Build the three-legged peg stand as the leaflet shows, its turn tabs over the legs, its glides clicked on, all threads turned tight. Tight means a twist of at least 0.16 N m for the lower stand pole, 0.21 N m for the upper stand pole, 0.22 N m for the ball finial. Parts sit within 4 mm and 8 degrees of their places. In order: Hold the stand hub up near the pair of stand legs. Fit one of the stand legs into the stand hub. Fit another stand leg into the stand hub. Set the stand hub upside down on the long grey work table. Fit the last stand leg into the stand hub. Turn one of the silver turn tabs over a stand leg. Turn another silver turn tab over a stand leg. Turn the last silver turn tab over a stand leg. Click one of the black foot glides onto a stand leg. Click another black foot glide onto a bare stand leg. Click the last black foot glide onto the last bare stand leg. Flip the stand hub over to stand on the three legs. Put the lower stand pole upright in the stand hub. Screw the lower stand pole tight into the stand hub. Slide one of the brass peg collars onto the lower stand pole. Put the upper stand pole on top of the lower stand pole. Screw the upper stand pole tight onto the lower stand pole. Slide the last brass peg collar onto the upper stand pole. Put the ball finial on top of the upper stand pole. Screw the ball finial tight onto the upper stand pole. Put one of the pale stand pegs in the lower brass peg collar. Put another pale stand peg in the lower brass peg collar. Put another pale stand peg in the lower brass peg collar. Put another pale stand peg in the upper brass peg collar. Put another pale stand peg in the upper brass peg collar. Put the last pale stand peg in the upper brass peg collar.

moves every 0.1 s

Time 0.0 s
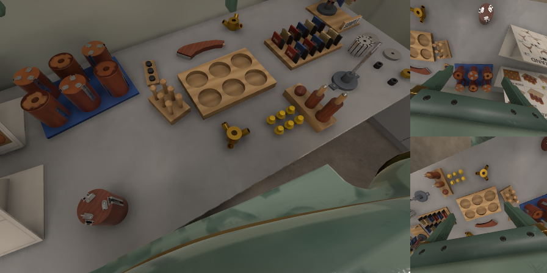C564 R526546333500600499408500461110e595510321 L427537304499600499408499462110e389497245 E477564

hold
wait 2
Re501498499 Le500499500
Re501496499 L500501500e499497500
Le499496499
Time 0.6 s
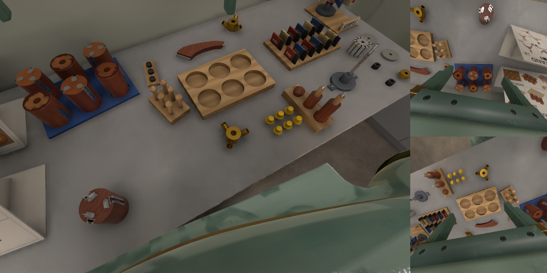C564 R526549334501600499408500461110e594512322 L426540306499600499407499462110e389499246 E477564

R500501499e501494498 Le499495499
Re502493498 Le499496499
Re502491497 Le499494499
Re502492497 Le500493499
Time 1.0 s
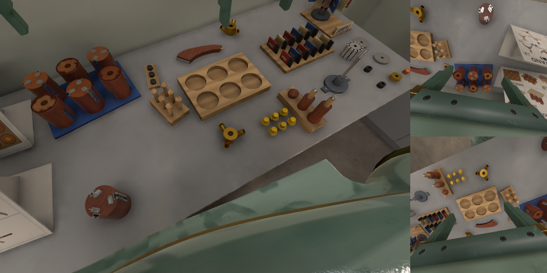C564 R525554336501600499408500461110e594514324 L425546308499600499407499462110e388502248 E477564

Re502490497 Le500492498
R501500500e502490497 Le500493499
Re501489497 L500500500e499493498
R500500500e501489497 Le500491498
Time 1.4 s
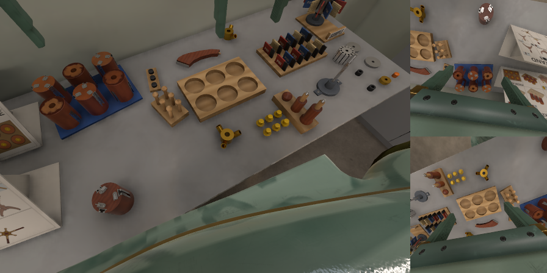C564 R523563340500600499408500461110e593519326 L424555312500600499407499462110e386508251 E477564

R500500500e501488497 L500500499e500491498
Re501488497 Le500492499
Re501488497 Le500491498
Re500488497 Le501491499
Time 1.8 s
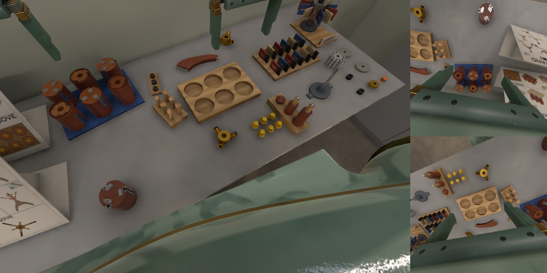C564 R522573343500600499408500461110e592523328 L422564315500600499407499462110e385513254 E477564

Re500488497 Le501491499
R500499500e500488497 Le501490499
Re499487497 Le501490499
Re499487497 Le502490499
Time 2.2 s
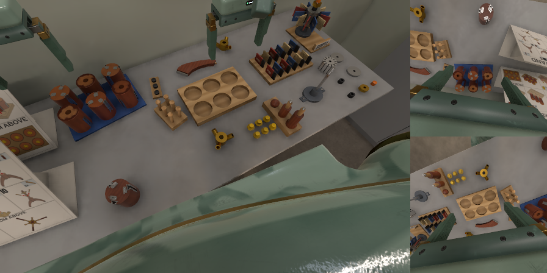C564 R520583347500600499408500461110e590528330 L421574318500600499407499462110e384519257 E477564

Re499487497 Le502490499
Re500488497 Le501491499
R501499500501500500500e499490498 L500499499e501493499
Re499492498 Le501493500
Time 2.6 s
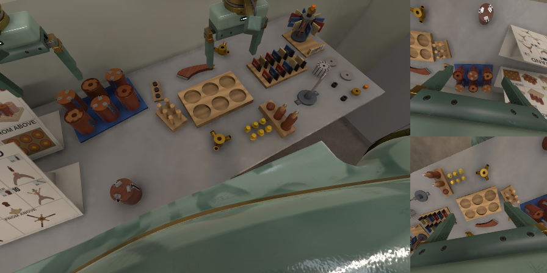C564 R519591349500600499408500461110e589531331 L420582321500600499407499462110e384524259 E477564

Re499493499 L500498500e502495499
R500499499500500500500e499494499 Le501495500
R501499499e499496499 Le501496500
R500498500e500496499
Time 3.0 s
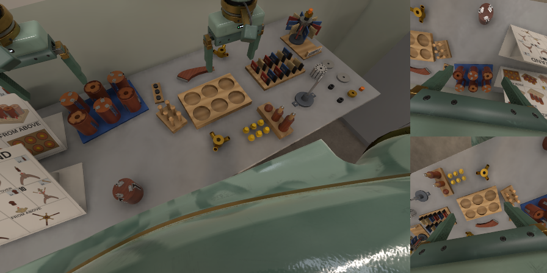C564 R519595350501600499408500461110e588533332 L420586322500600499407499462110e384526260 E477564

hold
hold
hold
hold
hold
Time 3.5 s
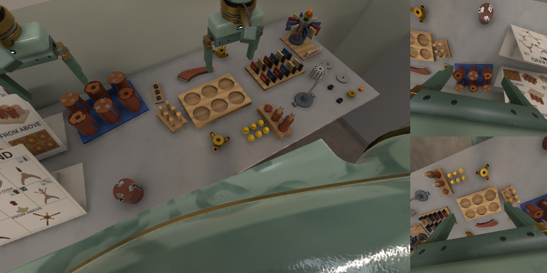C564 R519595350500600499408500461110e588533332 L420587322500600499407499462110e384526260 E477564

R505501500503500501500 L496501494502500501500
R511503501508500503500 L491505488505499502500
R520505502513501505500 L484510479509499504500
R527506502518501507500 L477513471512500505500
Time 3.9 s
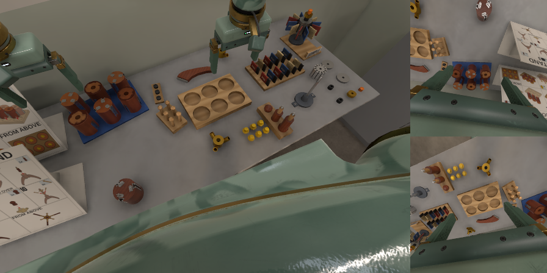C564 R522597350497600507408500461110e595534328 L417588319498600504408499462110e379528252 E477564

R530507502520500508500 L471517464515500506500
R529507502520500508500 L467519460517500507500
R522505502515500506500 L469517462516500507500
R515503501510500504500 L474515467513500506500
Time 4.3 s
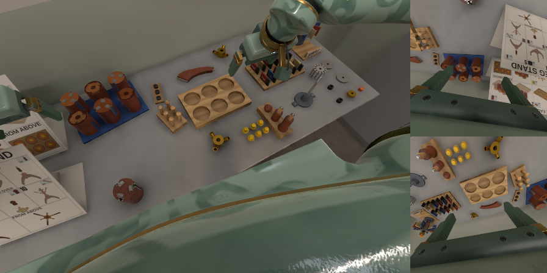C564 R534600352485592535408500462110e612538317 L403597302488595529408500462110e369535227 E477564

R508501501 L481511477509500505500
L487507485506500503500
L493503493
R500500500
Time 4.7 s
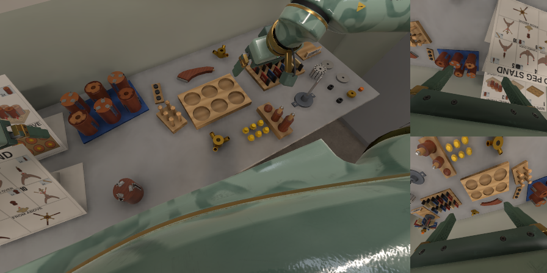C564 R536600352484591539408500462110e615538314 L398600295484591539408500462110e368538213 E477564

L500500500
hold
E502500
R500499500501500500500 E518496
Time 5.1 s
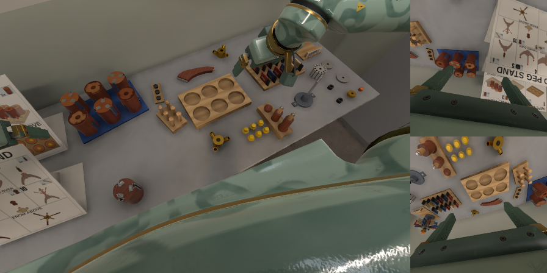C564 R536600352484591539408500462110e615538314 L398600295484591539408500462110e368538213 E477564

E547490
R500500499 E581483
E609477
L500499500501500500500 E622475
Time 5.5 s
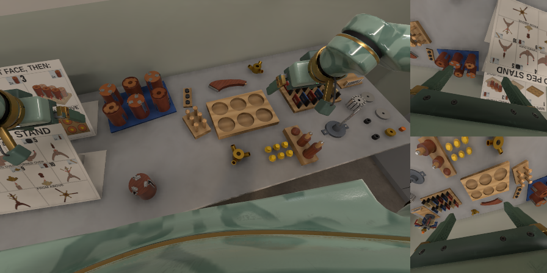C561 R566601337495590542401500488110e632539280 L417601320495591541401500488110e367539249 E493561

E617476
E594481
E559488
hold
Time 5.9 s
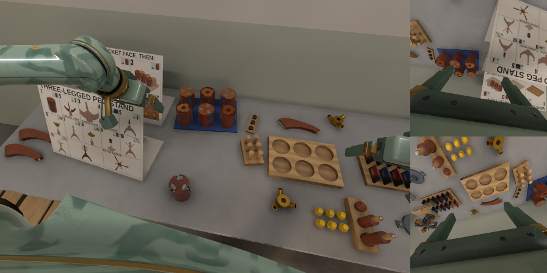C556 R603603300513590540405500531110e638540220 L461602347513591540405500531110e385540303 E518556

hold
hold
hold
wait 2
E502500
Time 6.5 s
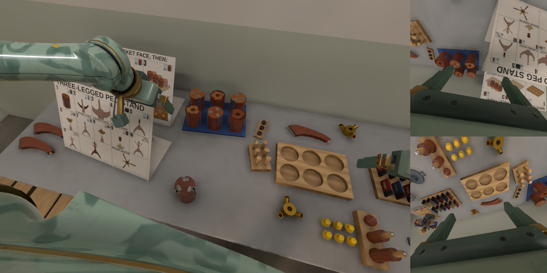C555 R606603296515590540406500535110e638540215 L465602348515591540406500535110e388541308 E520555

E518500
E547500
E582500
E609500
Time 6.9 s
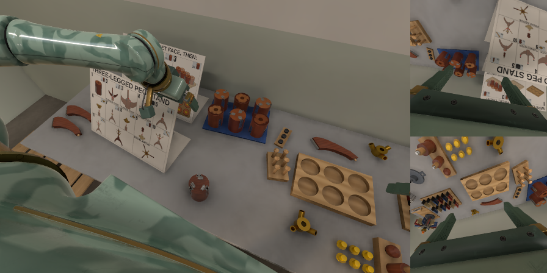C555 R614603279521590537413500549110e633540194 L483602353521591537413500549110e401541325 E529555

E621500
E614500
E591500
E556500
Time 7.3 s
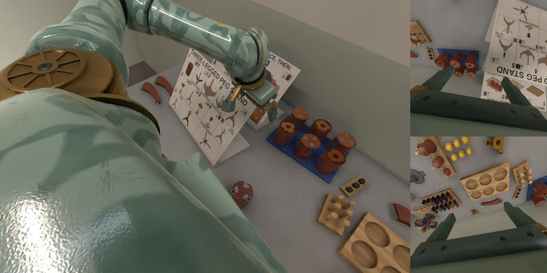C555 R622603222536590523445500584110e600541138 L541602348536591523445500584110e455541361 E557555

hold
hold
hold
hold
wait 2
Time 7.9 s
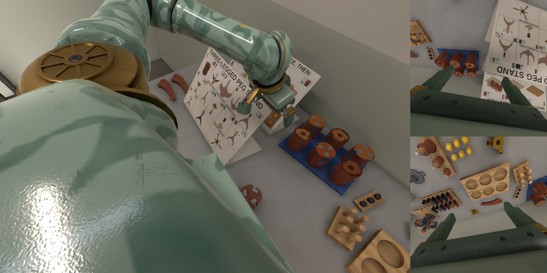C555 R621603211538590520453500589110e590541129 L551602344538591520453500588110e467541365 E562555

L498504494499498501478
L496509488497496502500
L494516479495494504500
L492522471494492505500
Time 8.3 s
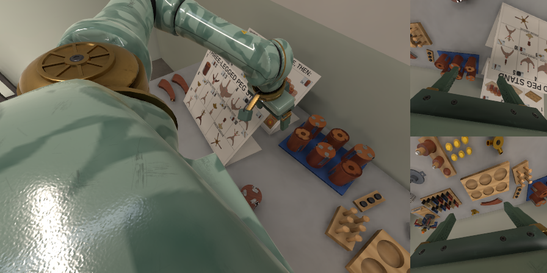C555 R621603211538590520454500589110e590541129 L550606339534592518449502586088e470542366 E562555

L491529464493489507500
L490535460491488508500
L490539459491487508500
L490541459491486509500e537519493
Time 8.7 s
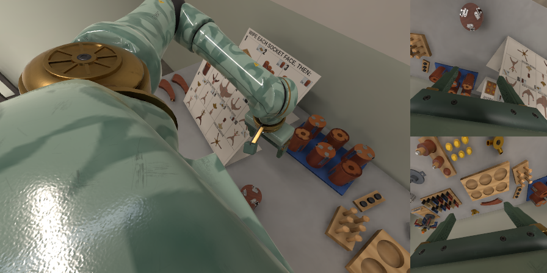C555 R621603211538590520454500589110e590540129 L546620323521597512434505575088e483548365 E562555

L490541459492486509500
L490539462493487509500
L491536466493488508500
L492531471494490507500
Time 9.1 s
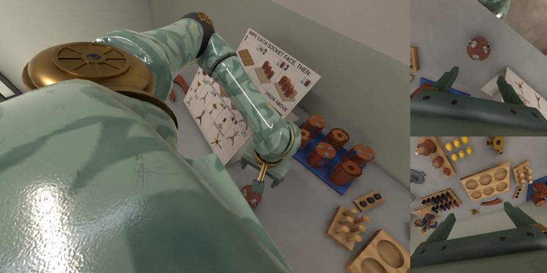C555 R621603211538590520454500589110e590541129 L542638307506600504420502560088e498558360 E562555

L494522479496492505500
L496514486497495503500
L498506494
L499502498
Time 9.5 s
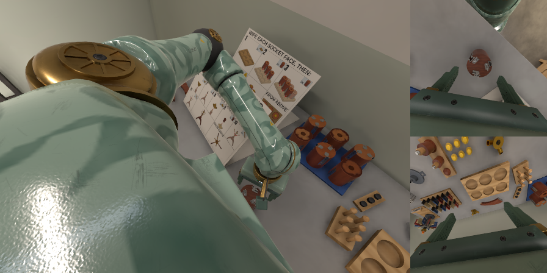C555 R621603211538590520454500589110e590541129 L540645301500600500415500553088e502564357 E562555

L500500500500500500500
hold
hold
L499503500
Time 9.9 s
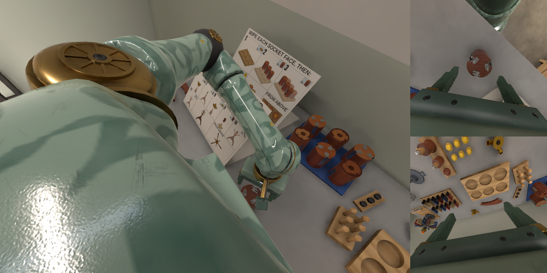C555 R621603211538590520454500589110e590541129 L540645301500600500415500553088e502564356 E562555

L499508500
L499516500500501500500
L499522500
L499523500500501500500
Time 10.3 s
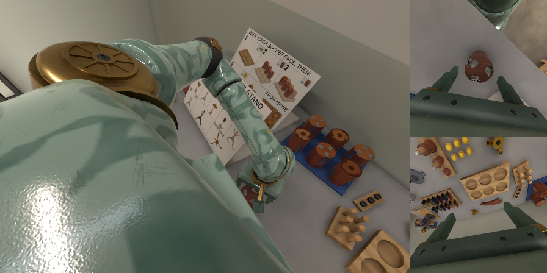C555 R621603211538590520454500589110e590541129 L540652301500600500416500554088e502567355 E562555

L499521500
L499516500
L499510500
hold
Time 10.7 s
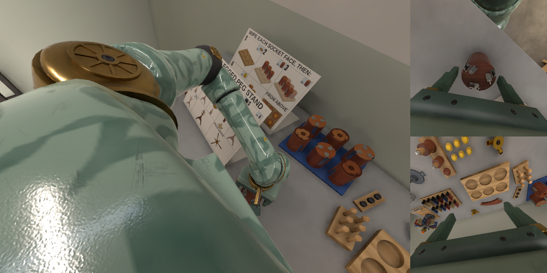C555 R621603211538590520454500589110e590541129 L539658300500600500416500555088e501571353 E562555

hold
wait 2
E498500
E483500
E456500
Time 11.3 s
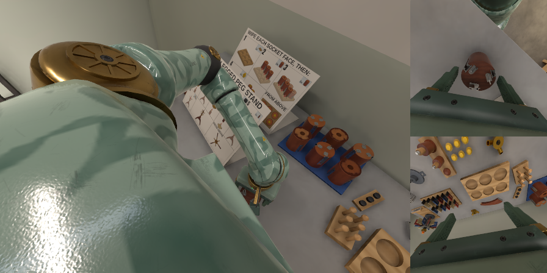C555 R621603212538590520453500588110e591541130 L539658301500600500416500554088e501571353 E562555

E422500
E391500
E368500
E356500
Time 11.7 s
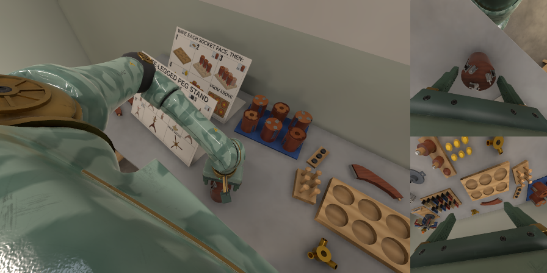C555 R622603251529590531427500568110e620541164 L515658309500600500403500524088e462571346 E543555

E358500
E373500
E401500
E437500
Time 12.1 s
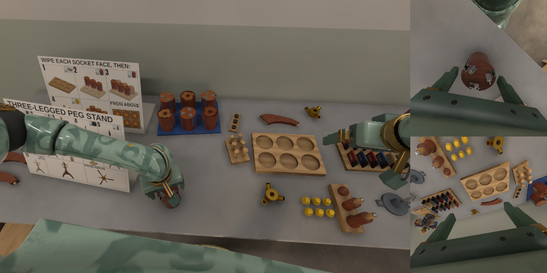C555 R588603319505590542401500511110e638541248 L468658302500600500408500462088e403571300 E506555

hold
hold
hold
hold
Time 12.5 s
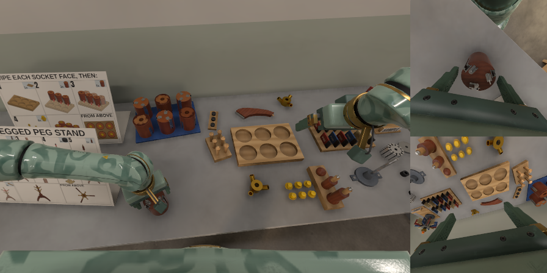C555 R578603328500590543400500500110e636541263 L461658298500600500413500452088e396571289 E500555

hold
hold
R500500500496500500500 L500500500500500500460
R500499499492500500500 L500500500500500500460
R500499499486500500500 L500500500500500500460
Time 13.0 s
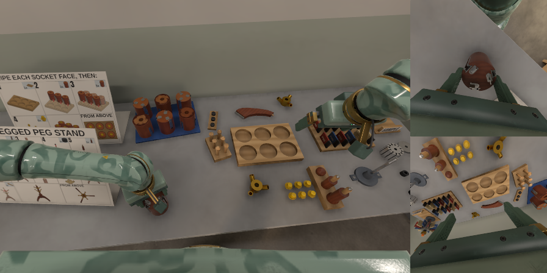C555 R578603328500593538400500500110e635540264 L461658298500600500413500452068e396571289 E500555

R500499499481500500500 L500499500500500500490
R499498499479500501500 L500498500500500500490
R499498498480500501500 L500495500500500500490
R499498498484500500500 L500487500
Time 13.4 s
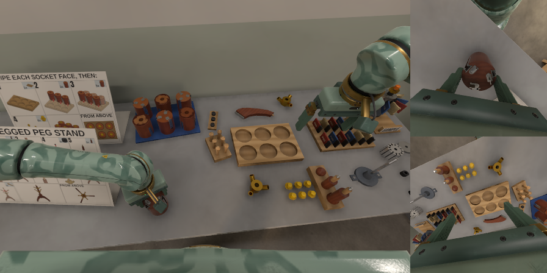C556 R578602327500600507400500500110e631538273 L461657298500600500413500451068e396571289 E500555

R499498498489500500500 L500479500
L501467499
R500500499498501500500 L501456499
L501447500e492468507
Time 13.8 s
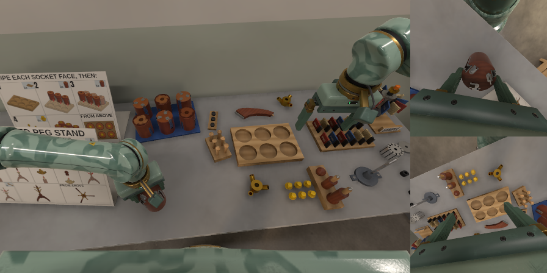C555 R578602327500600500400500501110e629537276 L461642298500600500413500451068e393564290 E500555

L501443500e493464508
L500446500e494465506
L500453499
L501465499500500500500
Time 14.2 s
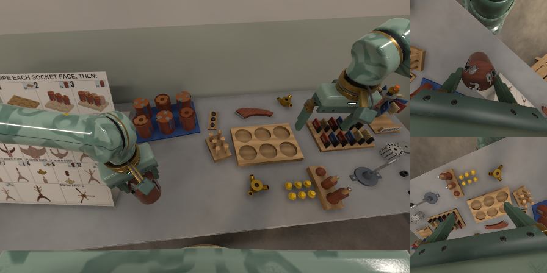C556 R578602327500600500400500501110e629537276 L461623298500600500413500451068e391550292 E500555

L501477499
R500499500 L500489500
hold
hold
hold
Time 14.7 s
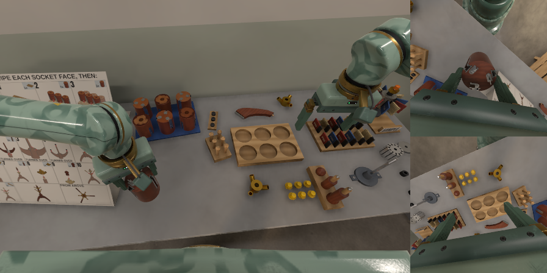C556 R578602327500600500400500501110e629537276 L461617298500600500413500452068e390546293 E500555

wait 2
B501502502
B503507507
B506515516
L498499500 B508523524
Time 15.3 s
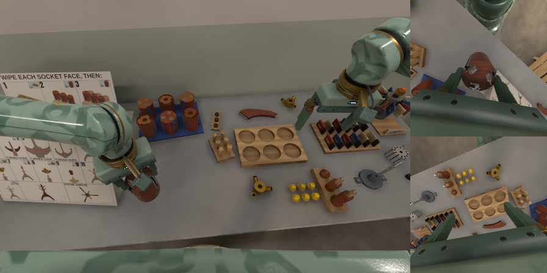C555 R578602327500600500400500501110e628537277 L460617298499600500413499452068e389546293 E500555

B511531532
B514538540
B516544547
B517551554
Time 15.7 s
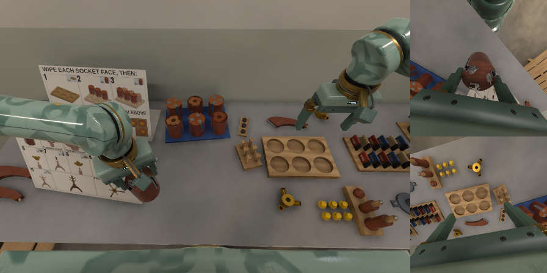C555 R578602327500600500400500501110e625537280 L461617298499600500413499452068e386546292 E500555

B519557559
B520561563
B522565568
B522566570
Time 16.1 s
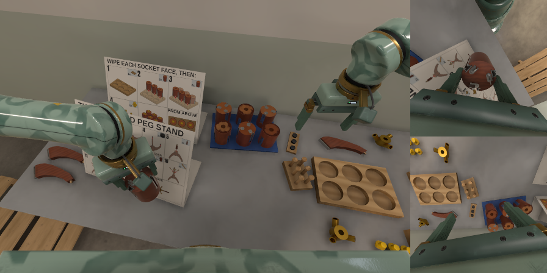C556 R578602327500600500400500501110e624537281 L461617298500600500413500452068e385546291 E500555

B522568571
B522569571
B522568571
B522566570
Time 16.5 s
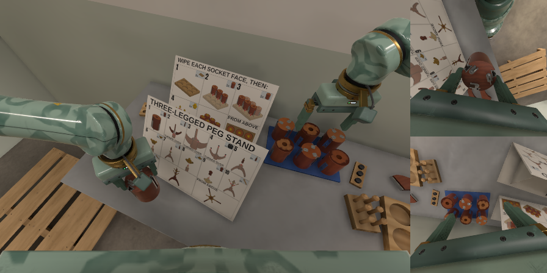C556 R578602327500600500400500501110e624537281 L461617298500600500413500452068e385546291 E500555

B522564567
B521561563
B519555557
B517550552
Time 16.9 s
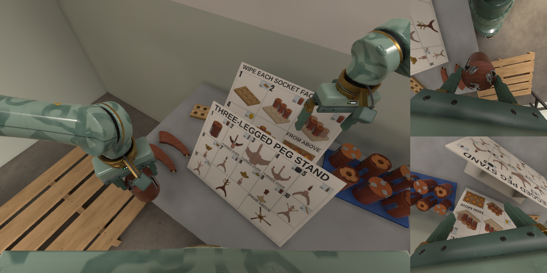C556 R578602327500600499400500501110e626537279 L461617298500600500413500452068e387546291 E500555

B515544546
B513537539
B511530531
B508522523
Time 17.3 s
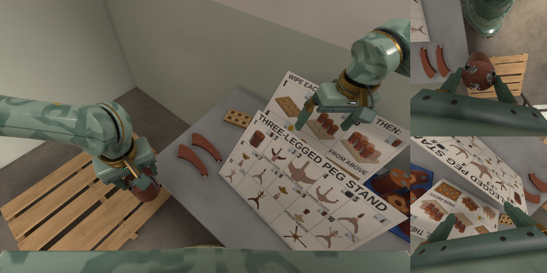C556 R578602327500600500400500501110e628537278 L461617298500600500413500452068e389546292 E500555

B505513515
B502506506
hold
hold
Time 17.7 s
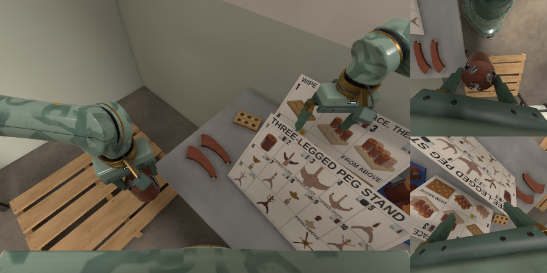C556 R578602327500600500400500501110e629537276 L461617298500600500413500452068e390546293 E500555

hold
hold
R493499501501505501460
R485500501502512502460
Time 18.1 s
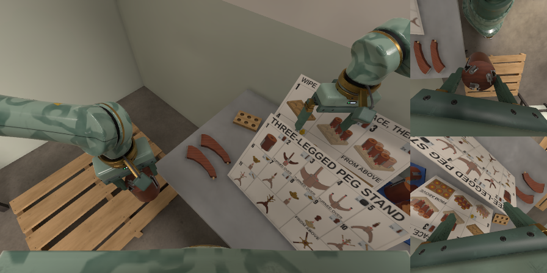C556 R577602327500600500400500504095e629537277 L461617298500600500413500452068e391546293 E500555

R473502503502521503465
R462505505503528504500
R453512506504536506500
R449519506504541508500
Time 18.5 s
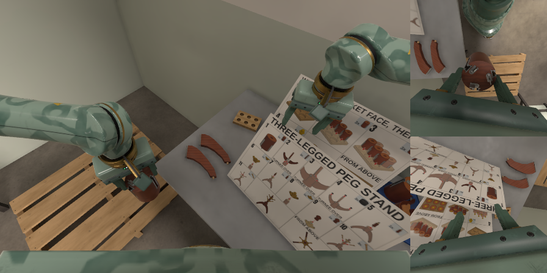C556 R562605329495600505409494542070e623542284 L461617298500600500413500452068e391546293 E500555

R450528505503543510500
R454535505503542510500
R457541505503542511500
R459544505502541512500
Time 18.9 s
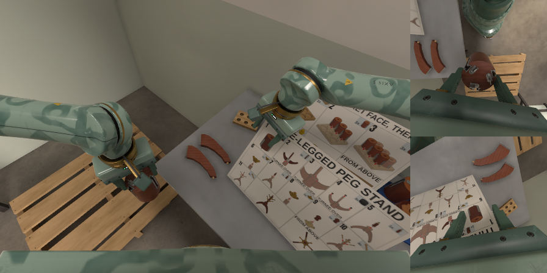C556 R542619331488598513453483586060e613556292 L461617298500600500413500452068e391546293 E500555

R461546504501540512500
R462546504500539513500
R463546504500538513500
R464547504499538514500
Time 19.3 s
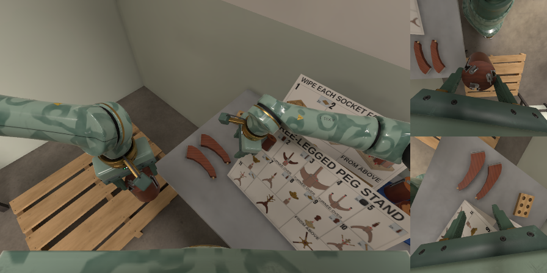C556 R526638333481596521511481598060e601575292 L461617298500600500413500452068e391546293 E500555

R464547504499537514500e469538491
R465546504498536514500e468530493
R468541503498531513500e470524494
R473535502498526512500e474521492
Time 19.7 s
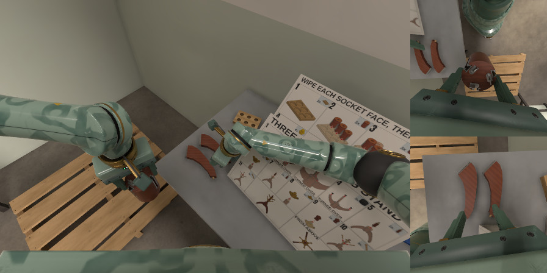C556 R512655335476593527556491582060e588588289 L461617298500600500413500452068e391546293 E500555

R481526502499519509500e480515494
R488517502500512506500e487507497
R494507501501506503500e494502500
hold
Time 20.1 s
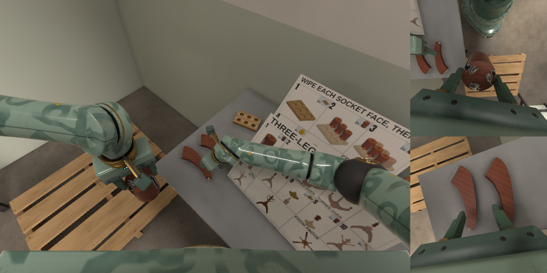C556 R504665336472591532576500565060e581592287 L461617298500600500413500452068e391546293 E500555

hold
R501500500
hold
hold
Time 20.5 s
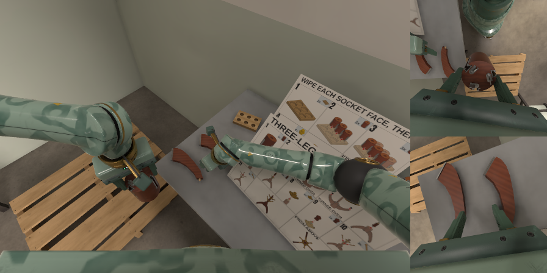C556 R504665336472591532576500565060e581592287 L461617298500600500413500452068e391546293 E500555

R496499499
R491498498500499500500
R484497496500498500500
R478497495500497500500
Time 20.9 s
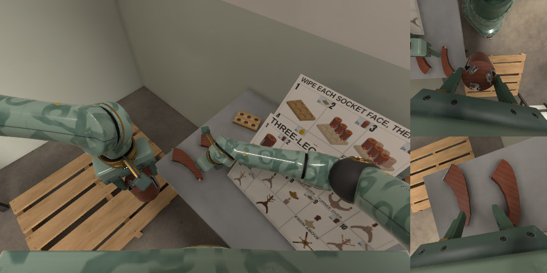C556 R499664335472591532574500567060e579592288 L461617298500600500413500452068e390546293 E500555

R475498495500497500500e480495510
R475499495500497500500e480492512
R480500497500497500500e483493509
R487501498e489496506
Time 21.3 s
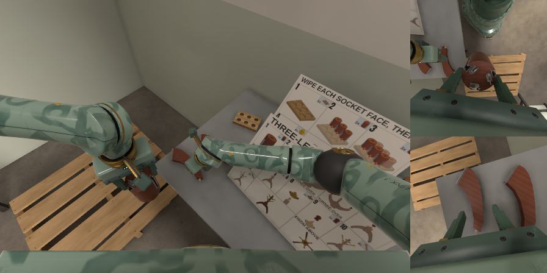C556 R491664333471591530572500570060e571590292 L461617298500600500413500452068e391546293 E500555

R494500499e494497503
hold
hold
hold
R500503501
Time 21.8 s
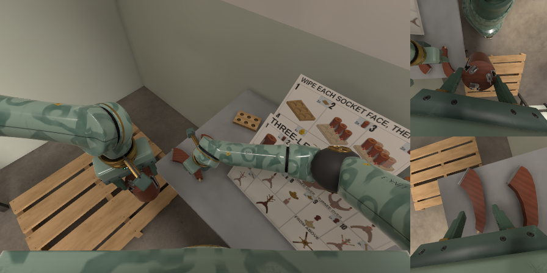C555 R489665333470591530571500570060e569590293 L461617298500600500413500452068e391546293 E500555

R499507502e495499502
R497513503e490499503
R495518505e485502499
R495519505
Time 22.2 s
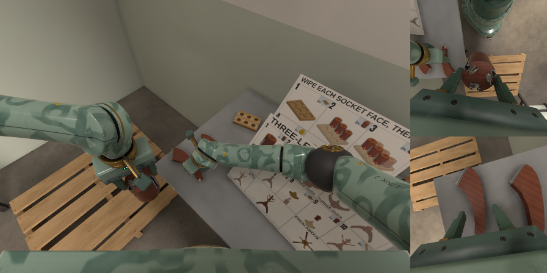C556 R488670335471591530572500570060e565590293 L461617298500600500413500452068e391546293 E500555

R495517505
R496513503
R498507502
hold
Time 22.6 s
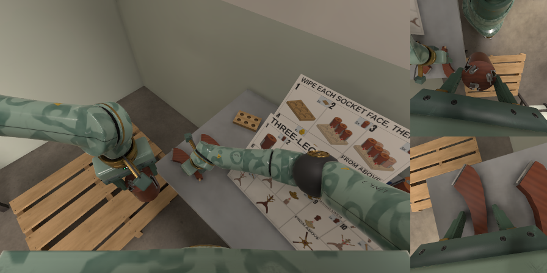C556 R486676336470591530572500570060e560592291 L461617298500600500413500452068e391546293 E500555

hold
hold
R500500500500500500460 L503494504500503500500
R500500500500500500460 L507487509500507500500
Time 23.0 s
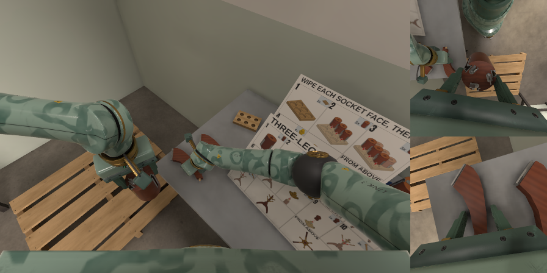C555 R486676337470591530572500570054e560592291 L461617298500600500412500453068e391546293 E500555

R500499499500500500460 L513478517500512500500
R500499499500500500490 L517471524500516500500
R500498500500500500490 L520465533500519500500
R500495500500500500490 L521461539500522500500
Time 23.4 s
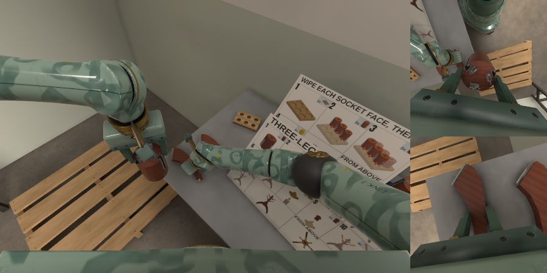C556 R486676337470591530572500570033e560592291 L469604311499600499403499477068e397539299 E500555

R500489500 L522460543500522500500
R501482500 L522463545501520499500
R501474498500500501500 L524468546501517499500
R503469494499501502500 L527474546501515500500e536495516
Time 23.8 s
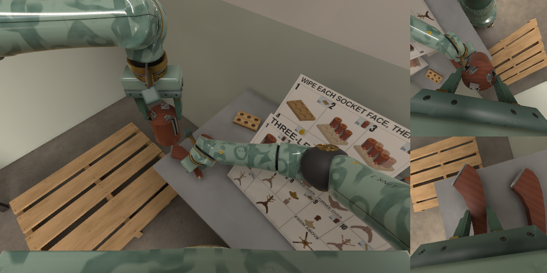C556 R487669336470591530572500570033e564589293 L477591327500600499400500503068e409532305 E500555

R509469486497502503500 L534482544501514500500
R517473478495503505500 L540490539501512500500
R525476470493504508500 L541497530501509500500
R531477466491506510500 L538501522501507500500
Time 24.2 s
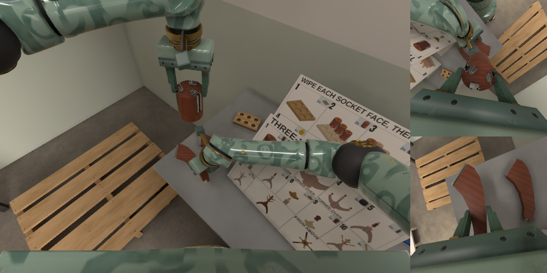C556 R495656326463590525575512565033e579586294 L495586345500600499402500522068e429532311 E500555

R535473467489507512500 L530503513501504500500
R535467472487507512500 L520503506501502500500
R535460479485507513500 L510502502
R533454486484508513500
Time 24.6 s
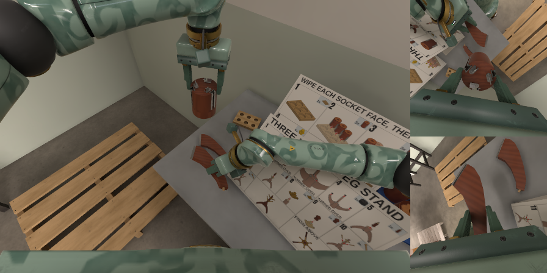C556 R510641315450586513577537552033e602582286 L502587348499600500403500525068e439534313 E500555

R531449492483508513500
R529446496481508513500
R527445499480507513500
R525444501478507513500
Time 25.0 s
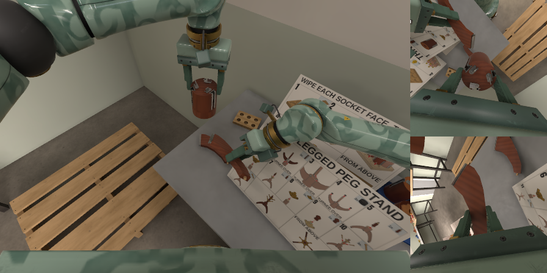C556 R521622314438578499574559532033e618571279 L502587348500600500403500525068e439534313 E500555

R523442502477508513500
R523440503475507513500
R522440503473506512500
R521438502472506511500
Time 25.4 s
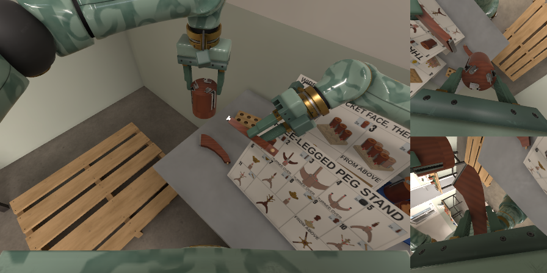C556 R532594316424561479563578495033e624563276 L502587348500600500403500525068e439534313 E500555

R520438500470505510500
R518440498469503510500
R513446498472502508500
R506454499476501507500
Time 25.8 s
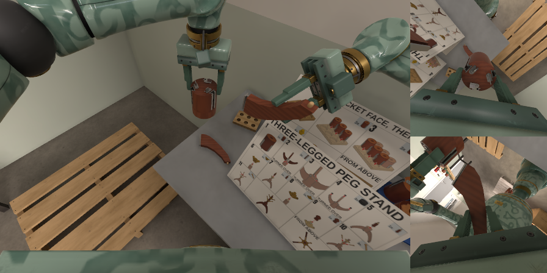C556 R539571316416540462553575461033e626558277 L502587348499600500403500525068e439534313 E500555

R496467502482501505500e494495511
R488478506488500503500
R480489511494500501500
R475496514
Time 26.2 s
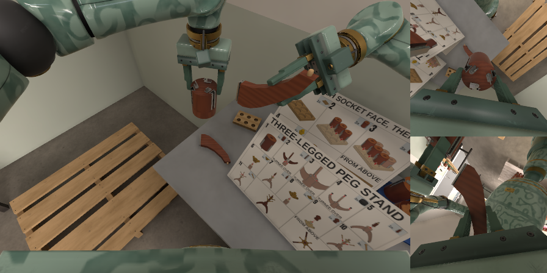C556 R533563319415530456551570450033e621557283 L502587348499600500403500525068e439534313 E500555

R476500513
R479500511
R485500508
R491500505
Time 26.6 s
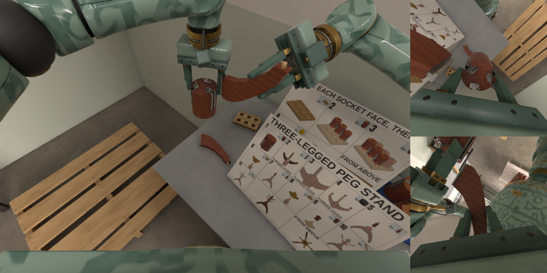C556 R525564323415530456551570450033e615558289 L502587348499600500403500525068e439534312 E500555

R496500502
R499499500
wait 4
L499498499
R499499499
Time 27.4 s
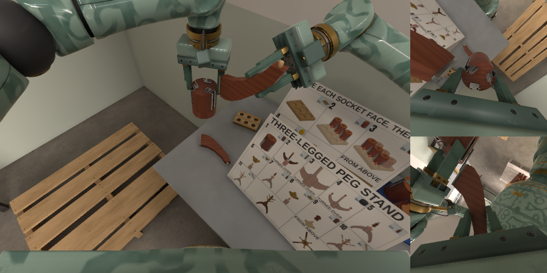C556 R525564324415530457551570449033e614558290 L502587348499600500403500525068e439534313 E500555

hold
hold
hold
R499499500500500501500
R496500502
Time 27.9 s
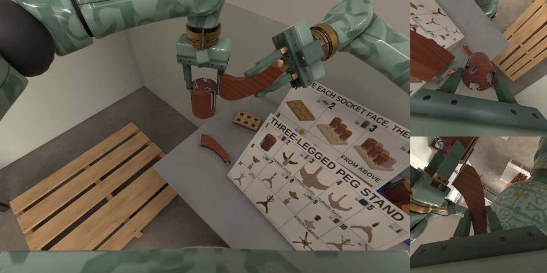C556 R524563324415530457550570449033e614558290 L502587348499600500403500525068e439534313 E500555

R494500504500499501500
R493500505500498500500
R494499505
R495499503
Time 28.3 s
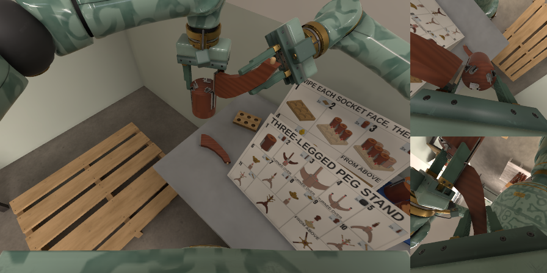C556 R522564326416530455551570450033e610558293 L502587348499600500403500525068e439534312 E500555

R497499501500500501500
hold
hold
hold
R499500500
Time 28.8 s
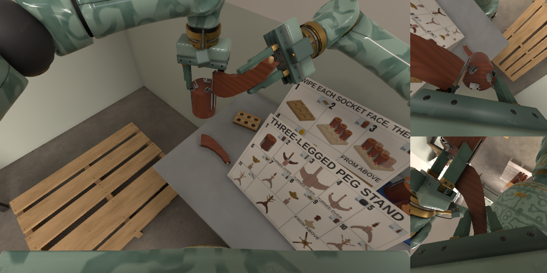C556 R521564327416529455551570450033e610558294 L502587348499600500403500525068e439534312 E500555

R498500502500500499500
R498500502
R498501501
R499504500
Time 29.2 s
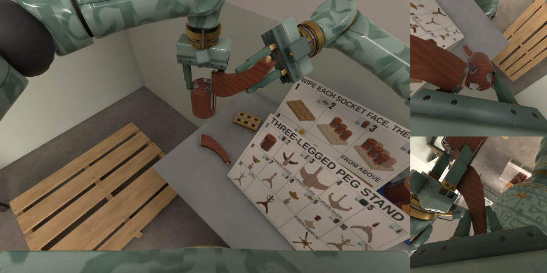C556 R520564328416530455551570450033e609558294 L502587348499600500403500525068e439534312 E500555

R500505499
R500504499
R500503499
hold
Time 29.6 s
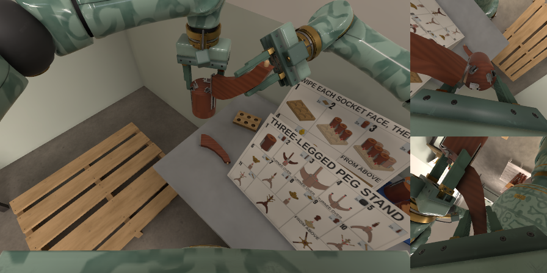C556 R520566328416530455551570450033e609559294 L502587348499600500403500525068e439534313 E500555

hold
hold
R500505499
R500512499
R500521499
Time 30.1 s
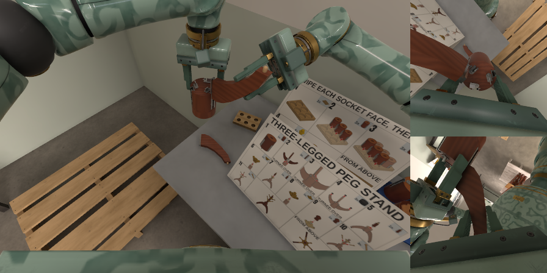C556 R520569328416530455551570450033e609560294 L502587348500600500403500525068e439534313 E500555

R500525499
R500523500
R500517500
R500510499
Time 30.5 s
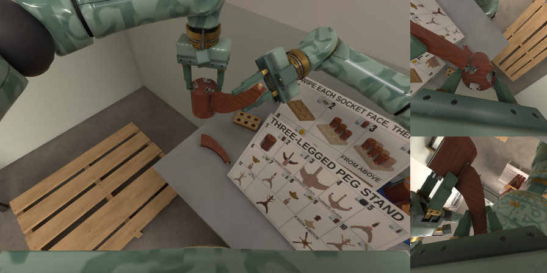C556 R520578328416529455551570450033e608564293 L502587348499600500403500525068e439534312 E500555

R500505499
hold
hold
hold
R500500499499500499529
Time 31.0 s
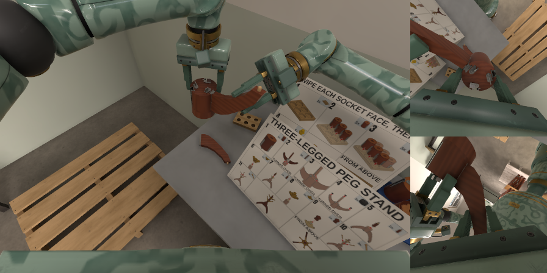C556 R520579328416529455551570450033e608564293 L502587348499600500403499525068e439534312 E500555

hold
hold
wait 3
R501499500
R502498501
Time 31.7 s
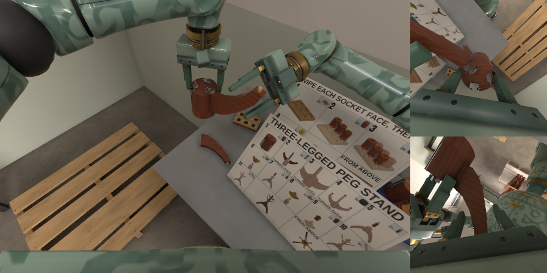C556 R520580328416530455552569450062e608564293 L502587348499600500403499525068e439534313 E500555

R507497503
R512495506
R516493508
R518492509
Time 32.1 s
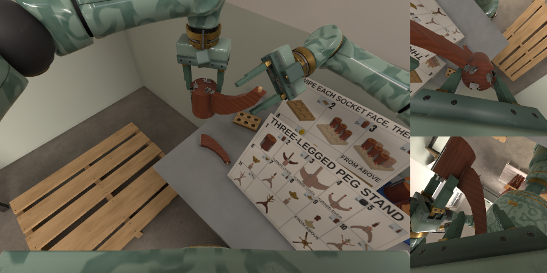C556 R524578330416530455552569450062e609562293 L502587348499600500403499525068e439534313 E500555

R517493508
R513495506
R507497503
hold
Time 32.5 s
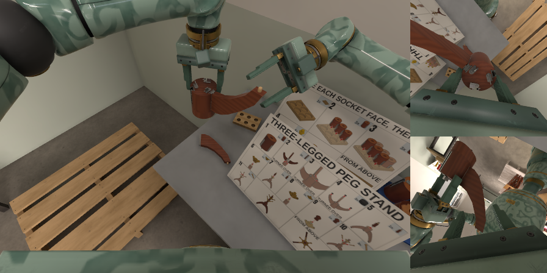C556 R530576333416530455552570450062e609560293 L502587348499600500403499525068e439534312 E500555

hold
hold
R500502499 L500501499
R500510499e500511501 L500508500e499504501
R500518500e501521502 L500516500e498508503
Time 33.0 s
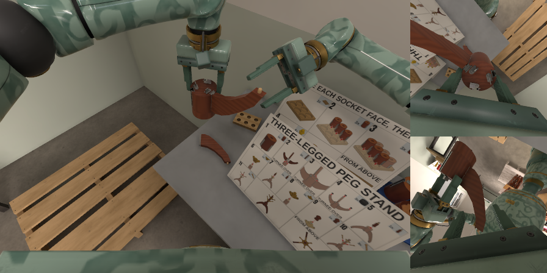C555 R531576333416530455552569450062e609561293 L502588348499600500403499525068e439534313 E500555

R500522500e502527502 L500521500e497512504
R500519500e503525502 L500518500e497511504
R500512498e502518501 L500510499500501499500e498506503
R500503498e501508501 L500501498e499499501
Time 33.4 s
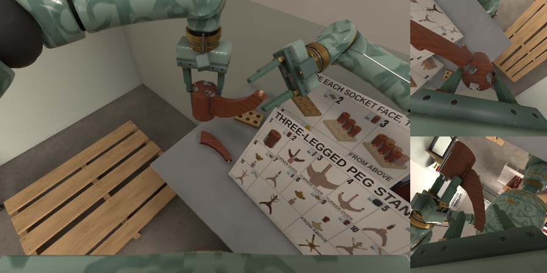C556 R531576330416530455552569450062e610562291 L502587346500600500403500525068e438529311 E500555

hold
hold
hold
hold
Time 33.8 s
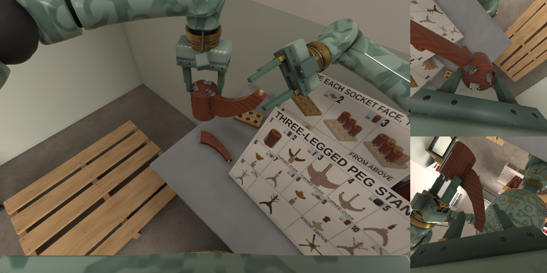C556 R531576330416530455552569450062e610562291 L502586345500600500403500526068e438528311 E500555

hold
hold
R500499499500500500497 L499499497500505500500
R500500500501500500500 L497499494500513500500
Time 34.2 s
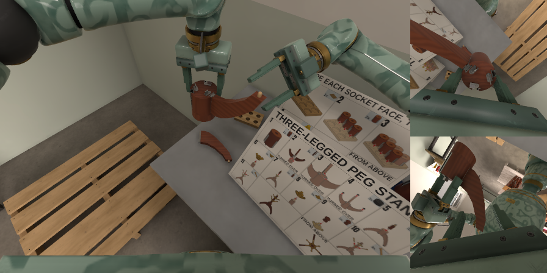C556 R531576330416530455552569450062e610562291 L502587345500600500405500531068e438528311 E500555

R498505501503499499500 L495500491500523500500
R495511502506498497500 L493501487500531500500
R491521506511497495500 L492503484500540500500
R488531510516495492500 L491504482500546500500
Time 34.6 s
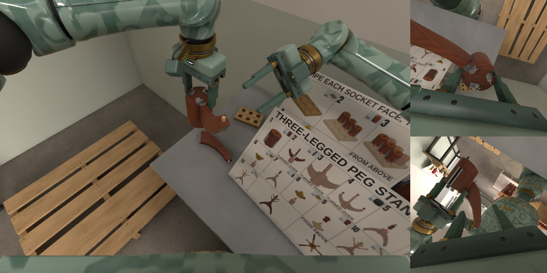C556 R528582333419539456557572461059e608562293 L499588339500600500432500573068e433532311 E500555

R485541514521493489500 L491505482500548500500
R483547516525491487500 L491506481500549500500
R484552517526489485500 L491508481500550500500
R486552517525487484500 L491508482500548500500
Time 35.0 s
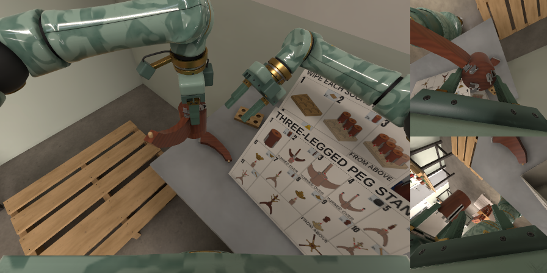C556 R522603339436567464574568495059e599561299 L495591331501600501498499600068e426540310 E500555

R488553517524486484500 L493508484499543500500e492522497
R490554517523485484500 L494507487500537501500
R492555515522484483500 L496506491500527501500
R494555513521483482500 L497503494500517500500
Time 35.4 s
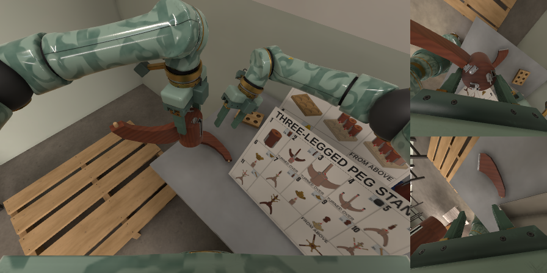C556 R517626346462589477583544533059e587562304 L493594327500600500545500589068e423548309 E500555

R496556512519482481500 L498501496500508500500
R498553511517483481500
R499548508515484482500
R500541506513486484500
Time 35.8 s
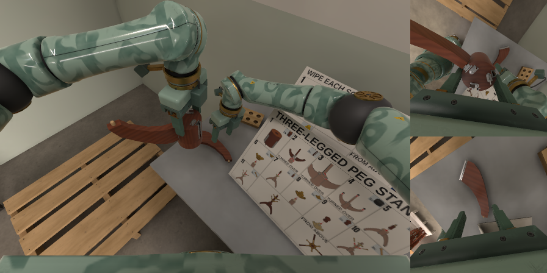C556 R517648350490599493579512561059e571566306 L493595326501600500549500587068e422549309 E500555

R500529504509490488500
R500519502506493492500
R500509501
R500503500501499499500
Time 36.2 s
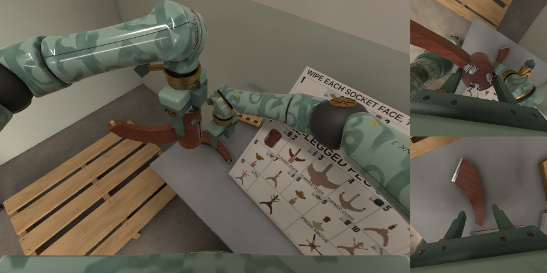C556 R517655351500600499574501568059e563569305 L493594326501600500549499587068e422549309 E500555

hold
hold
R500503499
R499508500
R498515500
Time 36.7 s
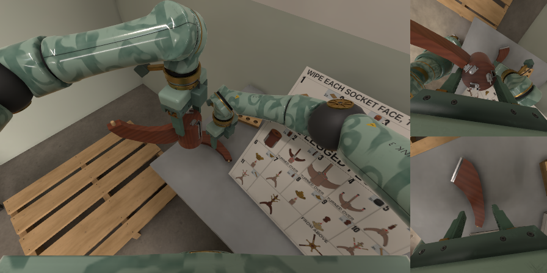C556 R516656351500600499574500568059e562570305 L493594326501600500549499587068e422549309 E500555

R498520500
R498522499
R499520499
R500513499
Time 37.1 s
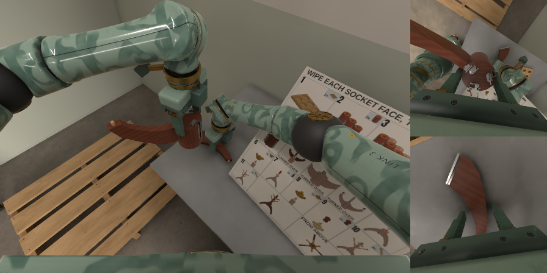C556 R516666351500600499574501568059e555575302 L493594326501600500549500587068e422549309 E500555

R500507500
hold
hold
hold
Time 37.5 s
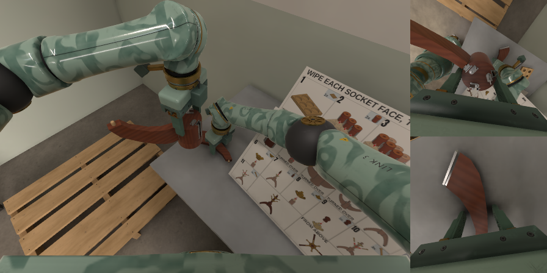C556 R516667352500600500574500568059e553576301 L493594326501600500549499587068e422549309 E500555

hold
hold
R500499500
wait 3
R500499500500500500460
R500499500500500500460
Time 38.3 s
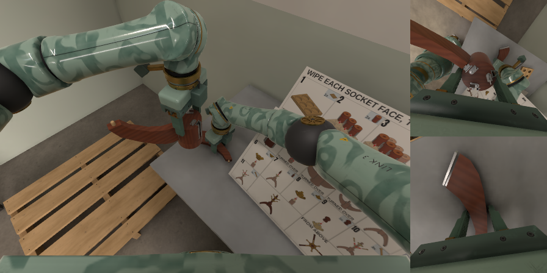C556 R516667352500600500574500568044e553576301 L493594326501600500549500587068e422549309 E500555

R500500500500500500460
R500500499500500500490
R500500499500500500490
R500500499500500500490
R500498500
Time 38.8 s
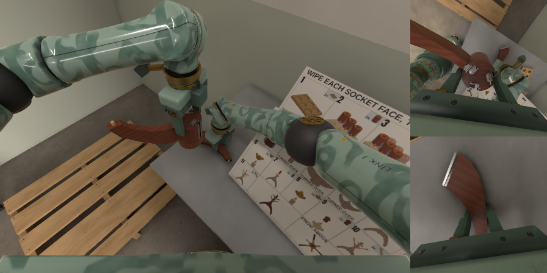C556 R515667352500600500574500568033e553576301 L493594326501600500549499587068e422549309 E500555

R500496500
R500491500
R500484499
R500476499500501500500
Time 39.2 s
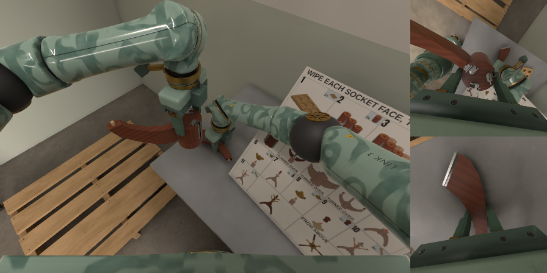C556 R515664352500600500574500568033e556574303 L493594326501600500549499587068e422549309 E500555

R501470499500505500500
R502472498500512500500
R503479496500521500500
R504489495500531500500
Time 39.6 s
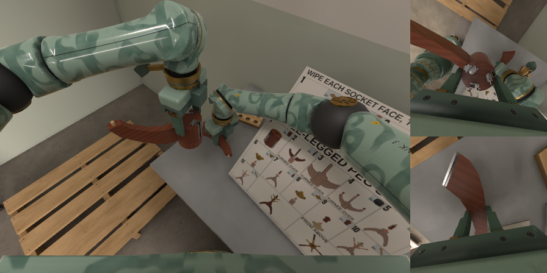C556 R516653351500600500584500554033e564568306 L493595326501600500549499587068e422549309 E500555

R504499493500540500500
R505507492500545500500
R505511492500548500500
R505513492501546501500e506517491
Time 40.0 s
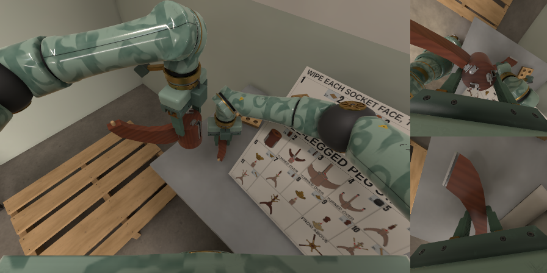C556 R518654349500600499600500503033e568571304 L493595326501600500549500587068e422549309 E500555

R504514493501542501500e505517491
R504515495501533500500e501514492
R503515496500523500500
R501514497500514500500
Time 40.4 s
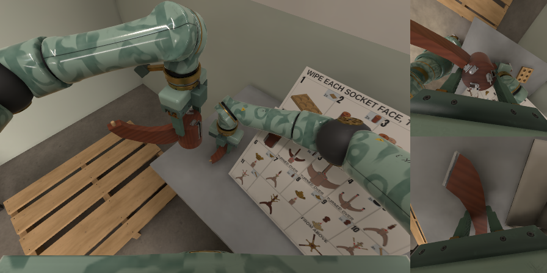C556 R520662346499600500584500446033e569578301 L493595326501600500549500587068e422549309 E500555

R500513498
R500511499
R500508499500500500500
R500504500
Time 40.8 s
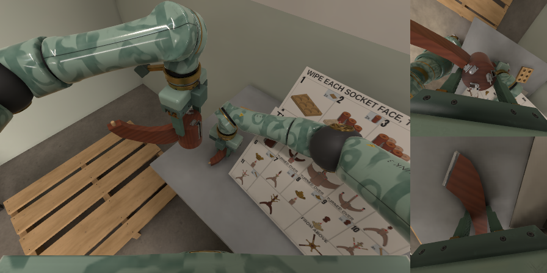C556 R520667346499600499581500442033e566580299 L493595326501600500549499587068e422549309 E500555

R500502500
R500501500
hold
hold
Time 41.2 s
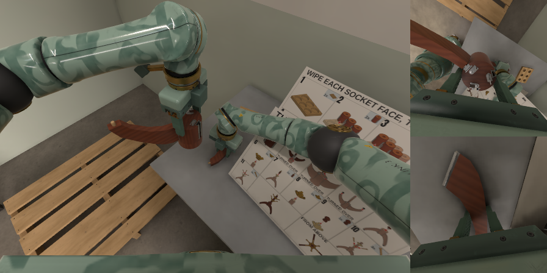C555 R520667346499600499581500442033e565581299 L493595326501600500549499587068e422549309 E500555

R500501500501501500527
hold
R500500499500500500500
hold
hold
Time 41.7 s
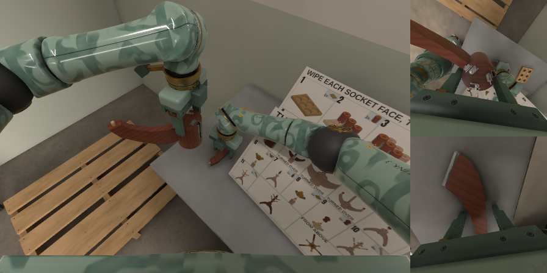C556 R520668346499600500581501441060e565581299 L493595326501600500549500587068e422549309 E500555

hold
R500499499
R500496500
R500491500
R500485501
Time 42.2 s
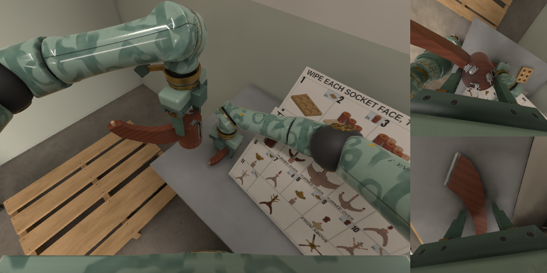C556 R520665346499600500581501441060e566580300 L493595326501600500549499587068e422549309 E500555

R500481501 L500498500500501500500
R500480500 L500496502
R499482500 L500492507500503501500
R500487499499499500500 L501486515500506501500
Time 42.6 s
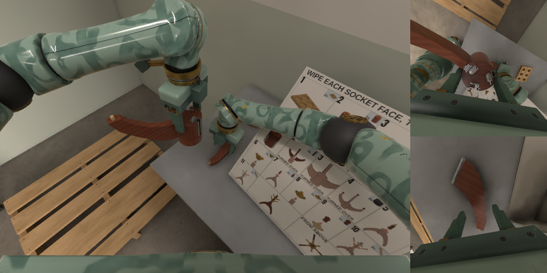C556 R520658346499600500581501441060e570576302 L493593328500600500551500586068e423548309 E500555

R500491500 L500480526500509500500
L500474537500511500500
L499471542501512500500
L499474539501511500500
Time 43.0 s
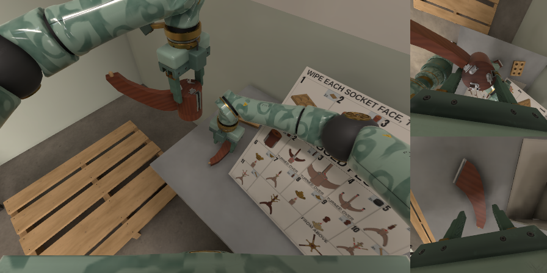C556 R520656346499600499582500442060e571575302 L493584342500600499563500577068e429543311 E500555

R500499499502500499500 L499479532501508500500
R499499498505500497500 L499484523501505500500e516496502
R497498496509501494500 L499490513501503500500e510499501
R496497495513501490500e498494504 L500496504
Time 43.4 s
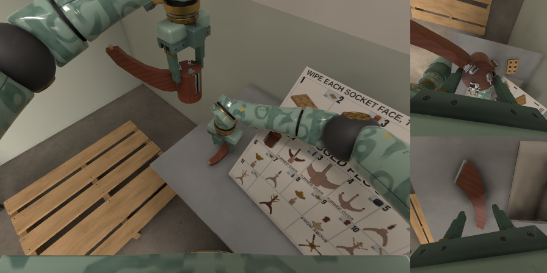C556 R519656345505600508581500441060e571575302 L492577353501600500570500571068e435541312 E500555

R494496494517500488500e492488508
R494497494518500487500e484483509
R495497494515500489500e480485508
R497498496511500492500e482489505
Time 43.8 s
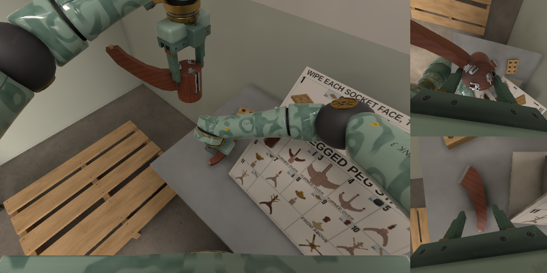C556 R517655343522593531581500442060e566569305 L493577353501600500570499571068e436540312 E500555

R498499497506500495500e488494503
hold
hold
R500499500500500500500
hold
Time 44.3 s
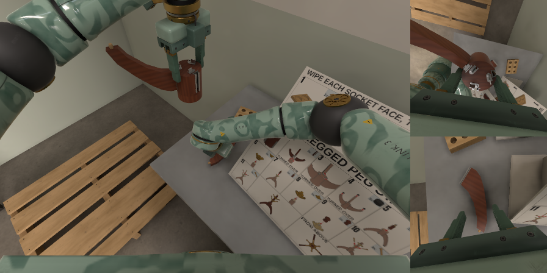C556 R517655342524591534581500442060e563567306 L493577353501600500570499571068e435540312 E500555

R501501499
R503504500
R505510502e497501499
R507517504e495504498
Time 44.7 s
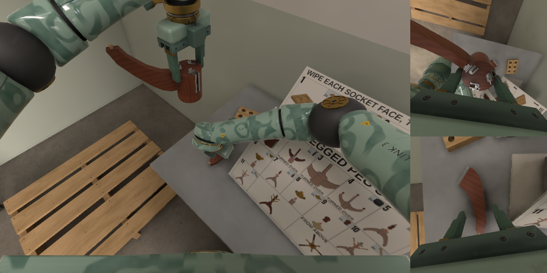C556 R518659343524591534581500442060e562568306 L493577353501600500570499571068e435541312 E500555

R507520505
R506520505500499500500
R504515505
R503509503
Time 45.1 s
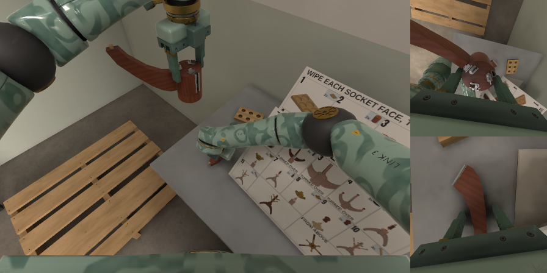C556 R520666345524591534582500442060e561573304 L493577353501600500570499571068e435540312 E500555

R502504501
hold
hold
hold
R500499500500500500460
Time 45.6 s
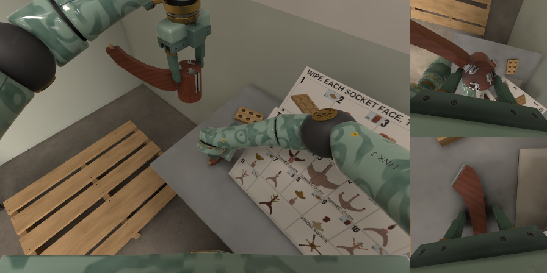C556 R521667346524591534582500442060e561573303 L493577353501600500570499571068e435540312 E500555

R500499500500500500460
R500499499500500500460
R500500499500500500490
R500500499500500500490
R500500499500500500490
R500498499
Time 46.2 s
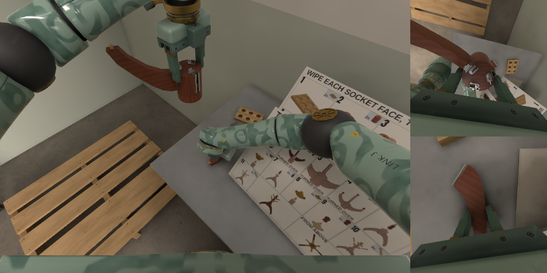C556 R521667346524591534582500442034e561573303 L493577353501600500570499571068e435540312 E500555

R500496499
R500491500
R500483500
R500473499500500501500
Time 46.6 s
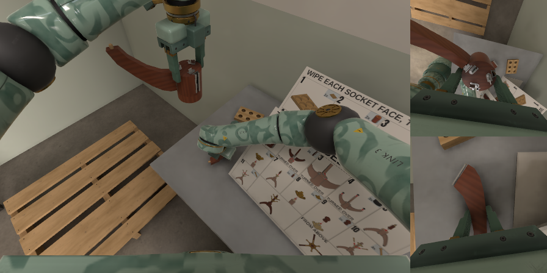C556 R521663346524591534582500442034e562571305 L493577353501600500570499571068e435540312 E500555

R500464498499499502500
R501456496496498506500
R502449492493497511500
R503444489489495516500
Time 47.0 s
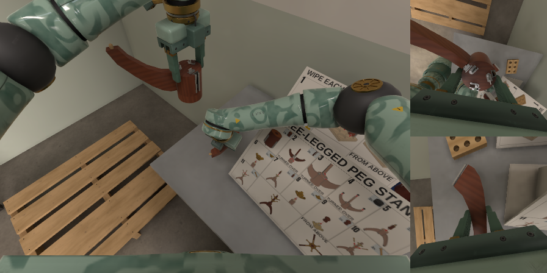C556 R521646344515594530583505445034e574559308 L493577353501600500570499571068e436540312 E500555

R504442486486492520500
R504441483485491523500
R505440482485491525500
R506438482485491526500
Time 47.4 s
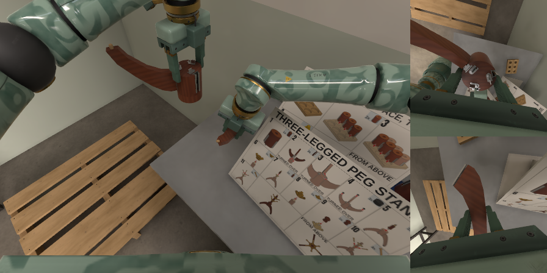C556 R523621337482598510585521452034e597549303 L493577353501600500570499571068e435540312 E500555

R506438482484491527500
R506438482485491527500
R506438482485491527500
R507437482486491527500
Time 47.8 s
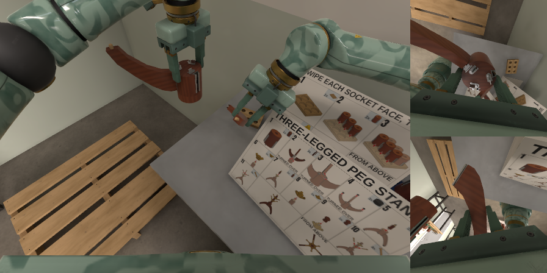C556 R525595330447584486579542455034e612547294 L493577353501600500570499571068e435540312 E500555

R508436482486491528500
R508437482486492527500
R508437483486492527500
R504444488488493525500e504501496
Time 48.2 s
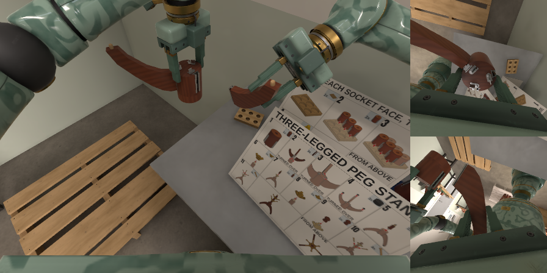C556 R528572324425558467566559454034e618547288 L493577353501600500570499571068e435540312 E500555

R499454494490494521500
R491468501493496515500
R483481507496498509500
R477490512498499505500
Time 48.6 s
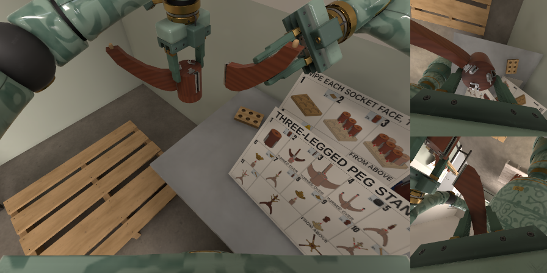C556 R526554324416531455552569450034e615548291 L493577353501600500570499571068e435540312 E500555

R474496515
R474499515
R477500514
R482500511
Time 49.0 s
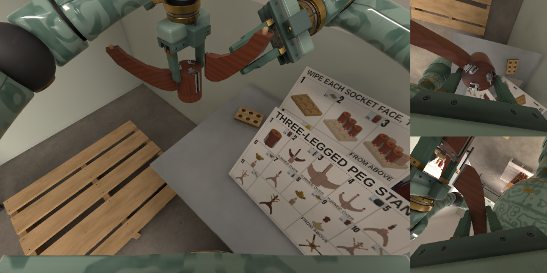C556 R516554329416530454552570450033e606548298 L493577353501600500570499571068e435540312 E500555

R488500507
R493500503
R497499501
hold
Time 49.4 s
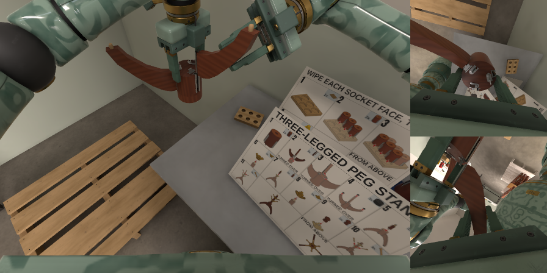C556 R512554332416530455551570450034e602548300 L493577353501600500570499571068e435540312 E500555

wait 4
R500500498
hold
hold
hold
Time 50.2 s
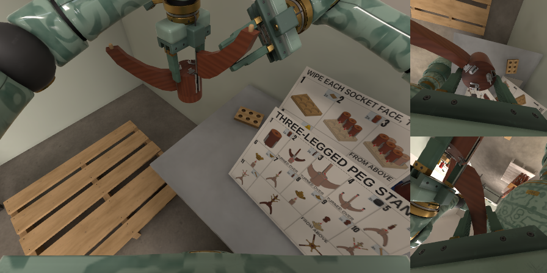C556 R512554332416530455551570450033e602548300 L493577353501600500570499571068e435540312 E500555

R498499501
R497499502
R496500503501500500500
R496501503
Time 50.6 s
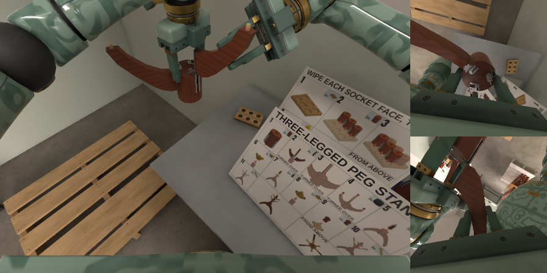C556 R511554333416530455551570450033e601548301 L493577353501600500570499571068e435540312 E500555

R497503501
R499504500
R500505499500501500500
R500504499
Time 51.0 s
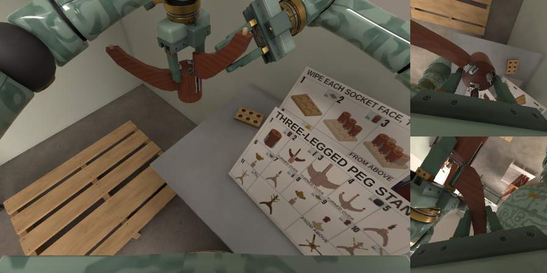C556 R510556334416530456551570450033e600549301 L493577353501600500570499571068e435540312 E500555

hold
hold
hold
R500505499
R500512499
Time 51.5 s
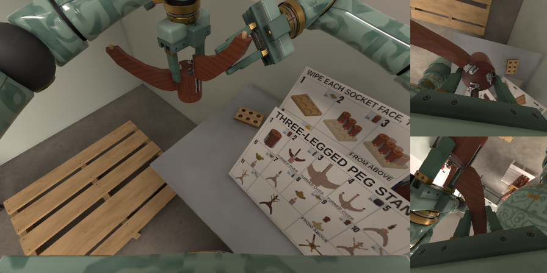C556 R510557334415530456551570450033e601550301 L493577353501600500570499571068e435540312 E500555

R500521499
R500525499
R500522499
R500516499
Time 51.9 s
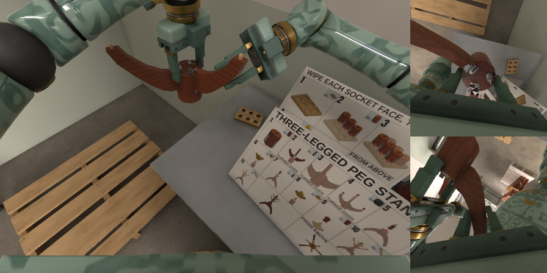C556 R510568334415530456551570450033e600554300 L493577353501600500570500571068e435540312 E500555

R500510499
R500505499
R500502499
hold
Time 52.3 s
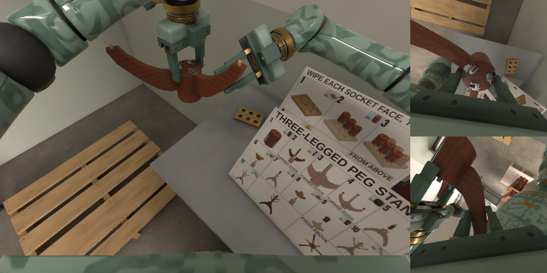C556 R510570334415530456551570450033e600555300 L493577353501600500570499571068e435540312 E500555

hold
hold
R500499499500500499529
hold
hold
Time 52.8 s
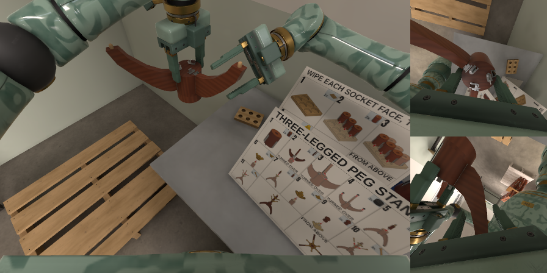C556 R510570334416531456551570450062e600555300 L493577353501600500570499571068e435540312 E500555

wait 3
R501499500
R503498501
R507497503
R512495505
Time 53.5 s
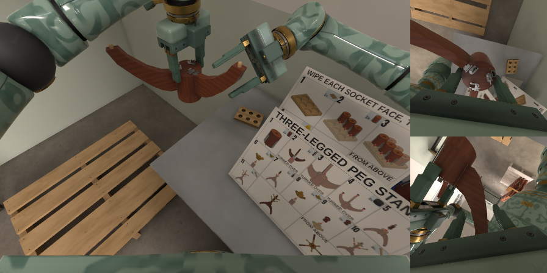C556 R511569335416531456551570450062e601555300 L493577353501600500570499571068e435540312 E500555

R517493507 L500495499
R519492509 L500489499
R517493507 L500483499
R512495505 L500479499
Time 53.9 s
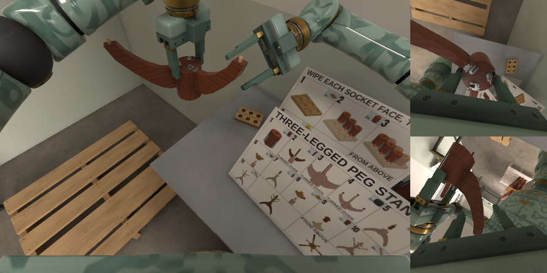C556 R518567338416531456551570450062e602552300 L493575353501600500570499571068e436538312 E500555

R507497503 L500478499
L500479499
L500485499
R500499499 L500492499
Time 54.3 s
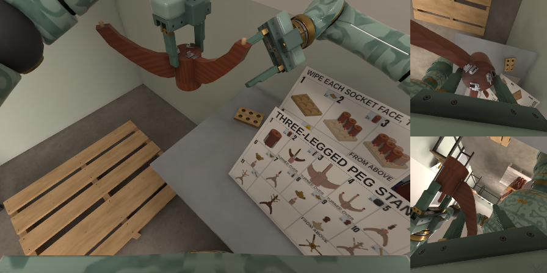C556 R521566339416531456551570450062e602551300 L493566353500600500570499571068e436532312 E500555

hold
hold
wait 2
B499499500
B498498500
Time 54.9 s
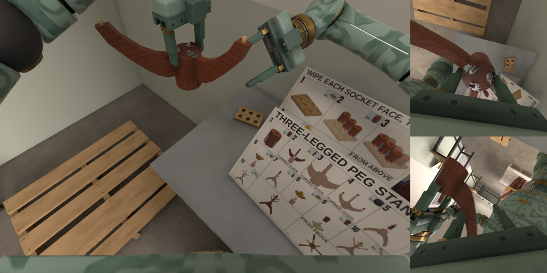C556 R521566339416531456551570450062e602551300 L493566353500600500570500571068e437532311 E500555

L500498499 B497497500
B496495500
B496494501
B495494501
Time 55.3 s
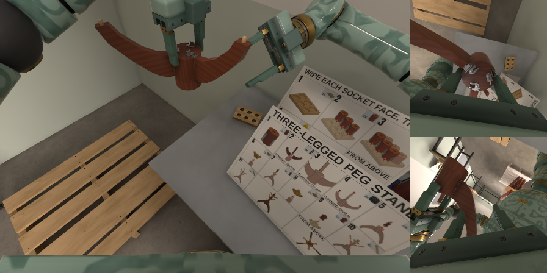C556 R521566339416531456551570450062e602551300 L493566353500600500570499571068e436532312 E500555

B494494500
B494493500
B494492500
B494492500
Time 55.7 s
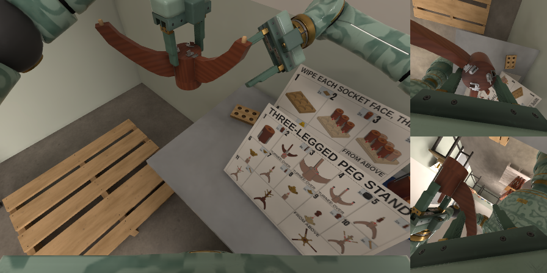C556 R521566339416531456551570450062e602551300 L493566353500600500570499571068e437532312 E500555

B493492500
B493492501
B493492501
B493492500
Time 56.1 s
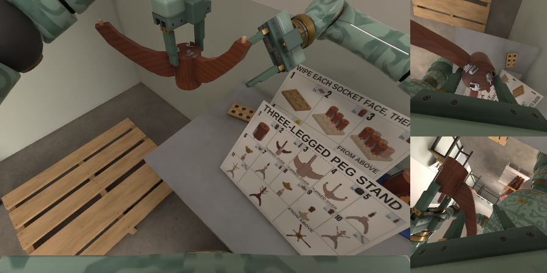C556 R521566339416531456551570450062e602551300 L493566353500600500570499571068e437532312 E500555

B494492500
B494492500
B494493500
B495494500
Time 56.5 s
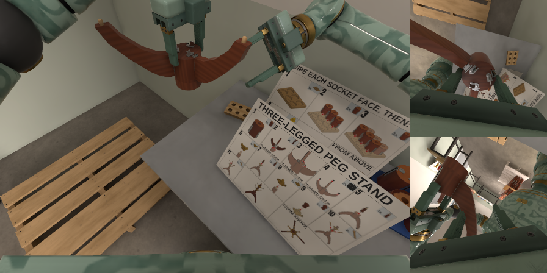C556 R521566339416531456551570450062e602551300 L492566353500600500570500571068e437532311 E500555

B496494500
B496495500
B497496500
B498497500
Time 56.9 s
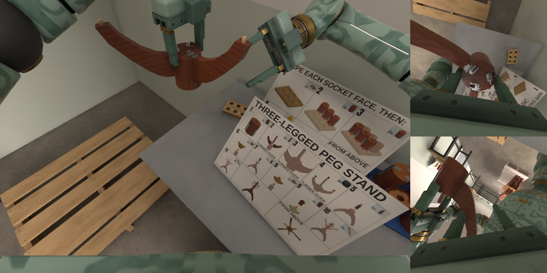C556 R521566339416531456551570450062e602551300 L492566353500600500570500571068e436532312 E500555

hold
B499500500
hold
B499499500
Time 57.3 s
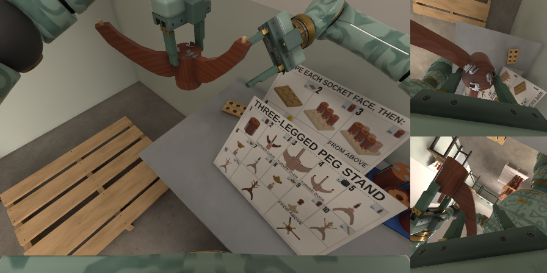C556 R521566339416531456551570450062e602551300 L493566353500600500570500571068e437532311 E500555

hold
hold
B499499500
B499498501
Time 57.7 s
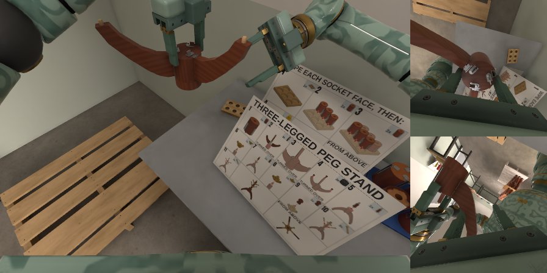C556 R521566339416531456551570450062e602551300 L493566353500600500570500571068e437532311 E500555

B498498501
B498498500
B498498500
B498497500
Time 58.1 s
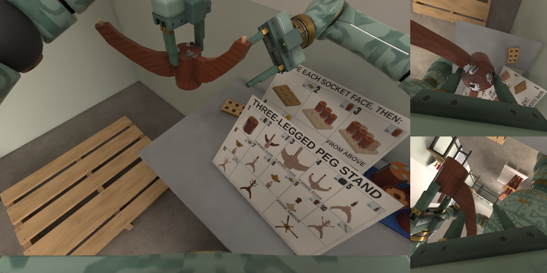C556 R521566339416531456551570450062e602551300 L492566353500600500570499571068e436532312 E500555

B498497500
B498497500
B497497500
B497497500
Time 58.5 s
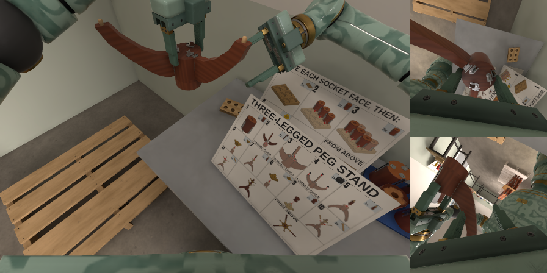C556 R521566339416531456551570450062e602551300 L492566353500600500570500571068e436532311 E500555

B497496500
B497496500
B497496500
B497496500
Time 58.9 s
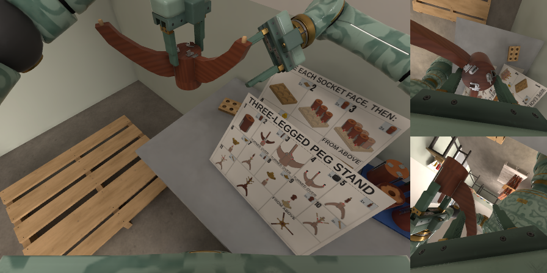C556 R521566339416531456551570450062e602551300 L492566353500600500570500571068e437532311 E500555

B496496500
B496496500
B497496500
B497496500
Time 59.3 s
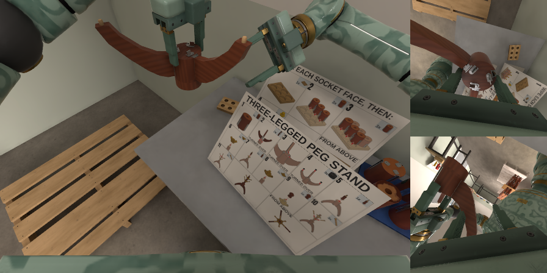C555 R521566339416531456551570450062e602551300 L493566353500600500570499571068e436532312 E500555

B496496500
B496495501
B497495501
B497496500
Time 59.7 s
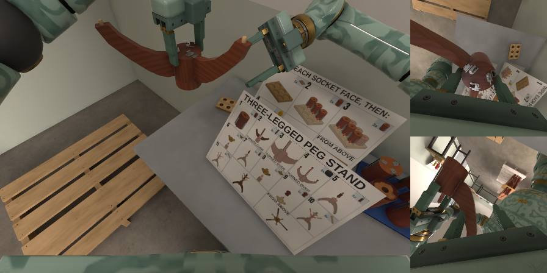C555 R521566339416531456551570450062e602551300 L493566353500600500570499571068e436532312 E500555

B496496500
B496496500
B497496500
B497496500
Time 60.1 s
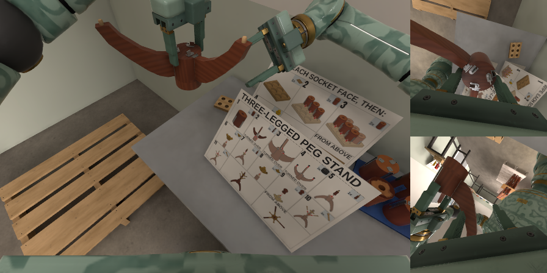C555 R521566339416531456551570450062e602551300 L493566353500600500570499571068e436532312 E500555

B497496500
B497496500
B497497500
B497497500
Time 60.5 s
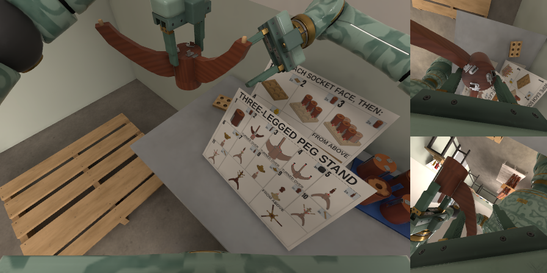C556 R521566339416531456551570450062e602551300 L492566353500600500570500571068e436532312 E500555

B497497500
B498497500
B498497500
B498497500
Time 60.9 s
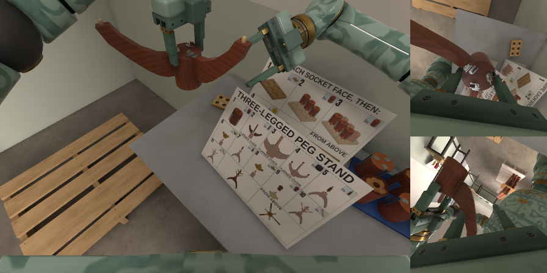C556 R521566339416531456551570450062e602551300 L493566353500600500570500571068e436532312 E500555

B498498500
B498498500
hold
B499499501
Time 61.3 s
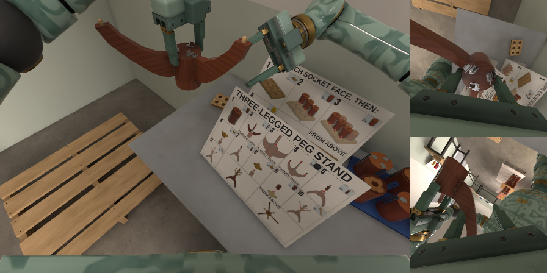C556 R521566339416531456551570450062e602551300 L493566353500600500570499571068e436532312 E500555

hold
B499499500
hold
hold
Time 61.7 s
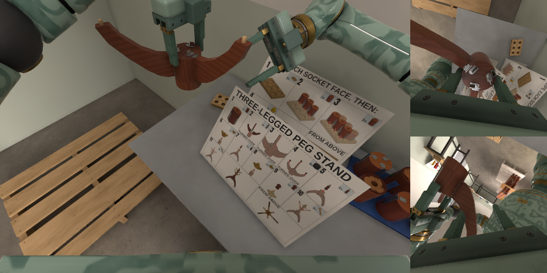C556 R521566339416531456551570450062e602551300 L493566353500600500570499571068e437532311 E500555

hold
B499499500
B498497500
B497496500
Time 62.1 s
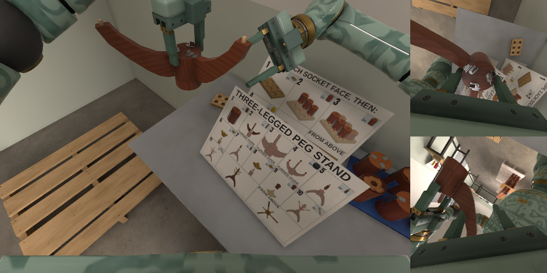C556 R521566339416531456551570450062e603551300 L493566353500600500570500571068e437532311 E500555

B497496500
B496495500
B495494500
B494493501
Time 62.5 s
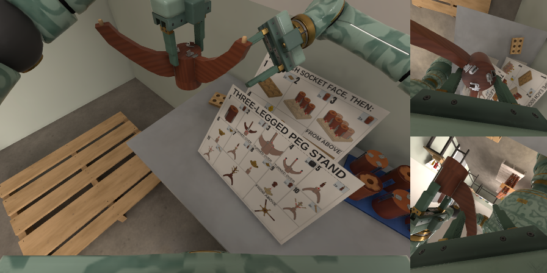C556 R521566339416531456551570450062e603551299 L493566353500600500570500571068e437532311 E500555

B494493501
B494492500
B494492500
B493492500
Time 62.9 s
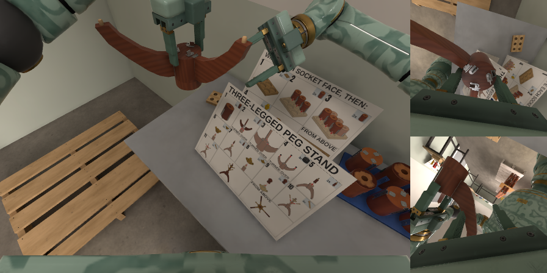C556 R521566339416531456551570450062e603551300 L493566353500600500570499571068e437532311 E500555

B493492500
B493491500
B493492500
B494492501
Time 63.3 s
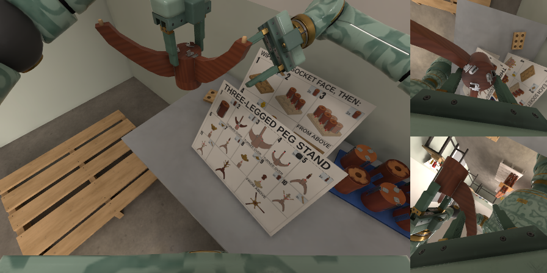C556 R521566339416531456551570450062e602551300 L492566353500600500570500571068e436532312 E500555

B494493501
B494493500
B495494500
B496495500
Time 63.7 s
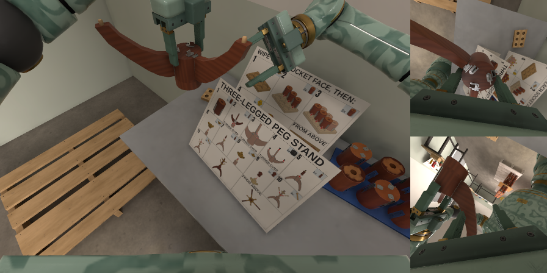C556 R521566339416531456551570450062e602551300 L493566353500600500570499571068e437532311 E500555

B497496500
B497497500
B498498500
hold
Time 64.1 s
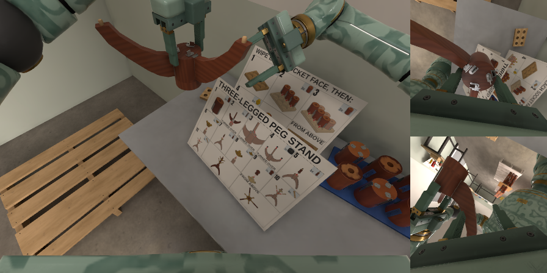C556 R521566339416531456551570450062e602551300 L492566353500600500570500571068e436532312 E500555

hold
B500499500
hold
B499499500
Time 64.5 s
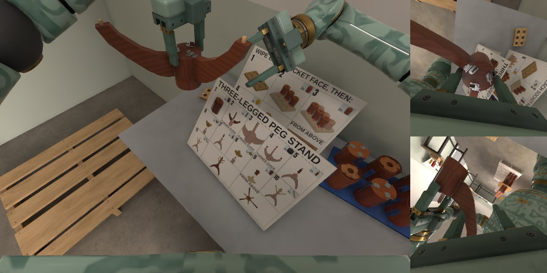C556 R521566339416531456551570450062e602551300 L493566353500600500570499571068e437532311 E500555

hold
B499499500
B498498500
hold
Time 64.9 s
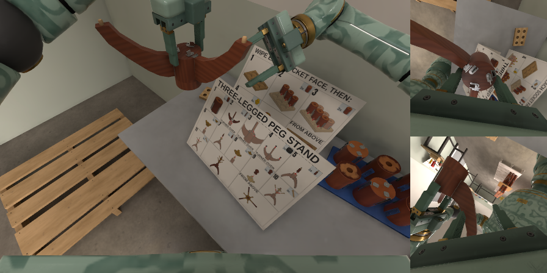C556 R521566339416531456551570450062e602551300 L493566353500600500570499571068e437532311 E500555

B498498500
B498497500
B498497501
B498497500
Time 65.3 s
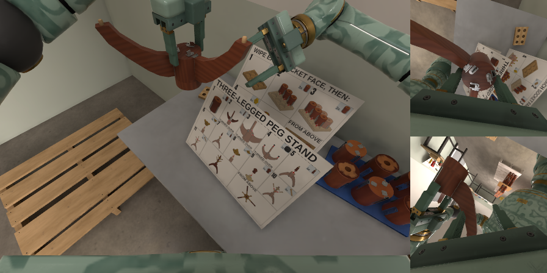C556 R521566339416531456551570450062e602551300 L493566353500600500570499571068e437532311 E500555

B497497500
B497497500
B497497500
B497496500
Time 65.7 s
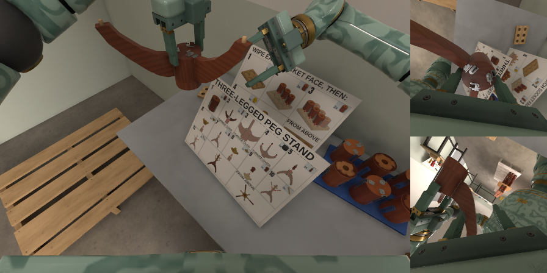C556 R521566339416531456551570450062e602551300 L493566353500600500570499571068e437532311 E500555

B497496500
B497496500
B497496500
B496496501
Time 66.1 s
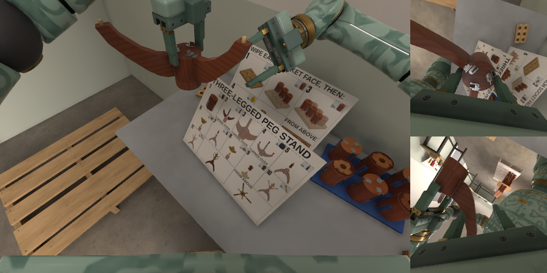C556 R521566339416531456551570450062e602551300 L493566353500600500570500571068e436532312 E500555

B496496501
B497496500
B497495500
B496495500
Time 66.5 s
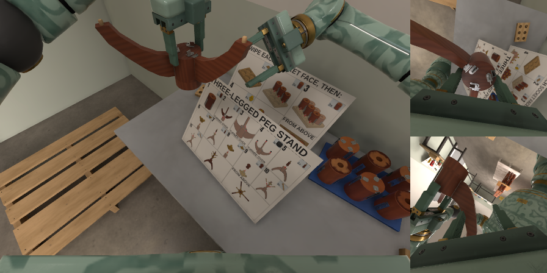C556 R521566339416531456551570450062e602551300 L493566353500600500570499571068e437532312 E500555

B496496500
B497496500
B497496500
B496496500
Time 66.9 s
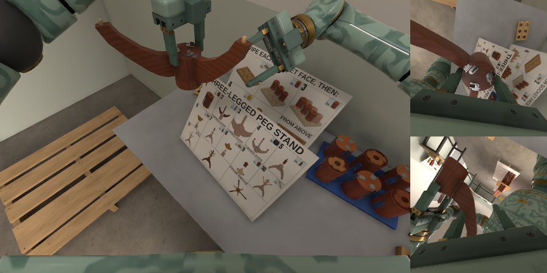C556 R521566339416531456551570450062e602551300 L493566353500600500570499571068e437532312 E500555

B496496500
B497496500
B497496500
B497496500
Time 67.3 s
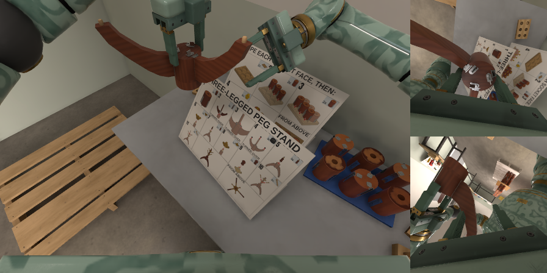C556 R521566339416531456551570450062e602551300 L493566353500600500570499571068e436532312 E500555

B497496500
B497497500
B497497500
B498497500
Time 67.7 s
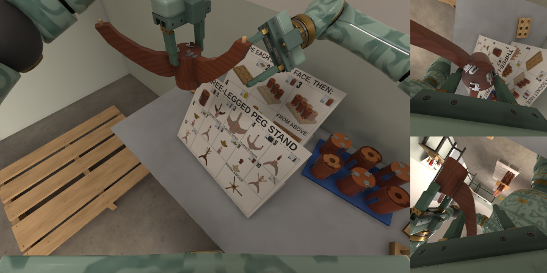C556 R521566339416531456551570450062e602551300 L492566353500600500570500571068e437532311 E500555

B498497501
B498497500
B498498500
B498498500
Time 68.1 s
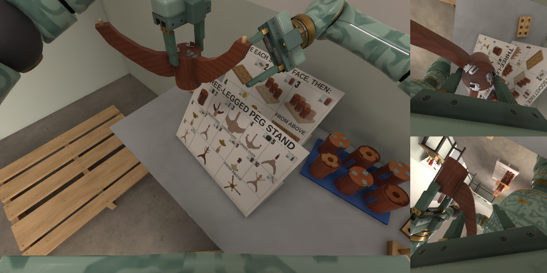C556 R521566339416531456551570450062e602551300 L493566353500600500570500571068e436532311 E500555

hold
B499499500
B499499500
hold
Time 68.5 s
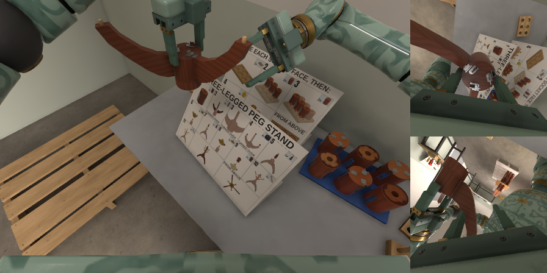C556 R521566339416531456551570450062e602551300 L493566353500600500570500571068e436532311 E500555

B499499500
hold
hold
B500499500
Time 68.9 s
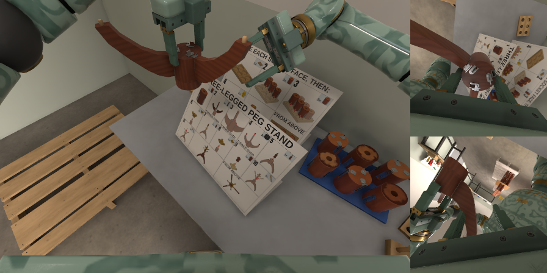C556 R521566339416531456551570450062e602551300 L492566353500600500570500571068e436532312 E500555

B499498500
B498497500
B497496500
B496495501
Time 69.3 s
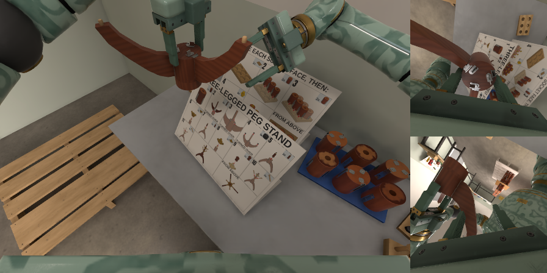C556 R521566339416531456551570450062e602551300 L493566353500600500570500571068e436532312 E500555

B495495501
B494494500
B494493500
B494492500
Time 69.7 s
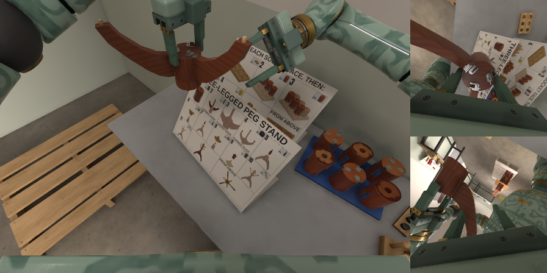C556 R521566339416531456551570450062e602551300 L493566353500600500570499571068e437532312 E500555

B494492500
B493492500
B493492500
B493492501
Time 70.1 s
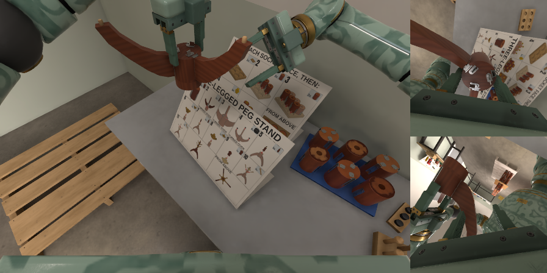C556 R521566339416531456551570450062e602551300 L493566353500600500570500571068e437532311 E500555

B493492501
B494492500
B494492500
B494493500
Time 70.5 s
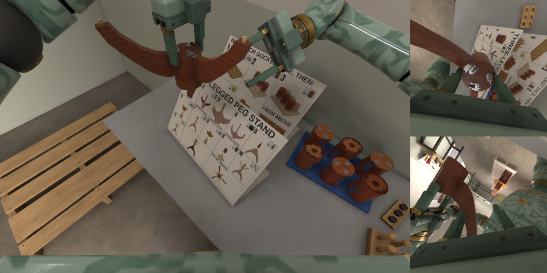C556 R521566339416531456551570450062e602551300 L493566353500600500570500571068e436532311 E500555

B495494500
B496494500
B496495500
B496496500
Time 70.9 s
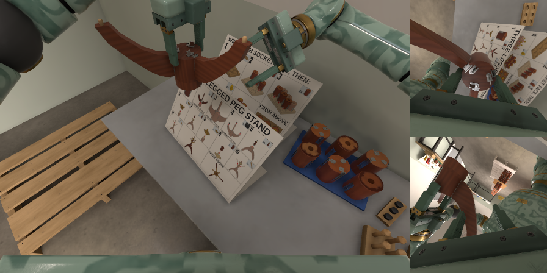C556 R521566339416531456551570450062e602551300 L493566353500600500570500571068e436532311 E500555

B497497500
hold
hold
hold
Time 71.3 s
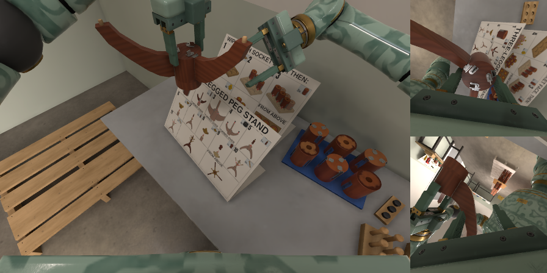C556 R521566339416531456551570450062e602551300 L493566353500600500570499571068e436532312 E500555

hold
B499499500
hold
B499499500
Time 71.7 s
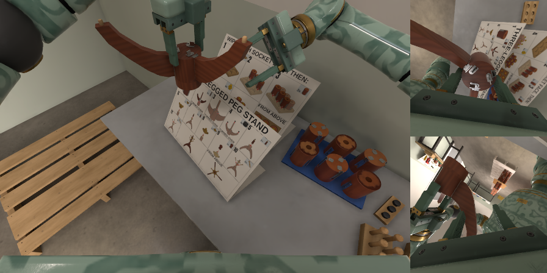C556 R521566339416531456551570450062e602551300 L492566353500600500570500571068e436532312 E500555

B499498500
B499498500
B498498500
B498498500
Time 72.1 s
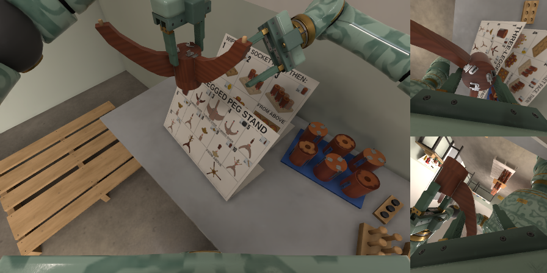C556 R521566339416531456551570450062e602551300 L492566353500600500570500571068e436532311 E500555

B498497501
B498497500
B497497500
B497497500
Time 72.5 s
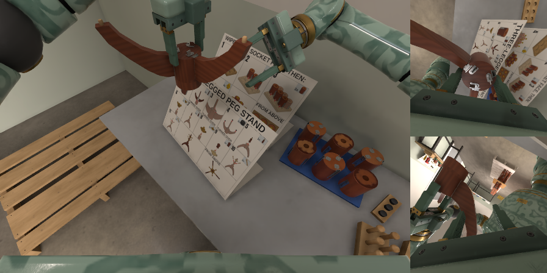C556 R521566339416531456551570450062e602551300 L492566353500600500570500571068e436532311 E500555

B497497500
B497496500
B497496500
B497496500
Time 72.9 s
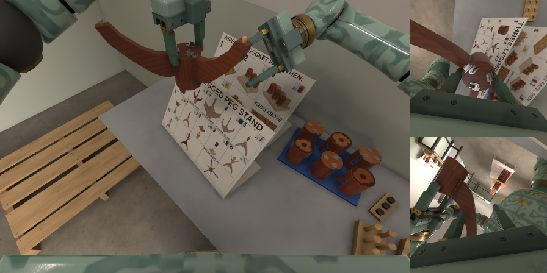C556 R521566339416531456551570450062e602551300 L493566353500600500570500571068e436532312 E500555

B497496500
B497496501
B497496501
B496496500
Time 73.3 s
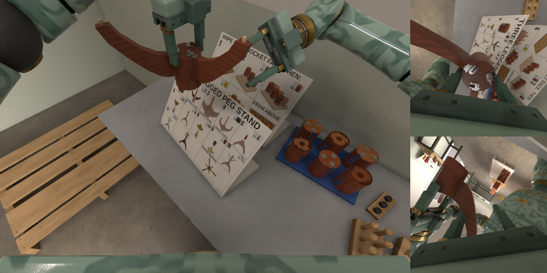C556 R521566339416531456551570450062e602551300 L493566353500600500570499571068e437532312 E500555

B496496500
B497496500
B497495500
B496495500
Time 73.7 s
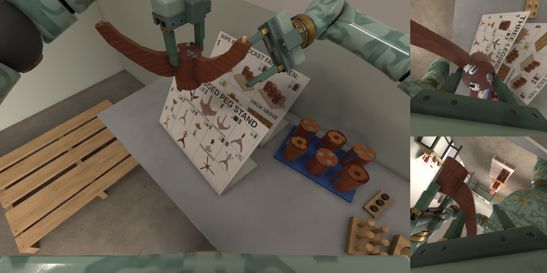C556 R521566339416531456551570450062e602551300 L493566353500600500570499571068e437532312 E500555

B496496500
B496496500
B497496500
B497496500
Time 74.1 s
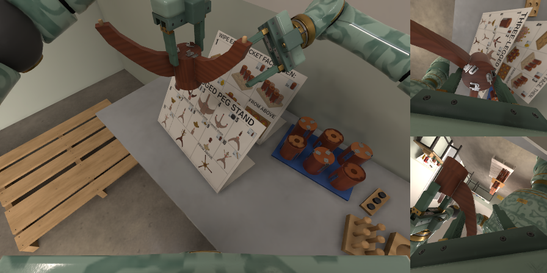C555 R521566339416531456551570450062e602551300 L493566353500600500570499571068e437532312 E500555

B497496500
B497496500
B497496500
B497496500
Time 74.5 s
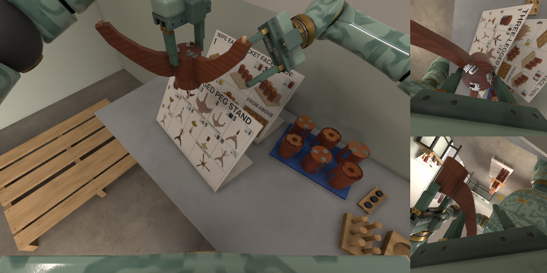C556 R521566339416531456551570450062e602551300 L492566353500600500570500571068e437532311 E500555

B497497501
B497497501
B498497500
B498497500
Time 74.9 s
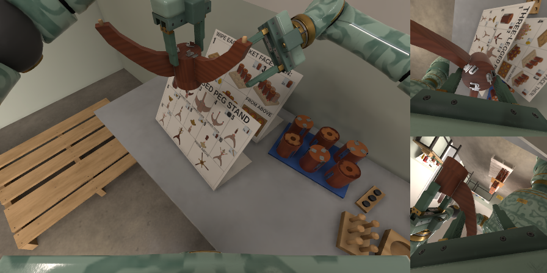C555 R521566339416531456551570450062e602551300 L493566353500600500570499571068e437532312 E500555

B498498500
B498498500
B498498500
hold
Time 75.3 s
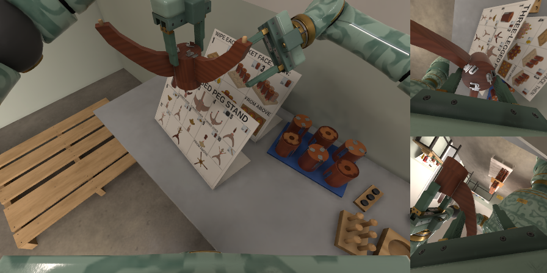C556 R521566339416531456551570450062e602551300 L493566353500600500570500571068e437532311 E500555

B499499500
hold
B499499500
hold
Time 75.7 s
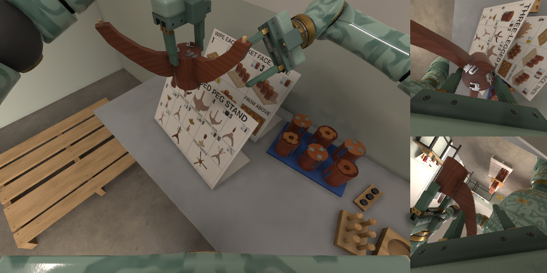C556 R521566339416531456551570450062e602551300 L493566353500600500570500571068e437532311 E500555

hold
hold
B499498500
B498497500
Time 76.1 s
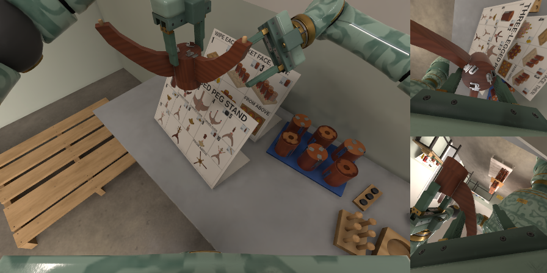C556 R521566339416531456551570450062e602551300 L493566353501600500570499571068e437532311 E500555

B497497500
B496496500
B496495500
B495494500
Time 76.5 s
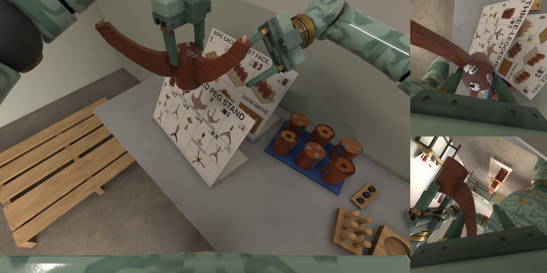C556 R521566339416531456551570450062e602551300 L493566353500600500570499571068e437532312 E500555

B495493500
B494492501
B494492501
B493492500
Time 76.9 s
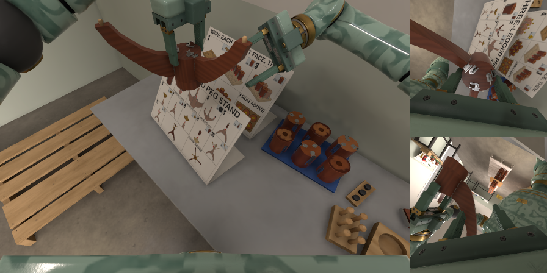C556 R521566339416531456551570450062e602551300 L492566353500600500570500571068e436532312 E500555

B493492500
B493492500
B493492500
B493492500
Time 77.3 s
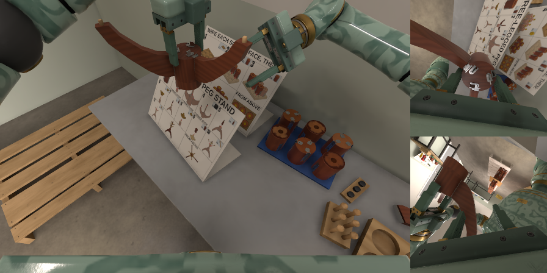C556 R521566339416531456551570450062e602551300 L493566353500600500570500571068e436532312 E500555

B494492501
B494493501
B495493500
B495494500
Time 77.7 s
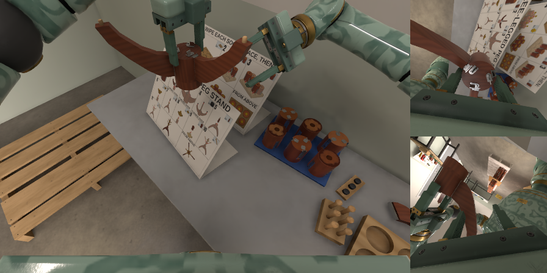C556 R521566339416531456551570450062e602551300 L493566353500600500570499571068e437532312 E500555

B496495500
B497496500
B497497500
hold
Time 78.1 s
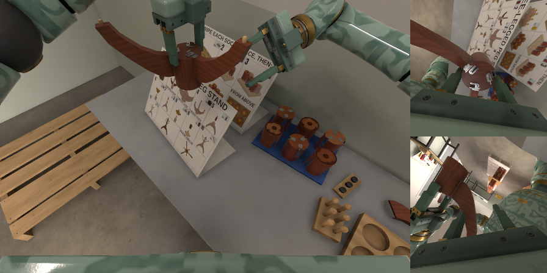C556 R521566339416531456551570450062e602551300 L493566353500600500570500571068e436532311 E500555

B499499500
hold
hold
B500499500
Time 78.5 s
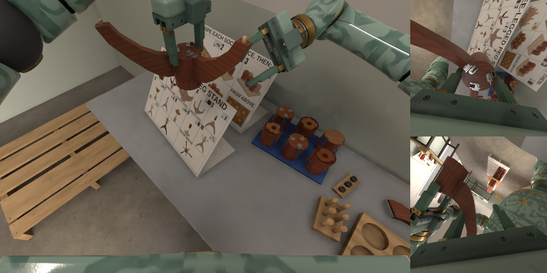C556 R521566339416531456551570450062e602551300 L493566353500600500570500571068e436532311 E500555

hold
B499499500
B498499500
B498498500
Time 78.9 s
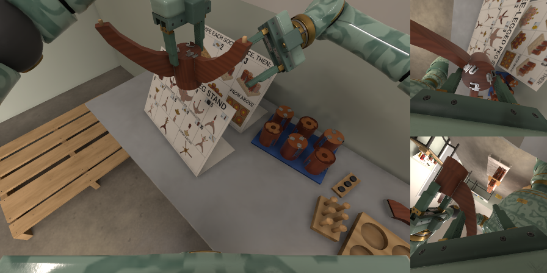C556 R521566339416531456551570450062e602551300 L492566353500600500570500571068e436532311 E500555

B499498500
B498498500
B498497500
B498497500
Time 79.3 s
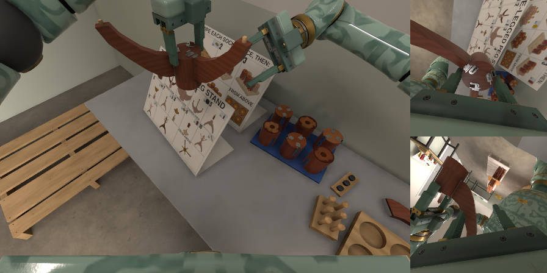C556 R521566339416531456551570450062e602551300 L492566353500600500570500571068e437532311 E500555

B498497500
B497497500
B497497500
B497497500
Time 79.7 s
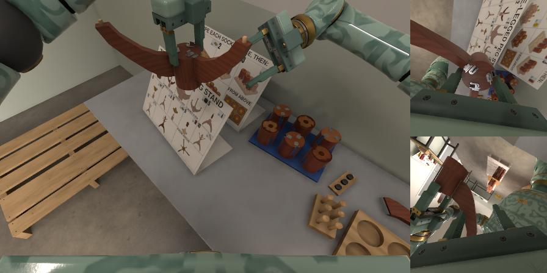C556 R521566339416531456551570450062e602551300 L493566353500600500570500571068e436532311 E500555

B497496501
B497496501
B497496500
B497496500
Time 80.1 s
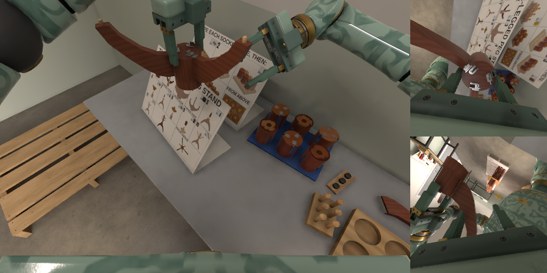C556 R521566339416531456551570450062e602551300 L493566353500600500570500571068e436532311 E500555

B496496500
B496496500
B496495500
B497495500
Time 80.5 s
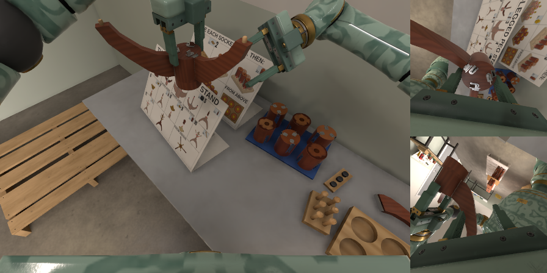C556 R521566339416531456551570450062e602551300 L493566353500600500570499571068e437532312 E500555

B497496500
B496496500
B496496500
B497496500
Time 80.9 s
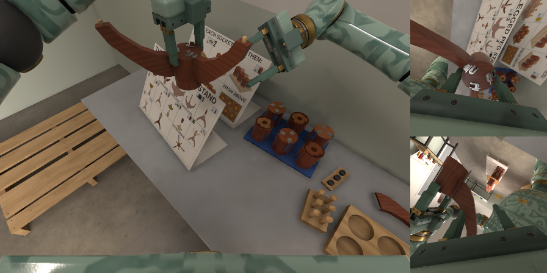C556 R521566339416531456551570450062e602551300 L493566353500600500570500571068e437532312 E500555

B497496500
B497496500
B496496500
B496496501
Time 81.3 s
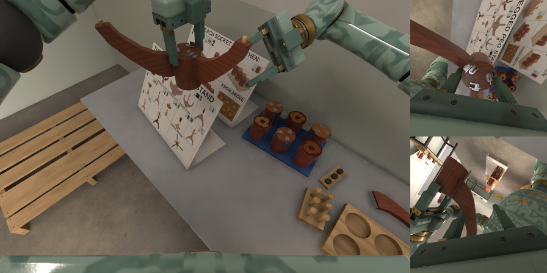C556 R521566339416531456551570450062e602551300 L493566353500600500570500571068e436532311 E500555

B497496501
B498496500
B497497500
B497497500
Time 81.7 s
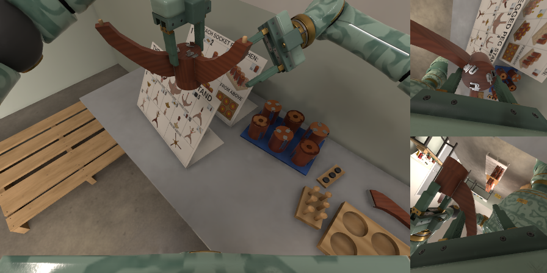C556 R521566339416531456551570450062e602551300 L493566353500600500570500571068e437532311 E500555

B498497500
B498497500
B498497500
B498498500
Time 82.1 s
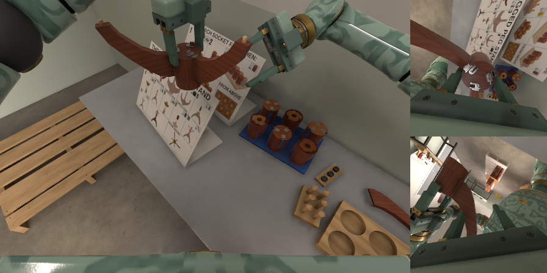C556 R521566339416531456551570450062e602551300 L493566353500600500570500571068e436532311 E500555

B498498500
hold
B499499500
B499499500
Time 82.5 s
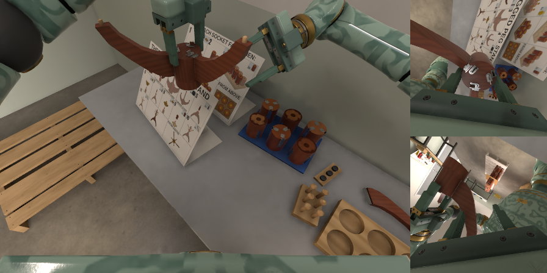C556 R521566339416531456551570450062e602551300 L493566353500600500570499571068e436532312 E500555

hold
B499499500
hold
B498497500
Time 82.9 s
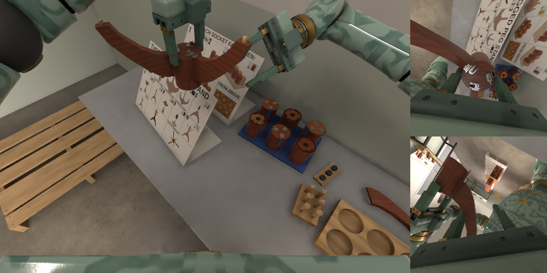C556 R521566339416531456551570450062e602551300 L493566353500600500570500571068e436532312 E500555

B493491500
B488486501
B488486501
B493491500
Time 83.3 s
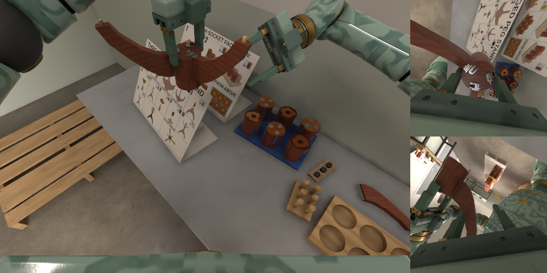C555 R521566339416531456551570450062e601551301 L492566353500600500570500571068e436532312 E500555

hold
hold
hold
hold
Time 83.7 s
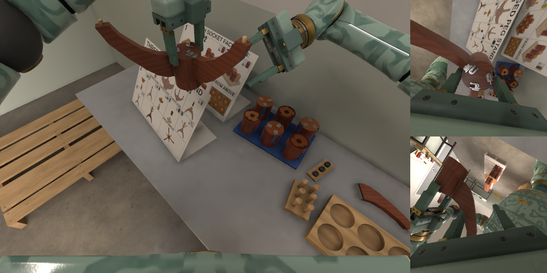C556 R521566339416531456552570450062e603551300 L493566353501600500570500571068e437532311 E500555

hold
hold
hold
hold
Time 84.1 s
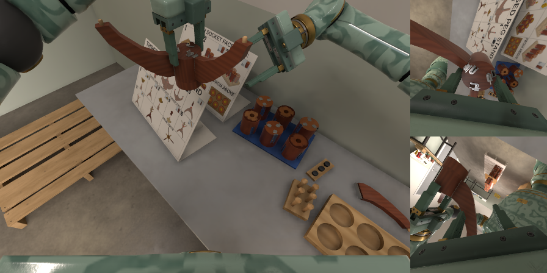C556 R521566339416531456551570450062e602551300 L493566353500600500570500571068e437532311 E500555

hold
hold
hold
hold
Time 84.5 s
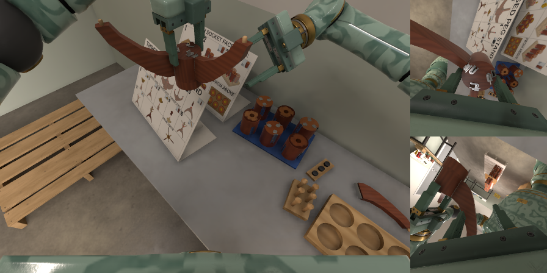C556 R521566339416531456551570450062e602551300 L493566353500600500570500571068e436532312 E500555

R506503497504500499497
R513508494508500498500
R523515491513500497500
R532522489518500495500
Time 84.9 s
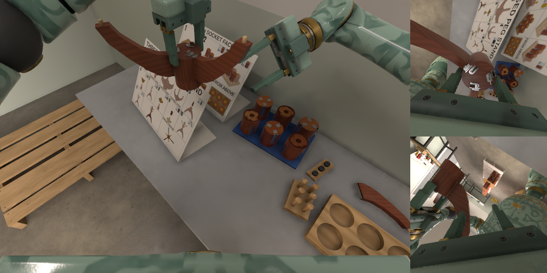C556 R526570337416537460553574458059e608551296 L493566353500600500570499571068e437532312 E500555

R542528485523500493500
R548531483525499492500
R550532482525497491500
R550532483524496490500
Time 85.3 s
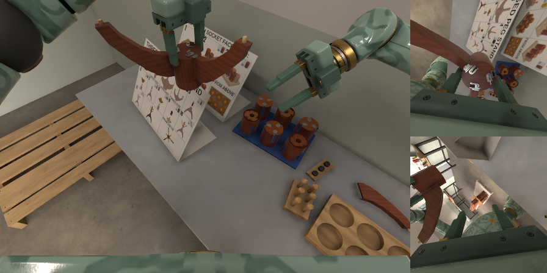C556 R545583331422557476561578485059e623550281 L492566353500600500570500571068e436532312 E500555

R551532483523496490500
R551532482522496490500
R551532482520495489500
R550531482518495489500
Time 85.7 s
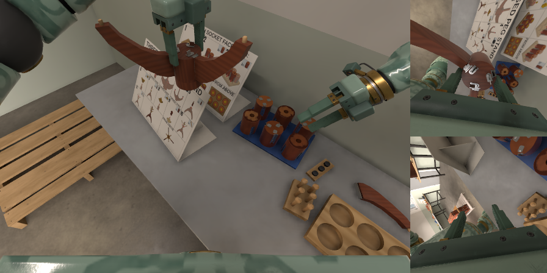C556 R566597324432573493572568514059e635548263 L492566353500600500570500571068e436532312 E500555

R550532482517495489500
R550532482516494489500
R550531481515494489500
R551531481514495489500
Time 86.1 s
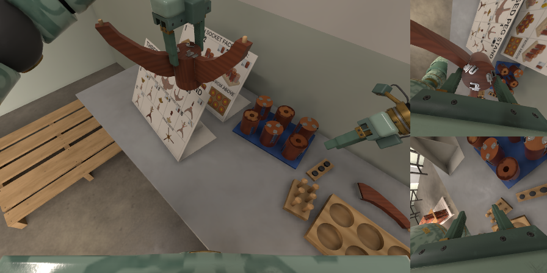C556 R588610316444583507579550535059e640543246 L492566353500600500570500571068e436532312 E500555

R551531481512495489500
R550531481511495490500
R550531482510495490500
R549531481510495490500
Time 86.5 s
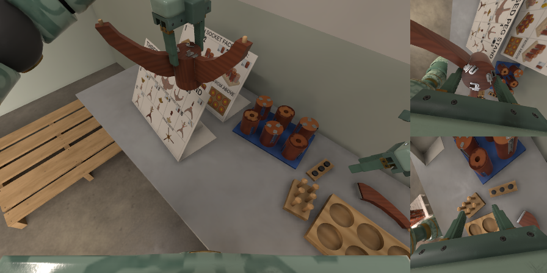C556 R609624309456588518582531548059e641539236 L492566353500600500570499571068e436532312 E500555

R549531481509496491500
R549530480508496492500
R550530480507496492500
R549530481506497493500
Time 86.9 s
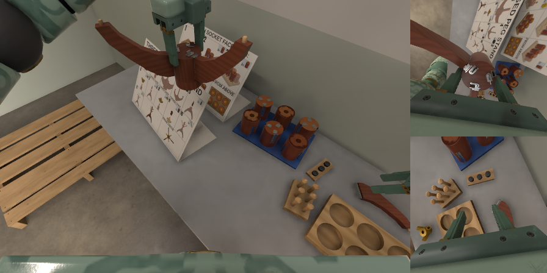C556 R630637301465590527582515556059e641538234 L492566353500600500570499571068e436532312 E500555

R548531481505497494500
R547530481505497494500
R542527483505498494500
R535522485504498496500
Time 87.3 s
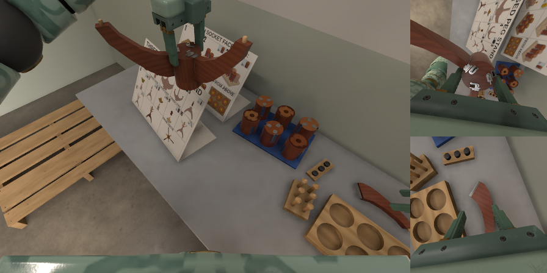C556 R650650293472590532580504559059e641543237 L492566353500600500570499571068e436532312 E500555

R526516489502499497500
R516510494501499498500
R508505497
hold
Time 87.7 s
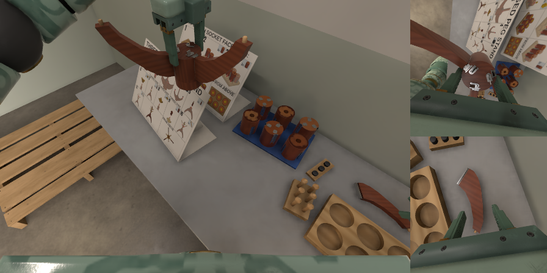C556 R658655290474591533580501561059e640548240 L492566353500600500570500571068e436532312 E500555

hold
hold
R497503500500501500500
R495507500
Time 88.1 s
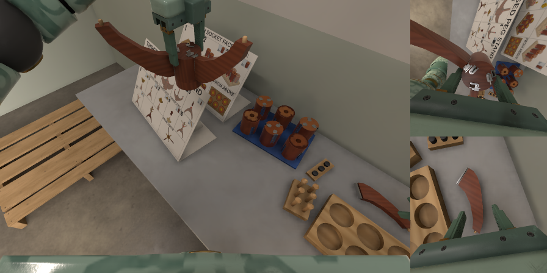C556 R658655290474591533580500560059e640548240 L492566353500600500570500571068e436532312 E500555

R493513502500502500500
R492518504
R492520506
R494519506
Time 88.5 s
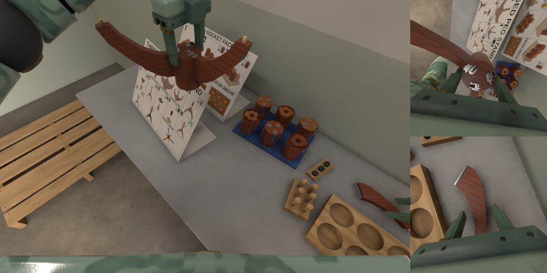C556 R655664292475591534581501559059e639553243 L493566353500600500570499571068e436532312 E500555

R496513505
R498507502
R499502501
hold
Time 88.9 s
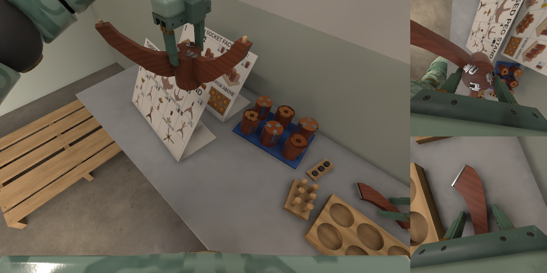C556 R654667293475591534581500559059e638557246 L492566353500600500570500571068e436532312 E500555

hold
hold
R500499499501500500460
R500499499501500500460
R500500499500500500460
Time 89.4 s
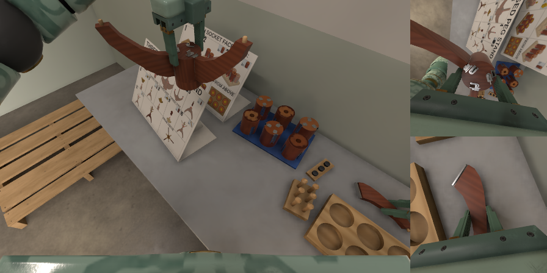C556 R654667293475591534581500559034e638557245 L492566353500600500570500571068e436532312 E500555

R500500500500501500490
R500500500500500500490
R500500500500500500490
hold
R500499500
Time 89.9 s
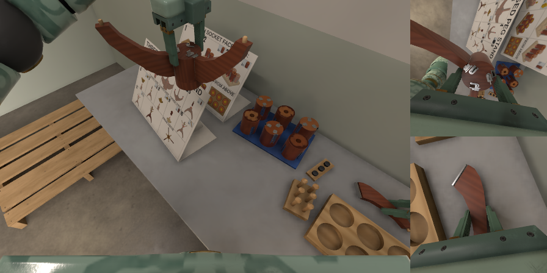C556 R654667293475591534581500559034e638557246 L493566353500600500570499571068e436532312 E500555

R500498500
R500494499
R499488499
R499480499
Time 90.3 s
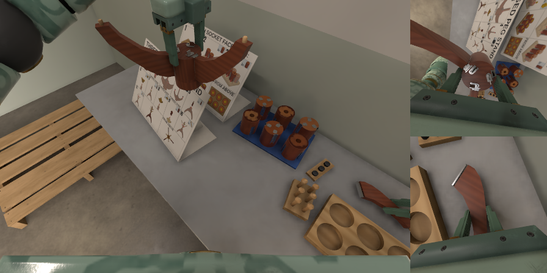C556 R654663293475591534581500558034e639555244 L492566353500600500570500571068e436532312 E500555

R500474499
R500471499500500500500
R500472499
R500477499
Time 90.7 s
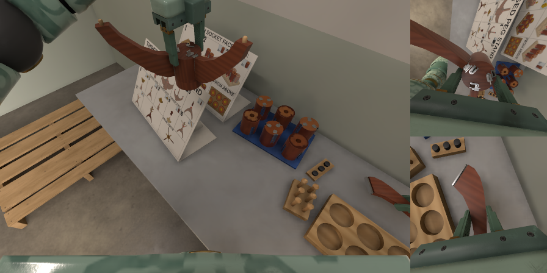C556 R654652293476591534581500558034e641546239 L493566353500600500570500571068e436532312 E500555

R500484500
R500492500
hold
hold
hold
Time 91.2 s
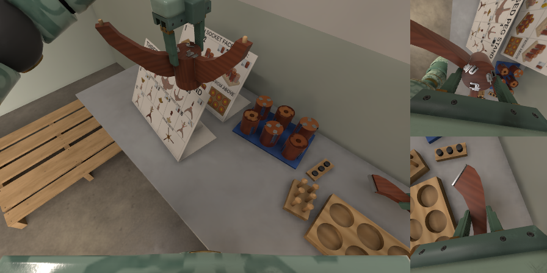C556 R654649293475591534581500558034e641543237 L493566353500600500570500571068e436532312 E500555

B498504498
B495508496
B495507496
hold
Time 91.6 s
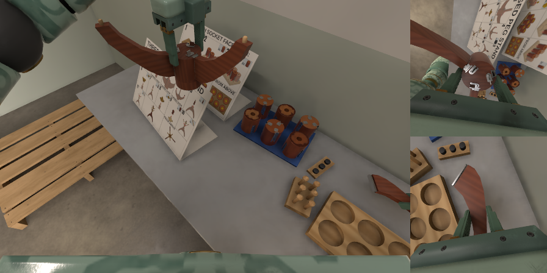C555 R654649293475591534581500558034e641543237 L493566353500600500570499571068e437532312 E500555

hold
hold
hold
hold
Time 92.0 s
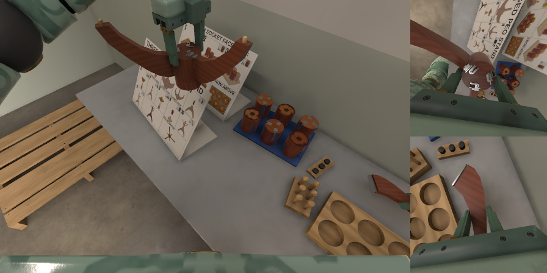C556 R654649293475591534581500558034e641543237 L492566353500600500570500571068e436532311 E500555

hold
hold
hold
hold
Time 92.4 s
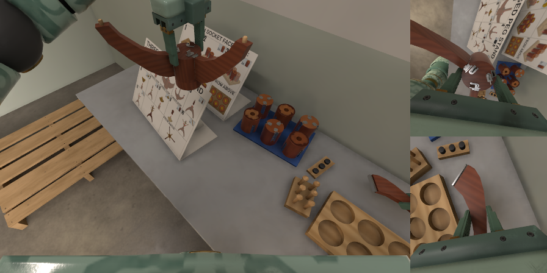C556 R654649293475591534581500558034e641543237 L492566353500600500570500571068e436532312 E500555

hold
R493497498498501503500 L502503495500503500500
R484494495495503506500 L506510490500507500500
R471490492492505510500 L511519482500513500500
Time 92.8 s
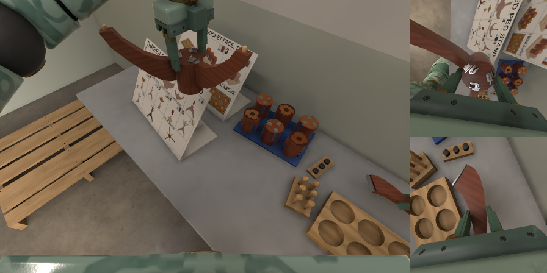C556 R649648292471591531583508556034e641542236 L494569351500600501575499566068e436534312 E500555

R459486490488506513500 L516526474500519500500
R449482488484507517500 L521534467499524500500
R441479486480509520500 L524539463499528500500
R438479485477510521500 L526541461500532500500
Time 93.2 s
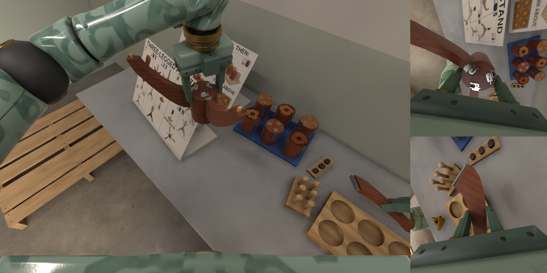C556 R627640287452586514583540539034e641538233 L504585337500600500594499534068e437546311 E500555

R437479486475509520500 L525541461500534500500e515545492
R436480487473508519500 L524543463500535500500
R435482488471508518500 L522546466499537500500
R436484489470507517500 L519550470499538500500
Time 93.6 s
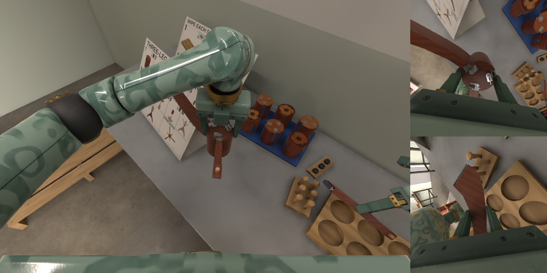C556 R600632282431571489571570507034e641540236 L514605322501600500598499480068e444566307 E500555

R435486489469506516500 L517553473500540500500
R435488489467504514500 L514555477500542500500e518555464
R436489490467503513500 L511557480500543500500e517552459
R440490494470501510500 L508557484500542500500e512542462
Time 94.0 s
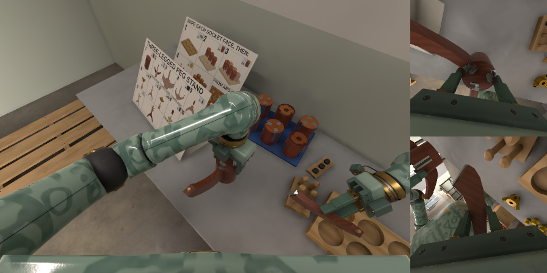C556 R577628278419549468557577472034e639551246 L519625314501600499574499432068e452589292 E500555

R446492498475500508500e488528529 L506555487500540500500e507529470
R454495503482500506500e487523527 L503546491501534500500
R461496508488500504500 L502535495501525500500
R466498511 L500523497500515500500
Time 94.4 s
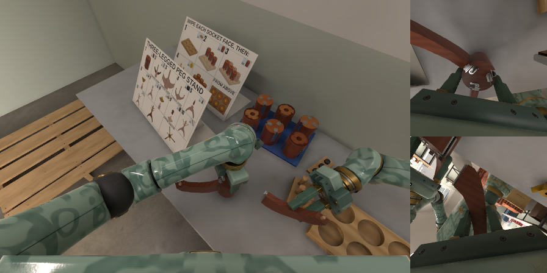C556 R557625279415530456551570450034e634562257 L521646309500600499532499405068e454598283 E500555

R471500515499501500500 L500513499500507500500
R476500514500501500500 L499506501
R480500512 L499505500
R485500510
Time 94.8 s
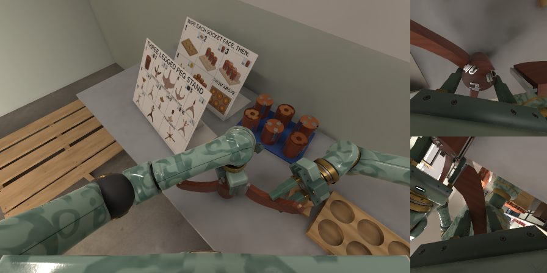C555 R545626285415529456551570449034e629567264 L522648309500600500526500403068e455598283 E500555

R490500507
hold
R499499501
hold
hold
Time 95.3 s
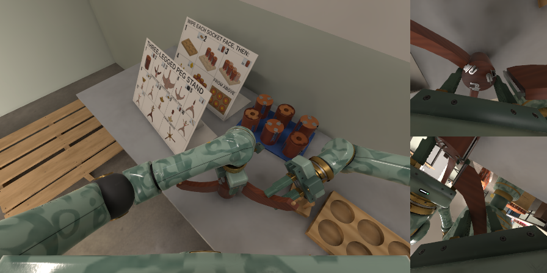C555 R543625286415529456550570449034e628568265 L522648309500600500526500403068e455598282 E500555

hold
hold
R501500501
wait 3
R498500503
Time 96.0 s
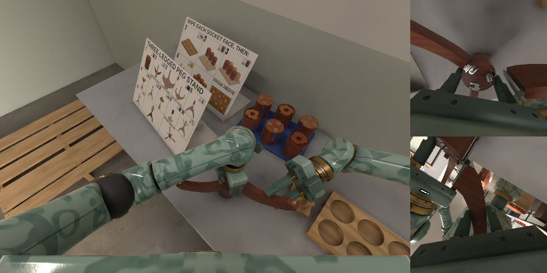C555 R543626287415529456550570449034e628568265 L522648309500600500526500403068e455598283 E500555

R496500504501500501500
R495501505
R495501504501500501500
R496500503
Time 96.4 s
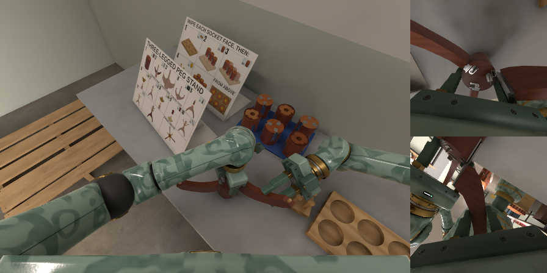C555 R542626288415529456550571450034e627569267 L522648309500600500526500403068e455598282 E500555

hold
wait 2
R499500501
R498501502
R498503503
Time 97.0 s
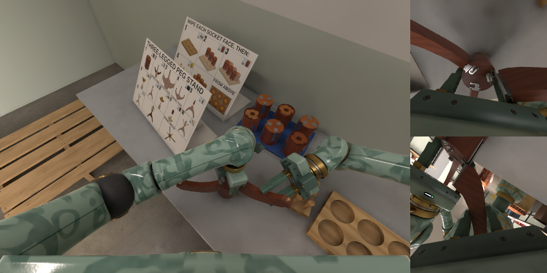C555 R541626289415529456550571450034e626570267 L522648309500600500526500403068e455598282 E500555

R499505502
R500505501
R500505500
hold
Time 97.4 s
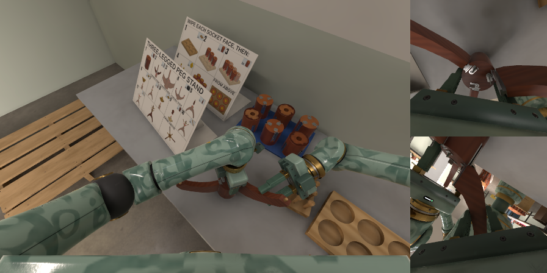C555 R540628289415529456550571450034e625571268 L522648309500600500526500403068e455598282 E500555

hold
hold
R501506500
R501513500
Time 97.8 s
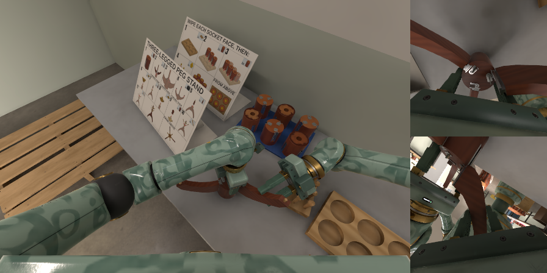C555 R540629289415529456550571450034e625572268 L522648309500600500526500403068e455598282 E500555

R500520500
R500525500
R500523500
R500517501
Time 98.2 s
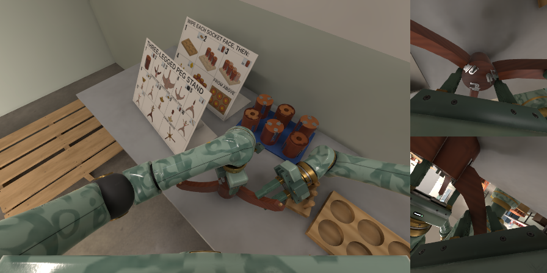C555 R540639289415528456549571450034e621577269 L522648309500600500526500403068e455598282 E500555

R500510500
R501505500
R501502500
hold
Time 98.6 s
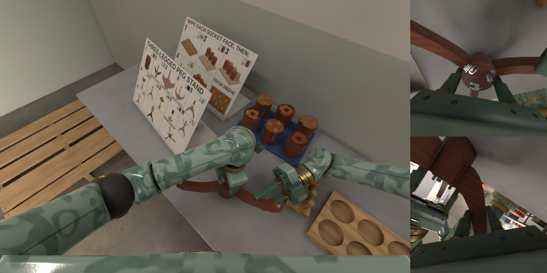C555 R540642289415529456549572451034e620578270 L522648309500600500526500403068e455598282 E500555

hold
L499506501500500500518
hold
hold
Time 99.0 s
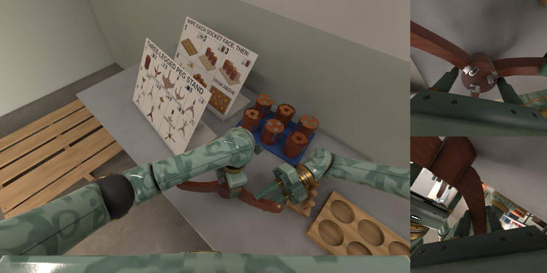C556 R540641289415528456549572450034e620578269 L522650309500600500526500403086e454598282 E500555

L499500500
hold
hold
L500498500
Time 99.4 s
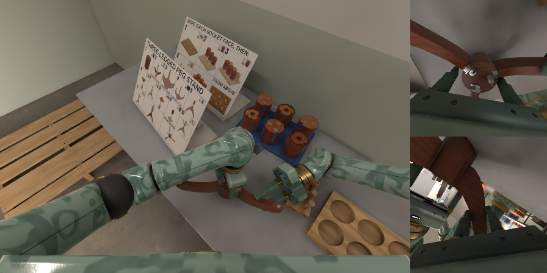C555 R540641289415528456549572450034e620578269 L521650309500600500526500403086e454598282 E500555

L500495499
L500490499
L500484500
L501479500
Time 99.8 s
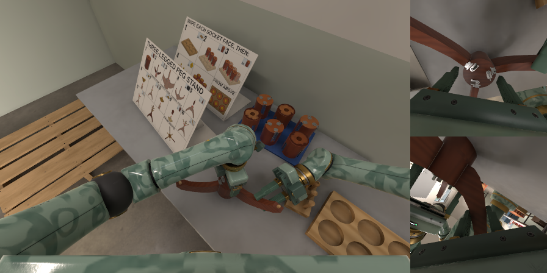C555 R540641289415528456549571450034e620578269 L521646309500600500526500403086e454598283 E500555

L501477499
L501480499
L500486499
L500491499
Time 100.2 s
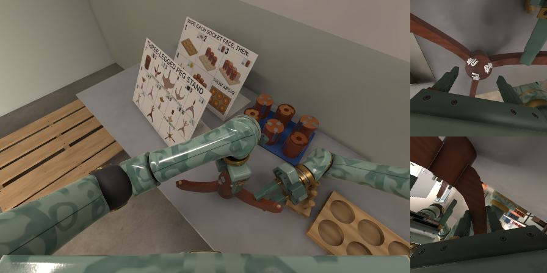C555 R540641289415528456549571450034e620578269 L522637309501600500526500403086e454595286 E500555

hold
hold
L500500500
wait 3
L501500500
hold
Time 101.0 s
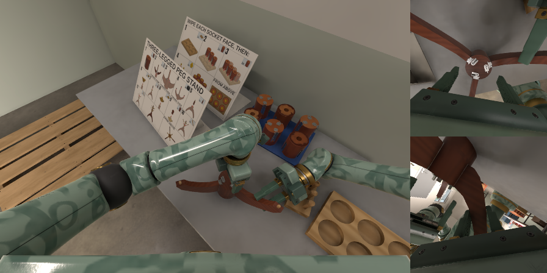C555 R540641289415528456549571450034e620578269 L522637309500600500526500403086e454595286 E500555

hold
hold
L501501496500489500460e502504495
L503503493500477500460
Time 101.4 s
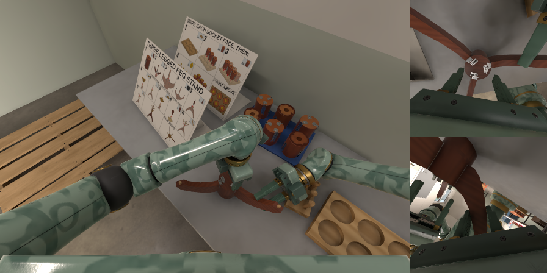C555 R540642289415528456549571450034e620578269 L522637308500600500536500407050e454596285 E500555

L506504490500468500460
L506505489500465500462
L504503491500475500500
L502501496500489500500
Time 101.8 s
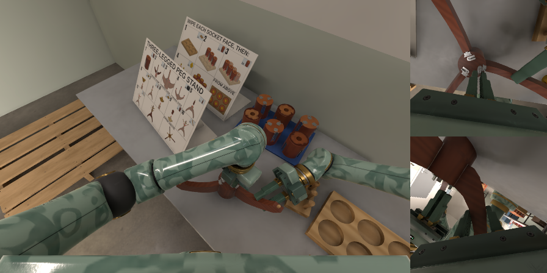C555 R540642289415528456549572450034e620578269 L524639304501600500570500428007e456597283 E500555

L500500499500497500500
hold
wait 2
L500500500
L500502500
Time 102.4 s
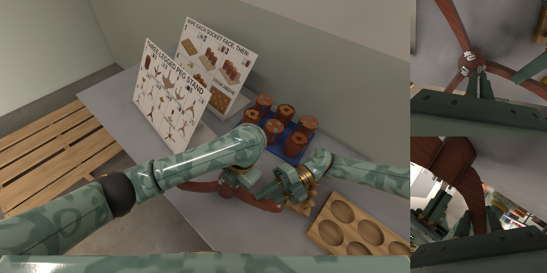C555 R540642289415528456549572450034e620578269 L524639304501600500571500429007e456598283 E500555

L500507500
L501511499500497500500
L501510499500484500500e503506491
L502507498500470500500e505507490
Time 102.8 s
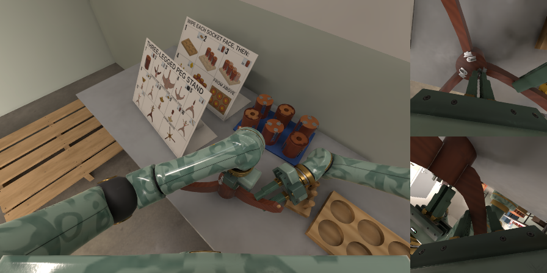C555 R540642289415528456549571450034e620578269 L525643304501600500581499441007e456599281 E500555

L503503498501458500500e506507490
L503501498501450500500
L504500499500447500500
L505500499500445500500e512505486
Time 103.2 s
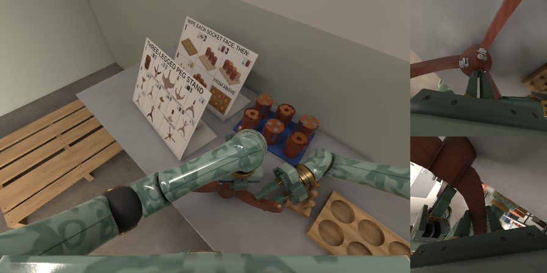C555 R541641289415528456549572450034e620578269 L526643304501600500600499510007e459601276 E500555

L505500500500445500500e514505484
L504500501500446500500e510502491
L503500502500450500500e506500498
L503500503500456500500e504499501
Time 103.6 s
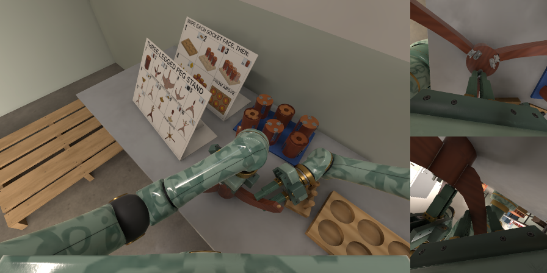C555 R540641289415529456549572450034e620578269 L528644304501600500565499576007e463603272 E500555

L502499502500471500500e501498504
L501499501500486500500
L500497501500497500500
L500495500500502500500
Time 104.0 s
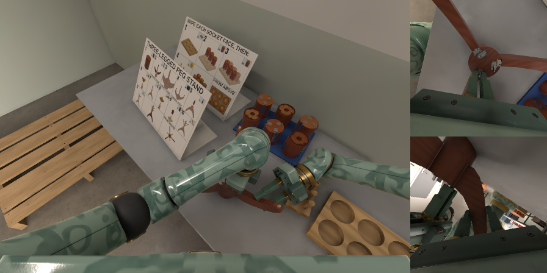C555 R540641289415529456549571450034e620578269 L528643305501600500550500587007e464602273 E500555

L500493500501505500500e498497505
L499493500500505500500e498498505
L499495500500503500500
hold
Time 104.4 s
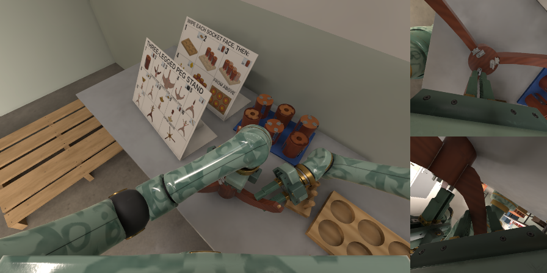C555 R540641289415528456549571450034e620578269 L528640305501600501554499584007e463601275 E500555

hold
hold
L495500502500511500500
L489499506500523500500
L481499510500536500500
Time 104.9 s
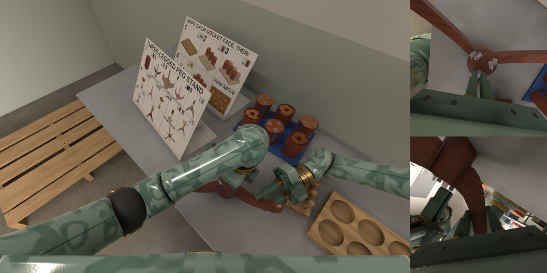C555 R540641289415528456549571450034e620578269 L526640306500600501567499574007e461601276 E500555

L478500512500544500500
L480500511500539500500
L486502507500526500500
L493505503500510500500
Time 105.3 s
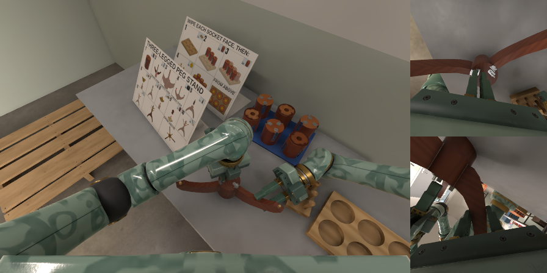C555 R541641289415528456549571450034e620578269 L518641310501600501595499530007e452600281 E500555

L498507501500496500500
L498506499500477500500e502505491
L497503498500462500500e503507488
L497501497500453500500
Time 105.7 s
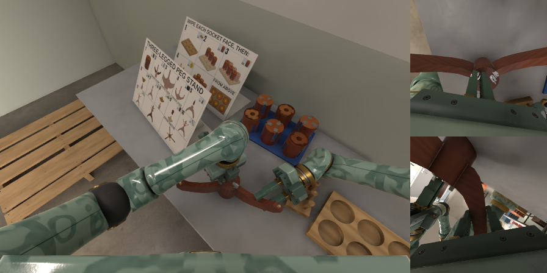C555 R540642289415529456549571450034e620578269 L517643310501600501583499555007e452602278 E500555

L497500496500449500500
L498500496500449500500
L498500495500448500500e510509482
L499500495500448500500
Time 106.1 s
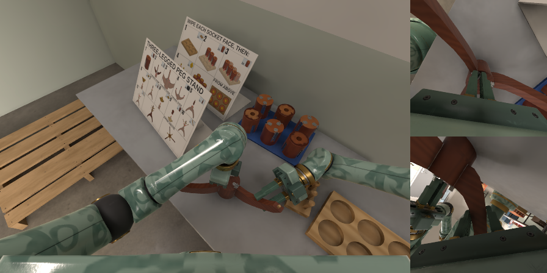C555 R540642289415528456549571451034e620578269 L516643309501600501532499595007e455605272 E500555

L500500495500449500500
L501500495499454500500e511505485
L501500496499461500500e506502493
L501500497500475500500e502501498
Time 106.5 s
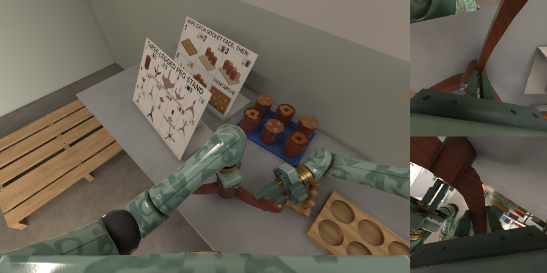C555 R540642289415528456549572451034e620578269 L516643307501600501457500590007e459608266 E500555

L500500499500490501500
L500498499500499500500
L500495500500503500500
L500493500500505500500
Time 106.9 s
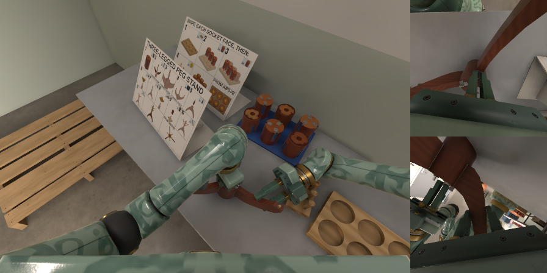C555 R540641289415528456549571450034e620578269 L516642307500600501450499587007e459608265 E500555

L500492501500505500500
hold
L500498500500501500500
hold
hold
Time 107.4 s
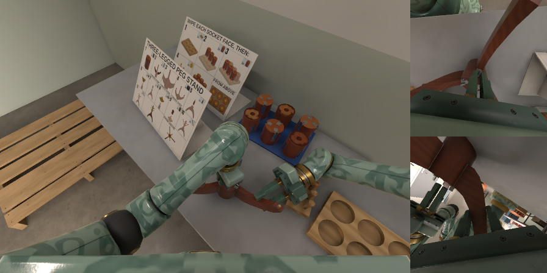C555 R540641289415528456549571450034e620578269 L516640307500600501454499589007e460607266 E500555

L506500503500511500500
L512500507500523500500
L518499512500536500500
L522499514500543500500
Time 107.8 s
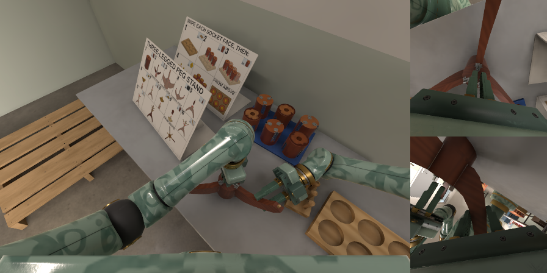C555 R540641289415528456549571450034e620578269 L520640310500600501483499599007e461604272 E500555

L519500512500536499500
L512502508500523499500
L505505504500508499500
L502507502500494500500
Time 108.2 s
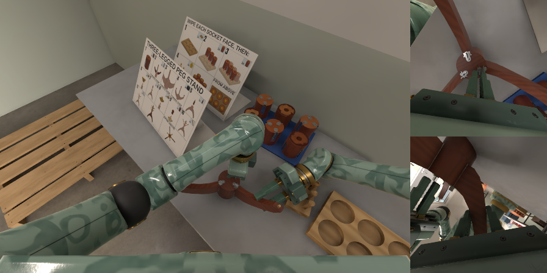C555 R540641289415528456549571450034e620578269 L526641313500600501520499598007e463599278 E500555

L500506501500476500500
L500502502500461499500
L499501503501453500500e502502496
L498500504501449500500
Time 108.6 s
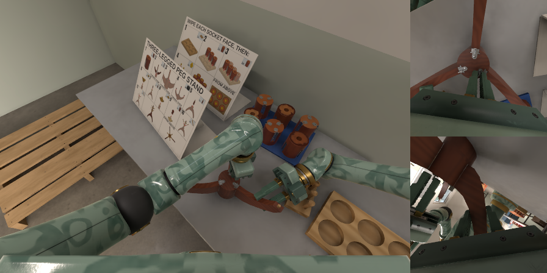C555 R540641289415529456549571450034e620578269 L526643315500600501470499595007e465600276 E500555

L497500504500449500500e500500500
R500501500 L497500503500449500500e500500500
L496500503500449500500e498499502
L496500501500449500500e498501499
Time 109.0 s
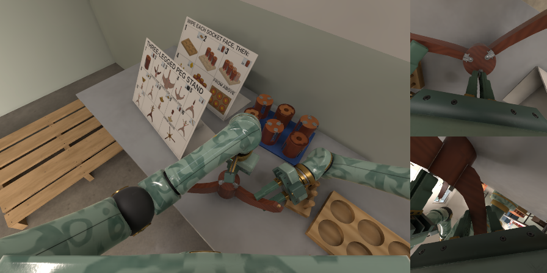C555 R540641289415529456549571450034e620578269 L525643316500600501418500557007e465600276 E500555

L495499502500454500500e496500501
L496499501500462500500e498501500
L497499501500476500500
L499500499500490500500
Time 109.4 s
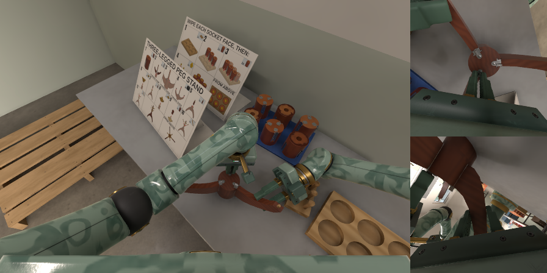C555 R540642289415529456549571451034e620578270 L524643316501600501400501499007e464600275 E500555

L500498499500499500500
L500495500500504500500
L500492500500505500500
L501492500500505500500
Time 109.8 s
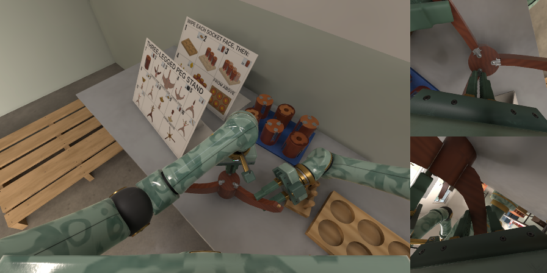C555 R540642289415528456549571450034e620578269 L524641316501600501400501498007e465600275 E500555

hold
hold
hold
L499498499500501500540e498499503
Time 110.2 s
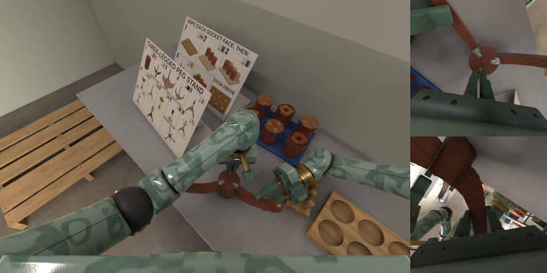C555 R540642289415528456549571450034e620578269 L524640316501600501400501501007e465600276 E500555

L499496497500503500540e495498505
L499494493500506500540e493499506
L499493490500510500540e493500504
L498494488499512501540e492500505
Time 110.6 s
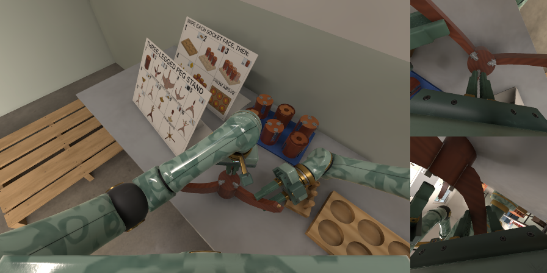C555 R540642289415528456549572450034e620578269 L523638313500600501401500512016e462600277 E500555

L498494488499511501540e491497507
L498496492499508500540e493498506
L499498496499504500539
L500500498
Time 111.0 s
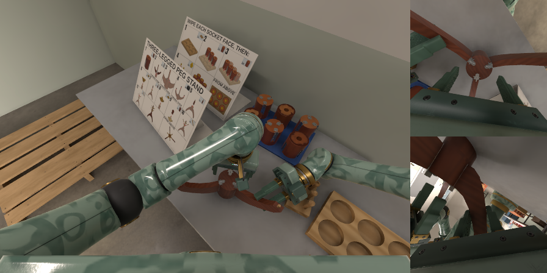C555 R540641289415528456549572450034e620578269 L523637310500600500402500522086e460599279 E500555

hold
L500500500500500500500
hold
R500501500500500499528 L500500500
L500503500
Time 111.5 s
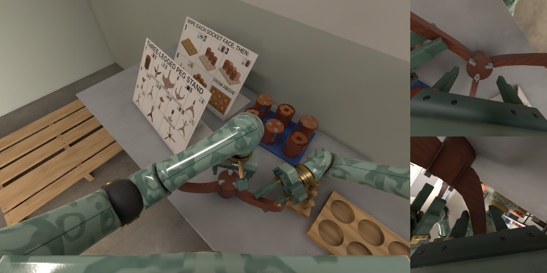C555 R540642289415529456550571451060e620578269 L523637310500600500402500522086e460599279 E500555

L499507500500501500500
L498515500
R500499500 L498522500
R504497502 L499529499
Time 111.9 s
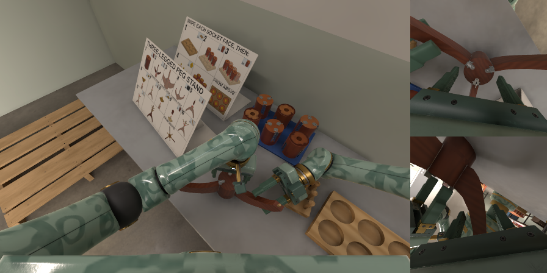C555 R540642289415529456550571450062e620578269 L523643310499600500403500523086e459600278 E500555

R510495505 L500531499
R518493509 L500528500
R522492511 L499522500
R520493510 L499515499
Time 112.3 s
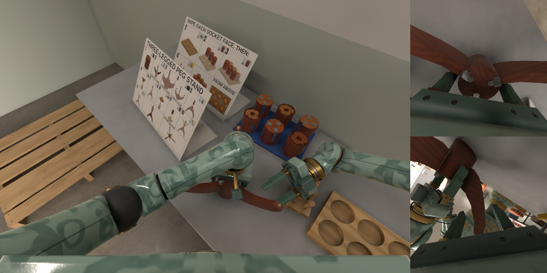C555 R547639293415529456550571451062e621575269 L522655310499600500403499523086e459601276 E500555

R514495507 L500508499
R507497503
hold
L500500500
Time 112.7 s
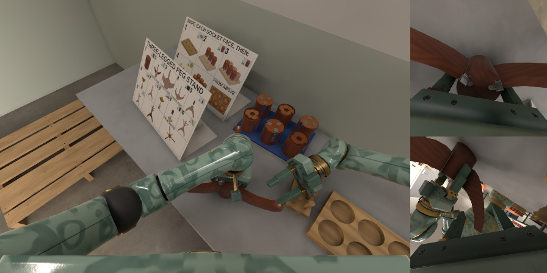C555 R551638295415529456550571450062e622574270 L523657310500600500403500523086e458602276 E500555

hold
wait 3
R499500499
hold
hold
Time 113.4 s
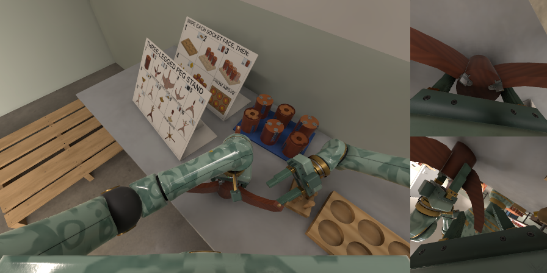C555 R551638295415529456550571451062e622574270 L522657310500600500403500523086e458602276 E500555

hold
R505498500504499499472 L500499499500501500460
R511496500509498498500 L500499499500501500460
R520495501515495496500 L500500500500500500460
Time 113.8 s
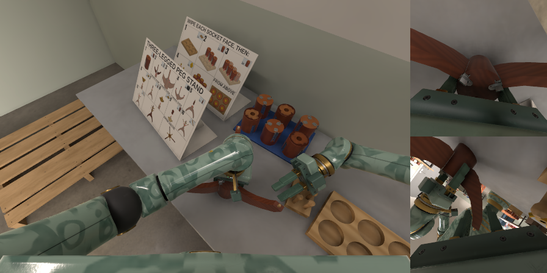C556 R554637295417535457552574458034e624572269 L523657310500600500403500523068e458602276 E500555

R527494502520492495500 L500500500500500500490
R536494505525490494500 L500500500500500500490
R541495508528487492500 L500500500500500500490
R545499511529485491500
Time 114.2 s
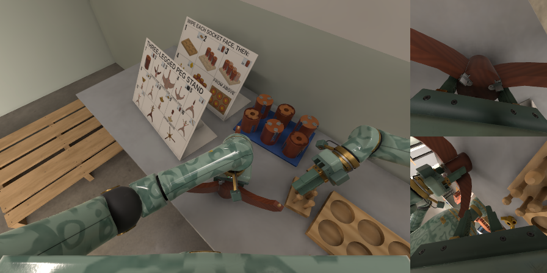C555 R569635297428558462564577497034e631563264 L523657310500600500403500523069e458602276 E500555

R545503515528483491500
R545506518527481490500
R544509521525480489500
R543513524524479488500
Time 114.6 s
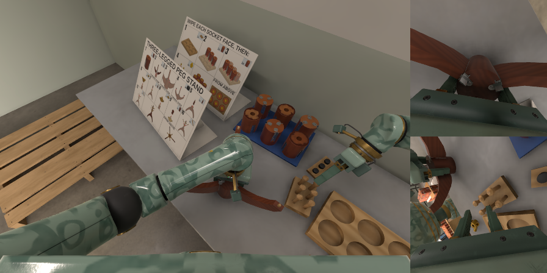C555 R586638304445578471568563538034e634557261 L523657310500600500403500523069e458602276 E500555

R543516527523477487500
R541518529521476486500e496498511
R539520531519475485500
R537521534517475484500
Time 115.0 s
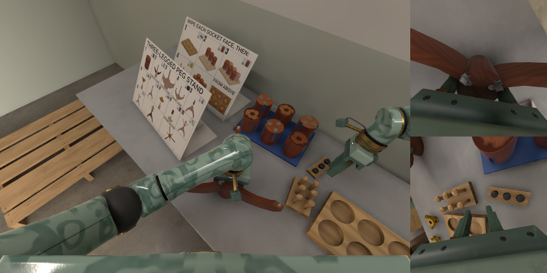C555 R606647318473595485554528579034e632556265 L523657310500600500403500523069e458602276 E500555

R536522536516474484500
R531520534513476485500
R525516530511480486500
R517512523508486489500
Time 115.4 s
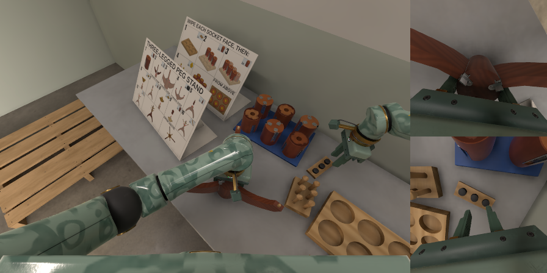C556 R618654332495600497528504596034e628560272 L523657310500600500403500523069e458602276 E500555

R510508515505491493500
R504504508502495496500
hold
hold
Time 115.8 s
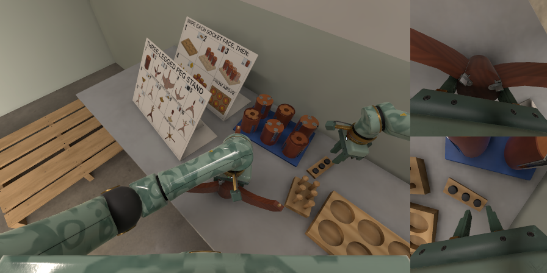C555 R620656335500600500522500598034e626561274 L523657310500600500403500523069e458602276 E500555

hold
R499502499
R497506499
R496512500500499500500
R496516500
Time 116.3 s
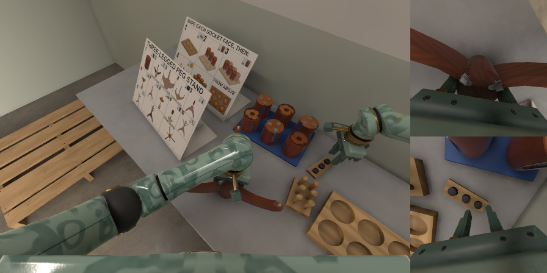C555 R619658335500600500522500598034e625563275 L523657310500600500403500523069e458602276 E500555

R497517499
R499514499
R499510500
R500506500
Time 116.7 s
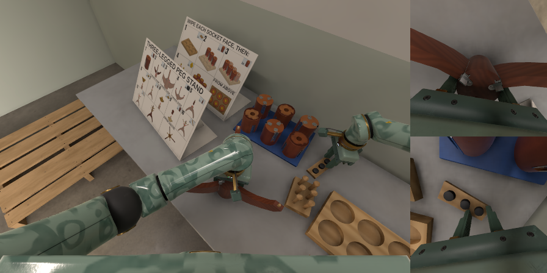C555 R618664334500600500521500598034e622566277 L523657310500600500403500523069e458602276 E500555

hold
hold
R500501500500500500466 L502498499500496500500
L505497499500491500500
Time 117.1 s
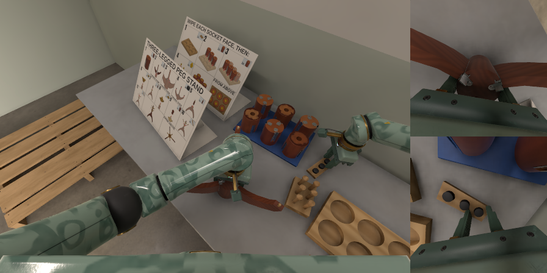C555 R619665335500600500521500598028e622567277 L523657310500600500402500521069e459602276 E500555

L511496500500484500500
R500500499 L516496501500478500500
R500498499 L518498501500475500500e519493500
R499495499 L517500501501476501500e515491506
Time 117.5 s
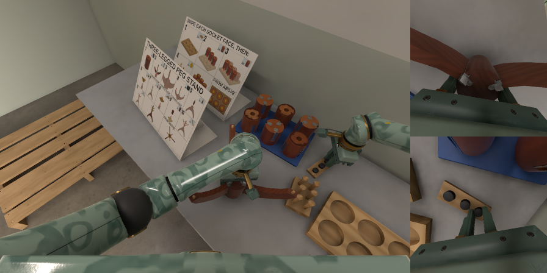C556 R618665334500600500521500598019e622567276 L528657310500600499400500492069e465600275 E500555

R497488499500497500500 L512502500501483500500e509492508
R494481497500493500500 L506504500500490500500e504494506
R488472493500484500500 L502505500500495500500e501496504
R481466488500475500500 Le499497504
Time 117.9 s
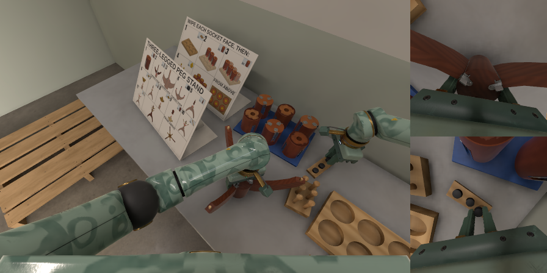C555 R617659334500600500514500599019e626562274 L533657311500600500403500474069e468597278 E500555

R473462484499465500500 L499506500
R466461481499457500500
R461460479499452500500
R459460477498451500500
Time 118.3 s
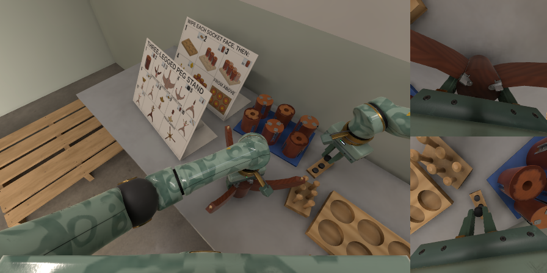C555 R604643327500600501461499592019e632552268 L533657311500600500404500474069e468597279 E500555

R457462476498450500500
R455464476498451500500
R453467474498451500500
R453470473499452500500
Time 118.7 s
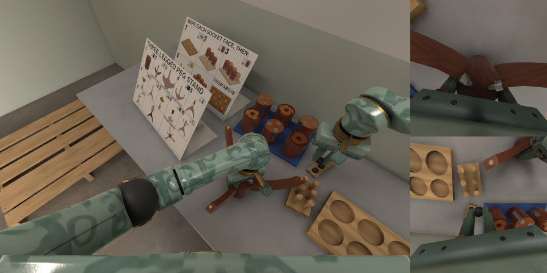C555 R583625315500600501406500534019e633546268 L533657311500600500404500474069e468597279 E500555

R457479475499457500500e493490515
R463489478499463499500
R473498483499473499500
R482504488499482500500
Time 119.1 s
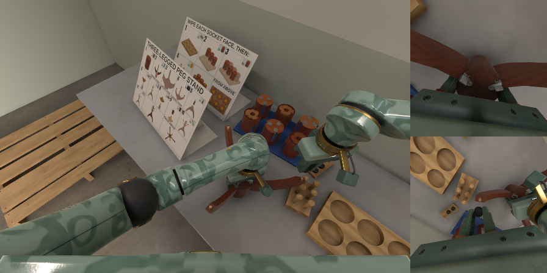C555 R568620305501600501402501482019e630543274 L533657311500600500404500474069e468597279 E500555

R491506494499491501500
R497507499
hold
hold
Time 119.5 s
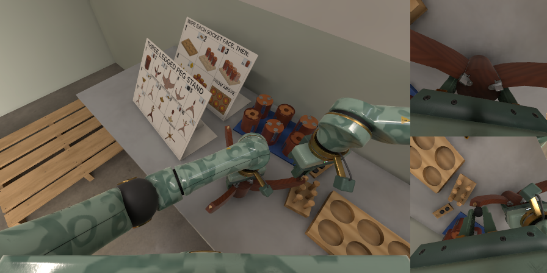C555 R566622303500600500403500474019e629545276 L533657311500600500404500474069e468597279 E500555

R500500500
hold
hold
R502501498
R502501496
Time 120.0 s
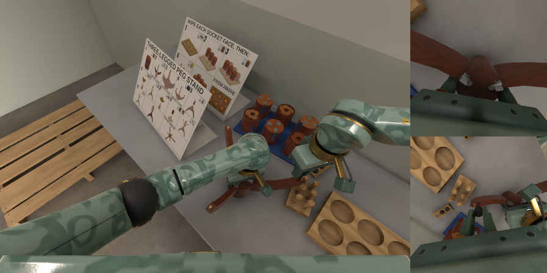C555 R566622303500600500403500474019e629545276 L533657311500600500404500474069e468597279 E500555

R503502494
R503504494
R502506496
R501506498
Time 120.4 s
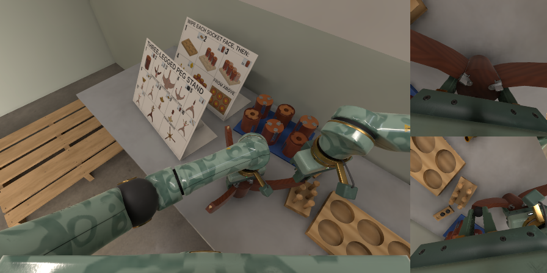C555 R567624301500600500403500474019e630545274 L533657311500600500404500474069e468597279 E500555

R500505500
R500506500500500500500
hold
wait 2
R499501501
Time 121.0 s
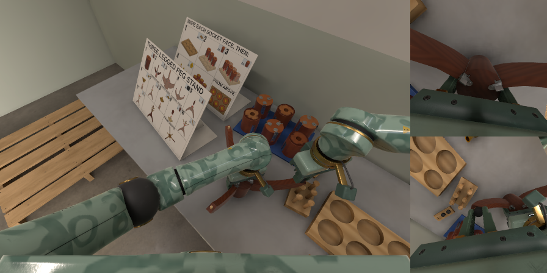C555 R567624301501600500403500474019e630546274 L533657311499600500404499474069e468596279 E500555

R499498502
R498496504
R498494506
R498495507
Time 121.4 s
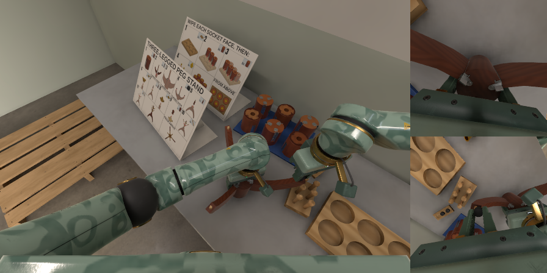C555 R566623301500600500403500474019e630545275 L533657311500600500404500474069e468597279 E500555

R498498507
hold
hold
hold
hold
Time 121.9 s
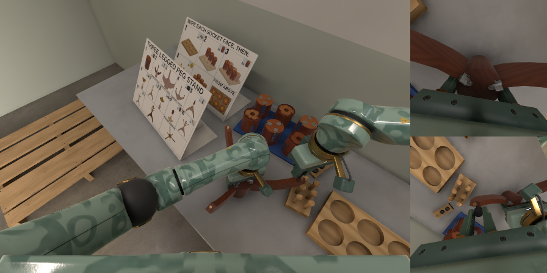C555 R566622303500600500403500474019e629545276 L533657311500600500404500474069e468597279 E500555

hold
R501500501
hold
R501500501
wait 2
R501501498
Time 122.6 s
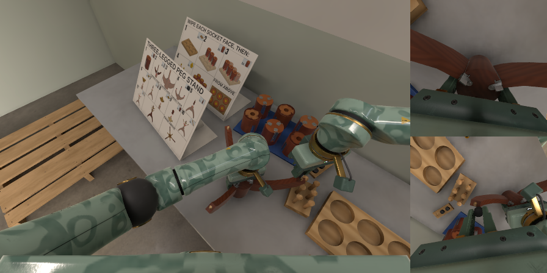C555 R566622304500600500403500474019e629545276 L533657311500600500404500474069e468597279 E500555

R501501496
R502503494
R502504494
R501506495
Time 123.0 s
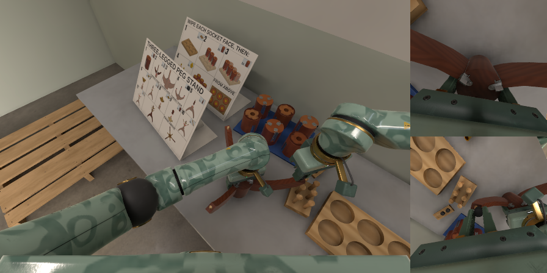C555 R567623301500600500403500474019e630545274 L533657311500600500404500474069e468597279 E500555

R500506498
R500505500
R500506501
hold
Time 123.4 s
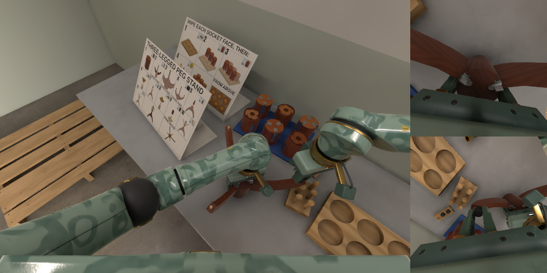C555 R567624301500600500403500474019e630546275 L533657311499600500404499474069e468596279 E500555

hold
hold
R499502501
R499499501
R499496504
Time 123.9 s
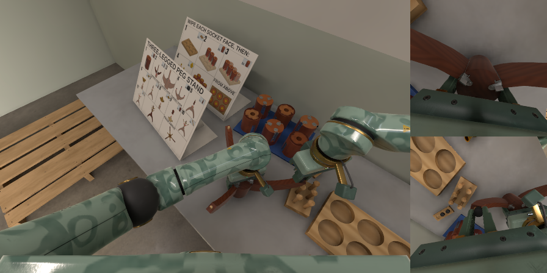C555 R567624301500600500403500474019e630546274 L533657311500600500404500474069e468596279 E500555

R499494506
R498495507
R498498507
hold
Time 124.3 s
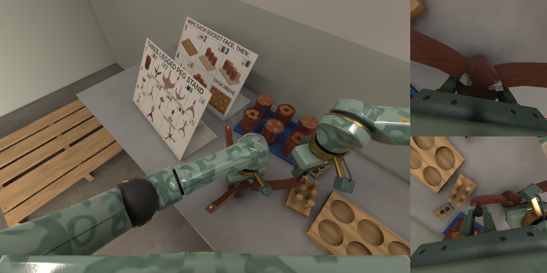C555 R566622303500600500403500474019e629545276 L533657311501600500404500474069e468597279 E500555

hold
hold
R502500498
R502501496
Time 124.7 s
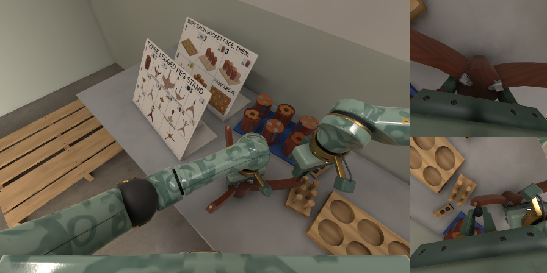C555 R566622303500600500403500474019e629545275 L533657311500600500404500474069e468597279 E500555

R503502493
R503504493
R502505495
R501506498
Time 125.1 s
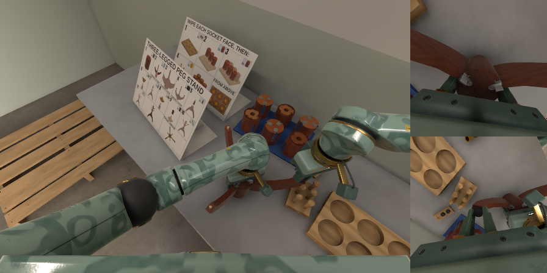C555 R567624301500600500403500474019e630545274 L533657311500600500404500474069e468597279 E500555

R501505499
R501505500
R500505501
hold
hold
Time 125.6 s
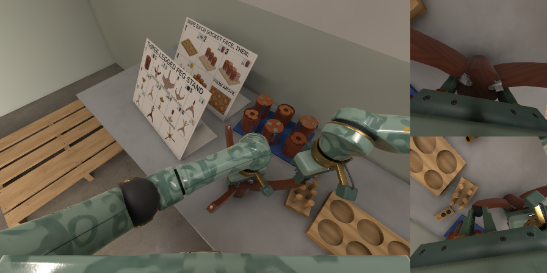C555 R567624300500600500403500474019e630546274 L533657311499600500404499474069e468596279 E500555

R499501501
R499498501
R498496504
R498494507
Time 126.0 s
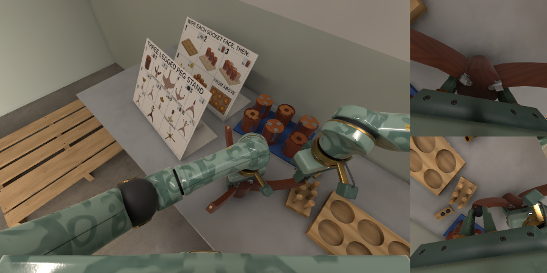C555 R567623301500600500403500474019e630545274 L533657311501600500404500474069e468597279 E500555

R498496508
R498498507
R498499505
hold
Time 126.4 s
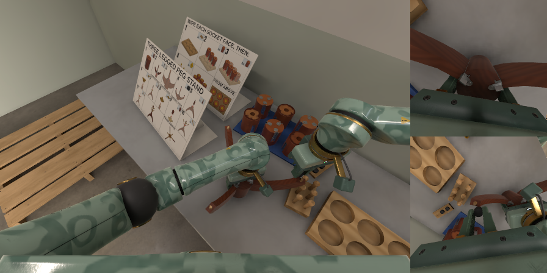C555 R566622304500600500403500474019e629545276 L533657311500600500404500474069e468597279 E500555

hold
hold
R502501498
R503502495
R503503493
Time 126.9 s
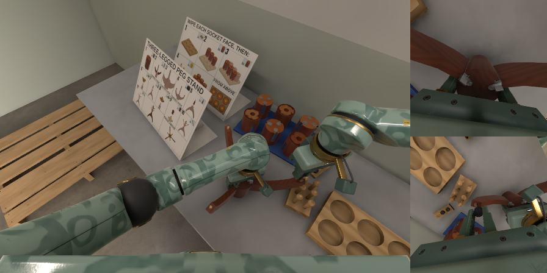C555 R566622303500600500403500474019e629545275 L533657311500600500404500474069e468597279 E500555

R503504492
R502506494
R502506497
R501506499
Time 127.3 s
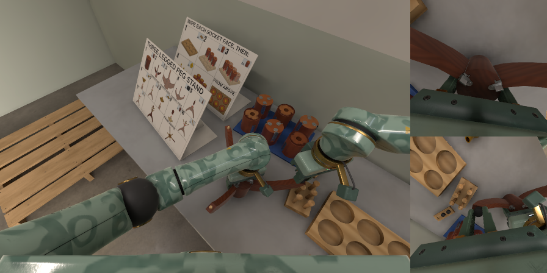C555 R567624300500600500403500474019e630546274 L533657311500600500404500474069e468597279 E500555

R500506500
hold
R499505501
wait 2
R499502501
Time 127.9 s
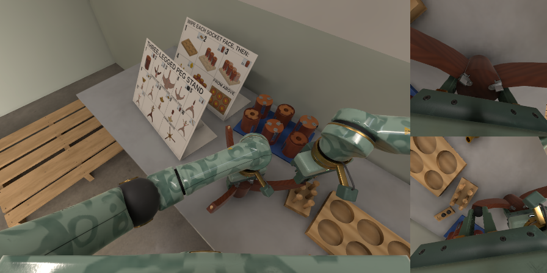C555 R567625300500600500403500474019e630546274 L533657311499600500404499474069e468596279 E500555

R499499502
R498496505
R498494508
R497495509
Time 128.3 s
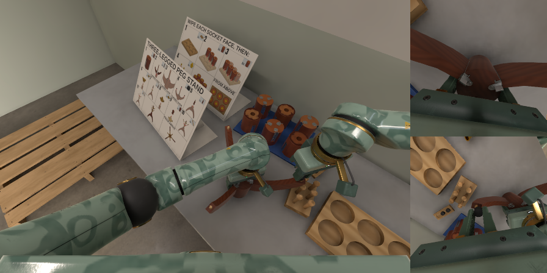C555 R567623302500600500403500474019e630545274 L533657311500600500404500474069e468597279 E500555

R497497507
R498499505
R500500502
hold
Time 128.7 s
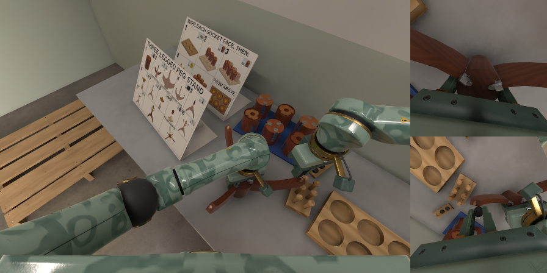C555 R566622304500600500403500474019e629545276 L533657311501600500404500474069e468597279 E500555

hold
R501501498
R502501496
R504503493
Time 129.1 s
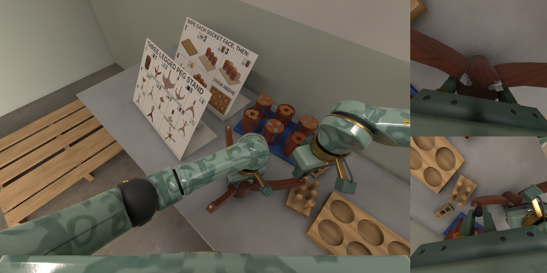C555 R566622302500600500403500474019e629545275 L533657311501600500404500474069e468597279 E500555

R504504493
R503506495
R502506497
R501505499
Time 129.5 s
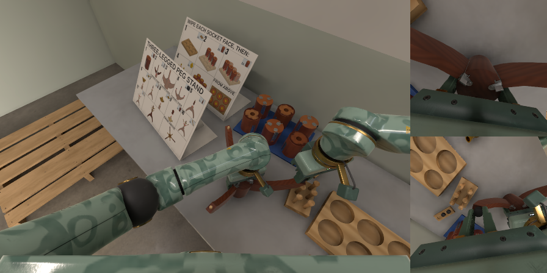C555 R567624300500600500403500474019e630546273 L533657311500600500404500474069e468597279 E500555

R500506500
hold
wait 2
R499501501
R499498502
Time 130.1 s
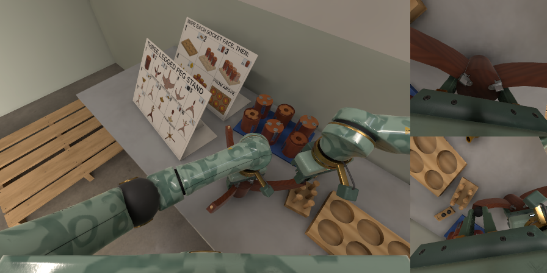C555 R567624300500600500403500474019e630546273 L533657311499600500404499474069e468596279 E500555

R498496505
R497494507
R496495508
R497498507
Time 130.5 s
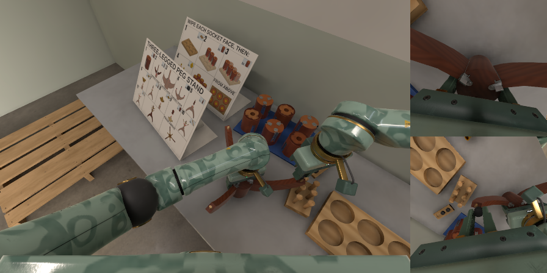C555 R566622302500600500403500474019e629545275 L533657311501600500404500474069e468597279 E500555

hold
R500500502
hold
hold
R501500498
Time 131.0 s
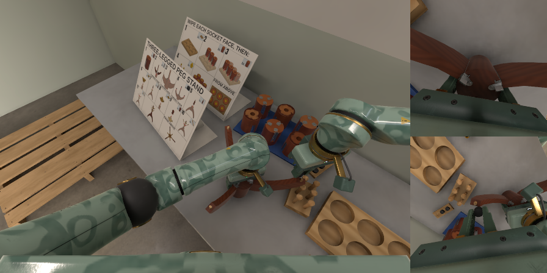C555 R566622304500600500403500474019e629545276 L533657311501600500404500474069e468597279 E500555

R501501495
R502502493
R502504493
R502505495
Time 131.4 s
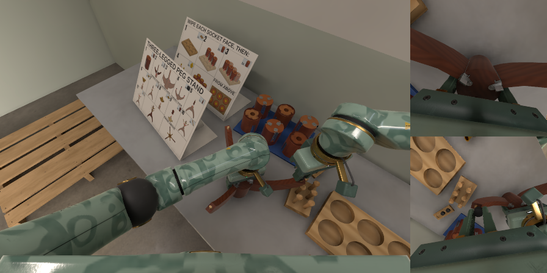C555 R566623301500600500403500474019e630545274 L533657311501600500404500474069e468597279 E500555

R501506498
R501505500
R500506500
hold
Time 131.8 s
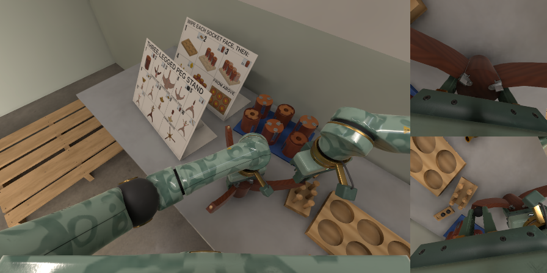C555 R567624300500600500403500474019e630546274 L533657311500600500404500474069e468596279 E500555

hold
hold
R499501501
R499498501
R499496504
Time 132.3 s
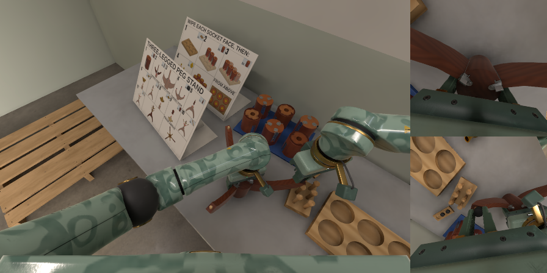C555 R567624300500600500403500474019e630546274 L533657311500600500404500474069e468597279 E500555

R499494507
R498495508
R498498507
R499500505
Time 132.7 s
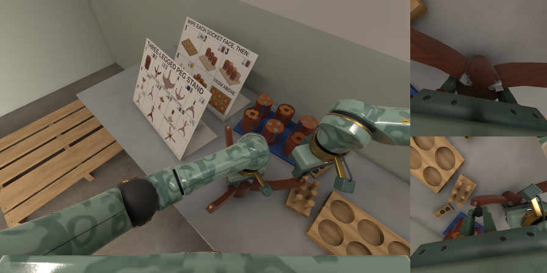C555 R566622303500600500403500474019e629545275 L533657311501600500404500474069e468597279 E500555

hold
hold
hold
R502500498
R503501495
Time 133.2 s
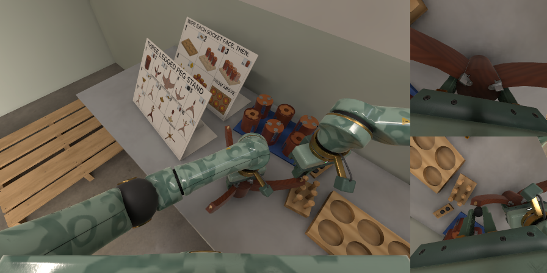C555 R566622303500600500403500474019e629545275 L533657311501600500404500474069e468597279 E500555

R504502493
R504503492
R504505494
R502506497
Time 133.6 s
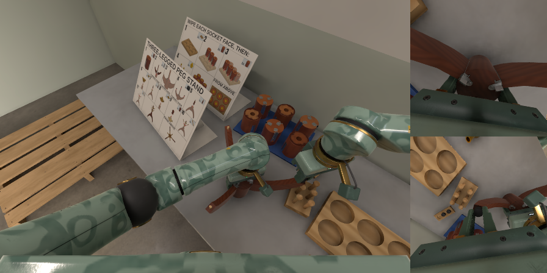C555 R568624300500600500403500474019e631546273 L533657311501600500404500474069e468597279 E500555

R501505499
R500504500
hold
hold
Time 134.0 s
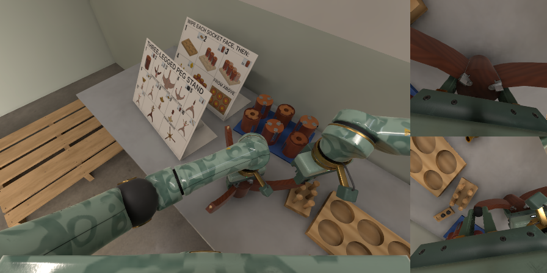C555 R568625300500600500403500474019e630546273 L533657311501600500404500474069e468597279 E500555

hold
R501502501
R501505501
R500508500
R499511500
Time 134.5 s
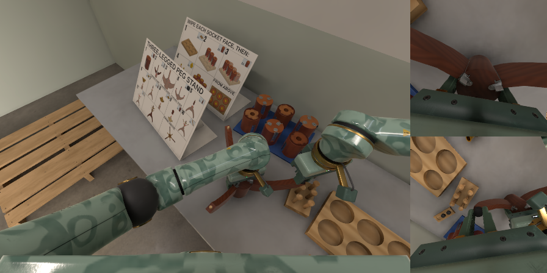C555 R568626300500600500403500474019e630547273 L533657311500600500404500474069e468597279 E500555

R499512500 L498506499
R498513501
hold
hold
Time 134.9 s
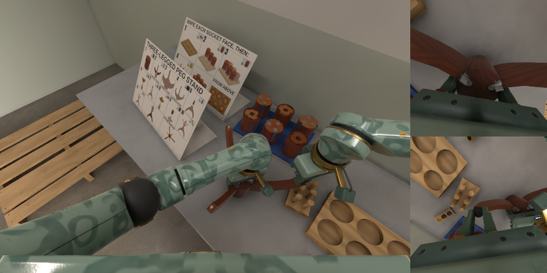C555 R568627300501600500403501475019e630547273 L533657311498600501404499473069e468596280 E500555

hold
R496507500
R496504500
R497500501
R497496501
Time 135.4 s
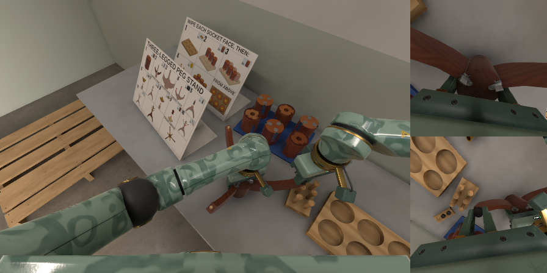C555 R568627300500600500403500474018e630547273 L533657311500600500404500473068e468597279 E500555

R499494500
R500493500
hold
hold
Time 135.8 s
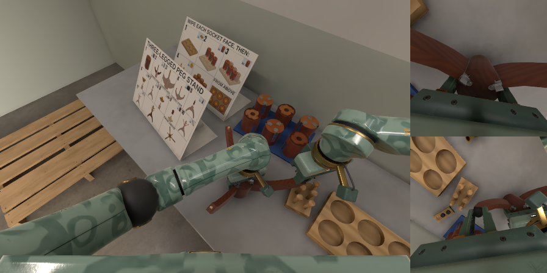C555 R567625300500600500403500474018e630546273 L533657311501600500404501474069e468597279 E500555

hold
R501497499500500500516
R501498499
R501499500
R500502501
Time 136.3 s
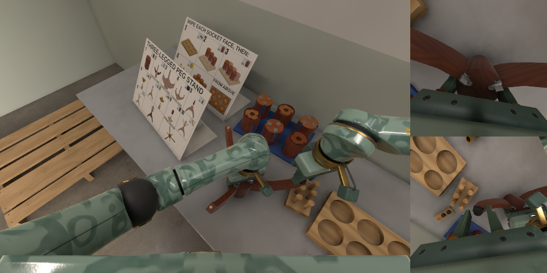C555 R568625300500600500403500474034e630546273 L533657311501600500404501473069e468597279 E500555

R500500500
R500495500
R502489502500504500500
R506486505500509500500
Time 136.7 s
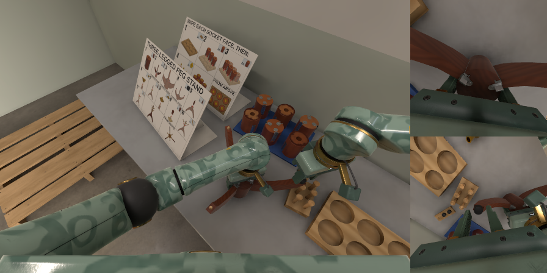C555 R568623300500600500403500476034e631545272 L533657311501600500404501473069e468597279 E500555

R513487510500517500500
R521492515500526500500
R528502519500536501500
R532513522500542501500
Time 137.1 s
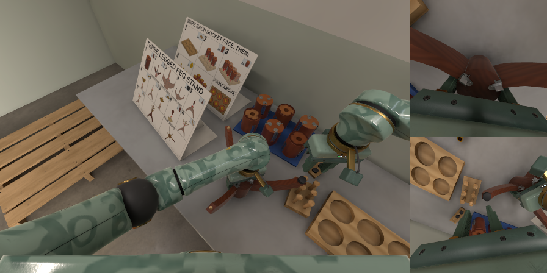C555 R576620306500600500401500512034e634544267 L533657311501600500404501473069e468597279 E500555

R534524522500546500500
R533530521501548500500e500508498
R531535520501548500500
R529537519501547500500
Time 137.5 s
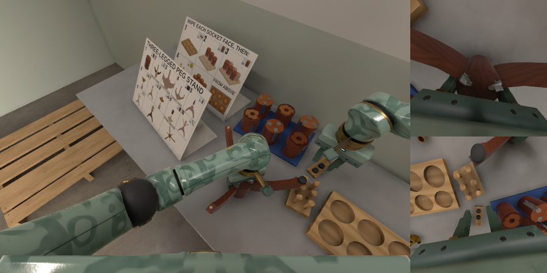C555 R590632315499600499432500573034e634548266 L533657311501600500404501473069e468597279 E500555

R527540518501547500500
R525541517501548500500
R521539515501543500500
R517534513501536499500
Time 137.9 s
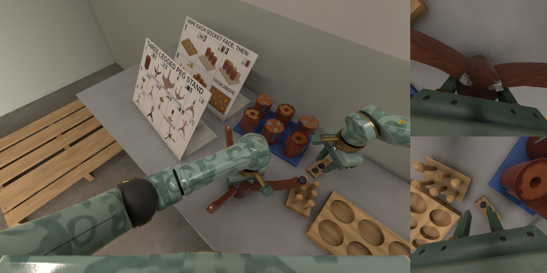C555 R601649323499600499493501600034e631556269 L533657311501600500404501473069e468597279 E500555

R511524509501526499500
R506516506501517500500
R502508503501508500500
R501503501
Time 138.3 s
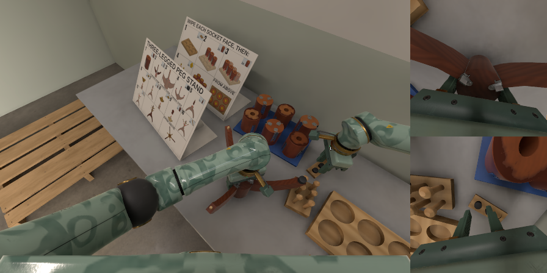C555 R604656325500600500521500598034e628560271 L533657311501600500404501473069e468597279 E500555

hold
hold
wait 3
R499499500
hold
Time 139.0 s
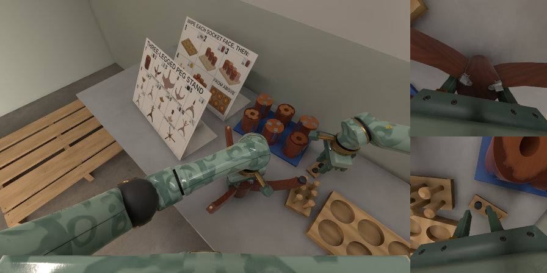C555 R604656325500600500521500598034e628560271 L533657311501600500404501473068e468597279 E500555

hold
hold
R500503500
R500507500
R500512499
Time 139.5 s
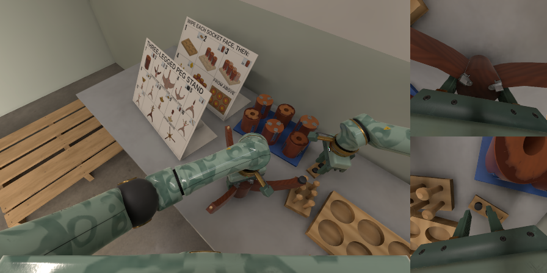C555 R604658325500600500521500598034e628561271 L533657311501600500404501473069e468597279 E500555

R500515499
R500516499
R500514500
R499510500
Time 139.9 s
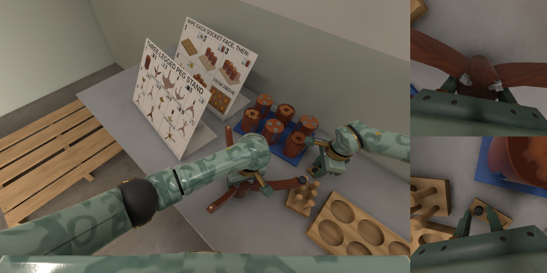C555 R604664325500600500521500598034e626564272 L533657311501600500404501473069e468597279 E500555

R500506500
R500503500
hold
hold
R500502500500500500465 L497504500
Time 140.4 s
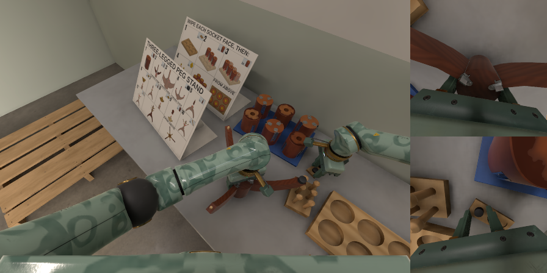C555 R604665325500600500521500598035e625565273 L533657311501600500404501473069e468597279 E500555

L497503500500502501500
L497501500500506501500
L497498499500511501500
R500500499 L498497499500519501500
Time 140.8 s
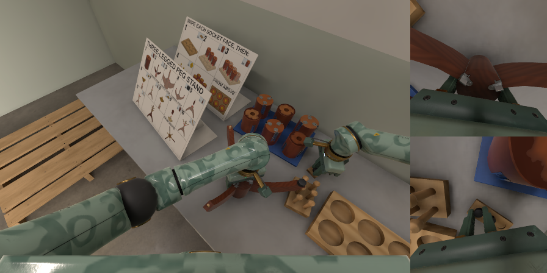C555 R604665325500600500521500598019e625565272 L532657310500600500402500481069e467597279 E500555

R500496499 L501496500499527501500
R498488499500503500500 L502496500499533500500
R495479499500506500500 L501497499499536499500
R489470497501512500500 L500500498499531499500
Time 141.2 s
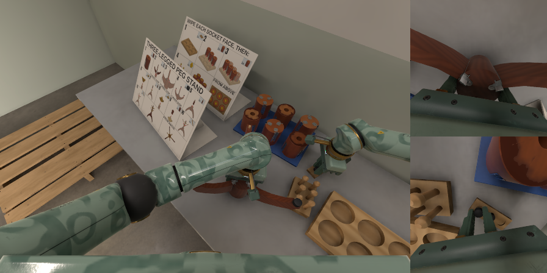C556 R603661325500600500525500597019e627563271 L533656310499600499404500527068e467595281 E500555

R482462496501518500500 L500502499499524500500
R474456494500525500500 L501503499500515500500
R467453493499531500500 L500503499500508500500
R461453495500533500500 L499504499
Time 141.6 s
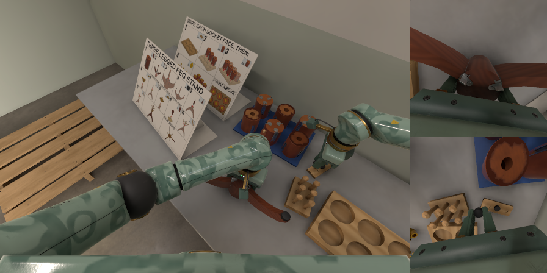C555 R593643323500600501557499582019e630556269 L533657310500600500413500550068e467594282 E500555

R457456499500532501500 L498505499
R453461506500530501500e488494523
R451466512499528501500
R448471520499526501500
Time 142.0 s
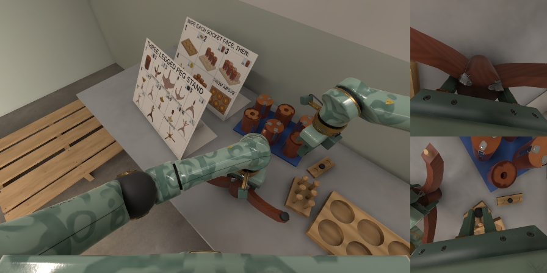C555 R574626325500600500587500550019e626554277 L533657311500600500414500550069e467595282 E500555

R449478525500523500500
R453485525500519500500
R461492523500515500500
R473500518501510501500
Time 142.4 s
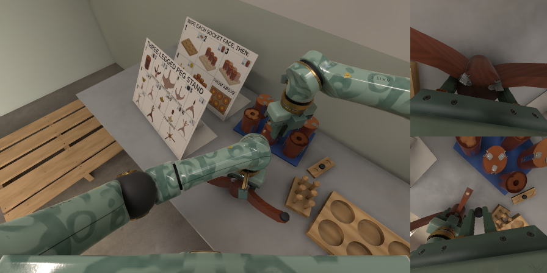C555 R555619334501600499597500523019e612555292 L533657310500600500414500550069e467595282 E500555

R482504512501506501500
R492506506
R497507502500501500500
hold
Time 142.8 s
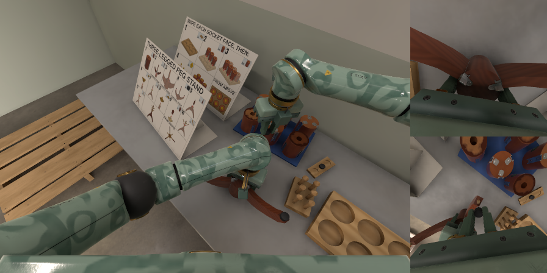C555 R550622338500600500598500517019e608557295 L533657310500600500414500550069e467595282 E500555

hold
hold
R501500503
R501500506
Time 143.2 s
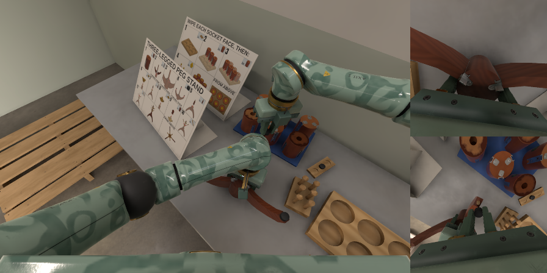C555 R550622339500600500598500517019e607558295 L533657310500600500414500550069e467595282 E500555

R500501509
R500502510
R501504508
R501506505
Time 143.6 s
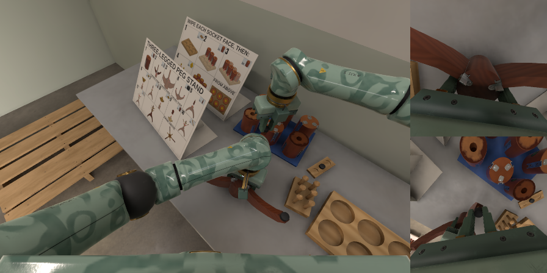C555 R550623342500600500598500517019e606558297 L533657310500600500414500550069e467595282 E500555

R500506502
R500504501
R500502500
hold
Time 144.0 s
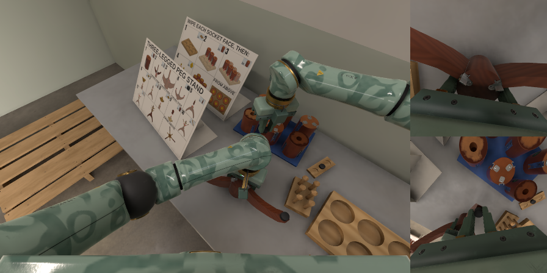C555 R550625342500600500598500517019e605559297 L533657310500600500414500550069e467594282 E500555

hold
R500502500
R500505500
R501508500
R501509500
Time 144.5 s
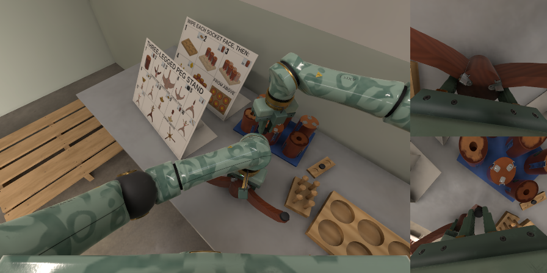C555 R550626343500600500598500517019e605559296 L533657310500600499414500550069e467594282 E500555

R500510499
R500511499
R500510498
hold
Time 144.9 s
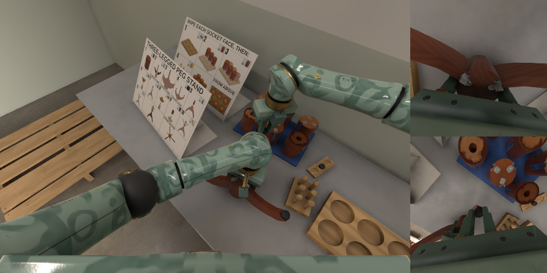C555 R550627343500600501598500517019e605560297 L533657311499600498414500550069e468594282 E500555

hold
R500506497
R500503497
R500499497
R500495498
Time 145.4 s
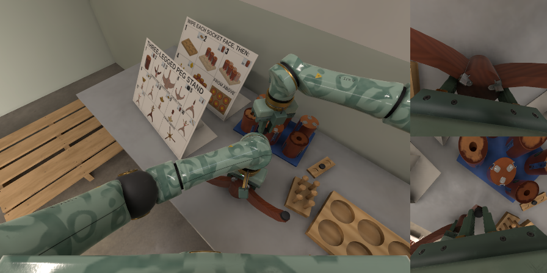C555 R550627343500600500598500517019e605560296 L533657310499600499414500550069e467594282 E500555

R500493500
R500493501
hold
R501495502 L498505498
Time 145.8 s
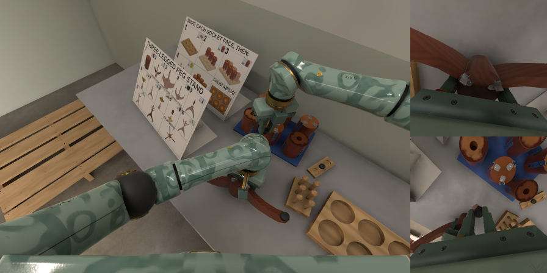C555 R550625342500600500598500517019e605559296 L533657310500600500414500551069e467595282 E500555

hold
R501496502
R501496502501500500515
hold
R500498501
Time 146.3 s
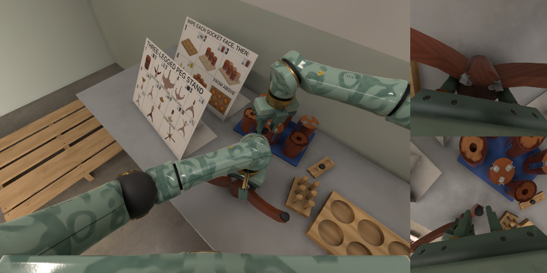C555 R550624342500600500598500517034e605558296 L533657311500600500414500551069e467594282 E500555

R500502500
R500502500
R500498500
R500494499
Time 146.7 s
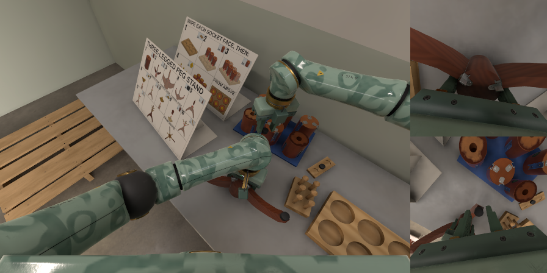C555 R550625342500600500598500517034e605559296 L533657311500600500414500551069e467594282 E500555

R505490498500498500500
R512487496500496500500
R523489492500493500500
R534494489500490500500
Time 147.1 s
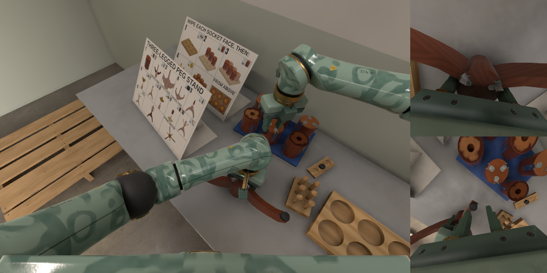C555 R555620341500600500597500523034e610555294 L533657311500600500414500551069e467594282 E500555

R546503487500487500500
R554511485499484500500
R557519485499484499500
R556523486500484499500
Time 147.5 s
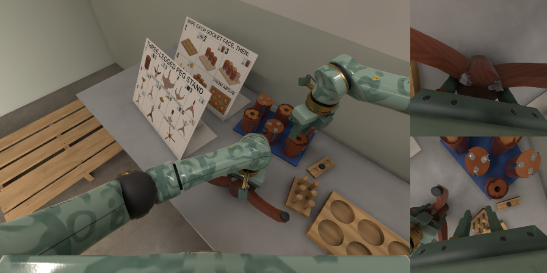C555 R576624335500600500590500543034e623553282 L533657311500600500414500551069e467594282 E500555

R554528488500485500500
R552533489499485500500
R547539492499486499500
R542542494500487499500
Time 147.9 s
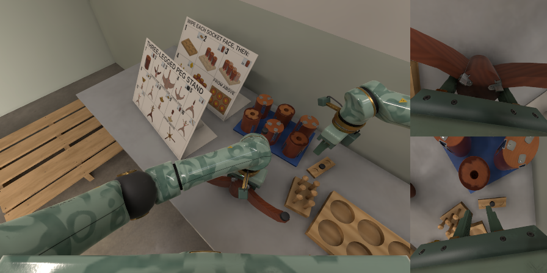C555 R598638331500600499578500562034e629555272 L533657311500600500414500551069e467594282 E500555

R533542497501488500500
R525538499501490500500
R516529500500493500500
R509519500500496500500
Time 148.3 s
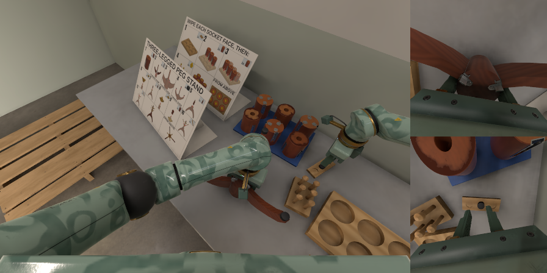C555 R610654330500600500569501573034e628561271 L533657310500600500414500550069e467594282 E500555

R503509501
hold
hold
R500500500
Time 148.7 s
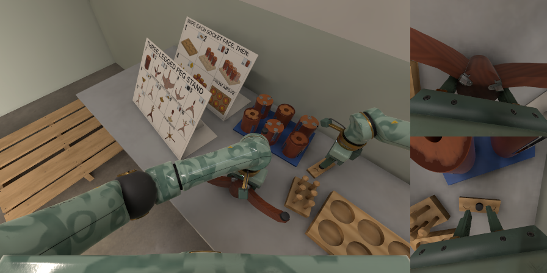C555 R611657330500600500567500574034e627562271 L533657311500600500414500550069e467594282 E500555

hold
R501503499500501500500
R501506499500502500500
R501511499500503500500
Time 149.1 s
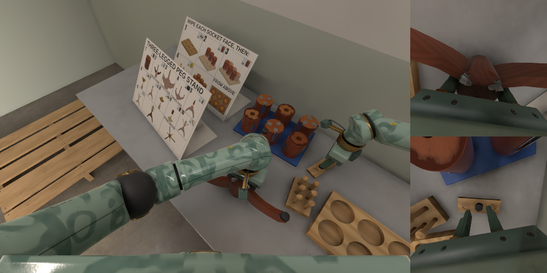C555 R611658330500600500569500573034e627563271 L533657311500600500414500550069e467594282 E500555

R501514498500504500500
R501515499
R500513500
R500510500
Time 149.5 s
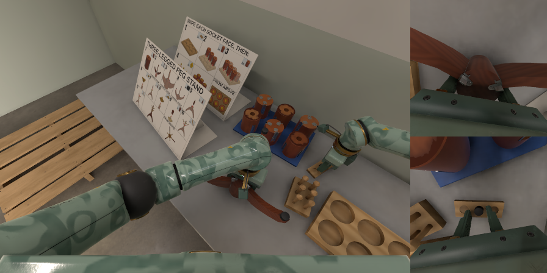C555 R611664329500600500571500570034e625566272 L533657310500600500414500550069e467594282 E500555

R500506500
hold
hold
R500501499500500499466 L498503498
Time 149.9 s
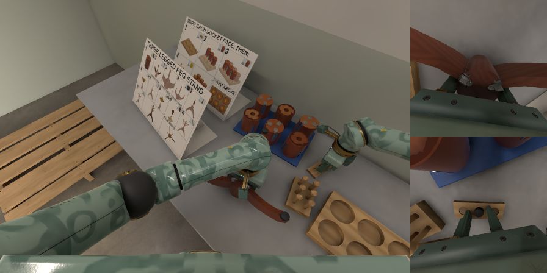C555 R612665330500600500571500570034e624567273 L533657311500600500414500550069e467594282 E500555

L498502498498501501500
R500501500500500500500 L498500498498507501500
L498498498499514501500
R500499500 L499496499499524500500
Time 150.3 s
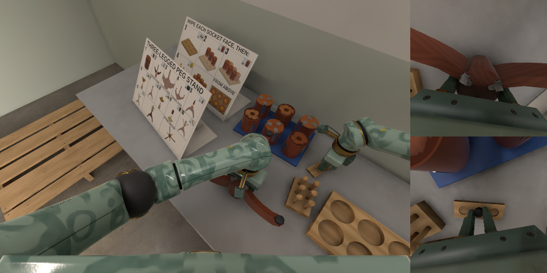C555 R611665329500600500571500570019e624567273 L533657310499600499422500563069e467594282 E500555

R500496499 L500495500500533500500e497494508
R499490499500502500500 L500495500500540500500
R497482499500505500500 L500497499500545499500
R491471498500512500500 L500498499500548499500
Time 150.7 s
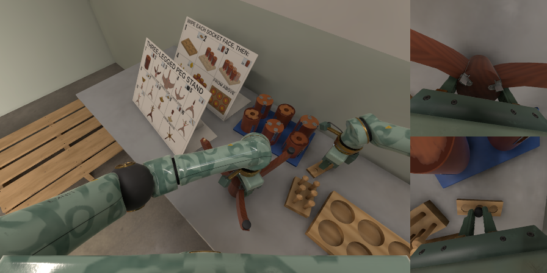C556 R610660329500600500575500566019e626565271 L533656310499600500473500596069e465592285 E500555

R485463497500521500500 L499498499500548499500
R477457498500531500500 L500498499500548500500
R470454499500538500500 L500498499501548500500
R462455501500543500500 L500498499501547500500
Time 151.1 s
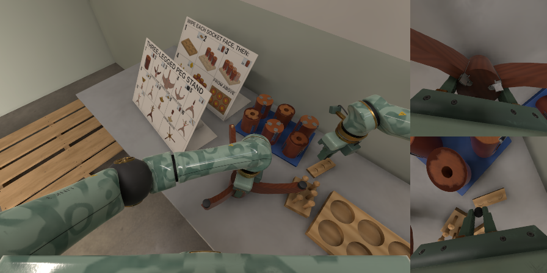C556 R600642329500600501597500525019e630558269 L533656309499600501542499591069e465591287 E500555

R457459502500545501500 L499498500500545500500
R452463505500545501500 L499500500500539500500
R449467508500546501500 L499502500500531500500
R446471511500546500500 L500503499500521500500
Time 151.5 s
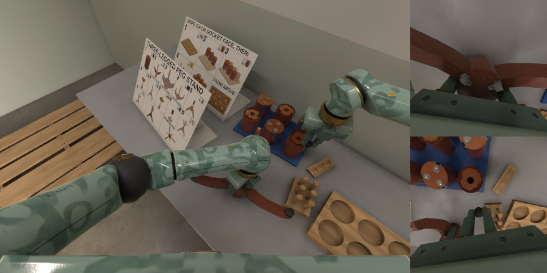C556 R583628331500600501595500467019e626557275 L532657309499600501580500560069e464590288 E500555

R445476512500545500500 L500503499500512500500
R444480513500545501500 L500503499500505500500
R445484514500544501500
R450491514500540501500
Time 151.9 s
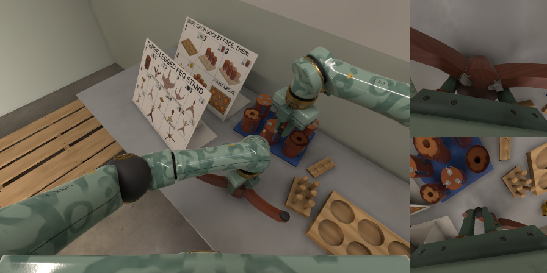C555 R557619337500600500548500413019e614561289 L533657309500600501586500551068e464589288 E500555

R458498512500534500500
R470504509500524500500
R480507506501516500500
R491508503501508501500
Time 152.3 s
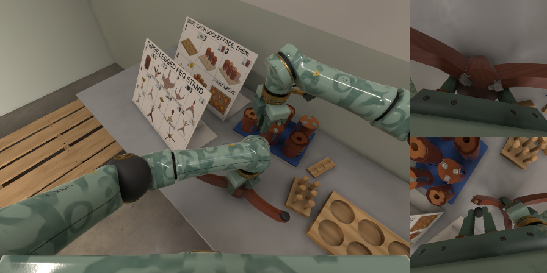C556 R546620341501600500520499402019e602565296 L533657309500600501586500551068e465589288 E500555

R497507500
hold
hold
R501500500
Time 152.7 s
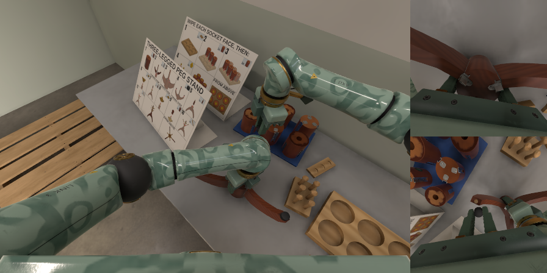C555 R545622341500600500517500402019e602566295 L533657309500600501586500551068e464589288 E500555

hold
hold
hold
R502500500
R506500501
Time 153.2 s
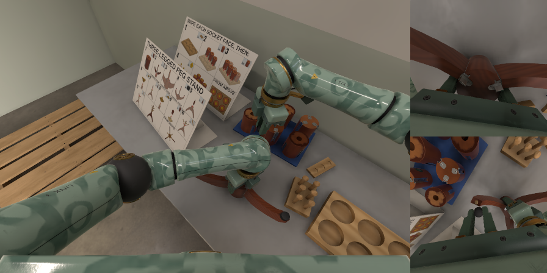C555 R546622341500600500517500402019e602566295 L533657309500600501586500551068e464589288 E500555

R509501502
R511502502
R508504502
R504505501500500499500
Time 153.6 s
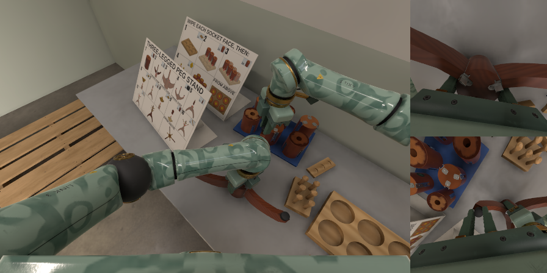C555 R550624342500600500517500402019e604567294 L533657309500600501586500550068e464589288 E500555

R501505500
R500504500
hold
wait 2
R500501500
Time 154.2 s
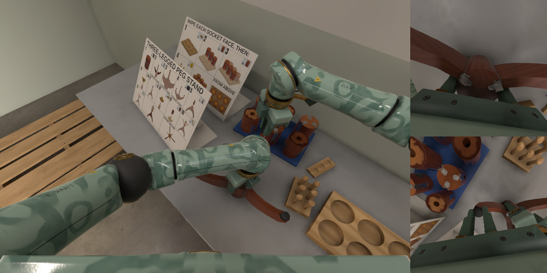C555 R550625342500600500517500402019e604567294 L533657309500600501586500550068e464589288 E500555

R500504500
R500507499
R500510499
R500512498
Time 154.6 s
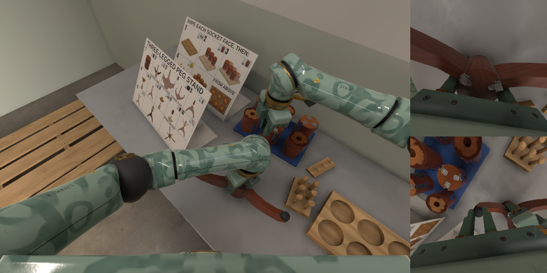C555 R550626343500600501517501402019e603568294 L533657310500600500586500551068e465589289 E500555

R500512498 L499504500
R500512497
hold
hold
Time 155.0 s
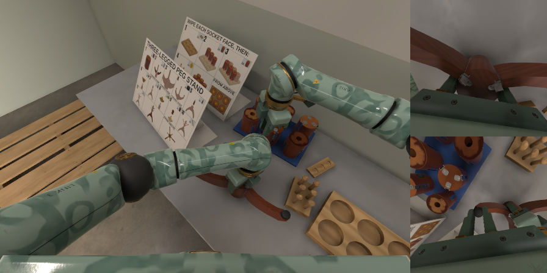C555 R550627343500600501517501402019e603568294 L533657310499600499586502551069e466589289 E500555

R499507495 L499504500503500499500
R499504495
R499499496
R500495497 L499504500
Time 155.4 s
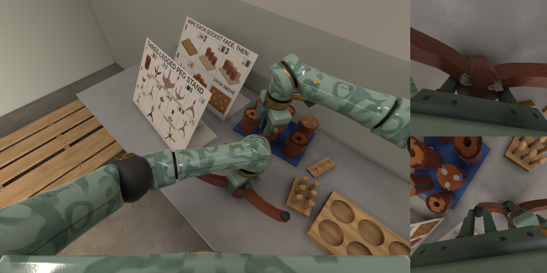C555 R550626342500600501517501402019e604568294 L533657309500600501586500550069e465589289 E500555

R500493499
R500492500
R500493501
hold
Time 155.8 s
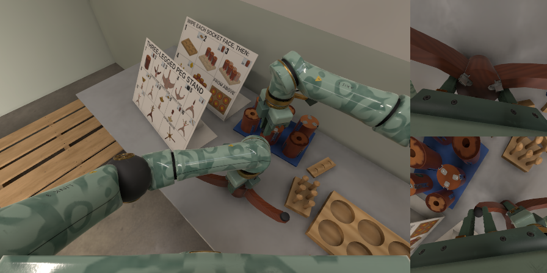C555 R550624342500600500518500402019e604567294 L533657310501600502587499550069e464589288 E500555

hold
R501497501500500500540
R501498501500500500540
R501499501500500500540
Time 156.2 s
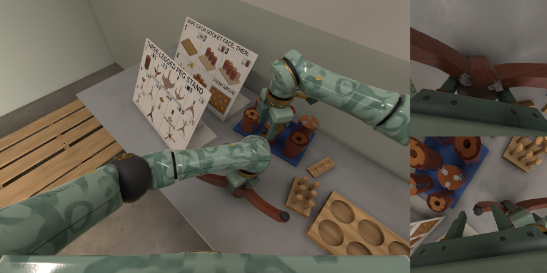C555 R550624342500600500518500402059e604567294 L533657310500600501587499550068e464589288 E500555

R500501500500500500539
R500499500
R500495499500501501500
R502489498500503502500
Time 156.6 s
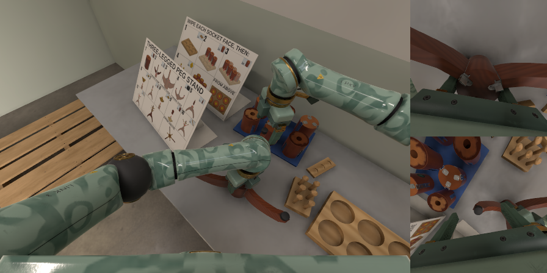C555 R550623342500600500517500401096e604566294 L533657309500600501587499550069e465589288 E500555

R505486497500505504500
R510487495499510509500
R515490492498516514500
R519495489496522518500
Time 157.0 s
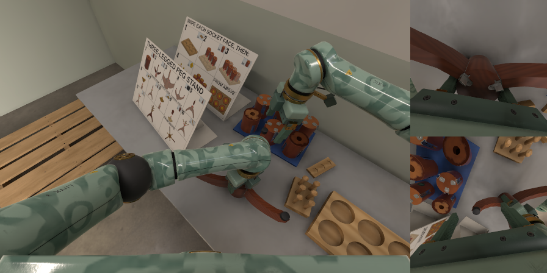C556 R554618340488599500502500400096e611567288 L533657309500600501587500550069e465589288 E500555

R521499488494525521500
R521501488491527523500
R521501488489527524500e522510462 L498503499
R519501489487526524500 L498501499
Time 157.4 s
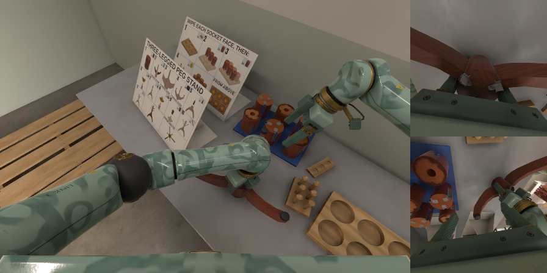C555 R562618335456590499467482407096e621572273 L533657309500600501587499550068e464589288 E500555

R518501489485525524500 L498497499
R517500489483523524500 L500491501500499499500
R516499489481521524500 L503484503500498496500
R515498489479520525500 L505480506500496491500
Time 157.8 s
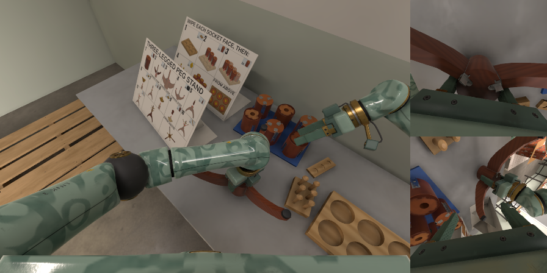C556 R571618330424566499450442436096e626576261 L533653310504600501585496552068e462589289 E500555

R514498490477518525500 L508479510500494486500
R513497490475515524500 L512480516498491481500
R513497491474513524500 L515482520497490476500
R514496491473511524500 L516483522497489473500
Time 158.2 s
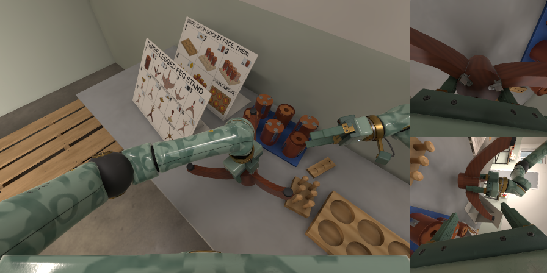C556 R577617327406535500467409474096e625580257 L539646317533594500574474563069e454590290 E500555

R513496491473508524500 L516483523496489472500
R511496491476506521500 L516483523494489472500
R509496493479504518500 L516482523493489472500
R507497495484502513500 L515481523493490472500
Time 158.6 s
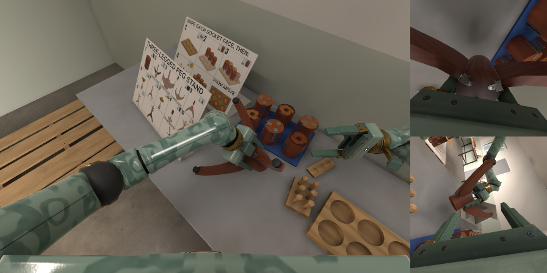C556 R582615324400506501494401509096e622583258 L546639327568573500548455576069e448595287 E500555

R503498497490500509500 L514479520492491472500
R495499498495500504500 L511476513490492471500
R487500499 L508473504490493471500
R479500498 L504469494489494472500
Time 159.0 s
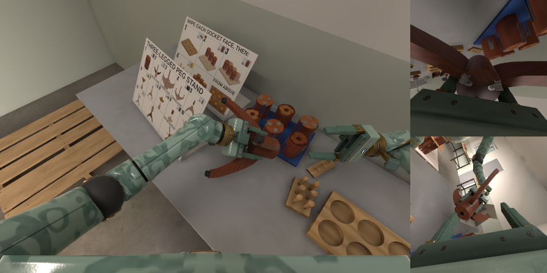C556 R579615323400501501499401516096e620585258 L550628331592539500520453586069e448600281 E500555

R473500499 L501467486489496473500
R471500499 L499469483490497475500
R473499500e493511494 L498474484491498479500
R479500500 L499480486493499484500
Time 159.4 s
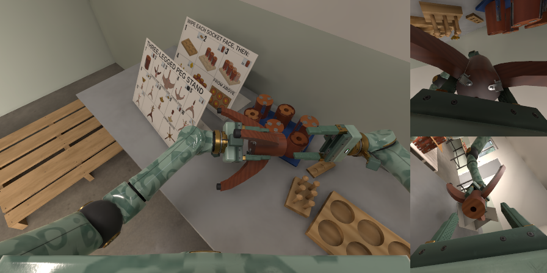C556 R569615323400501501499401516096e619588256 L550617326600510501503461592068e448607270 E500555

R486500500 L500486490496500489500
R493500499 L500492495
hold
hold
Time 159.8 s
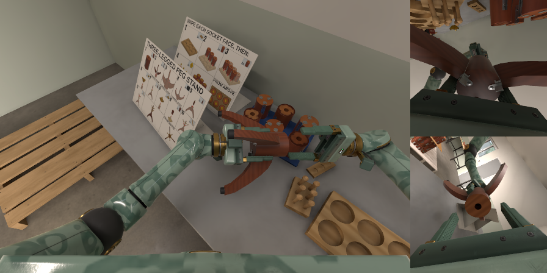C556 R565615323400501501499401516096e617590255 L550614323600500501499465594068e448608267 E500555

hold
R497500500501499500494
R493500501
R487501502501499501500
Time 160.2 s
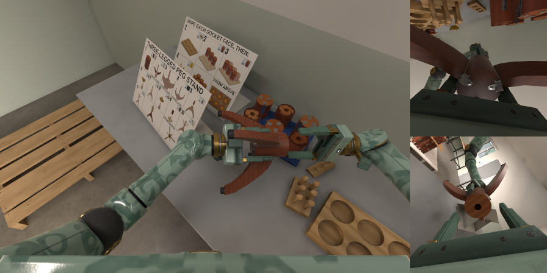C556 R563615324400500500500401515090e617590255 L550614323600500501500465594068e448608267 E500555

R482501502
R477501501500499501500
R474501501
R473500500
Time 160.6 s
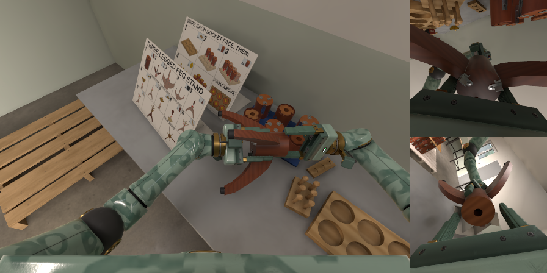C556 R553616325400499499501401515090e613593257 L550614323600500501500465594068e448608267 E500555

R473500499
R477500499
R481499499
R487499500
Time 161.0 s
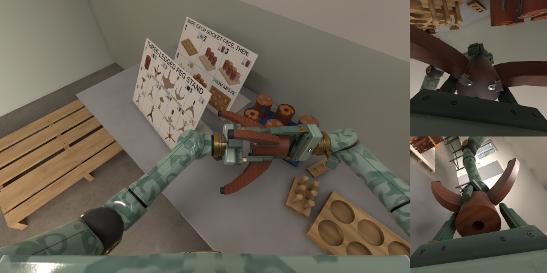C556 R545616324400499499501401515090e610596256 L550614323600500501500465594069e448608267 E500555

R492500499
hold
hold
R500499500
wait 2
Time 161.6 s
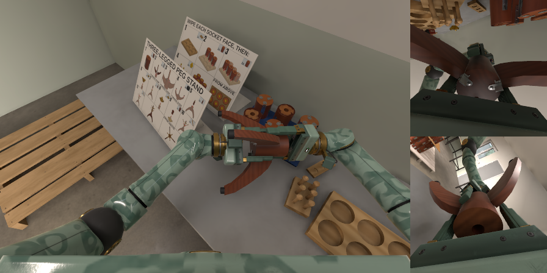C556 R543616324400499499501401515090e609597256 L550614323600500501500465594069e448608267 E500555

hold
R500499499501500500460
R500499499501500500460
R500500499500500500460
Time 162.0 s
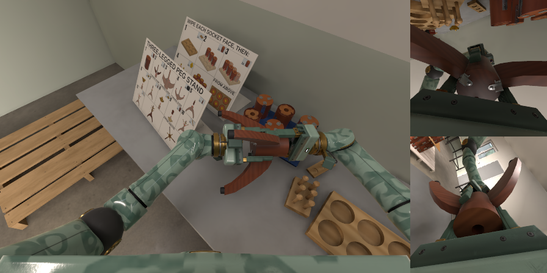C556 R543615324400499499501401514069e609597256 L550614323600500501500465594069e448608267 E500555

R500500499500500500490
R500500499500500500490
R500499500500500500490
hold
hold
R500500499
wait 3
L500499499500500499515
hold
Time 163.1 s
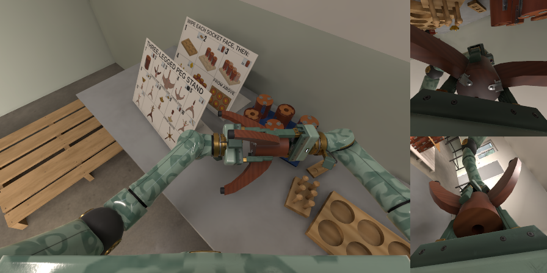C556 R543616324400499499500401514069e609597256 L550614323600500501499465594078e448608267 E500555

hold
hold
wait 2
L499500500
L496500500
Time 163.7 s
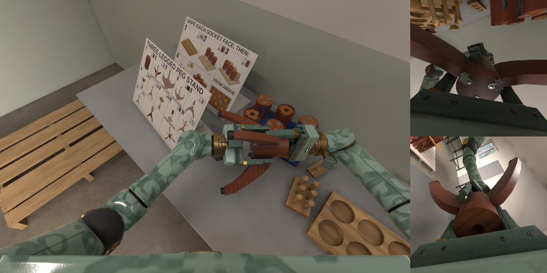C556 R543616324400500499500401514069e609597256 L550614323600500501499465594084e449609267 E500555

L491500499
L484499499
L477499499
L470500499500501501500
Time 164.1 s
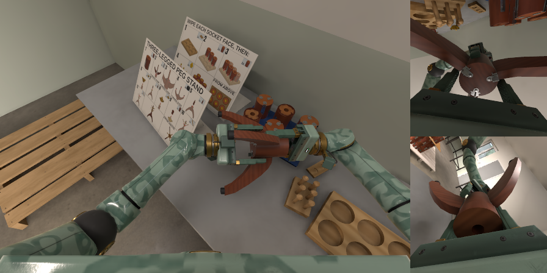C556 R543616324400499499500401514069e609597256 L543614323600500501499465594084e443609266 E500555

L465500500500501502500
L460501500500500506500
R499498499501500500500 L456503499500500511500e454493502
R500497498503500498500 L451505498500500517500
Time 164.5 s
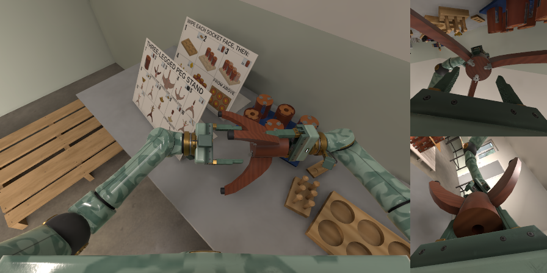C556 R543616324400500499500401514069e609597256 L527615323600509500503465594084e428608265 E500555

R500497496507499496500 L447506499500501522500
R501495493513498492500 L445507498500501526500
R502494490519497489500 L444507499500500528500
R502491488526496485500e516489490 L443508498500500529500
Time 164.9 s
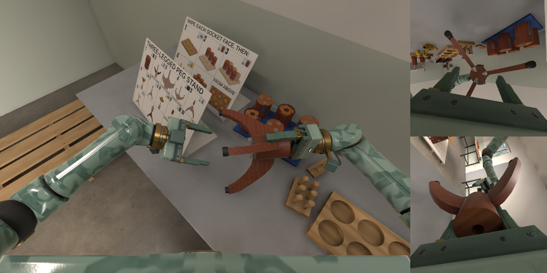C556 R543615322401510498490400500069e614594254 L507618322592539500513468594084e405597269 E500555

R501488488530494482500 L441508498500501529500
R498486489531491481500 L440507498500501530500
R495486491531488481500 L439506499499501530500
R491487494529485481500 L439506498499500530500
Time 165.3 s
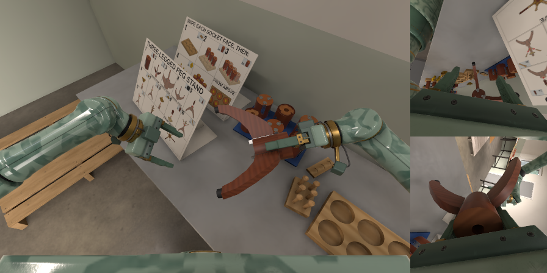C555 R543610318407537498467416456069e622586252 L482621322568573501525476594084e390582273 E500555

R489488497528484481500 L439506498500500530500
R486490500527482481500 L439506498500501530500
R484492503526480481500 L440504499499501529500
R482495505524478481500 L445503499499500526500
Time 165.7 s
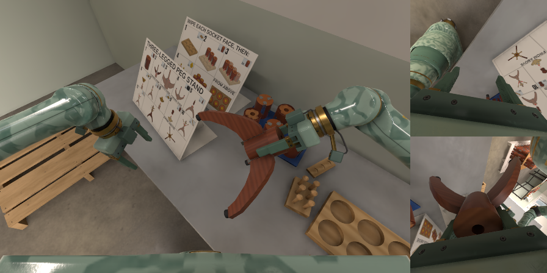C555 R536607317426567498466459415069e622580263 L454624321527596500534490594084e383571274 E500555

R481499507522476481500 L453502499500500522500
R480504507520474481500 L465502499500500517500
R480507507518473481500 L477501499499500512500
R481511507516472481500 L489500499
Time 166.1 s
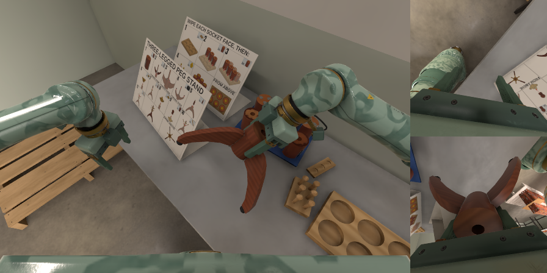C556 R528609320449586497496494400069e614575280 L438625321502600500535499594084e381566274 E500555

R482514507514471480500 L496500499500500502500
R482518506512470480500
R483520506510469481500
R486523505507471482500 L501499500
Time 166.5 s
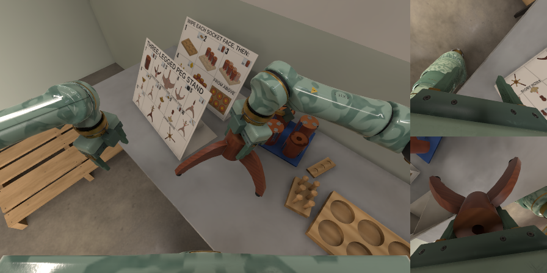C556 R522616322475597498535507407069e600569296 L437625321500600500535500594084e381566274 E500555

R488525504505473483500
R491523502503479487500
R494519501501486491500
R497514500501492495500
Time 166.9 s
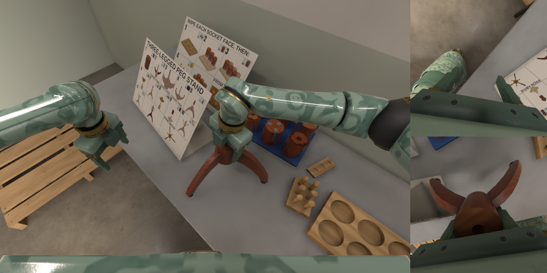C556 R517628324497600499567501426069e587566303 L437625321500600500535500594084e381566274 E500555

R498509499
hold
R500499499
R500498500500500500500
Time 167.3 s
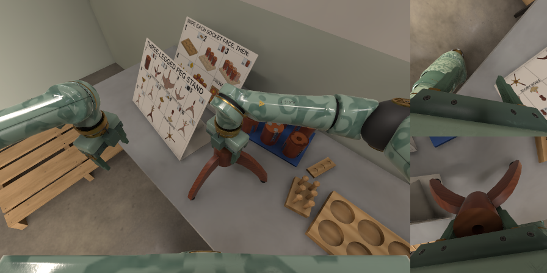C556 R517631324500600500570500429069e585567303 L437625321501600500535500594084e381566274 E500555

hold
hold
R500501499
R501505499500499500500
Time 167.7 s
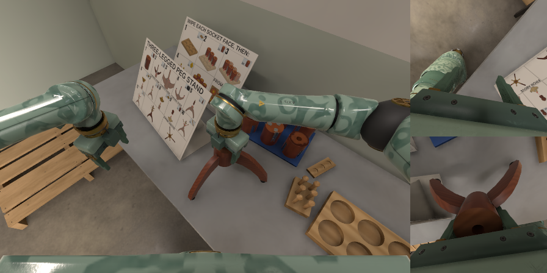C556 R517632324500600500570500429069e585567303 L437625321501600500535500594084e381566274 E500555

R501509499
R501511499500499500500
R500510499
R500507499
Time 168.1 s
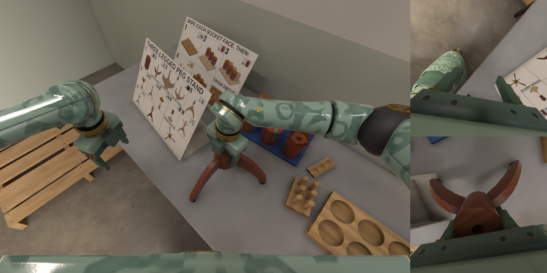C556 R517637324500600499571500430069e585570302 L437625321501600500535500594084e381566274 E500555

R500503499
R501502499
hold
hold
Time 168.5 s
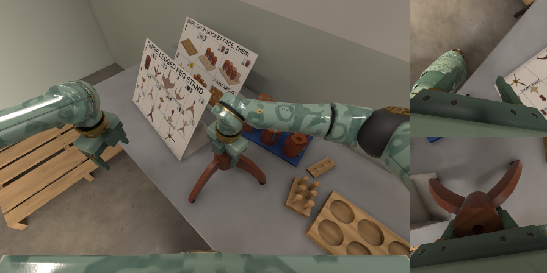C555 R517638324499600499571500430069e585570302 L437625321500600500535500594084e381566274 E500555

hold
R500498499
R501494498
R505491495500501499500
R510491491500502500500
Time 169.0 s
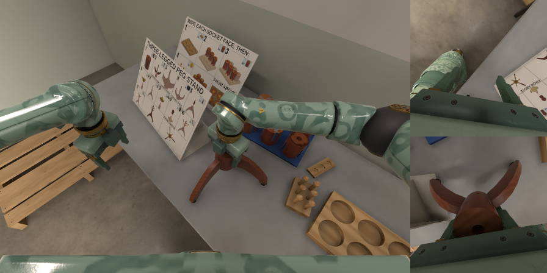C556 R518636322500600499571500429069e586569301 L437625321501600500535500594084e381566274 E500555

R514494486500504500500
R515498484500504500500
R512503488500503500500
R507506493500502500500
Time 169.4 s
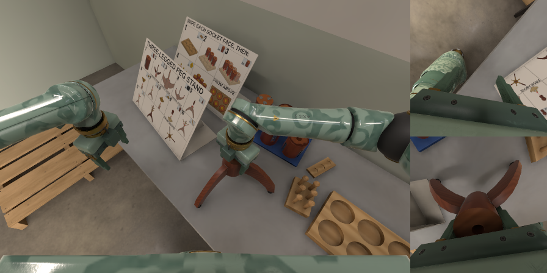C556 R524636317500600500567500426069e592570299 L437625321501600500535500594084e381566274 E500555

R503505497
R501503499
R500501500
hold
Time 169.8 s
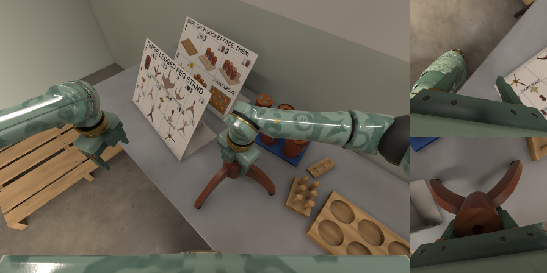C556 R524638317499600499567500426069e593571298 L437625321500600500535500594084e381566274 E500555

R500500499
hold
R500501499500500499521 L501499499
L506499497
L514499494
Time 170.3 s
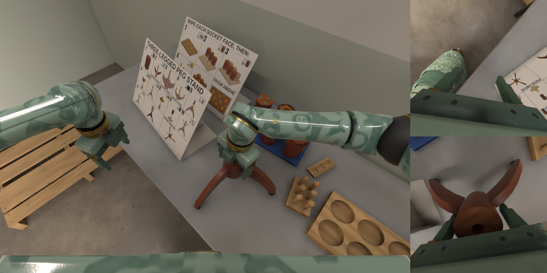C555 R524638317500600499567499426090e593571298 L439625320501600500535500594084e382566275 E500555

R501500500 L525497489
R501499500 L535495485
R501496500 L545494481
R500491500 L551493478e528510525
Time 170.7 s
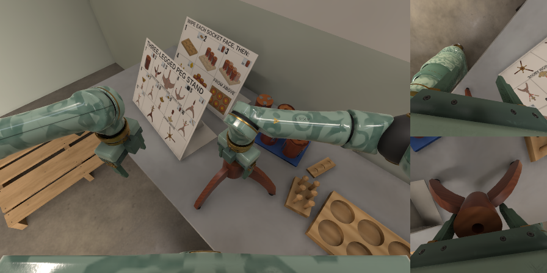C555 R524637317500600499567499426090e593571298 L455623313500600500535500594084e387568281 E500555

R500484500 L554493475e533509528
R500476499 L553492474e537506529
R501469499 L547493476e536503525
R503465498 L539494479e533502521
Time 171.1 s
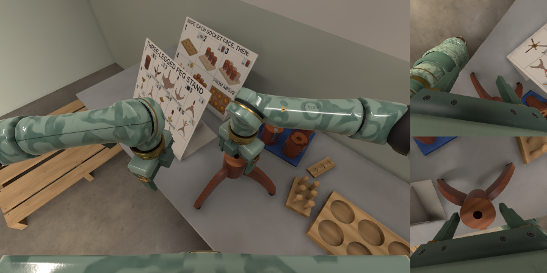C556 R524628317500600499567499426090e594566300 L474620304500600500535500594084e402571292 E500555

R511468496 L528496485
R521474494500500500500 L518498489
R534481491 L509499494
R545488488
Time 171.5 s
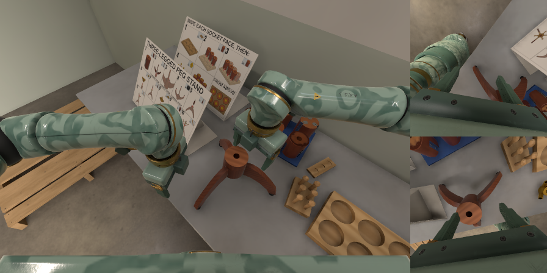C556 R535616314500600500567500426090e603559297 L482619299500600500535500594084e410571297 E500555

R553493486
R556496485500500499500 L500499500
R552499486
R544500487
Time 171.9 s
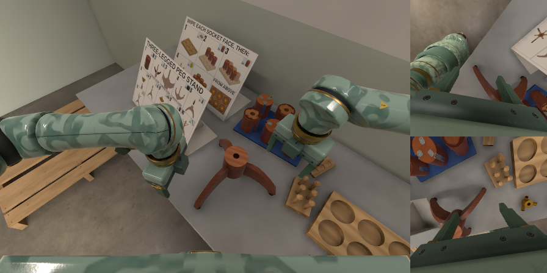C555 R557615308500600500567500426090e622554282 L482619299500600500535500594084e410571297 E500555

R531500490
R520499494
R510499497
hold
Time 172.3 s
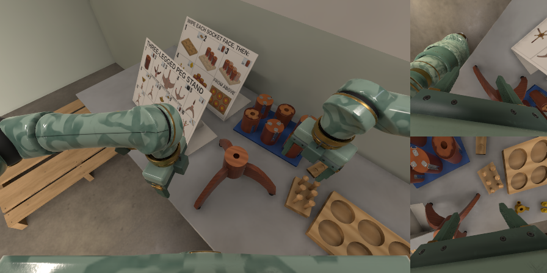C555 R565615306500600500567500426090e629552274 L482619299500600500535500594084e410571297 E500555

hold
R500500500
hold
B496496495
B490490487
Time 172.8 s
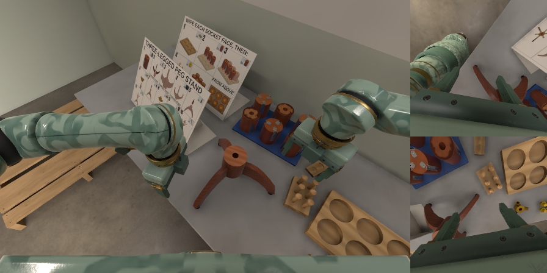C556 R565615306500600499567499425090e630552273 L482619299500600500535500594084e411571296 E500555

L502499498 B484484479
B478479472
B473474465
B470471461
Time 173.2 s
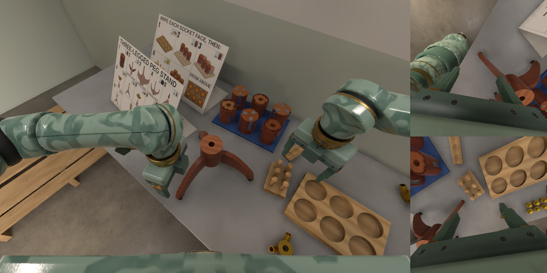C556 R565615306500600499567499425090e629552273 L482619299500600500535500594084e410571297 E500555

B468469459
B468469459
B470471461
B473475466
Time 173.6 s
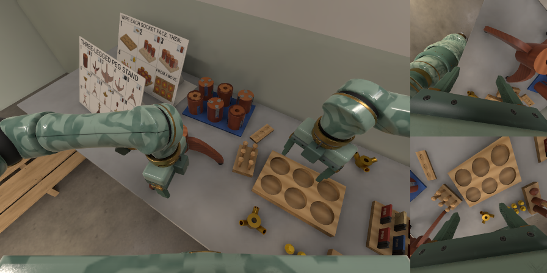C555 R565615306500600500567500425090e629552274 L482619299500600500535500594084e410571297 E500555

B478479473
B484484479
B491491488
B496495494
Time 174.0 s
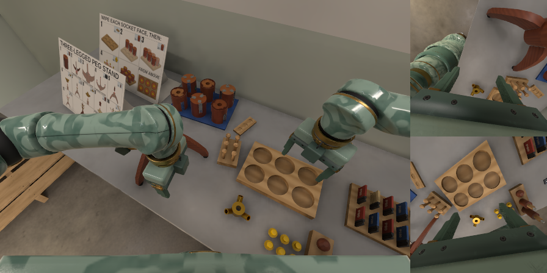C555 R564615306500600500567500425090e628552274 L482619299500600500535500594084e409571298 E500555

B496493493
B492486486
B487478478
B483472471
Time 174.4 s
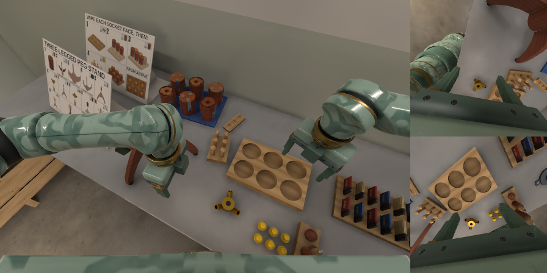C556 R565615306500600500567499425090e627552276 L482619299500600500535500594084e408571297 E500555

B480467466
B478464463
B477463462
B477464462
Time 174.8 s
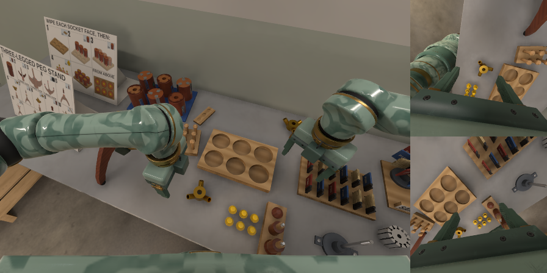C556 R565615306500600500567500425090e626552276 L482619299500600500535500594084e407571297 E500555

B478466464
B481470469
B485475475
B490482482
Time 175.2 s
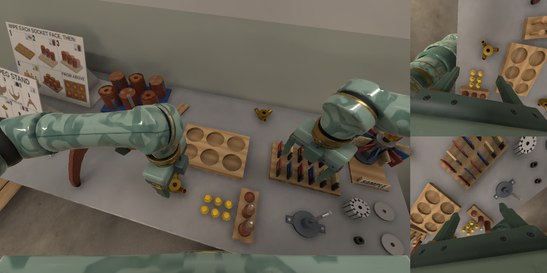C555 R564615306500600500567500425090e628552274 L482619299500600500535500594084e409571297 E500555

B494490490
hold
hold
hold
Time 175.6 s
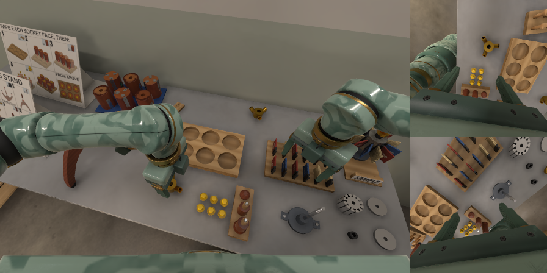C556 R565615306500600500567500425090e629552273 L482619299500600500535500594084e410571297 E500555

hold
hold
hold
hold
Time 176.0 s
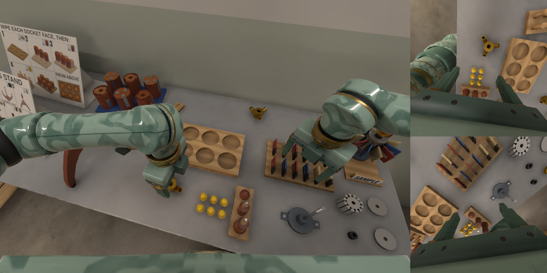C555 R565615306500600500567500425090e629552274 L482619299500600500535500594084e410571297 E500555

L507500497500504500464
L515501493500509500500
L526503487500515500500
L535505482500521500500
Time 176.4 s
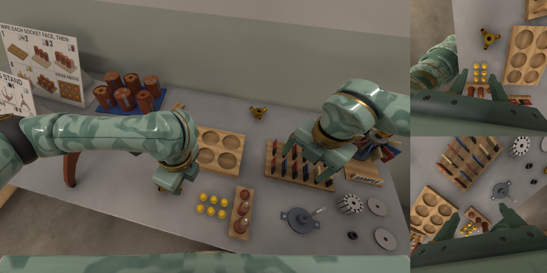C555 R565615306500600500567499425090e629552274 L490620295500600500550500587048e416572299 E500555

L545507477500526500500e548515507
L551509474500530500500e555518502
L554511472500532500500e558519497
L553512472500531499500e556518491
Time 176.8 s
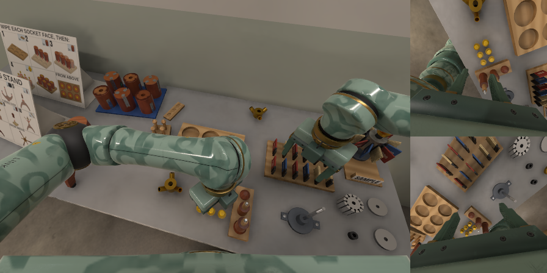C556 R565615306500600500567499425090e629552274 L509624286499600500579501562048e439579300 E500555

L547512475500528499500e549516487
L540510479500524499500e541514485
L530508485500517499500
L519505490500511499500
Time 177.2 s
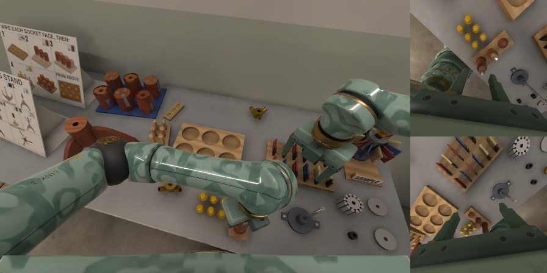C555 R565615306500600500567500425090e629552274 L527629277499600500596501529048e456584295 E500555

L509502496500506499500
hold
L500500500
hold
hold
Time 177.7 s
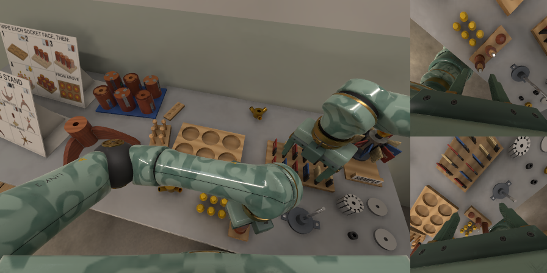C555 R565615306500600500567500425090e629552274 L528629276500600500597500526048e459585294 E500555

L501503500
L501509500
L501518500500501500500
L501526501
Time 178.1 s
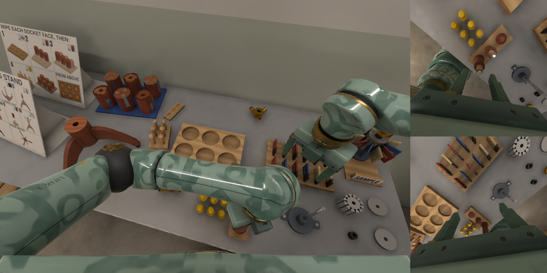C555 R565615306500600500567500425090e629552274 L529633276500600499597500526048e458588292 E500555

L501531501
L500534500e496520481
L499530500501500500500e496517483
L499525499
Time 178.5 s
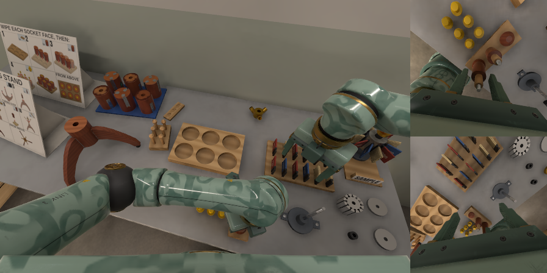C555 R565615306500600500567500425090e629552274 L529646277500600500597500525048e457595285 E500555

L499516499
L499508500
L500503500
hold
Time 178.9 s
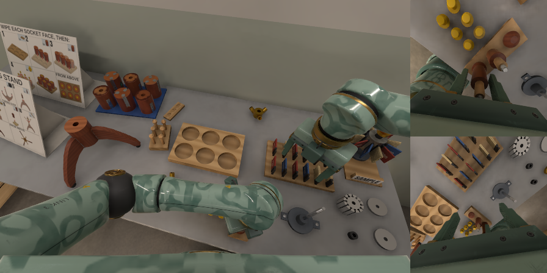C555 R565615306500600500567500425090e629552274 L529651277500600500597500525048e457597283 E500555

hold
hold
hold
L500499500500500500460
L500499500500500500460
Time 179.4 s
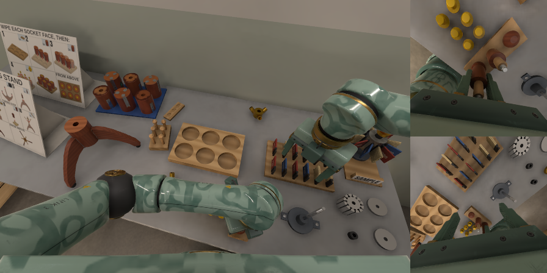C555 R565615306500600500567500425090e629552274 L529651277500600500597500525031e457597283 E500555

L500500500500500500469
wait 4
L499497499
L499494500
L499487501500499500500
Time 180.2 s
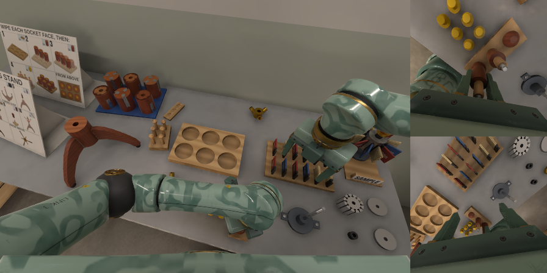C555 R565615306500600500567500425090e629552274 L529650277500600500597500525031e456597283 E500555

L497481502500497500500
L490476505500490500500
L480474510500481500500
L468475517500470501500
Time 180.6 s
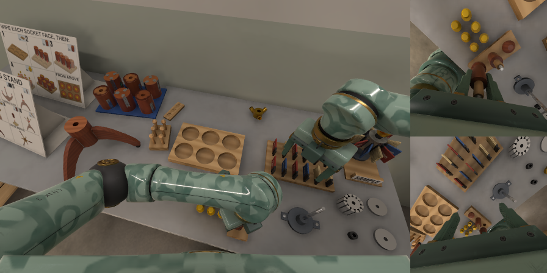C555 R565615306500600500567500425090e629552274 L524641279501600500592499539031e452593288 E500555

L460478522499462501500
L453480525499455501500e454484515
L450482526500451500500e450483511
L448483527500450501500e448480508
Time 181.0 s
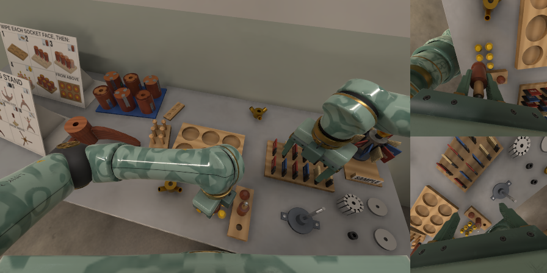C556 R565615306500600500567500425090e629552273 L506632289501600500551499586031e434586295 E500555

L448483527500450501500e448477505
L448482527500449501500e448475501
L448482526499450500500e450474496
L448481527499449500500e451473492
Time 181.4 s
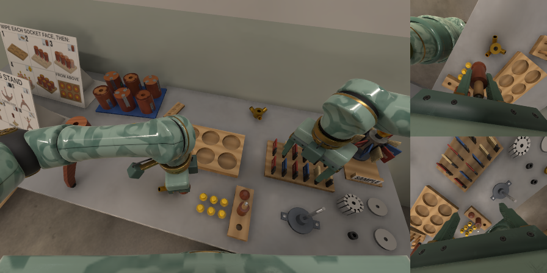C556 R565615306500600500567500425090e629552273 L487626299500600501490499599031e412576295 E500555

L448481526500449501500
L449482525500450501500
L449482525500451500500
L449481525500450500500
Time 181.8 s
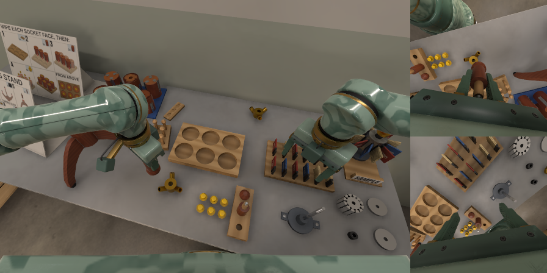C556 R565615306500600500567500425090e629552274 L466618310500600500425500566031e394565289 E500555

L449481524500450500500
L450482524500451500500e473480479
L449483524500451500500
L450484524500451500500
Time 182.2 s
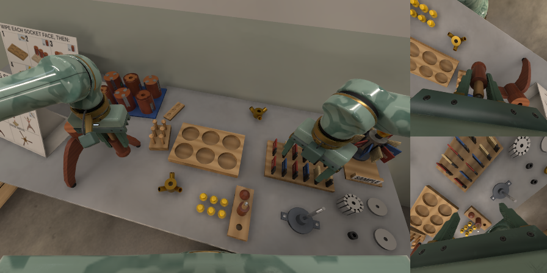C555 R565615306500600500567500425090e629552274 L444611320500600500400500499031e382555280 E500555

L450485524500451501500
L450486524500450501500
L449487524500450500500
L450490524500451500500
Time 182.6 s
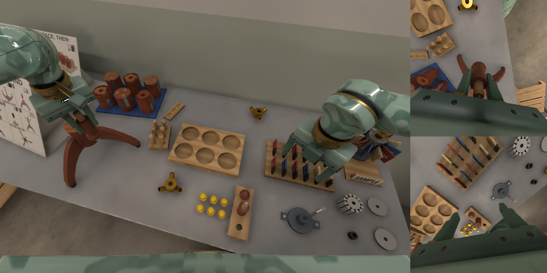C556 R565615306500600500567500425090e629552274 L420604332500600499433500426031e376548275 E500555

L450493524501451501500
L452496523501453501500
L456499522501457500500
L464503518500465500500
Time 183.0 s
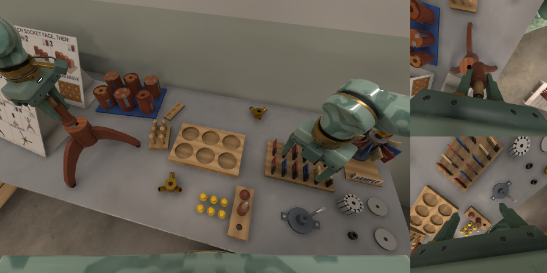C555 R565615306500600500567500425090e629552274 L400602342501600500496500400031e375546274 E500555

L474506513500474501500
L485507508501485501500
L494506504501493501500
L498504501
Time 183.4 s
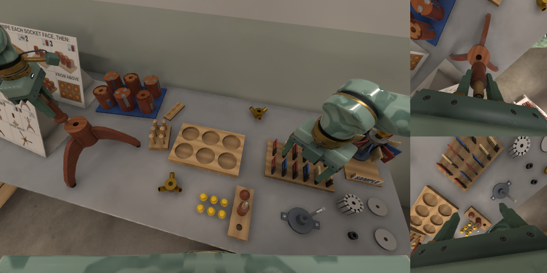C556 R565615306500600500567500425090e629552274 L392605347500600500523500403031e376546276 E500555

hold
hold
hold
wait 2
L501499499
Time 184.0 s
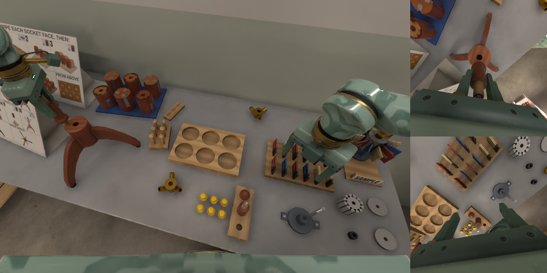C556 R565615306500600500567500425090e629552274 L392605347500600500523500403031e377547276 E500555

hold
hold
hold
L503500501
L507502503
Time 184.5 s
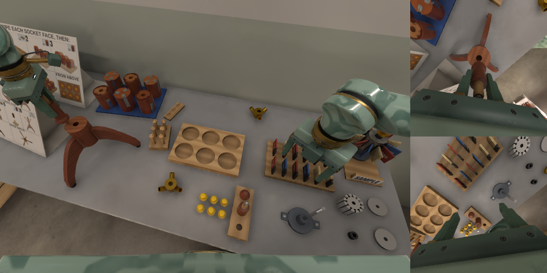C555 R565615306500600500567500425090e629552274 L393605347500600500523500403031e377547276 E500555

L511504504
L512506504
L509507503
L504507501
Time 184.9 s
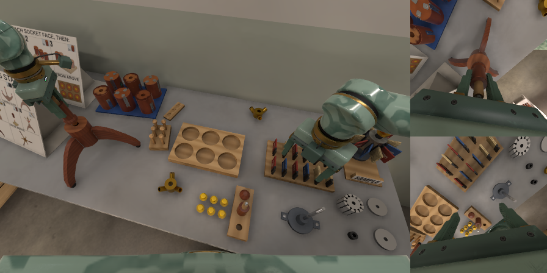C556 R565615306500600500567500425090e629552274 L397608348500600500523500403031e378548278 E500555

L501505500
L501503500
hold
hold
hold
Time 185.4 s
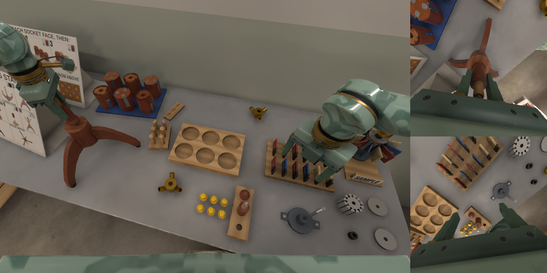C556 R565615306500600500567500425090e629552274 L397610349500600500523500403031e379549279 E500555

L500502499
L500505499
L500507500
L500506500
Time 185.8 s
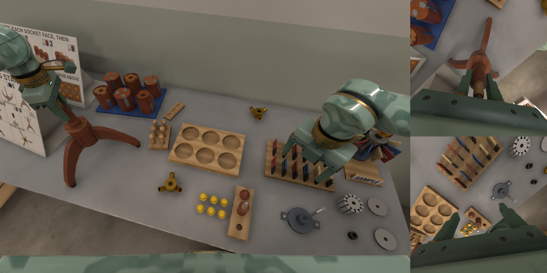C556 R565615306500600500567500425090e629552274 L397612349500600500523500403031e379550279 E500555

hold
hold
hold
L500501499500521500500
L500501499500543500500
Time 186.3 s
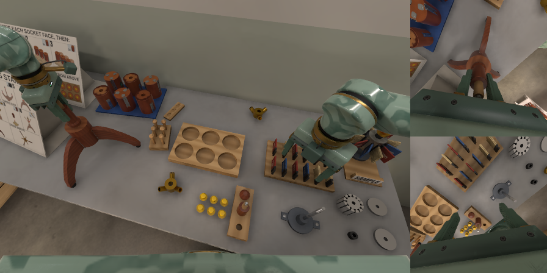C555 R565615306500600500567500425090e629552274 L397612349500600500512500401031e379550279 E500555

L500501499500553500500
L500501499500554500500
L500501499500554500500
L500501499500553500500
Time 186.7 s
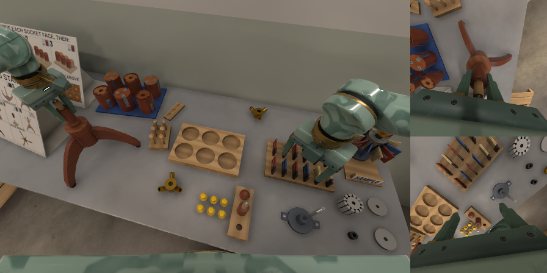C555 R565615306500600500567500425090e629552274 L397612349500600500447500415031e379552278 E500555

L500501499500554500500
L499501499500554500500
L499501499500554500500
L499501499500555500500
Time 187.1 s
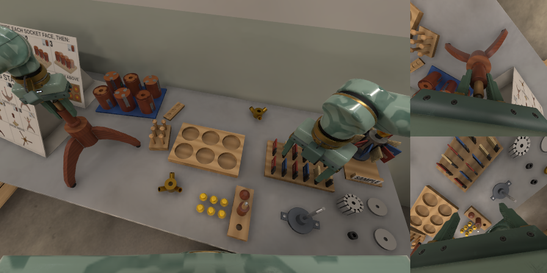C556 R565615306500600500567500425090e629552274 L397612349500600500401500486031e380554278 E500555

L499501499500554500500
L499501499500553500500
L500501499500554500500
L500501499500554500500
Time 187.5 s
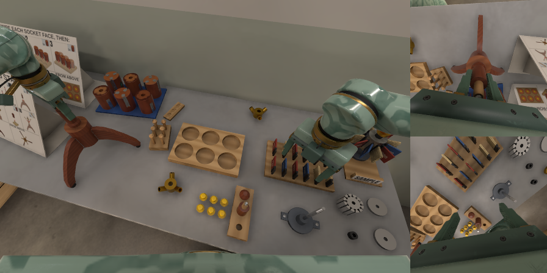C555 R565615306500600500567500425090e629552274 L397612349500600500420500560031e380556278 E500555

L499501499500554500500
L499501499500554500500
L499501499500554500500
L499501499500554500500
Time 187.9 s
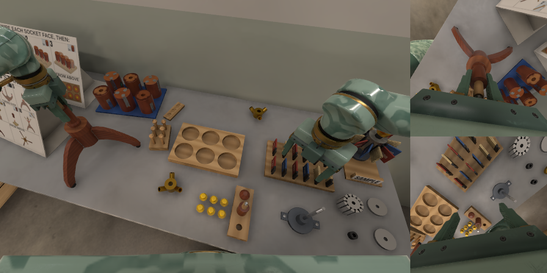C555 R565615306500600500567500425090e629552274 L397612349500600500476500597031e381558278 E500555

L500501499500554500500
L500501500500554500500
L500501500500553499500
L500501499500554499500
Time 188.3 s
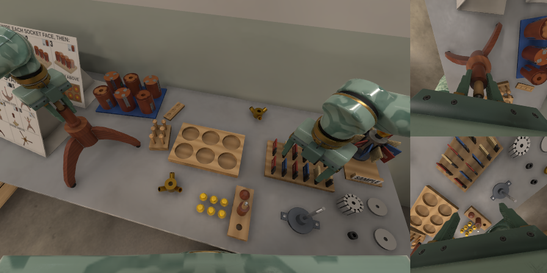C555 R565615306500600500567500425090e629552274 L397612349500600500559500580031e381560278 E500555

L500501499500554499500
L500501499500554499500
L500501499500554499500
L500501499500554499500
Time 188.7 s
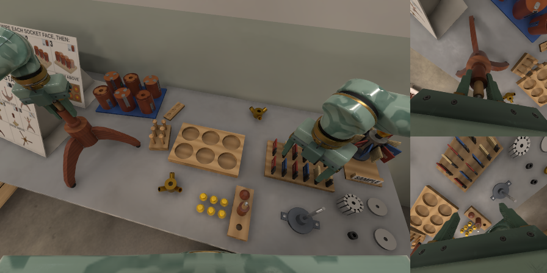C555 R565615306500600500567500425090e629552274 L397613349500600500599500515031e382563278 E500555

L500502499500554500500
L500502499500550500500
L500501499499532499500
L500501499499512499500
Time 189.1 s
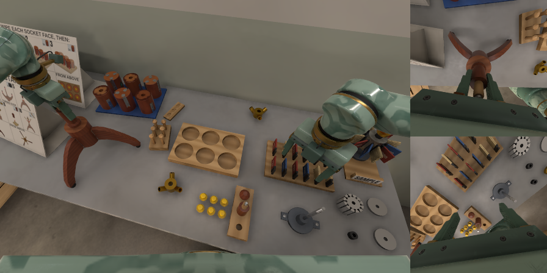C555 R565615306500600500567500425090e629552274 L397613349500600500587500452031e383564278 E500555

hold
hold
L500502499500500500513
hold
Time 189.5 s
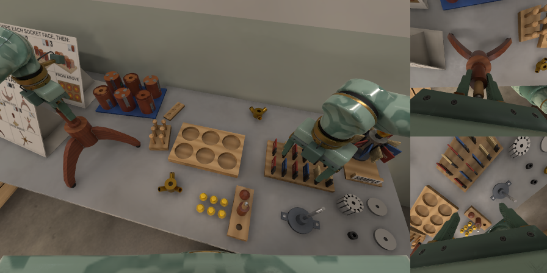C555 R565615306500600500567500425090e629552274 L397613349499600500587501450043e383565278 E500555

hold
hold
L500499500500497500500
L500498500500478500500
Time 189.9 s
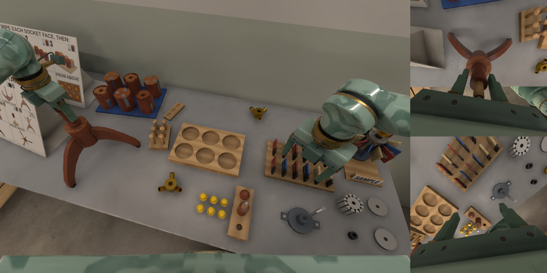C555 R565615306500600500567500425090e629552274 L397613349500600500589500454044e383565278 E500555

L500498500500456500500
L500499499500445500500
L500499499500444500500
L500499499500444499500
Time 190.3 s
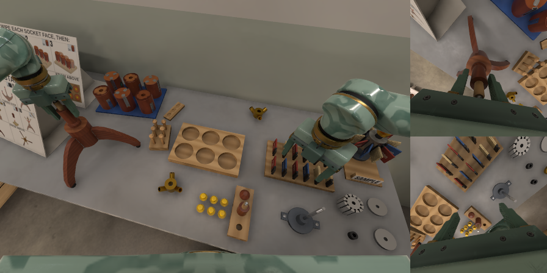C555 R565615306500600500567500425090e629552274 L397613349500600500595500531044e382563278 E500555

L500498500500444500500
L500498500500444500500
L500499500500444500500
L500499500500443500500
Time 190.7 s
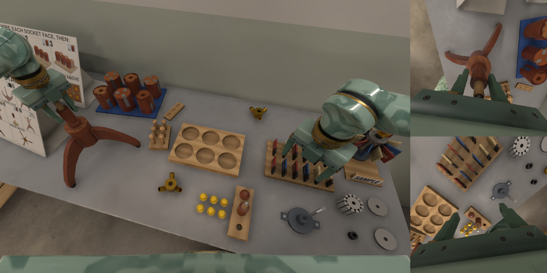C556 R565615306500600500567500425090e629552274 L397612349500600500551500586044e381560278 E500555

L500499500500443500500
L500499499500444500500
L500499499500444500500
L500499500500444500500
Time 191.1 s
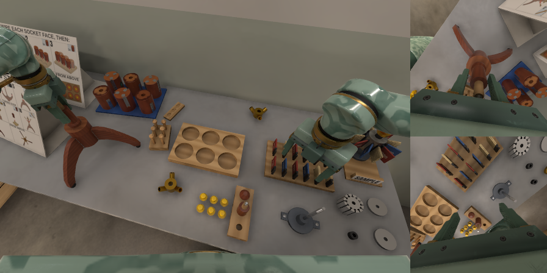C555 R565615306500600500567500425090e629552274 L397612349500600500461500592044e380558278 E500555

L500499500500444500500
L500500499500443500500
L500499500500443500500
L500500500500444499500
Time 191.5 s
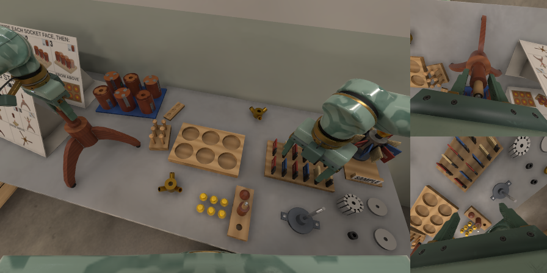C555 R565615306500600500567500425090e629552274 L397612349500600500406500533044e380556278 E500555

L501500500500444499500
L500499499500444500500
L500499499500443500500
L500499500500444500500
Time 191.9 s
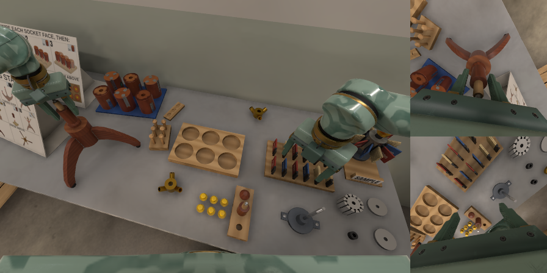C555 R565615306500600500567500425090e629552274 L397612349500600500412500453044e380554278 E500555

L500500500500448500500
L500500500500467500500
L500499499500487500500
hold
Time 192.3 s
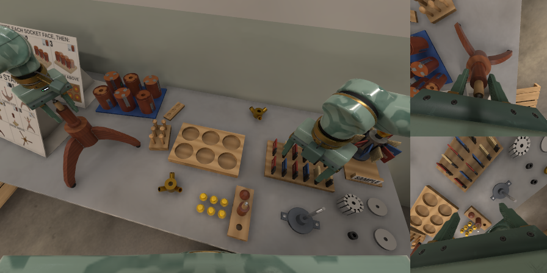C555 R565615306500600500567500425090e629552274 L397612348500600500438499422044e379553279 E500555

hold
L500500500500501500460
L500500500500501500460
L500500500500500500468
hold
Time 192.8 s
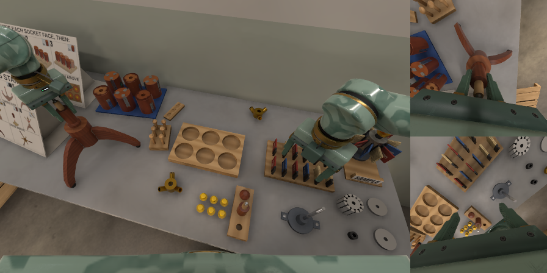C555 R565615306500600500567500425090e629552274 L397612349500600500437499422031e380553279 E500555

L500500500501504500500
L500500500501523500500
L500500500500544500500
L500500500500554500500
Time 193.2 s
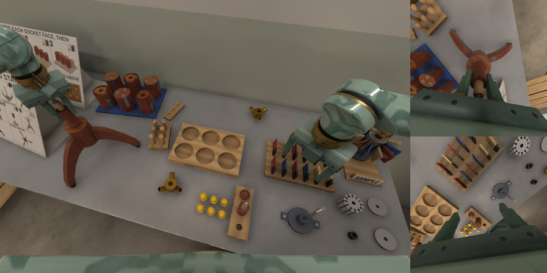C555 R565615306500600500567500425090e629552274 L397612349500600500416499446031e380554279 E500555

L500500499500556500500
L500500499500556500500
L500500499500557500500
L500500499500557500500
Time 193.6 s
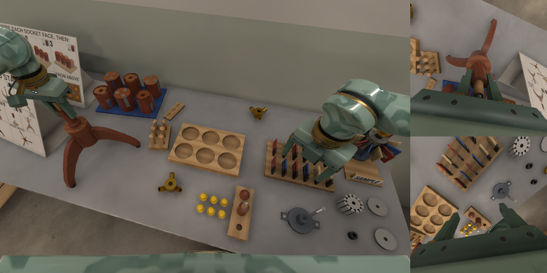C556 R565615306500600500567500425090e629552273 L397612349500600500401500516031e380556278 E500555

L500500499500556500500
L500500499500556500500e500501500
L500500499500557500500
L500500499500556500500
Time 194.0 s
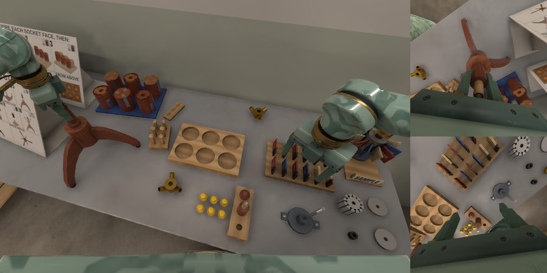C556 R565615306500600500567500425090e629552274 L397612349500600500454500589031e380557278 E500555

L500500499500556500500
L500500500500557500500
L500500500500556500500
L500500499500556500500
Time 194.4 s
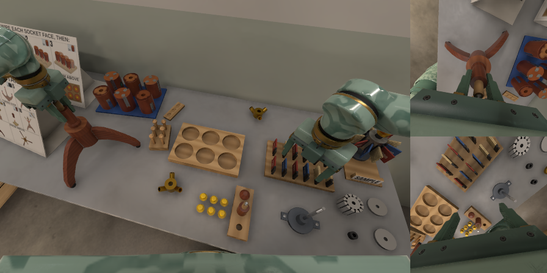C555 R565615306500600500567500425090e629552274 L397612349500600500534500594031e381559278 E500555

L500500499500557500500
L500500499500557500500
L500500499500556500500
L500500500500557500500
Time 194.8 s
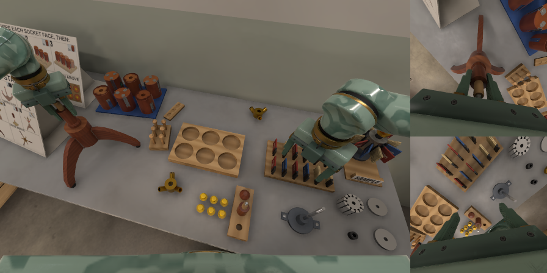C556 R565615306500600500567500425090e629552274 L397612348500600500592500538031e382561278 E500555

L500500500500557500500
L500500499500556500500
L500500499500553500500
L500500499500533500500
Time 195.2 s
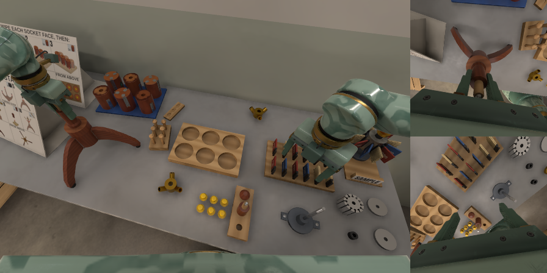C556 R565615306500600500567500425090e629552274 L397613348500600500595500468031e382564278 E500555

L500500500500513500500
hold
hold
L500500499500500500513
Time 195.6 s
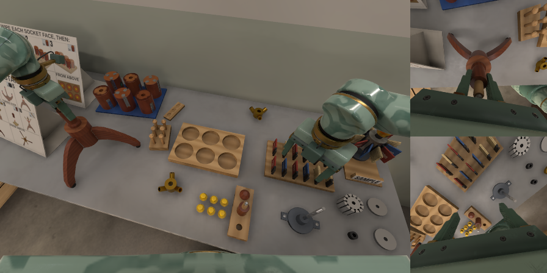C555 R565615306500600500567500425090e629552274 L397613349500600500586500449031e383564278 E500555

hold
hold
hold
L500499500500496500500
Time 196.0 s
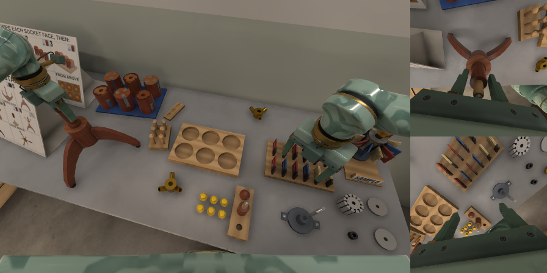C555 R565615306500600500567500425090e629552274 L397613348500600500586500450044e383564278 E500555

L500499500500477500500
L500499500500456500500
L500499500500445500500
L500499500500443500500
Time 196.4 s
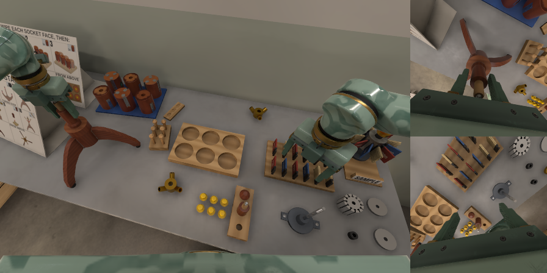C555 R565615306500600500567500425090e629552274 L397613349500600500599500510044e382562278 E500555

L500499500500443500500
L500499499500444500500
L500499499500444500500
L500499500500444500500
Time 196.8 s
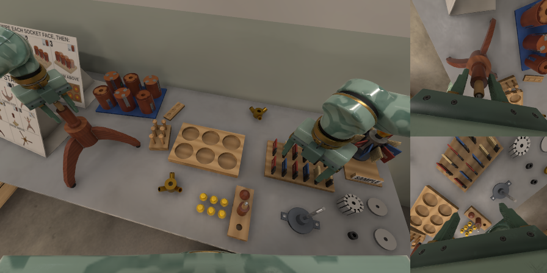C555 R565615306500600500567500425090e629552274 L397612349500600500559500581044e381560278 E500555

L500499500500444500500
L500499500500444500500
L500499500500444500500
L500500499500444500500
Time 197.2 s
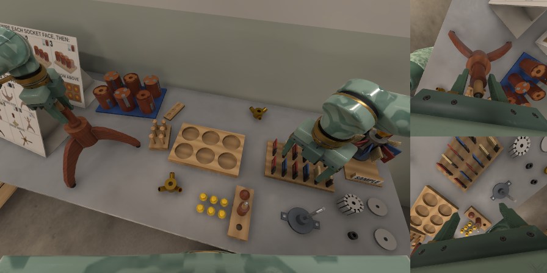C555 R565615306500600500567500425090e629552274 L397612349500600500491500600044e380558278 E500555

L500500499500444500500
L500499500500443500500
L500499500500443500500
L500499499500444500500
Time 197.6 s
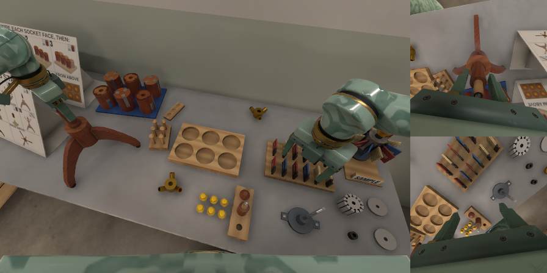C556 R565615306500600500567500425090e629552274 L397612349500600500420500560044e380556278 E500555

L501500499500444499500
L501499500500444499500
L500500500500444500500
L500499500500444500500
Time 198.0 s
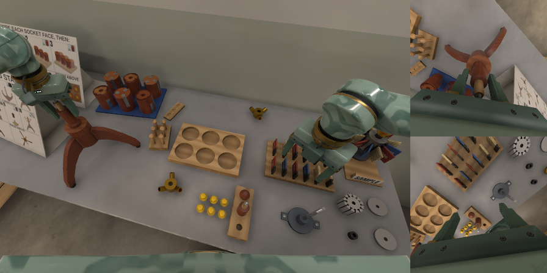C556 R565615306500600500567500425090e629552274 L397612349500600500404500472044e380554278 E500555

L500499499500444500500
L500499499500448500500
L500499500500467500500
L500500500500487500500
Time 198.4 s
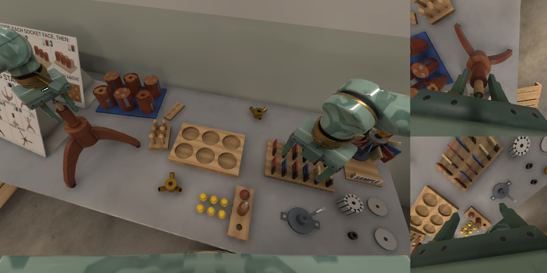C555 R565615306500600500567500425090e629552274 L397612349500600500437499422044e379552279 E500555

hold
hold
L500499499500501500460
L500499499500501500460
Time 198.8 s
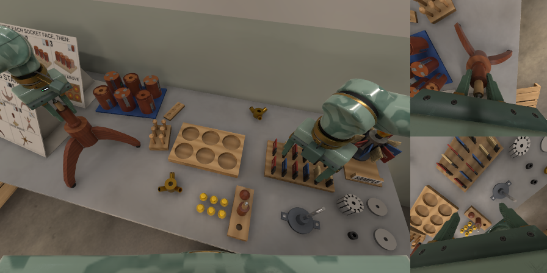C555 R565615306500600500567500425090e629552274 L397612348499600500437499422031e379552279 E500555

L500500500500500500469
hold
L500500500500504500500
L500500500500523500500
L500500500500544500500
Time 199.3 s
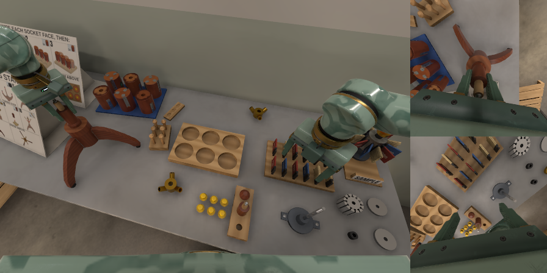C555 R565615306500600500567500425090e629552274 L397612349500600500433500426031e379553279 E500555

L500500499500555500500
L500500499500556500500
L500500500500557500500
L500500500500557500500
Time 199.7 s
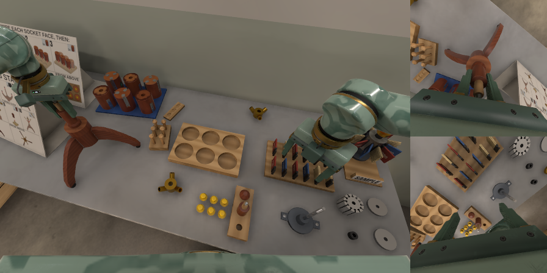C555 R565615306500600500567500425090e629552274 L397612349500600500400500505031e380555278 E500555

L500500499500556500500
L500500499500556500500
L500500499500557500500
L500500499500556500500
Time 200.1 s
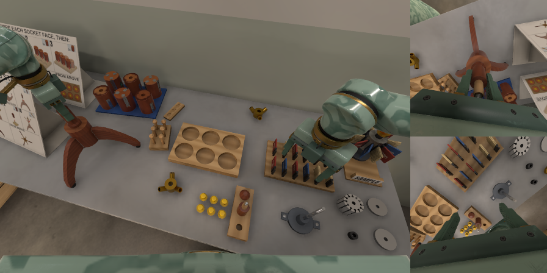C556 R565615306500600500567500425090e629552274 L397612349500600500437500577031e380557278 E500555

L500500499500556500500
L500500499500557500500
L500500499500556500500
L500500499500556500500
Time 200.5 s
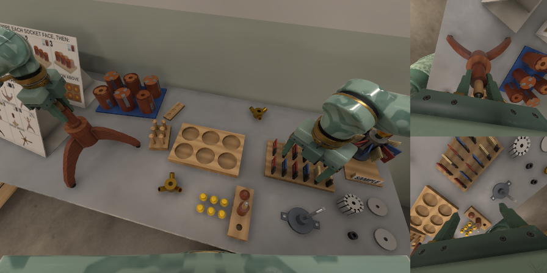C556 R565615306500600500567500425090e629552274 L397612349500600500514500599031e381559278 E500555

L500500499500556500500
L500500499500557500500
L500500499500556500500
L500500499500556500500
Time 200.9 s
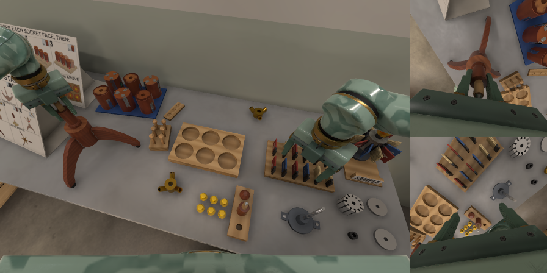C556 R565615306500600500567500425090e629552274 L397612348500600500583500556031e382562278 E500555

L500500499500556500500
L500500499500557500500
L500500500500557500500
L500500500500553500500
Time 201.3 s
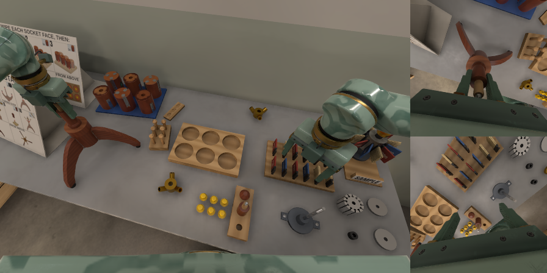C555 R565615306500600500567500425090e629552274 L397612349500600500597500477031e383564278 E500555

L500500499500533500500
L500500499500512500500
hold
hold
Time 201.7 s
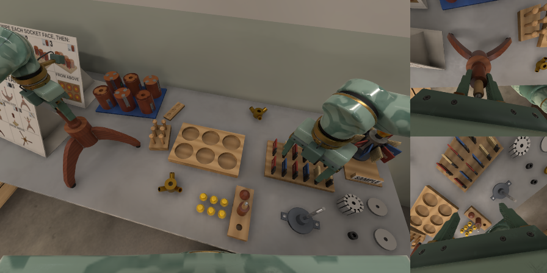C556 R565615306500600500567500425090e629552274 L397612349500600500586500449031e383565278 E500555

L500500500500500500513
hold
hold
hold
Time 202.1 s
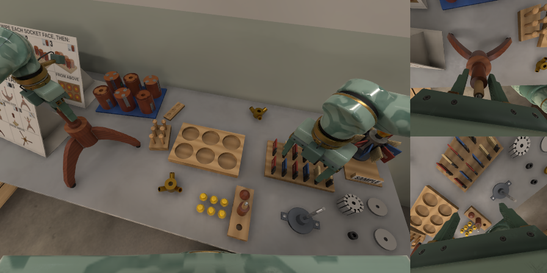C556 R565615306500600500567500425090e629552274 L397613349500600500586500449044e383565278 E500555

L500499499500496500500
L500499499500477500500
L500499500500457500500
L500499500500446500500
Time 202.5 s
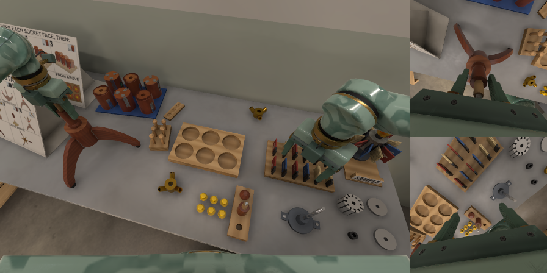C555 R565615306500600500567500425090e629552274 L397613349500600500599500489044e383564278 E500555

L500499500500444500500
L500499499500444500500
L500498500500444500500
L500499500500444500500
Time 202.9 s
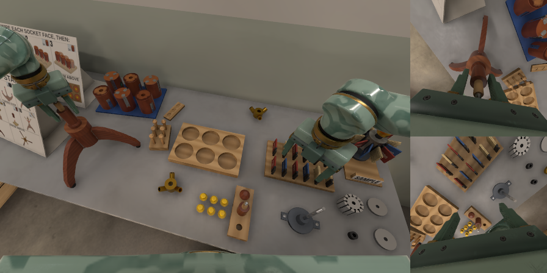C555 R565615306500600500567500425090e629552274 L397612349500600500575500566044e382561278 E500555

L500499500500444500500
L500499499500444500500
L500499499500444500500
L500499500500444500500
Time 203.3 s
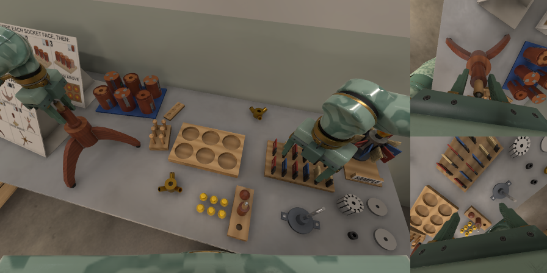C555 R565615306500600500567500425090e629552274 L397612348500600500513500599044e381559278 E500555

L500499500500444500500
L500500500500444500500
L500499500500445500500
L500499499500444500500
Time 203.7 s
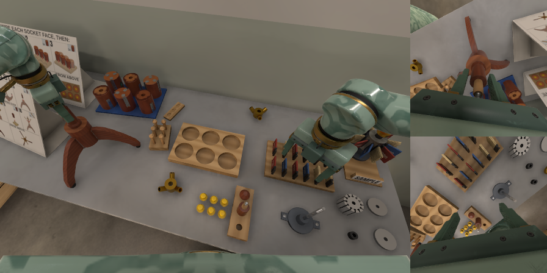C555 R565615306500600500567500425090e629552274 L397612349500600500429500571044e380557278 E500555

L500499499500444500500
L500500499500444500500
L500500500500445500500
L500499500500444500500
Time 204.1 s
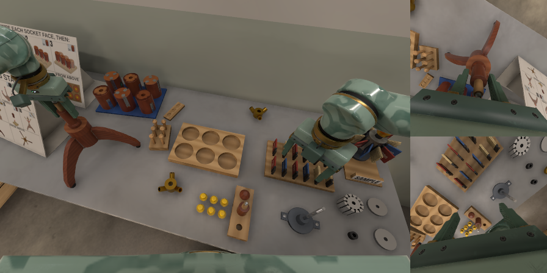C555 R565615306500600500567500425090e629552274 L397612349499600500400499496044e380555278 E500555

L500499500500444499500
L500499500500444499500
L500500499500444500500
L500500499500444500500
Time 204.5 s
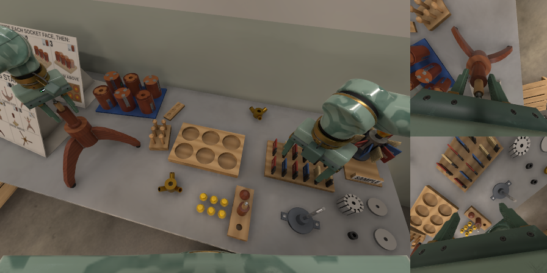C556 R565615306500600500567500425090e629552274 L397612348500600500435500424044e380553278 E500555

L501499500500444500500
L500499500500444500500
L500499500500448500500
L500500499500467500500
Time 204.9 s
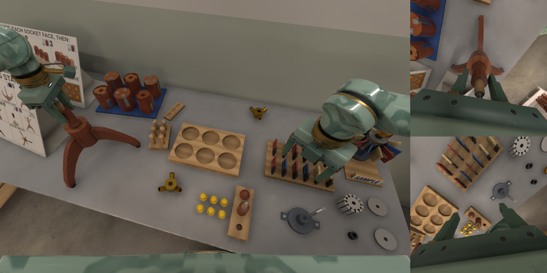C556 R565615306500600500567500425090e629552274 L397612349500600499506499400044e379551279 E500555

hold
L500499500
hold
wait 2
L500500499500500500460
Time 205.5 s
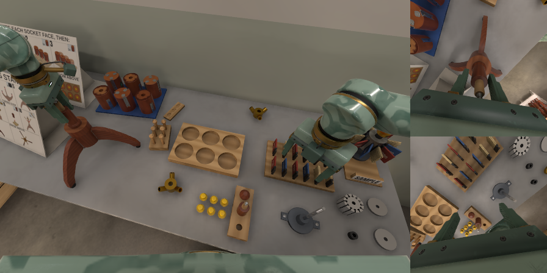C556 R565615306500600500567500425090e629552274 L397612349500600499510500401044e379551279 E500555

L500500499500500500460
L500499500500500500462
L500499500
L500500500500512500500e500497501
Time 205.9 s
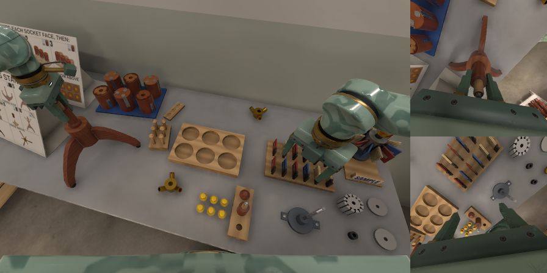C555 R565615306500600500567500425090e629552274 L397612349500600499510499401031e379551279 E500555

L500500499500534500500
L500500499500550500500
L500501499500556500500
L500501499500556500500
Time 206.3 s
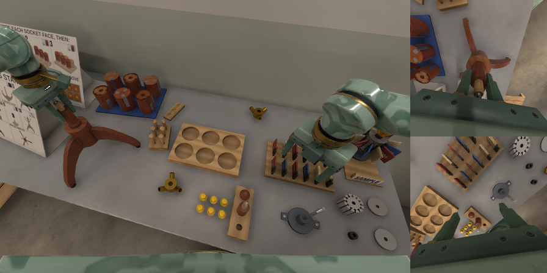C556 R565615306500600500567500425090e629552274 L397612349500600500449500414031e379552279 E500555

L500502499500556500500
L500502500500556500500
L500502500500557500500
L500503499500557500500
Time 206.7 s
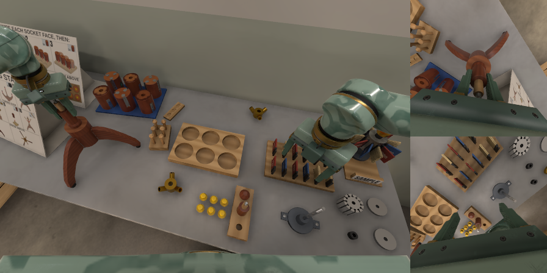C555 R565615306500600500567500425090e629552274 L397612349500600500402500479031e380554279 E500555

L500503499500556500500
L500503499500556500500
L500503499500556500500
L500503499500557500500
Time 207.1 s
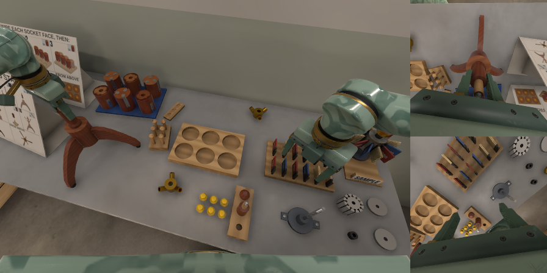C555 R565615306500600500567500425090e629552274 L397612349500600500418500557031e380556278 E500555

L500503499500557500500
L500503499500557500500
L500503499500556500500
L500503499500556500500
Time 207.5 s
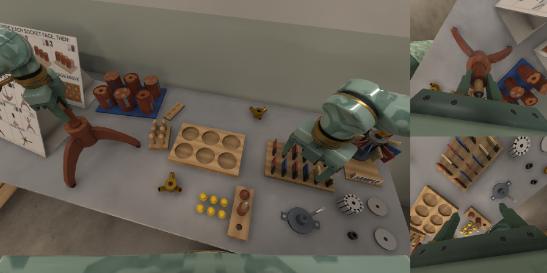C555 R565615306500600500567500425090e629552274 L397612349500600500487500599031e380558278 E500555

L500503499500557500500
L500503499500557500500
L500503499500556500500
L500503499500557500500
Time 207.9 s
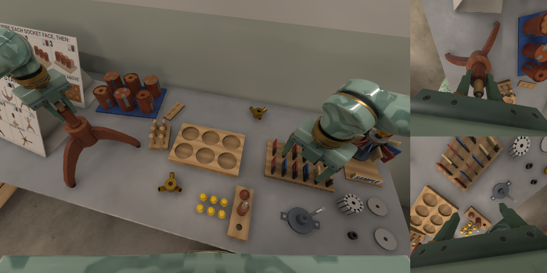C555 R565615306500600500567500425090e629552274 L397612349500600500556500583031e381560278 E500555

L500503499500557500500
L500503499500545500500
L500503499500524500500
hold
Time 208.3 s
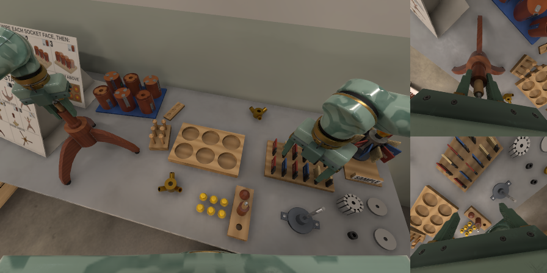C555 R565615306500600500567500425090e629552274 L397612349500600500596500527031e382562278 E500555

hold
L500503499499501500519
hold
L500502500500501499500
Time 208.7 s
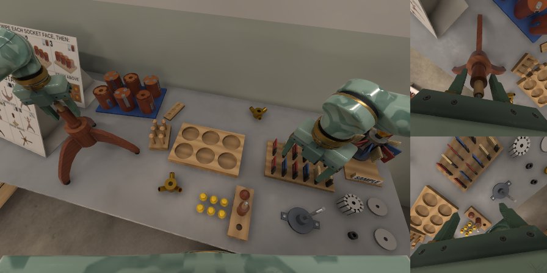C555 R565615306500600500567500425090e629552274 L397613348500600499597500526050e382562278 E500555

hold
hold
hold
L500498500
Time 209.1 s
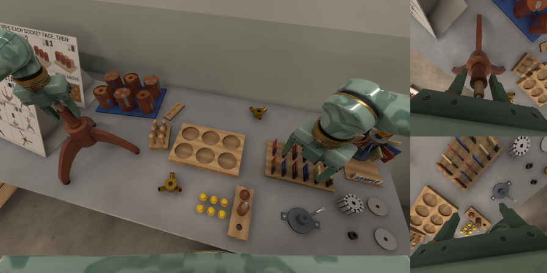C556 R565615306500600500567500425090e629552274 L397613348500600500597500525050e382562278 E500555

L500494500
L500487499
L500477499
L501469499
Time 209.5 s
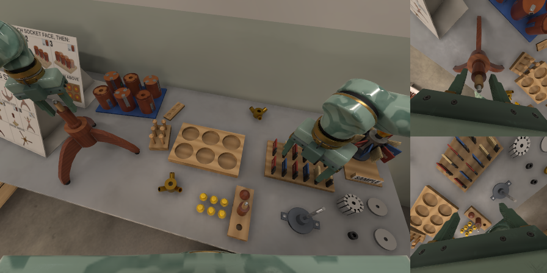C556 R565615306500600500567500425090e629552274 L397606348500600500597500525050e381560278 E500555

L503466495500501500500
L507470490500503500500
L515482483500506500500
L523498478500509500500
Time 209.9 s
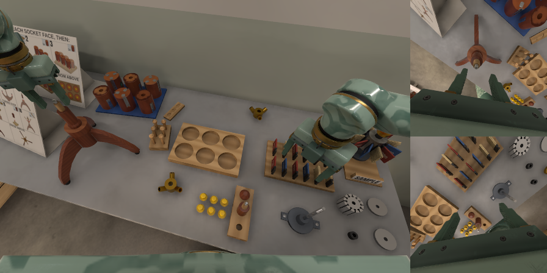C555 R565615306500600500567500425090e629552274 L402596343500600501598500519050e378555276 E500555

L532515475499512500500
L540527474499514500500
L545534475499516500500
L546535478500518500500
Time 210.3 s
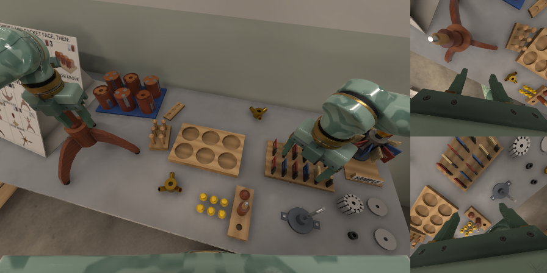C555 R565615306500600500567500425090e629552274 L416606334499600500600501501050e378559273 E500555

L547536480500520499500
L546537480499521499500
L547537480499523500500
L546537481500524500500
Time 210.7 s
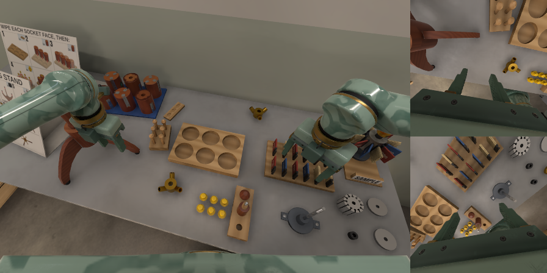C556 R565615306500600500567500425090e629552274 L438623324499600500594500466050e384570275 E500555

L547537481500526499500
L546537481500527499500
L545537481500528500500
L545537481500529500500
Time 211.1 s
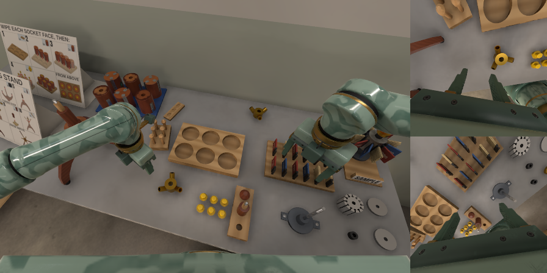C555 R565615306500600500567500425090e629552274 L458640316499600499573500431050e395583277 E500555

L540532484501527500500
L534528485501523499500
L525520489500517499500
L516512493500512500500
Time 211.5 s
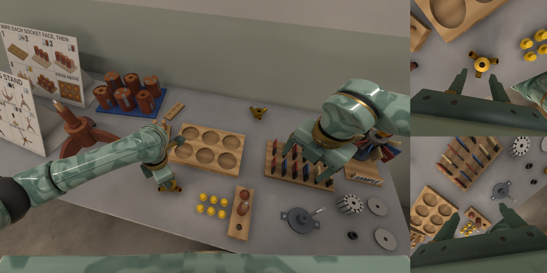C555 R565615306500600500567500425090e629552274 L470649311500600500550500414050e406592277 E500555

L508506497500506500500
hold
hold
hold
hold
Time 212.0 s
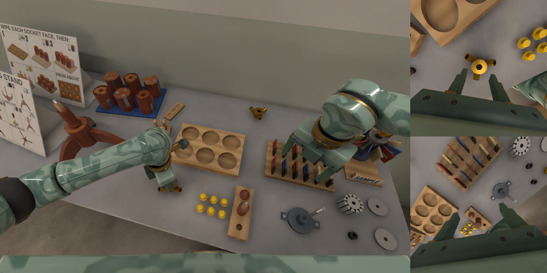C555 R565615306500600500567500425090e629552274 L472651311500600500546500411050e408593278 E500555

L500503499500500500506
L500507499
L500512499
L499516500
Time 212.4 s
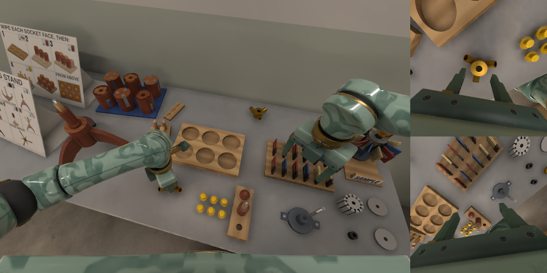C555 R565615306500600500567500425090e629552274 L472655310500600499546500411056e408594277 E500555

L500517500
L500516500
L500511500
L499506499
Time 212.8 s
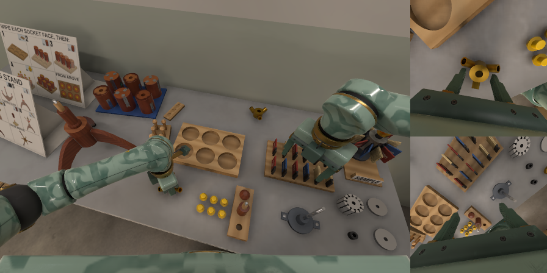C555 R565615306500600500567500425090e629552274 L472661311500600499546500411056e410596275 E500555

L499503499
hold
hold
hold
L500499500500500500460
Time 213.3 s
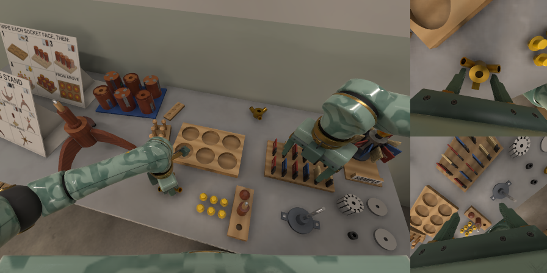C555 R565615306500600500567500425090e629552274 L472661310500600500546500411056e410596275 E500555

L500499500500500500460
L500499500500500500460
L500500500500500500490
L500500500500500500490
L500500500500500500490
L500499500
L500497500
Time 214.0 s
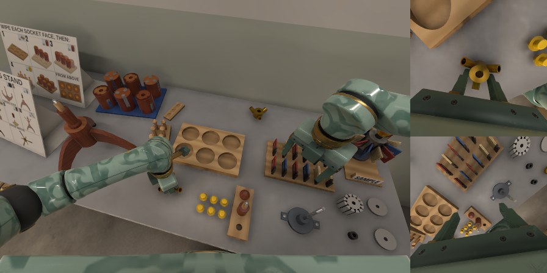C556 R565615306500600500567500425090e629552274 L472661311500600499546500411041e410596275 E500555

L500491500500499500500
L500484500
L496476502501497500500
L491467505500492500500
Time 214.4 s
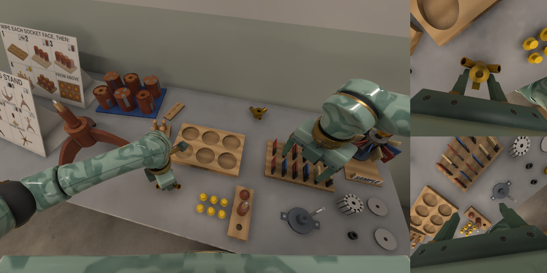C555 R565615306500600500567500425090e629552274 L471655311500600500548500412041e408594276 E500555

L484460509500486500500e484484507
L476456513500480500500
L468455516500474500500
L463455518499471500500
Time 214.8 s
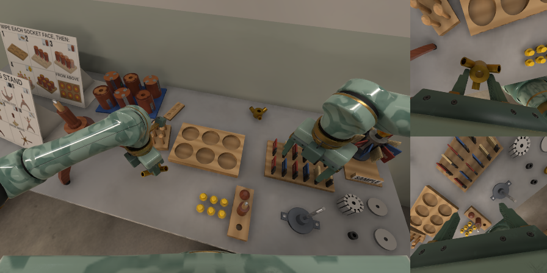C555 R565615306500600500567500425090e629552274 L460635317500600500574500432041e399585279 E500555

L460456518499470500500
L458457518500471500500
L457458517500472500500
L455458517499472500500
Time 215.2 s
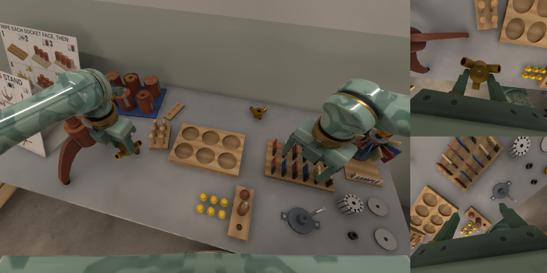C555 R565615306500600500567500425090e629552274 L442618324500600500595500468041e387571279 E500555

L454459517499472500500
L455459517500473500500
L455460517500475500500
L454461517500476500500
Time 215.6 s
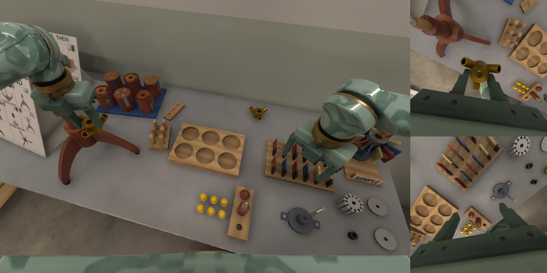C555 R565615306500600500567500425090e629552274 L425603331501600500600499502041e379558276 E500555

L455463517500476500500
L457466516500478501500
L462472514500481501500
L469480511500485501500
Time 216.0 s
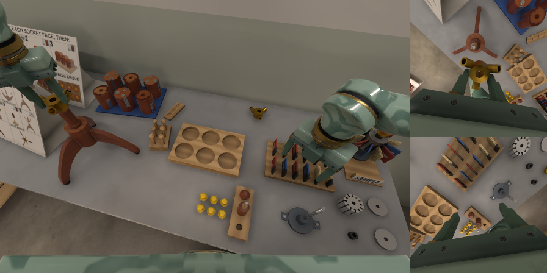C556 R565615306500600500567500425090e629552274 L406588338501600499593500537041e376549274 E500555

L478488508500490500500
L489496505500495500500
L495500502501498501500
hold
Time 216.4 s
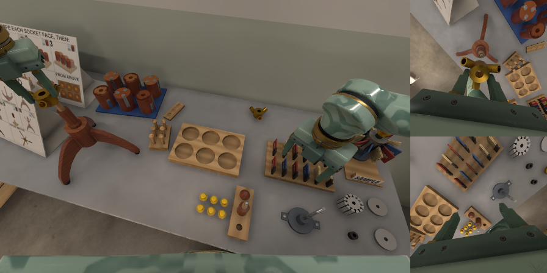C556 R565615306500600500567500425090e629552273 L401586340500600500590500544041e376547274 E500555

L500499500500500500500
hold
hold
L498501503500499500500
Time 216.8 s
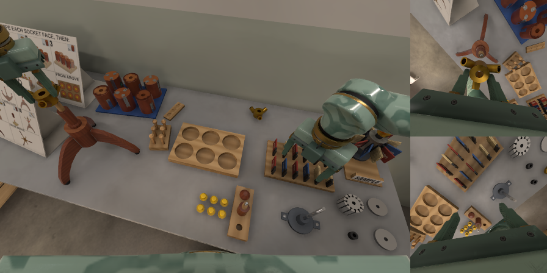C556 R565615306500600500567500425090e629552273 L401586341500600500590500543041e376547275 E500555

L496503508
L494507513500498500500
L494510514500498500500
L496513509
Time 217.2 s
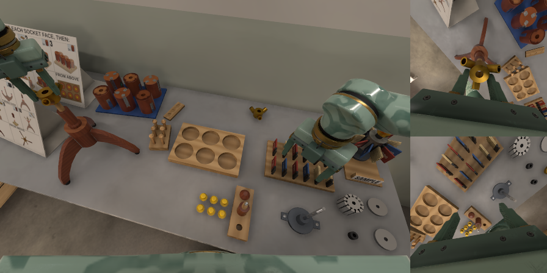C556 R565615306500600500567500425090e629552273 L399590346501600499589500546041e378549278 E500555

L498514504
L499511500
L500506500
hold
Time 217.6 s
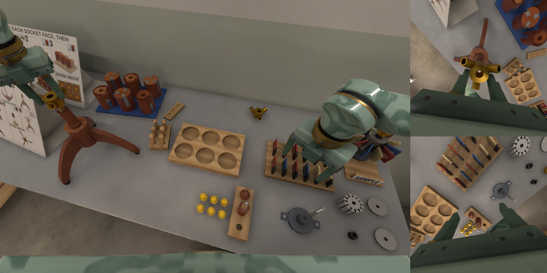C556 R565615306500600500567500425090e629552274 L398594347501600499589500546041e379551278 E500555

hold
hold
L500503499
L500507499
L500511499
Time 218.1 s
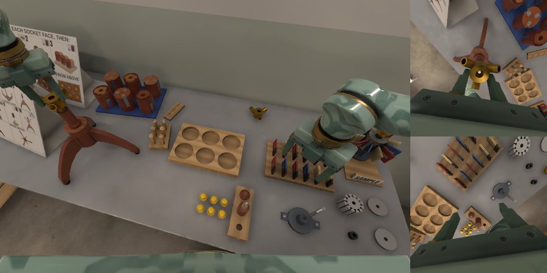C556 R565615306500600500567500425090e629552274 L398596347501600499589500546041e379552278 E500555

L500513500
L500511500
L500506499500499500500
L500502499
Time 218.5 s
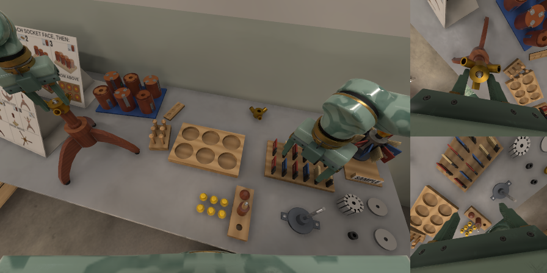C556 R565615306500600500567500425090e629552274 L398600347501600499589500546041e379554277 E500555

hold
hold
R500498504 L500502499500500499513
R501495508
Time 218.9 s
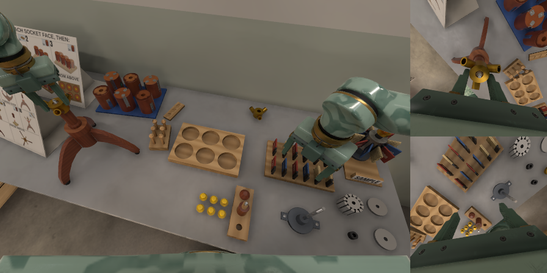C555 R565614307500600500567500425090e629552274 L398600347501600500589499546053e379554277 E500555

R502493515
R503492521 L500499500
R503491524 L500494500
R503491523 L501489499
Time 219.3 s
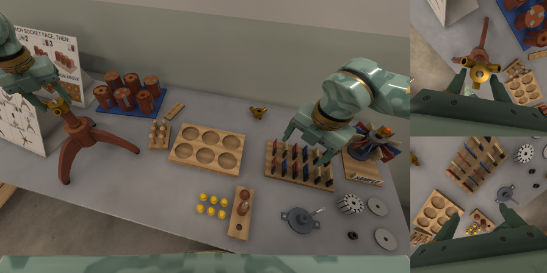C556 R566611316500600499567499425090e627550277 L398599347501600500589499546054e379554277 E500555

R503494518 L505484498
R502496512 L511482495500501500500
R501498505 L521483491
L531487487499501500500
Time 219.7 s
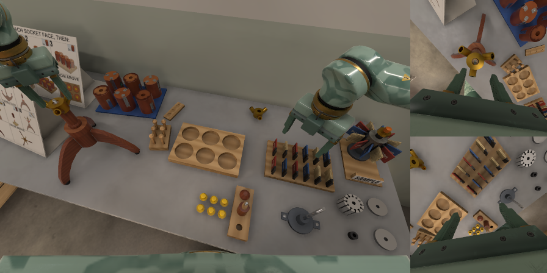C556 R567610320500600499567499425090e626549279 L403593345501600500589499546054e378551277 E500555

R500499500 L543496484499502500500
L551504481500502500500
L555510478500502500500
L556512477500502500500
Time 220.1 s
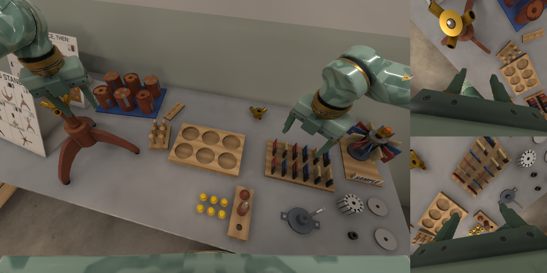C556 R567610320500600500567499425090e626549279 L423594337501600500590500543054e380551279 E500555

L556514477499502500500
L556515478499503499500
L556516478500503499500e522515519
L555516477500502500500
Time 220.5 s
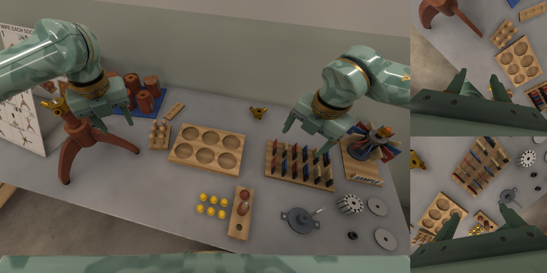C556 R567610320500600500567500425090e626549279 L449601326500600500592500540054e387556286 E500555

L555517476500502500500
L554517477500503499500
L554518477500503499500
L554518477500503499500
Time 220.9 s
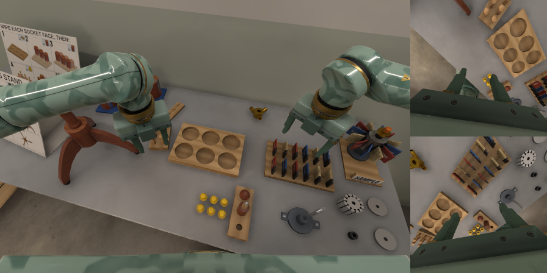C556 R567610320501600500567499425090e626549279 L469608317500600500593500537054e400561296 E500555

L554518477500503500500e543518517
L554519476500503500500e547520514
L553520476
L552520477500502499500
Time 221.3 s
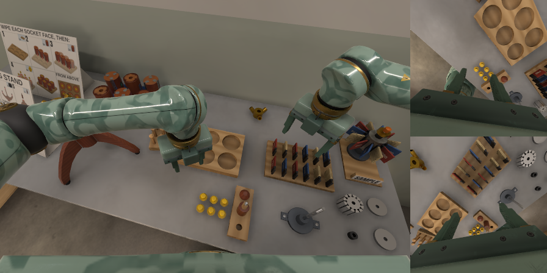C556 R567610321500600500567500425090e625549279 L494618306500600499594500533054e420569302 E500555

L552520477500503499500
L552521476500504499500e551520498
L552522475500503500500e552521493
L550522476501503500500
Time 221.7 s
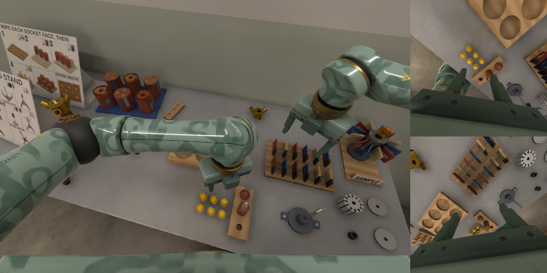C556 R567610320500600500567499425090e626549279 L517627296499600499596501528054e442576302 E500555

L545520479501503499500
L537517482
L526513487500502499500
L517509491
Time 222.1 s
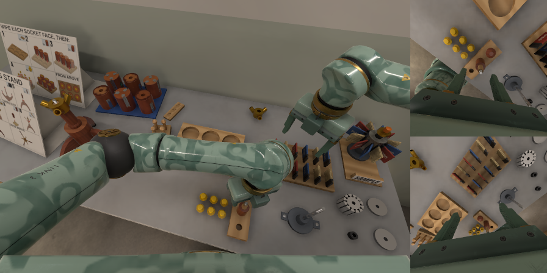C555 R567610320500600500567500425090e625549279 L530633290500600500597500525054e458581297 E500555

L509505496
hold
hold
hold
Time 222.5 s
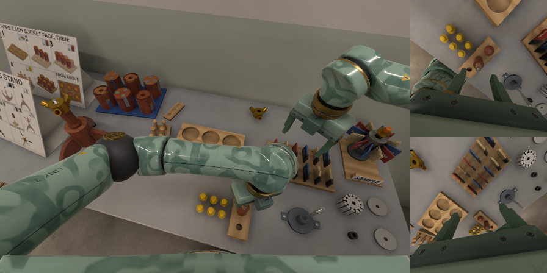C556 R567610320500600500567500425090e626549279 L532634289500600500597500525054e460582296 E500555

hold
hold
R500500499 L499500500
hold
R500499499
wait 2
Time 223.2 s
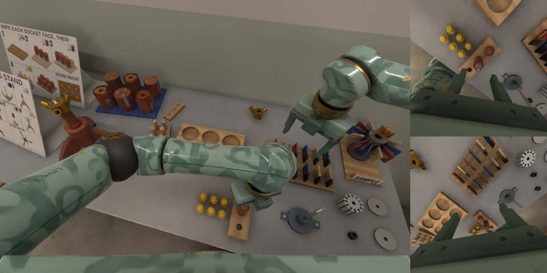C555 R567610320500600500567500425090e626549279 L532634289500600500597500525054e460582296 E500555

L499503500500500500494
L499508500
L499517500500501500500
L499525500e499516488
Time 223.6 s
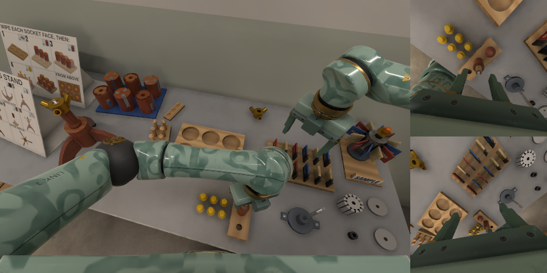C555 R567610320500600500567500425090e626549279 L532639289500600500597500524048e460584295 E500555

L499531499
L499533499
L500530500
L500525500
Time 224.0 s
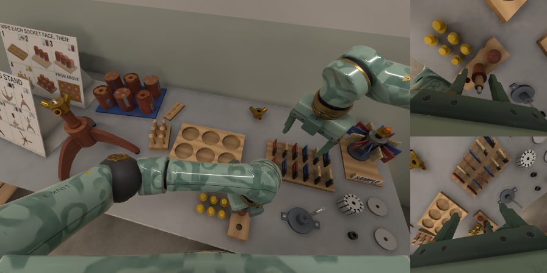C555 R567609320500600500567500425090e626549279 L532651289500600499597500524048e460591289 E500555

L500516499
L499509499
hold
L500501500
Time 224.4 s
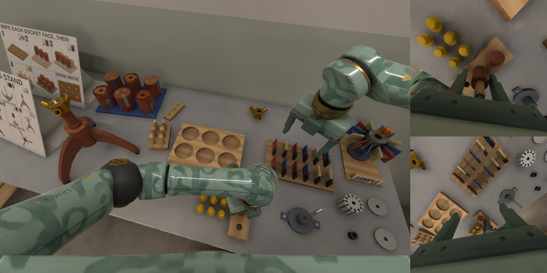C555 R567609320500600500567500425090e626549279 L532656289500600500597500524048e460593287 E500555

hold
hold
L500499500500501500460
L499499500500501500460
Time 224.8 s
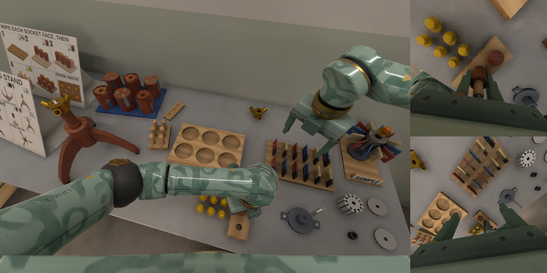C555 R567610320500600500567500425090e626549279 L532656289500600500597500523030e460593287 E500555

L499500500500500500469
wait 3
L500499500
L500497500
L500494500
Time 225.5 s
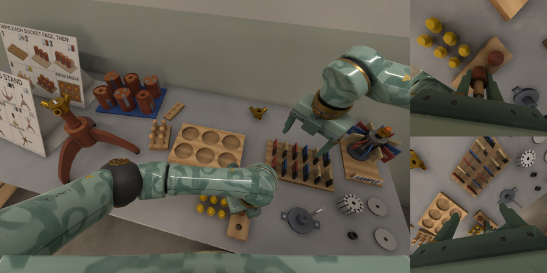C556 R567610320500600500567500425090e626549279 L532656289500600500597500524030e460592287 E500555

L499487500500499500500
L497480501500497500500
L492472503500490500500
L484466507500481501500
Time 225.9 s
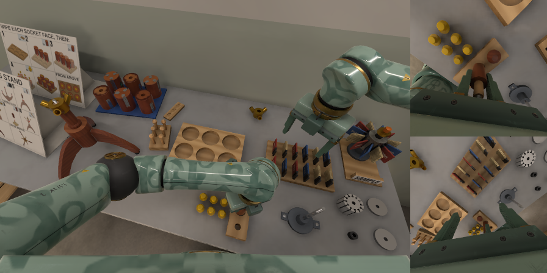C555 R567610320500600500567500425090e626549279 L531650289501600500596499527030e457590290 E500555

L473463512500471501500
L465463515500462500500
L458463518499455500500
L454465519499451501500
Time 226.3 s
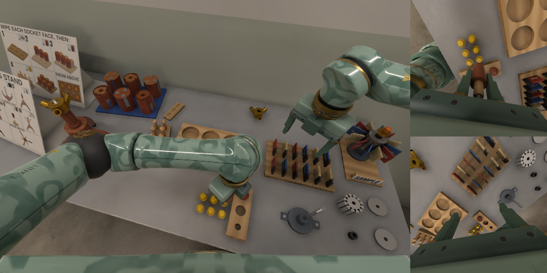C556 R567610320500600500567500425090e626549279 L516633296501600501568499573030e443581299 E500555

L452466520499450501500e455470515
L452468520499450501500e453470510
L451469520499450500500e452467506
L449469521499450500500e451464501
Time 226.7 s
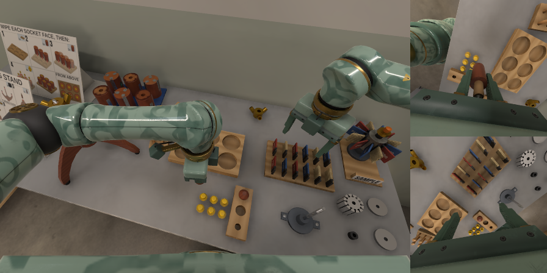C556 R567609320500600500567500425090e626549279 L496619304501600501502499600030e423568303 E500555

L449470520499450500500e451464496
L449471520499450501500e453465491
L448472521499449501500e455467486
L447473521499450500500
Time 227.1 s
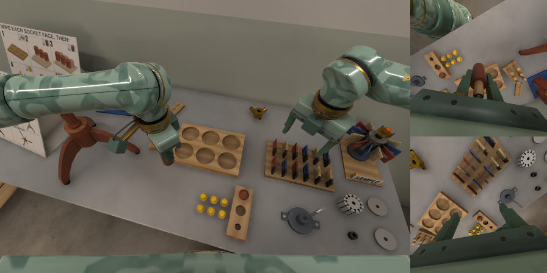C556 R567610320500600500567500425090e626549279 L475607313500600500434500575030e403554300 E500555

L446474521500450500500
L446474521500450500500
L446475521500450500500
L445477521499450501500
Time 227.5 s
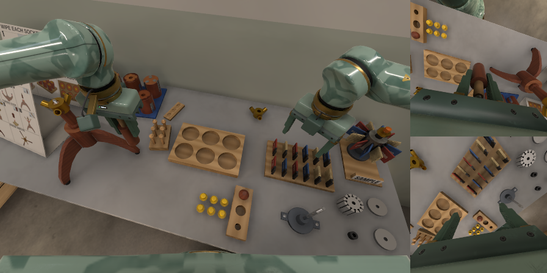C555 R567610320500600500567500425090e626549279 L452596322501600501401501512030e387542289 E500555

L445478521499450501500
L445479522500451500500
L445480522500451500500
L444481522500450501500
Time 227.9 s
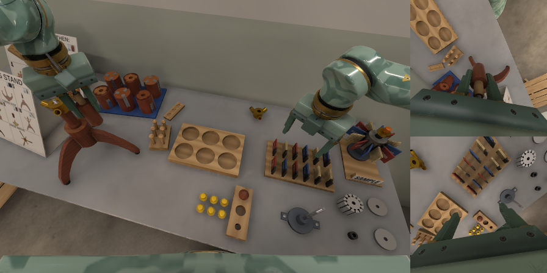C556 R567610320500600500567500425090e626549279 L432589330500600500413500450030e378535279 E500555

L444483522500451501500
L444485522500451501500
L447489522501453500500
L450493521501457501500
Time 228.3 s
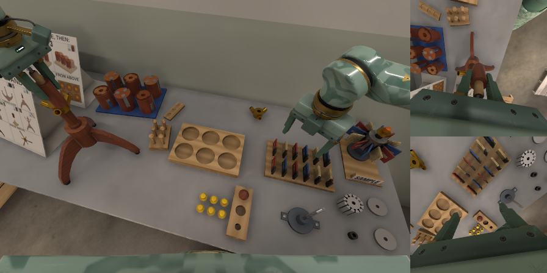C556 R567610320500600500567500425090e626549279 L406582341501600499477500403030e376531275 E500555

L459498517500465501500
L471501513500474501500
L483504508501485501500
L492505503501493501500
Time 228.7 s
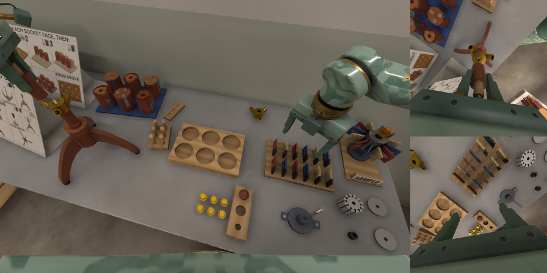C556 R567610320500600500567500425090e626549279 L393581347500600499516499401030e377531276 E500555

L498504500
L500501500
hold
hold
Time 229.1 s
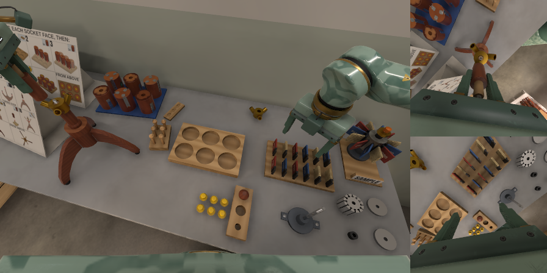C556 R567610320500600500567500425090e626549279 L392583347500600500519500402030e377531276 E500555

hold
hold
L504501500
L508502500
L512504501
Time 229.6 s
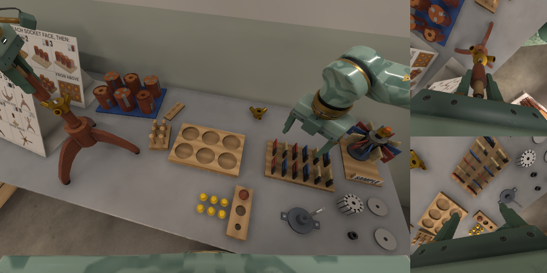C556 R567610320500600500567500425090e626549279 L394584347500600500519500402030e377531277 E500555

L513506502
L510507501
L505507500
L502506499
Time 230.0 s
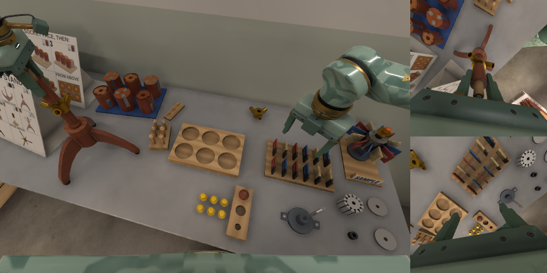C556 R567610320500600500567500425090e626549279 L397587348500600500519500402030e378532278 E500555

L501504500
hold
hold
hold
L500501499500522499500
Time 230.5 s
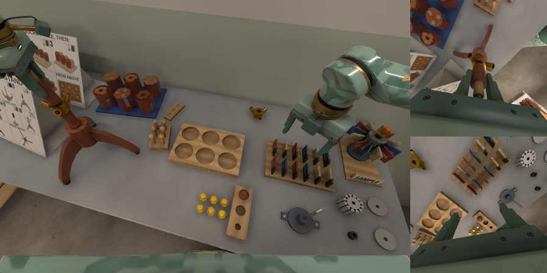C555 R567610320500600500567500425090e626549279 L397587348499600500519500402030e378532278 E500555

L500501499500544500500
L500501499500553500500
L500501499500553500500
L500501499500554500500
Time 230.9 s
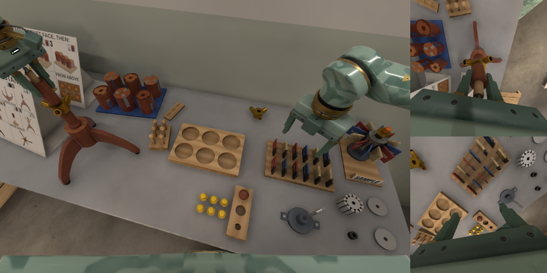C555 R567610320500600500567500425090e626549279 L397587348499600500452500412030e378535278 E500555

L500501499500554500500
L499501499500554500500
L499501499500554500500
L500501499500554500500
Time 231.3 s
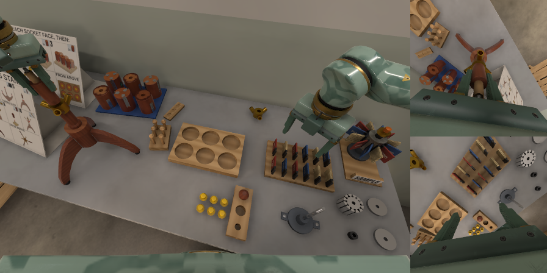C556 R567610320500600500567500425090e626549279 L397587348500600500407500463030e378538278 E500555

L500501499500555500500
L500501499500554500500
L499501499500554500500
L499501499500554500500
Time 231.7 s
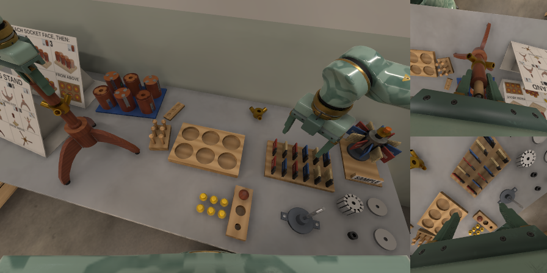C556 R567610320500600500567500425090e626549279 L397587348500600500412500548030e378541279 E500555

L499501499500555500500
L500501499500554500500
L500501499500553500500
L499501499500554500500
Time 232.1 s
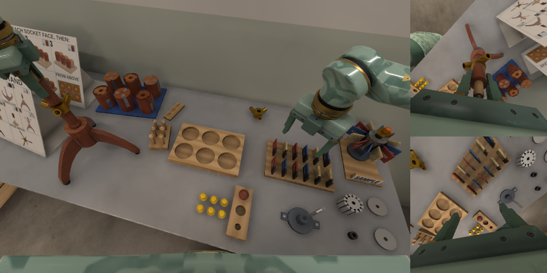C556 R567610320500600500567500425090e626549279 L397587348500600500463500593030e378544279 E500555

L499501499500554500500
L499501499500554500500
L500501499500553500500
L500501499500554500500
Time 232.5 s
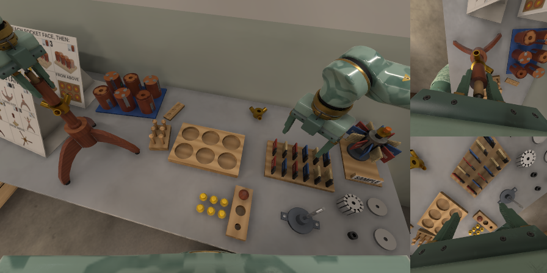C556 R567610320500600500567500425090e626549279 L397587348500600500549500587030e379547279 E500555

L499501499500554500500
L499501499500554500500
L500501499500554500500
L500501499500553500500
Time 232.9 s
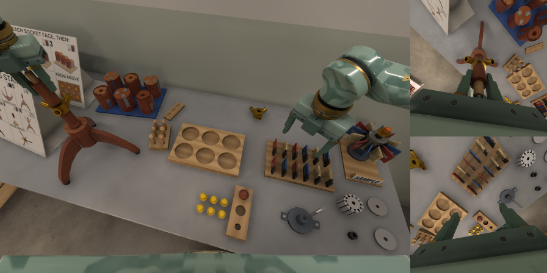C556 R567610320500600500567500425090e626549279 L397587348500600500596500526030e380551280 E500555

L499501499500553499500
L499501499500553500500
L500502499500550500500
L500502499500532500500
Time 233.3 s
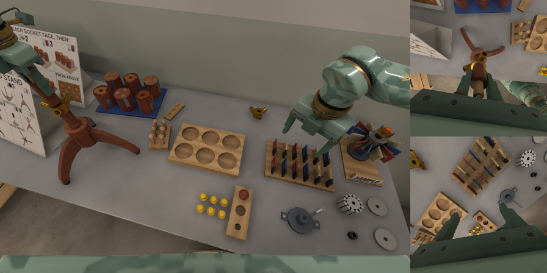C556 R567610320500600500567500425090e626549279 L397587348500600500592500460030e381555281 E500555

L500501499500512500500
hold
hold
L500502499499500500513
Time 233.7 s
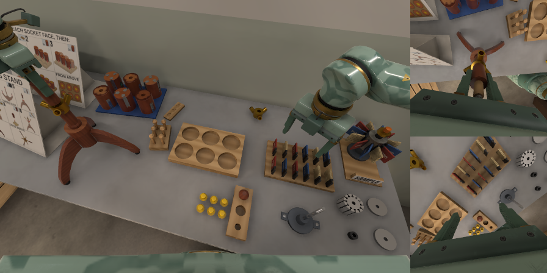C556 R567610320500600500567500425090e626549279 L397587348500600500582500443030e382555281 E500555

hold
hold
hold
L500499499501487500500
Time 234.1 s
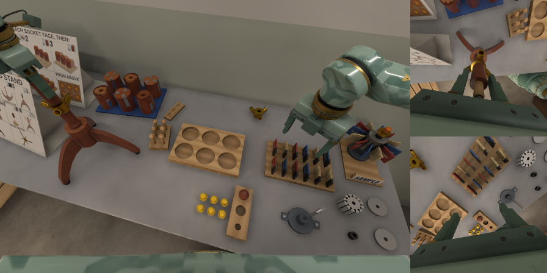C556 R567610320500600500567500425090e626549279 L397588348500600499582500443043e382555281 E500555

L500498499501466500500
L500498500500450500500
L500498500500444500500
L500499500500444499500
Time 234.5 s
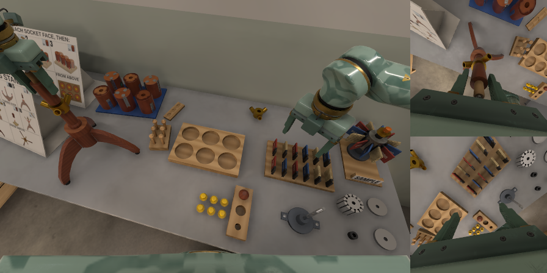C555 R567610320500600500567500425090e626549279 L397588348500600500600500493043e380551280 E500555

L500498500500444499500
L500498499500443500500
L500499499500444500500
L500499500500444500500
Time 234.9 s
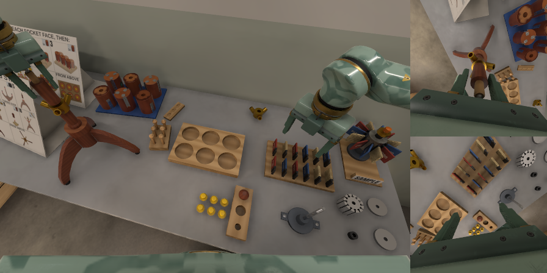C555 R567610320500600500567500425090e626549279 L397588348500600500565500576043e379547279 E500555

L500499500500444500500
L500499500500444500500
L500499499500444500500
L500499499500445500500
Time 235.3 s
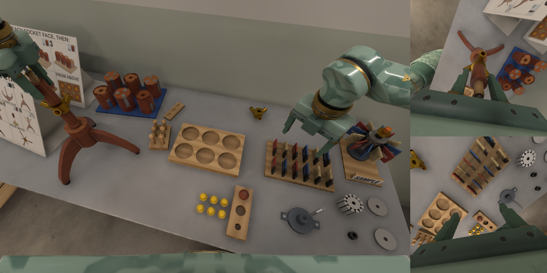C556 R567610320500600500567500425090e626549279 L397587348500600500489500599043e378544279 E500555

L501499500500444499500
L500499500500443499500
L500500499500444500500
L500499499500444500500
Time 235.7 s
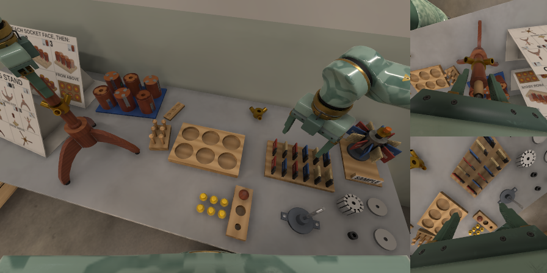C556 R567610320500600500567500425090e626549279 L397587348500600500419500559043e378541278 E500555

L500499500500444500500
L500499500500444499500
L500500500500444499500
L500499500500443500500
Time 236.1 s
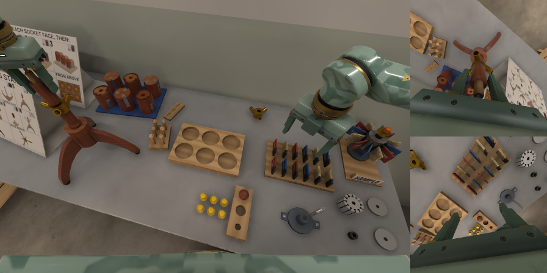C556 R567610320500600500567500425090e626549279 L397587348500600500400500491043e378538278 E500555

L500499499500444500500
L500499499500457499500
L500500499500478499500
hold
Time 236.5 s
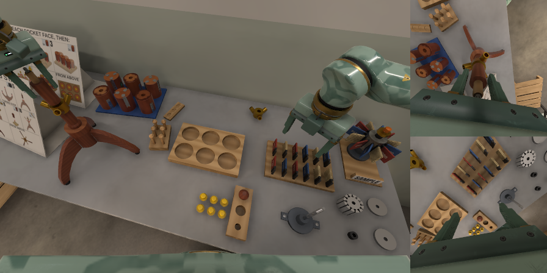C555 R567610320500600500567500425090e626549279 L397587348500600500430500429043e377536278 E500555

hold
hold
hold
L500499500500500500460
L500499500500500500460
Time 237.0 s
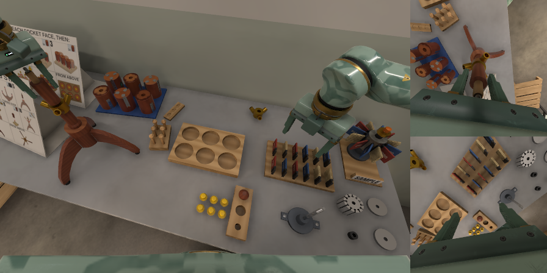C555 R567610320500600500567500425090e626549279 L397587348500600500431500428034e378536278 E500555

L500499500500500500465
hold
L500499499500504500500
L500500499500523500500
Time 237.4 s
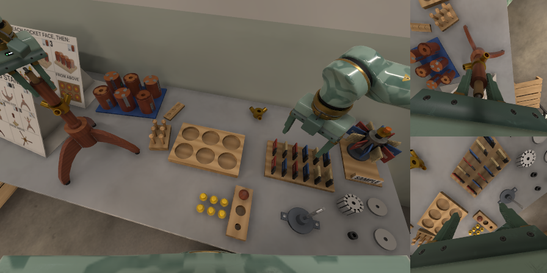C556 R567610320500600500567500425090e626549279 L397587348500600500431500428031e378536278 E500555

L500500499500544500500
L500500499500554500500
L500500499500556500500
L500500500500556500500
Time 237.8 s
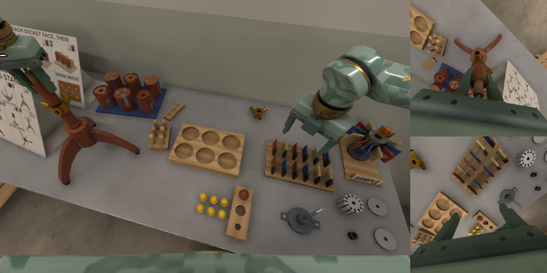C556 R567610320500600500567500425090e626549279 L397587348500600500400500493031e378539278 E500555

L500500500501556500500
L500500499501556500500
L500500499501556500500
L500500500501556500500
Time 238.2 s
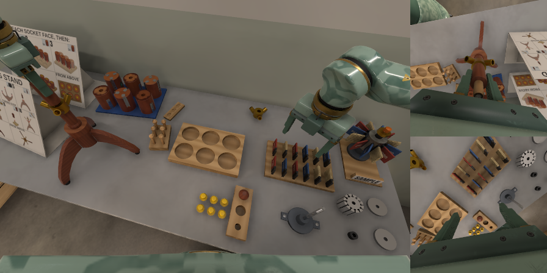C556 R567610320500600500567500425090e626549279 L397587348500600500427500569031e378542279 E500555

L500500500501557500500
L500500499501556500500
L500500499501556500500
L500500500500556500500
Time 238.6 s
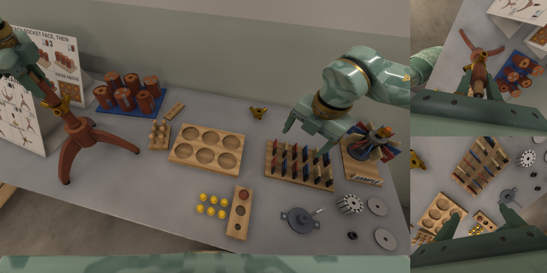C556 R567610320500600500567500425090e626549279 L397587348500600500491500600031e378545279 E500555

L500500500500556500500
L500500499501556499500
L500500499500557499500
L500500499500557500500
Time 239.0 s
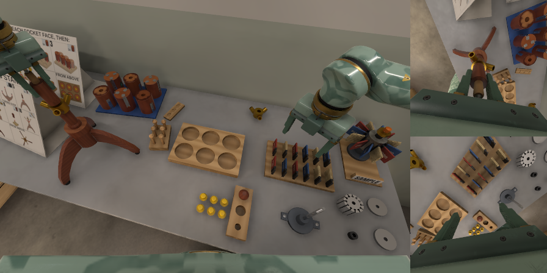C556 R567610320500600500567500425090e626549279 L397587348500600500567500574031e379549280 E500555

L500500499500556500500
L500500499500556500500
L500500499500556500500
L500500499500556500500
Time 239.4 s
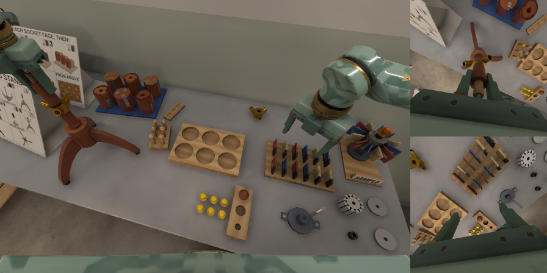C556 R567610320500600500567500425090e626549279 L397587348500600500600500490031e381552280 E500555

L500500499500553500500
L500500499500534500500
hold
hold
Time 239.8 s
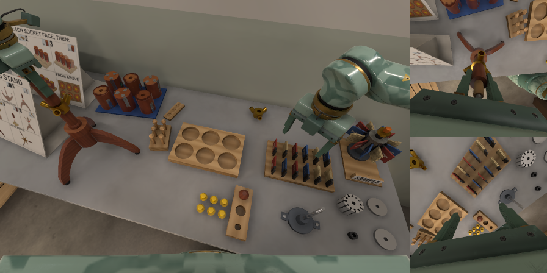C556 R567610320500600500567500425090e626549279 L397587348500600500582501443031e382555281 E500555

hold
L500500499499500500513
hold
hold
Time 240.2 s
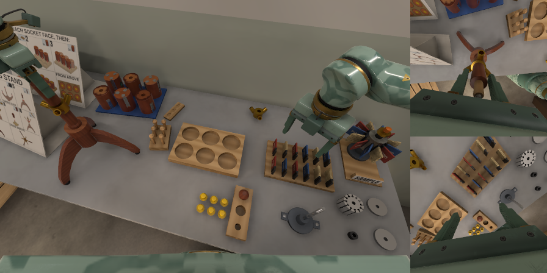C555 R567610320500600500567500425090e626549279 L397588348500600500582500443044e382555281 E500555

hold
L500499500500488500500
L500499500500466500500
L500499500501449500500
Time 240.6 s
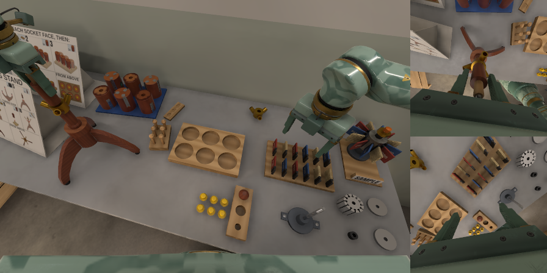C556 R567610320500600500567500425090e626549279 L397588348500600499596500472044e381553281 E500555

L500499499501444500500
L500499499500444500500
L500499499500444499500
L500499500500444499500
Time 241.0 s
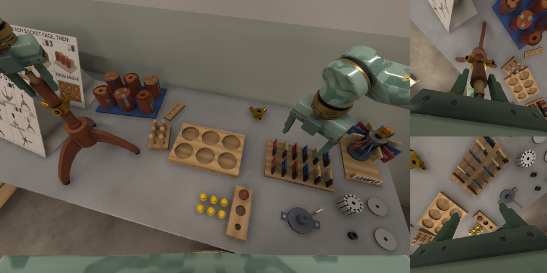C556 R567610320500600500567500425090e626549279 L397588348500600500585500552044e379549279 E500555

L500499500500444500500
L500499500500444500500
L500499499500444500500
L500499499500444500500
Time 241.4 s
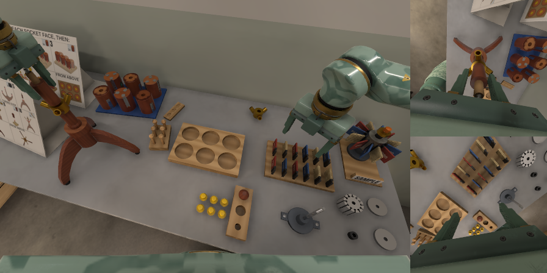C556 R567610320500600500567500425090e626549279 L397588348500600500520500598044e378545279 E500555

L500499500500444500500
L500499500500444500500
L500499500500444499500
L500499499500444499500
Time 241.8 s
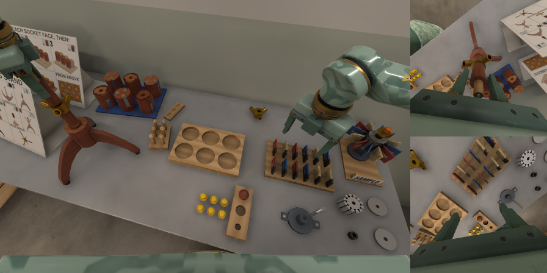C556 R567610320500600500567500425090e626549279 L397587348500600500441500581044e378542278 E500555

L500499499500444500500
L500499500500443500500
L500499500500444499500
L500500499500444499500
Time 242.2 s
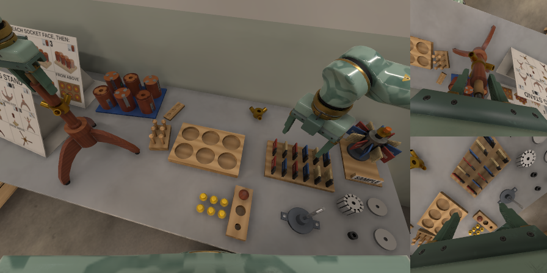C556 R567610320500600500567500425090e626549279 L397587348500600500402500521044e378539278 E500555

L500499499500444500500
L500499500500444500500
L501499500500444499500
L501499500500457499500
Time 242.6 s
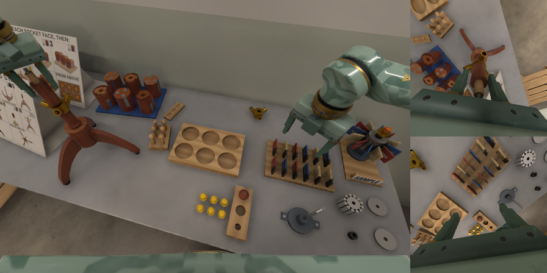C556 R567610320500600500567500425090e626549279 L397587348500600500418500442044e377536278 E500555

L500499499500478500500
L500500499
hold
hold
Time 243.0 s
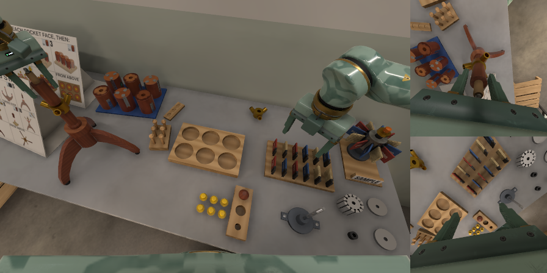C556 R567610320500600500567500425090e626549279 L397587348500600500431500428044e377536278 E500555

L500499500500501500460
L500499500500501500460
L500500500500500500462
hold
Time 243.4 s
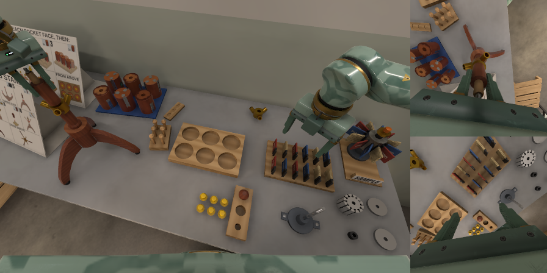C555 R567610320500600500567500425090e626549279 L397587348500600500431500428030e378536278 E500555

L500500499500512500500
L500500499500534500500
L500500499500551500500
L500500499500556500500
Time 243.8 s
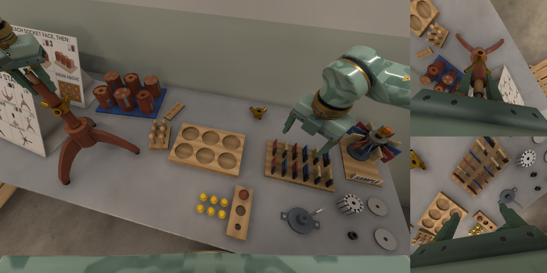C556 R567610320500600500567500425090e626549279 L397587348500600500407500463030e378537278 E500555

L500500500500556500500
L500500500500556500500
L500500499500556500500
L500500499500556500500
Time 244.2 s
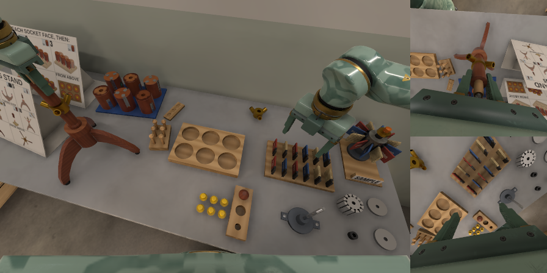C556 R567610320500600500567500425090e626549279 L397587348500600500415500553030e378541278 E500555

L500500499500556501500
L500500499500556500500
L500500499500556500500
L500500500500557500500
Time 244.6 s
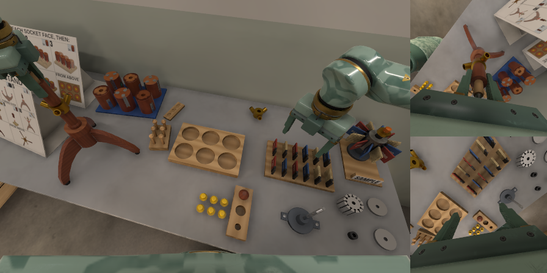C556 R567610320500600500567500425090e626549279 L397587348500600500481500598030e378544279 E500555

L500500500500556500500
L500500499501556500500
L500500499501556500500
L500500499501556500500
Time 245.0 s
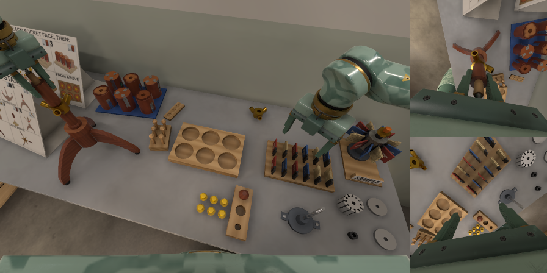C556 R567610320500600500567500425090e626549279 L397587348500600500559500581030e379547279 E500555

L500500500501556500500
L500500500500557500500
L500500499500556500500
L500500499501556499500
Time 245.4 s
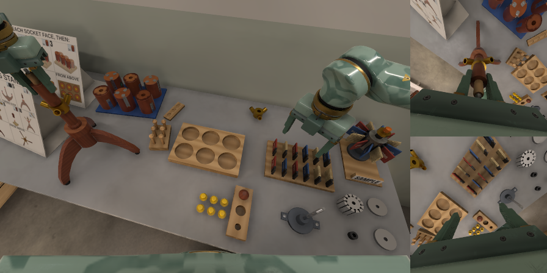C556 R567610320500600500567500425090e626549279 L397587348500600500598500521030e380551280 E500555

L500500499500556499500
L500500499500556500500
L500500499500543500500
L500500499500522499500
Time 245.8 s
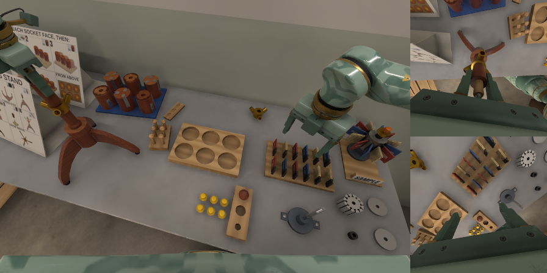C556 R567610320500600500567500425090e626549279 L397587348500600500583500445030e382555281 E500555

hold
hold
hold
L500500499500500499514
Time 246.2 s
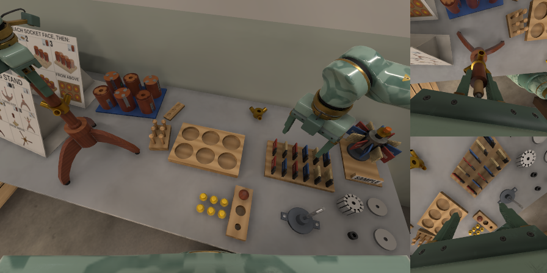C556 R567610320500600500567500425090e626549279 L397587348500600500582500443033e382555281 E500555

hold
hold
hold
L500499500500488500500
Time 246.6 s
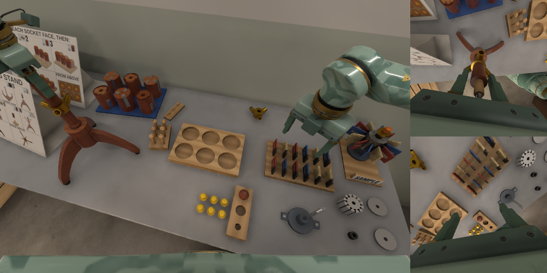C556 R567610320500600500567500425090e626549279 L397588348500600500583500444044e382555281 E500555

L500499500500467500500
L500499500500451500500
L500499500500446500500
L500498500500446500500
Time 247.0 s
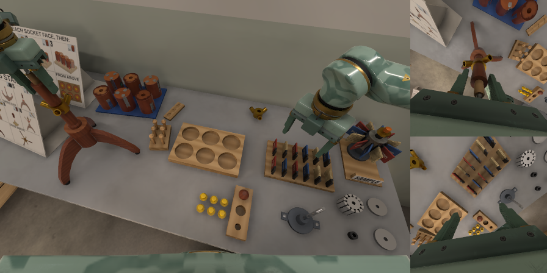C555 R567610320500600500567500425090e626549279 L397588348500600500599500511044e380551280 E500555

L500498499500446500500
L500499499500446500500
L501499500500446500500
L501499500500446500500
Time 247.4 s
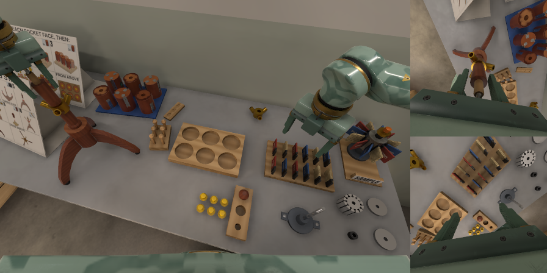C555 R567610320500600500567500425090e626549279 L397587348500600500569500572044e379547279 E500555

L500499500500445500500
L500499499500446500500
L500499499500446499500
L500499500500446499500
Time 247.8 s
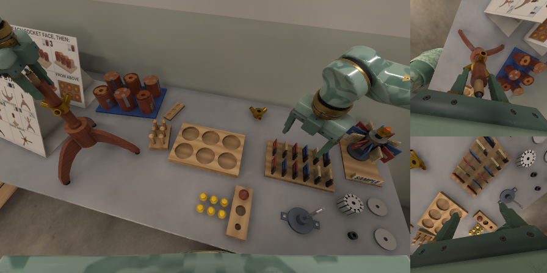C555 R567610320500600500567500425090e626549279 L397587348500600500486500599044e378544279 E500555

L500499500500446500500
L500499499500446500500
L500499499500446500500
L500499500500446500500
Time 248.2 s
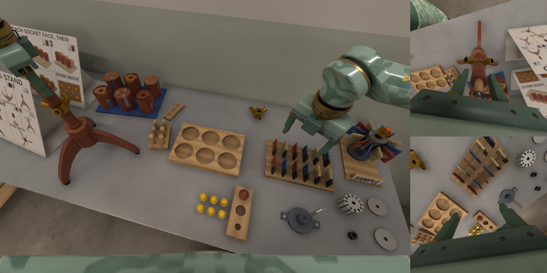C555 R567610320500600500567500425090e626549279 L397587348500600500419500559044e378541278 E500555

L500500500500445499500
L500500500500446499500
L500499499500445500500
L500499499500445500500
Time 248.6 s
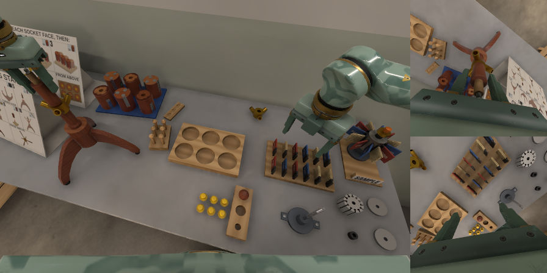C556 R567610320500600500567500425090e626549279 L397587348500600500400500493044e378538278 E500555

L500499500500446499500
L500500500500446499500
L500500499500446500500
L501499499500446500500
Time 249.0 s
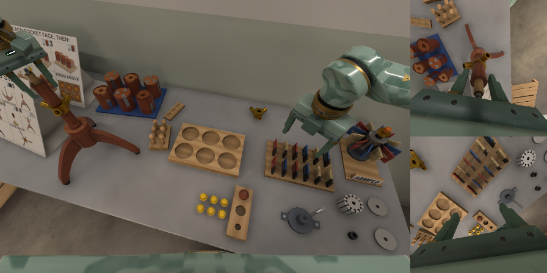C556 R567610320500600500567500425090e626549279 L397587348499600500443500418044e378535278 E500555

L501499499500446499500
L500499500500458500500
L499499500500479500500
hold
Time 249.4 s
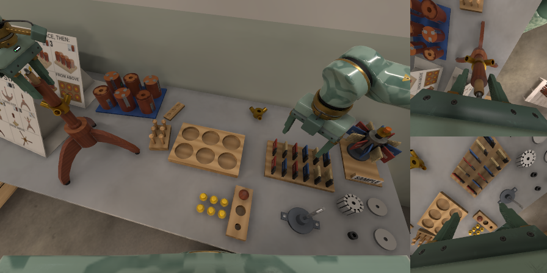C556 R567610320500600500567500425090e626549279 L397587348500600500489500401044e378533278 E500555

hold
hold
L500500500500501500460
L500500500500500500460
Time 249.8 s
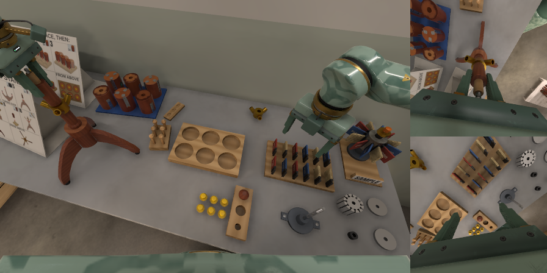C555 R567610320500600500567500425090e626549279 L397587348500600500488500401031e378534278 E500555

L501500499500500500469
hold
L500500500500513500500
L500500500500534500500
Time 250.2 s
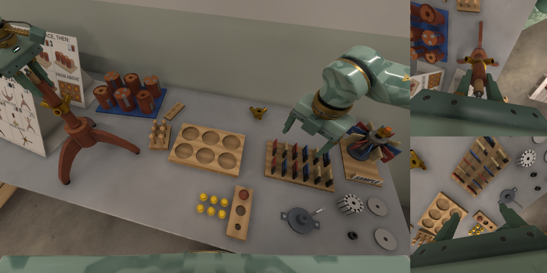C555 R567610320500600500567500425090e626549279 L397587348500600500475500403030e378534278 E500555

L500501499500550500500
L500501499500556500500
L500502500500556500500
L500502500500556500500
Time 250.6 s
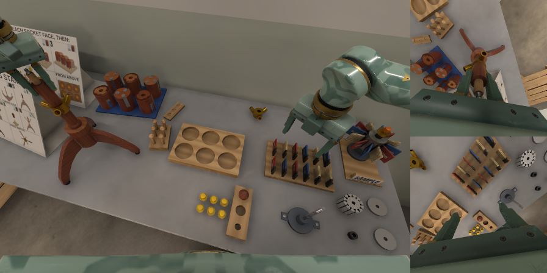C555 R567610320500600500567500425090e626549279 L397587348500600500418500443030e378537278 E500555

L500502499500556501500
R500500500 L500503499500557501500
L500503500500556500500
L500503500500556500500
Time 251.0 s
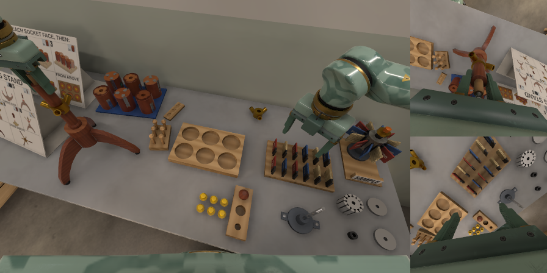C555 R567610320500600500567500425090e626549279 L397587348500600500405500531030e378540279 E500555

L500503499500556500500
L500503499501557500500
L500503499501556500500
L499503500500556500500
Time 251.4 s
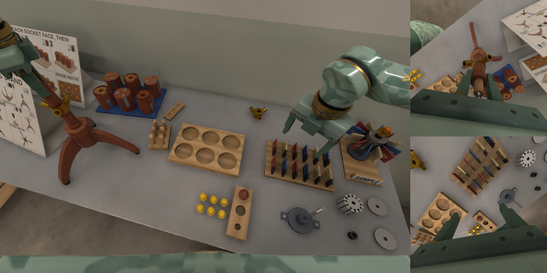C555 R567610320500600500567500425090e626549279 L397587348500600500450500586030e378543279 E500555

L499503500500556500500
L500503499500556500500
L500503499500556500500
L499503499500557500500
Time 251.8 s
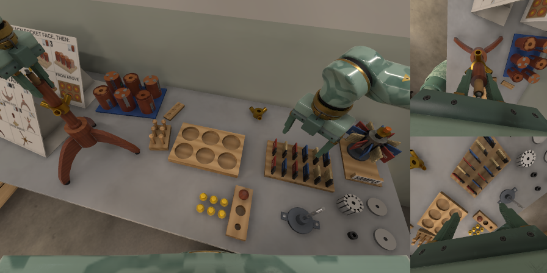C555 R567610320500600500567500425090e626549279 L397587348500600500539500592030e379546279 E500555

L499503499500556500500
L500503499500556500500
L500503500500557500500
L500503500500557500500
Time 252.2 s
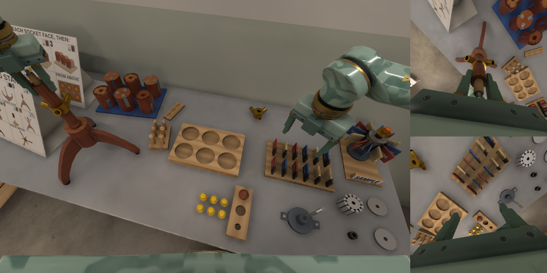C555 R567610320500600500567500425090e626549279 L397587348500600500594500533030e380550280 E500555

L499503499500544500500
L499503499500522500500
hold
hold
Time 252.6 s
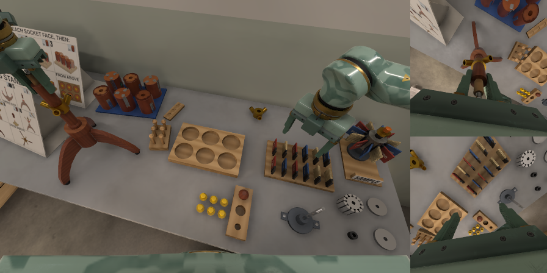C555 R567610320500600500567500425090e626549279 L397587348500600500600500505030e380552280 E500555

L500503500500501500519
hold
hold
hold
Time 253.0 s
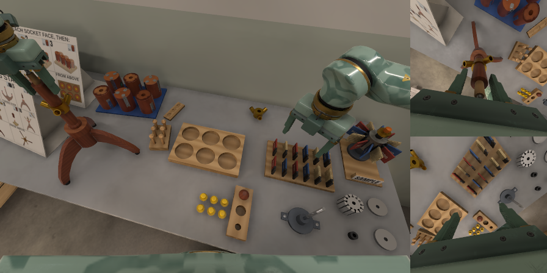C556 R567610320500600500567500425090e626549279 L397588348500600500600500504049e381552280 E500555

hold
hold
L500498499
L500493499
L500486499
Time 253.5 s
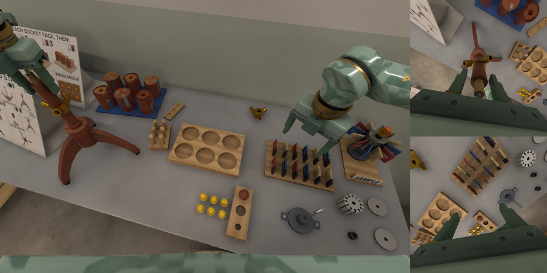C556 R567610320500600500567500425090e626549279 L397587348500600500600500504049e380552280 E500555

L500475500
L501467499
L507462494
L513464489e496472498
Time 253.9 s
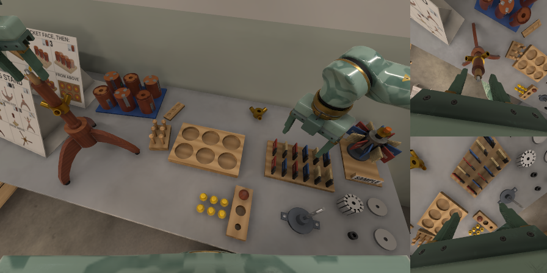C556 R567610320500600500567500425090e626549279 L398575347500600500600500505049e380544281 E500555

L522476482e493476492
L531491476
L538508470
L542520467
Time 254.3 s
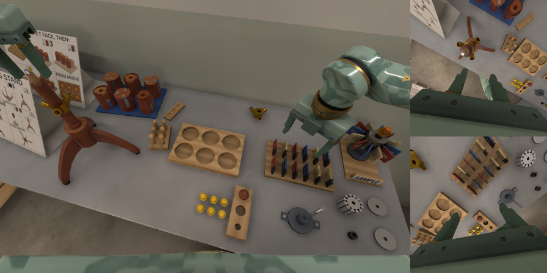C555 R567610320500600500567500425090e626549279 L408569339499600500600501505049e377538278 E500555

L540525469
L534523474
L525517481
L517511487
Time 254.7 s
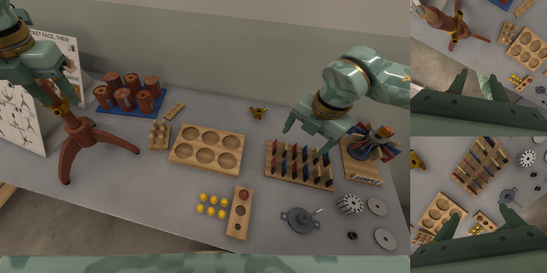C555 R567610320500600500567500425090e626549279 L424579327499600500600501505049e376541276 E500555

L509505493
hold
L501500499
hold
hold
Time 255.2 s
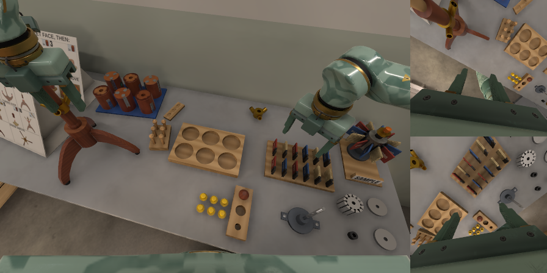C556 R567610320500600500567500425090e626549279 L427580325500600500600500505049e376542276 E500555

B502500507
B505501521
B508501536
B511502549
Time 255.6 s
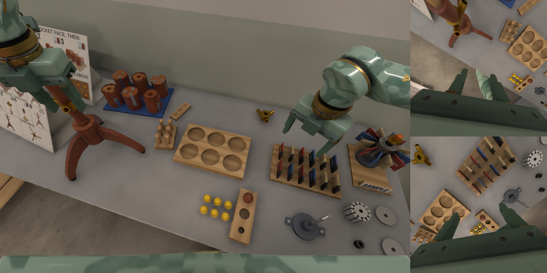C555 R567610320500600500567500425090e624550282 L427580325500600500600500505049e375542275 E500555

B513503559
B515503567
B517504573
B517504575
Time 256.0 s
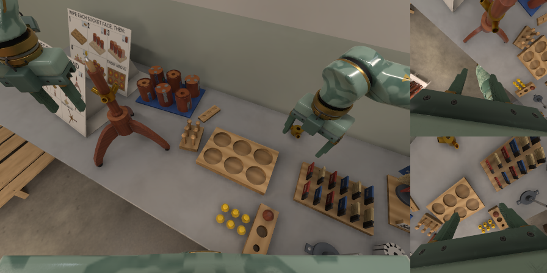C555 R567610320500600500567500425090e626549279 L427580325500600500600500505049e376542276 E500555

B516504572
B515503566
B513503558
B511502546
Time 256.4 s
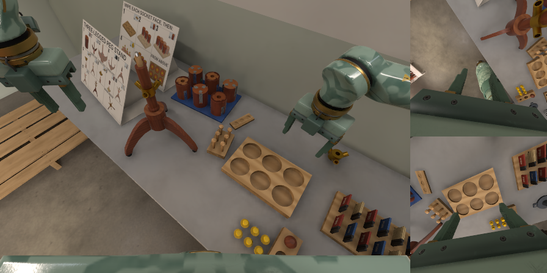C556 R567610320500600500567499425090e626549279 L427580325500600500600500505049e376542276 E500555

B508501533
B504501517
hold
hold
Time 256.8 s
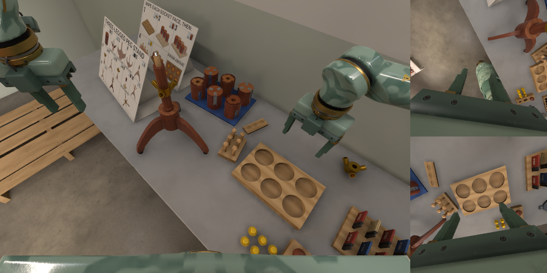C556 R567610320501600500567499425090e626549279 L427580325500600500600500505049e376542276 E500555

hold
hold
R506503500500504500466
R514506501500508500500
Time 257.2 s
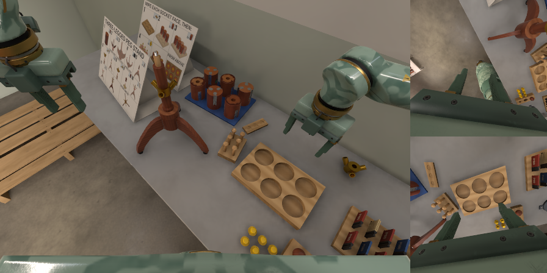C556 R567610320500600500566500425087e626550278 L427580325500600500600500505049e376542276 E500555

R524511502500514500500
R533516503500520500500
R541520504501526500500
R547523505501530500500
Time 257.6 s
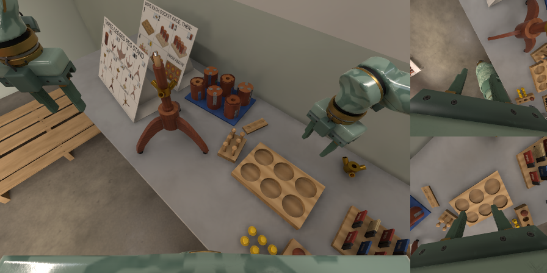C556 R581617322500600500541500409056e631551271 L427580325500600500600500505049e376542276 E500555

R550525505500532500500
R550526505500534500500
R550526505501535500500
R549527505501536499500
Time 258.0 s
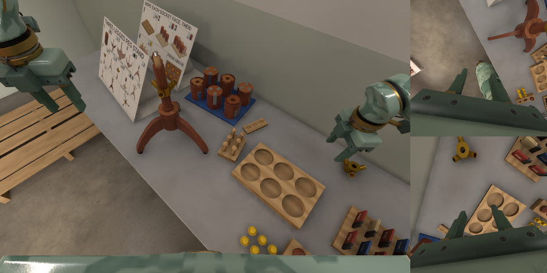C556 R602628325500600499493499400056e634553263 L427580325500600500600500505049e376542276 E500555

R548528504501537499500
R547528505501538500500
R547529505501538500500
R546529504501538500500
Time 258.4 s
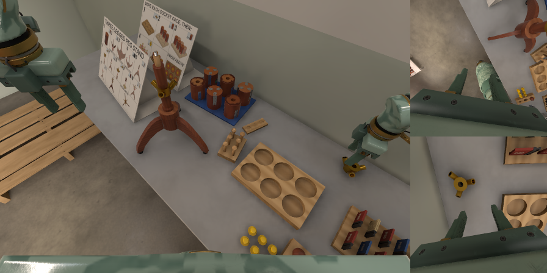C555 R620639327500600500447499415056e634557261 L427580325500600500600500505049e376542276 E500555

R540527504501536500500
R533523503500531500500
R523517503500523499500
R515511502501515499500
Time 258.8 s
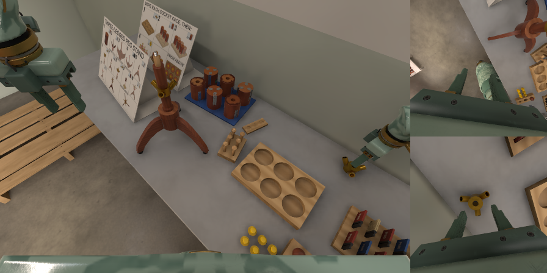C555 R636650328499600499413499451056e631563264 L427580325500600500600500505049e376542276 E500555

R507505501501507500500
hold
hold
R499500500500500499500
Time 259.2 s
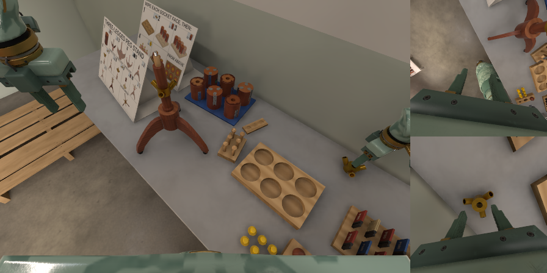C555 R639652329500600500409500459056e630564264 L427580325500600500600500505049e376542276 E500555

R500500500
hold
hold
R498502501500499500500
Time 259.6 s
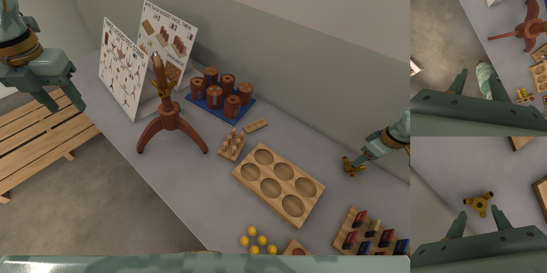C555 R639652329500600500409500459056e630564264 L427580325500600500600500505049e376542276 E500555

R497506502500497500500
R497512502500496500500
R497518501500497500500
R498519500500498500500
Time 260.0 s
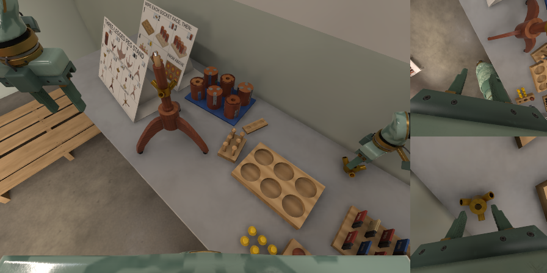C555 R638658329500600500411500455056e628567266 L427580325500600500600500505049e376542276 E500555

R499517500
R500511500
R500507500
hold
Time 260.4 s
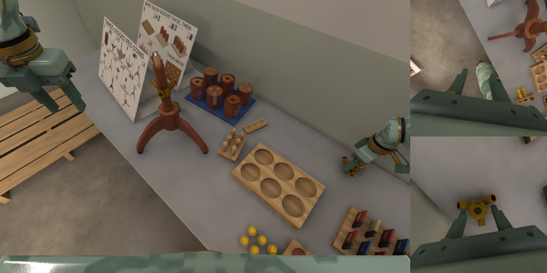C555 R638662330500600500411500455056e625570268 L427580325500600500600500505049e376542276 E500555

hold
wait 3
R499499501
hold
hold
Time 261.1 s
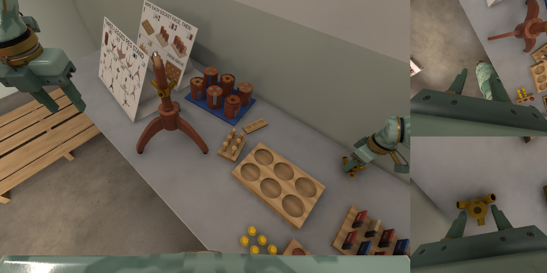C555 R637662330500600500411500455056e625571269 L427580325500600500600500505049e376542276 E500555

hold
R500500499500500500460
R500500499500500500460
R500500500500500500460
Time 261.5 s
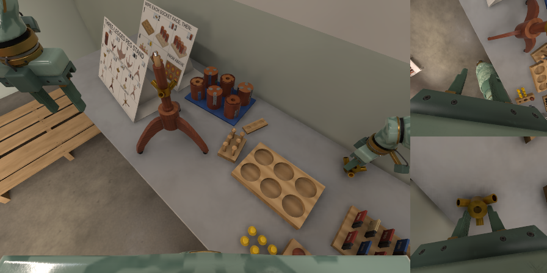C555 R637662330500600500411500455038e625571269 L427580325500600500600500505049e376542276 E500555

R500500500500500500490
R500500500500500500490
R500500500500500500490
R500499500
R500497500
R500493500e504492499
R500487499
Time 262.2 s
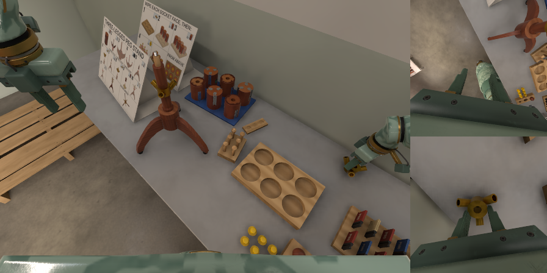C556 R637661330501600500411500455038e626569268 L427580325500600500600500505049e376542276 E500555

R497479499
R491471498
R482465497
R473463495
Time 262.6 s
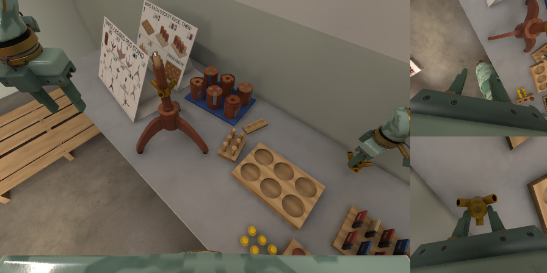C556 R633650329501600500411501455038e631562264 L427580325500600500600500505049e376542276 E500555

R465462495
R458462496500500501500
R454463496
R453463497
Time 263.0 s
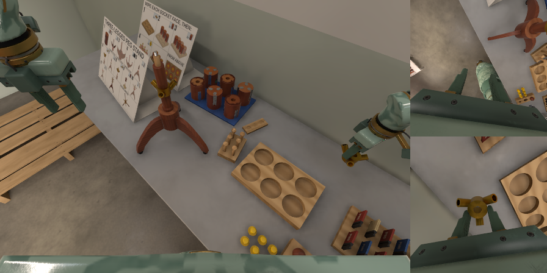C555 R619636327501600500411501455038e634556261 L427580325500600500600500505049e376542276 E500555

R452463497
R452463498
R451463499
R451462499
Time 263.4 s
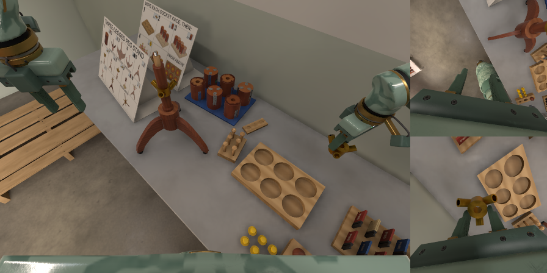C555 R599621326500600500411500455038e633553264 L427580325500600500600500505049e376542276 E500555

R455464499
R460468499
R469476499
R478483500
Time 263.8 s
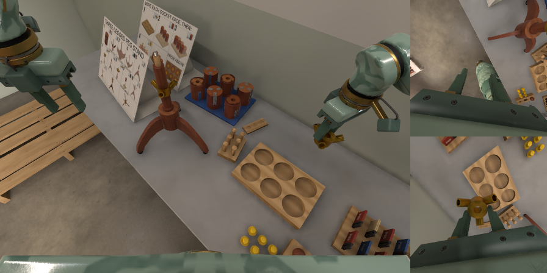C556 R581606325500600500411500454038e630552272 L427580325500600500600500505049e376542276 E500555

R487490500
R494495499
R499498499
hold
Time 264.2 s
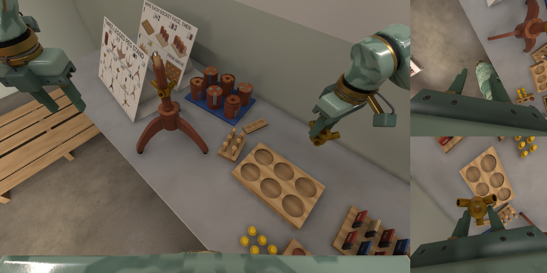C555 R577603325500600499411500454038e628551274 L427580325500600500600500505049e376542276 E500555

hold
B501502499
B502508496
B504516490
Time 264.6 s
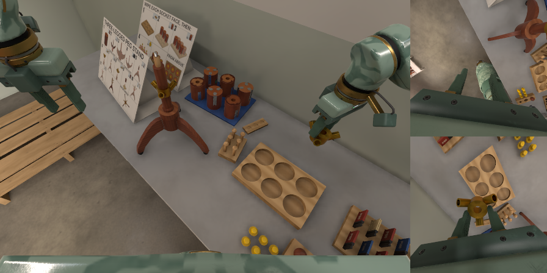C555 R577604325500600499411500454038e628551275 L426580325500600500600500505049e376542275 E500555

B507525484
B510533478
B513541473
B515547469
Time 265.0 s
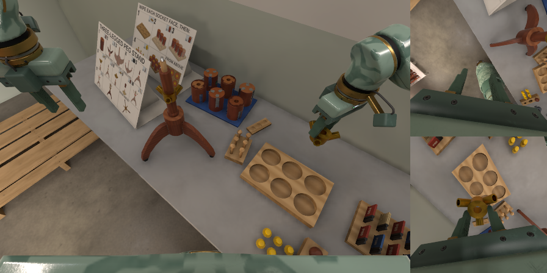C555 R577604325500600500411500454038e630551275 L427580325500600500600500505049e378542274 E500555

B517554464
B518559461
B520563458
B521565457
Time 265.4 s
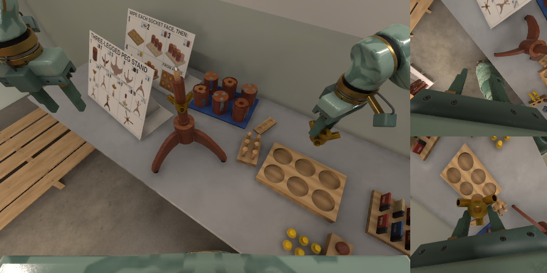C555 R577603325500600500411500454038e631551276 L427580325500600500600500505049e379542273 E500555

B522568455
B522569455
B522568455
B521566456
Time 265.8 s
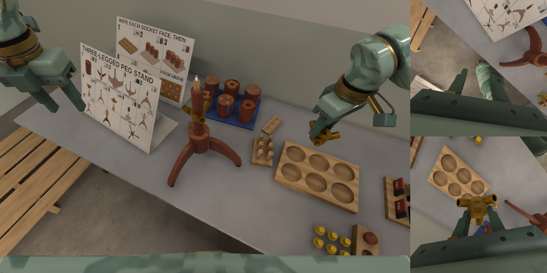C555 R577603325500600500411500454038e631551276 L427580325500600500600500505049e379542273 E500555

B520564458
B519560461
B518555464
B515549468
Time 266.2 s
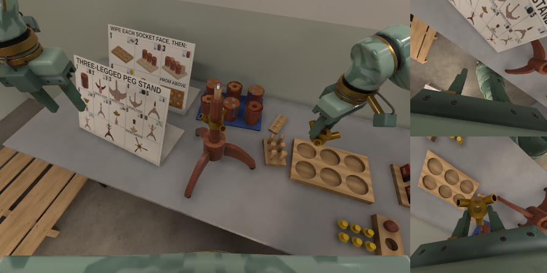C556 R578603325500600499411500454038e631551275 L427580325500600500600500505049e379542274 E500555

B513542472
B511535477
B508527482
B505519488
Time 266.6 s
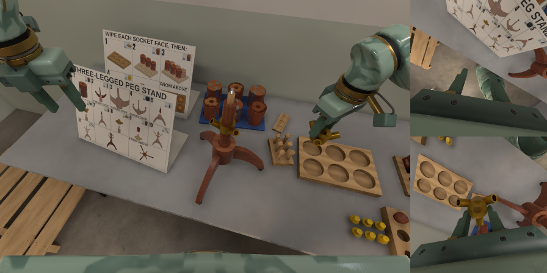C556 R578603325500600499411500454038e629551274 L427580325500600499600500505049e377542276 E500555

B503510494
hold
hold
hold
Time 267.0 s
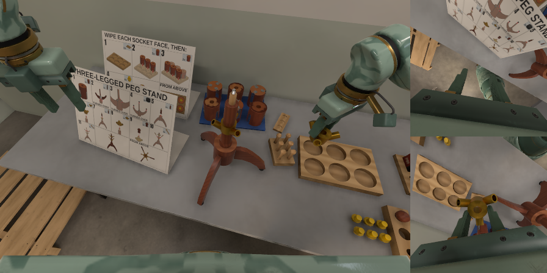C556 R577604325500600499411500454038e628551274 L427580325500600500600500505049e376542276 E500555

hold
R498498499500499500500
R495495499500495500500
R490490498500489500500
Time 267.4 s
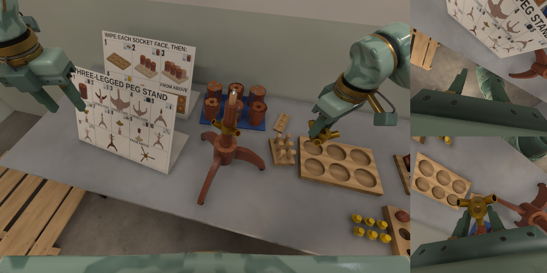C556 R576603325500600499412500452038e628551275 L427580325500600500600500505049e376542276 E500555

R480481497500481500500
R471473497500473500500
R464466496500465500500
R459462494500460500500
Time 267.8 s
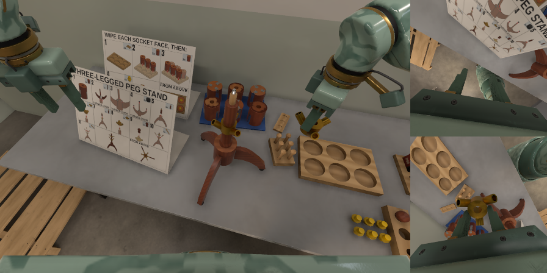C556 R563590324500600500443500418038e624546282 L427580325500600500600500505049e376542276 E500555

R457461494500458500500
R457461494500457500500
R456462494500457501500
R455463494500457501500
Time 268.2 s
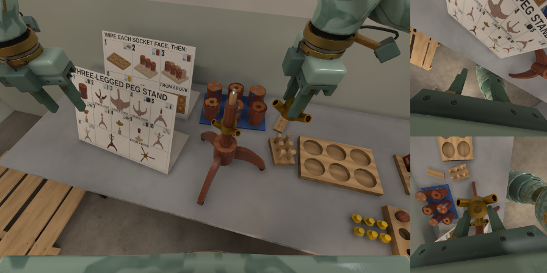C556 R547576322500600500495500400038e613536294 L427580325500600500600500505049e376542276 E500555

R453465495500456500500
R451469496500455500500
R451475498500456500500
R453481499500459500500
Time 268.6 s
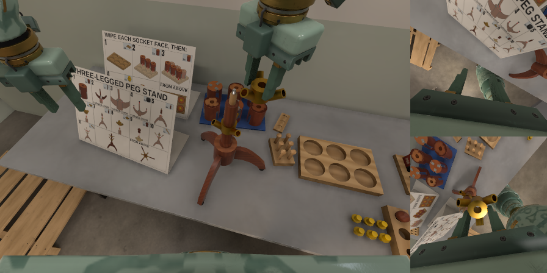C556 R525562320501600500562499422038e596523303 L427580325500600500600500505049e376542276 E500555

R461490500501467501500
R470497501501475501500
R482501501500485501500
R491503501500492501500
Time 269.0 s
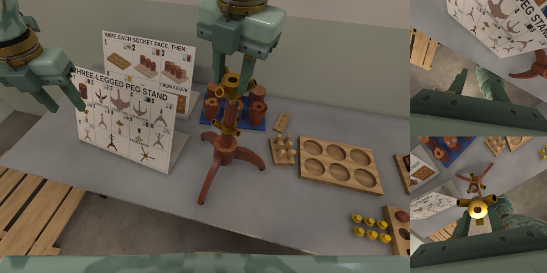C556 R513561321500600500584500446038e584519307 L427580325500600500600500505049e376542276 E500555

R497503500
hold
hold
hold
R503500503501498500500
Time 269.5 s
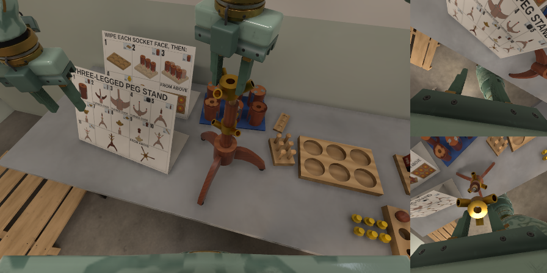C556 R513562321499600500585501447038e583520307 L427580325500600500600500505049e376542276 E500555

R505501507501496500500
R508503512501495500500
R509505515501494499500
R508508513501495499500
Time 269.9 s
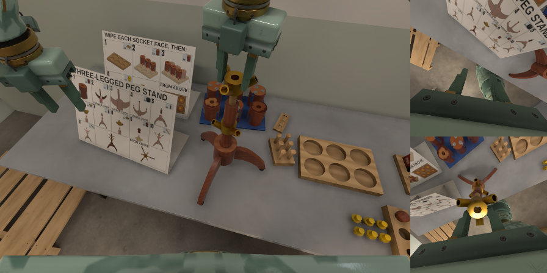C556 R516564326500600501589501454038e585520307 L427580325500600500600500505049e376542276 E500555

R505511508501496500500
R502512504
R501511501
R500508500500500500500
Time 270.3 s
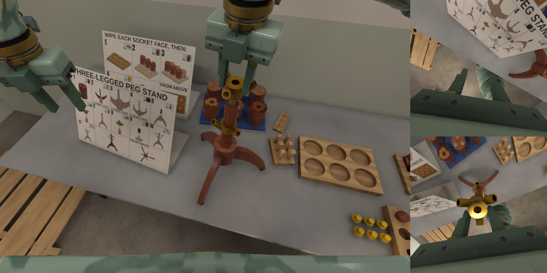C556 R517569328499600502590501456038e586523307 L427580325500600500600500505049e376542276 E500555

R500505499
hold
hold
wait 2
R500503499
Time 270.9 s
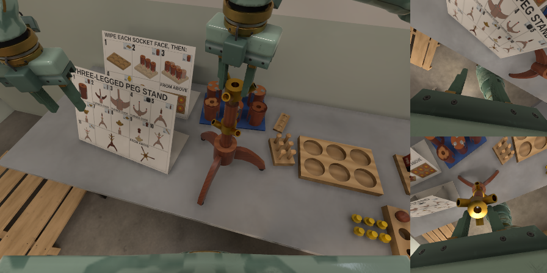C556 R517570328499600502590501456038e587524307 L427580325500600500600500505049e376542276 E500555

R500507500
R500511500
R500513500
R500511499
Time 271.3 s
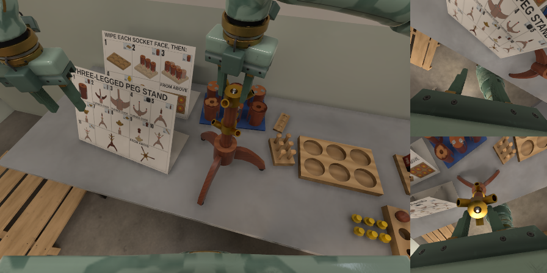C556 R517575328499600501590501456038e587526307 L427580325500600500600500505049e376542276 E500555

R500506499
hold
hold
R501502500500500500516
hold
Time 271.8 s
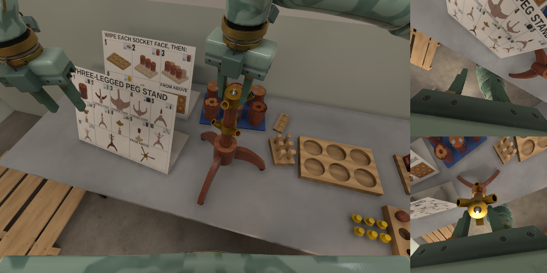C555 R517576328499600502590501456038e587527308 L427580325500600500600500505049e376542276 E500555

hold
hold
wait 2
R500497499
R500491499
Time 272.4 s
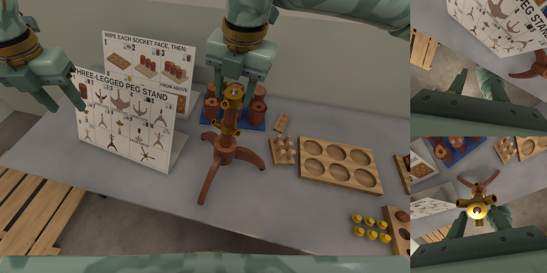C556 R517576328499600502590501456054e587527307 L427580325500600500600500505049e376542276 E500555

R502485498
R508481496500501500500
R518482492
R529486488500503500500
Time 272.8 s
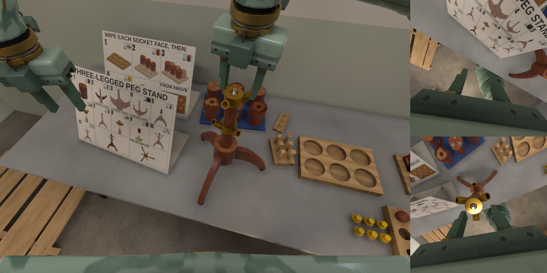C556 R521569326499600502590501456054e591523305 L427580325500600500600500505049e376542276 E500555

R540494485500504500500
R550505482499505500500
R554515481499506500500
R555521480499506499500
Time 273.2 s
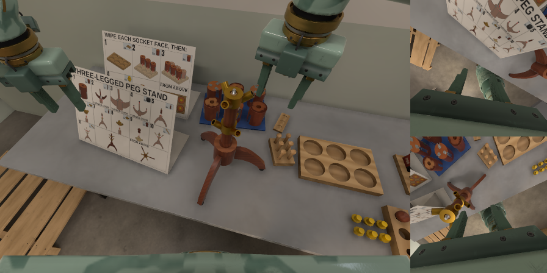C555 R540571319499600502586502449054e609526296 L427580325500600500600500505049e376542276 E500555

R555525481499506499500
R555528482499507499500
R554531482500508499500
R553532482500508499500
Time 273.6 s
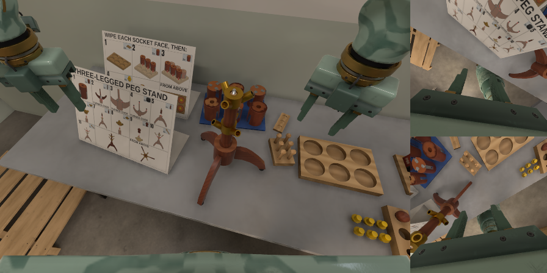C556 R560580313499600501582501442054e627533278 L427580325500600500600500505049e376542276 E500555

R552533483499508500500
R551533484499508500500
R551534484500508499500
R551534484500508499500
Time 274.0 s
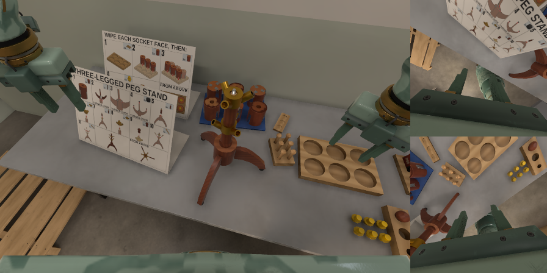C556 R584596305499600501573501432054e638539255 L427580325500600500600500505049e376542276 E500555

R550534484500509499500
R550534485500510499500
R550535485500510499500
R550536485500510499500
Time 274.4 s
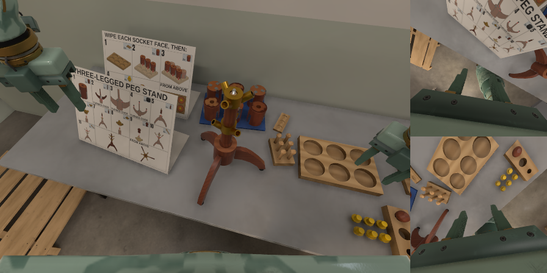C555 R605611299499600501563501422054e641539237 L427580325500600500600500505049e376542276 E500555

R550536485500510499500
R550536485500511500500
R549535486500511500500
R548535486500511500500
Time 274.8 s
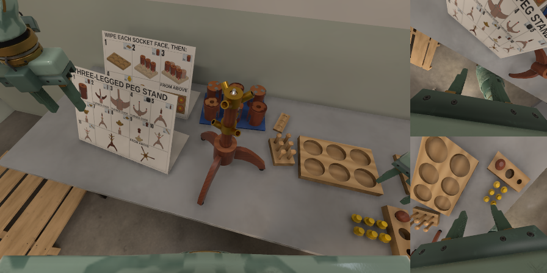C555 R626627292499600500550501413054e641538230 L427580325500600500600500505049e376542276 E500555

R549535486500512499500
R549535487500512499500
R546532488500511500500
R540528489500510500500
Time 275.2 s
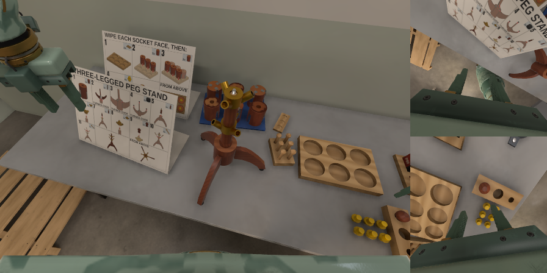C555 R645640287500600500536500407054e641540232 L427580325500600500600500505049e376542276 E500555

R531522492501508499500
R521515495501506499500
R512508498500504500500
R506503499
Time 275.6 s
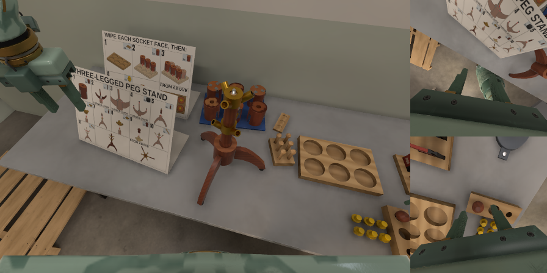C555 R657649284500600500525500403054e641542236 L427580325500600500600500505049e376542276 E500555

hold
hold
hold
R497502501500500500496
R495506501
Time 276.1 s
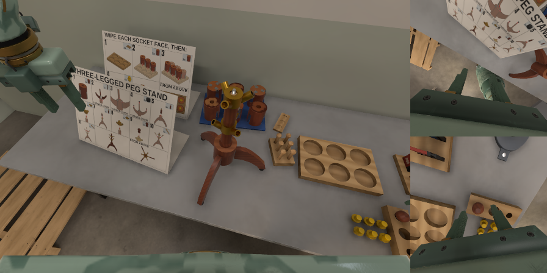C555 R658650284500600500524500403052e641542237 L427580325500600500600500505049e376542276 E500555

R493513501
R494518500
R495520500
R498518501
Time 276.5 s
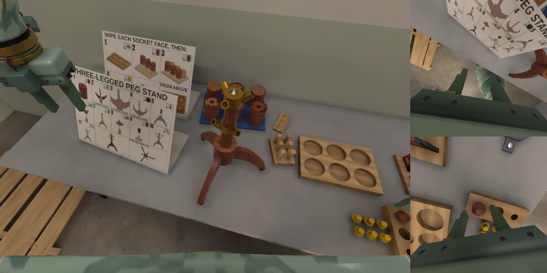C555 R655657284500600500524500403050e640545241 L427580325500600500600500505049e376542276 E500555

R499513500
R500507500
R500503499
hold
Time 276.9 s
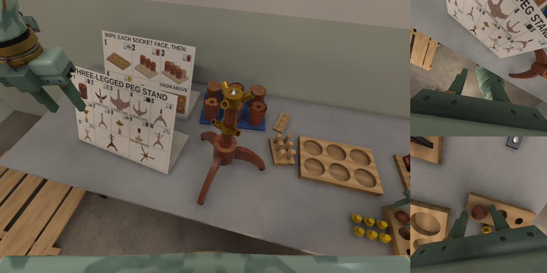C555 R655661284500600500524500403050e640548244 L427580325500600500600500505049e376542276 E500555

hold
hold
R500499500501501500460
R500499500501501500460
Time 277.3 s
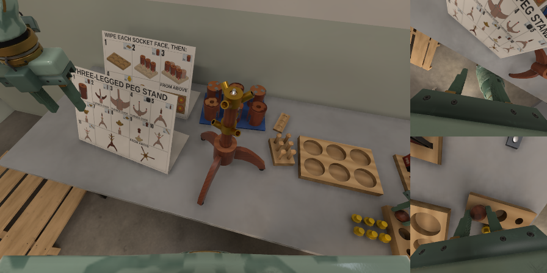C555 R655661284500600500524500403033e640547244 L427580325500600500600500505049e376542276 E500555

R500500500500500500467
hold
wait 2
R500498499
R500497499
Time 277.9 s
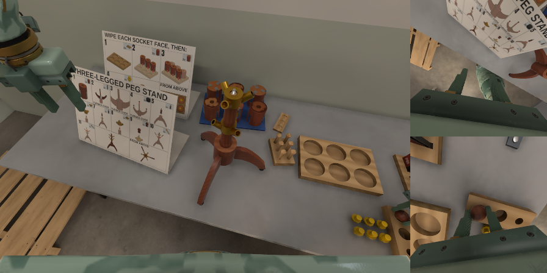C555 R655661284500600500524500403032e640547244 L427580325500600500600500505049e376542276 E500555

R500493500
R499486500500499500500
R495479501500495500500
R489472503500489500500
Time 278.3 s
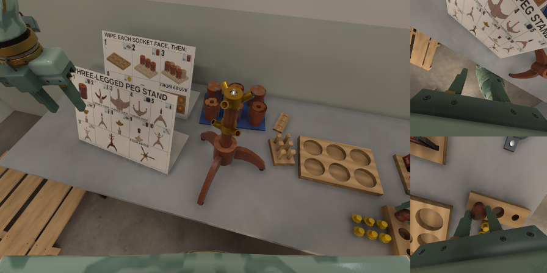C556 R655657284500600500525500403032e641544240 L427580325500600500600500505049e376542276 E500555

R480467506500481500500
R471465510500472500500
R463465513499463500500
R457464515499456500500
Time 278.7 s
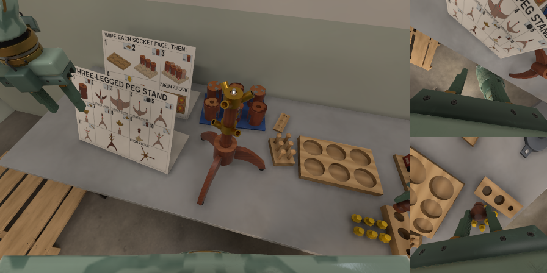C555 R645643288500600501555500417032e641539233 L427580325500600500600500505049e376542276 E500555

R454464516499453500500
R453464516499453500500
R453464517499453501500
R453464517499453501500
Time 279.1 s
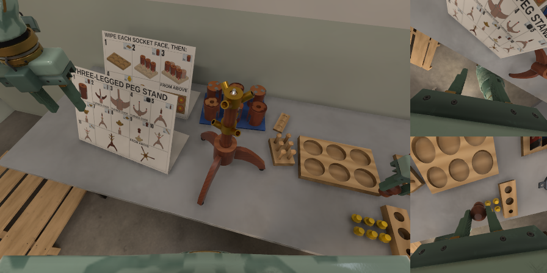C555 R623625295500600501598500478032e641538233 L427580325500600500600500505049e376542276 E500555

R453464517499453500500
R452463517499453500500
R452462517499454501500
R453463517499454501500
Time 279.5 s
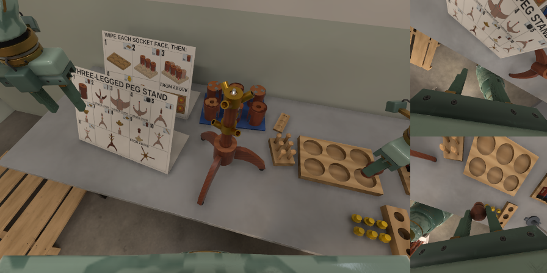C555 R607612301501600501593499537032e641540241 L427580325500600500600500505049e376542276 E500555

R453463517499454500500e494502540
R452463518499454500500
R453464518499455500500
R452465517499455500500
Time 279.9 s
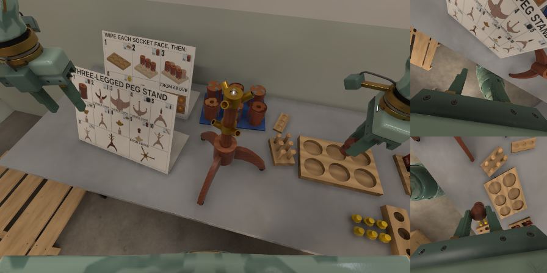C555 R585594310501600500542500591032e637540260 L427580325500600500600500505049e376542276 E500555

R453464517499456501500
R453465517499456501500
R452466517500455500500
R452467518500456500500
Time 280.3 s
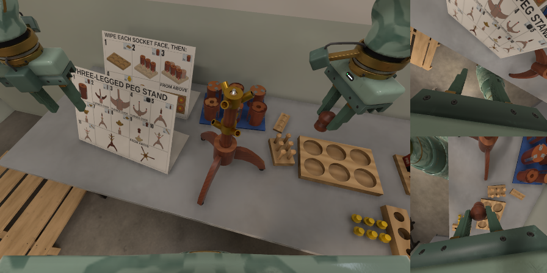C556 R565580317500600500478500597032e626533280 L427580325500600500600500505049e376542276 E500555

R451468518500456500500
R451469518500456501500
R450472518500456501500
R449475519500457500500
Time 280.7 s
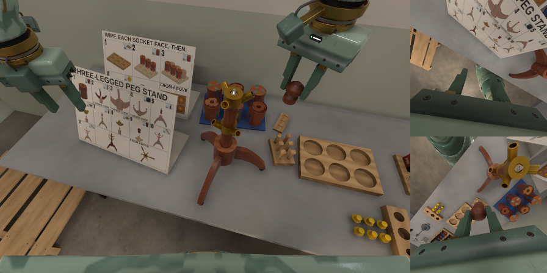C556 R544567325500600499423501564032e609522295 L427580325500600500600500505049e376542276 E500555

R449480519501458500500
R450486518501460501500
R456493515501465501500
R466500512501473501500
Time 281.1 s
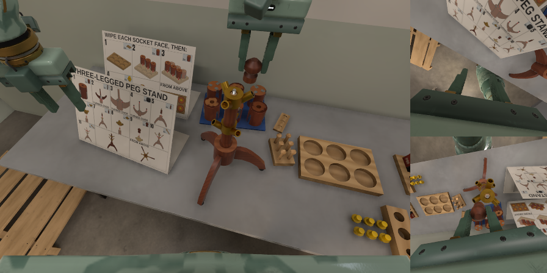C556 R524560333501600500401501512032e589514304 L427580325500600500600500505049e376542276 E500555

R478504508500482501500
R489506505500491500500
R496505502501497500500
R500503500
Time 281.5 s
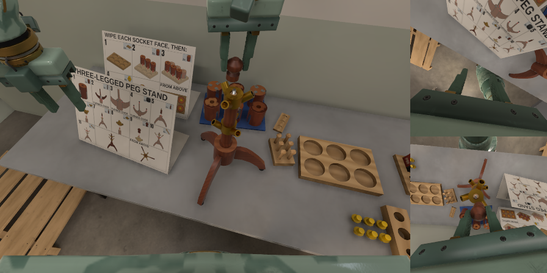C556 R517562335501600500400501495032e583514306 L427580325500600500600500505049e376542276 E500555

hold
hold
hold
R501500496
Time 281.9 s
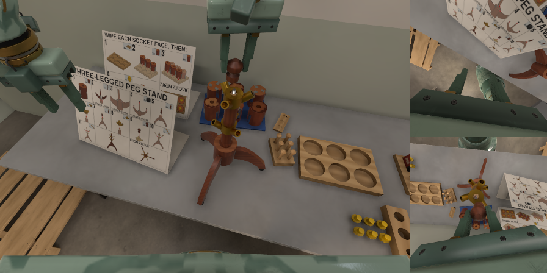C556 R517563335500600500400500495032e583515306 L427580325500600500600500505049e376542276 E500555

R501502492
R502504489
R502506489
R502507492
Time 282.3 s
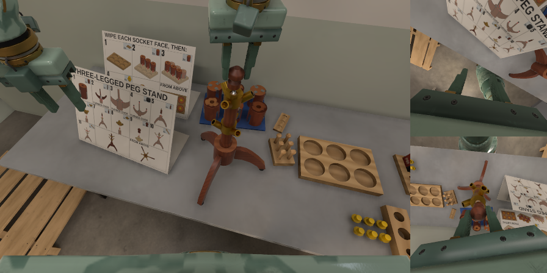C555 R518565331500600501400500495032e585516305 L427580325500600500600500505049e376542276 E500555

R501507496
R500506498
R500506499
hold
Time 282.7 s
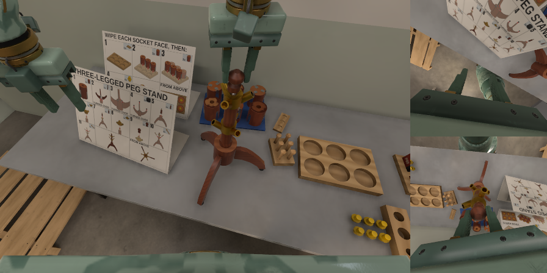C555 R518566331500600501400500495032e586517306 L427580325500600500600500505049e376542276 E500555

hold
R501502499
R501499499
R500495499
R500493499
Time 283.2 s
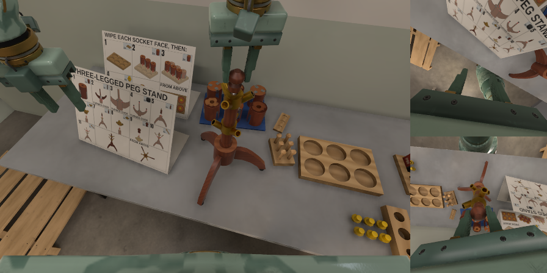C556 R518565330500600500400500495032e586516305 L427580325500600500600500505049e376542276 E500555

R500494499
hold
hold
hold
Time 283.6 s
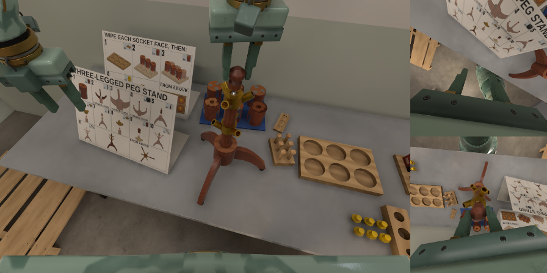C556 R518564330500600500400500495032e586515305 L427580325500600500600500505049e376542276 E500555

R500502500
R500504500
R501506500
R501507500
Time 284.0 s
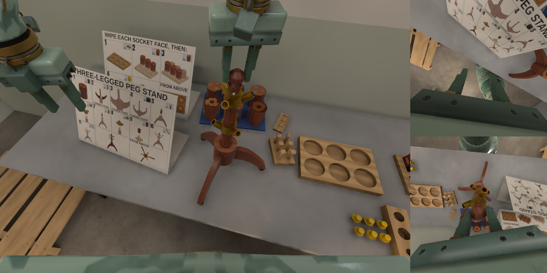C556 R518566331500600500400500495032e586516305 L427580325500600500600500505049e376542276 E500555

R500506500
R500506500
hold
hold
R501503500
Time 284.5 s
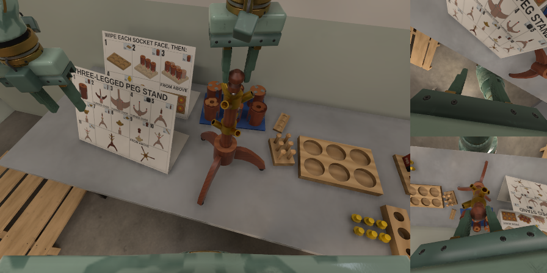C555 R518566331500600500400500495032e586516306 L427580325500600500600500505049e376542276 E500555

R500500500
R500496500
R500493499
hold
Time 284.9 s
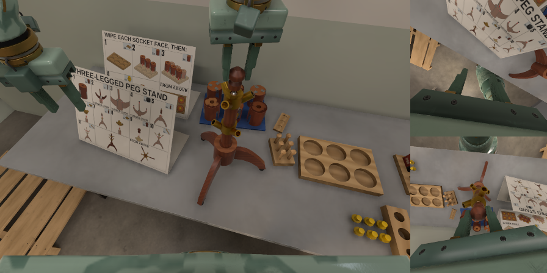C556 R518564331500600500400500495032e586515305 L427580325500600500600500505049e376542276 E500555

hold
hold
hold
R501501500
R501503500
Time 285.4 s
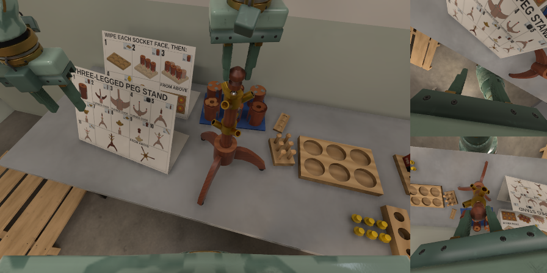C556 R518564331500600500400500495032e586515305 L427580325500600500600500505049e376542276 E500555

R501506500
R500507500
R500506500
R500506500
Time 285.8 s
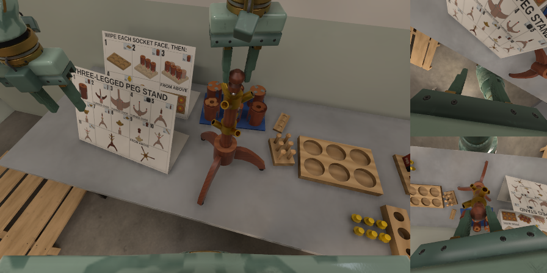C555 R518566331500600500400500495032e586516306 L427580325500600500600500505049e376542276 E500555

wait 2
R500503500
R500499500
R500496500
R500493500
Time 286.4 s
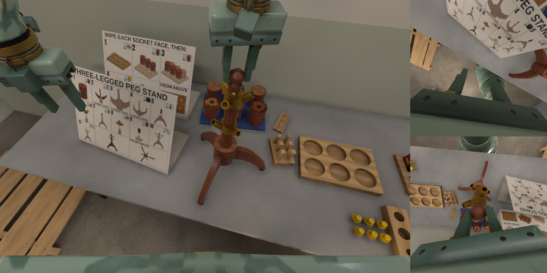C556 R518566331500600500400500495032e586516305 L427580325500600500600500505049e376542276 E500555

R500494499
hold
hold
hold
R500501499
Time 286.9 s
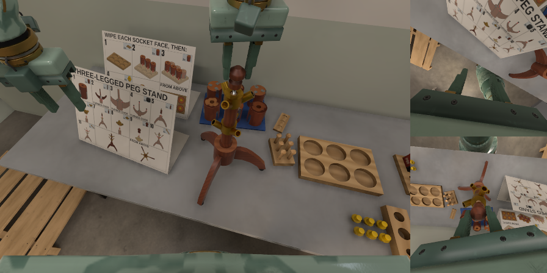C556 R518564331500600500400500495032e586515305 L427580325500600500600500505049e376542276 E500555

R501503498e500506502
R501506498
R501508499
R500506499
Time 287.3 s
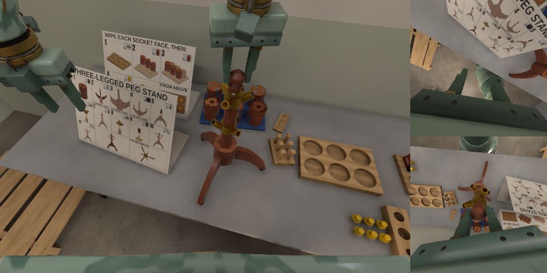C555 R518566330500600500400500495032e586517306 L427580325500600500600500505049e376542276 E500555

R500506499
hold
hold
R500503500
R500499499
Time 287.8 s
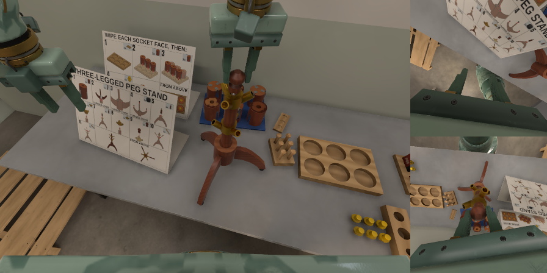C555 R518566330500600500400500495032e586517306 L427580325500600500600500505049e376542276 E500555

R500496499
R500493499
hold
hold
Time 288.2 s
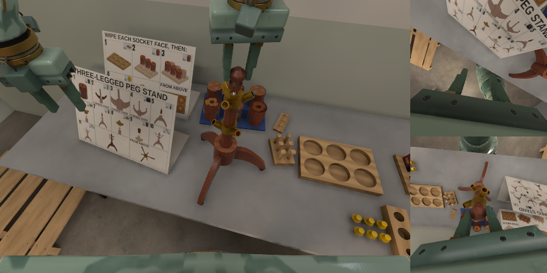C555 R518564330500600500400500495032e586516305 L427580325500600500600500505049e376542276 E500555

hold
R501501501
R501503501
R501506500
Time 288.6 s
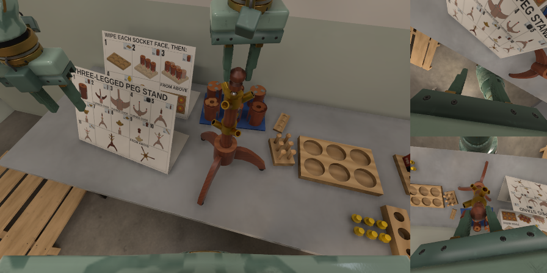C555 R518565331500600500400500495032e586516305 L427580325500600500600500505049e376542276 E500555

R500507500
R500506500
R500506500
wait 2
R500503500
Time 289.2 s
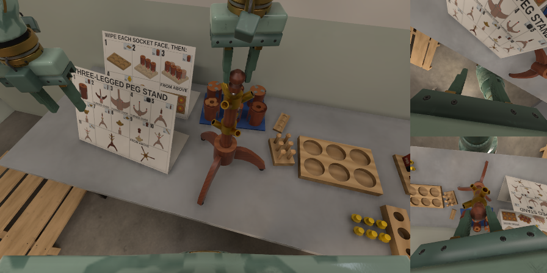C555 R518566331500600500400500495032e586517306 L427580325500600500600500505049e376542276 E500555

R500499500
R500496500
R500493499
hold
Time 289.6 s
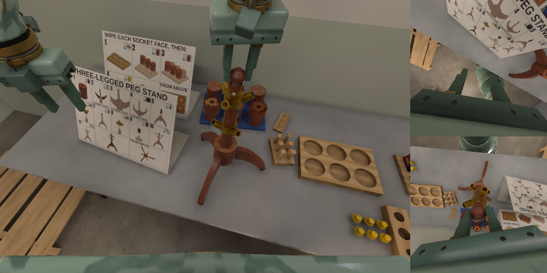C556 R518565331500600500400500495032e586516305 L427580325500600500600500505049e376542276 E500555

hold
hold
R500501501
R499503501
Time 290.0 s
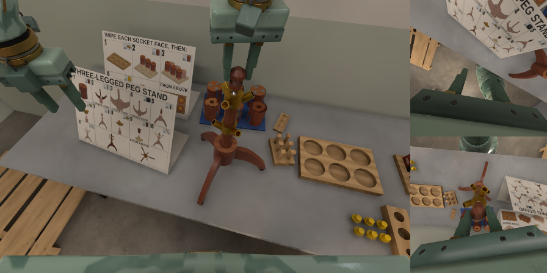C556 R518564331500600500400500495032e586516305 L427580325500600500600500505049e376542276 E500555

R499505501
R500507501
R500506500
R501506500
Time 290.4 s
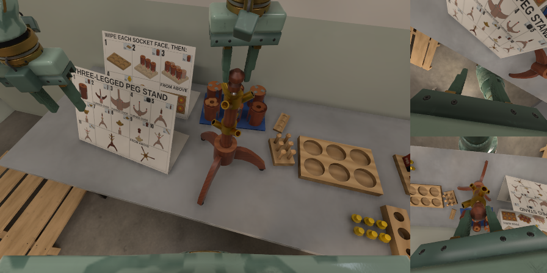C555 R518566331500600500400500495032e586517306 L427580325500600500600500505049e376542276 E500555

hold
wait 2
R500503500
R500499499
R500496499
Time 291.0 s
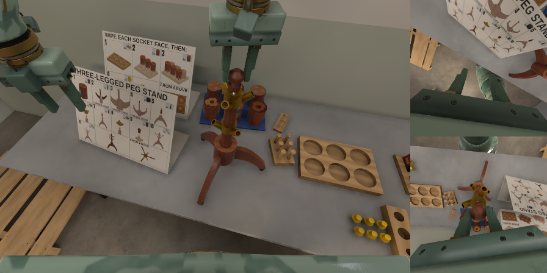C555 R518566331500600500400500495032e586517306 L427580325500600500600500505049e376542276 E500555

R500493499
R500494499
hold
hold
hold
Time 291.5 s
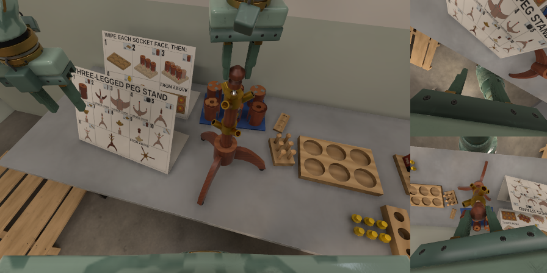C556 R518564331500600500400500495032e585515305 L427580325500600500600500505049e376542276 E500555

R501501499
R501503498
R501506498
R500507499
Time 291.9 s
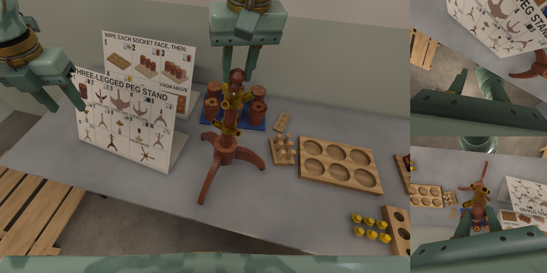C555 R518565331500600500400500495032e586516305 L427580325500600500600500505049e376542276 E500555

R500506499
R500506499
R501506500
hold
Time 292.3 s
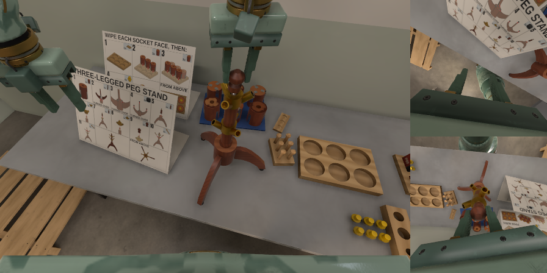C555 R518566331500600501400500495032e586517306 L427580325500600500600500505049e376542276 E500555

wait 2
R500503500
R500499500
R500496499
R500493499
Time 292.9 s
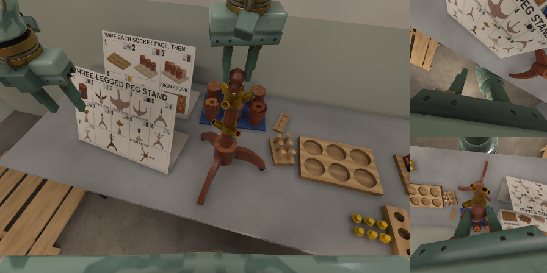C556 R518566331500600500400500495032e586516305 L427580325500600500600500505049e376542276 E500555

hold
hold
hold
R500499500500507500500
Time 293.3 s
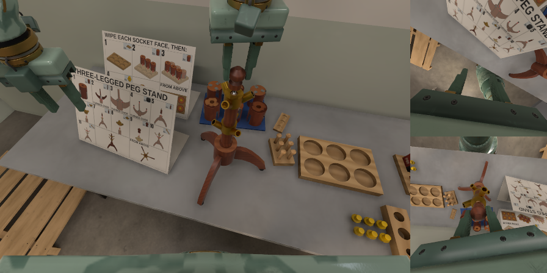C555 R518564331500600500400500495032e586515305 L427580325500600500600500505049e376542276 E500555

R500499499500517500500
R500499499500528500500
R500500499500537501500e502509502
R500500499500542501500
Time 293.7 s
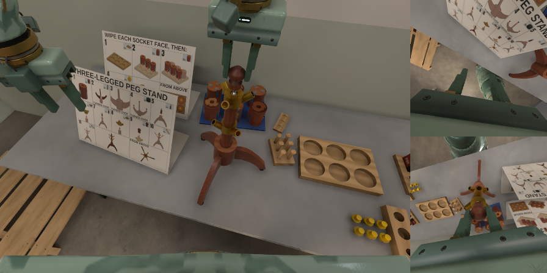C555 R518564331501600500403500525032e586517306 L427580325500600500600500505049e376542276 E500555

R501500500500544500500
R500499499500545500500
R500500498500545501500
R500500499500544501500e501511502
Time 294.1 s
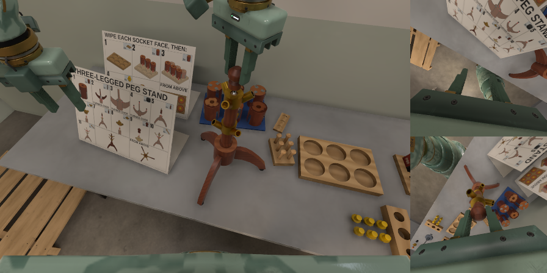C555 R518564330500600500438500579032e586520306 L427580325500600500600500505049e376542276 E500555

R500500500500542500500
R500500500500532500500
R500500499500522500500
R500499499500512500500
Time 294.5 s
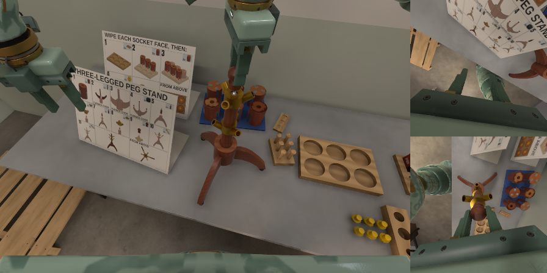C556 R518564330500600500487500599032e585523307 L427580325500600500600500505049e376542276 E500555

R500499499
hold
hold
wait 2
R501500499
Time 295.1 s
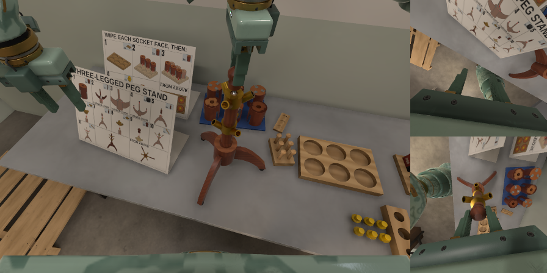C556 R518564330500600500494500600032e585523307 L427580325500600500600500505049e376542276 E500555

hold
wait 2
R500500499
R500501499
R501502499
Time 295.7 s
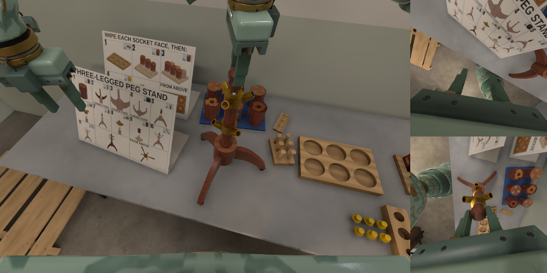C556 R518564330500600500494500600032e586523307 L427580325500600500600500505049e376542276 E500555

R501502498
hold
R500501499
hold
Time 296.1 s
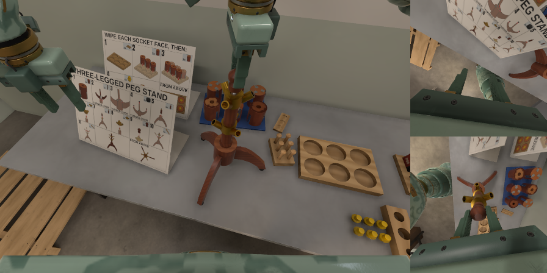C556 R518565330500600500494500600032e586524307 L427580325500600500600500505049e376542276 E500555

hold
hold
R500500499
R500501499
R500502500
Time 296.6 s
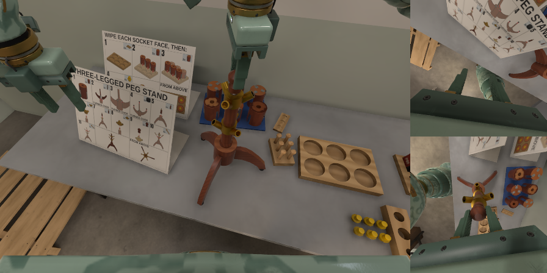C555 R518566330500600500494500600032e586524307 L427580325500600500600500505049e376542276 E500555

R500503500
R500503500
R500503499
R500502499
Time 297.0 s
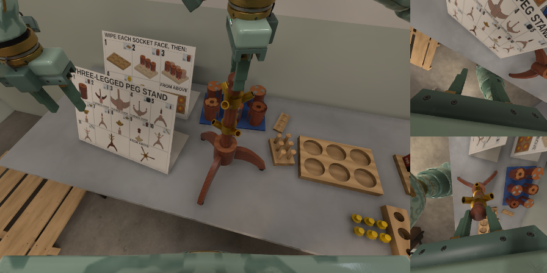C555 R518567330500600500494500600032e586525307 L427580325500600500600500505049e376542276 E500555

R500503499
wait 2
R500503499500521500500e499510502
R500503499500543500500
R500503499500552500500
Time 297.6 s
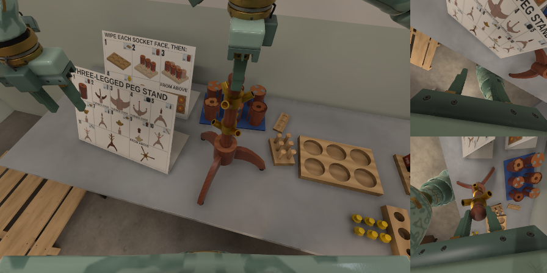C555 R518566330500600500523500597032e586527308 L427580325500600500600500505049e376542276 E500555

R500503499500552500500
R499503499500552500500
R499503499500552500500
R499503499500552500500
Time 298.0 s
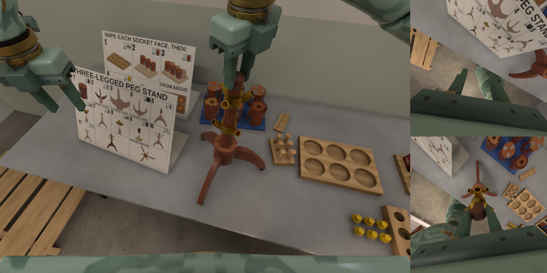C555 R518567330500600500578500562032e585531309 L427580325500600500600500505049e376542276 E500555

R499503499500552500500e498506501
R499503499500553500500e500500500
R499503499500552500500
R499503500500552500500e500502500
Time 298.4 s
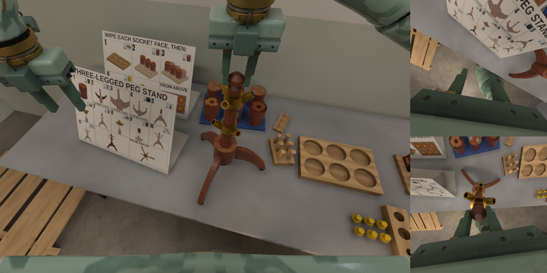C555 R518567329500600500598500482032e584532309 L427580325500600500600500505049e376542276 E500555

R499503500500552500500
R499503500500552501500e500502500
R499503500500552501500e500498500
R499503500500552500500
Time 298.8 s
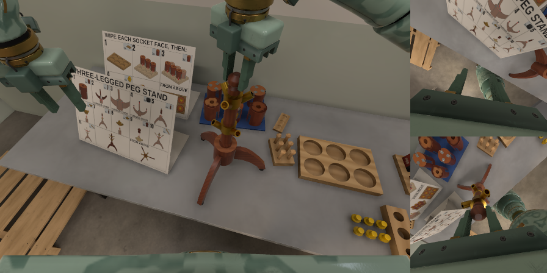C555 R518567330500600500559500419032e584532309 L427580325500600500600500505049e376542276 E500555

R499503500500552500500e501504500
R500503501500552501500e501502500
R500503501500552501500
R500503500500552500500e501504500
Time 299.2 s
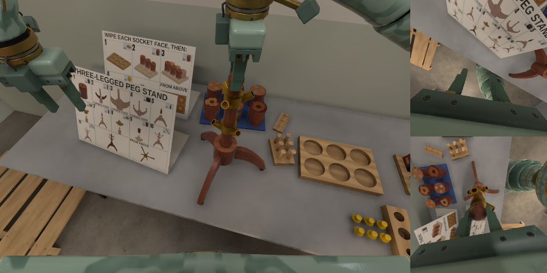C555 R518567330500600500488500401032e584532309 L427580325500600500600500505049e376542276 E500555

R500503500500549500500
R500503500500531500500
R500503500500512500500
hold
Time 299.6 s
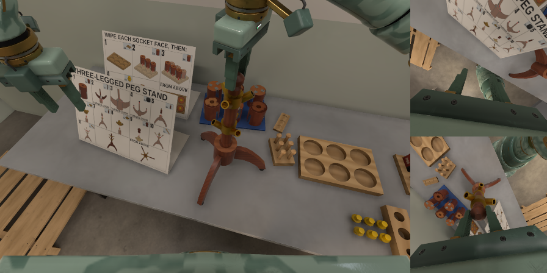C555 R518567330500600500445500417032e583533309 L427580325500600500600500505049e376542276 E500555

hold
R500503500500500500512
hold
hold
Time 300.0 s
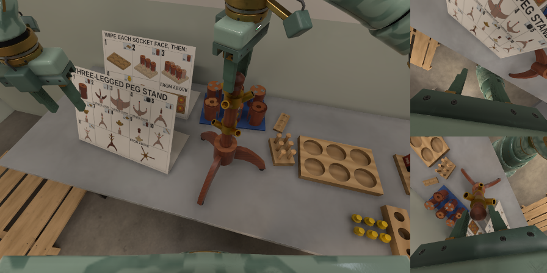C555 R518568330500600500444500417044e583534309 L427580325500600500600500505049e376542276 E500555

hold
R500499499500496500500
R500499499500478500500
R500498499500458500500
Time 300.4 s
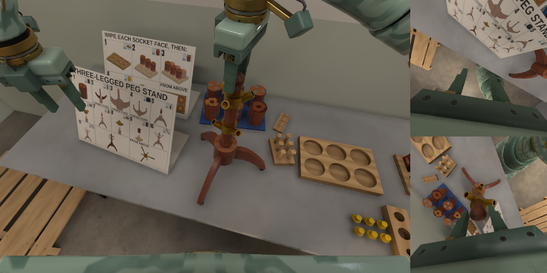C555 R518568330500600500449500414044e584533309 L427580325500600500600500505049e376542276 E500555

R501498499500448500500
R501498499500447500500
R500499499501447500500
R500498499501446500500
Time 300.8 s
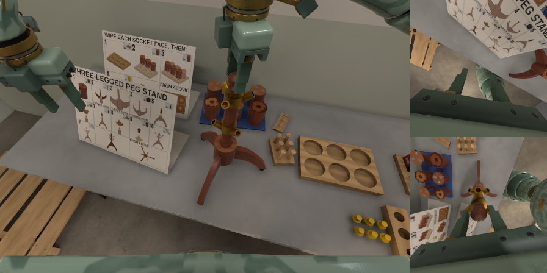C555 R518567330500600500530500405044e585527308 L427580325500600500600500505049e376542276 E500555

R500498500500446500500
R501498500500447500500
R501499499500447500500
R500499499500447500500
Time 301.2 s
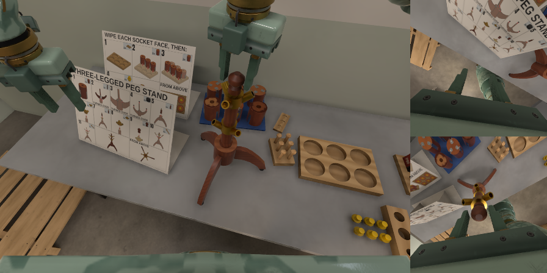C556 R518567330500600500589500454044e586522307 L427580325500600500600500505049e376542276 E500555

R500500500500446500500
R500499500501446500500
R500499500501446500500
R500499499500447499500e499495499
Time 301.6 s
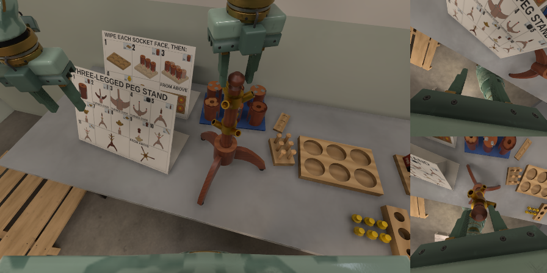C556 R518567330500600500595500531044e586518306 L427580325500600500600500505049e376542276 E500555

R500499499500447499500
R500500500500447500500
R500500500500446500500
R501500499500446500500
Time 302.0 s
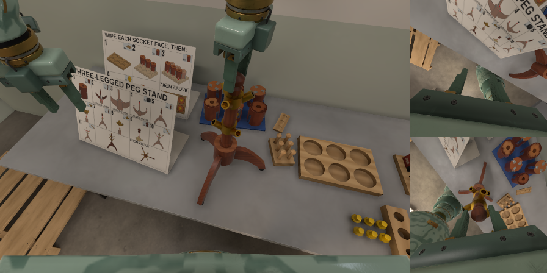C556 R518567330500600500545500589044e586515305 L427581325500600500600500505049e376542276 E500555

R500499499500446500500
R500499499500447500500
R500499500500447500500
R500500500500447499500
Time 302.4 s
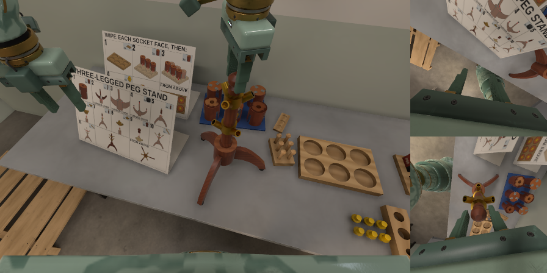C555 R518567330500600500469500595044e586512304 L427581325500600500600500505049e376542276 E500555

R500500500500446499500
R500499499500446500500
R500499499500446500500
R500499499500450500500
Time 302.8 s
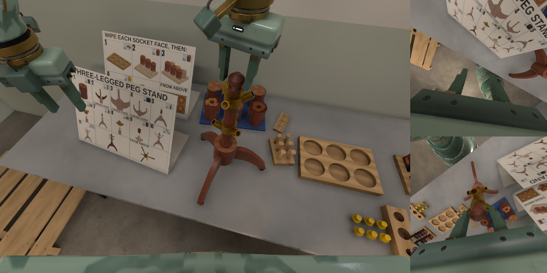C556 R518567330500600500410500544044e585510303 L427580325500600500600500505049e376542276 E500555

R500500500500469500500
R500500500500488500500
hold
hold
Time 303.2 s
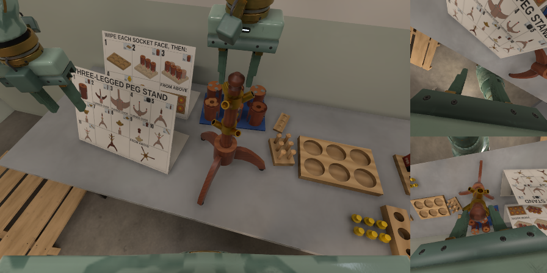C556 R518567330500600500402500518044e585509303 L427580325500600500600500505049e376542276 E500555

R500499499500501500460
R500499499500501500460
R500500499500500500460
hold
hold
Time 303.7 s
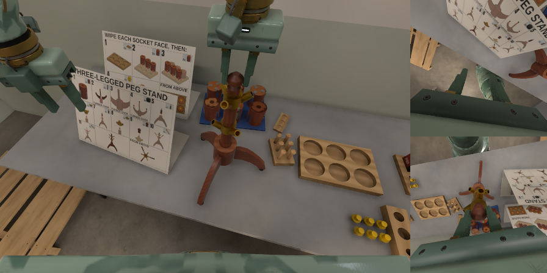C555 R518567330500600500402500518032e585509303 L427580325500600500600500505049e376542276 E500555

R501500500500500499490
R501500500500504499490
R501500500500522500490
R501500500500542500500e501506502
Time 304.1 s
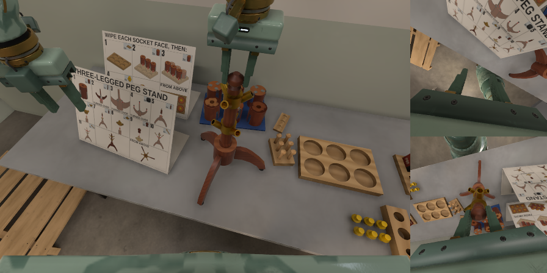C555 R518567330500600500405500530032e585509303 L427581325500600500600500505049e376542276 E500555

R500500500500552500500
R500500499500554500500
R500500499500553500500
R500500499500553501500
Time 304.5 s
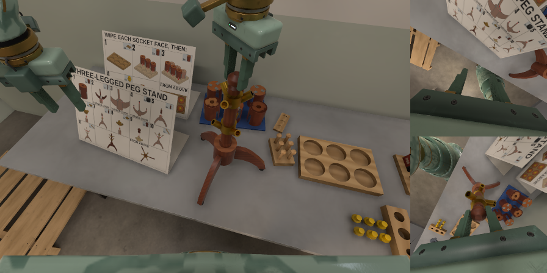C556 R518567330500600500453500588032e585511304 L427580325500600500600500505049e376542276 E500555

R500500500500553501500
R500500500500554501500
R500500499500554501500
R501500499500553501500
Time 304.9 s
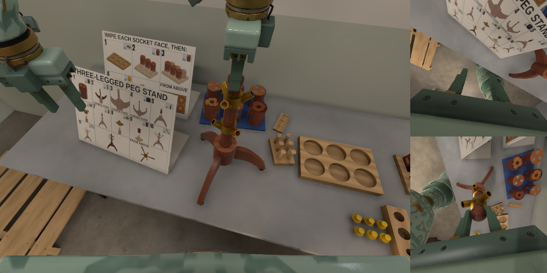C555 R518567330500600500520500598032e586514305 L427580325500600500600500505049e376542276 E500555

R500500499500554501500e501510503
R500500500500553501500
R500500500500554501500
R500500499500554501500
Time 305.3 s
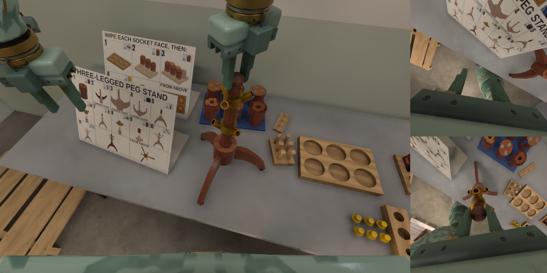C556 R518567330500600500583500555032e586518306 L427581325500600500600500505049e376542276 E500555

R500500499500554500500
R500500499500554501500
R500500499500554501500
R500500500500553501500e499512503
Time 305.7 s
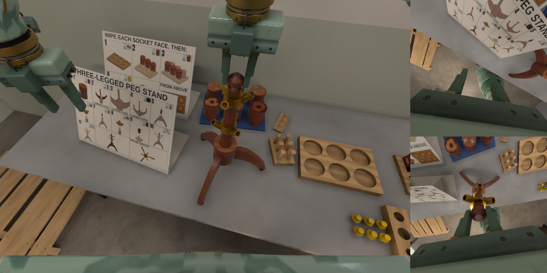C556 R518567330500600500598500479032e586521307 L427581325500600500600500505049e376542276 E500555

R500500500500553501500
R500500499500554501500
R500500499501554501500
R500500499501553501500
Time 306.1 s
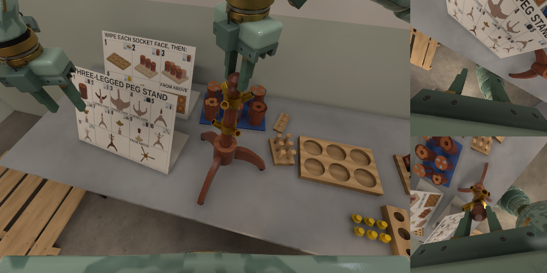C556 R518567330500600500554500416032e586525308 L427580325500600500600500505049e376542276 E500555

R500500500500553501500
R500500500500554501500e497515503
R500500500500554500500
R500500499500550500500
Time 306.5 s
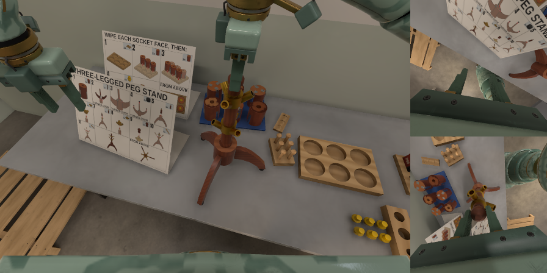C556 R518567330500600500469500405032e585530309 L427580325500600500600500505049e376542276 E500555

R500500499500532500500
hold
hold
hold
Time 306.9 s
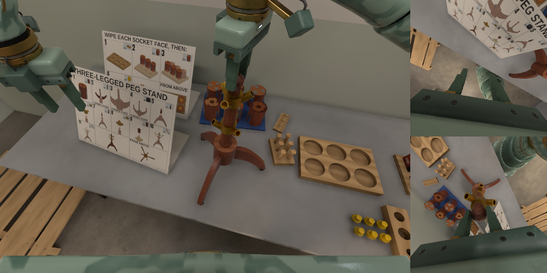C556 R518567330500600500444500417032e584532309 L427580325500600500600500505049e376542276 E500555

R500500500501500500512
hold
R500500500500500500500
hold
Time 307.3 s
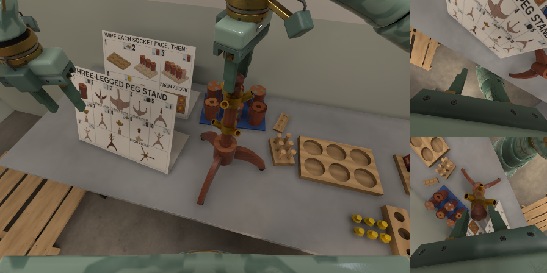C555 R518567330500600500444500417044e584532309 L427580325500600500600500505049e376542276 E500555

R500499499500488500500
R500499499500467500500
R500499499500452500500
R500499500500447500500
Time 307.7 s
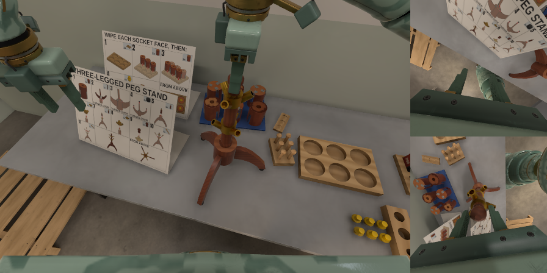C555 R518567330500600500491500400044e585529308 L427580325500600500600500505049e376542276 E500555

R500499499500446500500
R500499499500447500500
R500499499501447500500
R501499500501447500500e502492498
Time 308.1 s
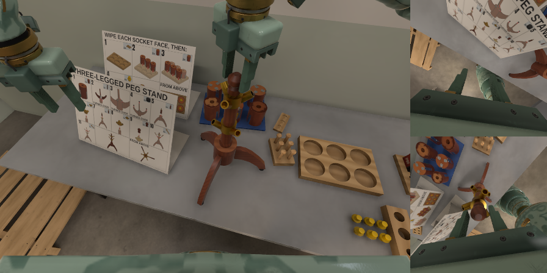C555 R518567330500600500564500423044e586524307 L427580325500600500600500505049e376542276 E500555

R501499500500446500500
R500499500500446499500
R500499500500446500500
R500499499500446500500
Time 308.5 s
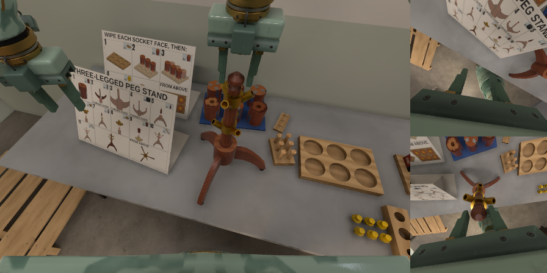C555 R518567330500600499600500492044e586520306 L427580325500600500600500505049e376542276 E500555

R500499499500447500500
R500499499500447500500
R500499500500446500500
R500500500501446500500
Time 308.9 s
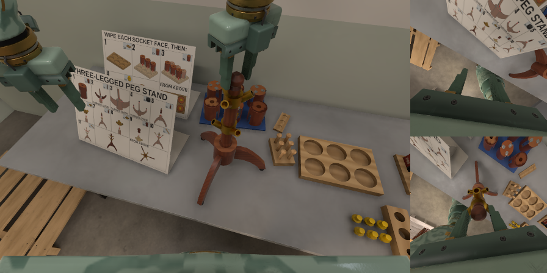C556 R518567330500600500576500565044e586516305 L427580325500600500600500505049e376542276 E500555

R500500499501447500500
R500499499500447500500
R500499500500447499500e499496499
R500499500500446499500
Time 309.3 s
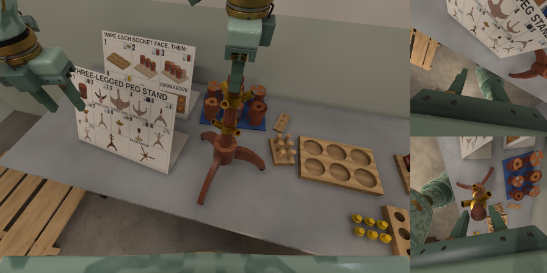C555 R518567330500600500518500598044e586513304 L427580325500600500600500505049e376542276 E500555

R500500499500446500500
R500500499500447500500
R501500499500447500500
R500499500500446499500
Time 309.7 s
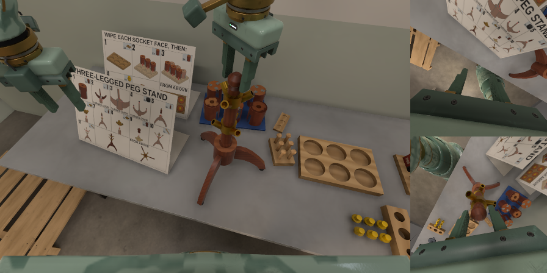C556 R518567330500600500443500582044e586511304 L427580325500600500600500505049e376542276 E500555

R500499500500446499500
R500499500500447500500
R500499499500458500500
R500500499500479500500
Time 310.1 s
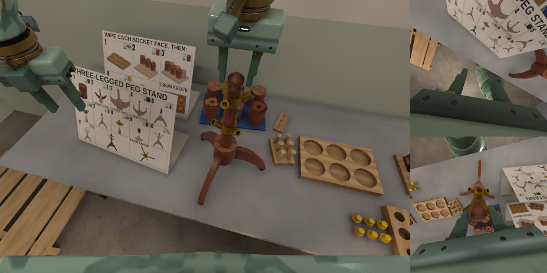C555 R518567330500600500402500519044e585509303 L427580325500600500600500505049e376542276 E500555

hold
R500500500500500500500
hold
R501499499500500500460
R500499499500500500460
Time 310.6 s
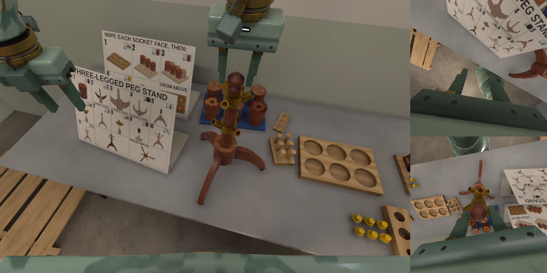C556 R518567330500600500402500518033e585509303 L427580325500600500600500505049e376542276 E500555

R500499499500500500467
hold
R500499499500512500500
R500499500500533500500
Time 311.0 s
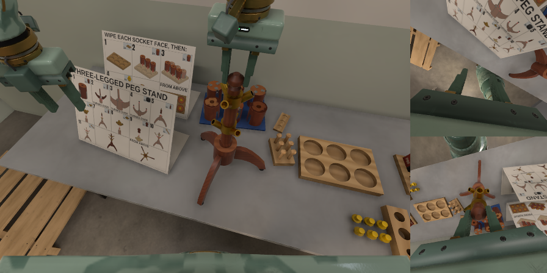C556 R518567330500600500405500530032e585509303 L427580325500600500600500505049e376542276 E500555

R500499500500548500500
R500499499500553500500
R500499499500553501500
R500499499500554501500e502509503
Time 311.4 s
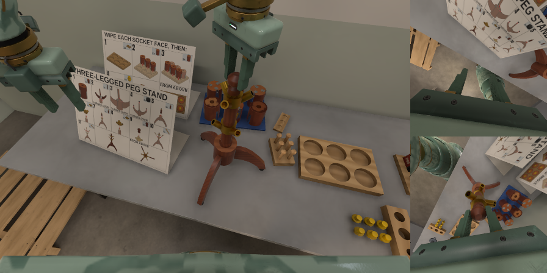C556 R518567330500600500444500583032e585510303 L427580325500600500600500505049e376542276 E500555

R500499499500554501500
R500499499500554501500
R500500500500554501500
R500500500500554501500
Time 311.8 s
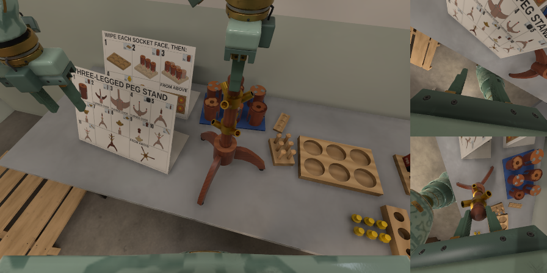C556 R518567330500600500520500598032e586514305 L427580325500600500600500505049e376542276 E500555

R500499500500554501500
R500499499500554500500
R500500499500554500500
R500500499501554500500
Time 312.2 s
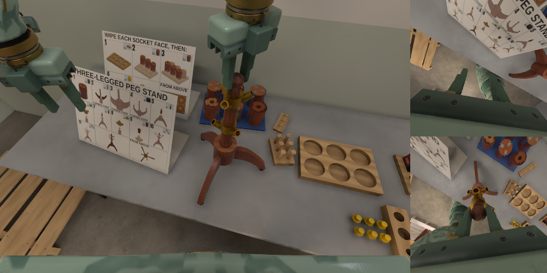C556 R518567330500600499589500547032e586517305 L427580325500600500600500505049e376542276 E500555

R500500499501554501500
R500500500500554501500
R500500500500553501500
R500500500500553501500e499512503
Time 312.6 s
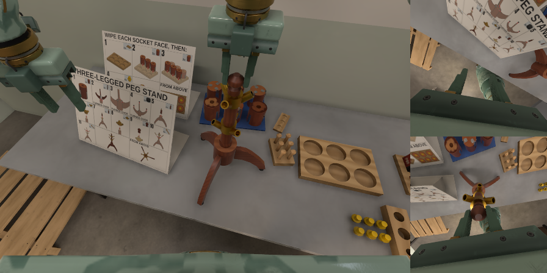C556 R518567330500600500595500470032e586520306 L427580325500600500600500505049e376542276 E500555

R500500499500553501500
R500500499500554501500
R500500499500554501500
R500500500500554501500
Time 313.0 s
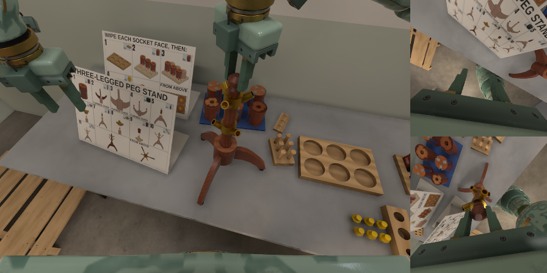C556 R518567330500600500546500411032e586524307 L427580325500600500600500505049e376542276 E500555

R500500500500553501500
R500500500501553501500
R500500499501553500500e497516503
R500500499500554500500
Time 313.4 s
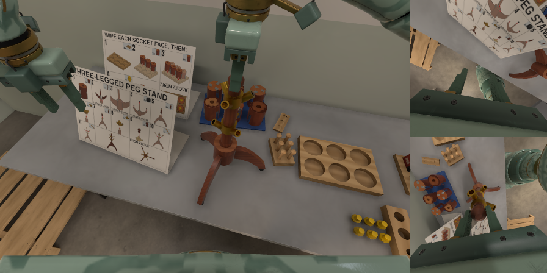C555 R518567330500600500470500405032e585529308 L427580325500600500600500505049e376542276 E500555

R500500500500542500500
R500500500500521500500
R500500499
hold
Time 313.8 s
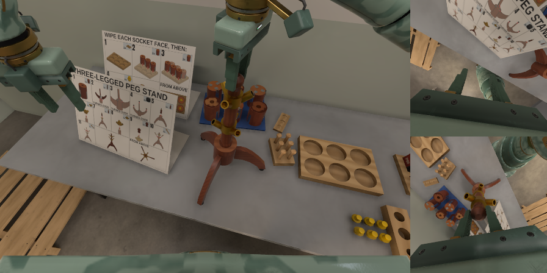C555 R518567330500600500444500417032e584532309 L427580325500600500600500505049e376542276 E500555

hold
R500500499500500500512
hold
hold
hold
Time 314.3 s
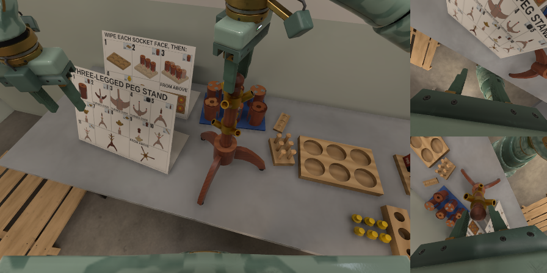C555 R518567330500600500444500417044e584532309 L427580325500600500600500505049e376542276 E500555

R500499500501487500500
R500499500501465500500
R501499500500449500500
R500499499500444500500
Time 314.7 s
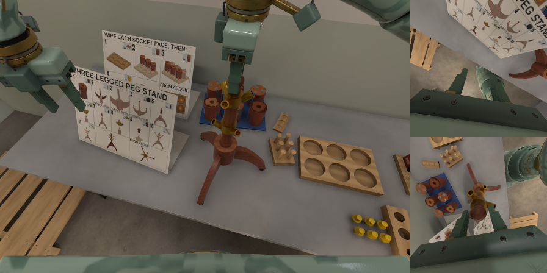C555 R518567330500600500484500401044e585529308 L427580325500600500600500505049e376542276 E500555

R500498499500444500500
R500499500500443500500
R500499500500444500500
R500499499500444500500
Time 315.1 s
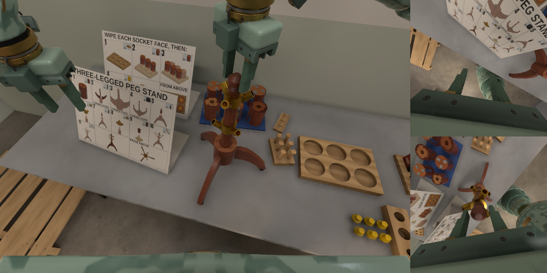C555 R518567330500600500554500416044e586524307 L427580325500600500600500505049e376542276 E500555

R500499499500444500500
R500499500501443500500
R500499500501444500500
R501499499500443499500
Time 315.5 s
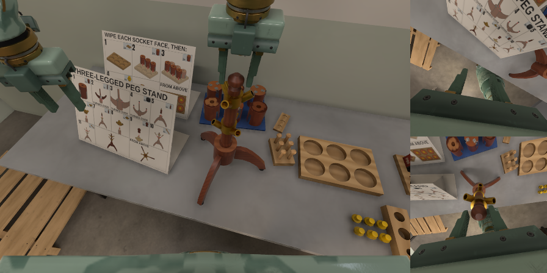C556 R518567330500600500600500493044e586519306 L427580325500600500600500505049e376542276 E500555

R500499499500443499500e501494498
R500499500500443500500
R500500500500444500500
R500499500500444500500
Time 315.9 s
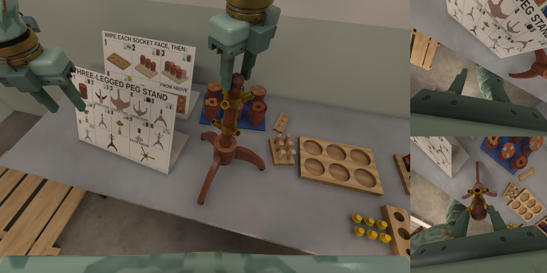C555 R518567330500600500579500561044e586516305 L427580325500600500600500505049e376542276 E500555

R500499499500443500500
R500499499500444500500
R500500499500443499500
R500499500500443500500
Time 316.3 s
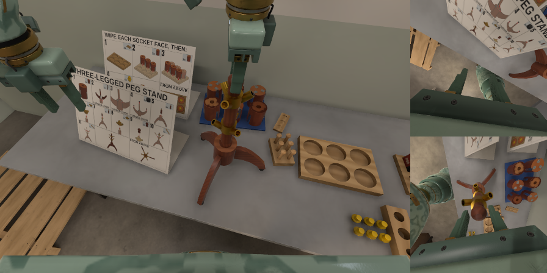C555 R518567330500600500508500600044e586512304 L427580325500600500600500505049e376542276 E500555

R500500500500444500500
R500499500500444500500
R500499499500443499500
R500499499500443499500
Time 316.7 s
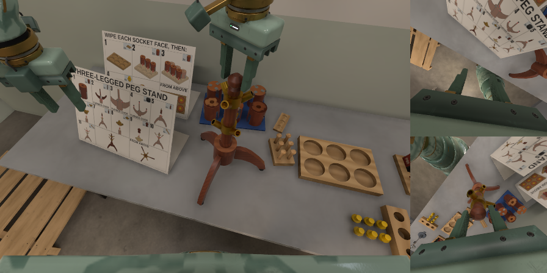C556 R518567330500600500424500565044e585510303 L427580325500600500600500505049e376542276 E500555

R500500499500444500500
R500500500500443500500
R501499500500456500500
R500499499500478500500
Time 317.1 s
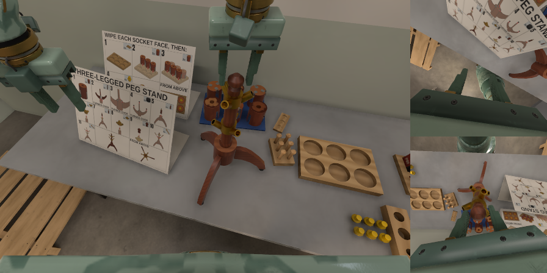C556 R518567330500600500400500500044e585508302 L427580325500600500600500505049e376542276 E500555

hold
hold
hold
R500500500500501500460
R500500500500500500460
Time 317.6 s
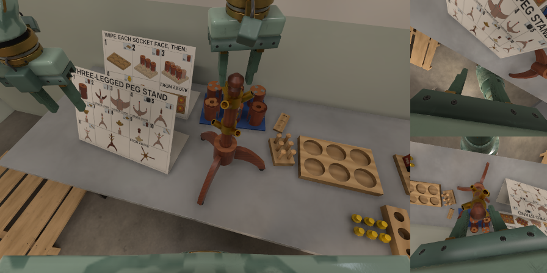C556 R518567330500600500401500489035e585508302 L427580325500600500600500505049e376542276 E500555

R500500500500500500465
hold
R500500499500512500500e502504501
R500500499500533500500
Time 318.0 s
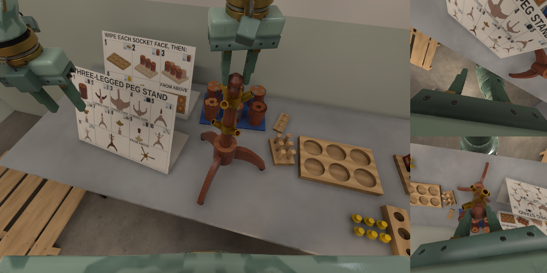C555 R518567330500600500400500491032e585508303 L427580325500600500600500505049e376542276 E500555

R500501499500548500500
R500501499500553500500
R500502499500553500500
R501502500500553501500
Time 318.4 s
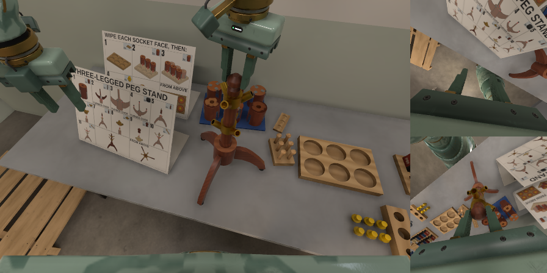C555 R518567330500600500417500556032e585510303 L427580325500600500600500505049e376542276 E500555

R500502500500554501500
R500503500500554501500
R500503500500553501500
R500503500500554501500
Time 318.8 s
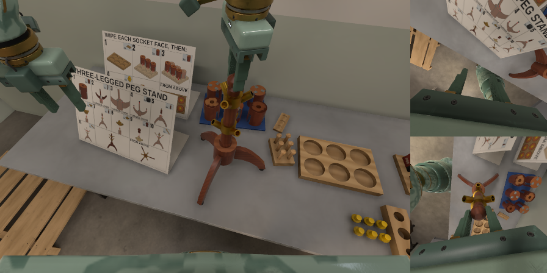C555 R518567330500600500491500600032e585512304 L427580325500600500600500505049e376542276 E500555

R500503500500554501500
R500503499500554501500e503512503
R501503499500554500500
R501503500500554500500
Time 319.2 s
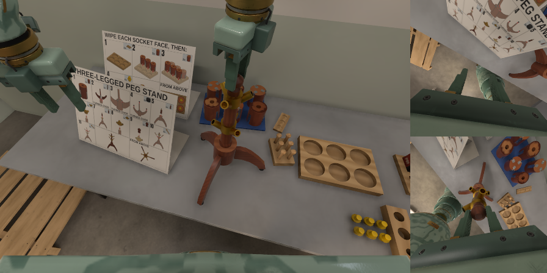C555 R518567330500600500564500577032e586515305 L427580325500600500600500505049e376542276 E500555

R500503500500554501500
R500503499500554501500
R500503499500554501500
R500503500499553501500
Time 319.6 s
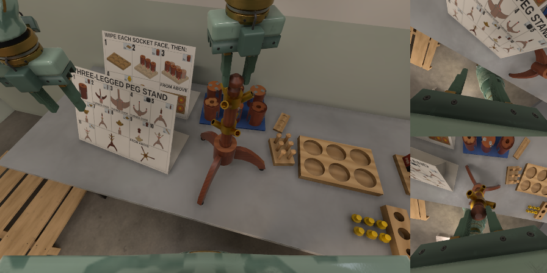C555 R518567330500600501600500509032e586518306 L427580325500600500600500505049e376542276 E500555

R500503500499554501500
R500503499500554501500
R500503499500554501500
R500503500500553501500e500515503
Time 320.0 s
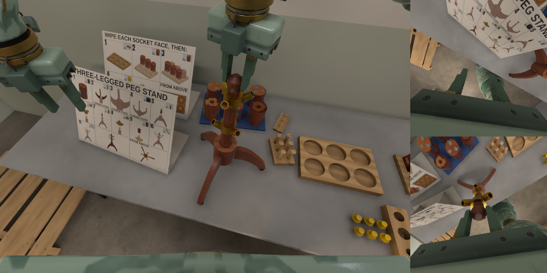C555 R518567330500600500576500435032e586522307 L427580325500600500600500505049e376542276 E500555

R500503500500554501500
R500503500500554501500
R500503500500554501500
R500503500500553501500
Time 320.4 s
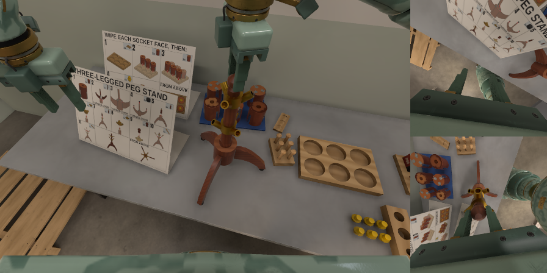C555 R518567330500600500507500400032e585527308 L427580325500600500600500505049e376542276 E500555

R500503499500541500500
R500503499500521500500
R501503500500507500500
hold
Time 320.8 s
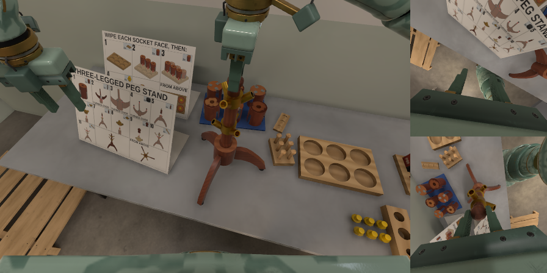C555 R518567330500600500472500404032e585529308 L427580325500600500600500505049e376542276 E500555

hold
hold
R500503500500501500518
hold
hold
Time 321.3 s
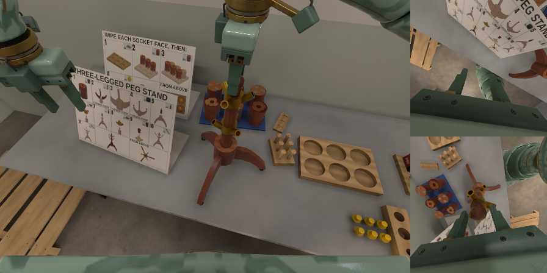C556 R518568330500600500471500404050e585530308 L427580325500600500600500505049e376542276 E500555

hold
hold
hold
R500497499
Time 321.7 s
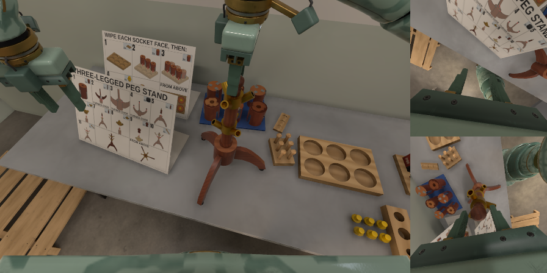C555 R518568330500600500470500405050e585530308 L427580325500600500600500505049e376542276 E500555

R500492499
R503487499
R508484499500501500500
R517486500501502501500
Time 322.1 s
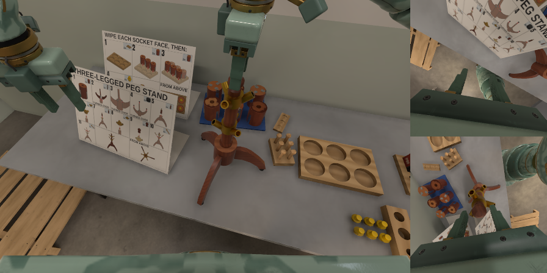C555 R519563330500600500470500405050e586526308 L427580325500600500600500505049e376542276 E500555

R527492502501502501500
R536505504501504502500
R543519505502505502500
R547531507502506502500
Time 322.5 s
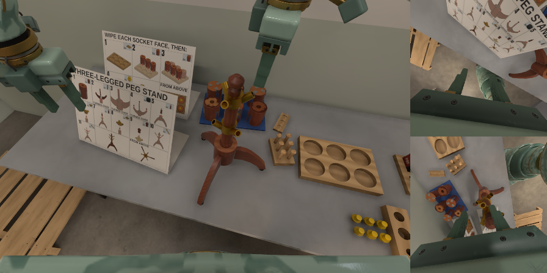C555 R533565331497600502465501406050e599529303 L427580325500600500600500505049e376542276 E500555

R546537509502506502500
R542541511502506502500
R540543512502507502500
R538545512502507502500
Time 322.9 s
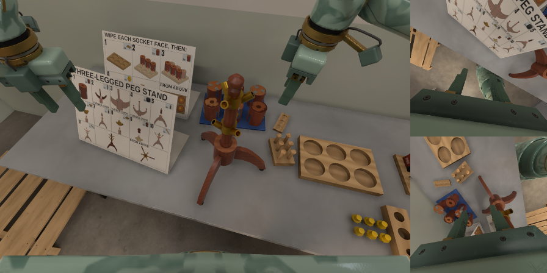C555 R552582336494600505456502410050e614541293 L427580325500600500600500505049e376542276 E500555

R536546512503507502500
R534549513503508503500
R532549514503508503500
R530550515503508503500
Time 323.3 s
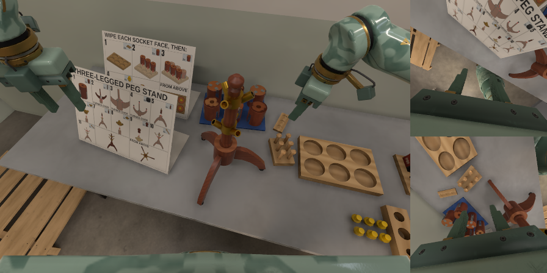C555 R566603342490599510446503416050e621552284 L427580325500600500600500505049e376542276 E500555

R528551515503509504500
R526552515503509504500
R525552515503509504500
R522549514503509505500
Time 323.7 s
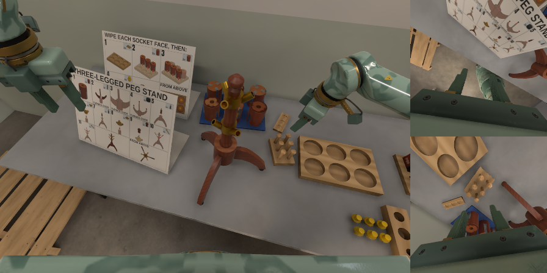C555 R577625348486598514436502424050e622562279 L427580325500600500600500505049e376542276 E500555

R518544513502508504500
R514534511502506503500
R509524508502504502500
R504513504502503502500
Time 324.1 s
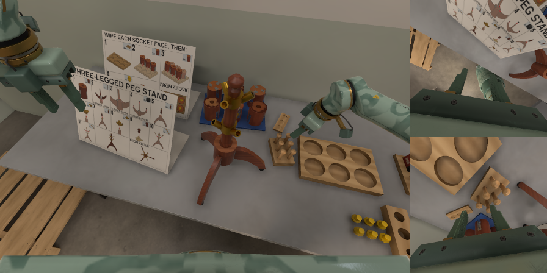C556 R584640352483597518429500430050e620570277 L427580325500600500600500505049e376542276 E500555

R500505502
hold
R499499500
hold
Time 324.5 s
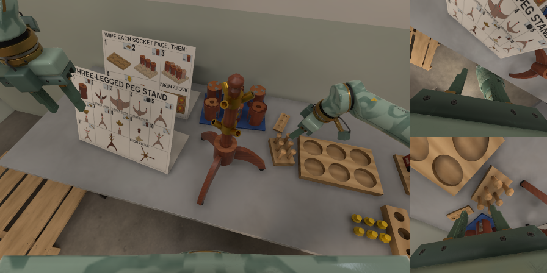C556 R584642353482596519428500431050e619571277 L427580325500600500600500505049e376542276 E500555

R500499499500500500478
hold
R500500500
hold
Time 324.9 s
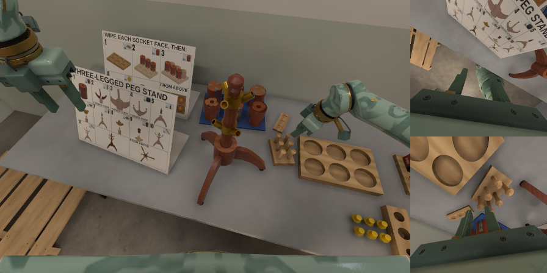C555 R584642353482596519428500431028e619571277 L427580325500600500600500505049e376542276 E500555

hold
hold
R498501500
R496504501500499500500
R494510503
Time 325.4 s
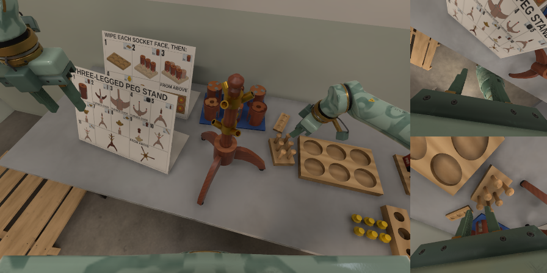C555 R583643354482596519428500430028e619571278 L427580325500600500600500505049e376542276 E500555

R493516504500499500500
R494519504
R495518503500499500500
R497514502
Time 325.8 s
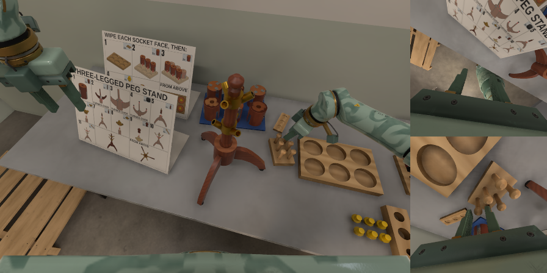C556 R581651355481597518429500429028e614575280 L427580325500600500600500505049e376542276 E500555

R498509501
R499504501
R500501500
hold
hold
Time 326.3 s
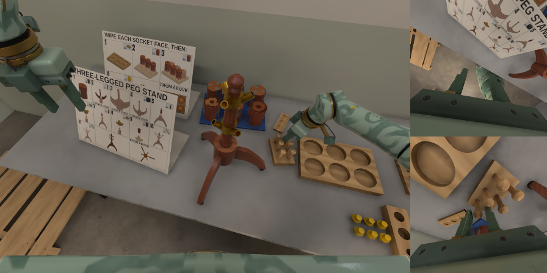C556 R580652356481597519429500429028e613576280 L427580325500600500600500505049e376542276 E500555

hold
R500499500500500500472
hold
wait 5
R500498499
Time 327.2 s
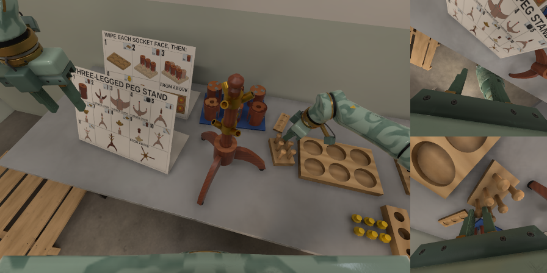C556 R580652356481597518429500429017e613576281 L427580325500600500600500505049e376542276 E500555

R500494499
R500488500
R500479500
R500470500
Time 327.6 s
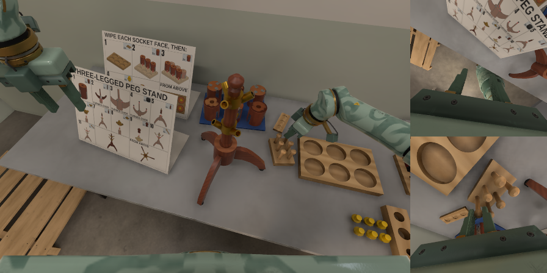C556 R580647356482596519429500429017e615574280 L427580325500600500600500505049e376542276 E500555

R497464499498500501500
R491458499496501503500
R483456499492501507500
R474455498487501510500
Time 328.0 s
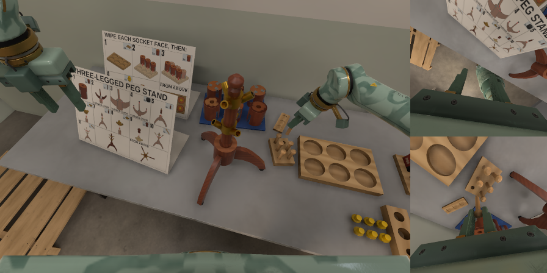C555 R578633355479597515428496430017e617567282 L427580325500600500600500505049e376542276 E500555

R466455497483501512500
R459454496481502514500
R455454495479502515500
R454455495479502515500
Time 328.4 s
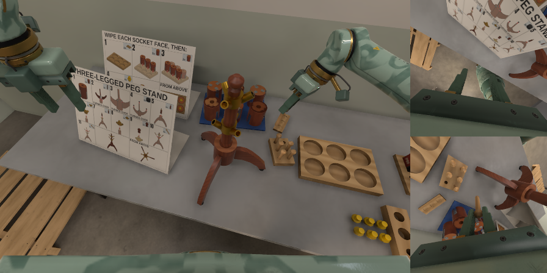C556 R561612354460591489431462438017e610560292 L427580325500600500600500505049e376542276 E500555

R454455496480501513500
R455455497481501512500
R457459497482500510500
R460466496485500509500
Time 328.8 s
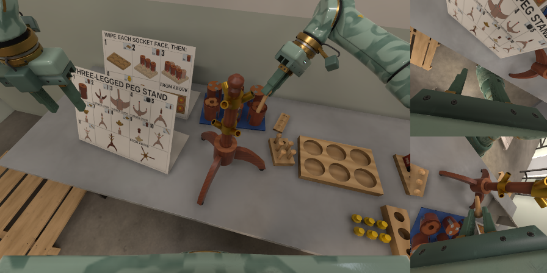C556 R543593353445577466439436454017e596553303 L427580325500600500600500505049e376542276 E500555

R467477495488500507500
R476487494492500504500
R484494494496500502500
R491500495
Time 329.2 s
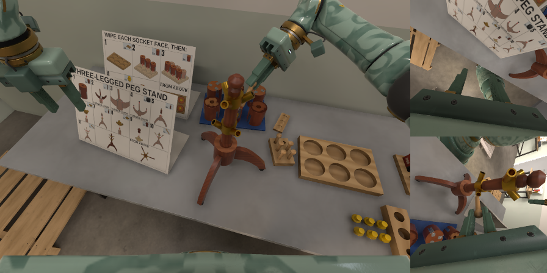C556 R531587351441568457443427463017e588552306 L427580325500600500600500505049e376542276 E500555

R497503496500501501500
hold
hold
hold
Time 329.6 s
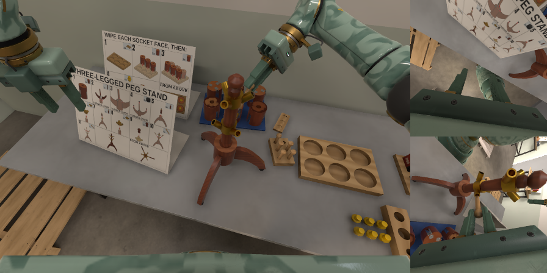C556 R531588350440567457444426463017e589554306 L427580325500600500600500505049e376542276 E500555

R498501499499499499500
R497502498499498499500
R496503497499498499500
R495505496499498499500
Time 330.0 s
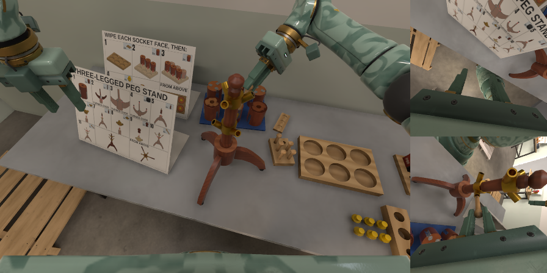C556 R530588349441567455443426463017e588553306 L427580325500600500600500505049e376542276 E500555

R495505495
R497504496
R499503497
R499502497
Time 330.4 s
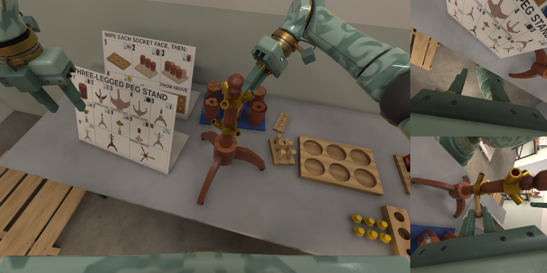C556 R528590348442567454444426463017e587555306 L427580325500600500600500505049e376542276 E500555

hold
hold
hold
R499501498
R498503496
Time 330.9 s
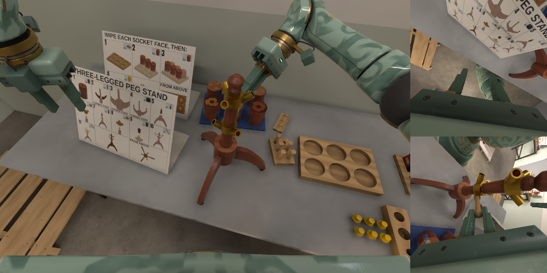C556 R528591347442567454443426463017e588555306 L427580325500600500600500505049e376542276 E500555

R497504494
R497505494
R497504495
R498503496
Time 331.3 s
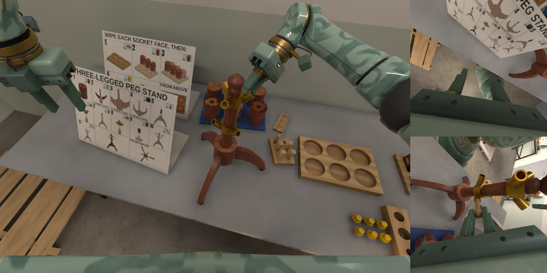C556 R526593345442567454444426463017e589558305 L427580325500600500600500505049e376542276 E500555

hold
hold
R500501499500500499513
hold
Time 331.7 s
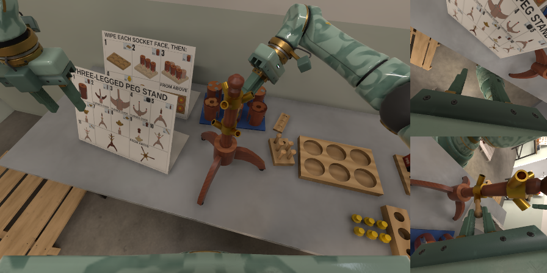C556 R526593345442567454443426463029e589558305 L427580325500600500600500505049e376542276 E500555

hold
hold
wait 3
R502497501
R504495503
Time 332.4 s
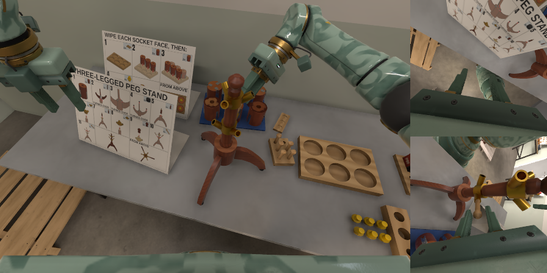C556 R526593345443568454443427463030e589558305 L427580325500600500600500505049e376542276 E500555

R510493505501499501500
R516492507503498502500
R525497507508496503500
R533506505513493504500
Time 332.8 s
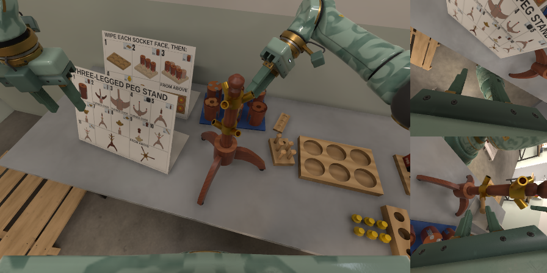C556 R535591348442569457447428455030e592555305 L427580325500600500600500505049e376542276 E500555

R540519501519490506500
R543531496524488507500
R542540492526487507500
R539545489526486506500
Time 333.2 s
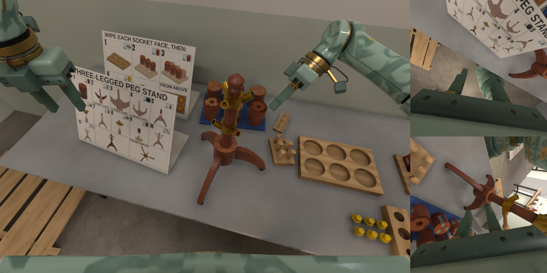C555 R552606346441576472465445424030e606560295 L427580325500600500600500505049e376542276 E500555

R537548487526486504500
R535549487525486503500
R534550487524486502500
R532550487523487501500
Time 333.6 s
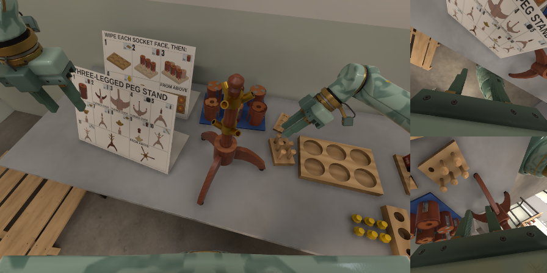C555 R565624341441580486483471406030e618568281 L427580325500600500600500505049e376542276 E500555

R529545489521488500500
R524537491517490499500
R517528493512493499500
R511519495508495499500
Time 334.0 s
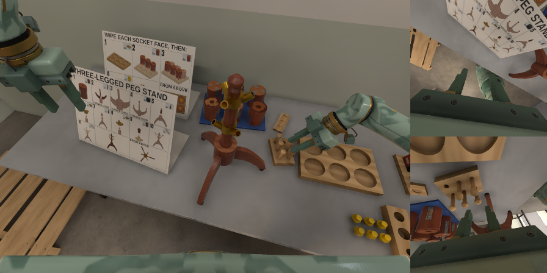C555 R575640337442582498498496400030e622573271 L427580325500600500600500505049e376542276 E500555

R506509498
hold
hold
R499499499500500500500
hold
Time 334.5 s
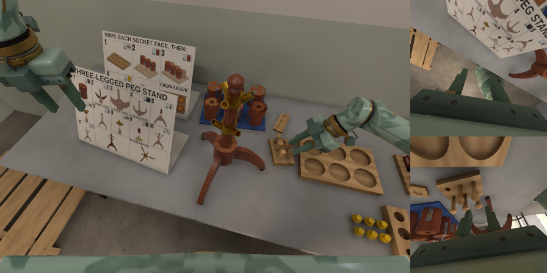C556 R577643337443582500500500400030e622574270 L427580325500600500600500505049e376542276 E500555

R500500500500500500497
R498502500
R495505500
R492511499
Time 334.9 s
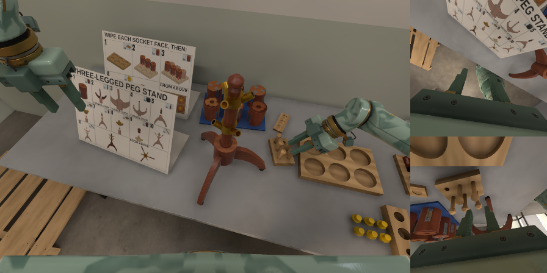C555 R576644337443582500500500400027e622574270 L427580325500600500600500505049e376542276 E500555

R490515500
R489516500
R490515500
R492511499
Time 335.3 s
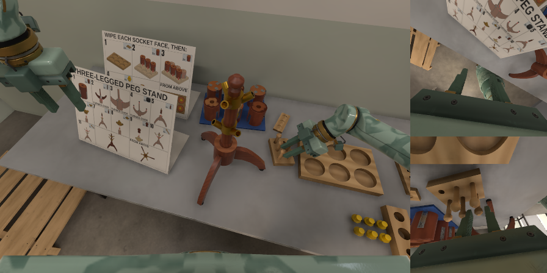C556 R571650337443582500500500400027e618578272 L427580325500600500600500505049e376542276 E500555

R495506499
hold
hold
hold
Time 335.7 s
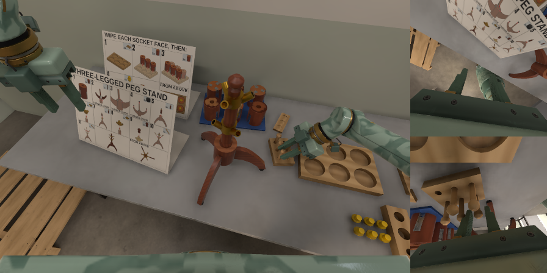C555 R570652337443582500500500400027e617579272 L427580325500600500600500505049e376542276 E500555

R500500500500501500473
hold
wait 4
R500499500
R500497500
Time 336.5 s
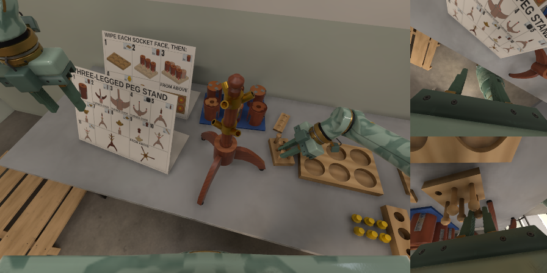C555 R570652337443582500499500400017e617579272 L427580325500600500600500505049e376542276 E500555

R500492500
R500486500
R500477500e507493496
R500468500
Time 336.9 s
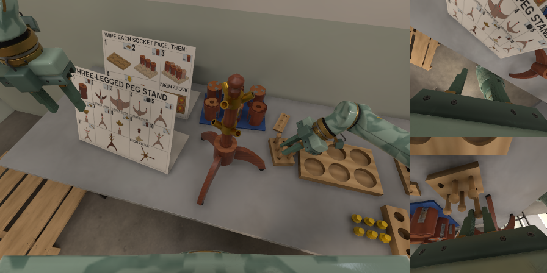C556 R570645337443582501499500400017e620577271 L427580325500600500600500505049e376542276 E500555

R498460501500500499500
R496453503501500498500
R493449506500501496500
R488448509500502494500
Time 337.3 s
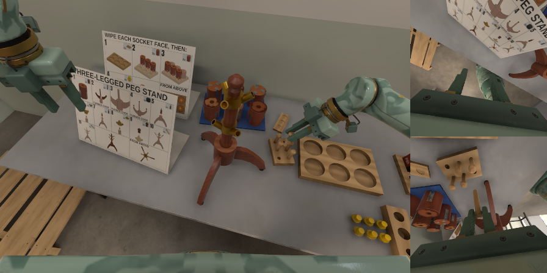C555 R568625339447585502497500400017e624569271 L427580325500600500600500505049e376542276 E500555

R482448512500502493500
R477448514500502492500
R473450514500502491500
R469451514501503490500
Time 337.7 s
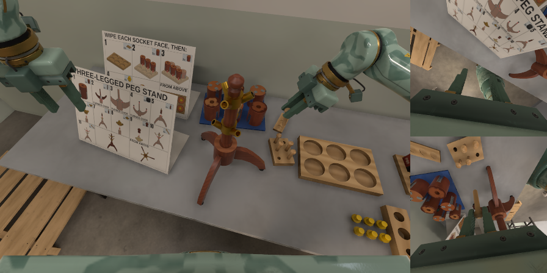C556 R560606344456590503495501400017e621561281 L427580325500600500600500505049e376542276 E500555

R465454512501503489500
R462457511501503489500
R458460510501503489500
R456464508501503490500
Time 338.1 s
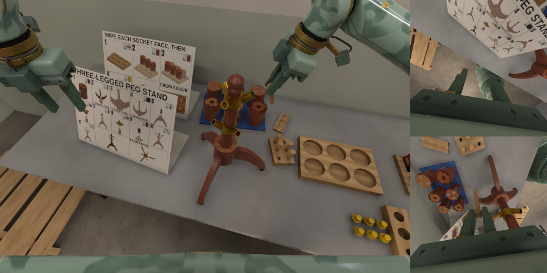C556 R544588349472596506491504400017e609551295 L427580325500600500600500505049e376542276 E500555

R453467506501503489500
R450471504502503489500
R447475501502504489500
R447481497502504488500
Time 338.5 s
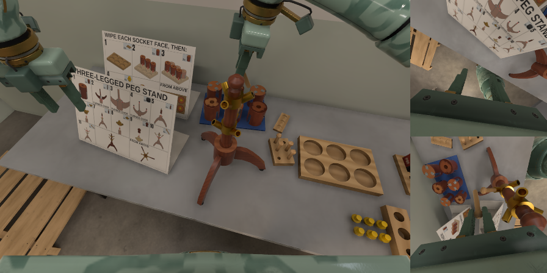C556 R520575351491599509486508401017e588538308 L427580325500600500600500505049e376542276 E500555

R447488492502503488500
R447496486502503488500
R451505479502504488500
R457513473503504487500
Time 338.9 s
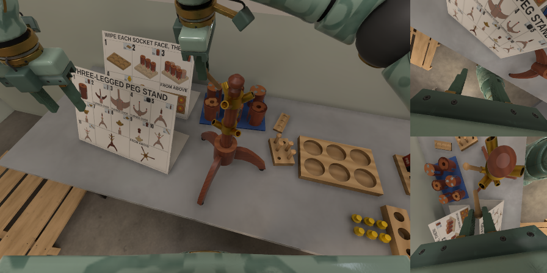C556 R499575344510599512483514402017e563530312 L427580325500600500600500505049e376542276 E500555

R466519470503503488500
R477524470502503490500e468500496
R489525474501503492500e480503497
R498521481501502494500e490508499
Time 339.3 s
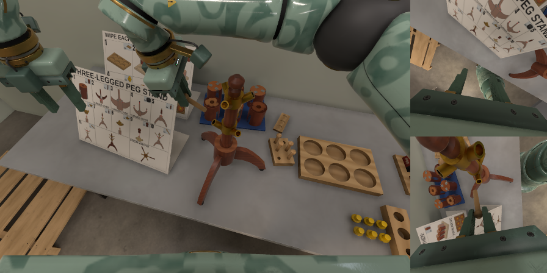C555 R491585333525596515481520404017e549530310 L427581325500600500600500505049e376542276 E500555

R503516488500501496500
R505510494
R505504498
hold
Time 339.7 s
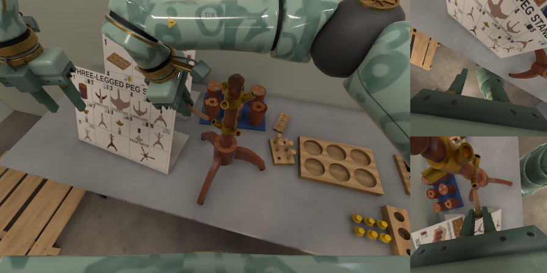C556 R492588331528595514481520404017e549532310 L427580325500600500600500505049e376542276 E500555

hold
hold
R502501499
R504502499
R506504499
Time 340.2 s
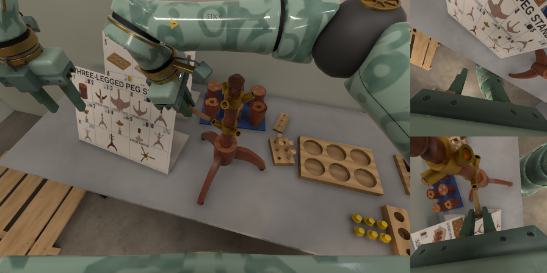C556 R493589331528595514481520404017e550533311 L427580325500600500600500505049e376542276 E500555

R508506499
R508506499
R506504499
R504503500
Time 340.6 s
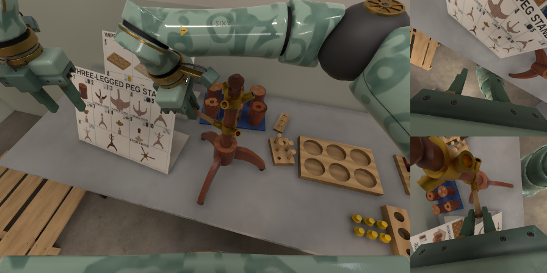C556 R496591330527595514481520404017e553534311 L427580325500600500600500505049e376542276 E500555

R503502500
hold
hold
hold
R502501499
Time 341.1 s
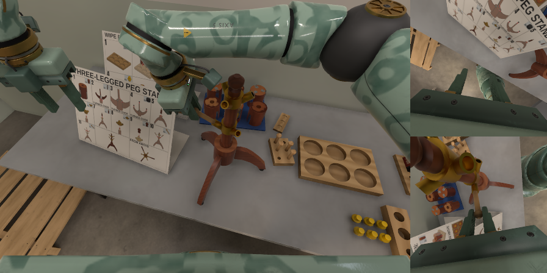C556 R497592331527595514481520404017e553535311 L427580325500600500600500505049e376542276 E500555

R504503499
R507504499
R508505500
R506504500
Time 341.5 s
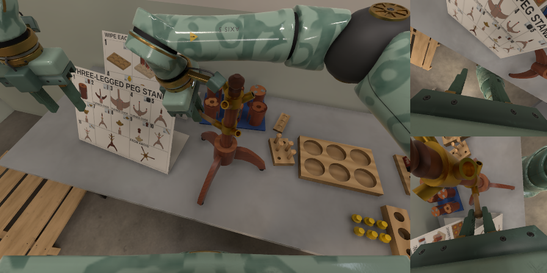C556 R499594330527595514481520404017e556536312 L427580325500600500600500505049e376542276 E500555

R504503499
hold
hold
hold
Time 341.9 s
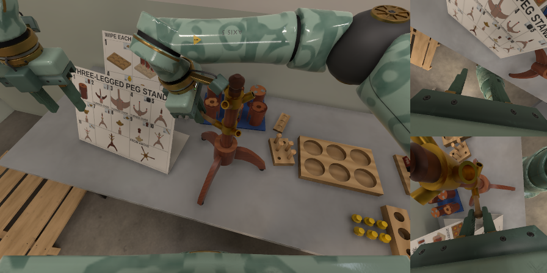C555 R500594330528595514481520404017e557536312 L427580325500600500600500505049e376542276 E500555

R501500500500500500513
hold
hold
hold
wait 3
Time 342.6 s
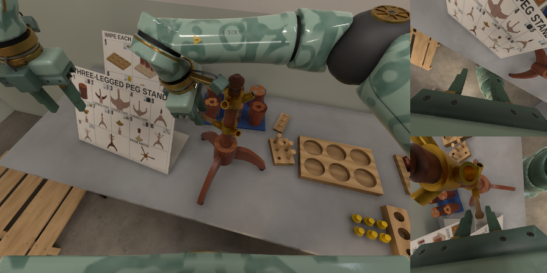C556 R500594330528595514481520404030e557536312 L427580325500600500600500505049e376542276 E500555

R499497499
R498494498
R497487496500500501500
R496480493500500502500
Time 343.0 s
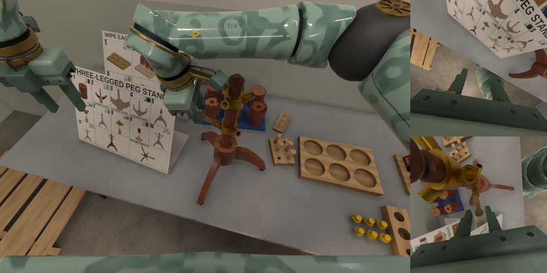C556 R499592330527595514481520404030e556535312 L427580325500600500600500505049e376542276 E500555

R499471488499499506500
R503465481499497509500
R511464474498496514500
R520467470498496517500
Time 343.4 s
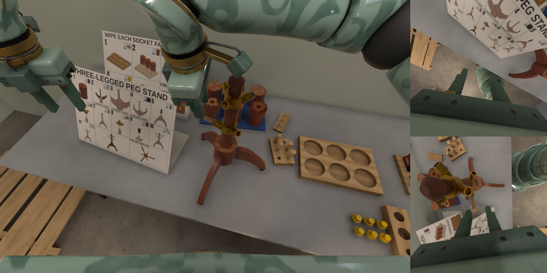C555 R502577321510599513482515403030e565530312 L427580325500600500600500505049e376542276 E500555

R530475471497495519500
R538485474497495519500
R544500482498495518500
R547513489498495517500
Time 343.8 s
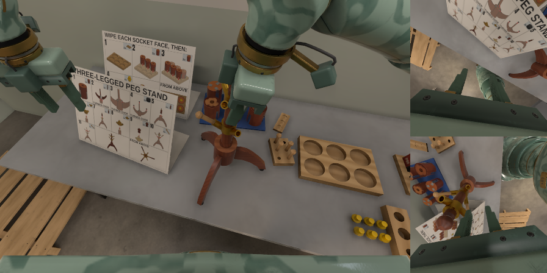C555 R518572312482598511487508401030e592540306 L427580325500600500600500505049e376542276 E500555

R547524497498496516500
R545532504498496515500
R543537509499496514500
R541540511499496513500
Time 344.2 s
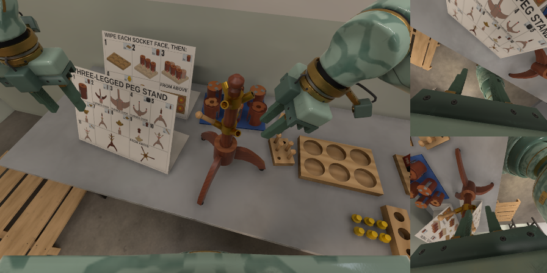C556 R536586314460591506491503400030e619557285 L427580325500600500600500505049e376542276 E500555

R539541513499497512500
R538542515500497511500
R536542515500497510500
R536543516500498510500
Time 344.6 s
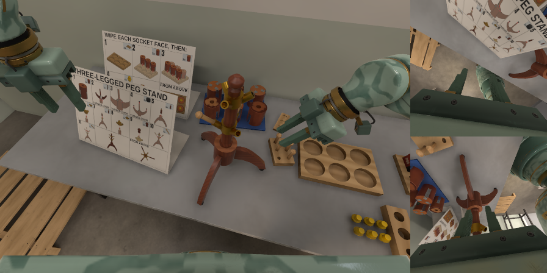C555 R551604320445583503495501400030e630562266 L427580325500600500600500505049e376542276 E500555

R536543517500498509500
R536543517500498508500
R535542517500498507500
R535542518500499506500
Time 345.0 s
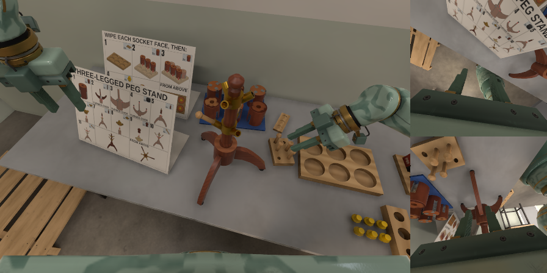C555 R567622328435576502498500400030e630567261 L427580325500600500600500505049e376542276 E500555

R536542518500499505500
R536541516500499505500
R533536514500499504500
R528529512500500502500
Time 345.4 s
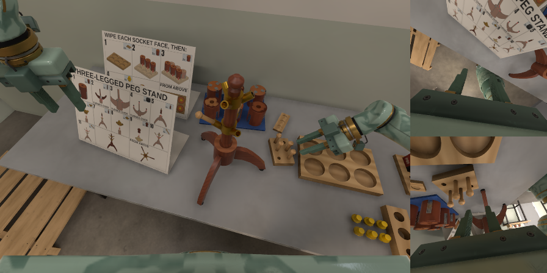C556 R582639335430571501499500400030e625574265 L427580325500600500600500505049e376542276 E500555

R520520509500500501500
R513513506
R506506503
hold
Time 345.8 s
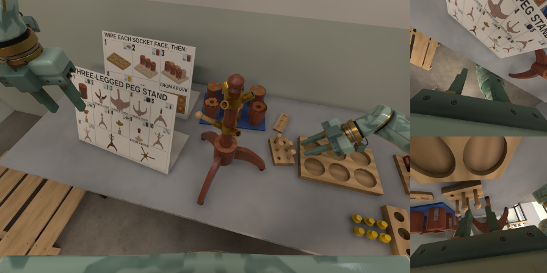C556 R587644337429571501499500400030e621576270 L427580325500600500600500505049e376542276 E500555

hold
hold
R498502501500500500497
R495505501
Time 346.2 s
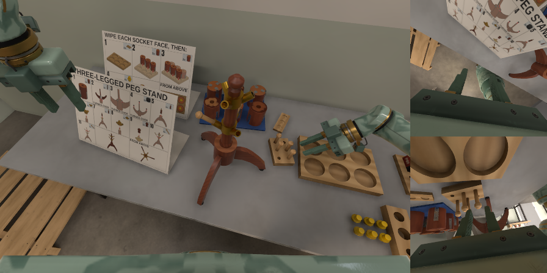C555 R586644337429571501499500400027e620576270 L427580325500600500600500505049e376542276 E500555

R490510501
R487513501
R486514501
R488513500
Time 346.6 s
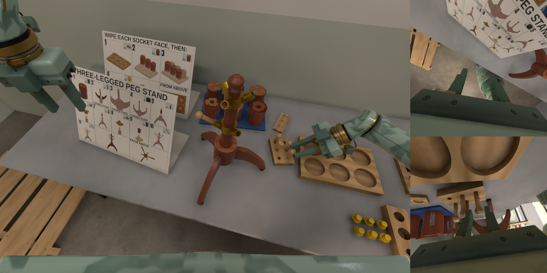C556 R581650338429571501499500400027e617579272 L427580325500600500600500505049e376542276 E500555

R491509500
R495505500
hold
hold
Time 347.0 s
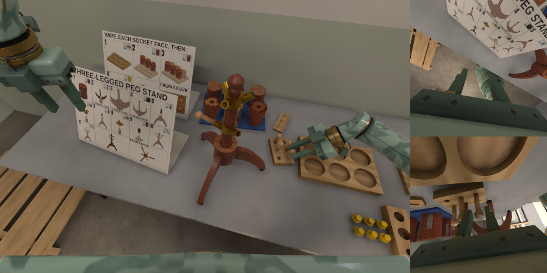C555 R579652338429571501499500400027e616581272 L427580325500600500600500505049e376542276 E500555

hold
R500499499500500500473
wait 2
R500500500
hold
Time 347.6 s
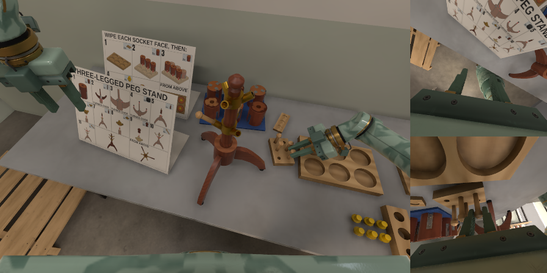C555 R579652338429571501499500400017e616581272 L427580325500600500600500505049e376542276 E500555

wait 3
R500499500
R500496500
R500490500
R500483499
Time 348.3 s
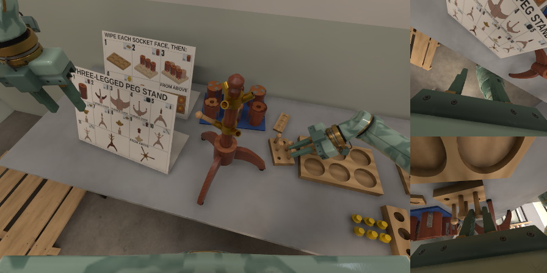C556 R579650338429571501499500400017e617580272 L427580325500600500600500505049e376542276 E500555

R500474499501500500500
R498465498501499500500
R494458495503496500500
R487455491507493500500
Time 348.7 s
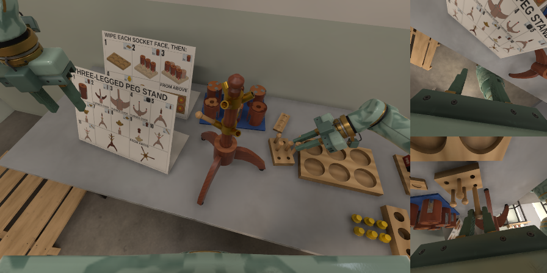C556 R578639337430571501500501400017e623574268 L427580325500600500600500505049e376542276 E500555

R479455485511488500500
R471457478515483500500
R464458474518479500500
R460459472520477500500
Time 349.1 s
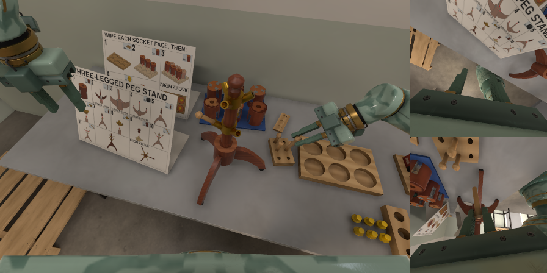C555 R566618328431572500523523405017e630567261 L427580325500600500600500505049e376542276 E500555

R459460473521476501500
R458461473522476501500
R457460471522475500500
R458460471522475500500
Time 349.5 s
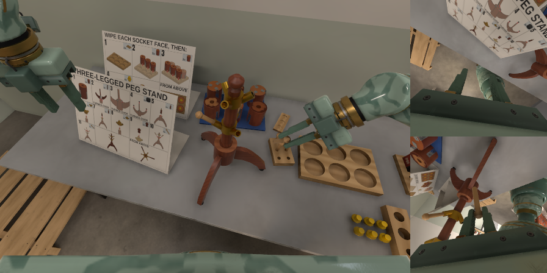C555 R551603318431572499549546426017e632562260 L427580325500600500600500505049e376542276 E500555

R459464474522476500500
R462470479520478501500
R468477485516482501500
R476486492511487500500
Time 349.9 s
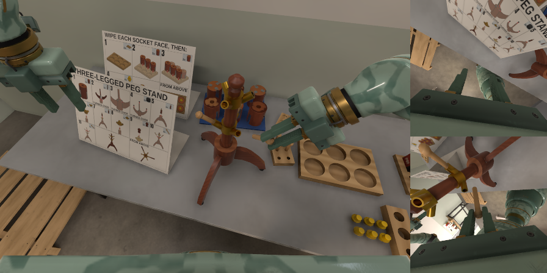C555 R533588307431572498569564466017e629563267 L427580325500600500600500505049e376542276 E500555

R484494498507492500500
R491500501
R497502502501499501500
R499501501
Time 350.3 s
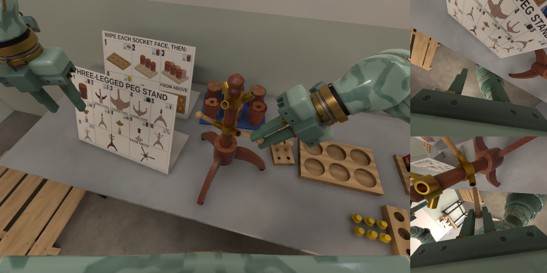C556 R529588307431572498571567476017e627564271 L427580325500600500600500505049e376542276 E500555

hold
hold
hold
R499501501
R498502502
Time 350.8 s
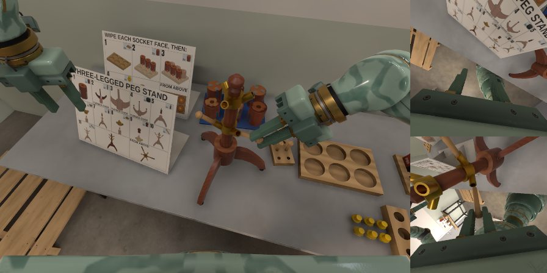C555 R529588307431572498570567476017e626565271 L427580325500600500600500505049e376542276 E500555

R496503503
R495504504
R495504504
R497504504
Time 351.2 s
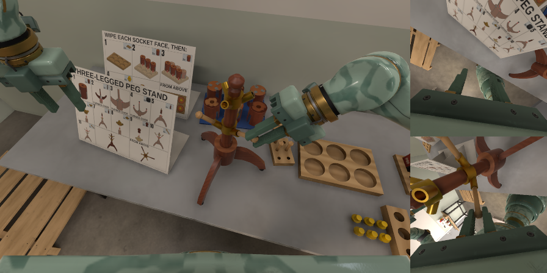C556 R527590309431572498570567476017e625566273 L427580325500600500600500505049e376542276 E500555

R499503503500501499500
R499502502
hold
hold
hold
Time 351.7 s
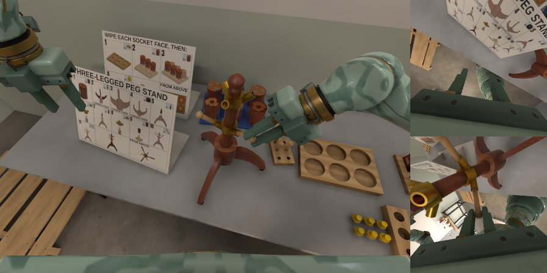C555 R526590310431573498571566475017e624567274 L427580325500600500600500505049e376542276 E500555

R500501501
R499503503
R498505505
R497506506
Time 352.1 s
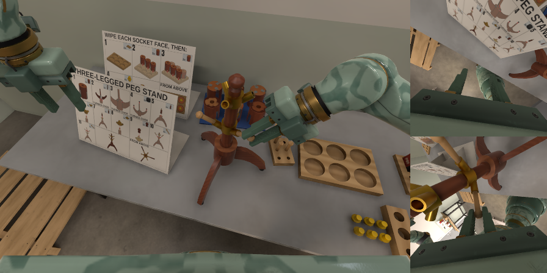C555 R525592311431573498571566475017e623567274 L427580325500600500600500505049e376542276 E500555

R498505505
R498502503
R499501501
hold
hold
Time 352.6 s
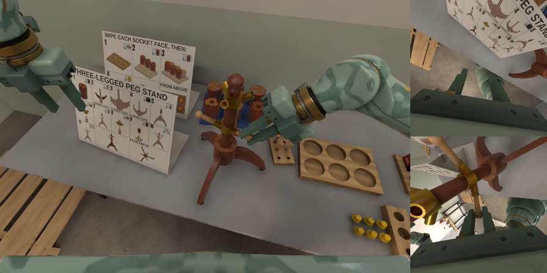C555 R525593313431573498571566475017e622568276 L427580325500600500600500505049e376542276 E500555

R500500501500500500513
hold
hold
R500500499
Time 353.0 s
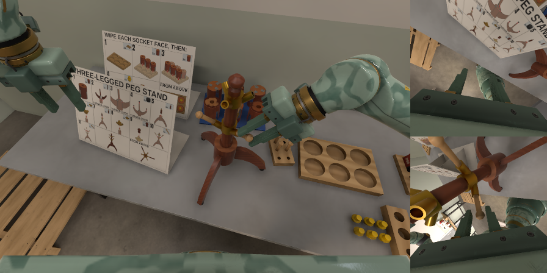C556 R525593313431573498571566475030e622568275 L427580325500600500600500505049e376542276 E500555

hold
hold
R501499500
R502497500
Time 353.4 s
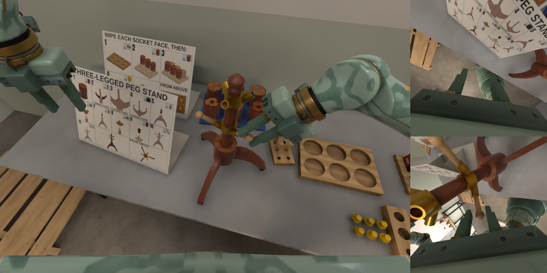C556 R525593313431573498571566475030e622568275 L427580325500600500600500505049e376542276 E500555

R506494500
R511491500499501500500
R518492503497503498500
R525497508494506496500
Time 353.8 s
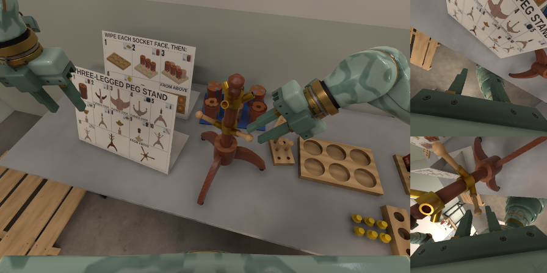C555 R531590314433574498571564471030e624565274 L427580325500600500600500505049e376542276 E500555

R531508514490511493500
R535520519487515490500
R537530523485518488500
R537537525485520488500
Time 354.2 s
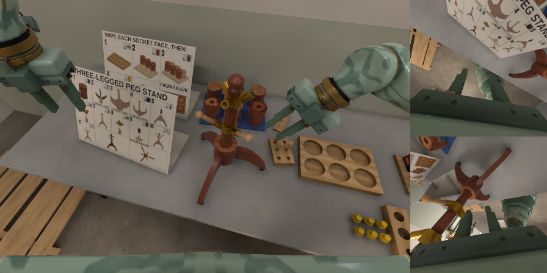C555 R545600323443582497569546444030e626563272 L427580325500600500600500505049e376542276 E500555

R537540525486521488500
R538542524487521487500
R538541524488520487500
R538542524490520488500
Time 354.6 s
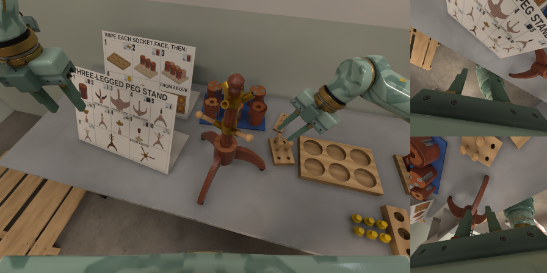C555 R561617333457590495555521419030e624564275 L427580325500600500600500505049e376542276 E500555

R538542524491519489500
R538542523492518489500
R535538521494517490500
R531534519496515491500
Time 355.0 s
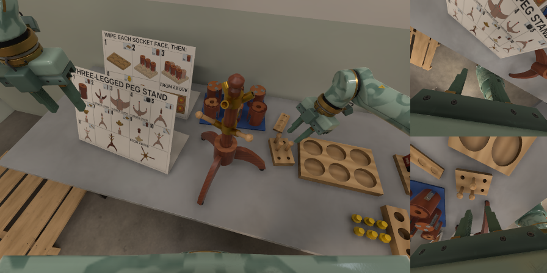C556 R577634343469595494534505406030e619568279 L427580325500600500600500505049e376542276 E500555

R524527515497511493500
R517519510498507495500
R509511506499504496500
R504504503
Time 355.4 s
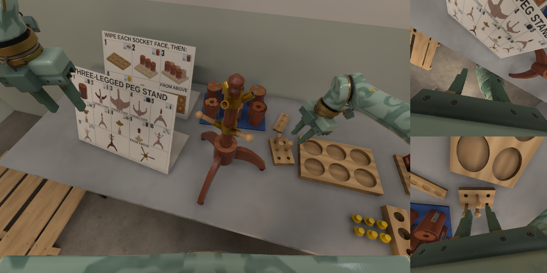C556 R583641346474596493525500403030e615570282 L427580325500600500600500505049e376542276 E500555

hold
hold
hold
R499503499500500500497
R498507499
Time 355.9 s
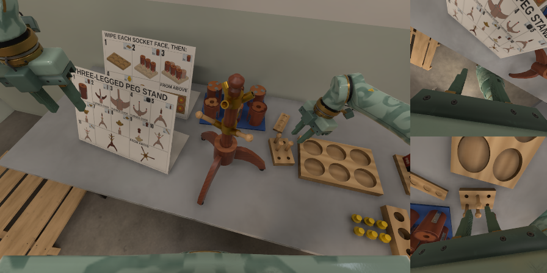C555 R583642347475597493525500403027e615570283 L427580325500600500600500505049e376542276 E500555

R496513499
R495517499
R494519498500499500500
R495518498
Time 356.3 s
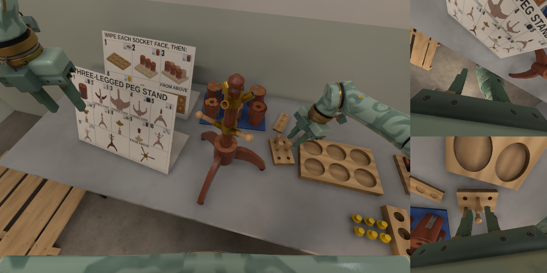C556 R581648347475597493525500403027e612574283 L427580325500600500600500505049e376542276 E500555

R497512499
R498507499
hold
hold
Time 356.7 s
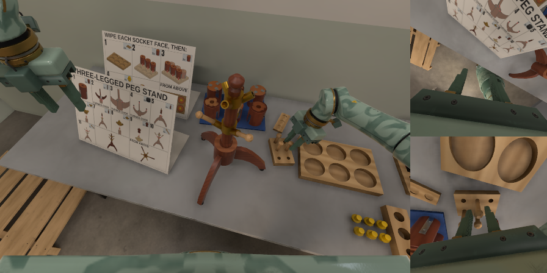C556 R580653346475597493526500403027e610575284 L427580325500600500600500505049e376542276 E500555

hold
R500499500501500500473
hold
R500500499
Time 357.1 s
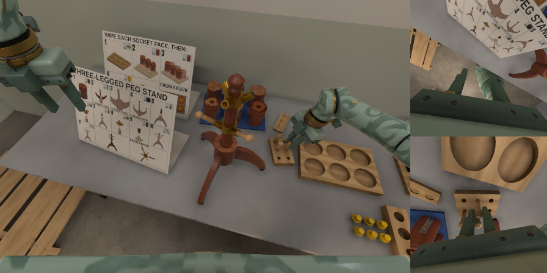C555 R580653346475597494526501403017e611575283 L427580325500600500600500505049e376542276 E500555

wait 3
R500499500
R500497500
R500492500
R500485500
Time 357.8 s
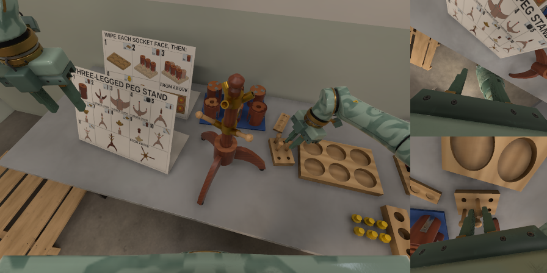C556 R580651346475597494526500403017e611575283 L427580325500600500600500505049e376542276 E500555

R500477499
R499468499
R497460499501495501500
R494455497503488503500
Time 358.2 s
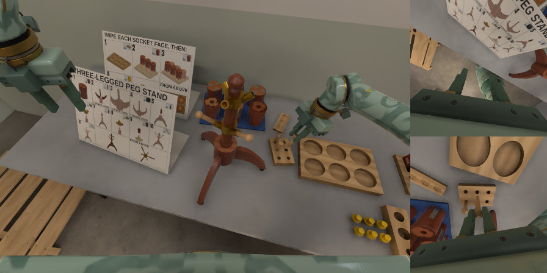C556 R580641346475597494526501404017e616569282 L427580325500600500600500505049e376542276 E500555

R490452495506479504500
R485452492509471506500
R482454490512464507500
R480455489514459508500
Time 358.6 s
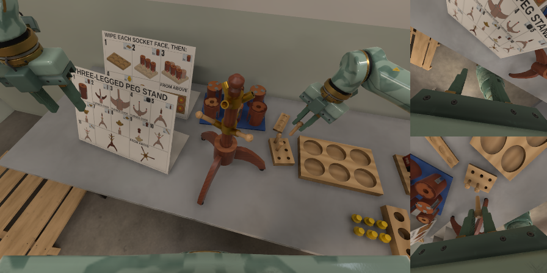C555 R574619343470595496562516423017e622561280 L427580325500600500600500505049e376542276 E500555

R479456489515456508500
R479457489517456508500
R480458489518457507500
R480458489519457507500
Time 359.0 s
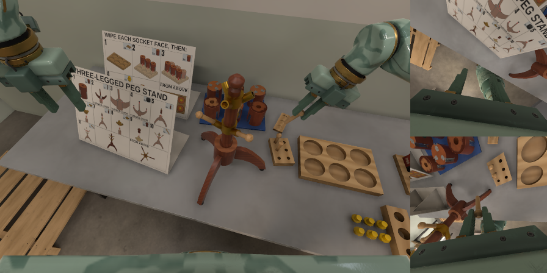C556 R566601338462592498591537481017e625554278 L427580325500600500600500505049e376542276 E500555

R480458489520457507500
R480458490521457507500
R481459490521459506500
R481461490522459506500
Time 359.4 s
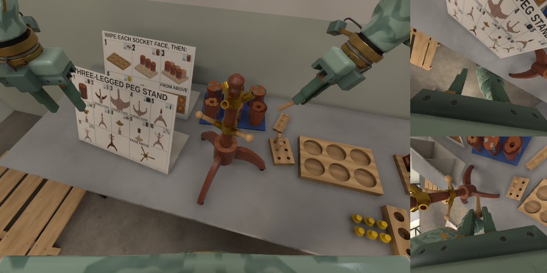C555 R557583334454589499578540548017e626548278 L427580325500600500600500505049e376542276 E500555

R481461490523459506500
R481462490524460506500
R480465490524463505500
R480471492522467505500
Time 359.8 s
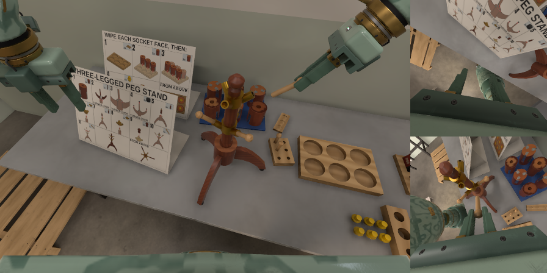C555 R549567330447585501533519592017e626544280 L427580325500600500600500505049e376542276 E500555

R482480494517473504500
R485489496512481503500
R488496498507489502500
R491500499503496501500
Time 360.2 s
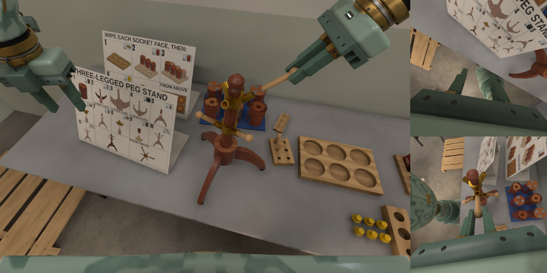C556 R543562328443582501505502600017e624543282 L427580325500600500600500505049e376542276 E500555

R495502499
hold
hold
hold
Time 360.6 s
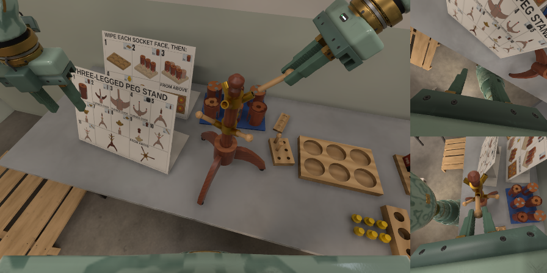C555 R541562328442582501503500600017e624543283 L427580325500600500600500505049e376542276 E500555

R499502500
R497504500501500500500
R495505501
R495506501
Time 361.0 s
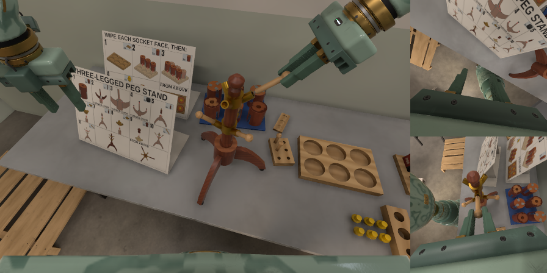C555 R540564328442582502503500600017e623544283 L427580325500600500600500505049e376542276 E500555

R495506500
R495505500500501500500
R496503500
R497502500
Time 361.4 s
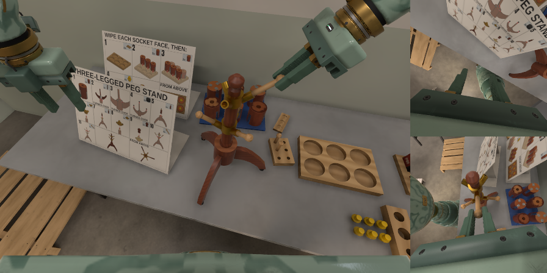C555 R538566329442582502504500600017e623545284 L427580325500600500600500505049e376542276 E500555

hold
hold
hold
R498501499
R496503500
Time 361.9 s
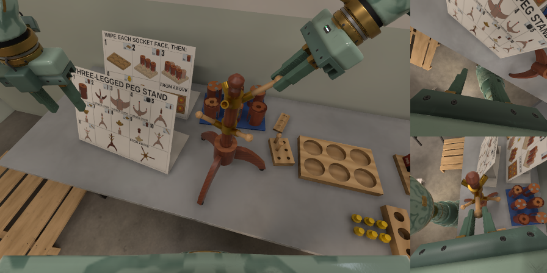C555 R538567329442582502504500600017e622545284 L427580325500600500600500505049e376542276 E500555

R494505500
R493505500
R494504500
R497502500
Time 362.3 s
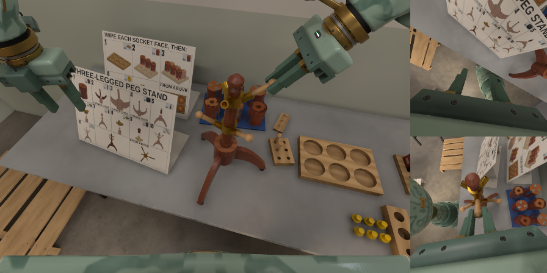C556 R535569329442582502504500600017e621547285 L427580325500600500600500505049e376542276 E500555

R499501500
R499501500
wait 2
R499501500500500500513
hold
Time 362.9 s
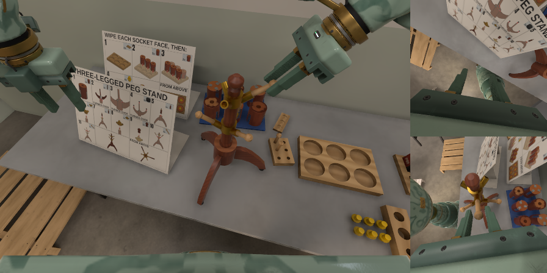C555 R535569329442582502504500600029e621547286 L427580325500600500600500505049e376542276 E500555

hold
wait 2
R500499499
R501498499
R503496499
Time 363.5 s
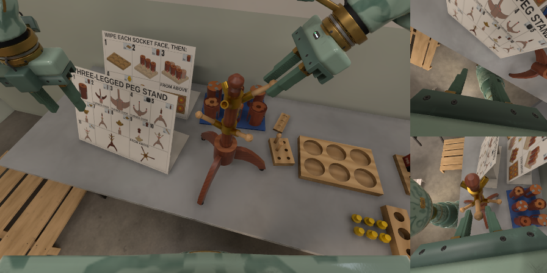C556 R535569329442582502504500600030e621547286 L427580325500600500600500505049e376542276 E500555

R507493499
R512490499499501499500
R519495500496504498500
R525505501493508496500
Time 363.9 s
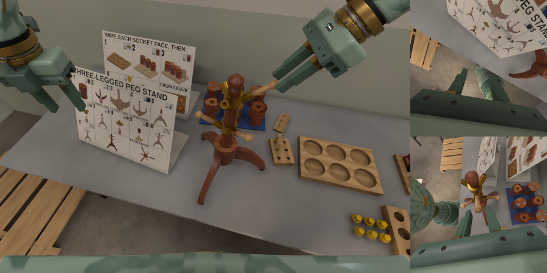C556 R539566329443582502505501600030e623545284 L427580325500600500600500505049e376542276 E500555

R528521503489512494500
R530536506486516492500
R529548510483520490500
R526555513482523488500
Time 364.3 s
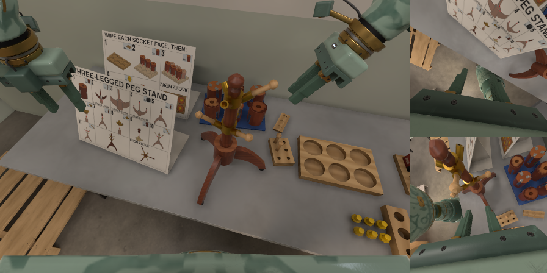C555 R552580332453588496529520594030e625547281 L427580325500600500600500505049e376542276 E500555

R523557514483525487500
R521557516484526485500
R520559517484528484500
R518558517485529483500
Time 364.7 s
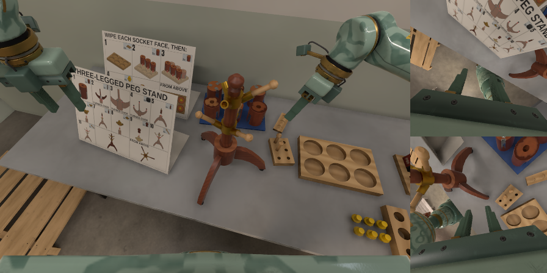C555 R561605338468594488566531568030e620553285 L427580325500600500600500505049e376542276 E500555

R517559517486531481500
R517558517488532479500
R515555516490531479500
R513547513492528481500
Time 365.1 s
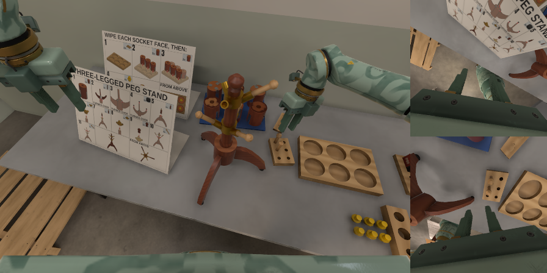C556 R569629345488597479595517526030e607560294 L427580325500600500600500505049e376542276 E500555

R509537510494523485500
R506526506497516489500
R503514504499509493500
R501505502500504496500
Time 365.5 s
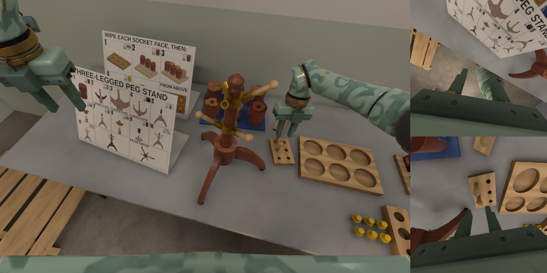C556 R572641348499596473600502500030e597565299 L427580325500600500600500505049e376542276 E500555

hold
hold
hold
hold
R500503499501500500497
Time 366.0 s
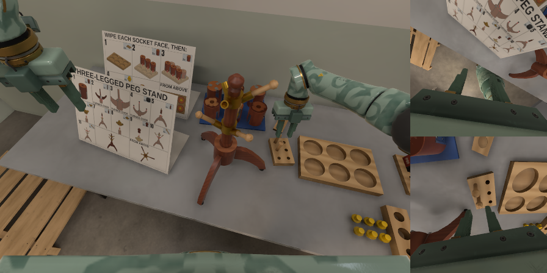C556 R572641349500596474600500499030e597565299 L427580325500600500600500505049e376542276 E500555

R500508498
R501514496
R501518495
R501519494
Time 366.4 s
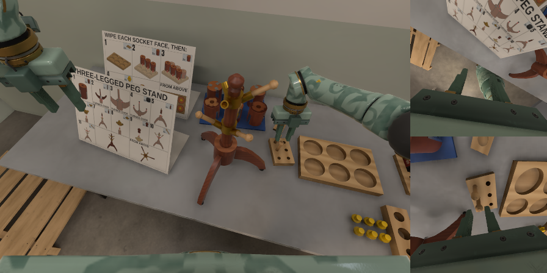C556 R572646348500597474600500499027e596568298 L427580325500600500600500505049e376542276 E500555

R501518494
R500512496500499500500
R500507498
R500503499500500500500
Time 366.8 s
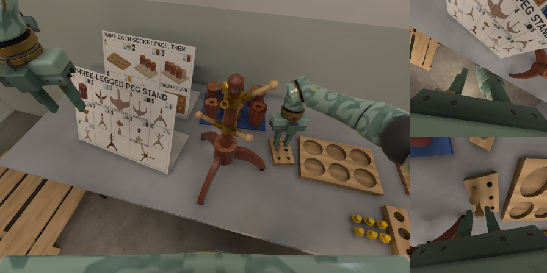C556 R572653346500597474600500500027e595571297 L427580325500600500600500505049e376542276 E500555

hold
hold
hold
R500499500500500500473
hold
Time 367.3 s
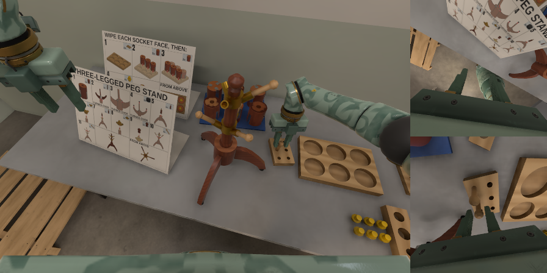C556 R572653346500597474600500500022e595571297 L427580325500600500600500505049e376542276 E500555

hold
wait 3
R500499500
R500497500
R500491499
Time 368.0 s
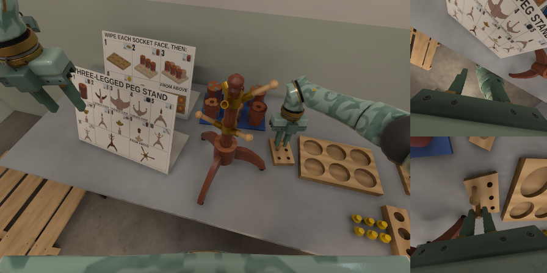C556 R572652346500597474600500500017e595571297 L427580325500600500600500505049e376542276 E500555

R501484499
R501475500
R500466499500501500500e515487498
R499458497502502499500
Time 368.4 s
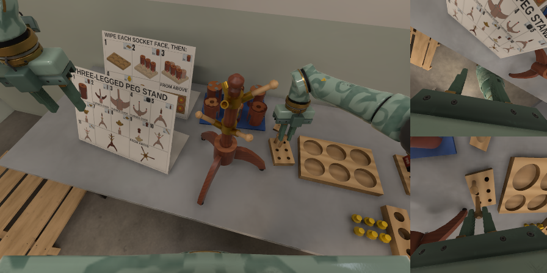C556 R572642346500597475600500500017e600566297 L427580325500600500600500505049e376542276 E500555

R497453492504504498500
R495449487508507496500
R493448481511510494500
R491448477513513494500
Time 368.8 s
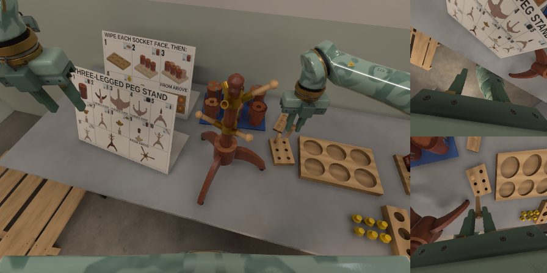C556 R570622341504599486599495490017e612557291 L427580325500600500600500505049e376542276 E500555

R488447474514514494500
R486447473515514495500
R483449472515514495500
R479450472514514496500
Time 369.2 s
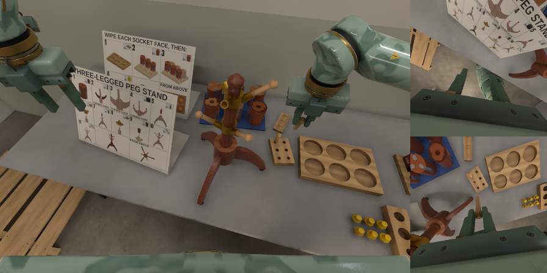C555 R564597328512599510594492466017e620548287 L427580325500600500600500505049e376542276 E500555

R475451472514513497500e495474509
R471454473514511498500e487465515
R467456472513511499500e480456519
R461460473512511500500e468453524
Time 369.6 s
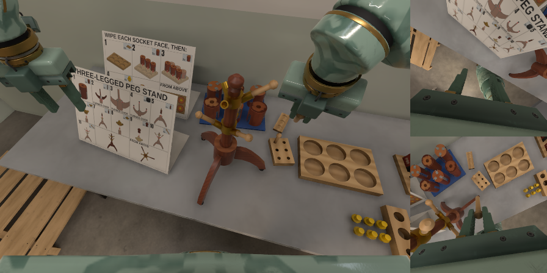C555 R551578317517595527586499450017e615534292 L427580325500600500600500505049e376542276 E500555

R456465475512510500500e455452527
R451470478512509500500e444453526
R447474481512508500500e434455522
R443479485511508501500e428461516
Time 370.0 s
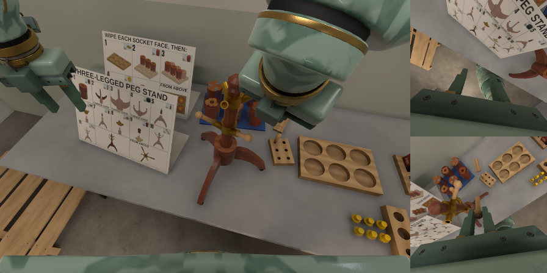C555 R531566308523588541579508439017e593515302 L427580325500600500600500505049e376542276 E500555

R440483489510507501500e425467509
R443487494509506502500e432474502
R450491498508505502500
R461495501506503502500
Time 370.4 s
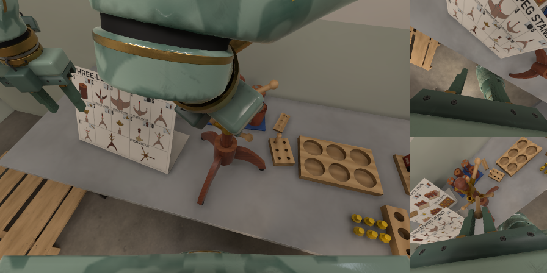C555 R509561307526583550573517434017e565503304 L427580325500600500600500505049e376542276 E500555

R473499505504502501500
R485502506503501501500
R495503505
R500503503
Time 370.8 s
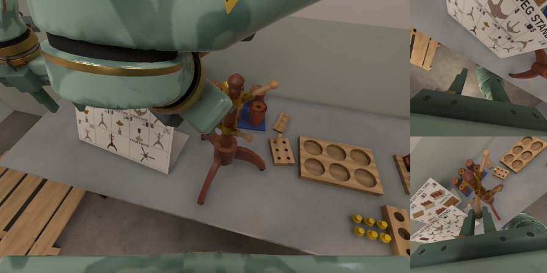C555 R504562309526581553572520434017e557503304 L427580325500600500600500505049e376542276 E500555

hold
hold
hold
R501501501
R503503503
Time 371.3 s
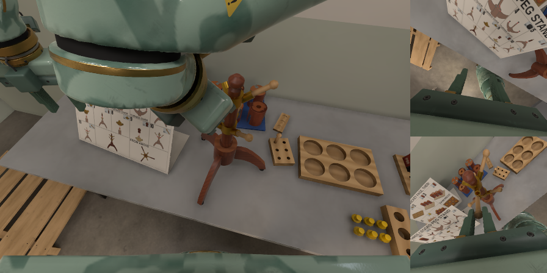C555 R504563309526581552572520434017e557504304 L427580325500600500600500505049e376542276 E500555

R505505506
R507506507
R506506507
R505505505
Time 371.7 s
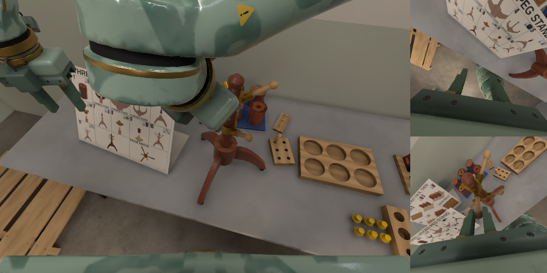C556 R507566312525581552572520434017e560506305 L427580325500600500600500505049e376542276 E500555

R503503504
R502502502
hold
hold
hold
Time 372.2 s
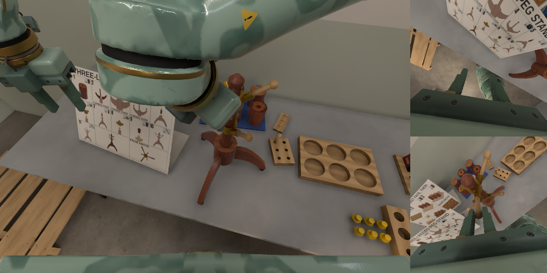C556 R507567313525581552572520434017e561506305 L427580325500600500600500505049e376542276 E500555

R501501501
R502503503
R503505505
R504505506
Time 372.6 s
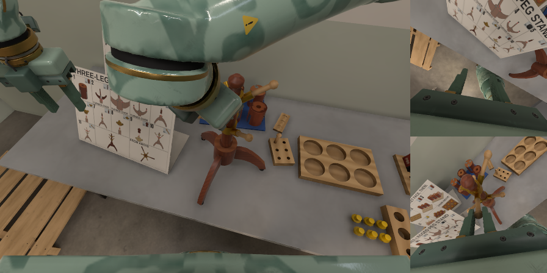C555 R508568315525581552572520434017e562507306 L427580325500600500600500505049e376542276 E500555

R504504505
R502502503
R501501501
hold
hold
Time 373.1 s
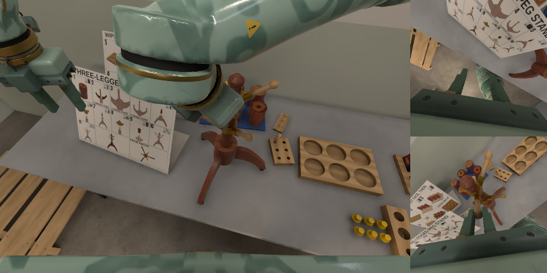C555 R509569316526581552572520434017e563508306 L427580325500600500600500505049e376542276 E500555

R501500500500500500513
hold
hold
hold
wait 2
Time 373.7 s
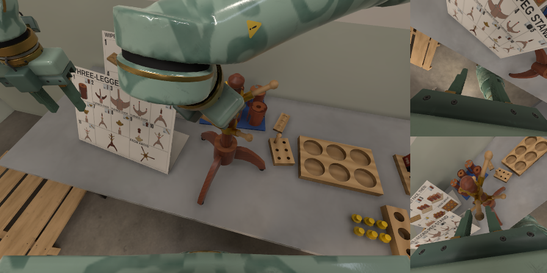C555 R509569316526581552572520434030e563508306 L427580325500600500600500505049e376542276 E500555

R499499499
R498496497
R499491494500501501500
R500485492501502503500
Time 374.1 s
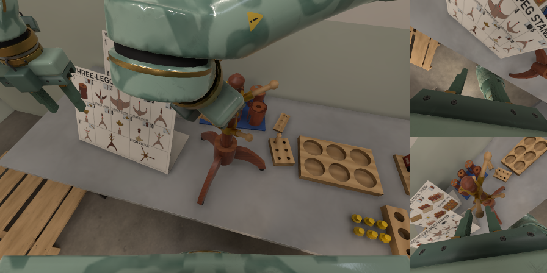C556 R509567315525581552572521433030e563507306 L427580325500600500600500505049e376542276 E500555

R507480493501504507500
R517478497501506513500
R530480503502510520500
R542487511502513525500
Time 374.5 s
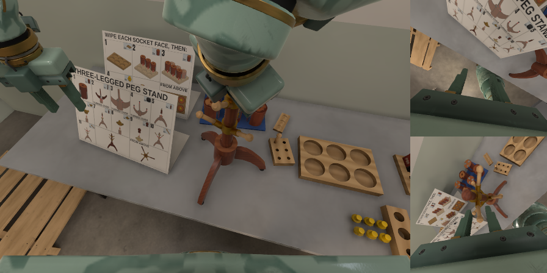C555 R515559314515584552560534428030e577507304 L427580325500600500600500505049e376542276 E500555

R549495517500515527500
R553504520499516528500
R553513521498516527500
R552521521496515526500
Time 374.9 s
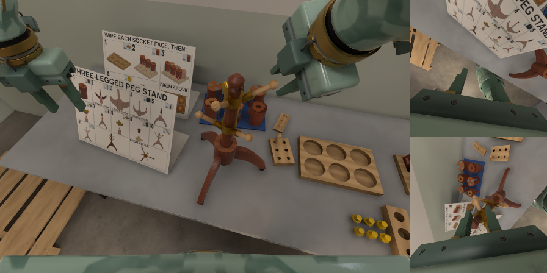C556 R538561323488586550520551416030e612527294 L427580325500600500600500505049e376542276 E500555

R548527521495514524500
R545534522495513523500
R541540521494512521500
R537544520493511519500
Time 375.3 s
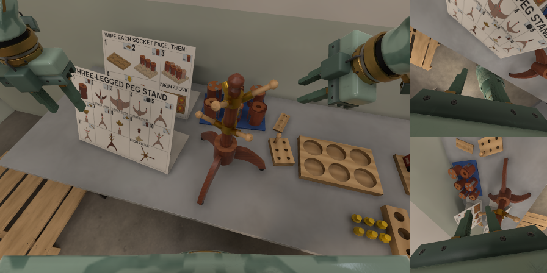C555 R557576332469583546487544411030e632545270 L427580325500600500600500505049e376542276 E500555

R532547519493510518500
R528550519493509517500
R524553518492508516500
R521555518492507515500e500513494
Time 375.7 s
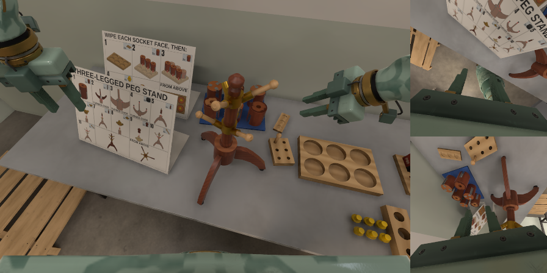C555 R568598340454579541466528410030e636552259 L427580325500600500600500505049e376542276 E500555

R518557517492507514500
R515557516493506513500
R512559515493505511500
R509560515494505510500
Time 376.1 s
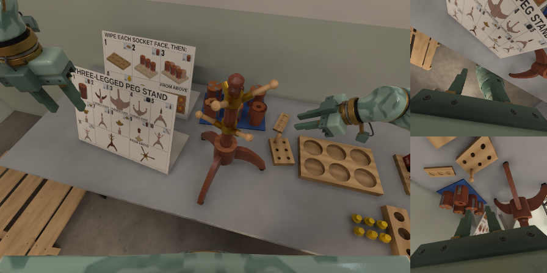C555 R575622347444574538455511412030e633561261 L427580325500600500600500505049e376542276 E500555

R506557514494504508500
R504549512495503506500
R502539509497502505500
R500527506498501504500
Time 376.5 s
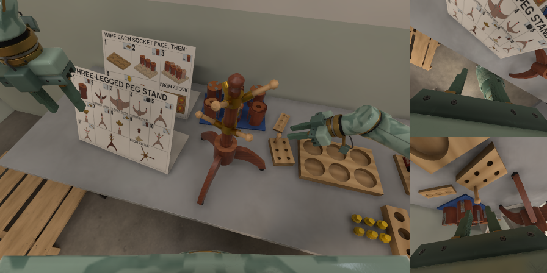C556 R578641352439571536450501413030e625573266 L427580325500600500600500505049e376542276 E500555

R499516503
hold
hold
hold
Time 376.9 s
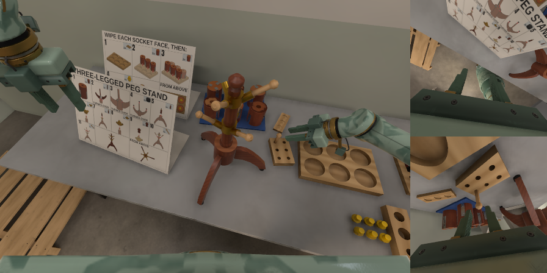C556 R578644352439571536450500413030e623576267 L427580325500600500600500505049e376542276 E500555

hold
hold
R497502501500500500497
R494505503500501500500
R490509505
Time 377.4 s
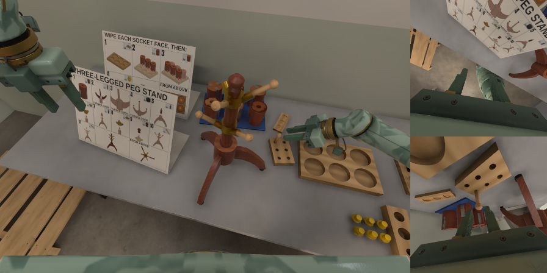C555 R576645353439571536450500414027e622576268 L427580325500600500600500505049e376542276 E500555

R488512506
R487514507
R488512506
R492509504
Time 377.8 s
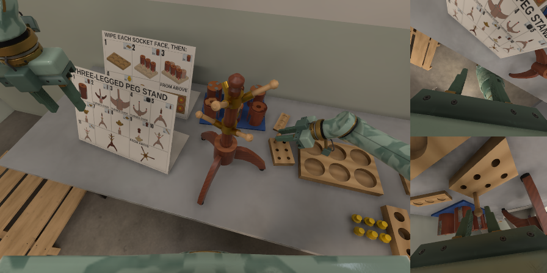C556 R571651356439571536449500414027e617580272 L427580325500600500600500505049e376542276 E500555

R496505502
R498502501
hold
hold
hold
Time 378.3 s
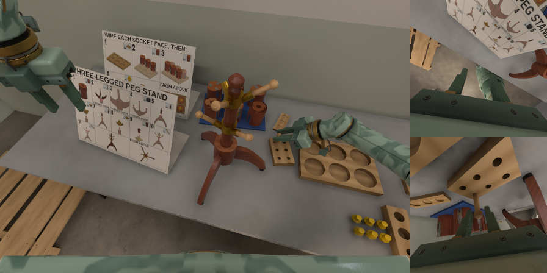C556 R570652357439571536449500414027e615581273 L427580325500600500600500505049e376542276 E500555

R500499499500500500473
hold
hold
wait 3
R500498500
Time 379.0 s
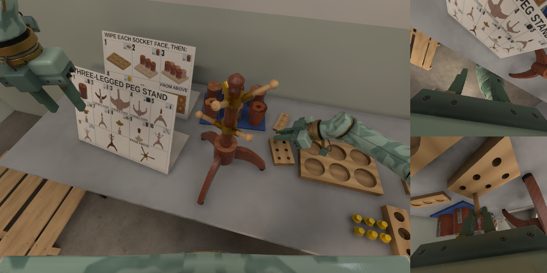C555 R570652356439571536449500414017e616581272 L427580325500600500600500505049e376542276 E500555

R500496500
R501491500
R500484500
R500474500
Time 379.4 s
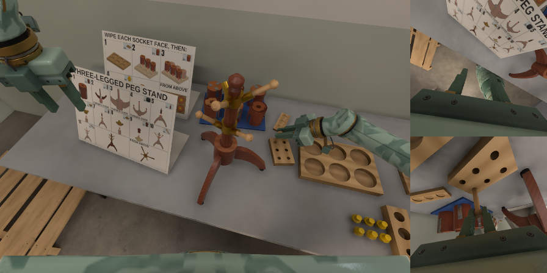C556 R570648356439571536449500414017e617579272 L427580325500600500600500505049e376542276 E500555

R498465500
R494457501
R488453503499500500500
R480451504498500499500
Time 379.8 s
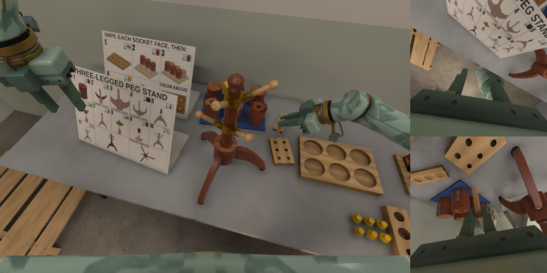C555 R568631357439571536449500414017e623571272 L427580325500600500600500505049e376542276 E500555

R471451505497500499500
R465452506496500499500
R460452506494500498500
R460453505492500497500
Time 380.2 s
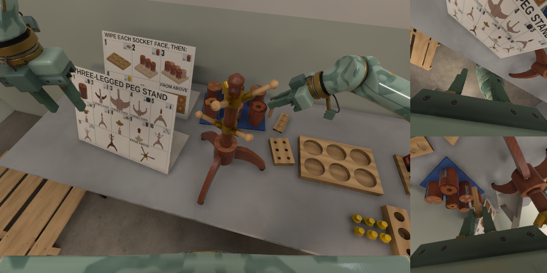C555 R551609360442575530449495414017e621563279 L427580325500600500600500505049e376542276 E500555

R458453505490500496500
R458454504488500495500
R458455502487500494500
R457455500485500494500
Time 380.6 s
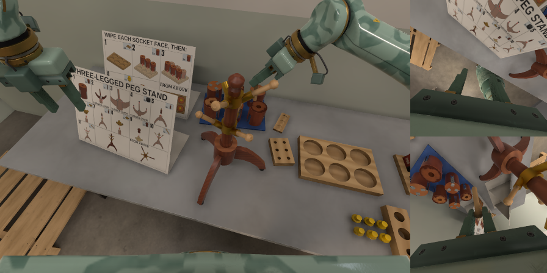C556 R534590361448584516448484416017e610553294 L427580325500600500600500505049e376542276 E500555

R457456498483500492500
R457457496482500490500
R456457493480500489500
R458461489479500488500
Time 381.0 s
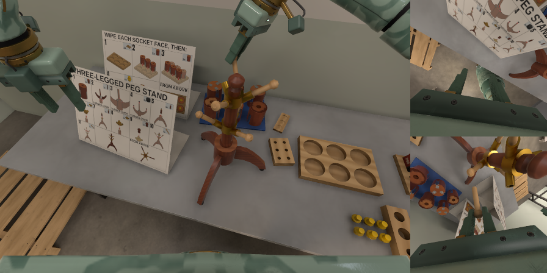C556 R518574360459591495445471422017e587536308 L427580325500600500600500505049e376542276 E500555

R464466486481501488500
R473475485485501489500
R483485486489501492500
R491493488493501495500
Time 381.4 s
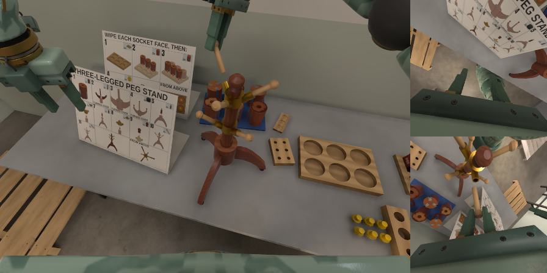C555 R506563354475593473438463431017e562523311 L427580325500600500600500505049e376542276 E500555

R498500492496500498500
R501502495
hold
R501500499
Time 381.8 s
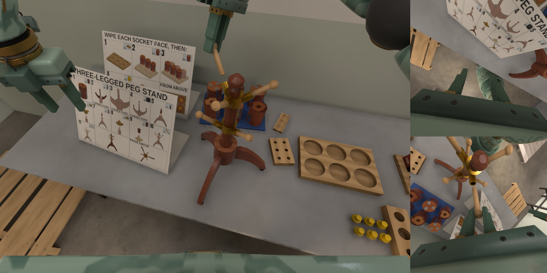C556 R506563352476592470438462432017e561523310 L427580325500600500600500505049e376542276 E500555

hold
hold
R501502498
R501504497
R502506495
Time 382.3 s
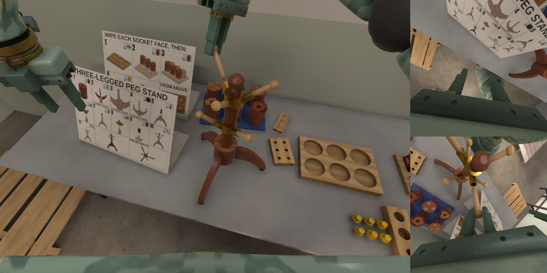C556 R506564352476592470438462432017e563524311 L427580325500600500600500505049e376542276 E500555

R503506494
R503506494
R503505495
R502503496
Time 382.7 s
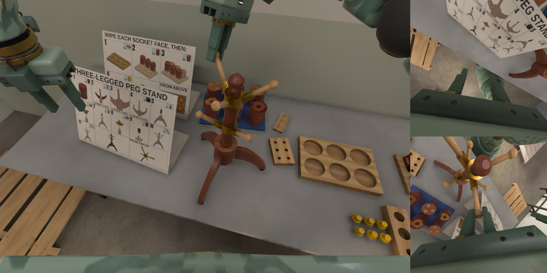C556 R507567349475592470438462432017e567526311 L427580325500600500600500505049e376542276 E500555

R501502497
hold
hold
hold
R501501498
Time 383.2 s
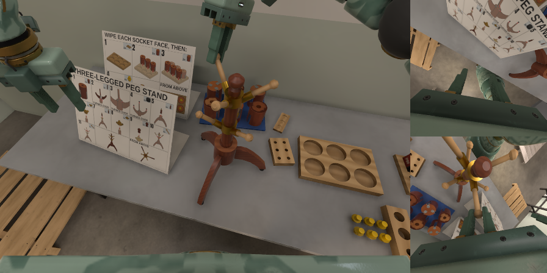C556 R507567349475592470438461432017e568526311 L427580325500600500600500505049e376542276 E500555

R502503496
R503505494
R504505494
R503504495
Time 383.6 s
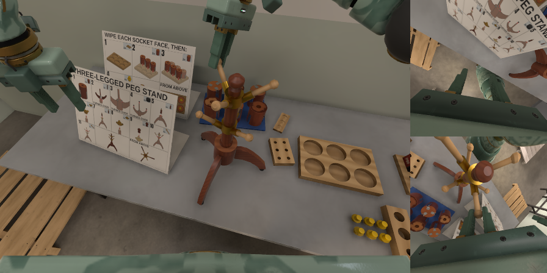C556 R508569347475592470438462432017e571528311 L427580325500600500600500505049e376542276 E500555

R502503496
hold
hold
hold
R501502499500500499513
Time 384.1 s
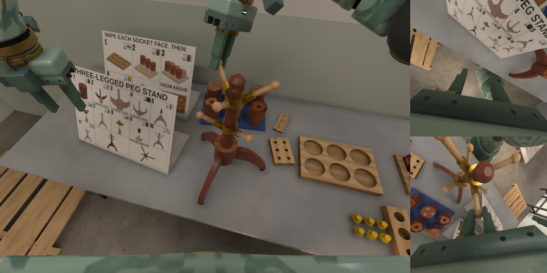C556 R509570346475592470438461432017e572528311 L427580325500600500600500505049e376542276 E500555

hold
R500501499501500500500
hold
hold
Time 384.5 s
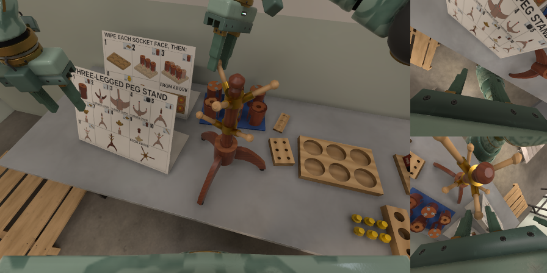C556 R509570346475592471438462432030e573528311 L427580325500600500600500505049e376542276 E500555

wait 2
R501498500
R502495501
R502490503
R503485504
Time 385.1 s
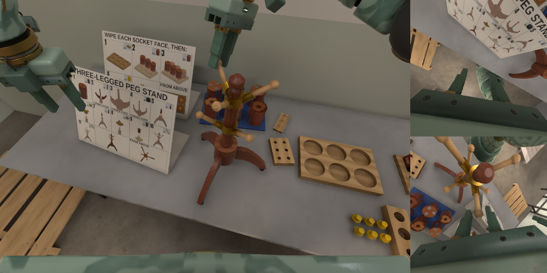C556 R509568347475593471438462431030e572527311 L427580325500600500600500505049e376542276 E500555

R504483505
R504483504
R503487503
R502491502
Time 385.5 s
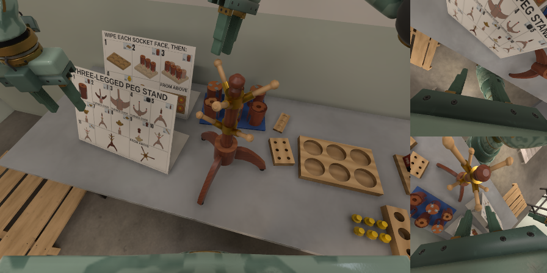C556 R511561349476593471438462431030e570522310 L427580325500600500600500505049e376542276 E500555

R501496501
hold
hold
R502497497501495501540
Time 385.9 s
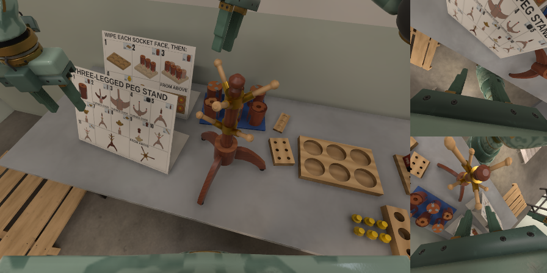C556 R511561349476593471438462431030e570522310 L427580325500600500600500505049e376542276 E500555

R504494495503488503540
R508489493506480505534
R511484491509472507500
R513480488511464509500
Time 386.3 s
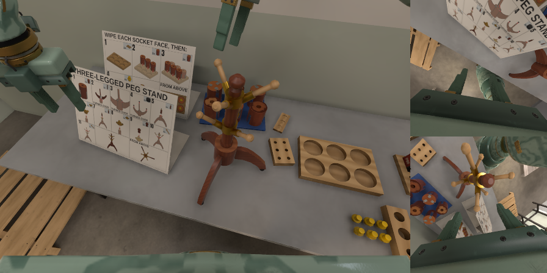C556 R513557347477593472456464418079e574519309 L427580325500600500600500505049e376542276 E500555

R515477485513459510500
R516477484513457509500
R516476484512456509500
R516475484512455509500
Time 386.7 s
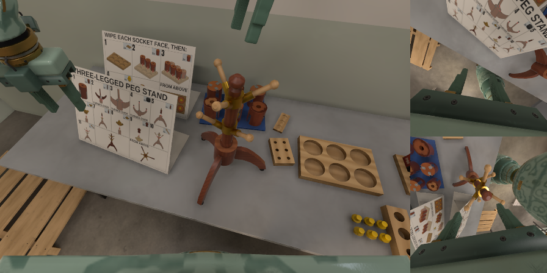C555 R521547341480595476525481405079e582511305 L427580325500600500600500505049e376542276 E500555

R517476484511455508500
R518476484511455507500
R517475484511455507500
R518474483510455507500
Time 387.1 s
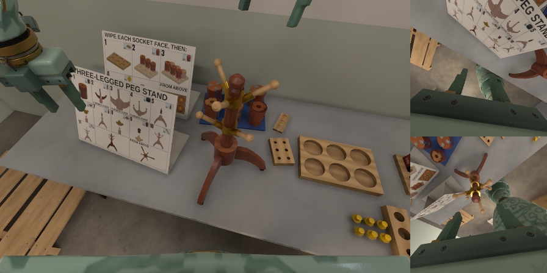C556 R528537334483597480580501439079e589504299 L427580325500600500600500505049e376542276 E500555

R519475482510455507500
R521477482510454506500
R522478482509454505500
R524483482509454505500
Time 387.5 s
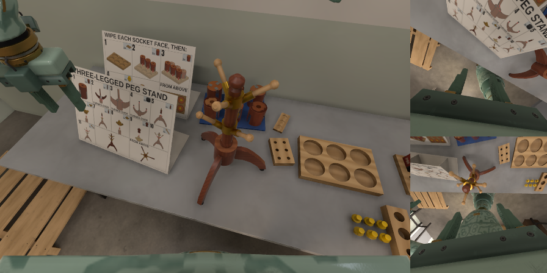C555 R537527327486598484599514503079e596497291 L427580325500600500600500505049e376542276 E500555

R526489482509454505500
R528498483508454504500
R529507485507454503500
R527518489507454503500
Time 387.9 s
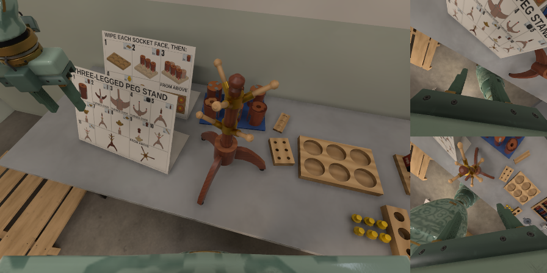C555 R548526320489599488573516566079e606496283 L427580325500600500600500505049e376542276 E500555

R526526492507454502500
R525532494507454502500
R524535496506453501500
R524539496506453501500
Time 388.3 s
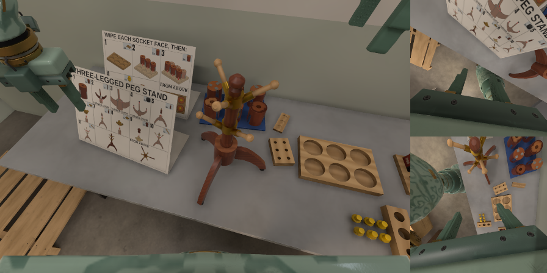C556 R557537317492599491523510597079e617503278 L427580325500600500600500505049e376542276 E500555

R523540497505453501500
R524541497505454500500
R525543496505454499500
R526545495504453499500
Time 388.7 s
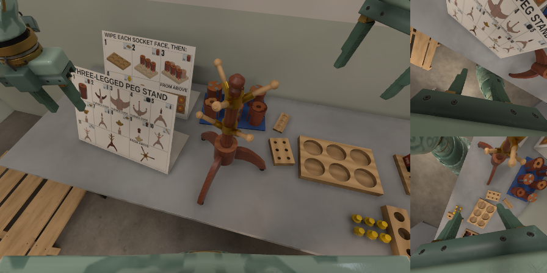C556 R568554316496600495456503590079e626512272 L427580325500600500600500505049e376542276 E500555

R527545495504454498500
R525542496503459498500
R521536496502465498500
R516527497501474499500
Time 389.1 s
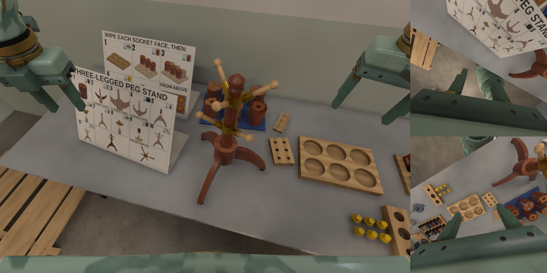C555 R579575314499600499408500540079e632521265 L427580325500600500600500505049e376542276 E500555

R511517498501483499500
R505508499501492499500
hold
hold
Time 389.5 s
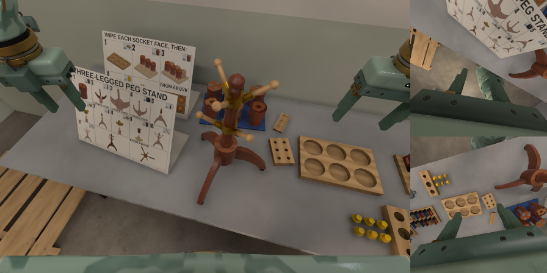C555 R582579313500600500403500525079e634524263 L427580325500600500600500505049e376542276 E500555

hold
hold
hold
hold
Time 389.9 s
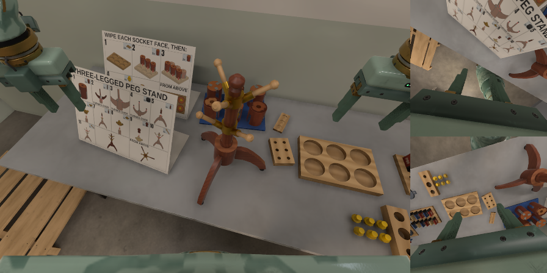C555 R582579313500600500403500526079e634524263 L427580325500600500600500505049e376542276 E500555

hold
hold
hold
hold
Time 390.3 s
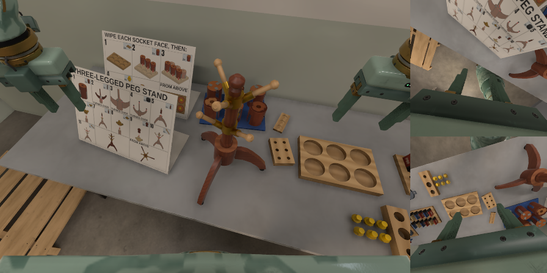C555 R582579313500600500403500526079e634524263 L427580325500600500600500505049e376542276 E500555

done
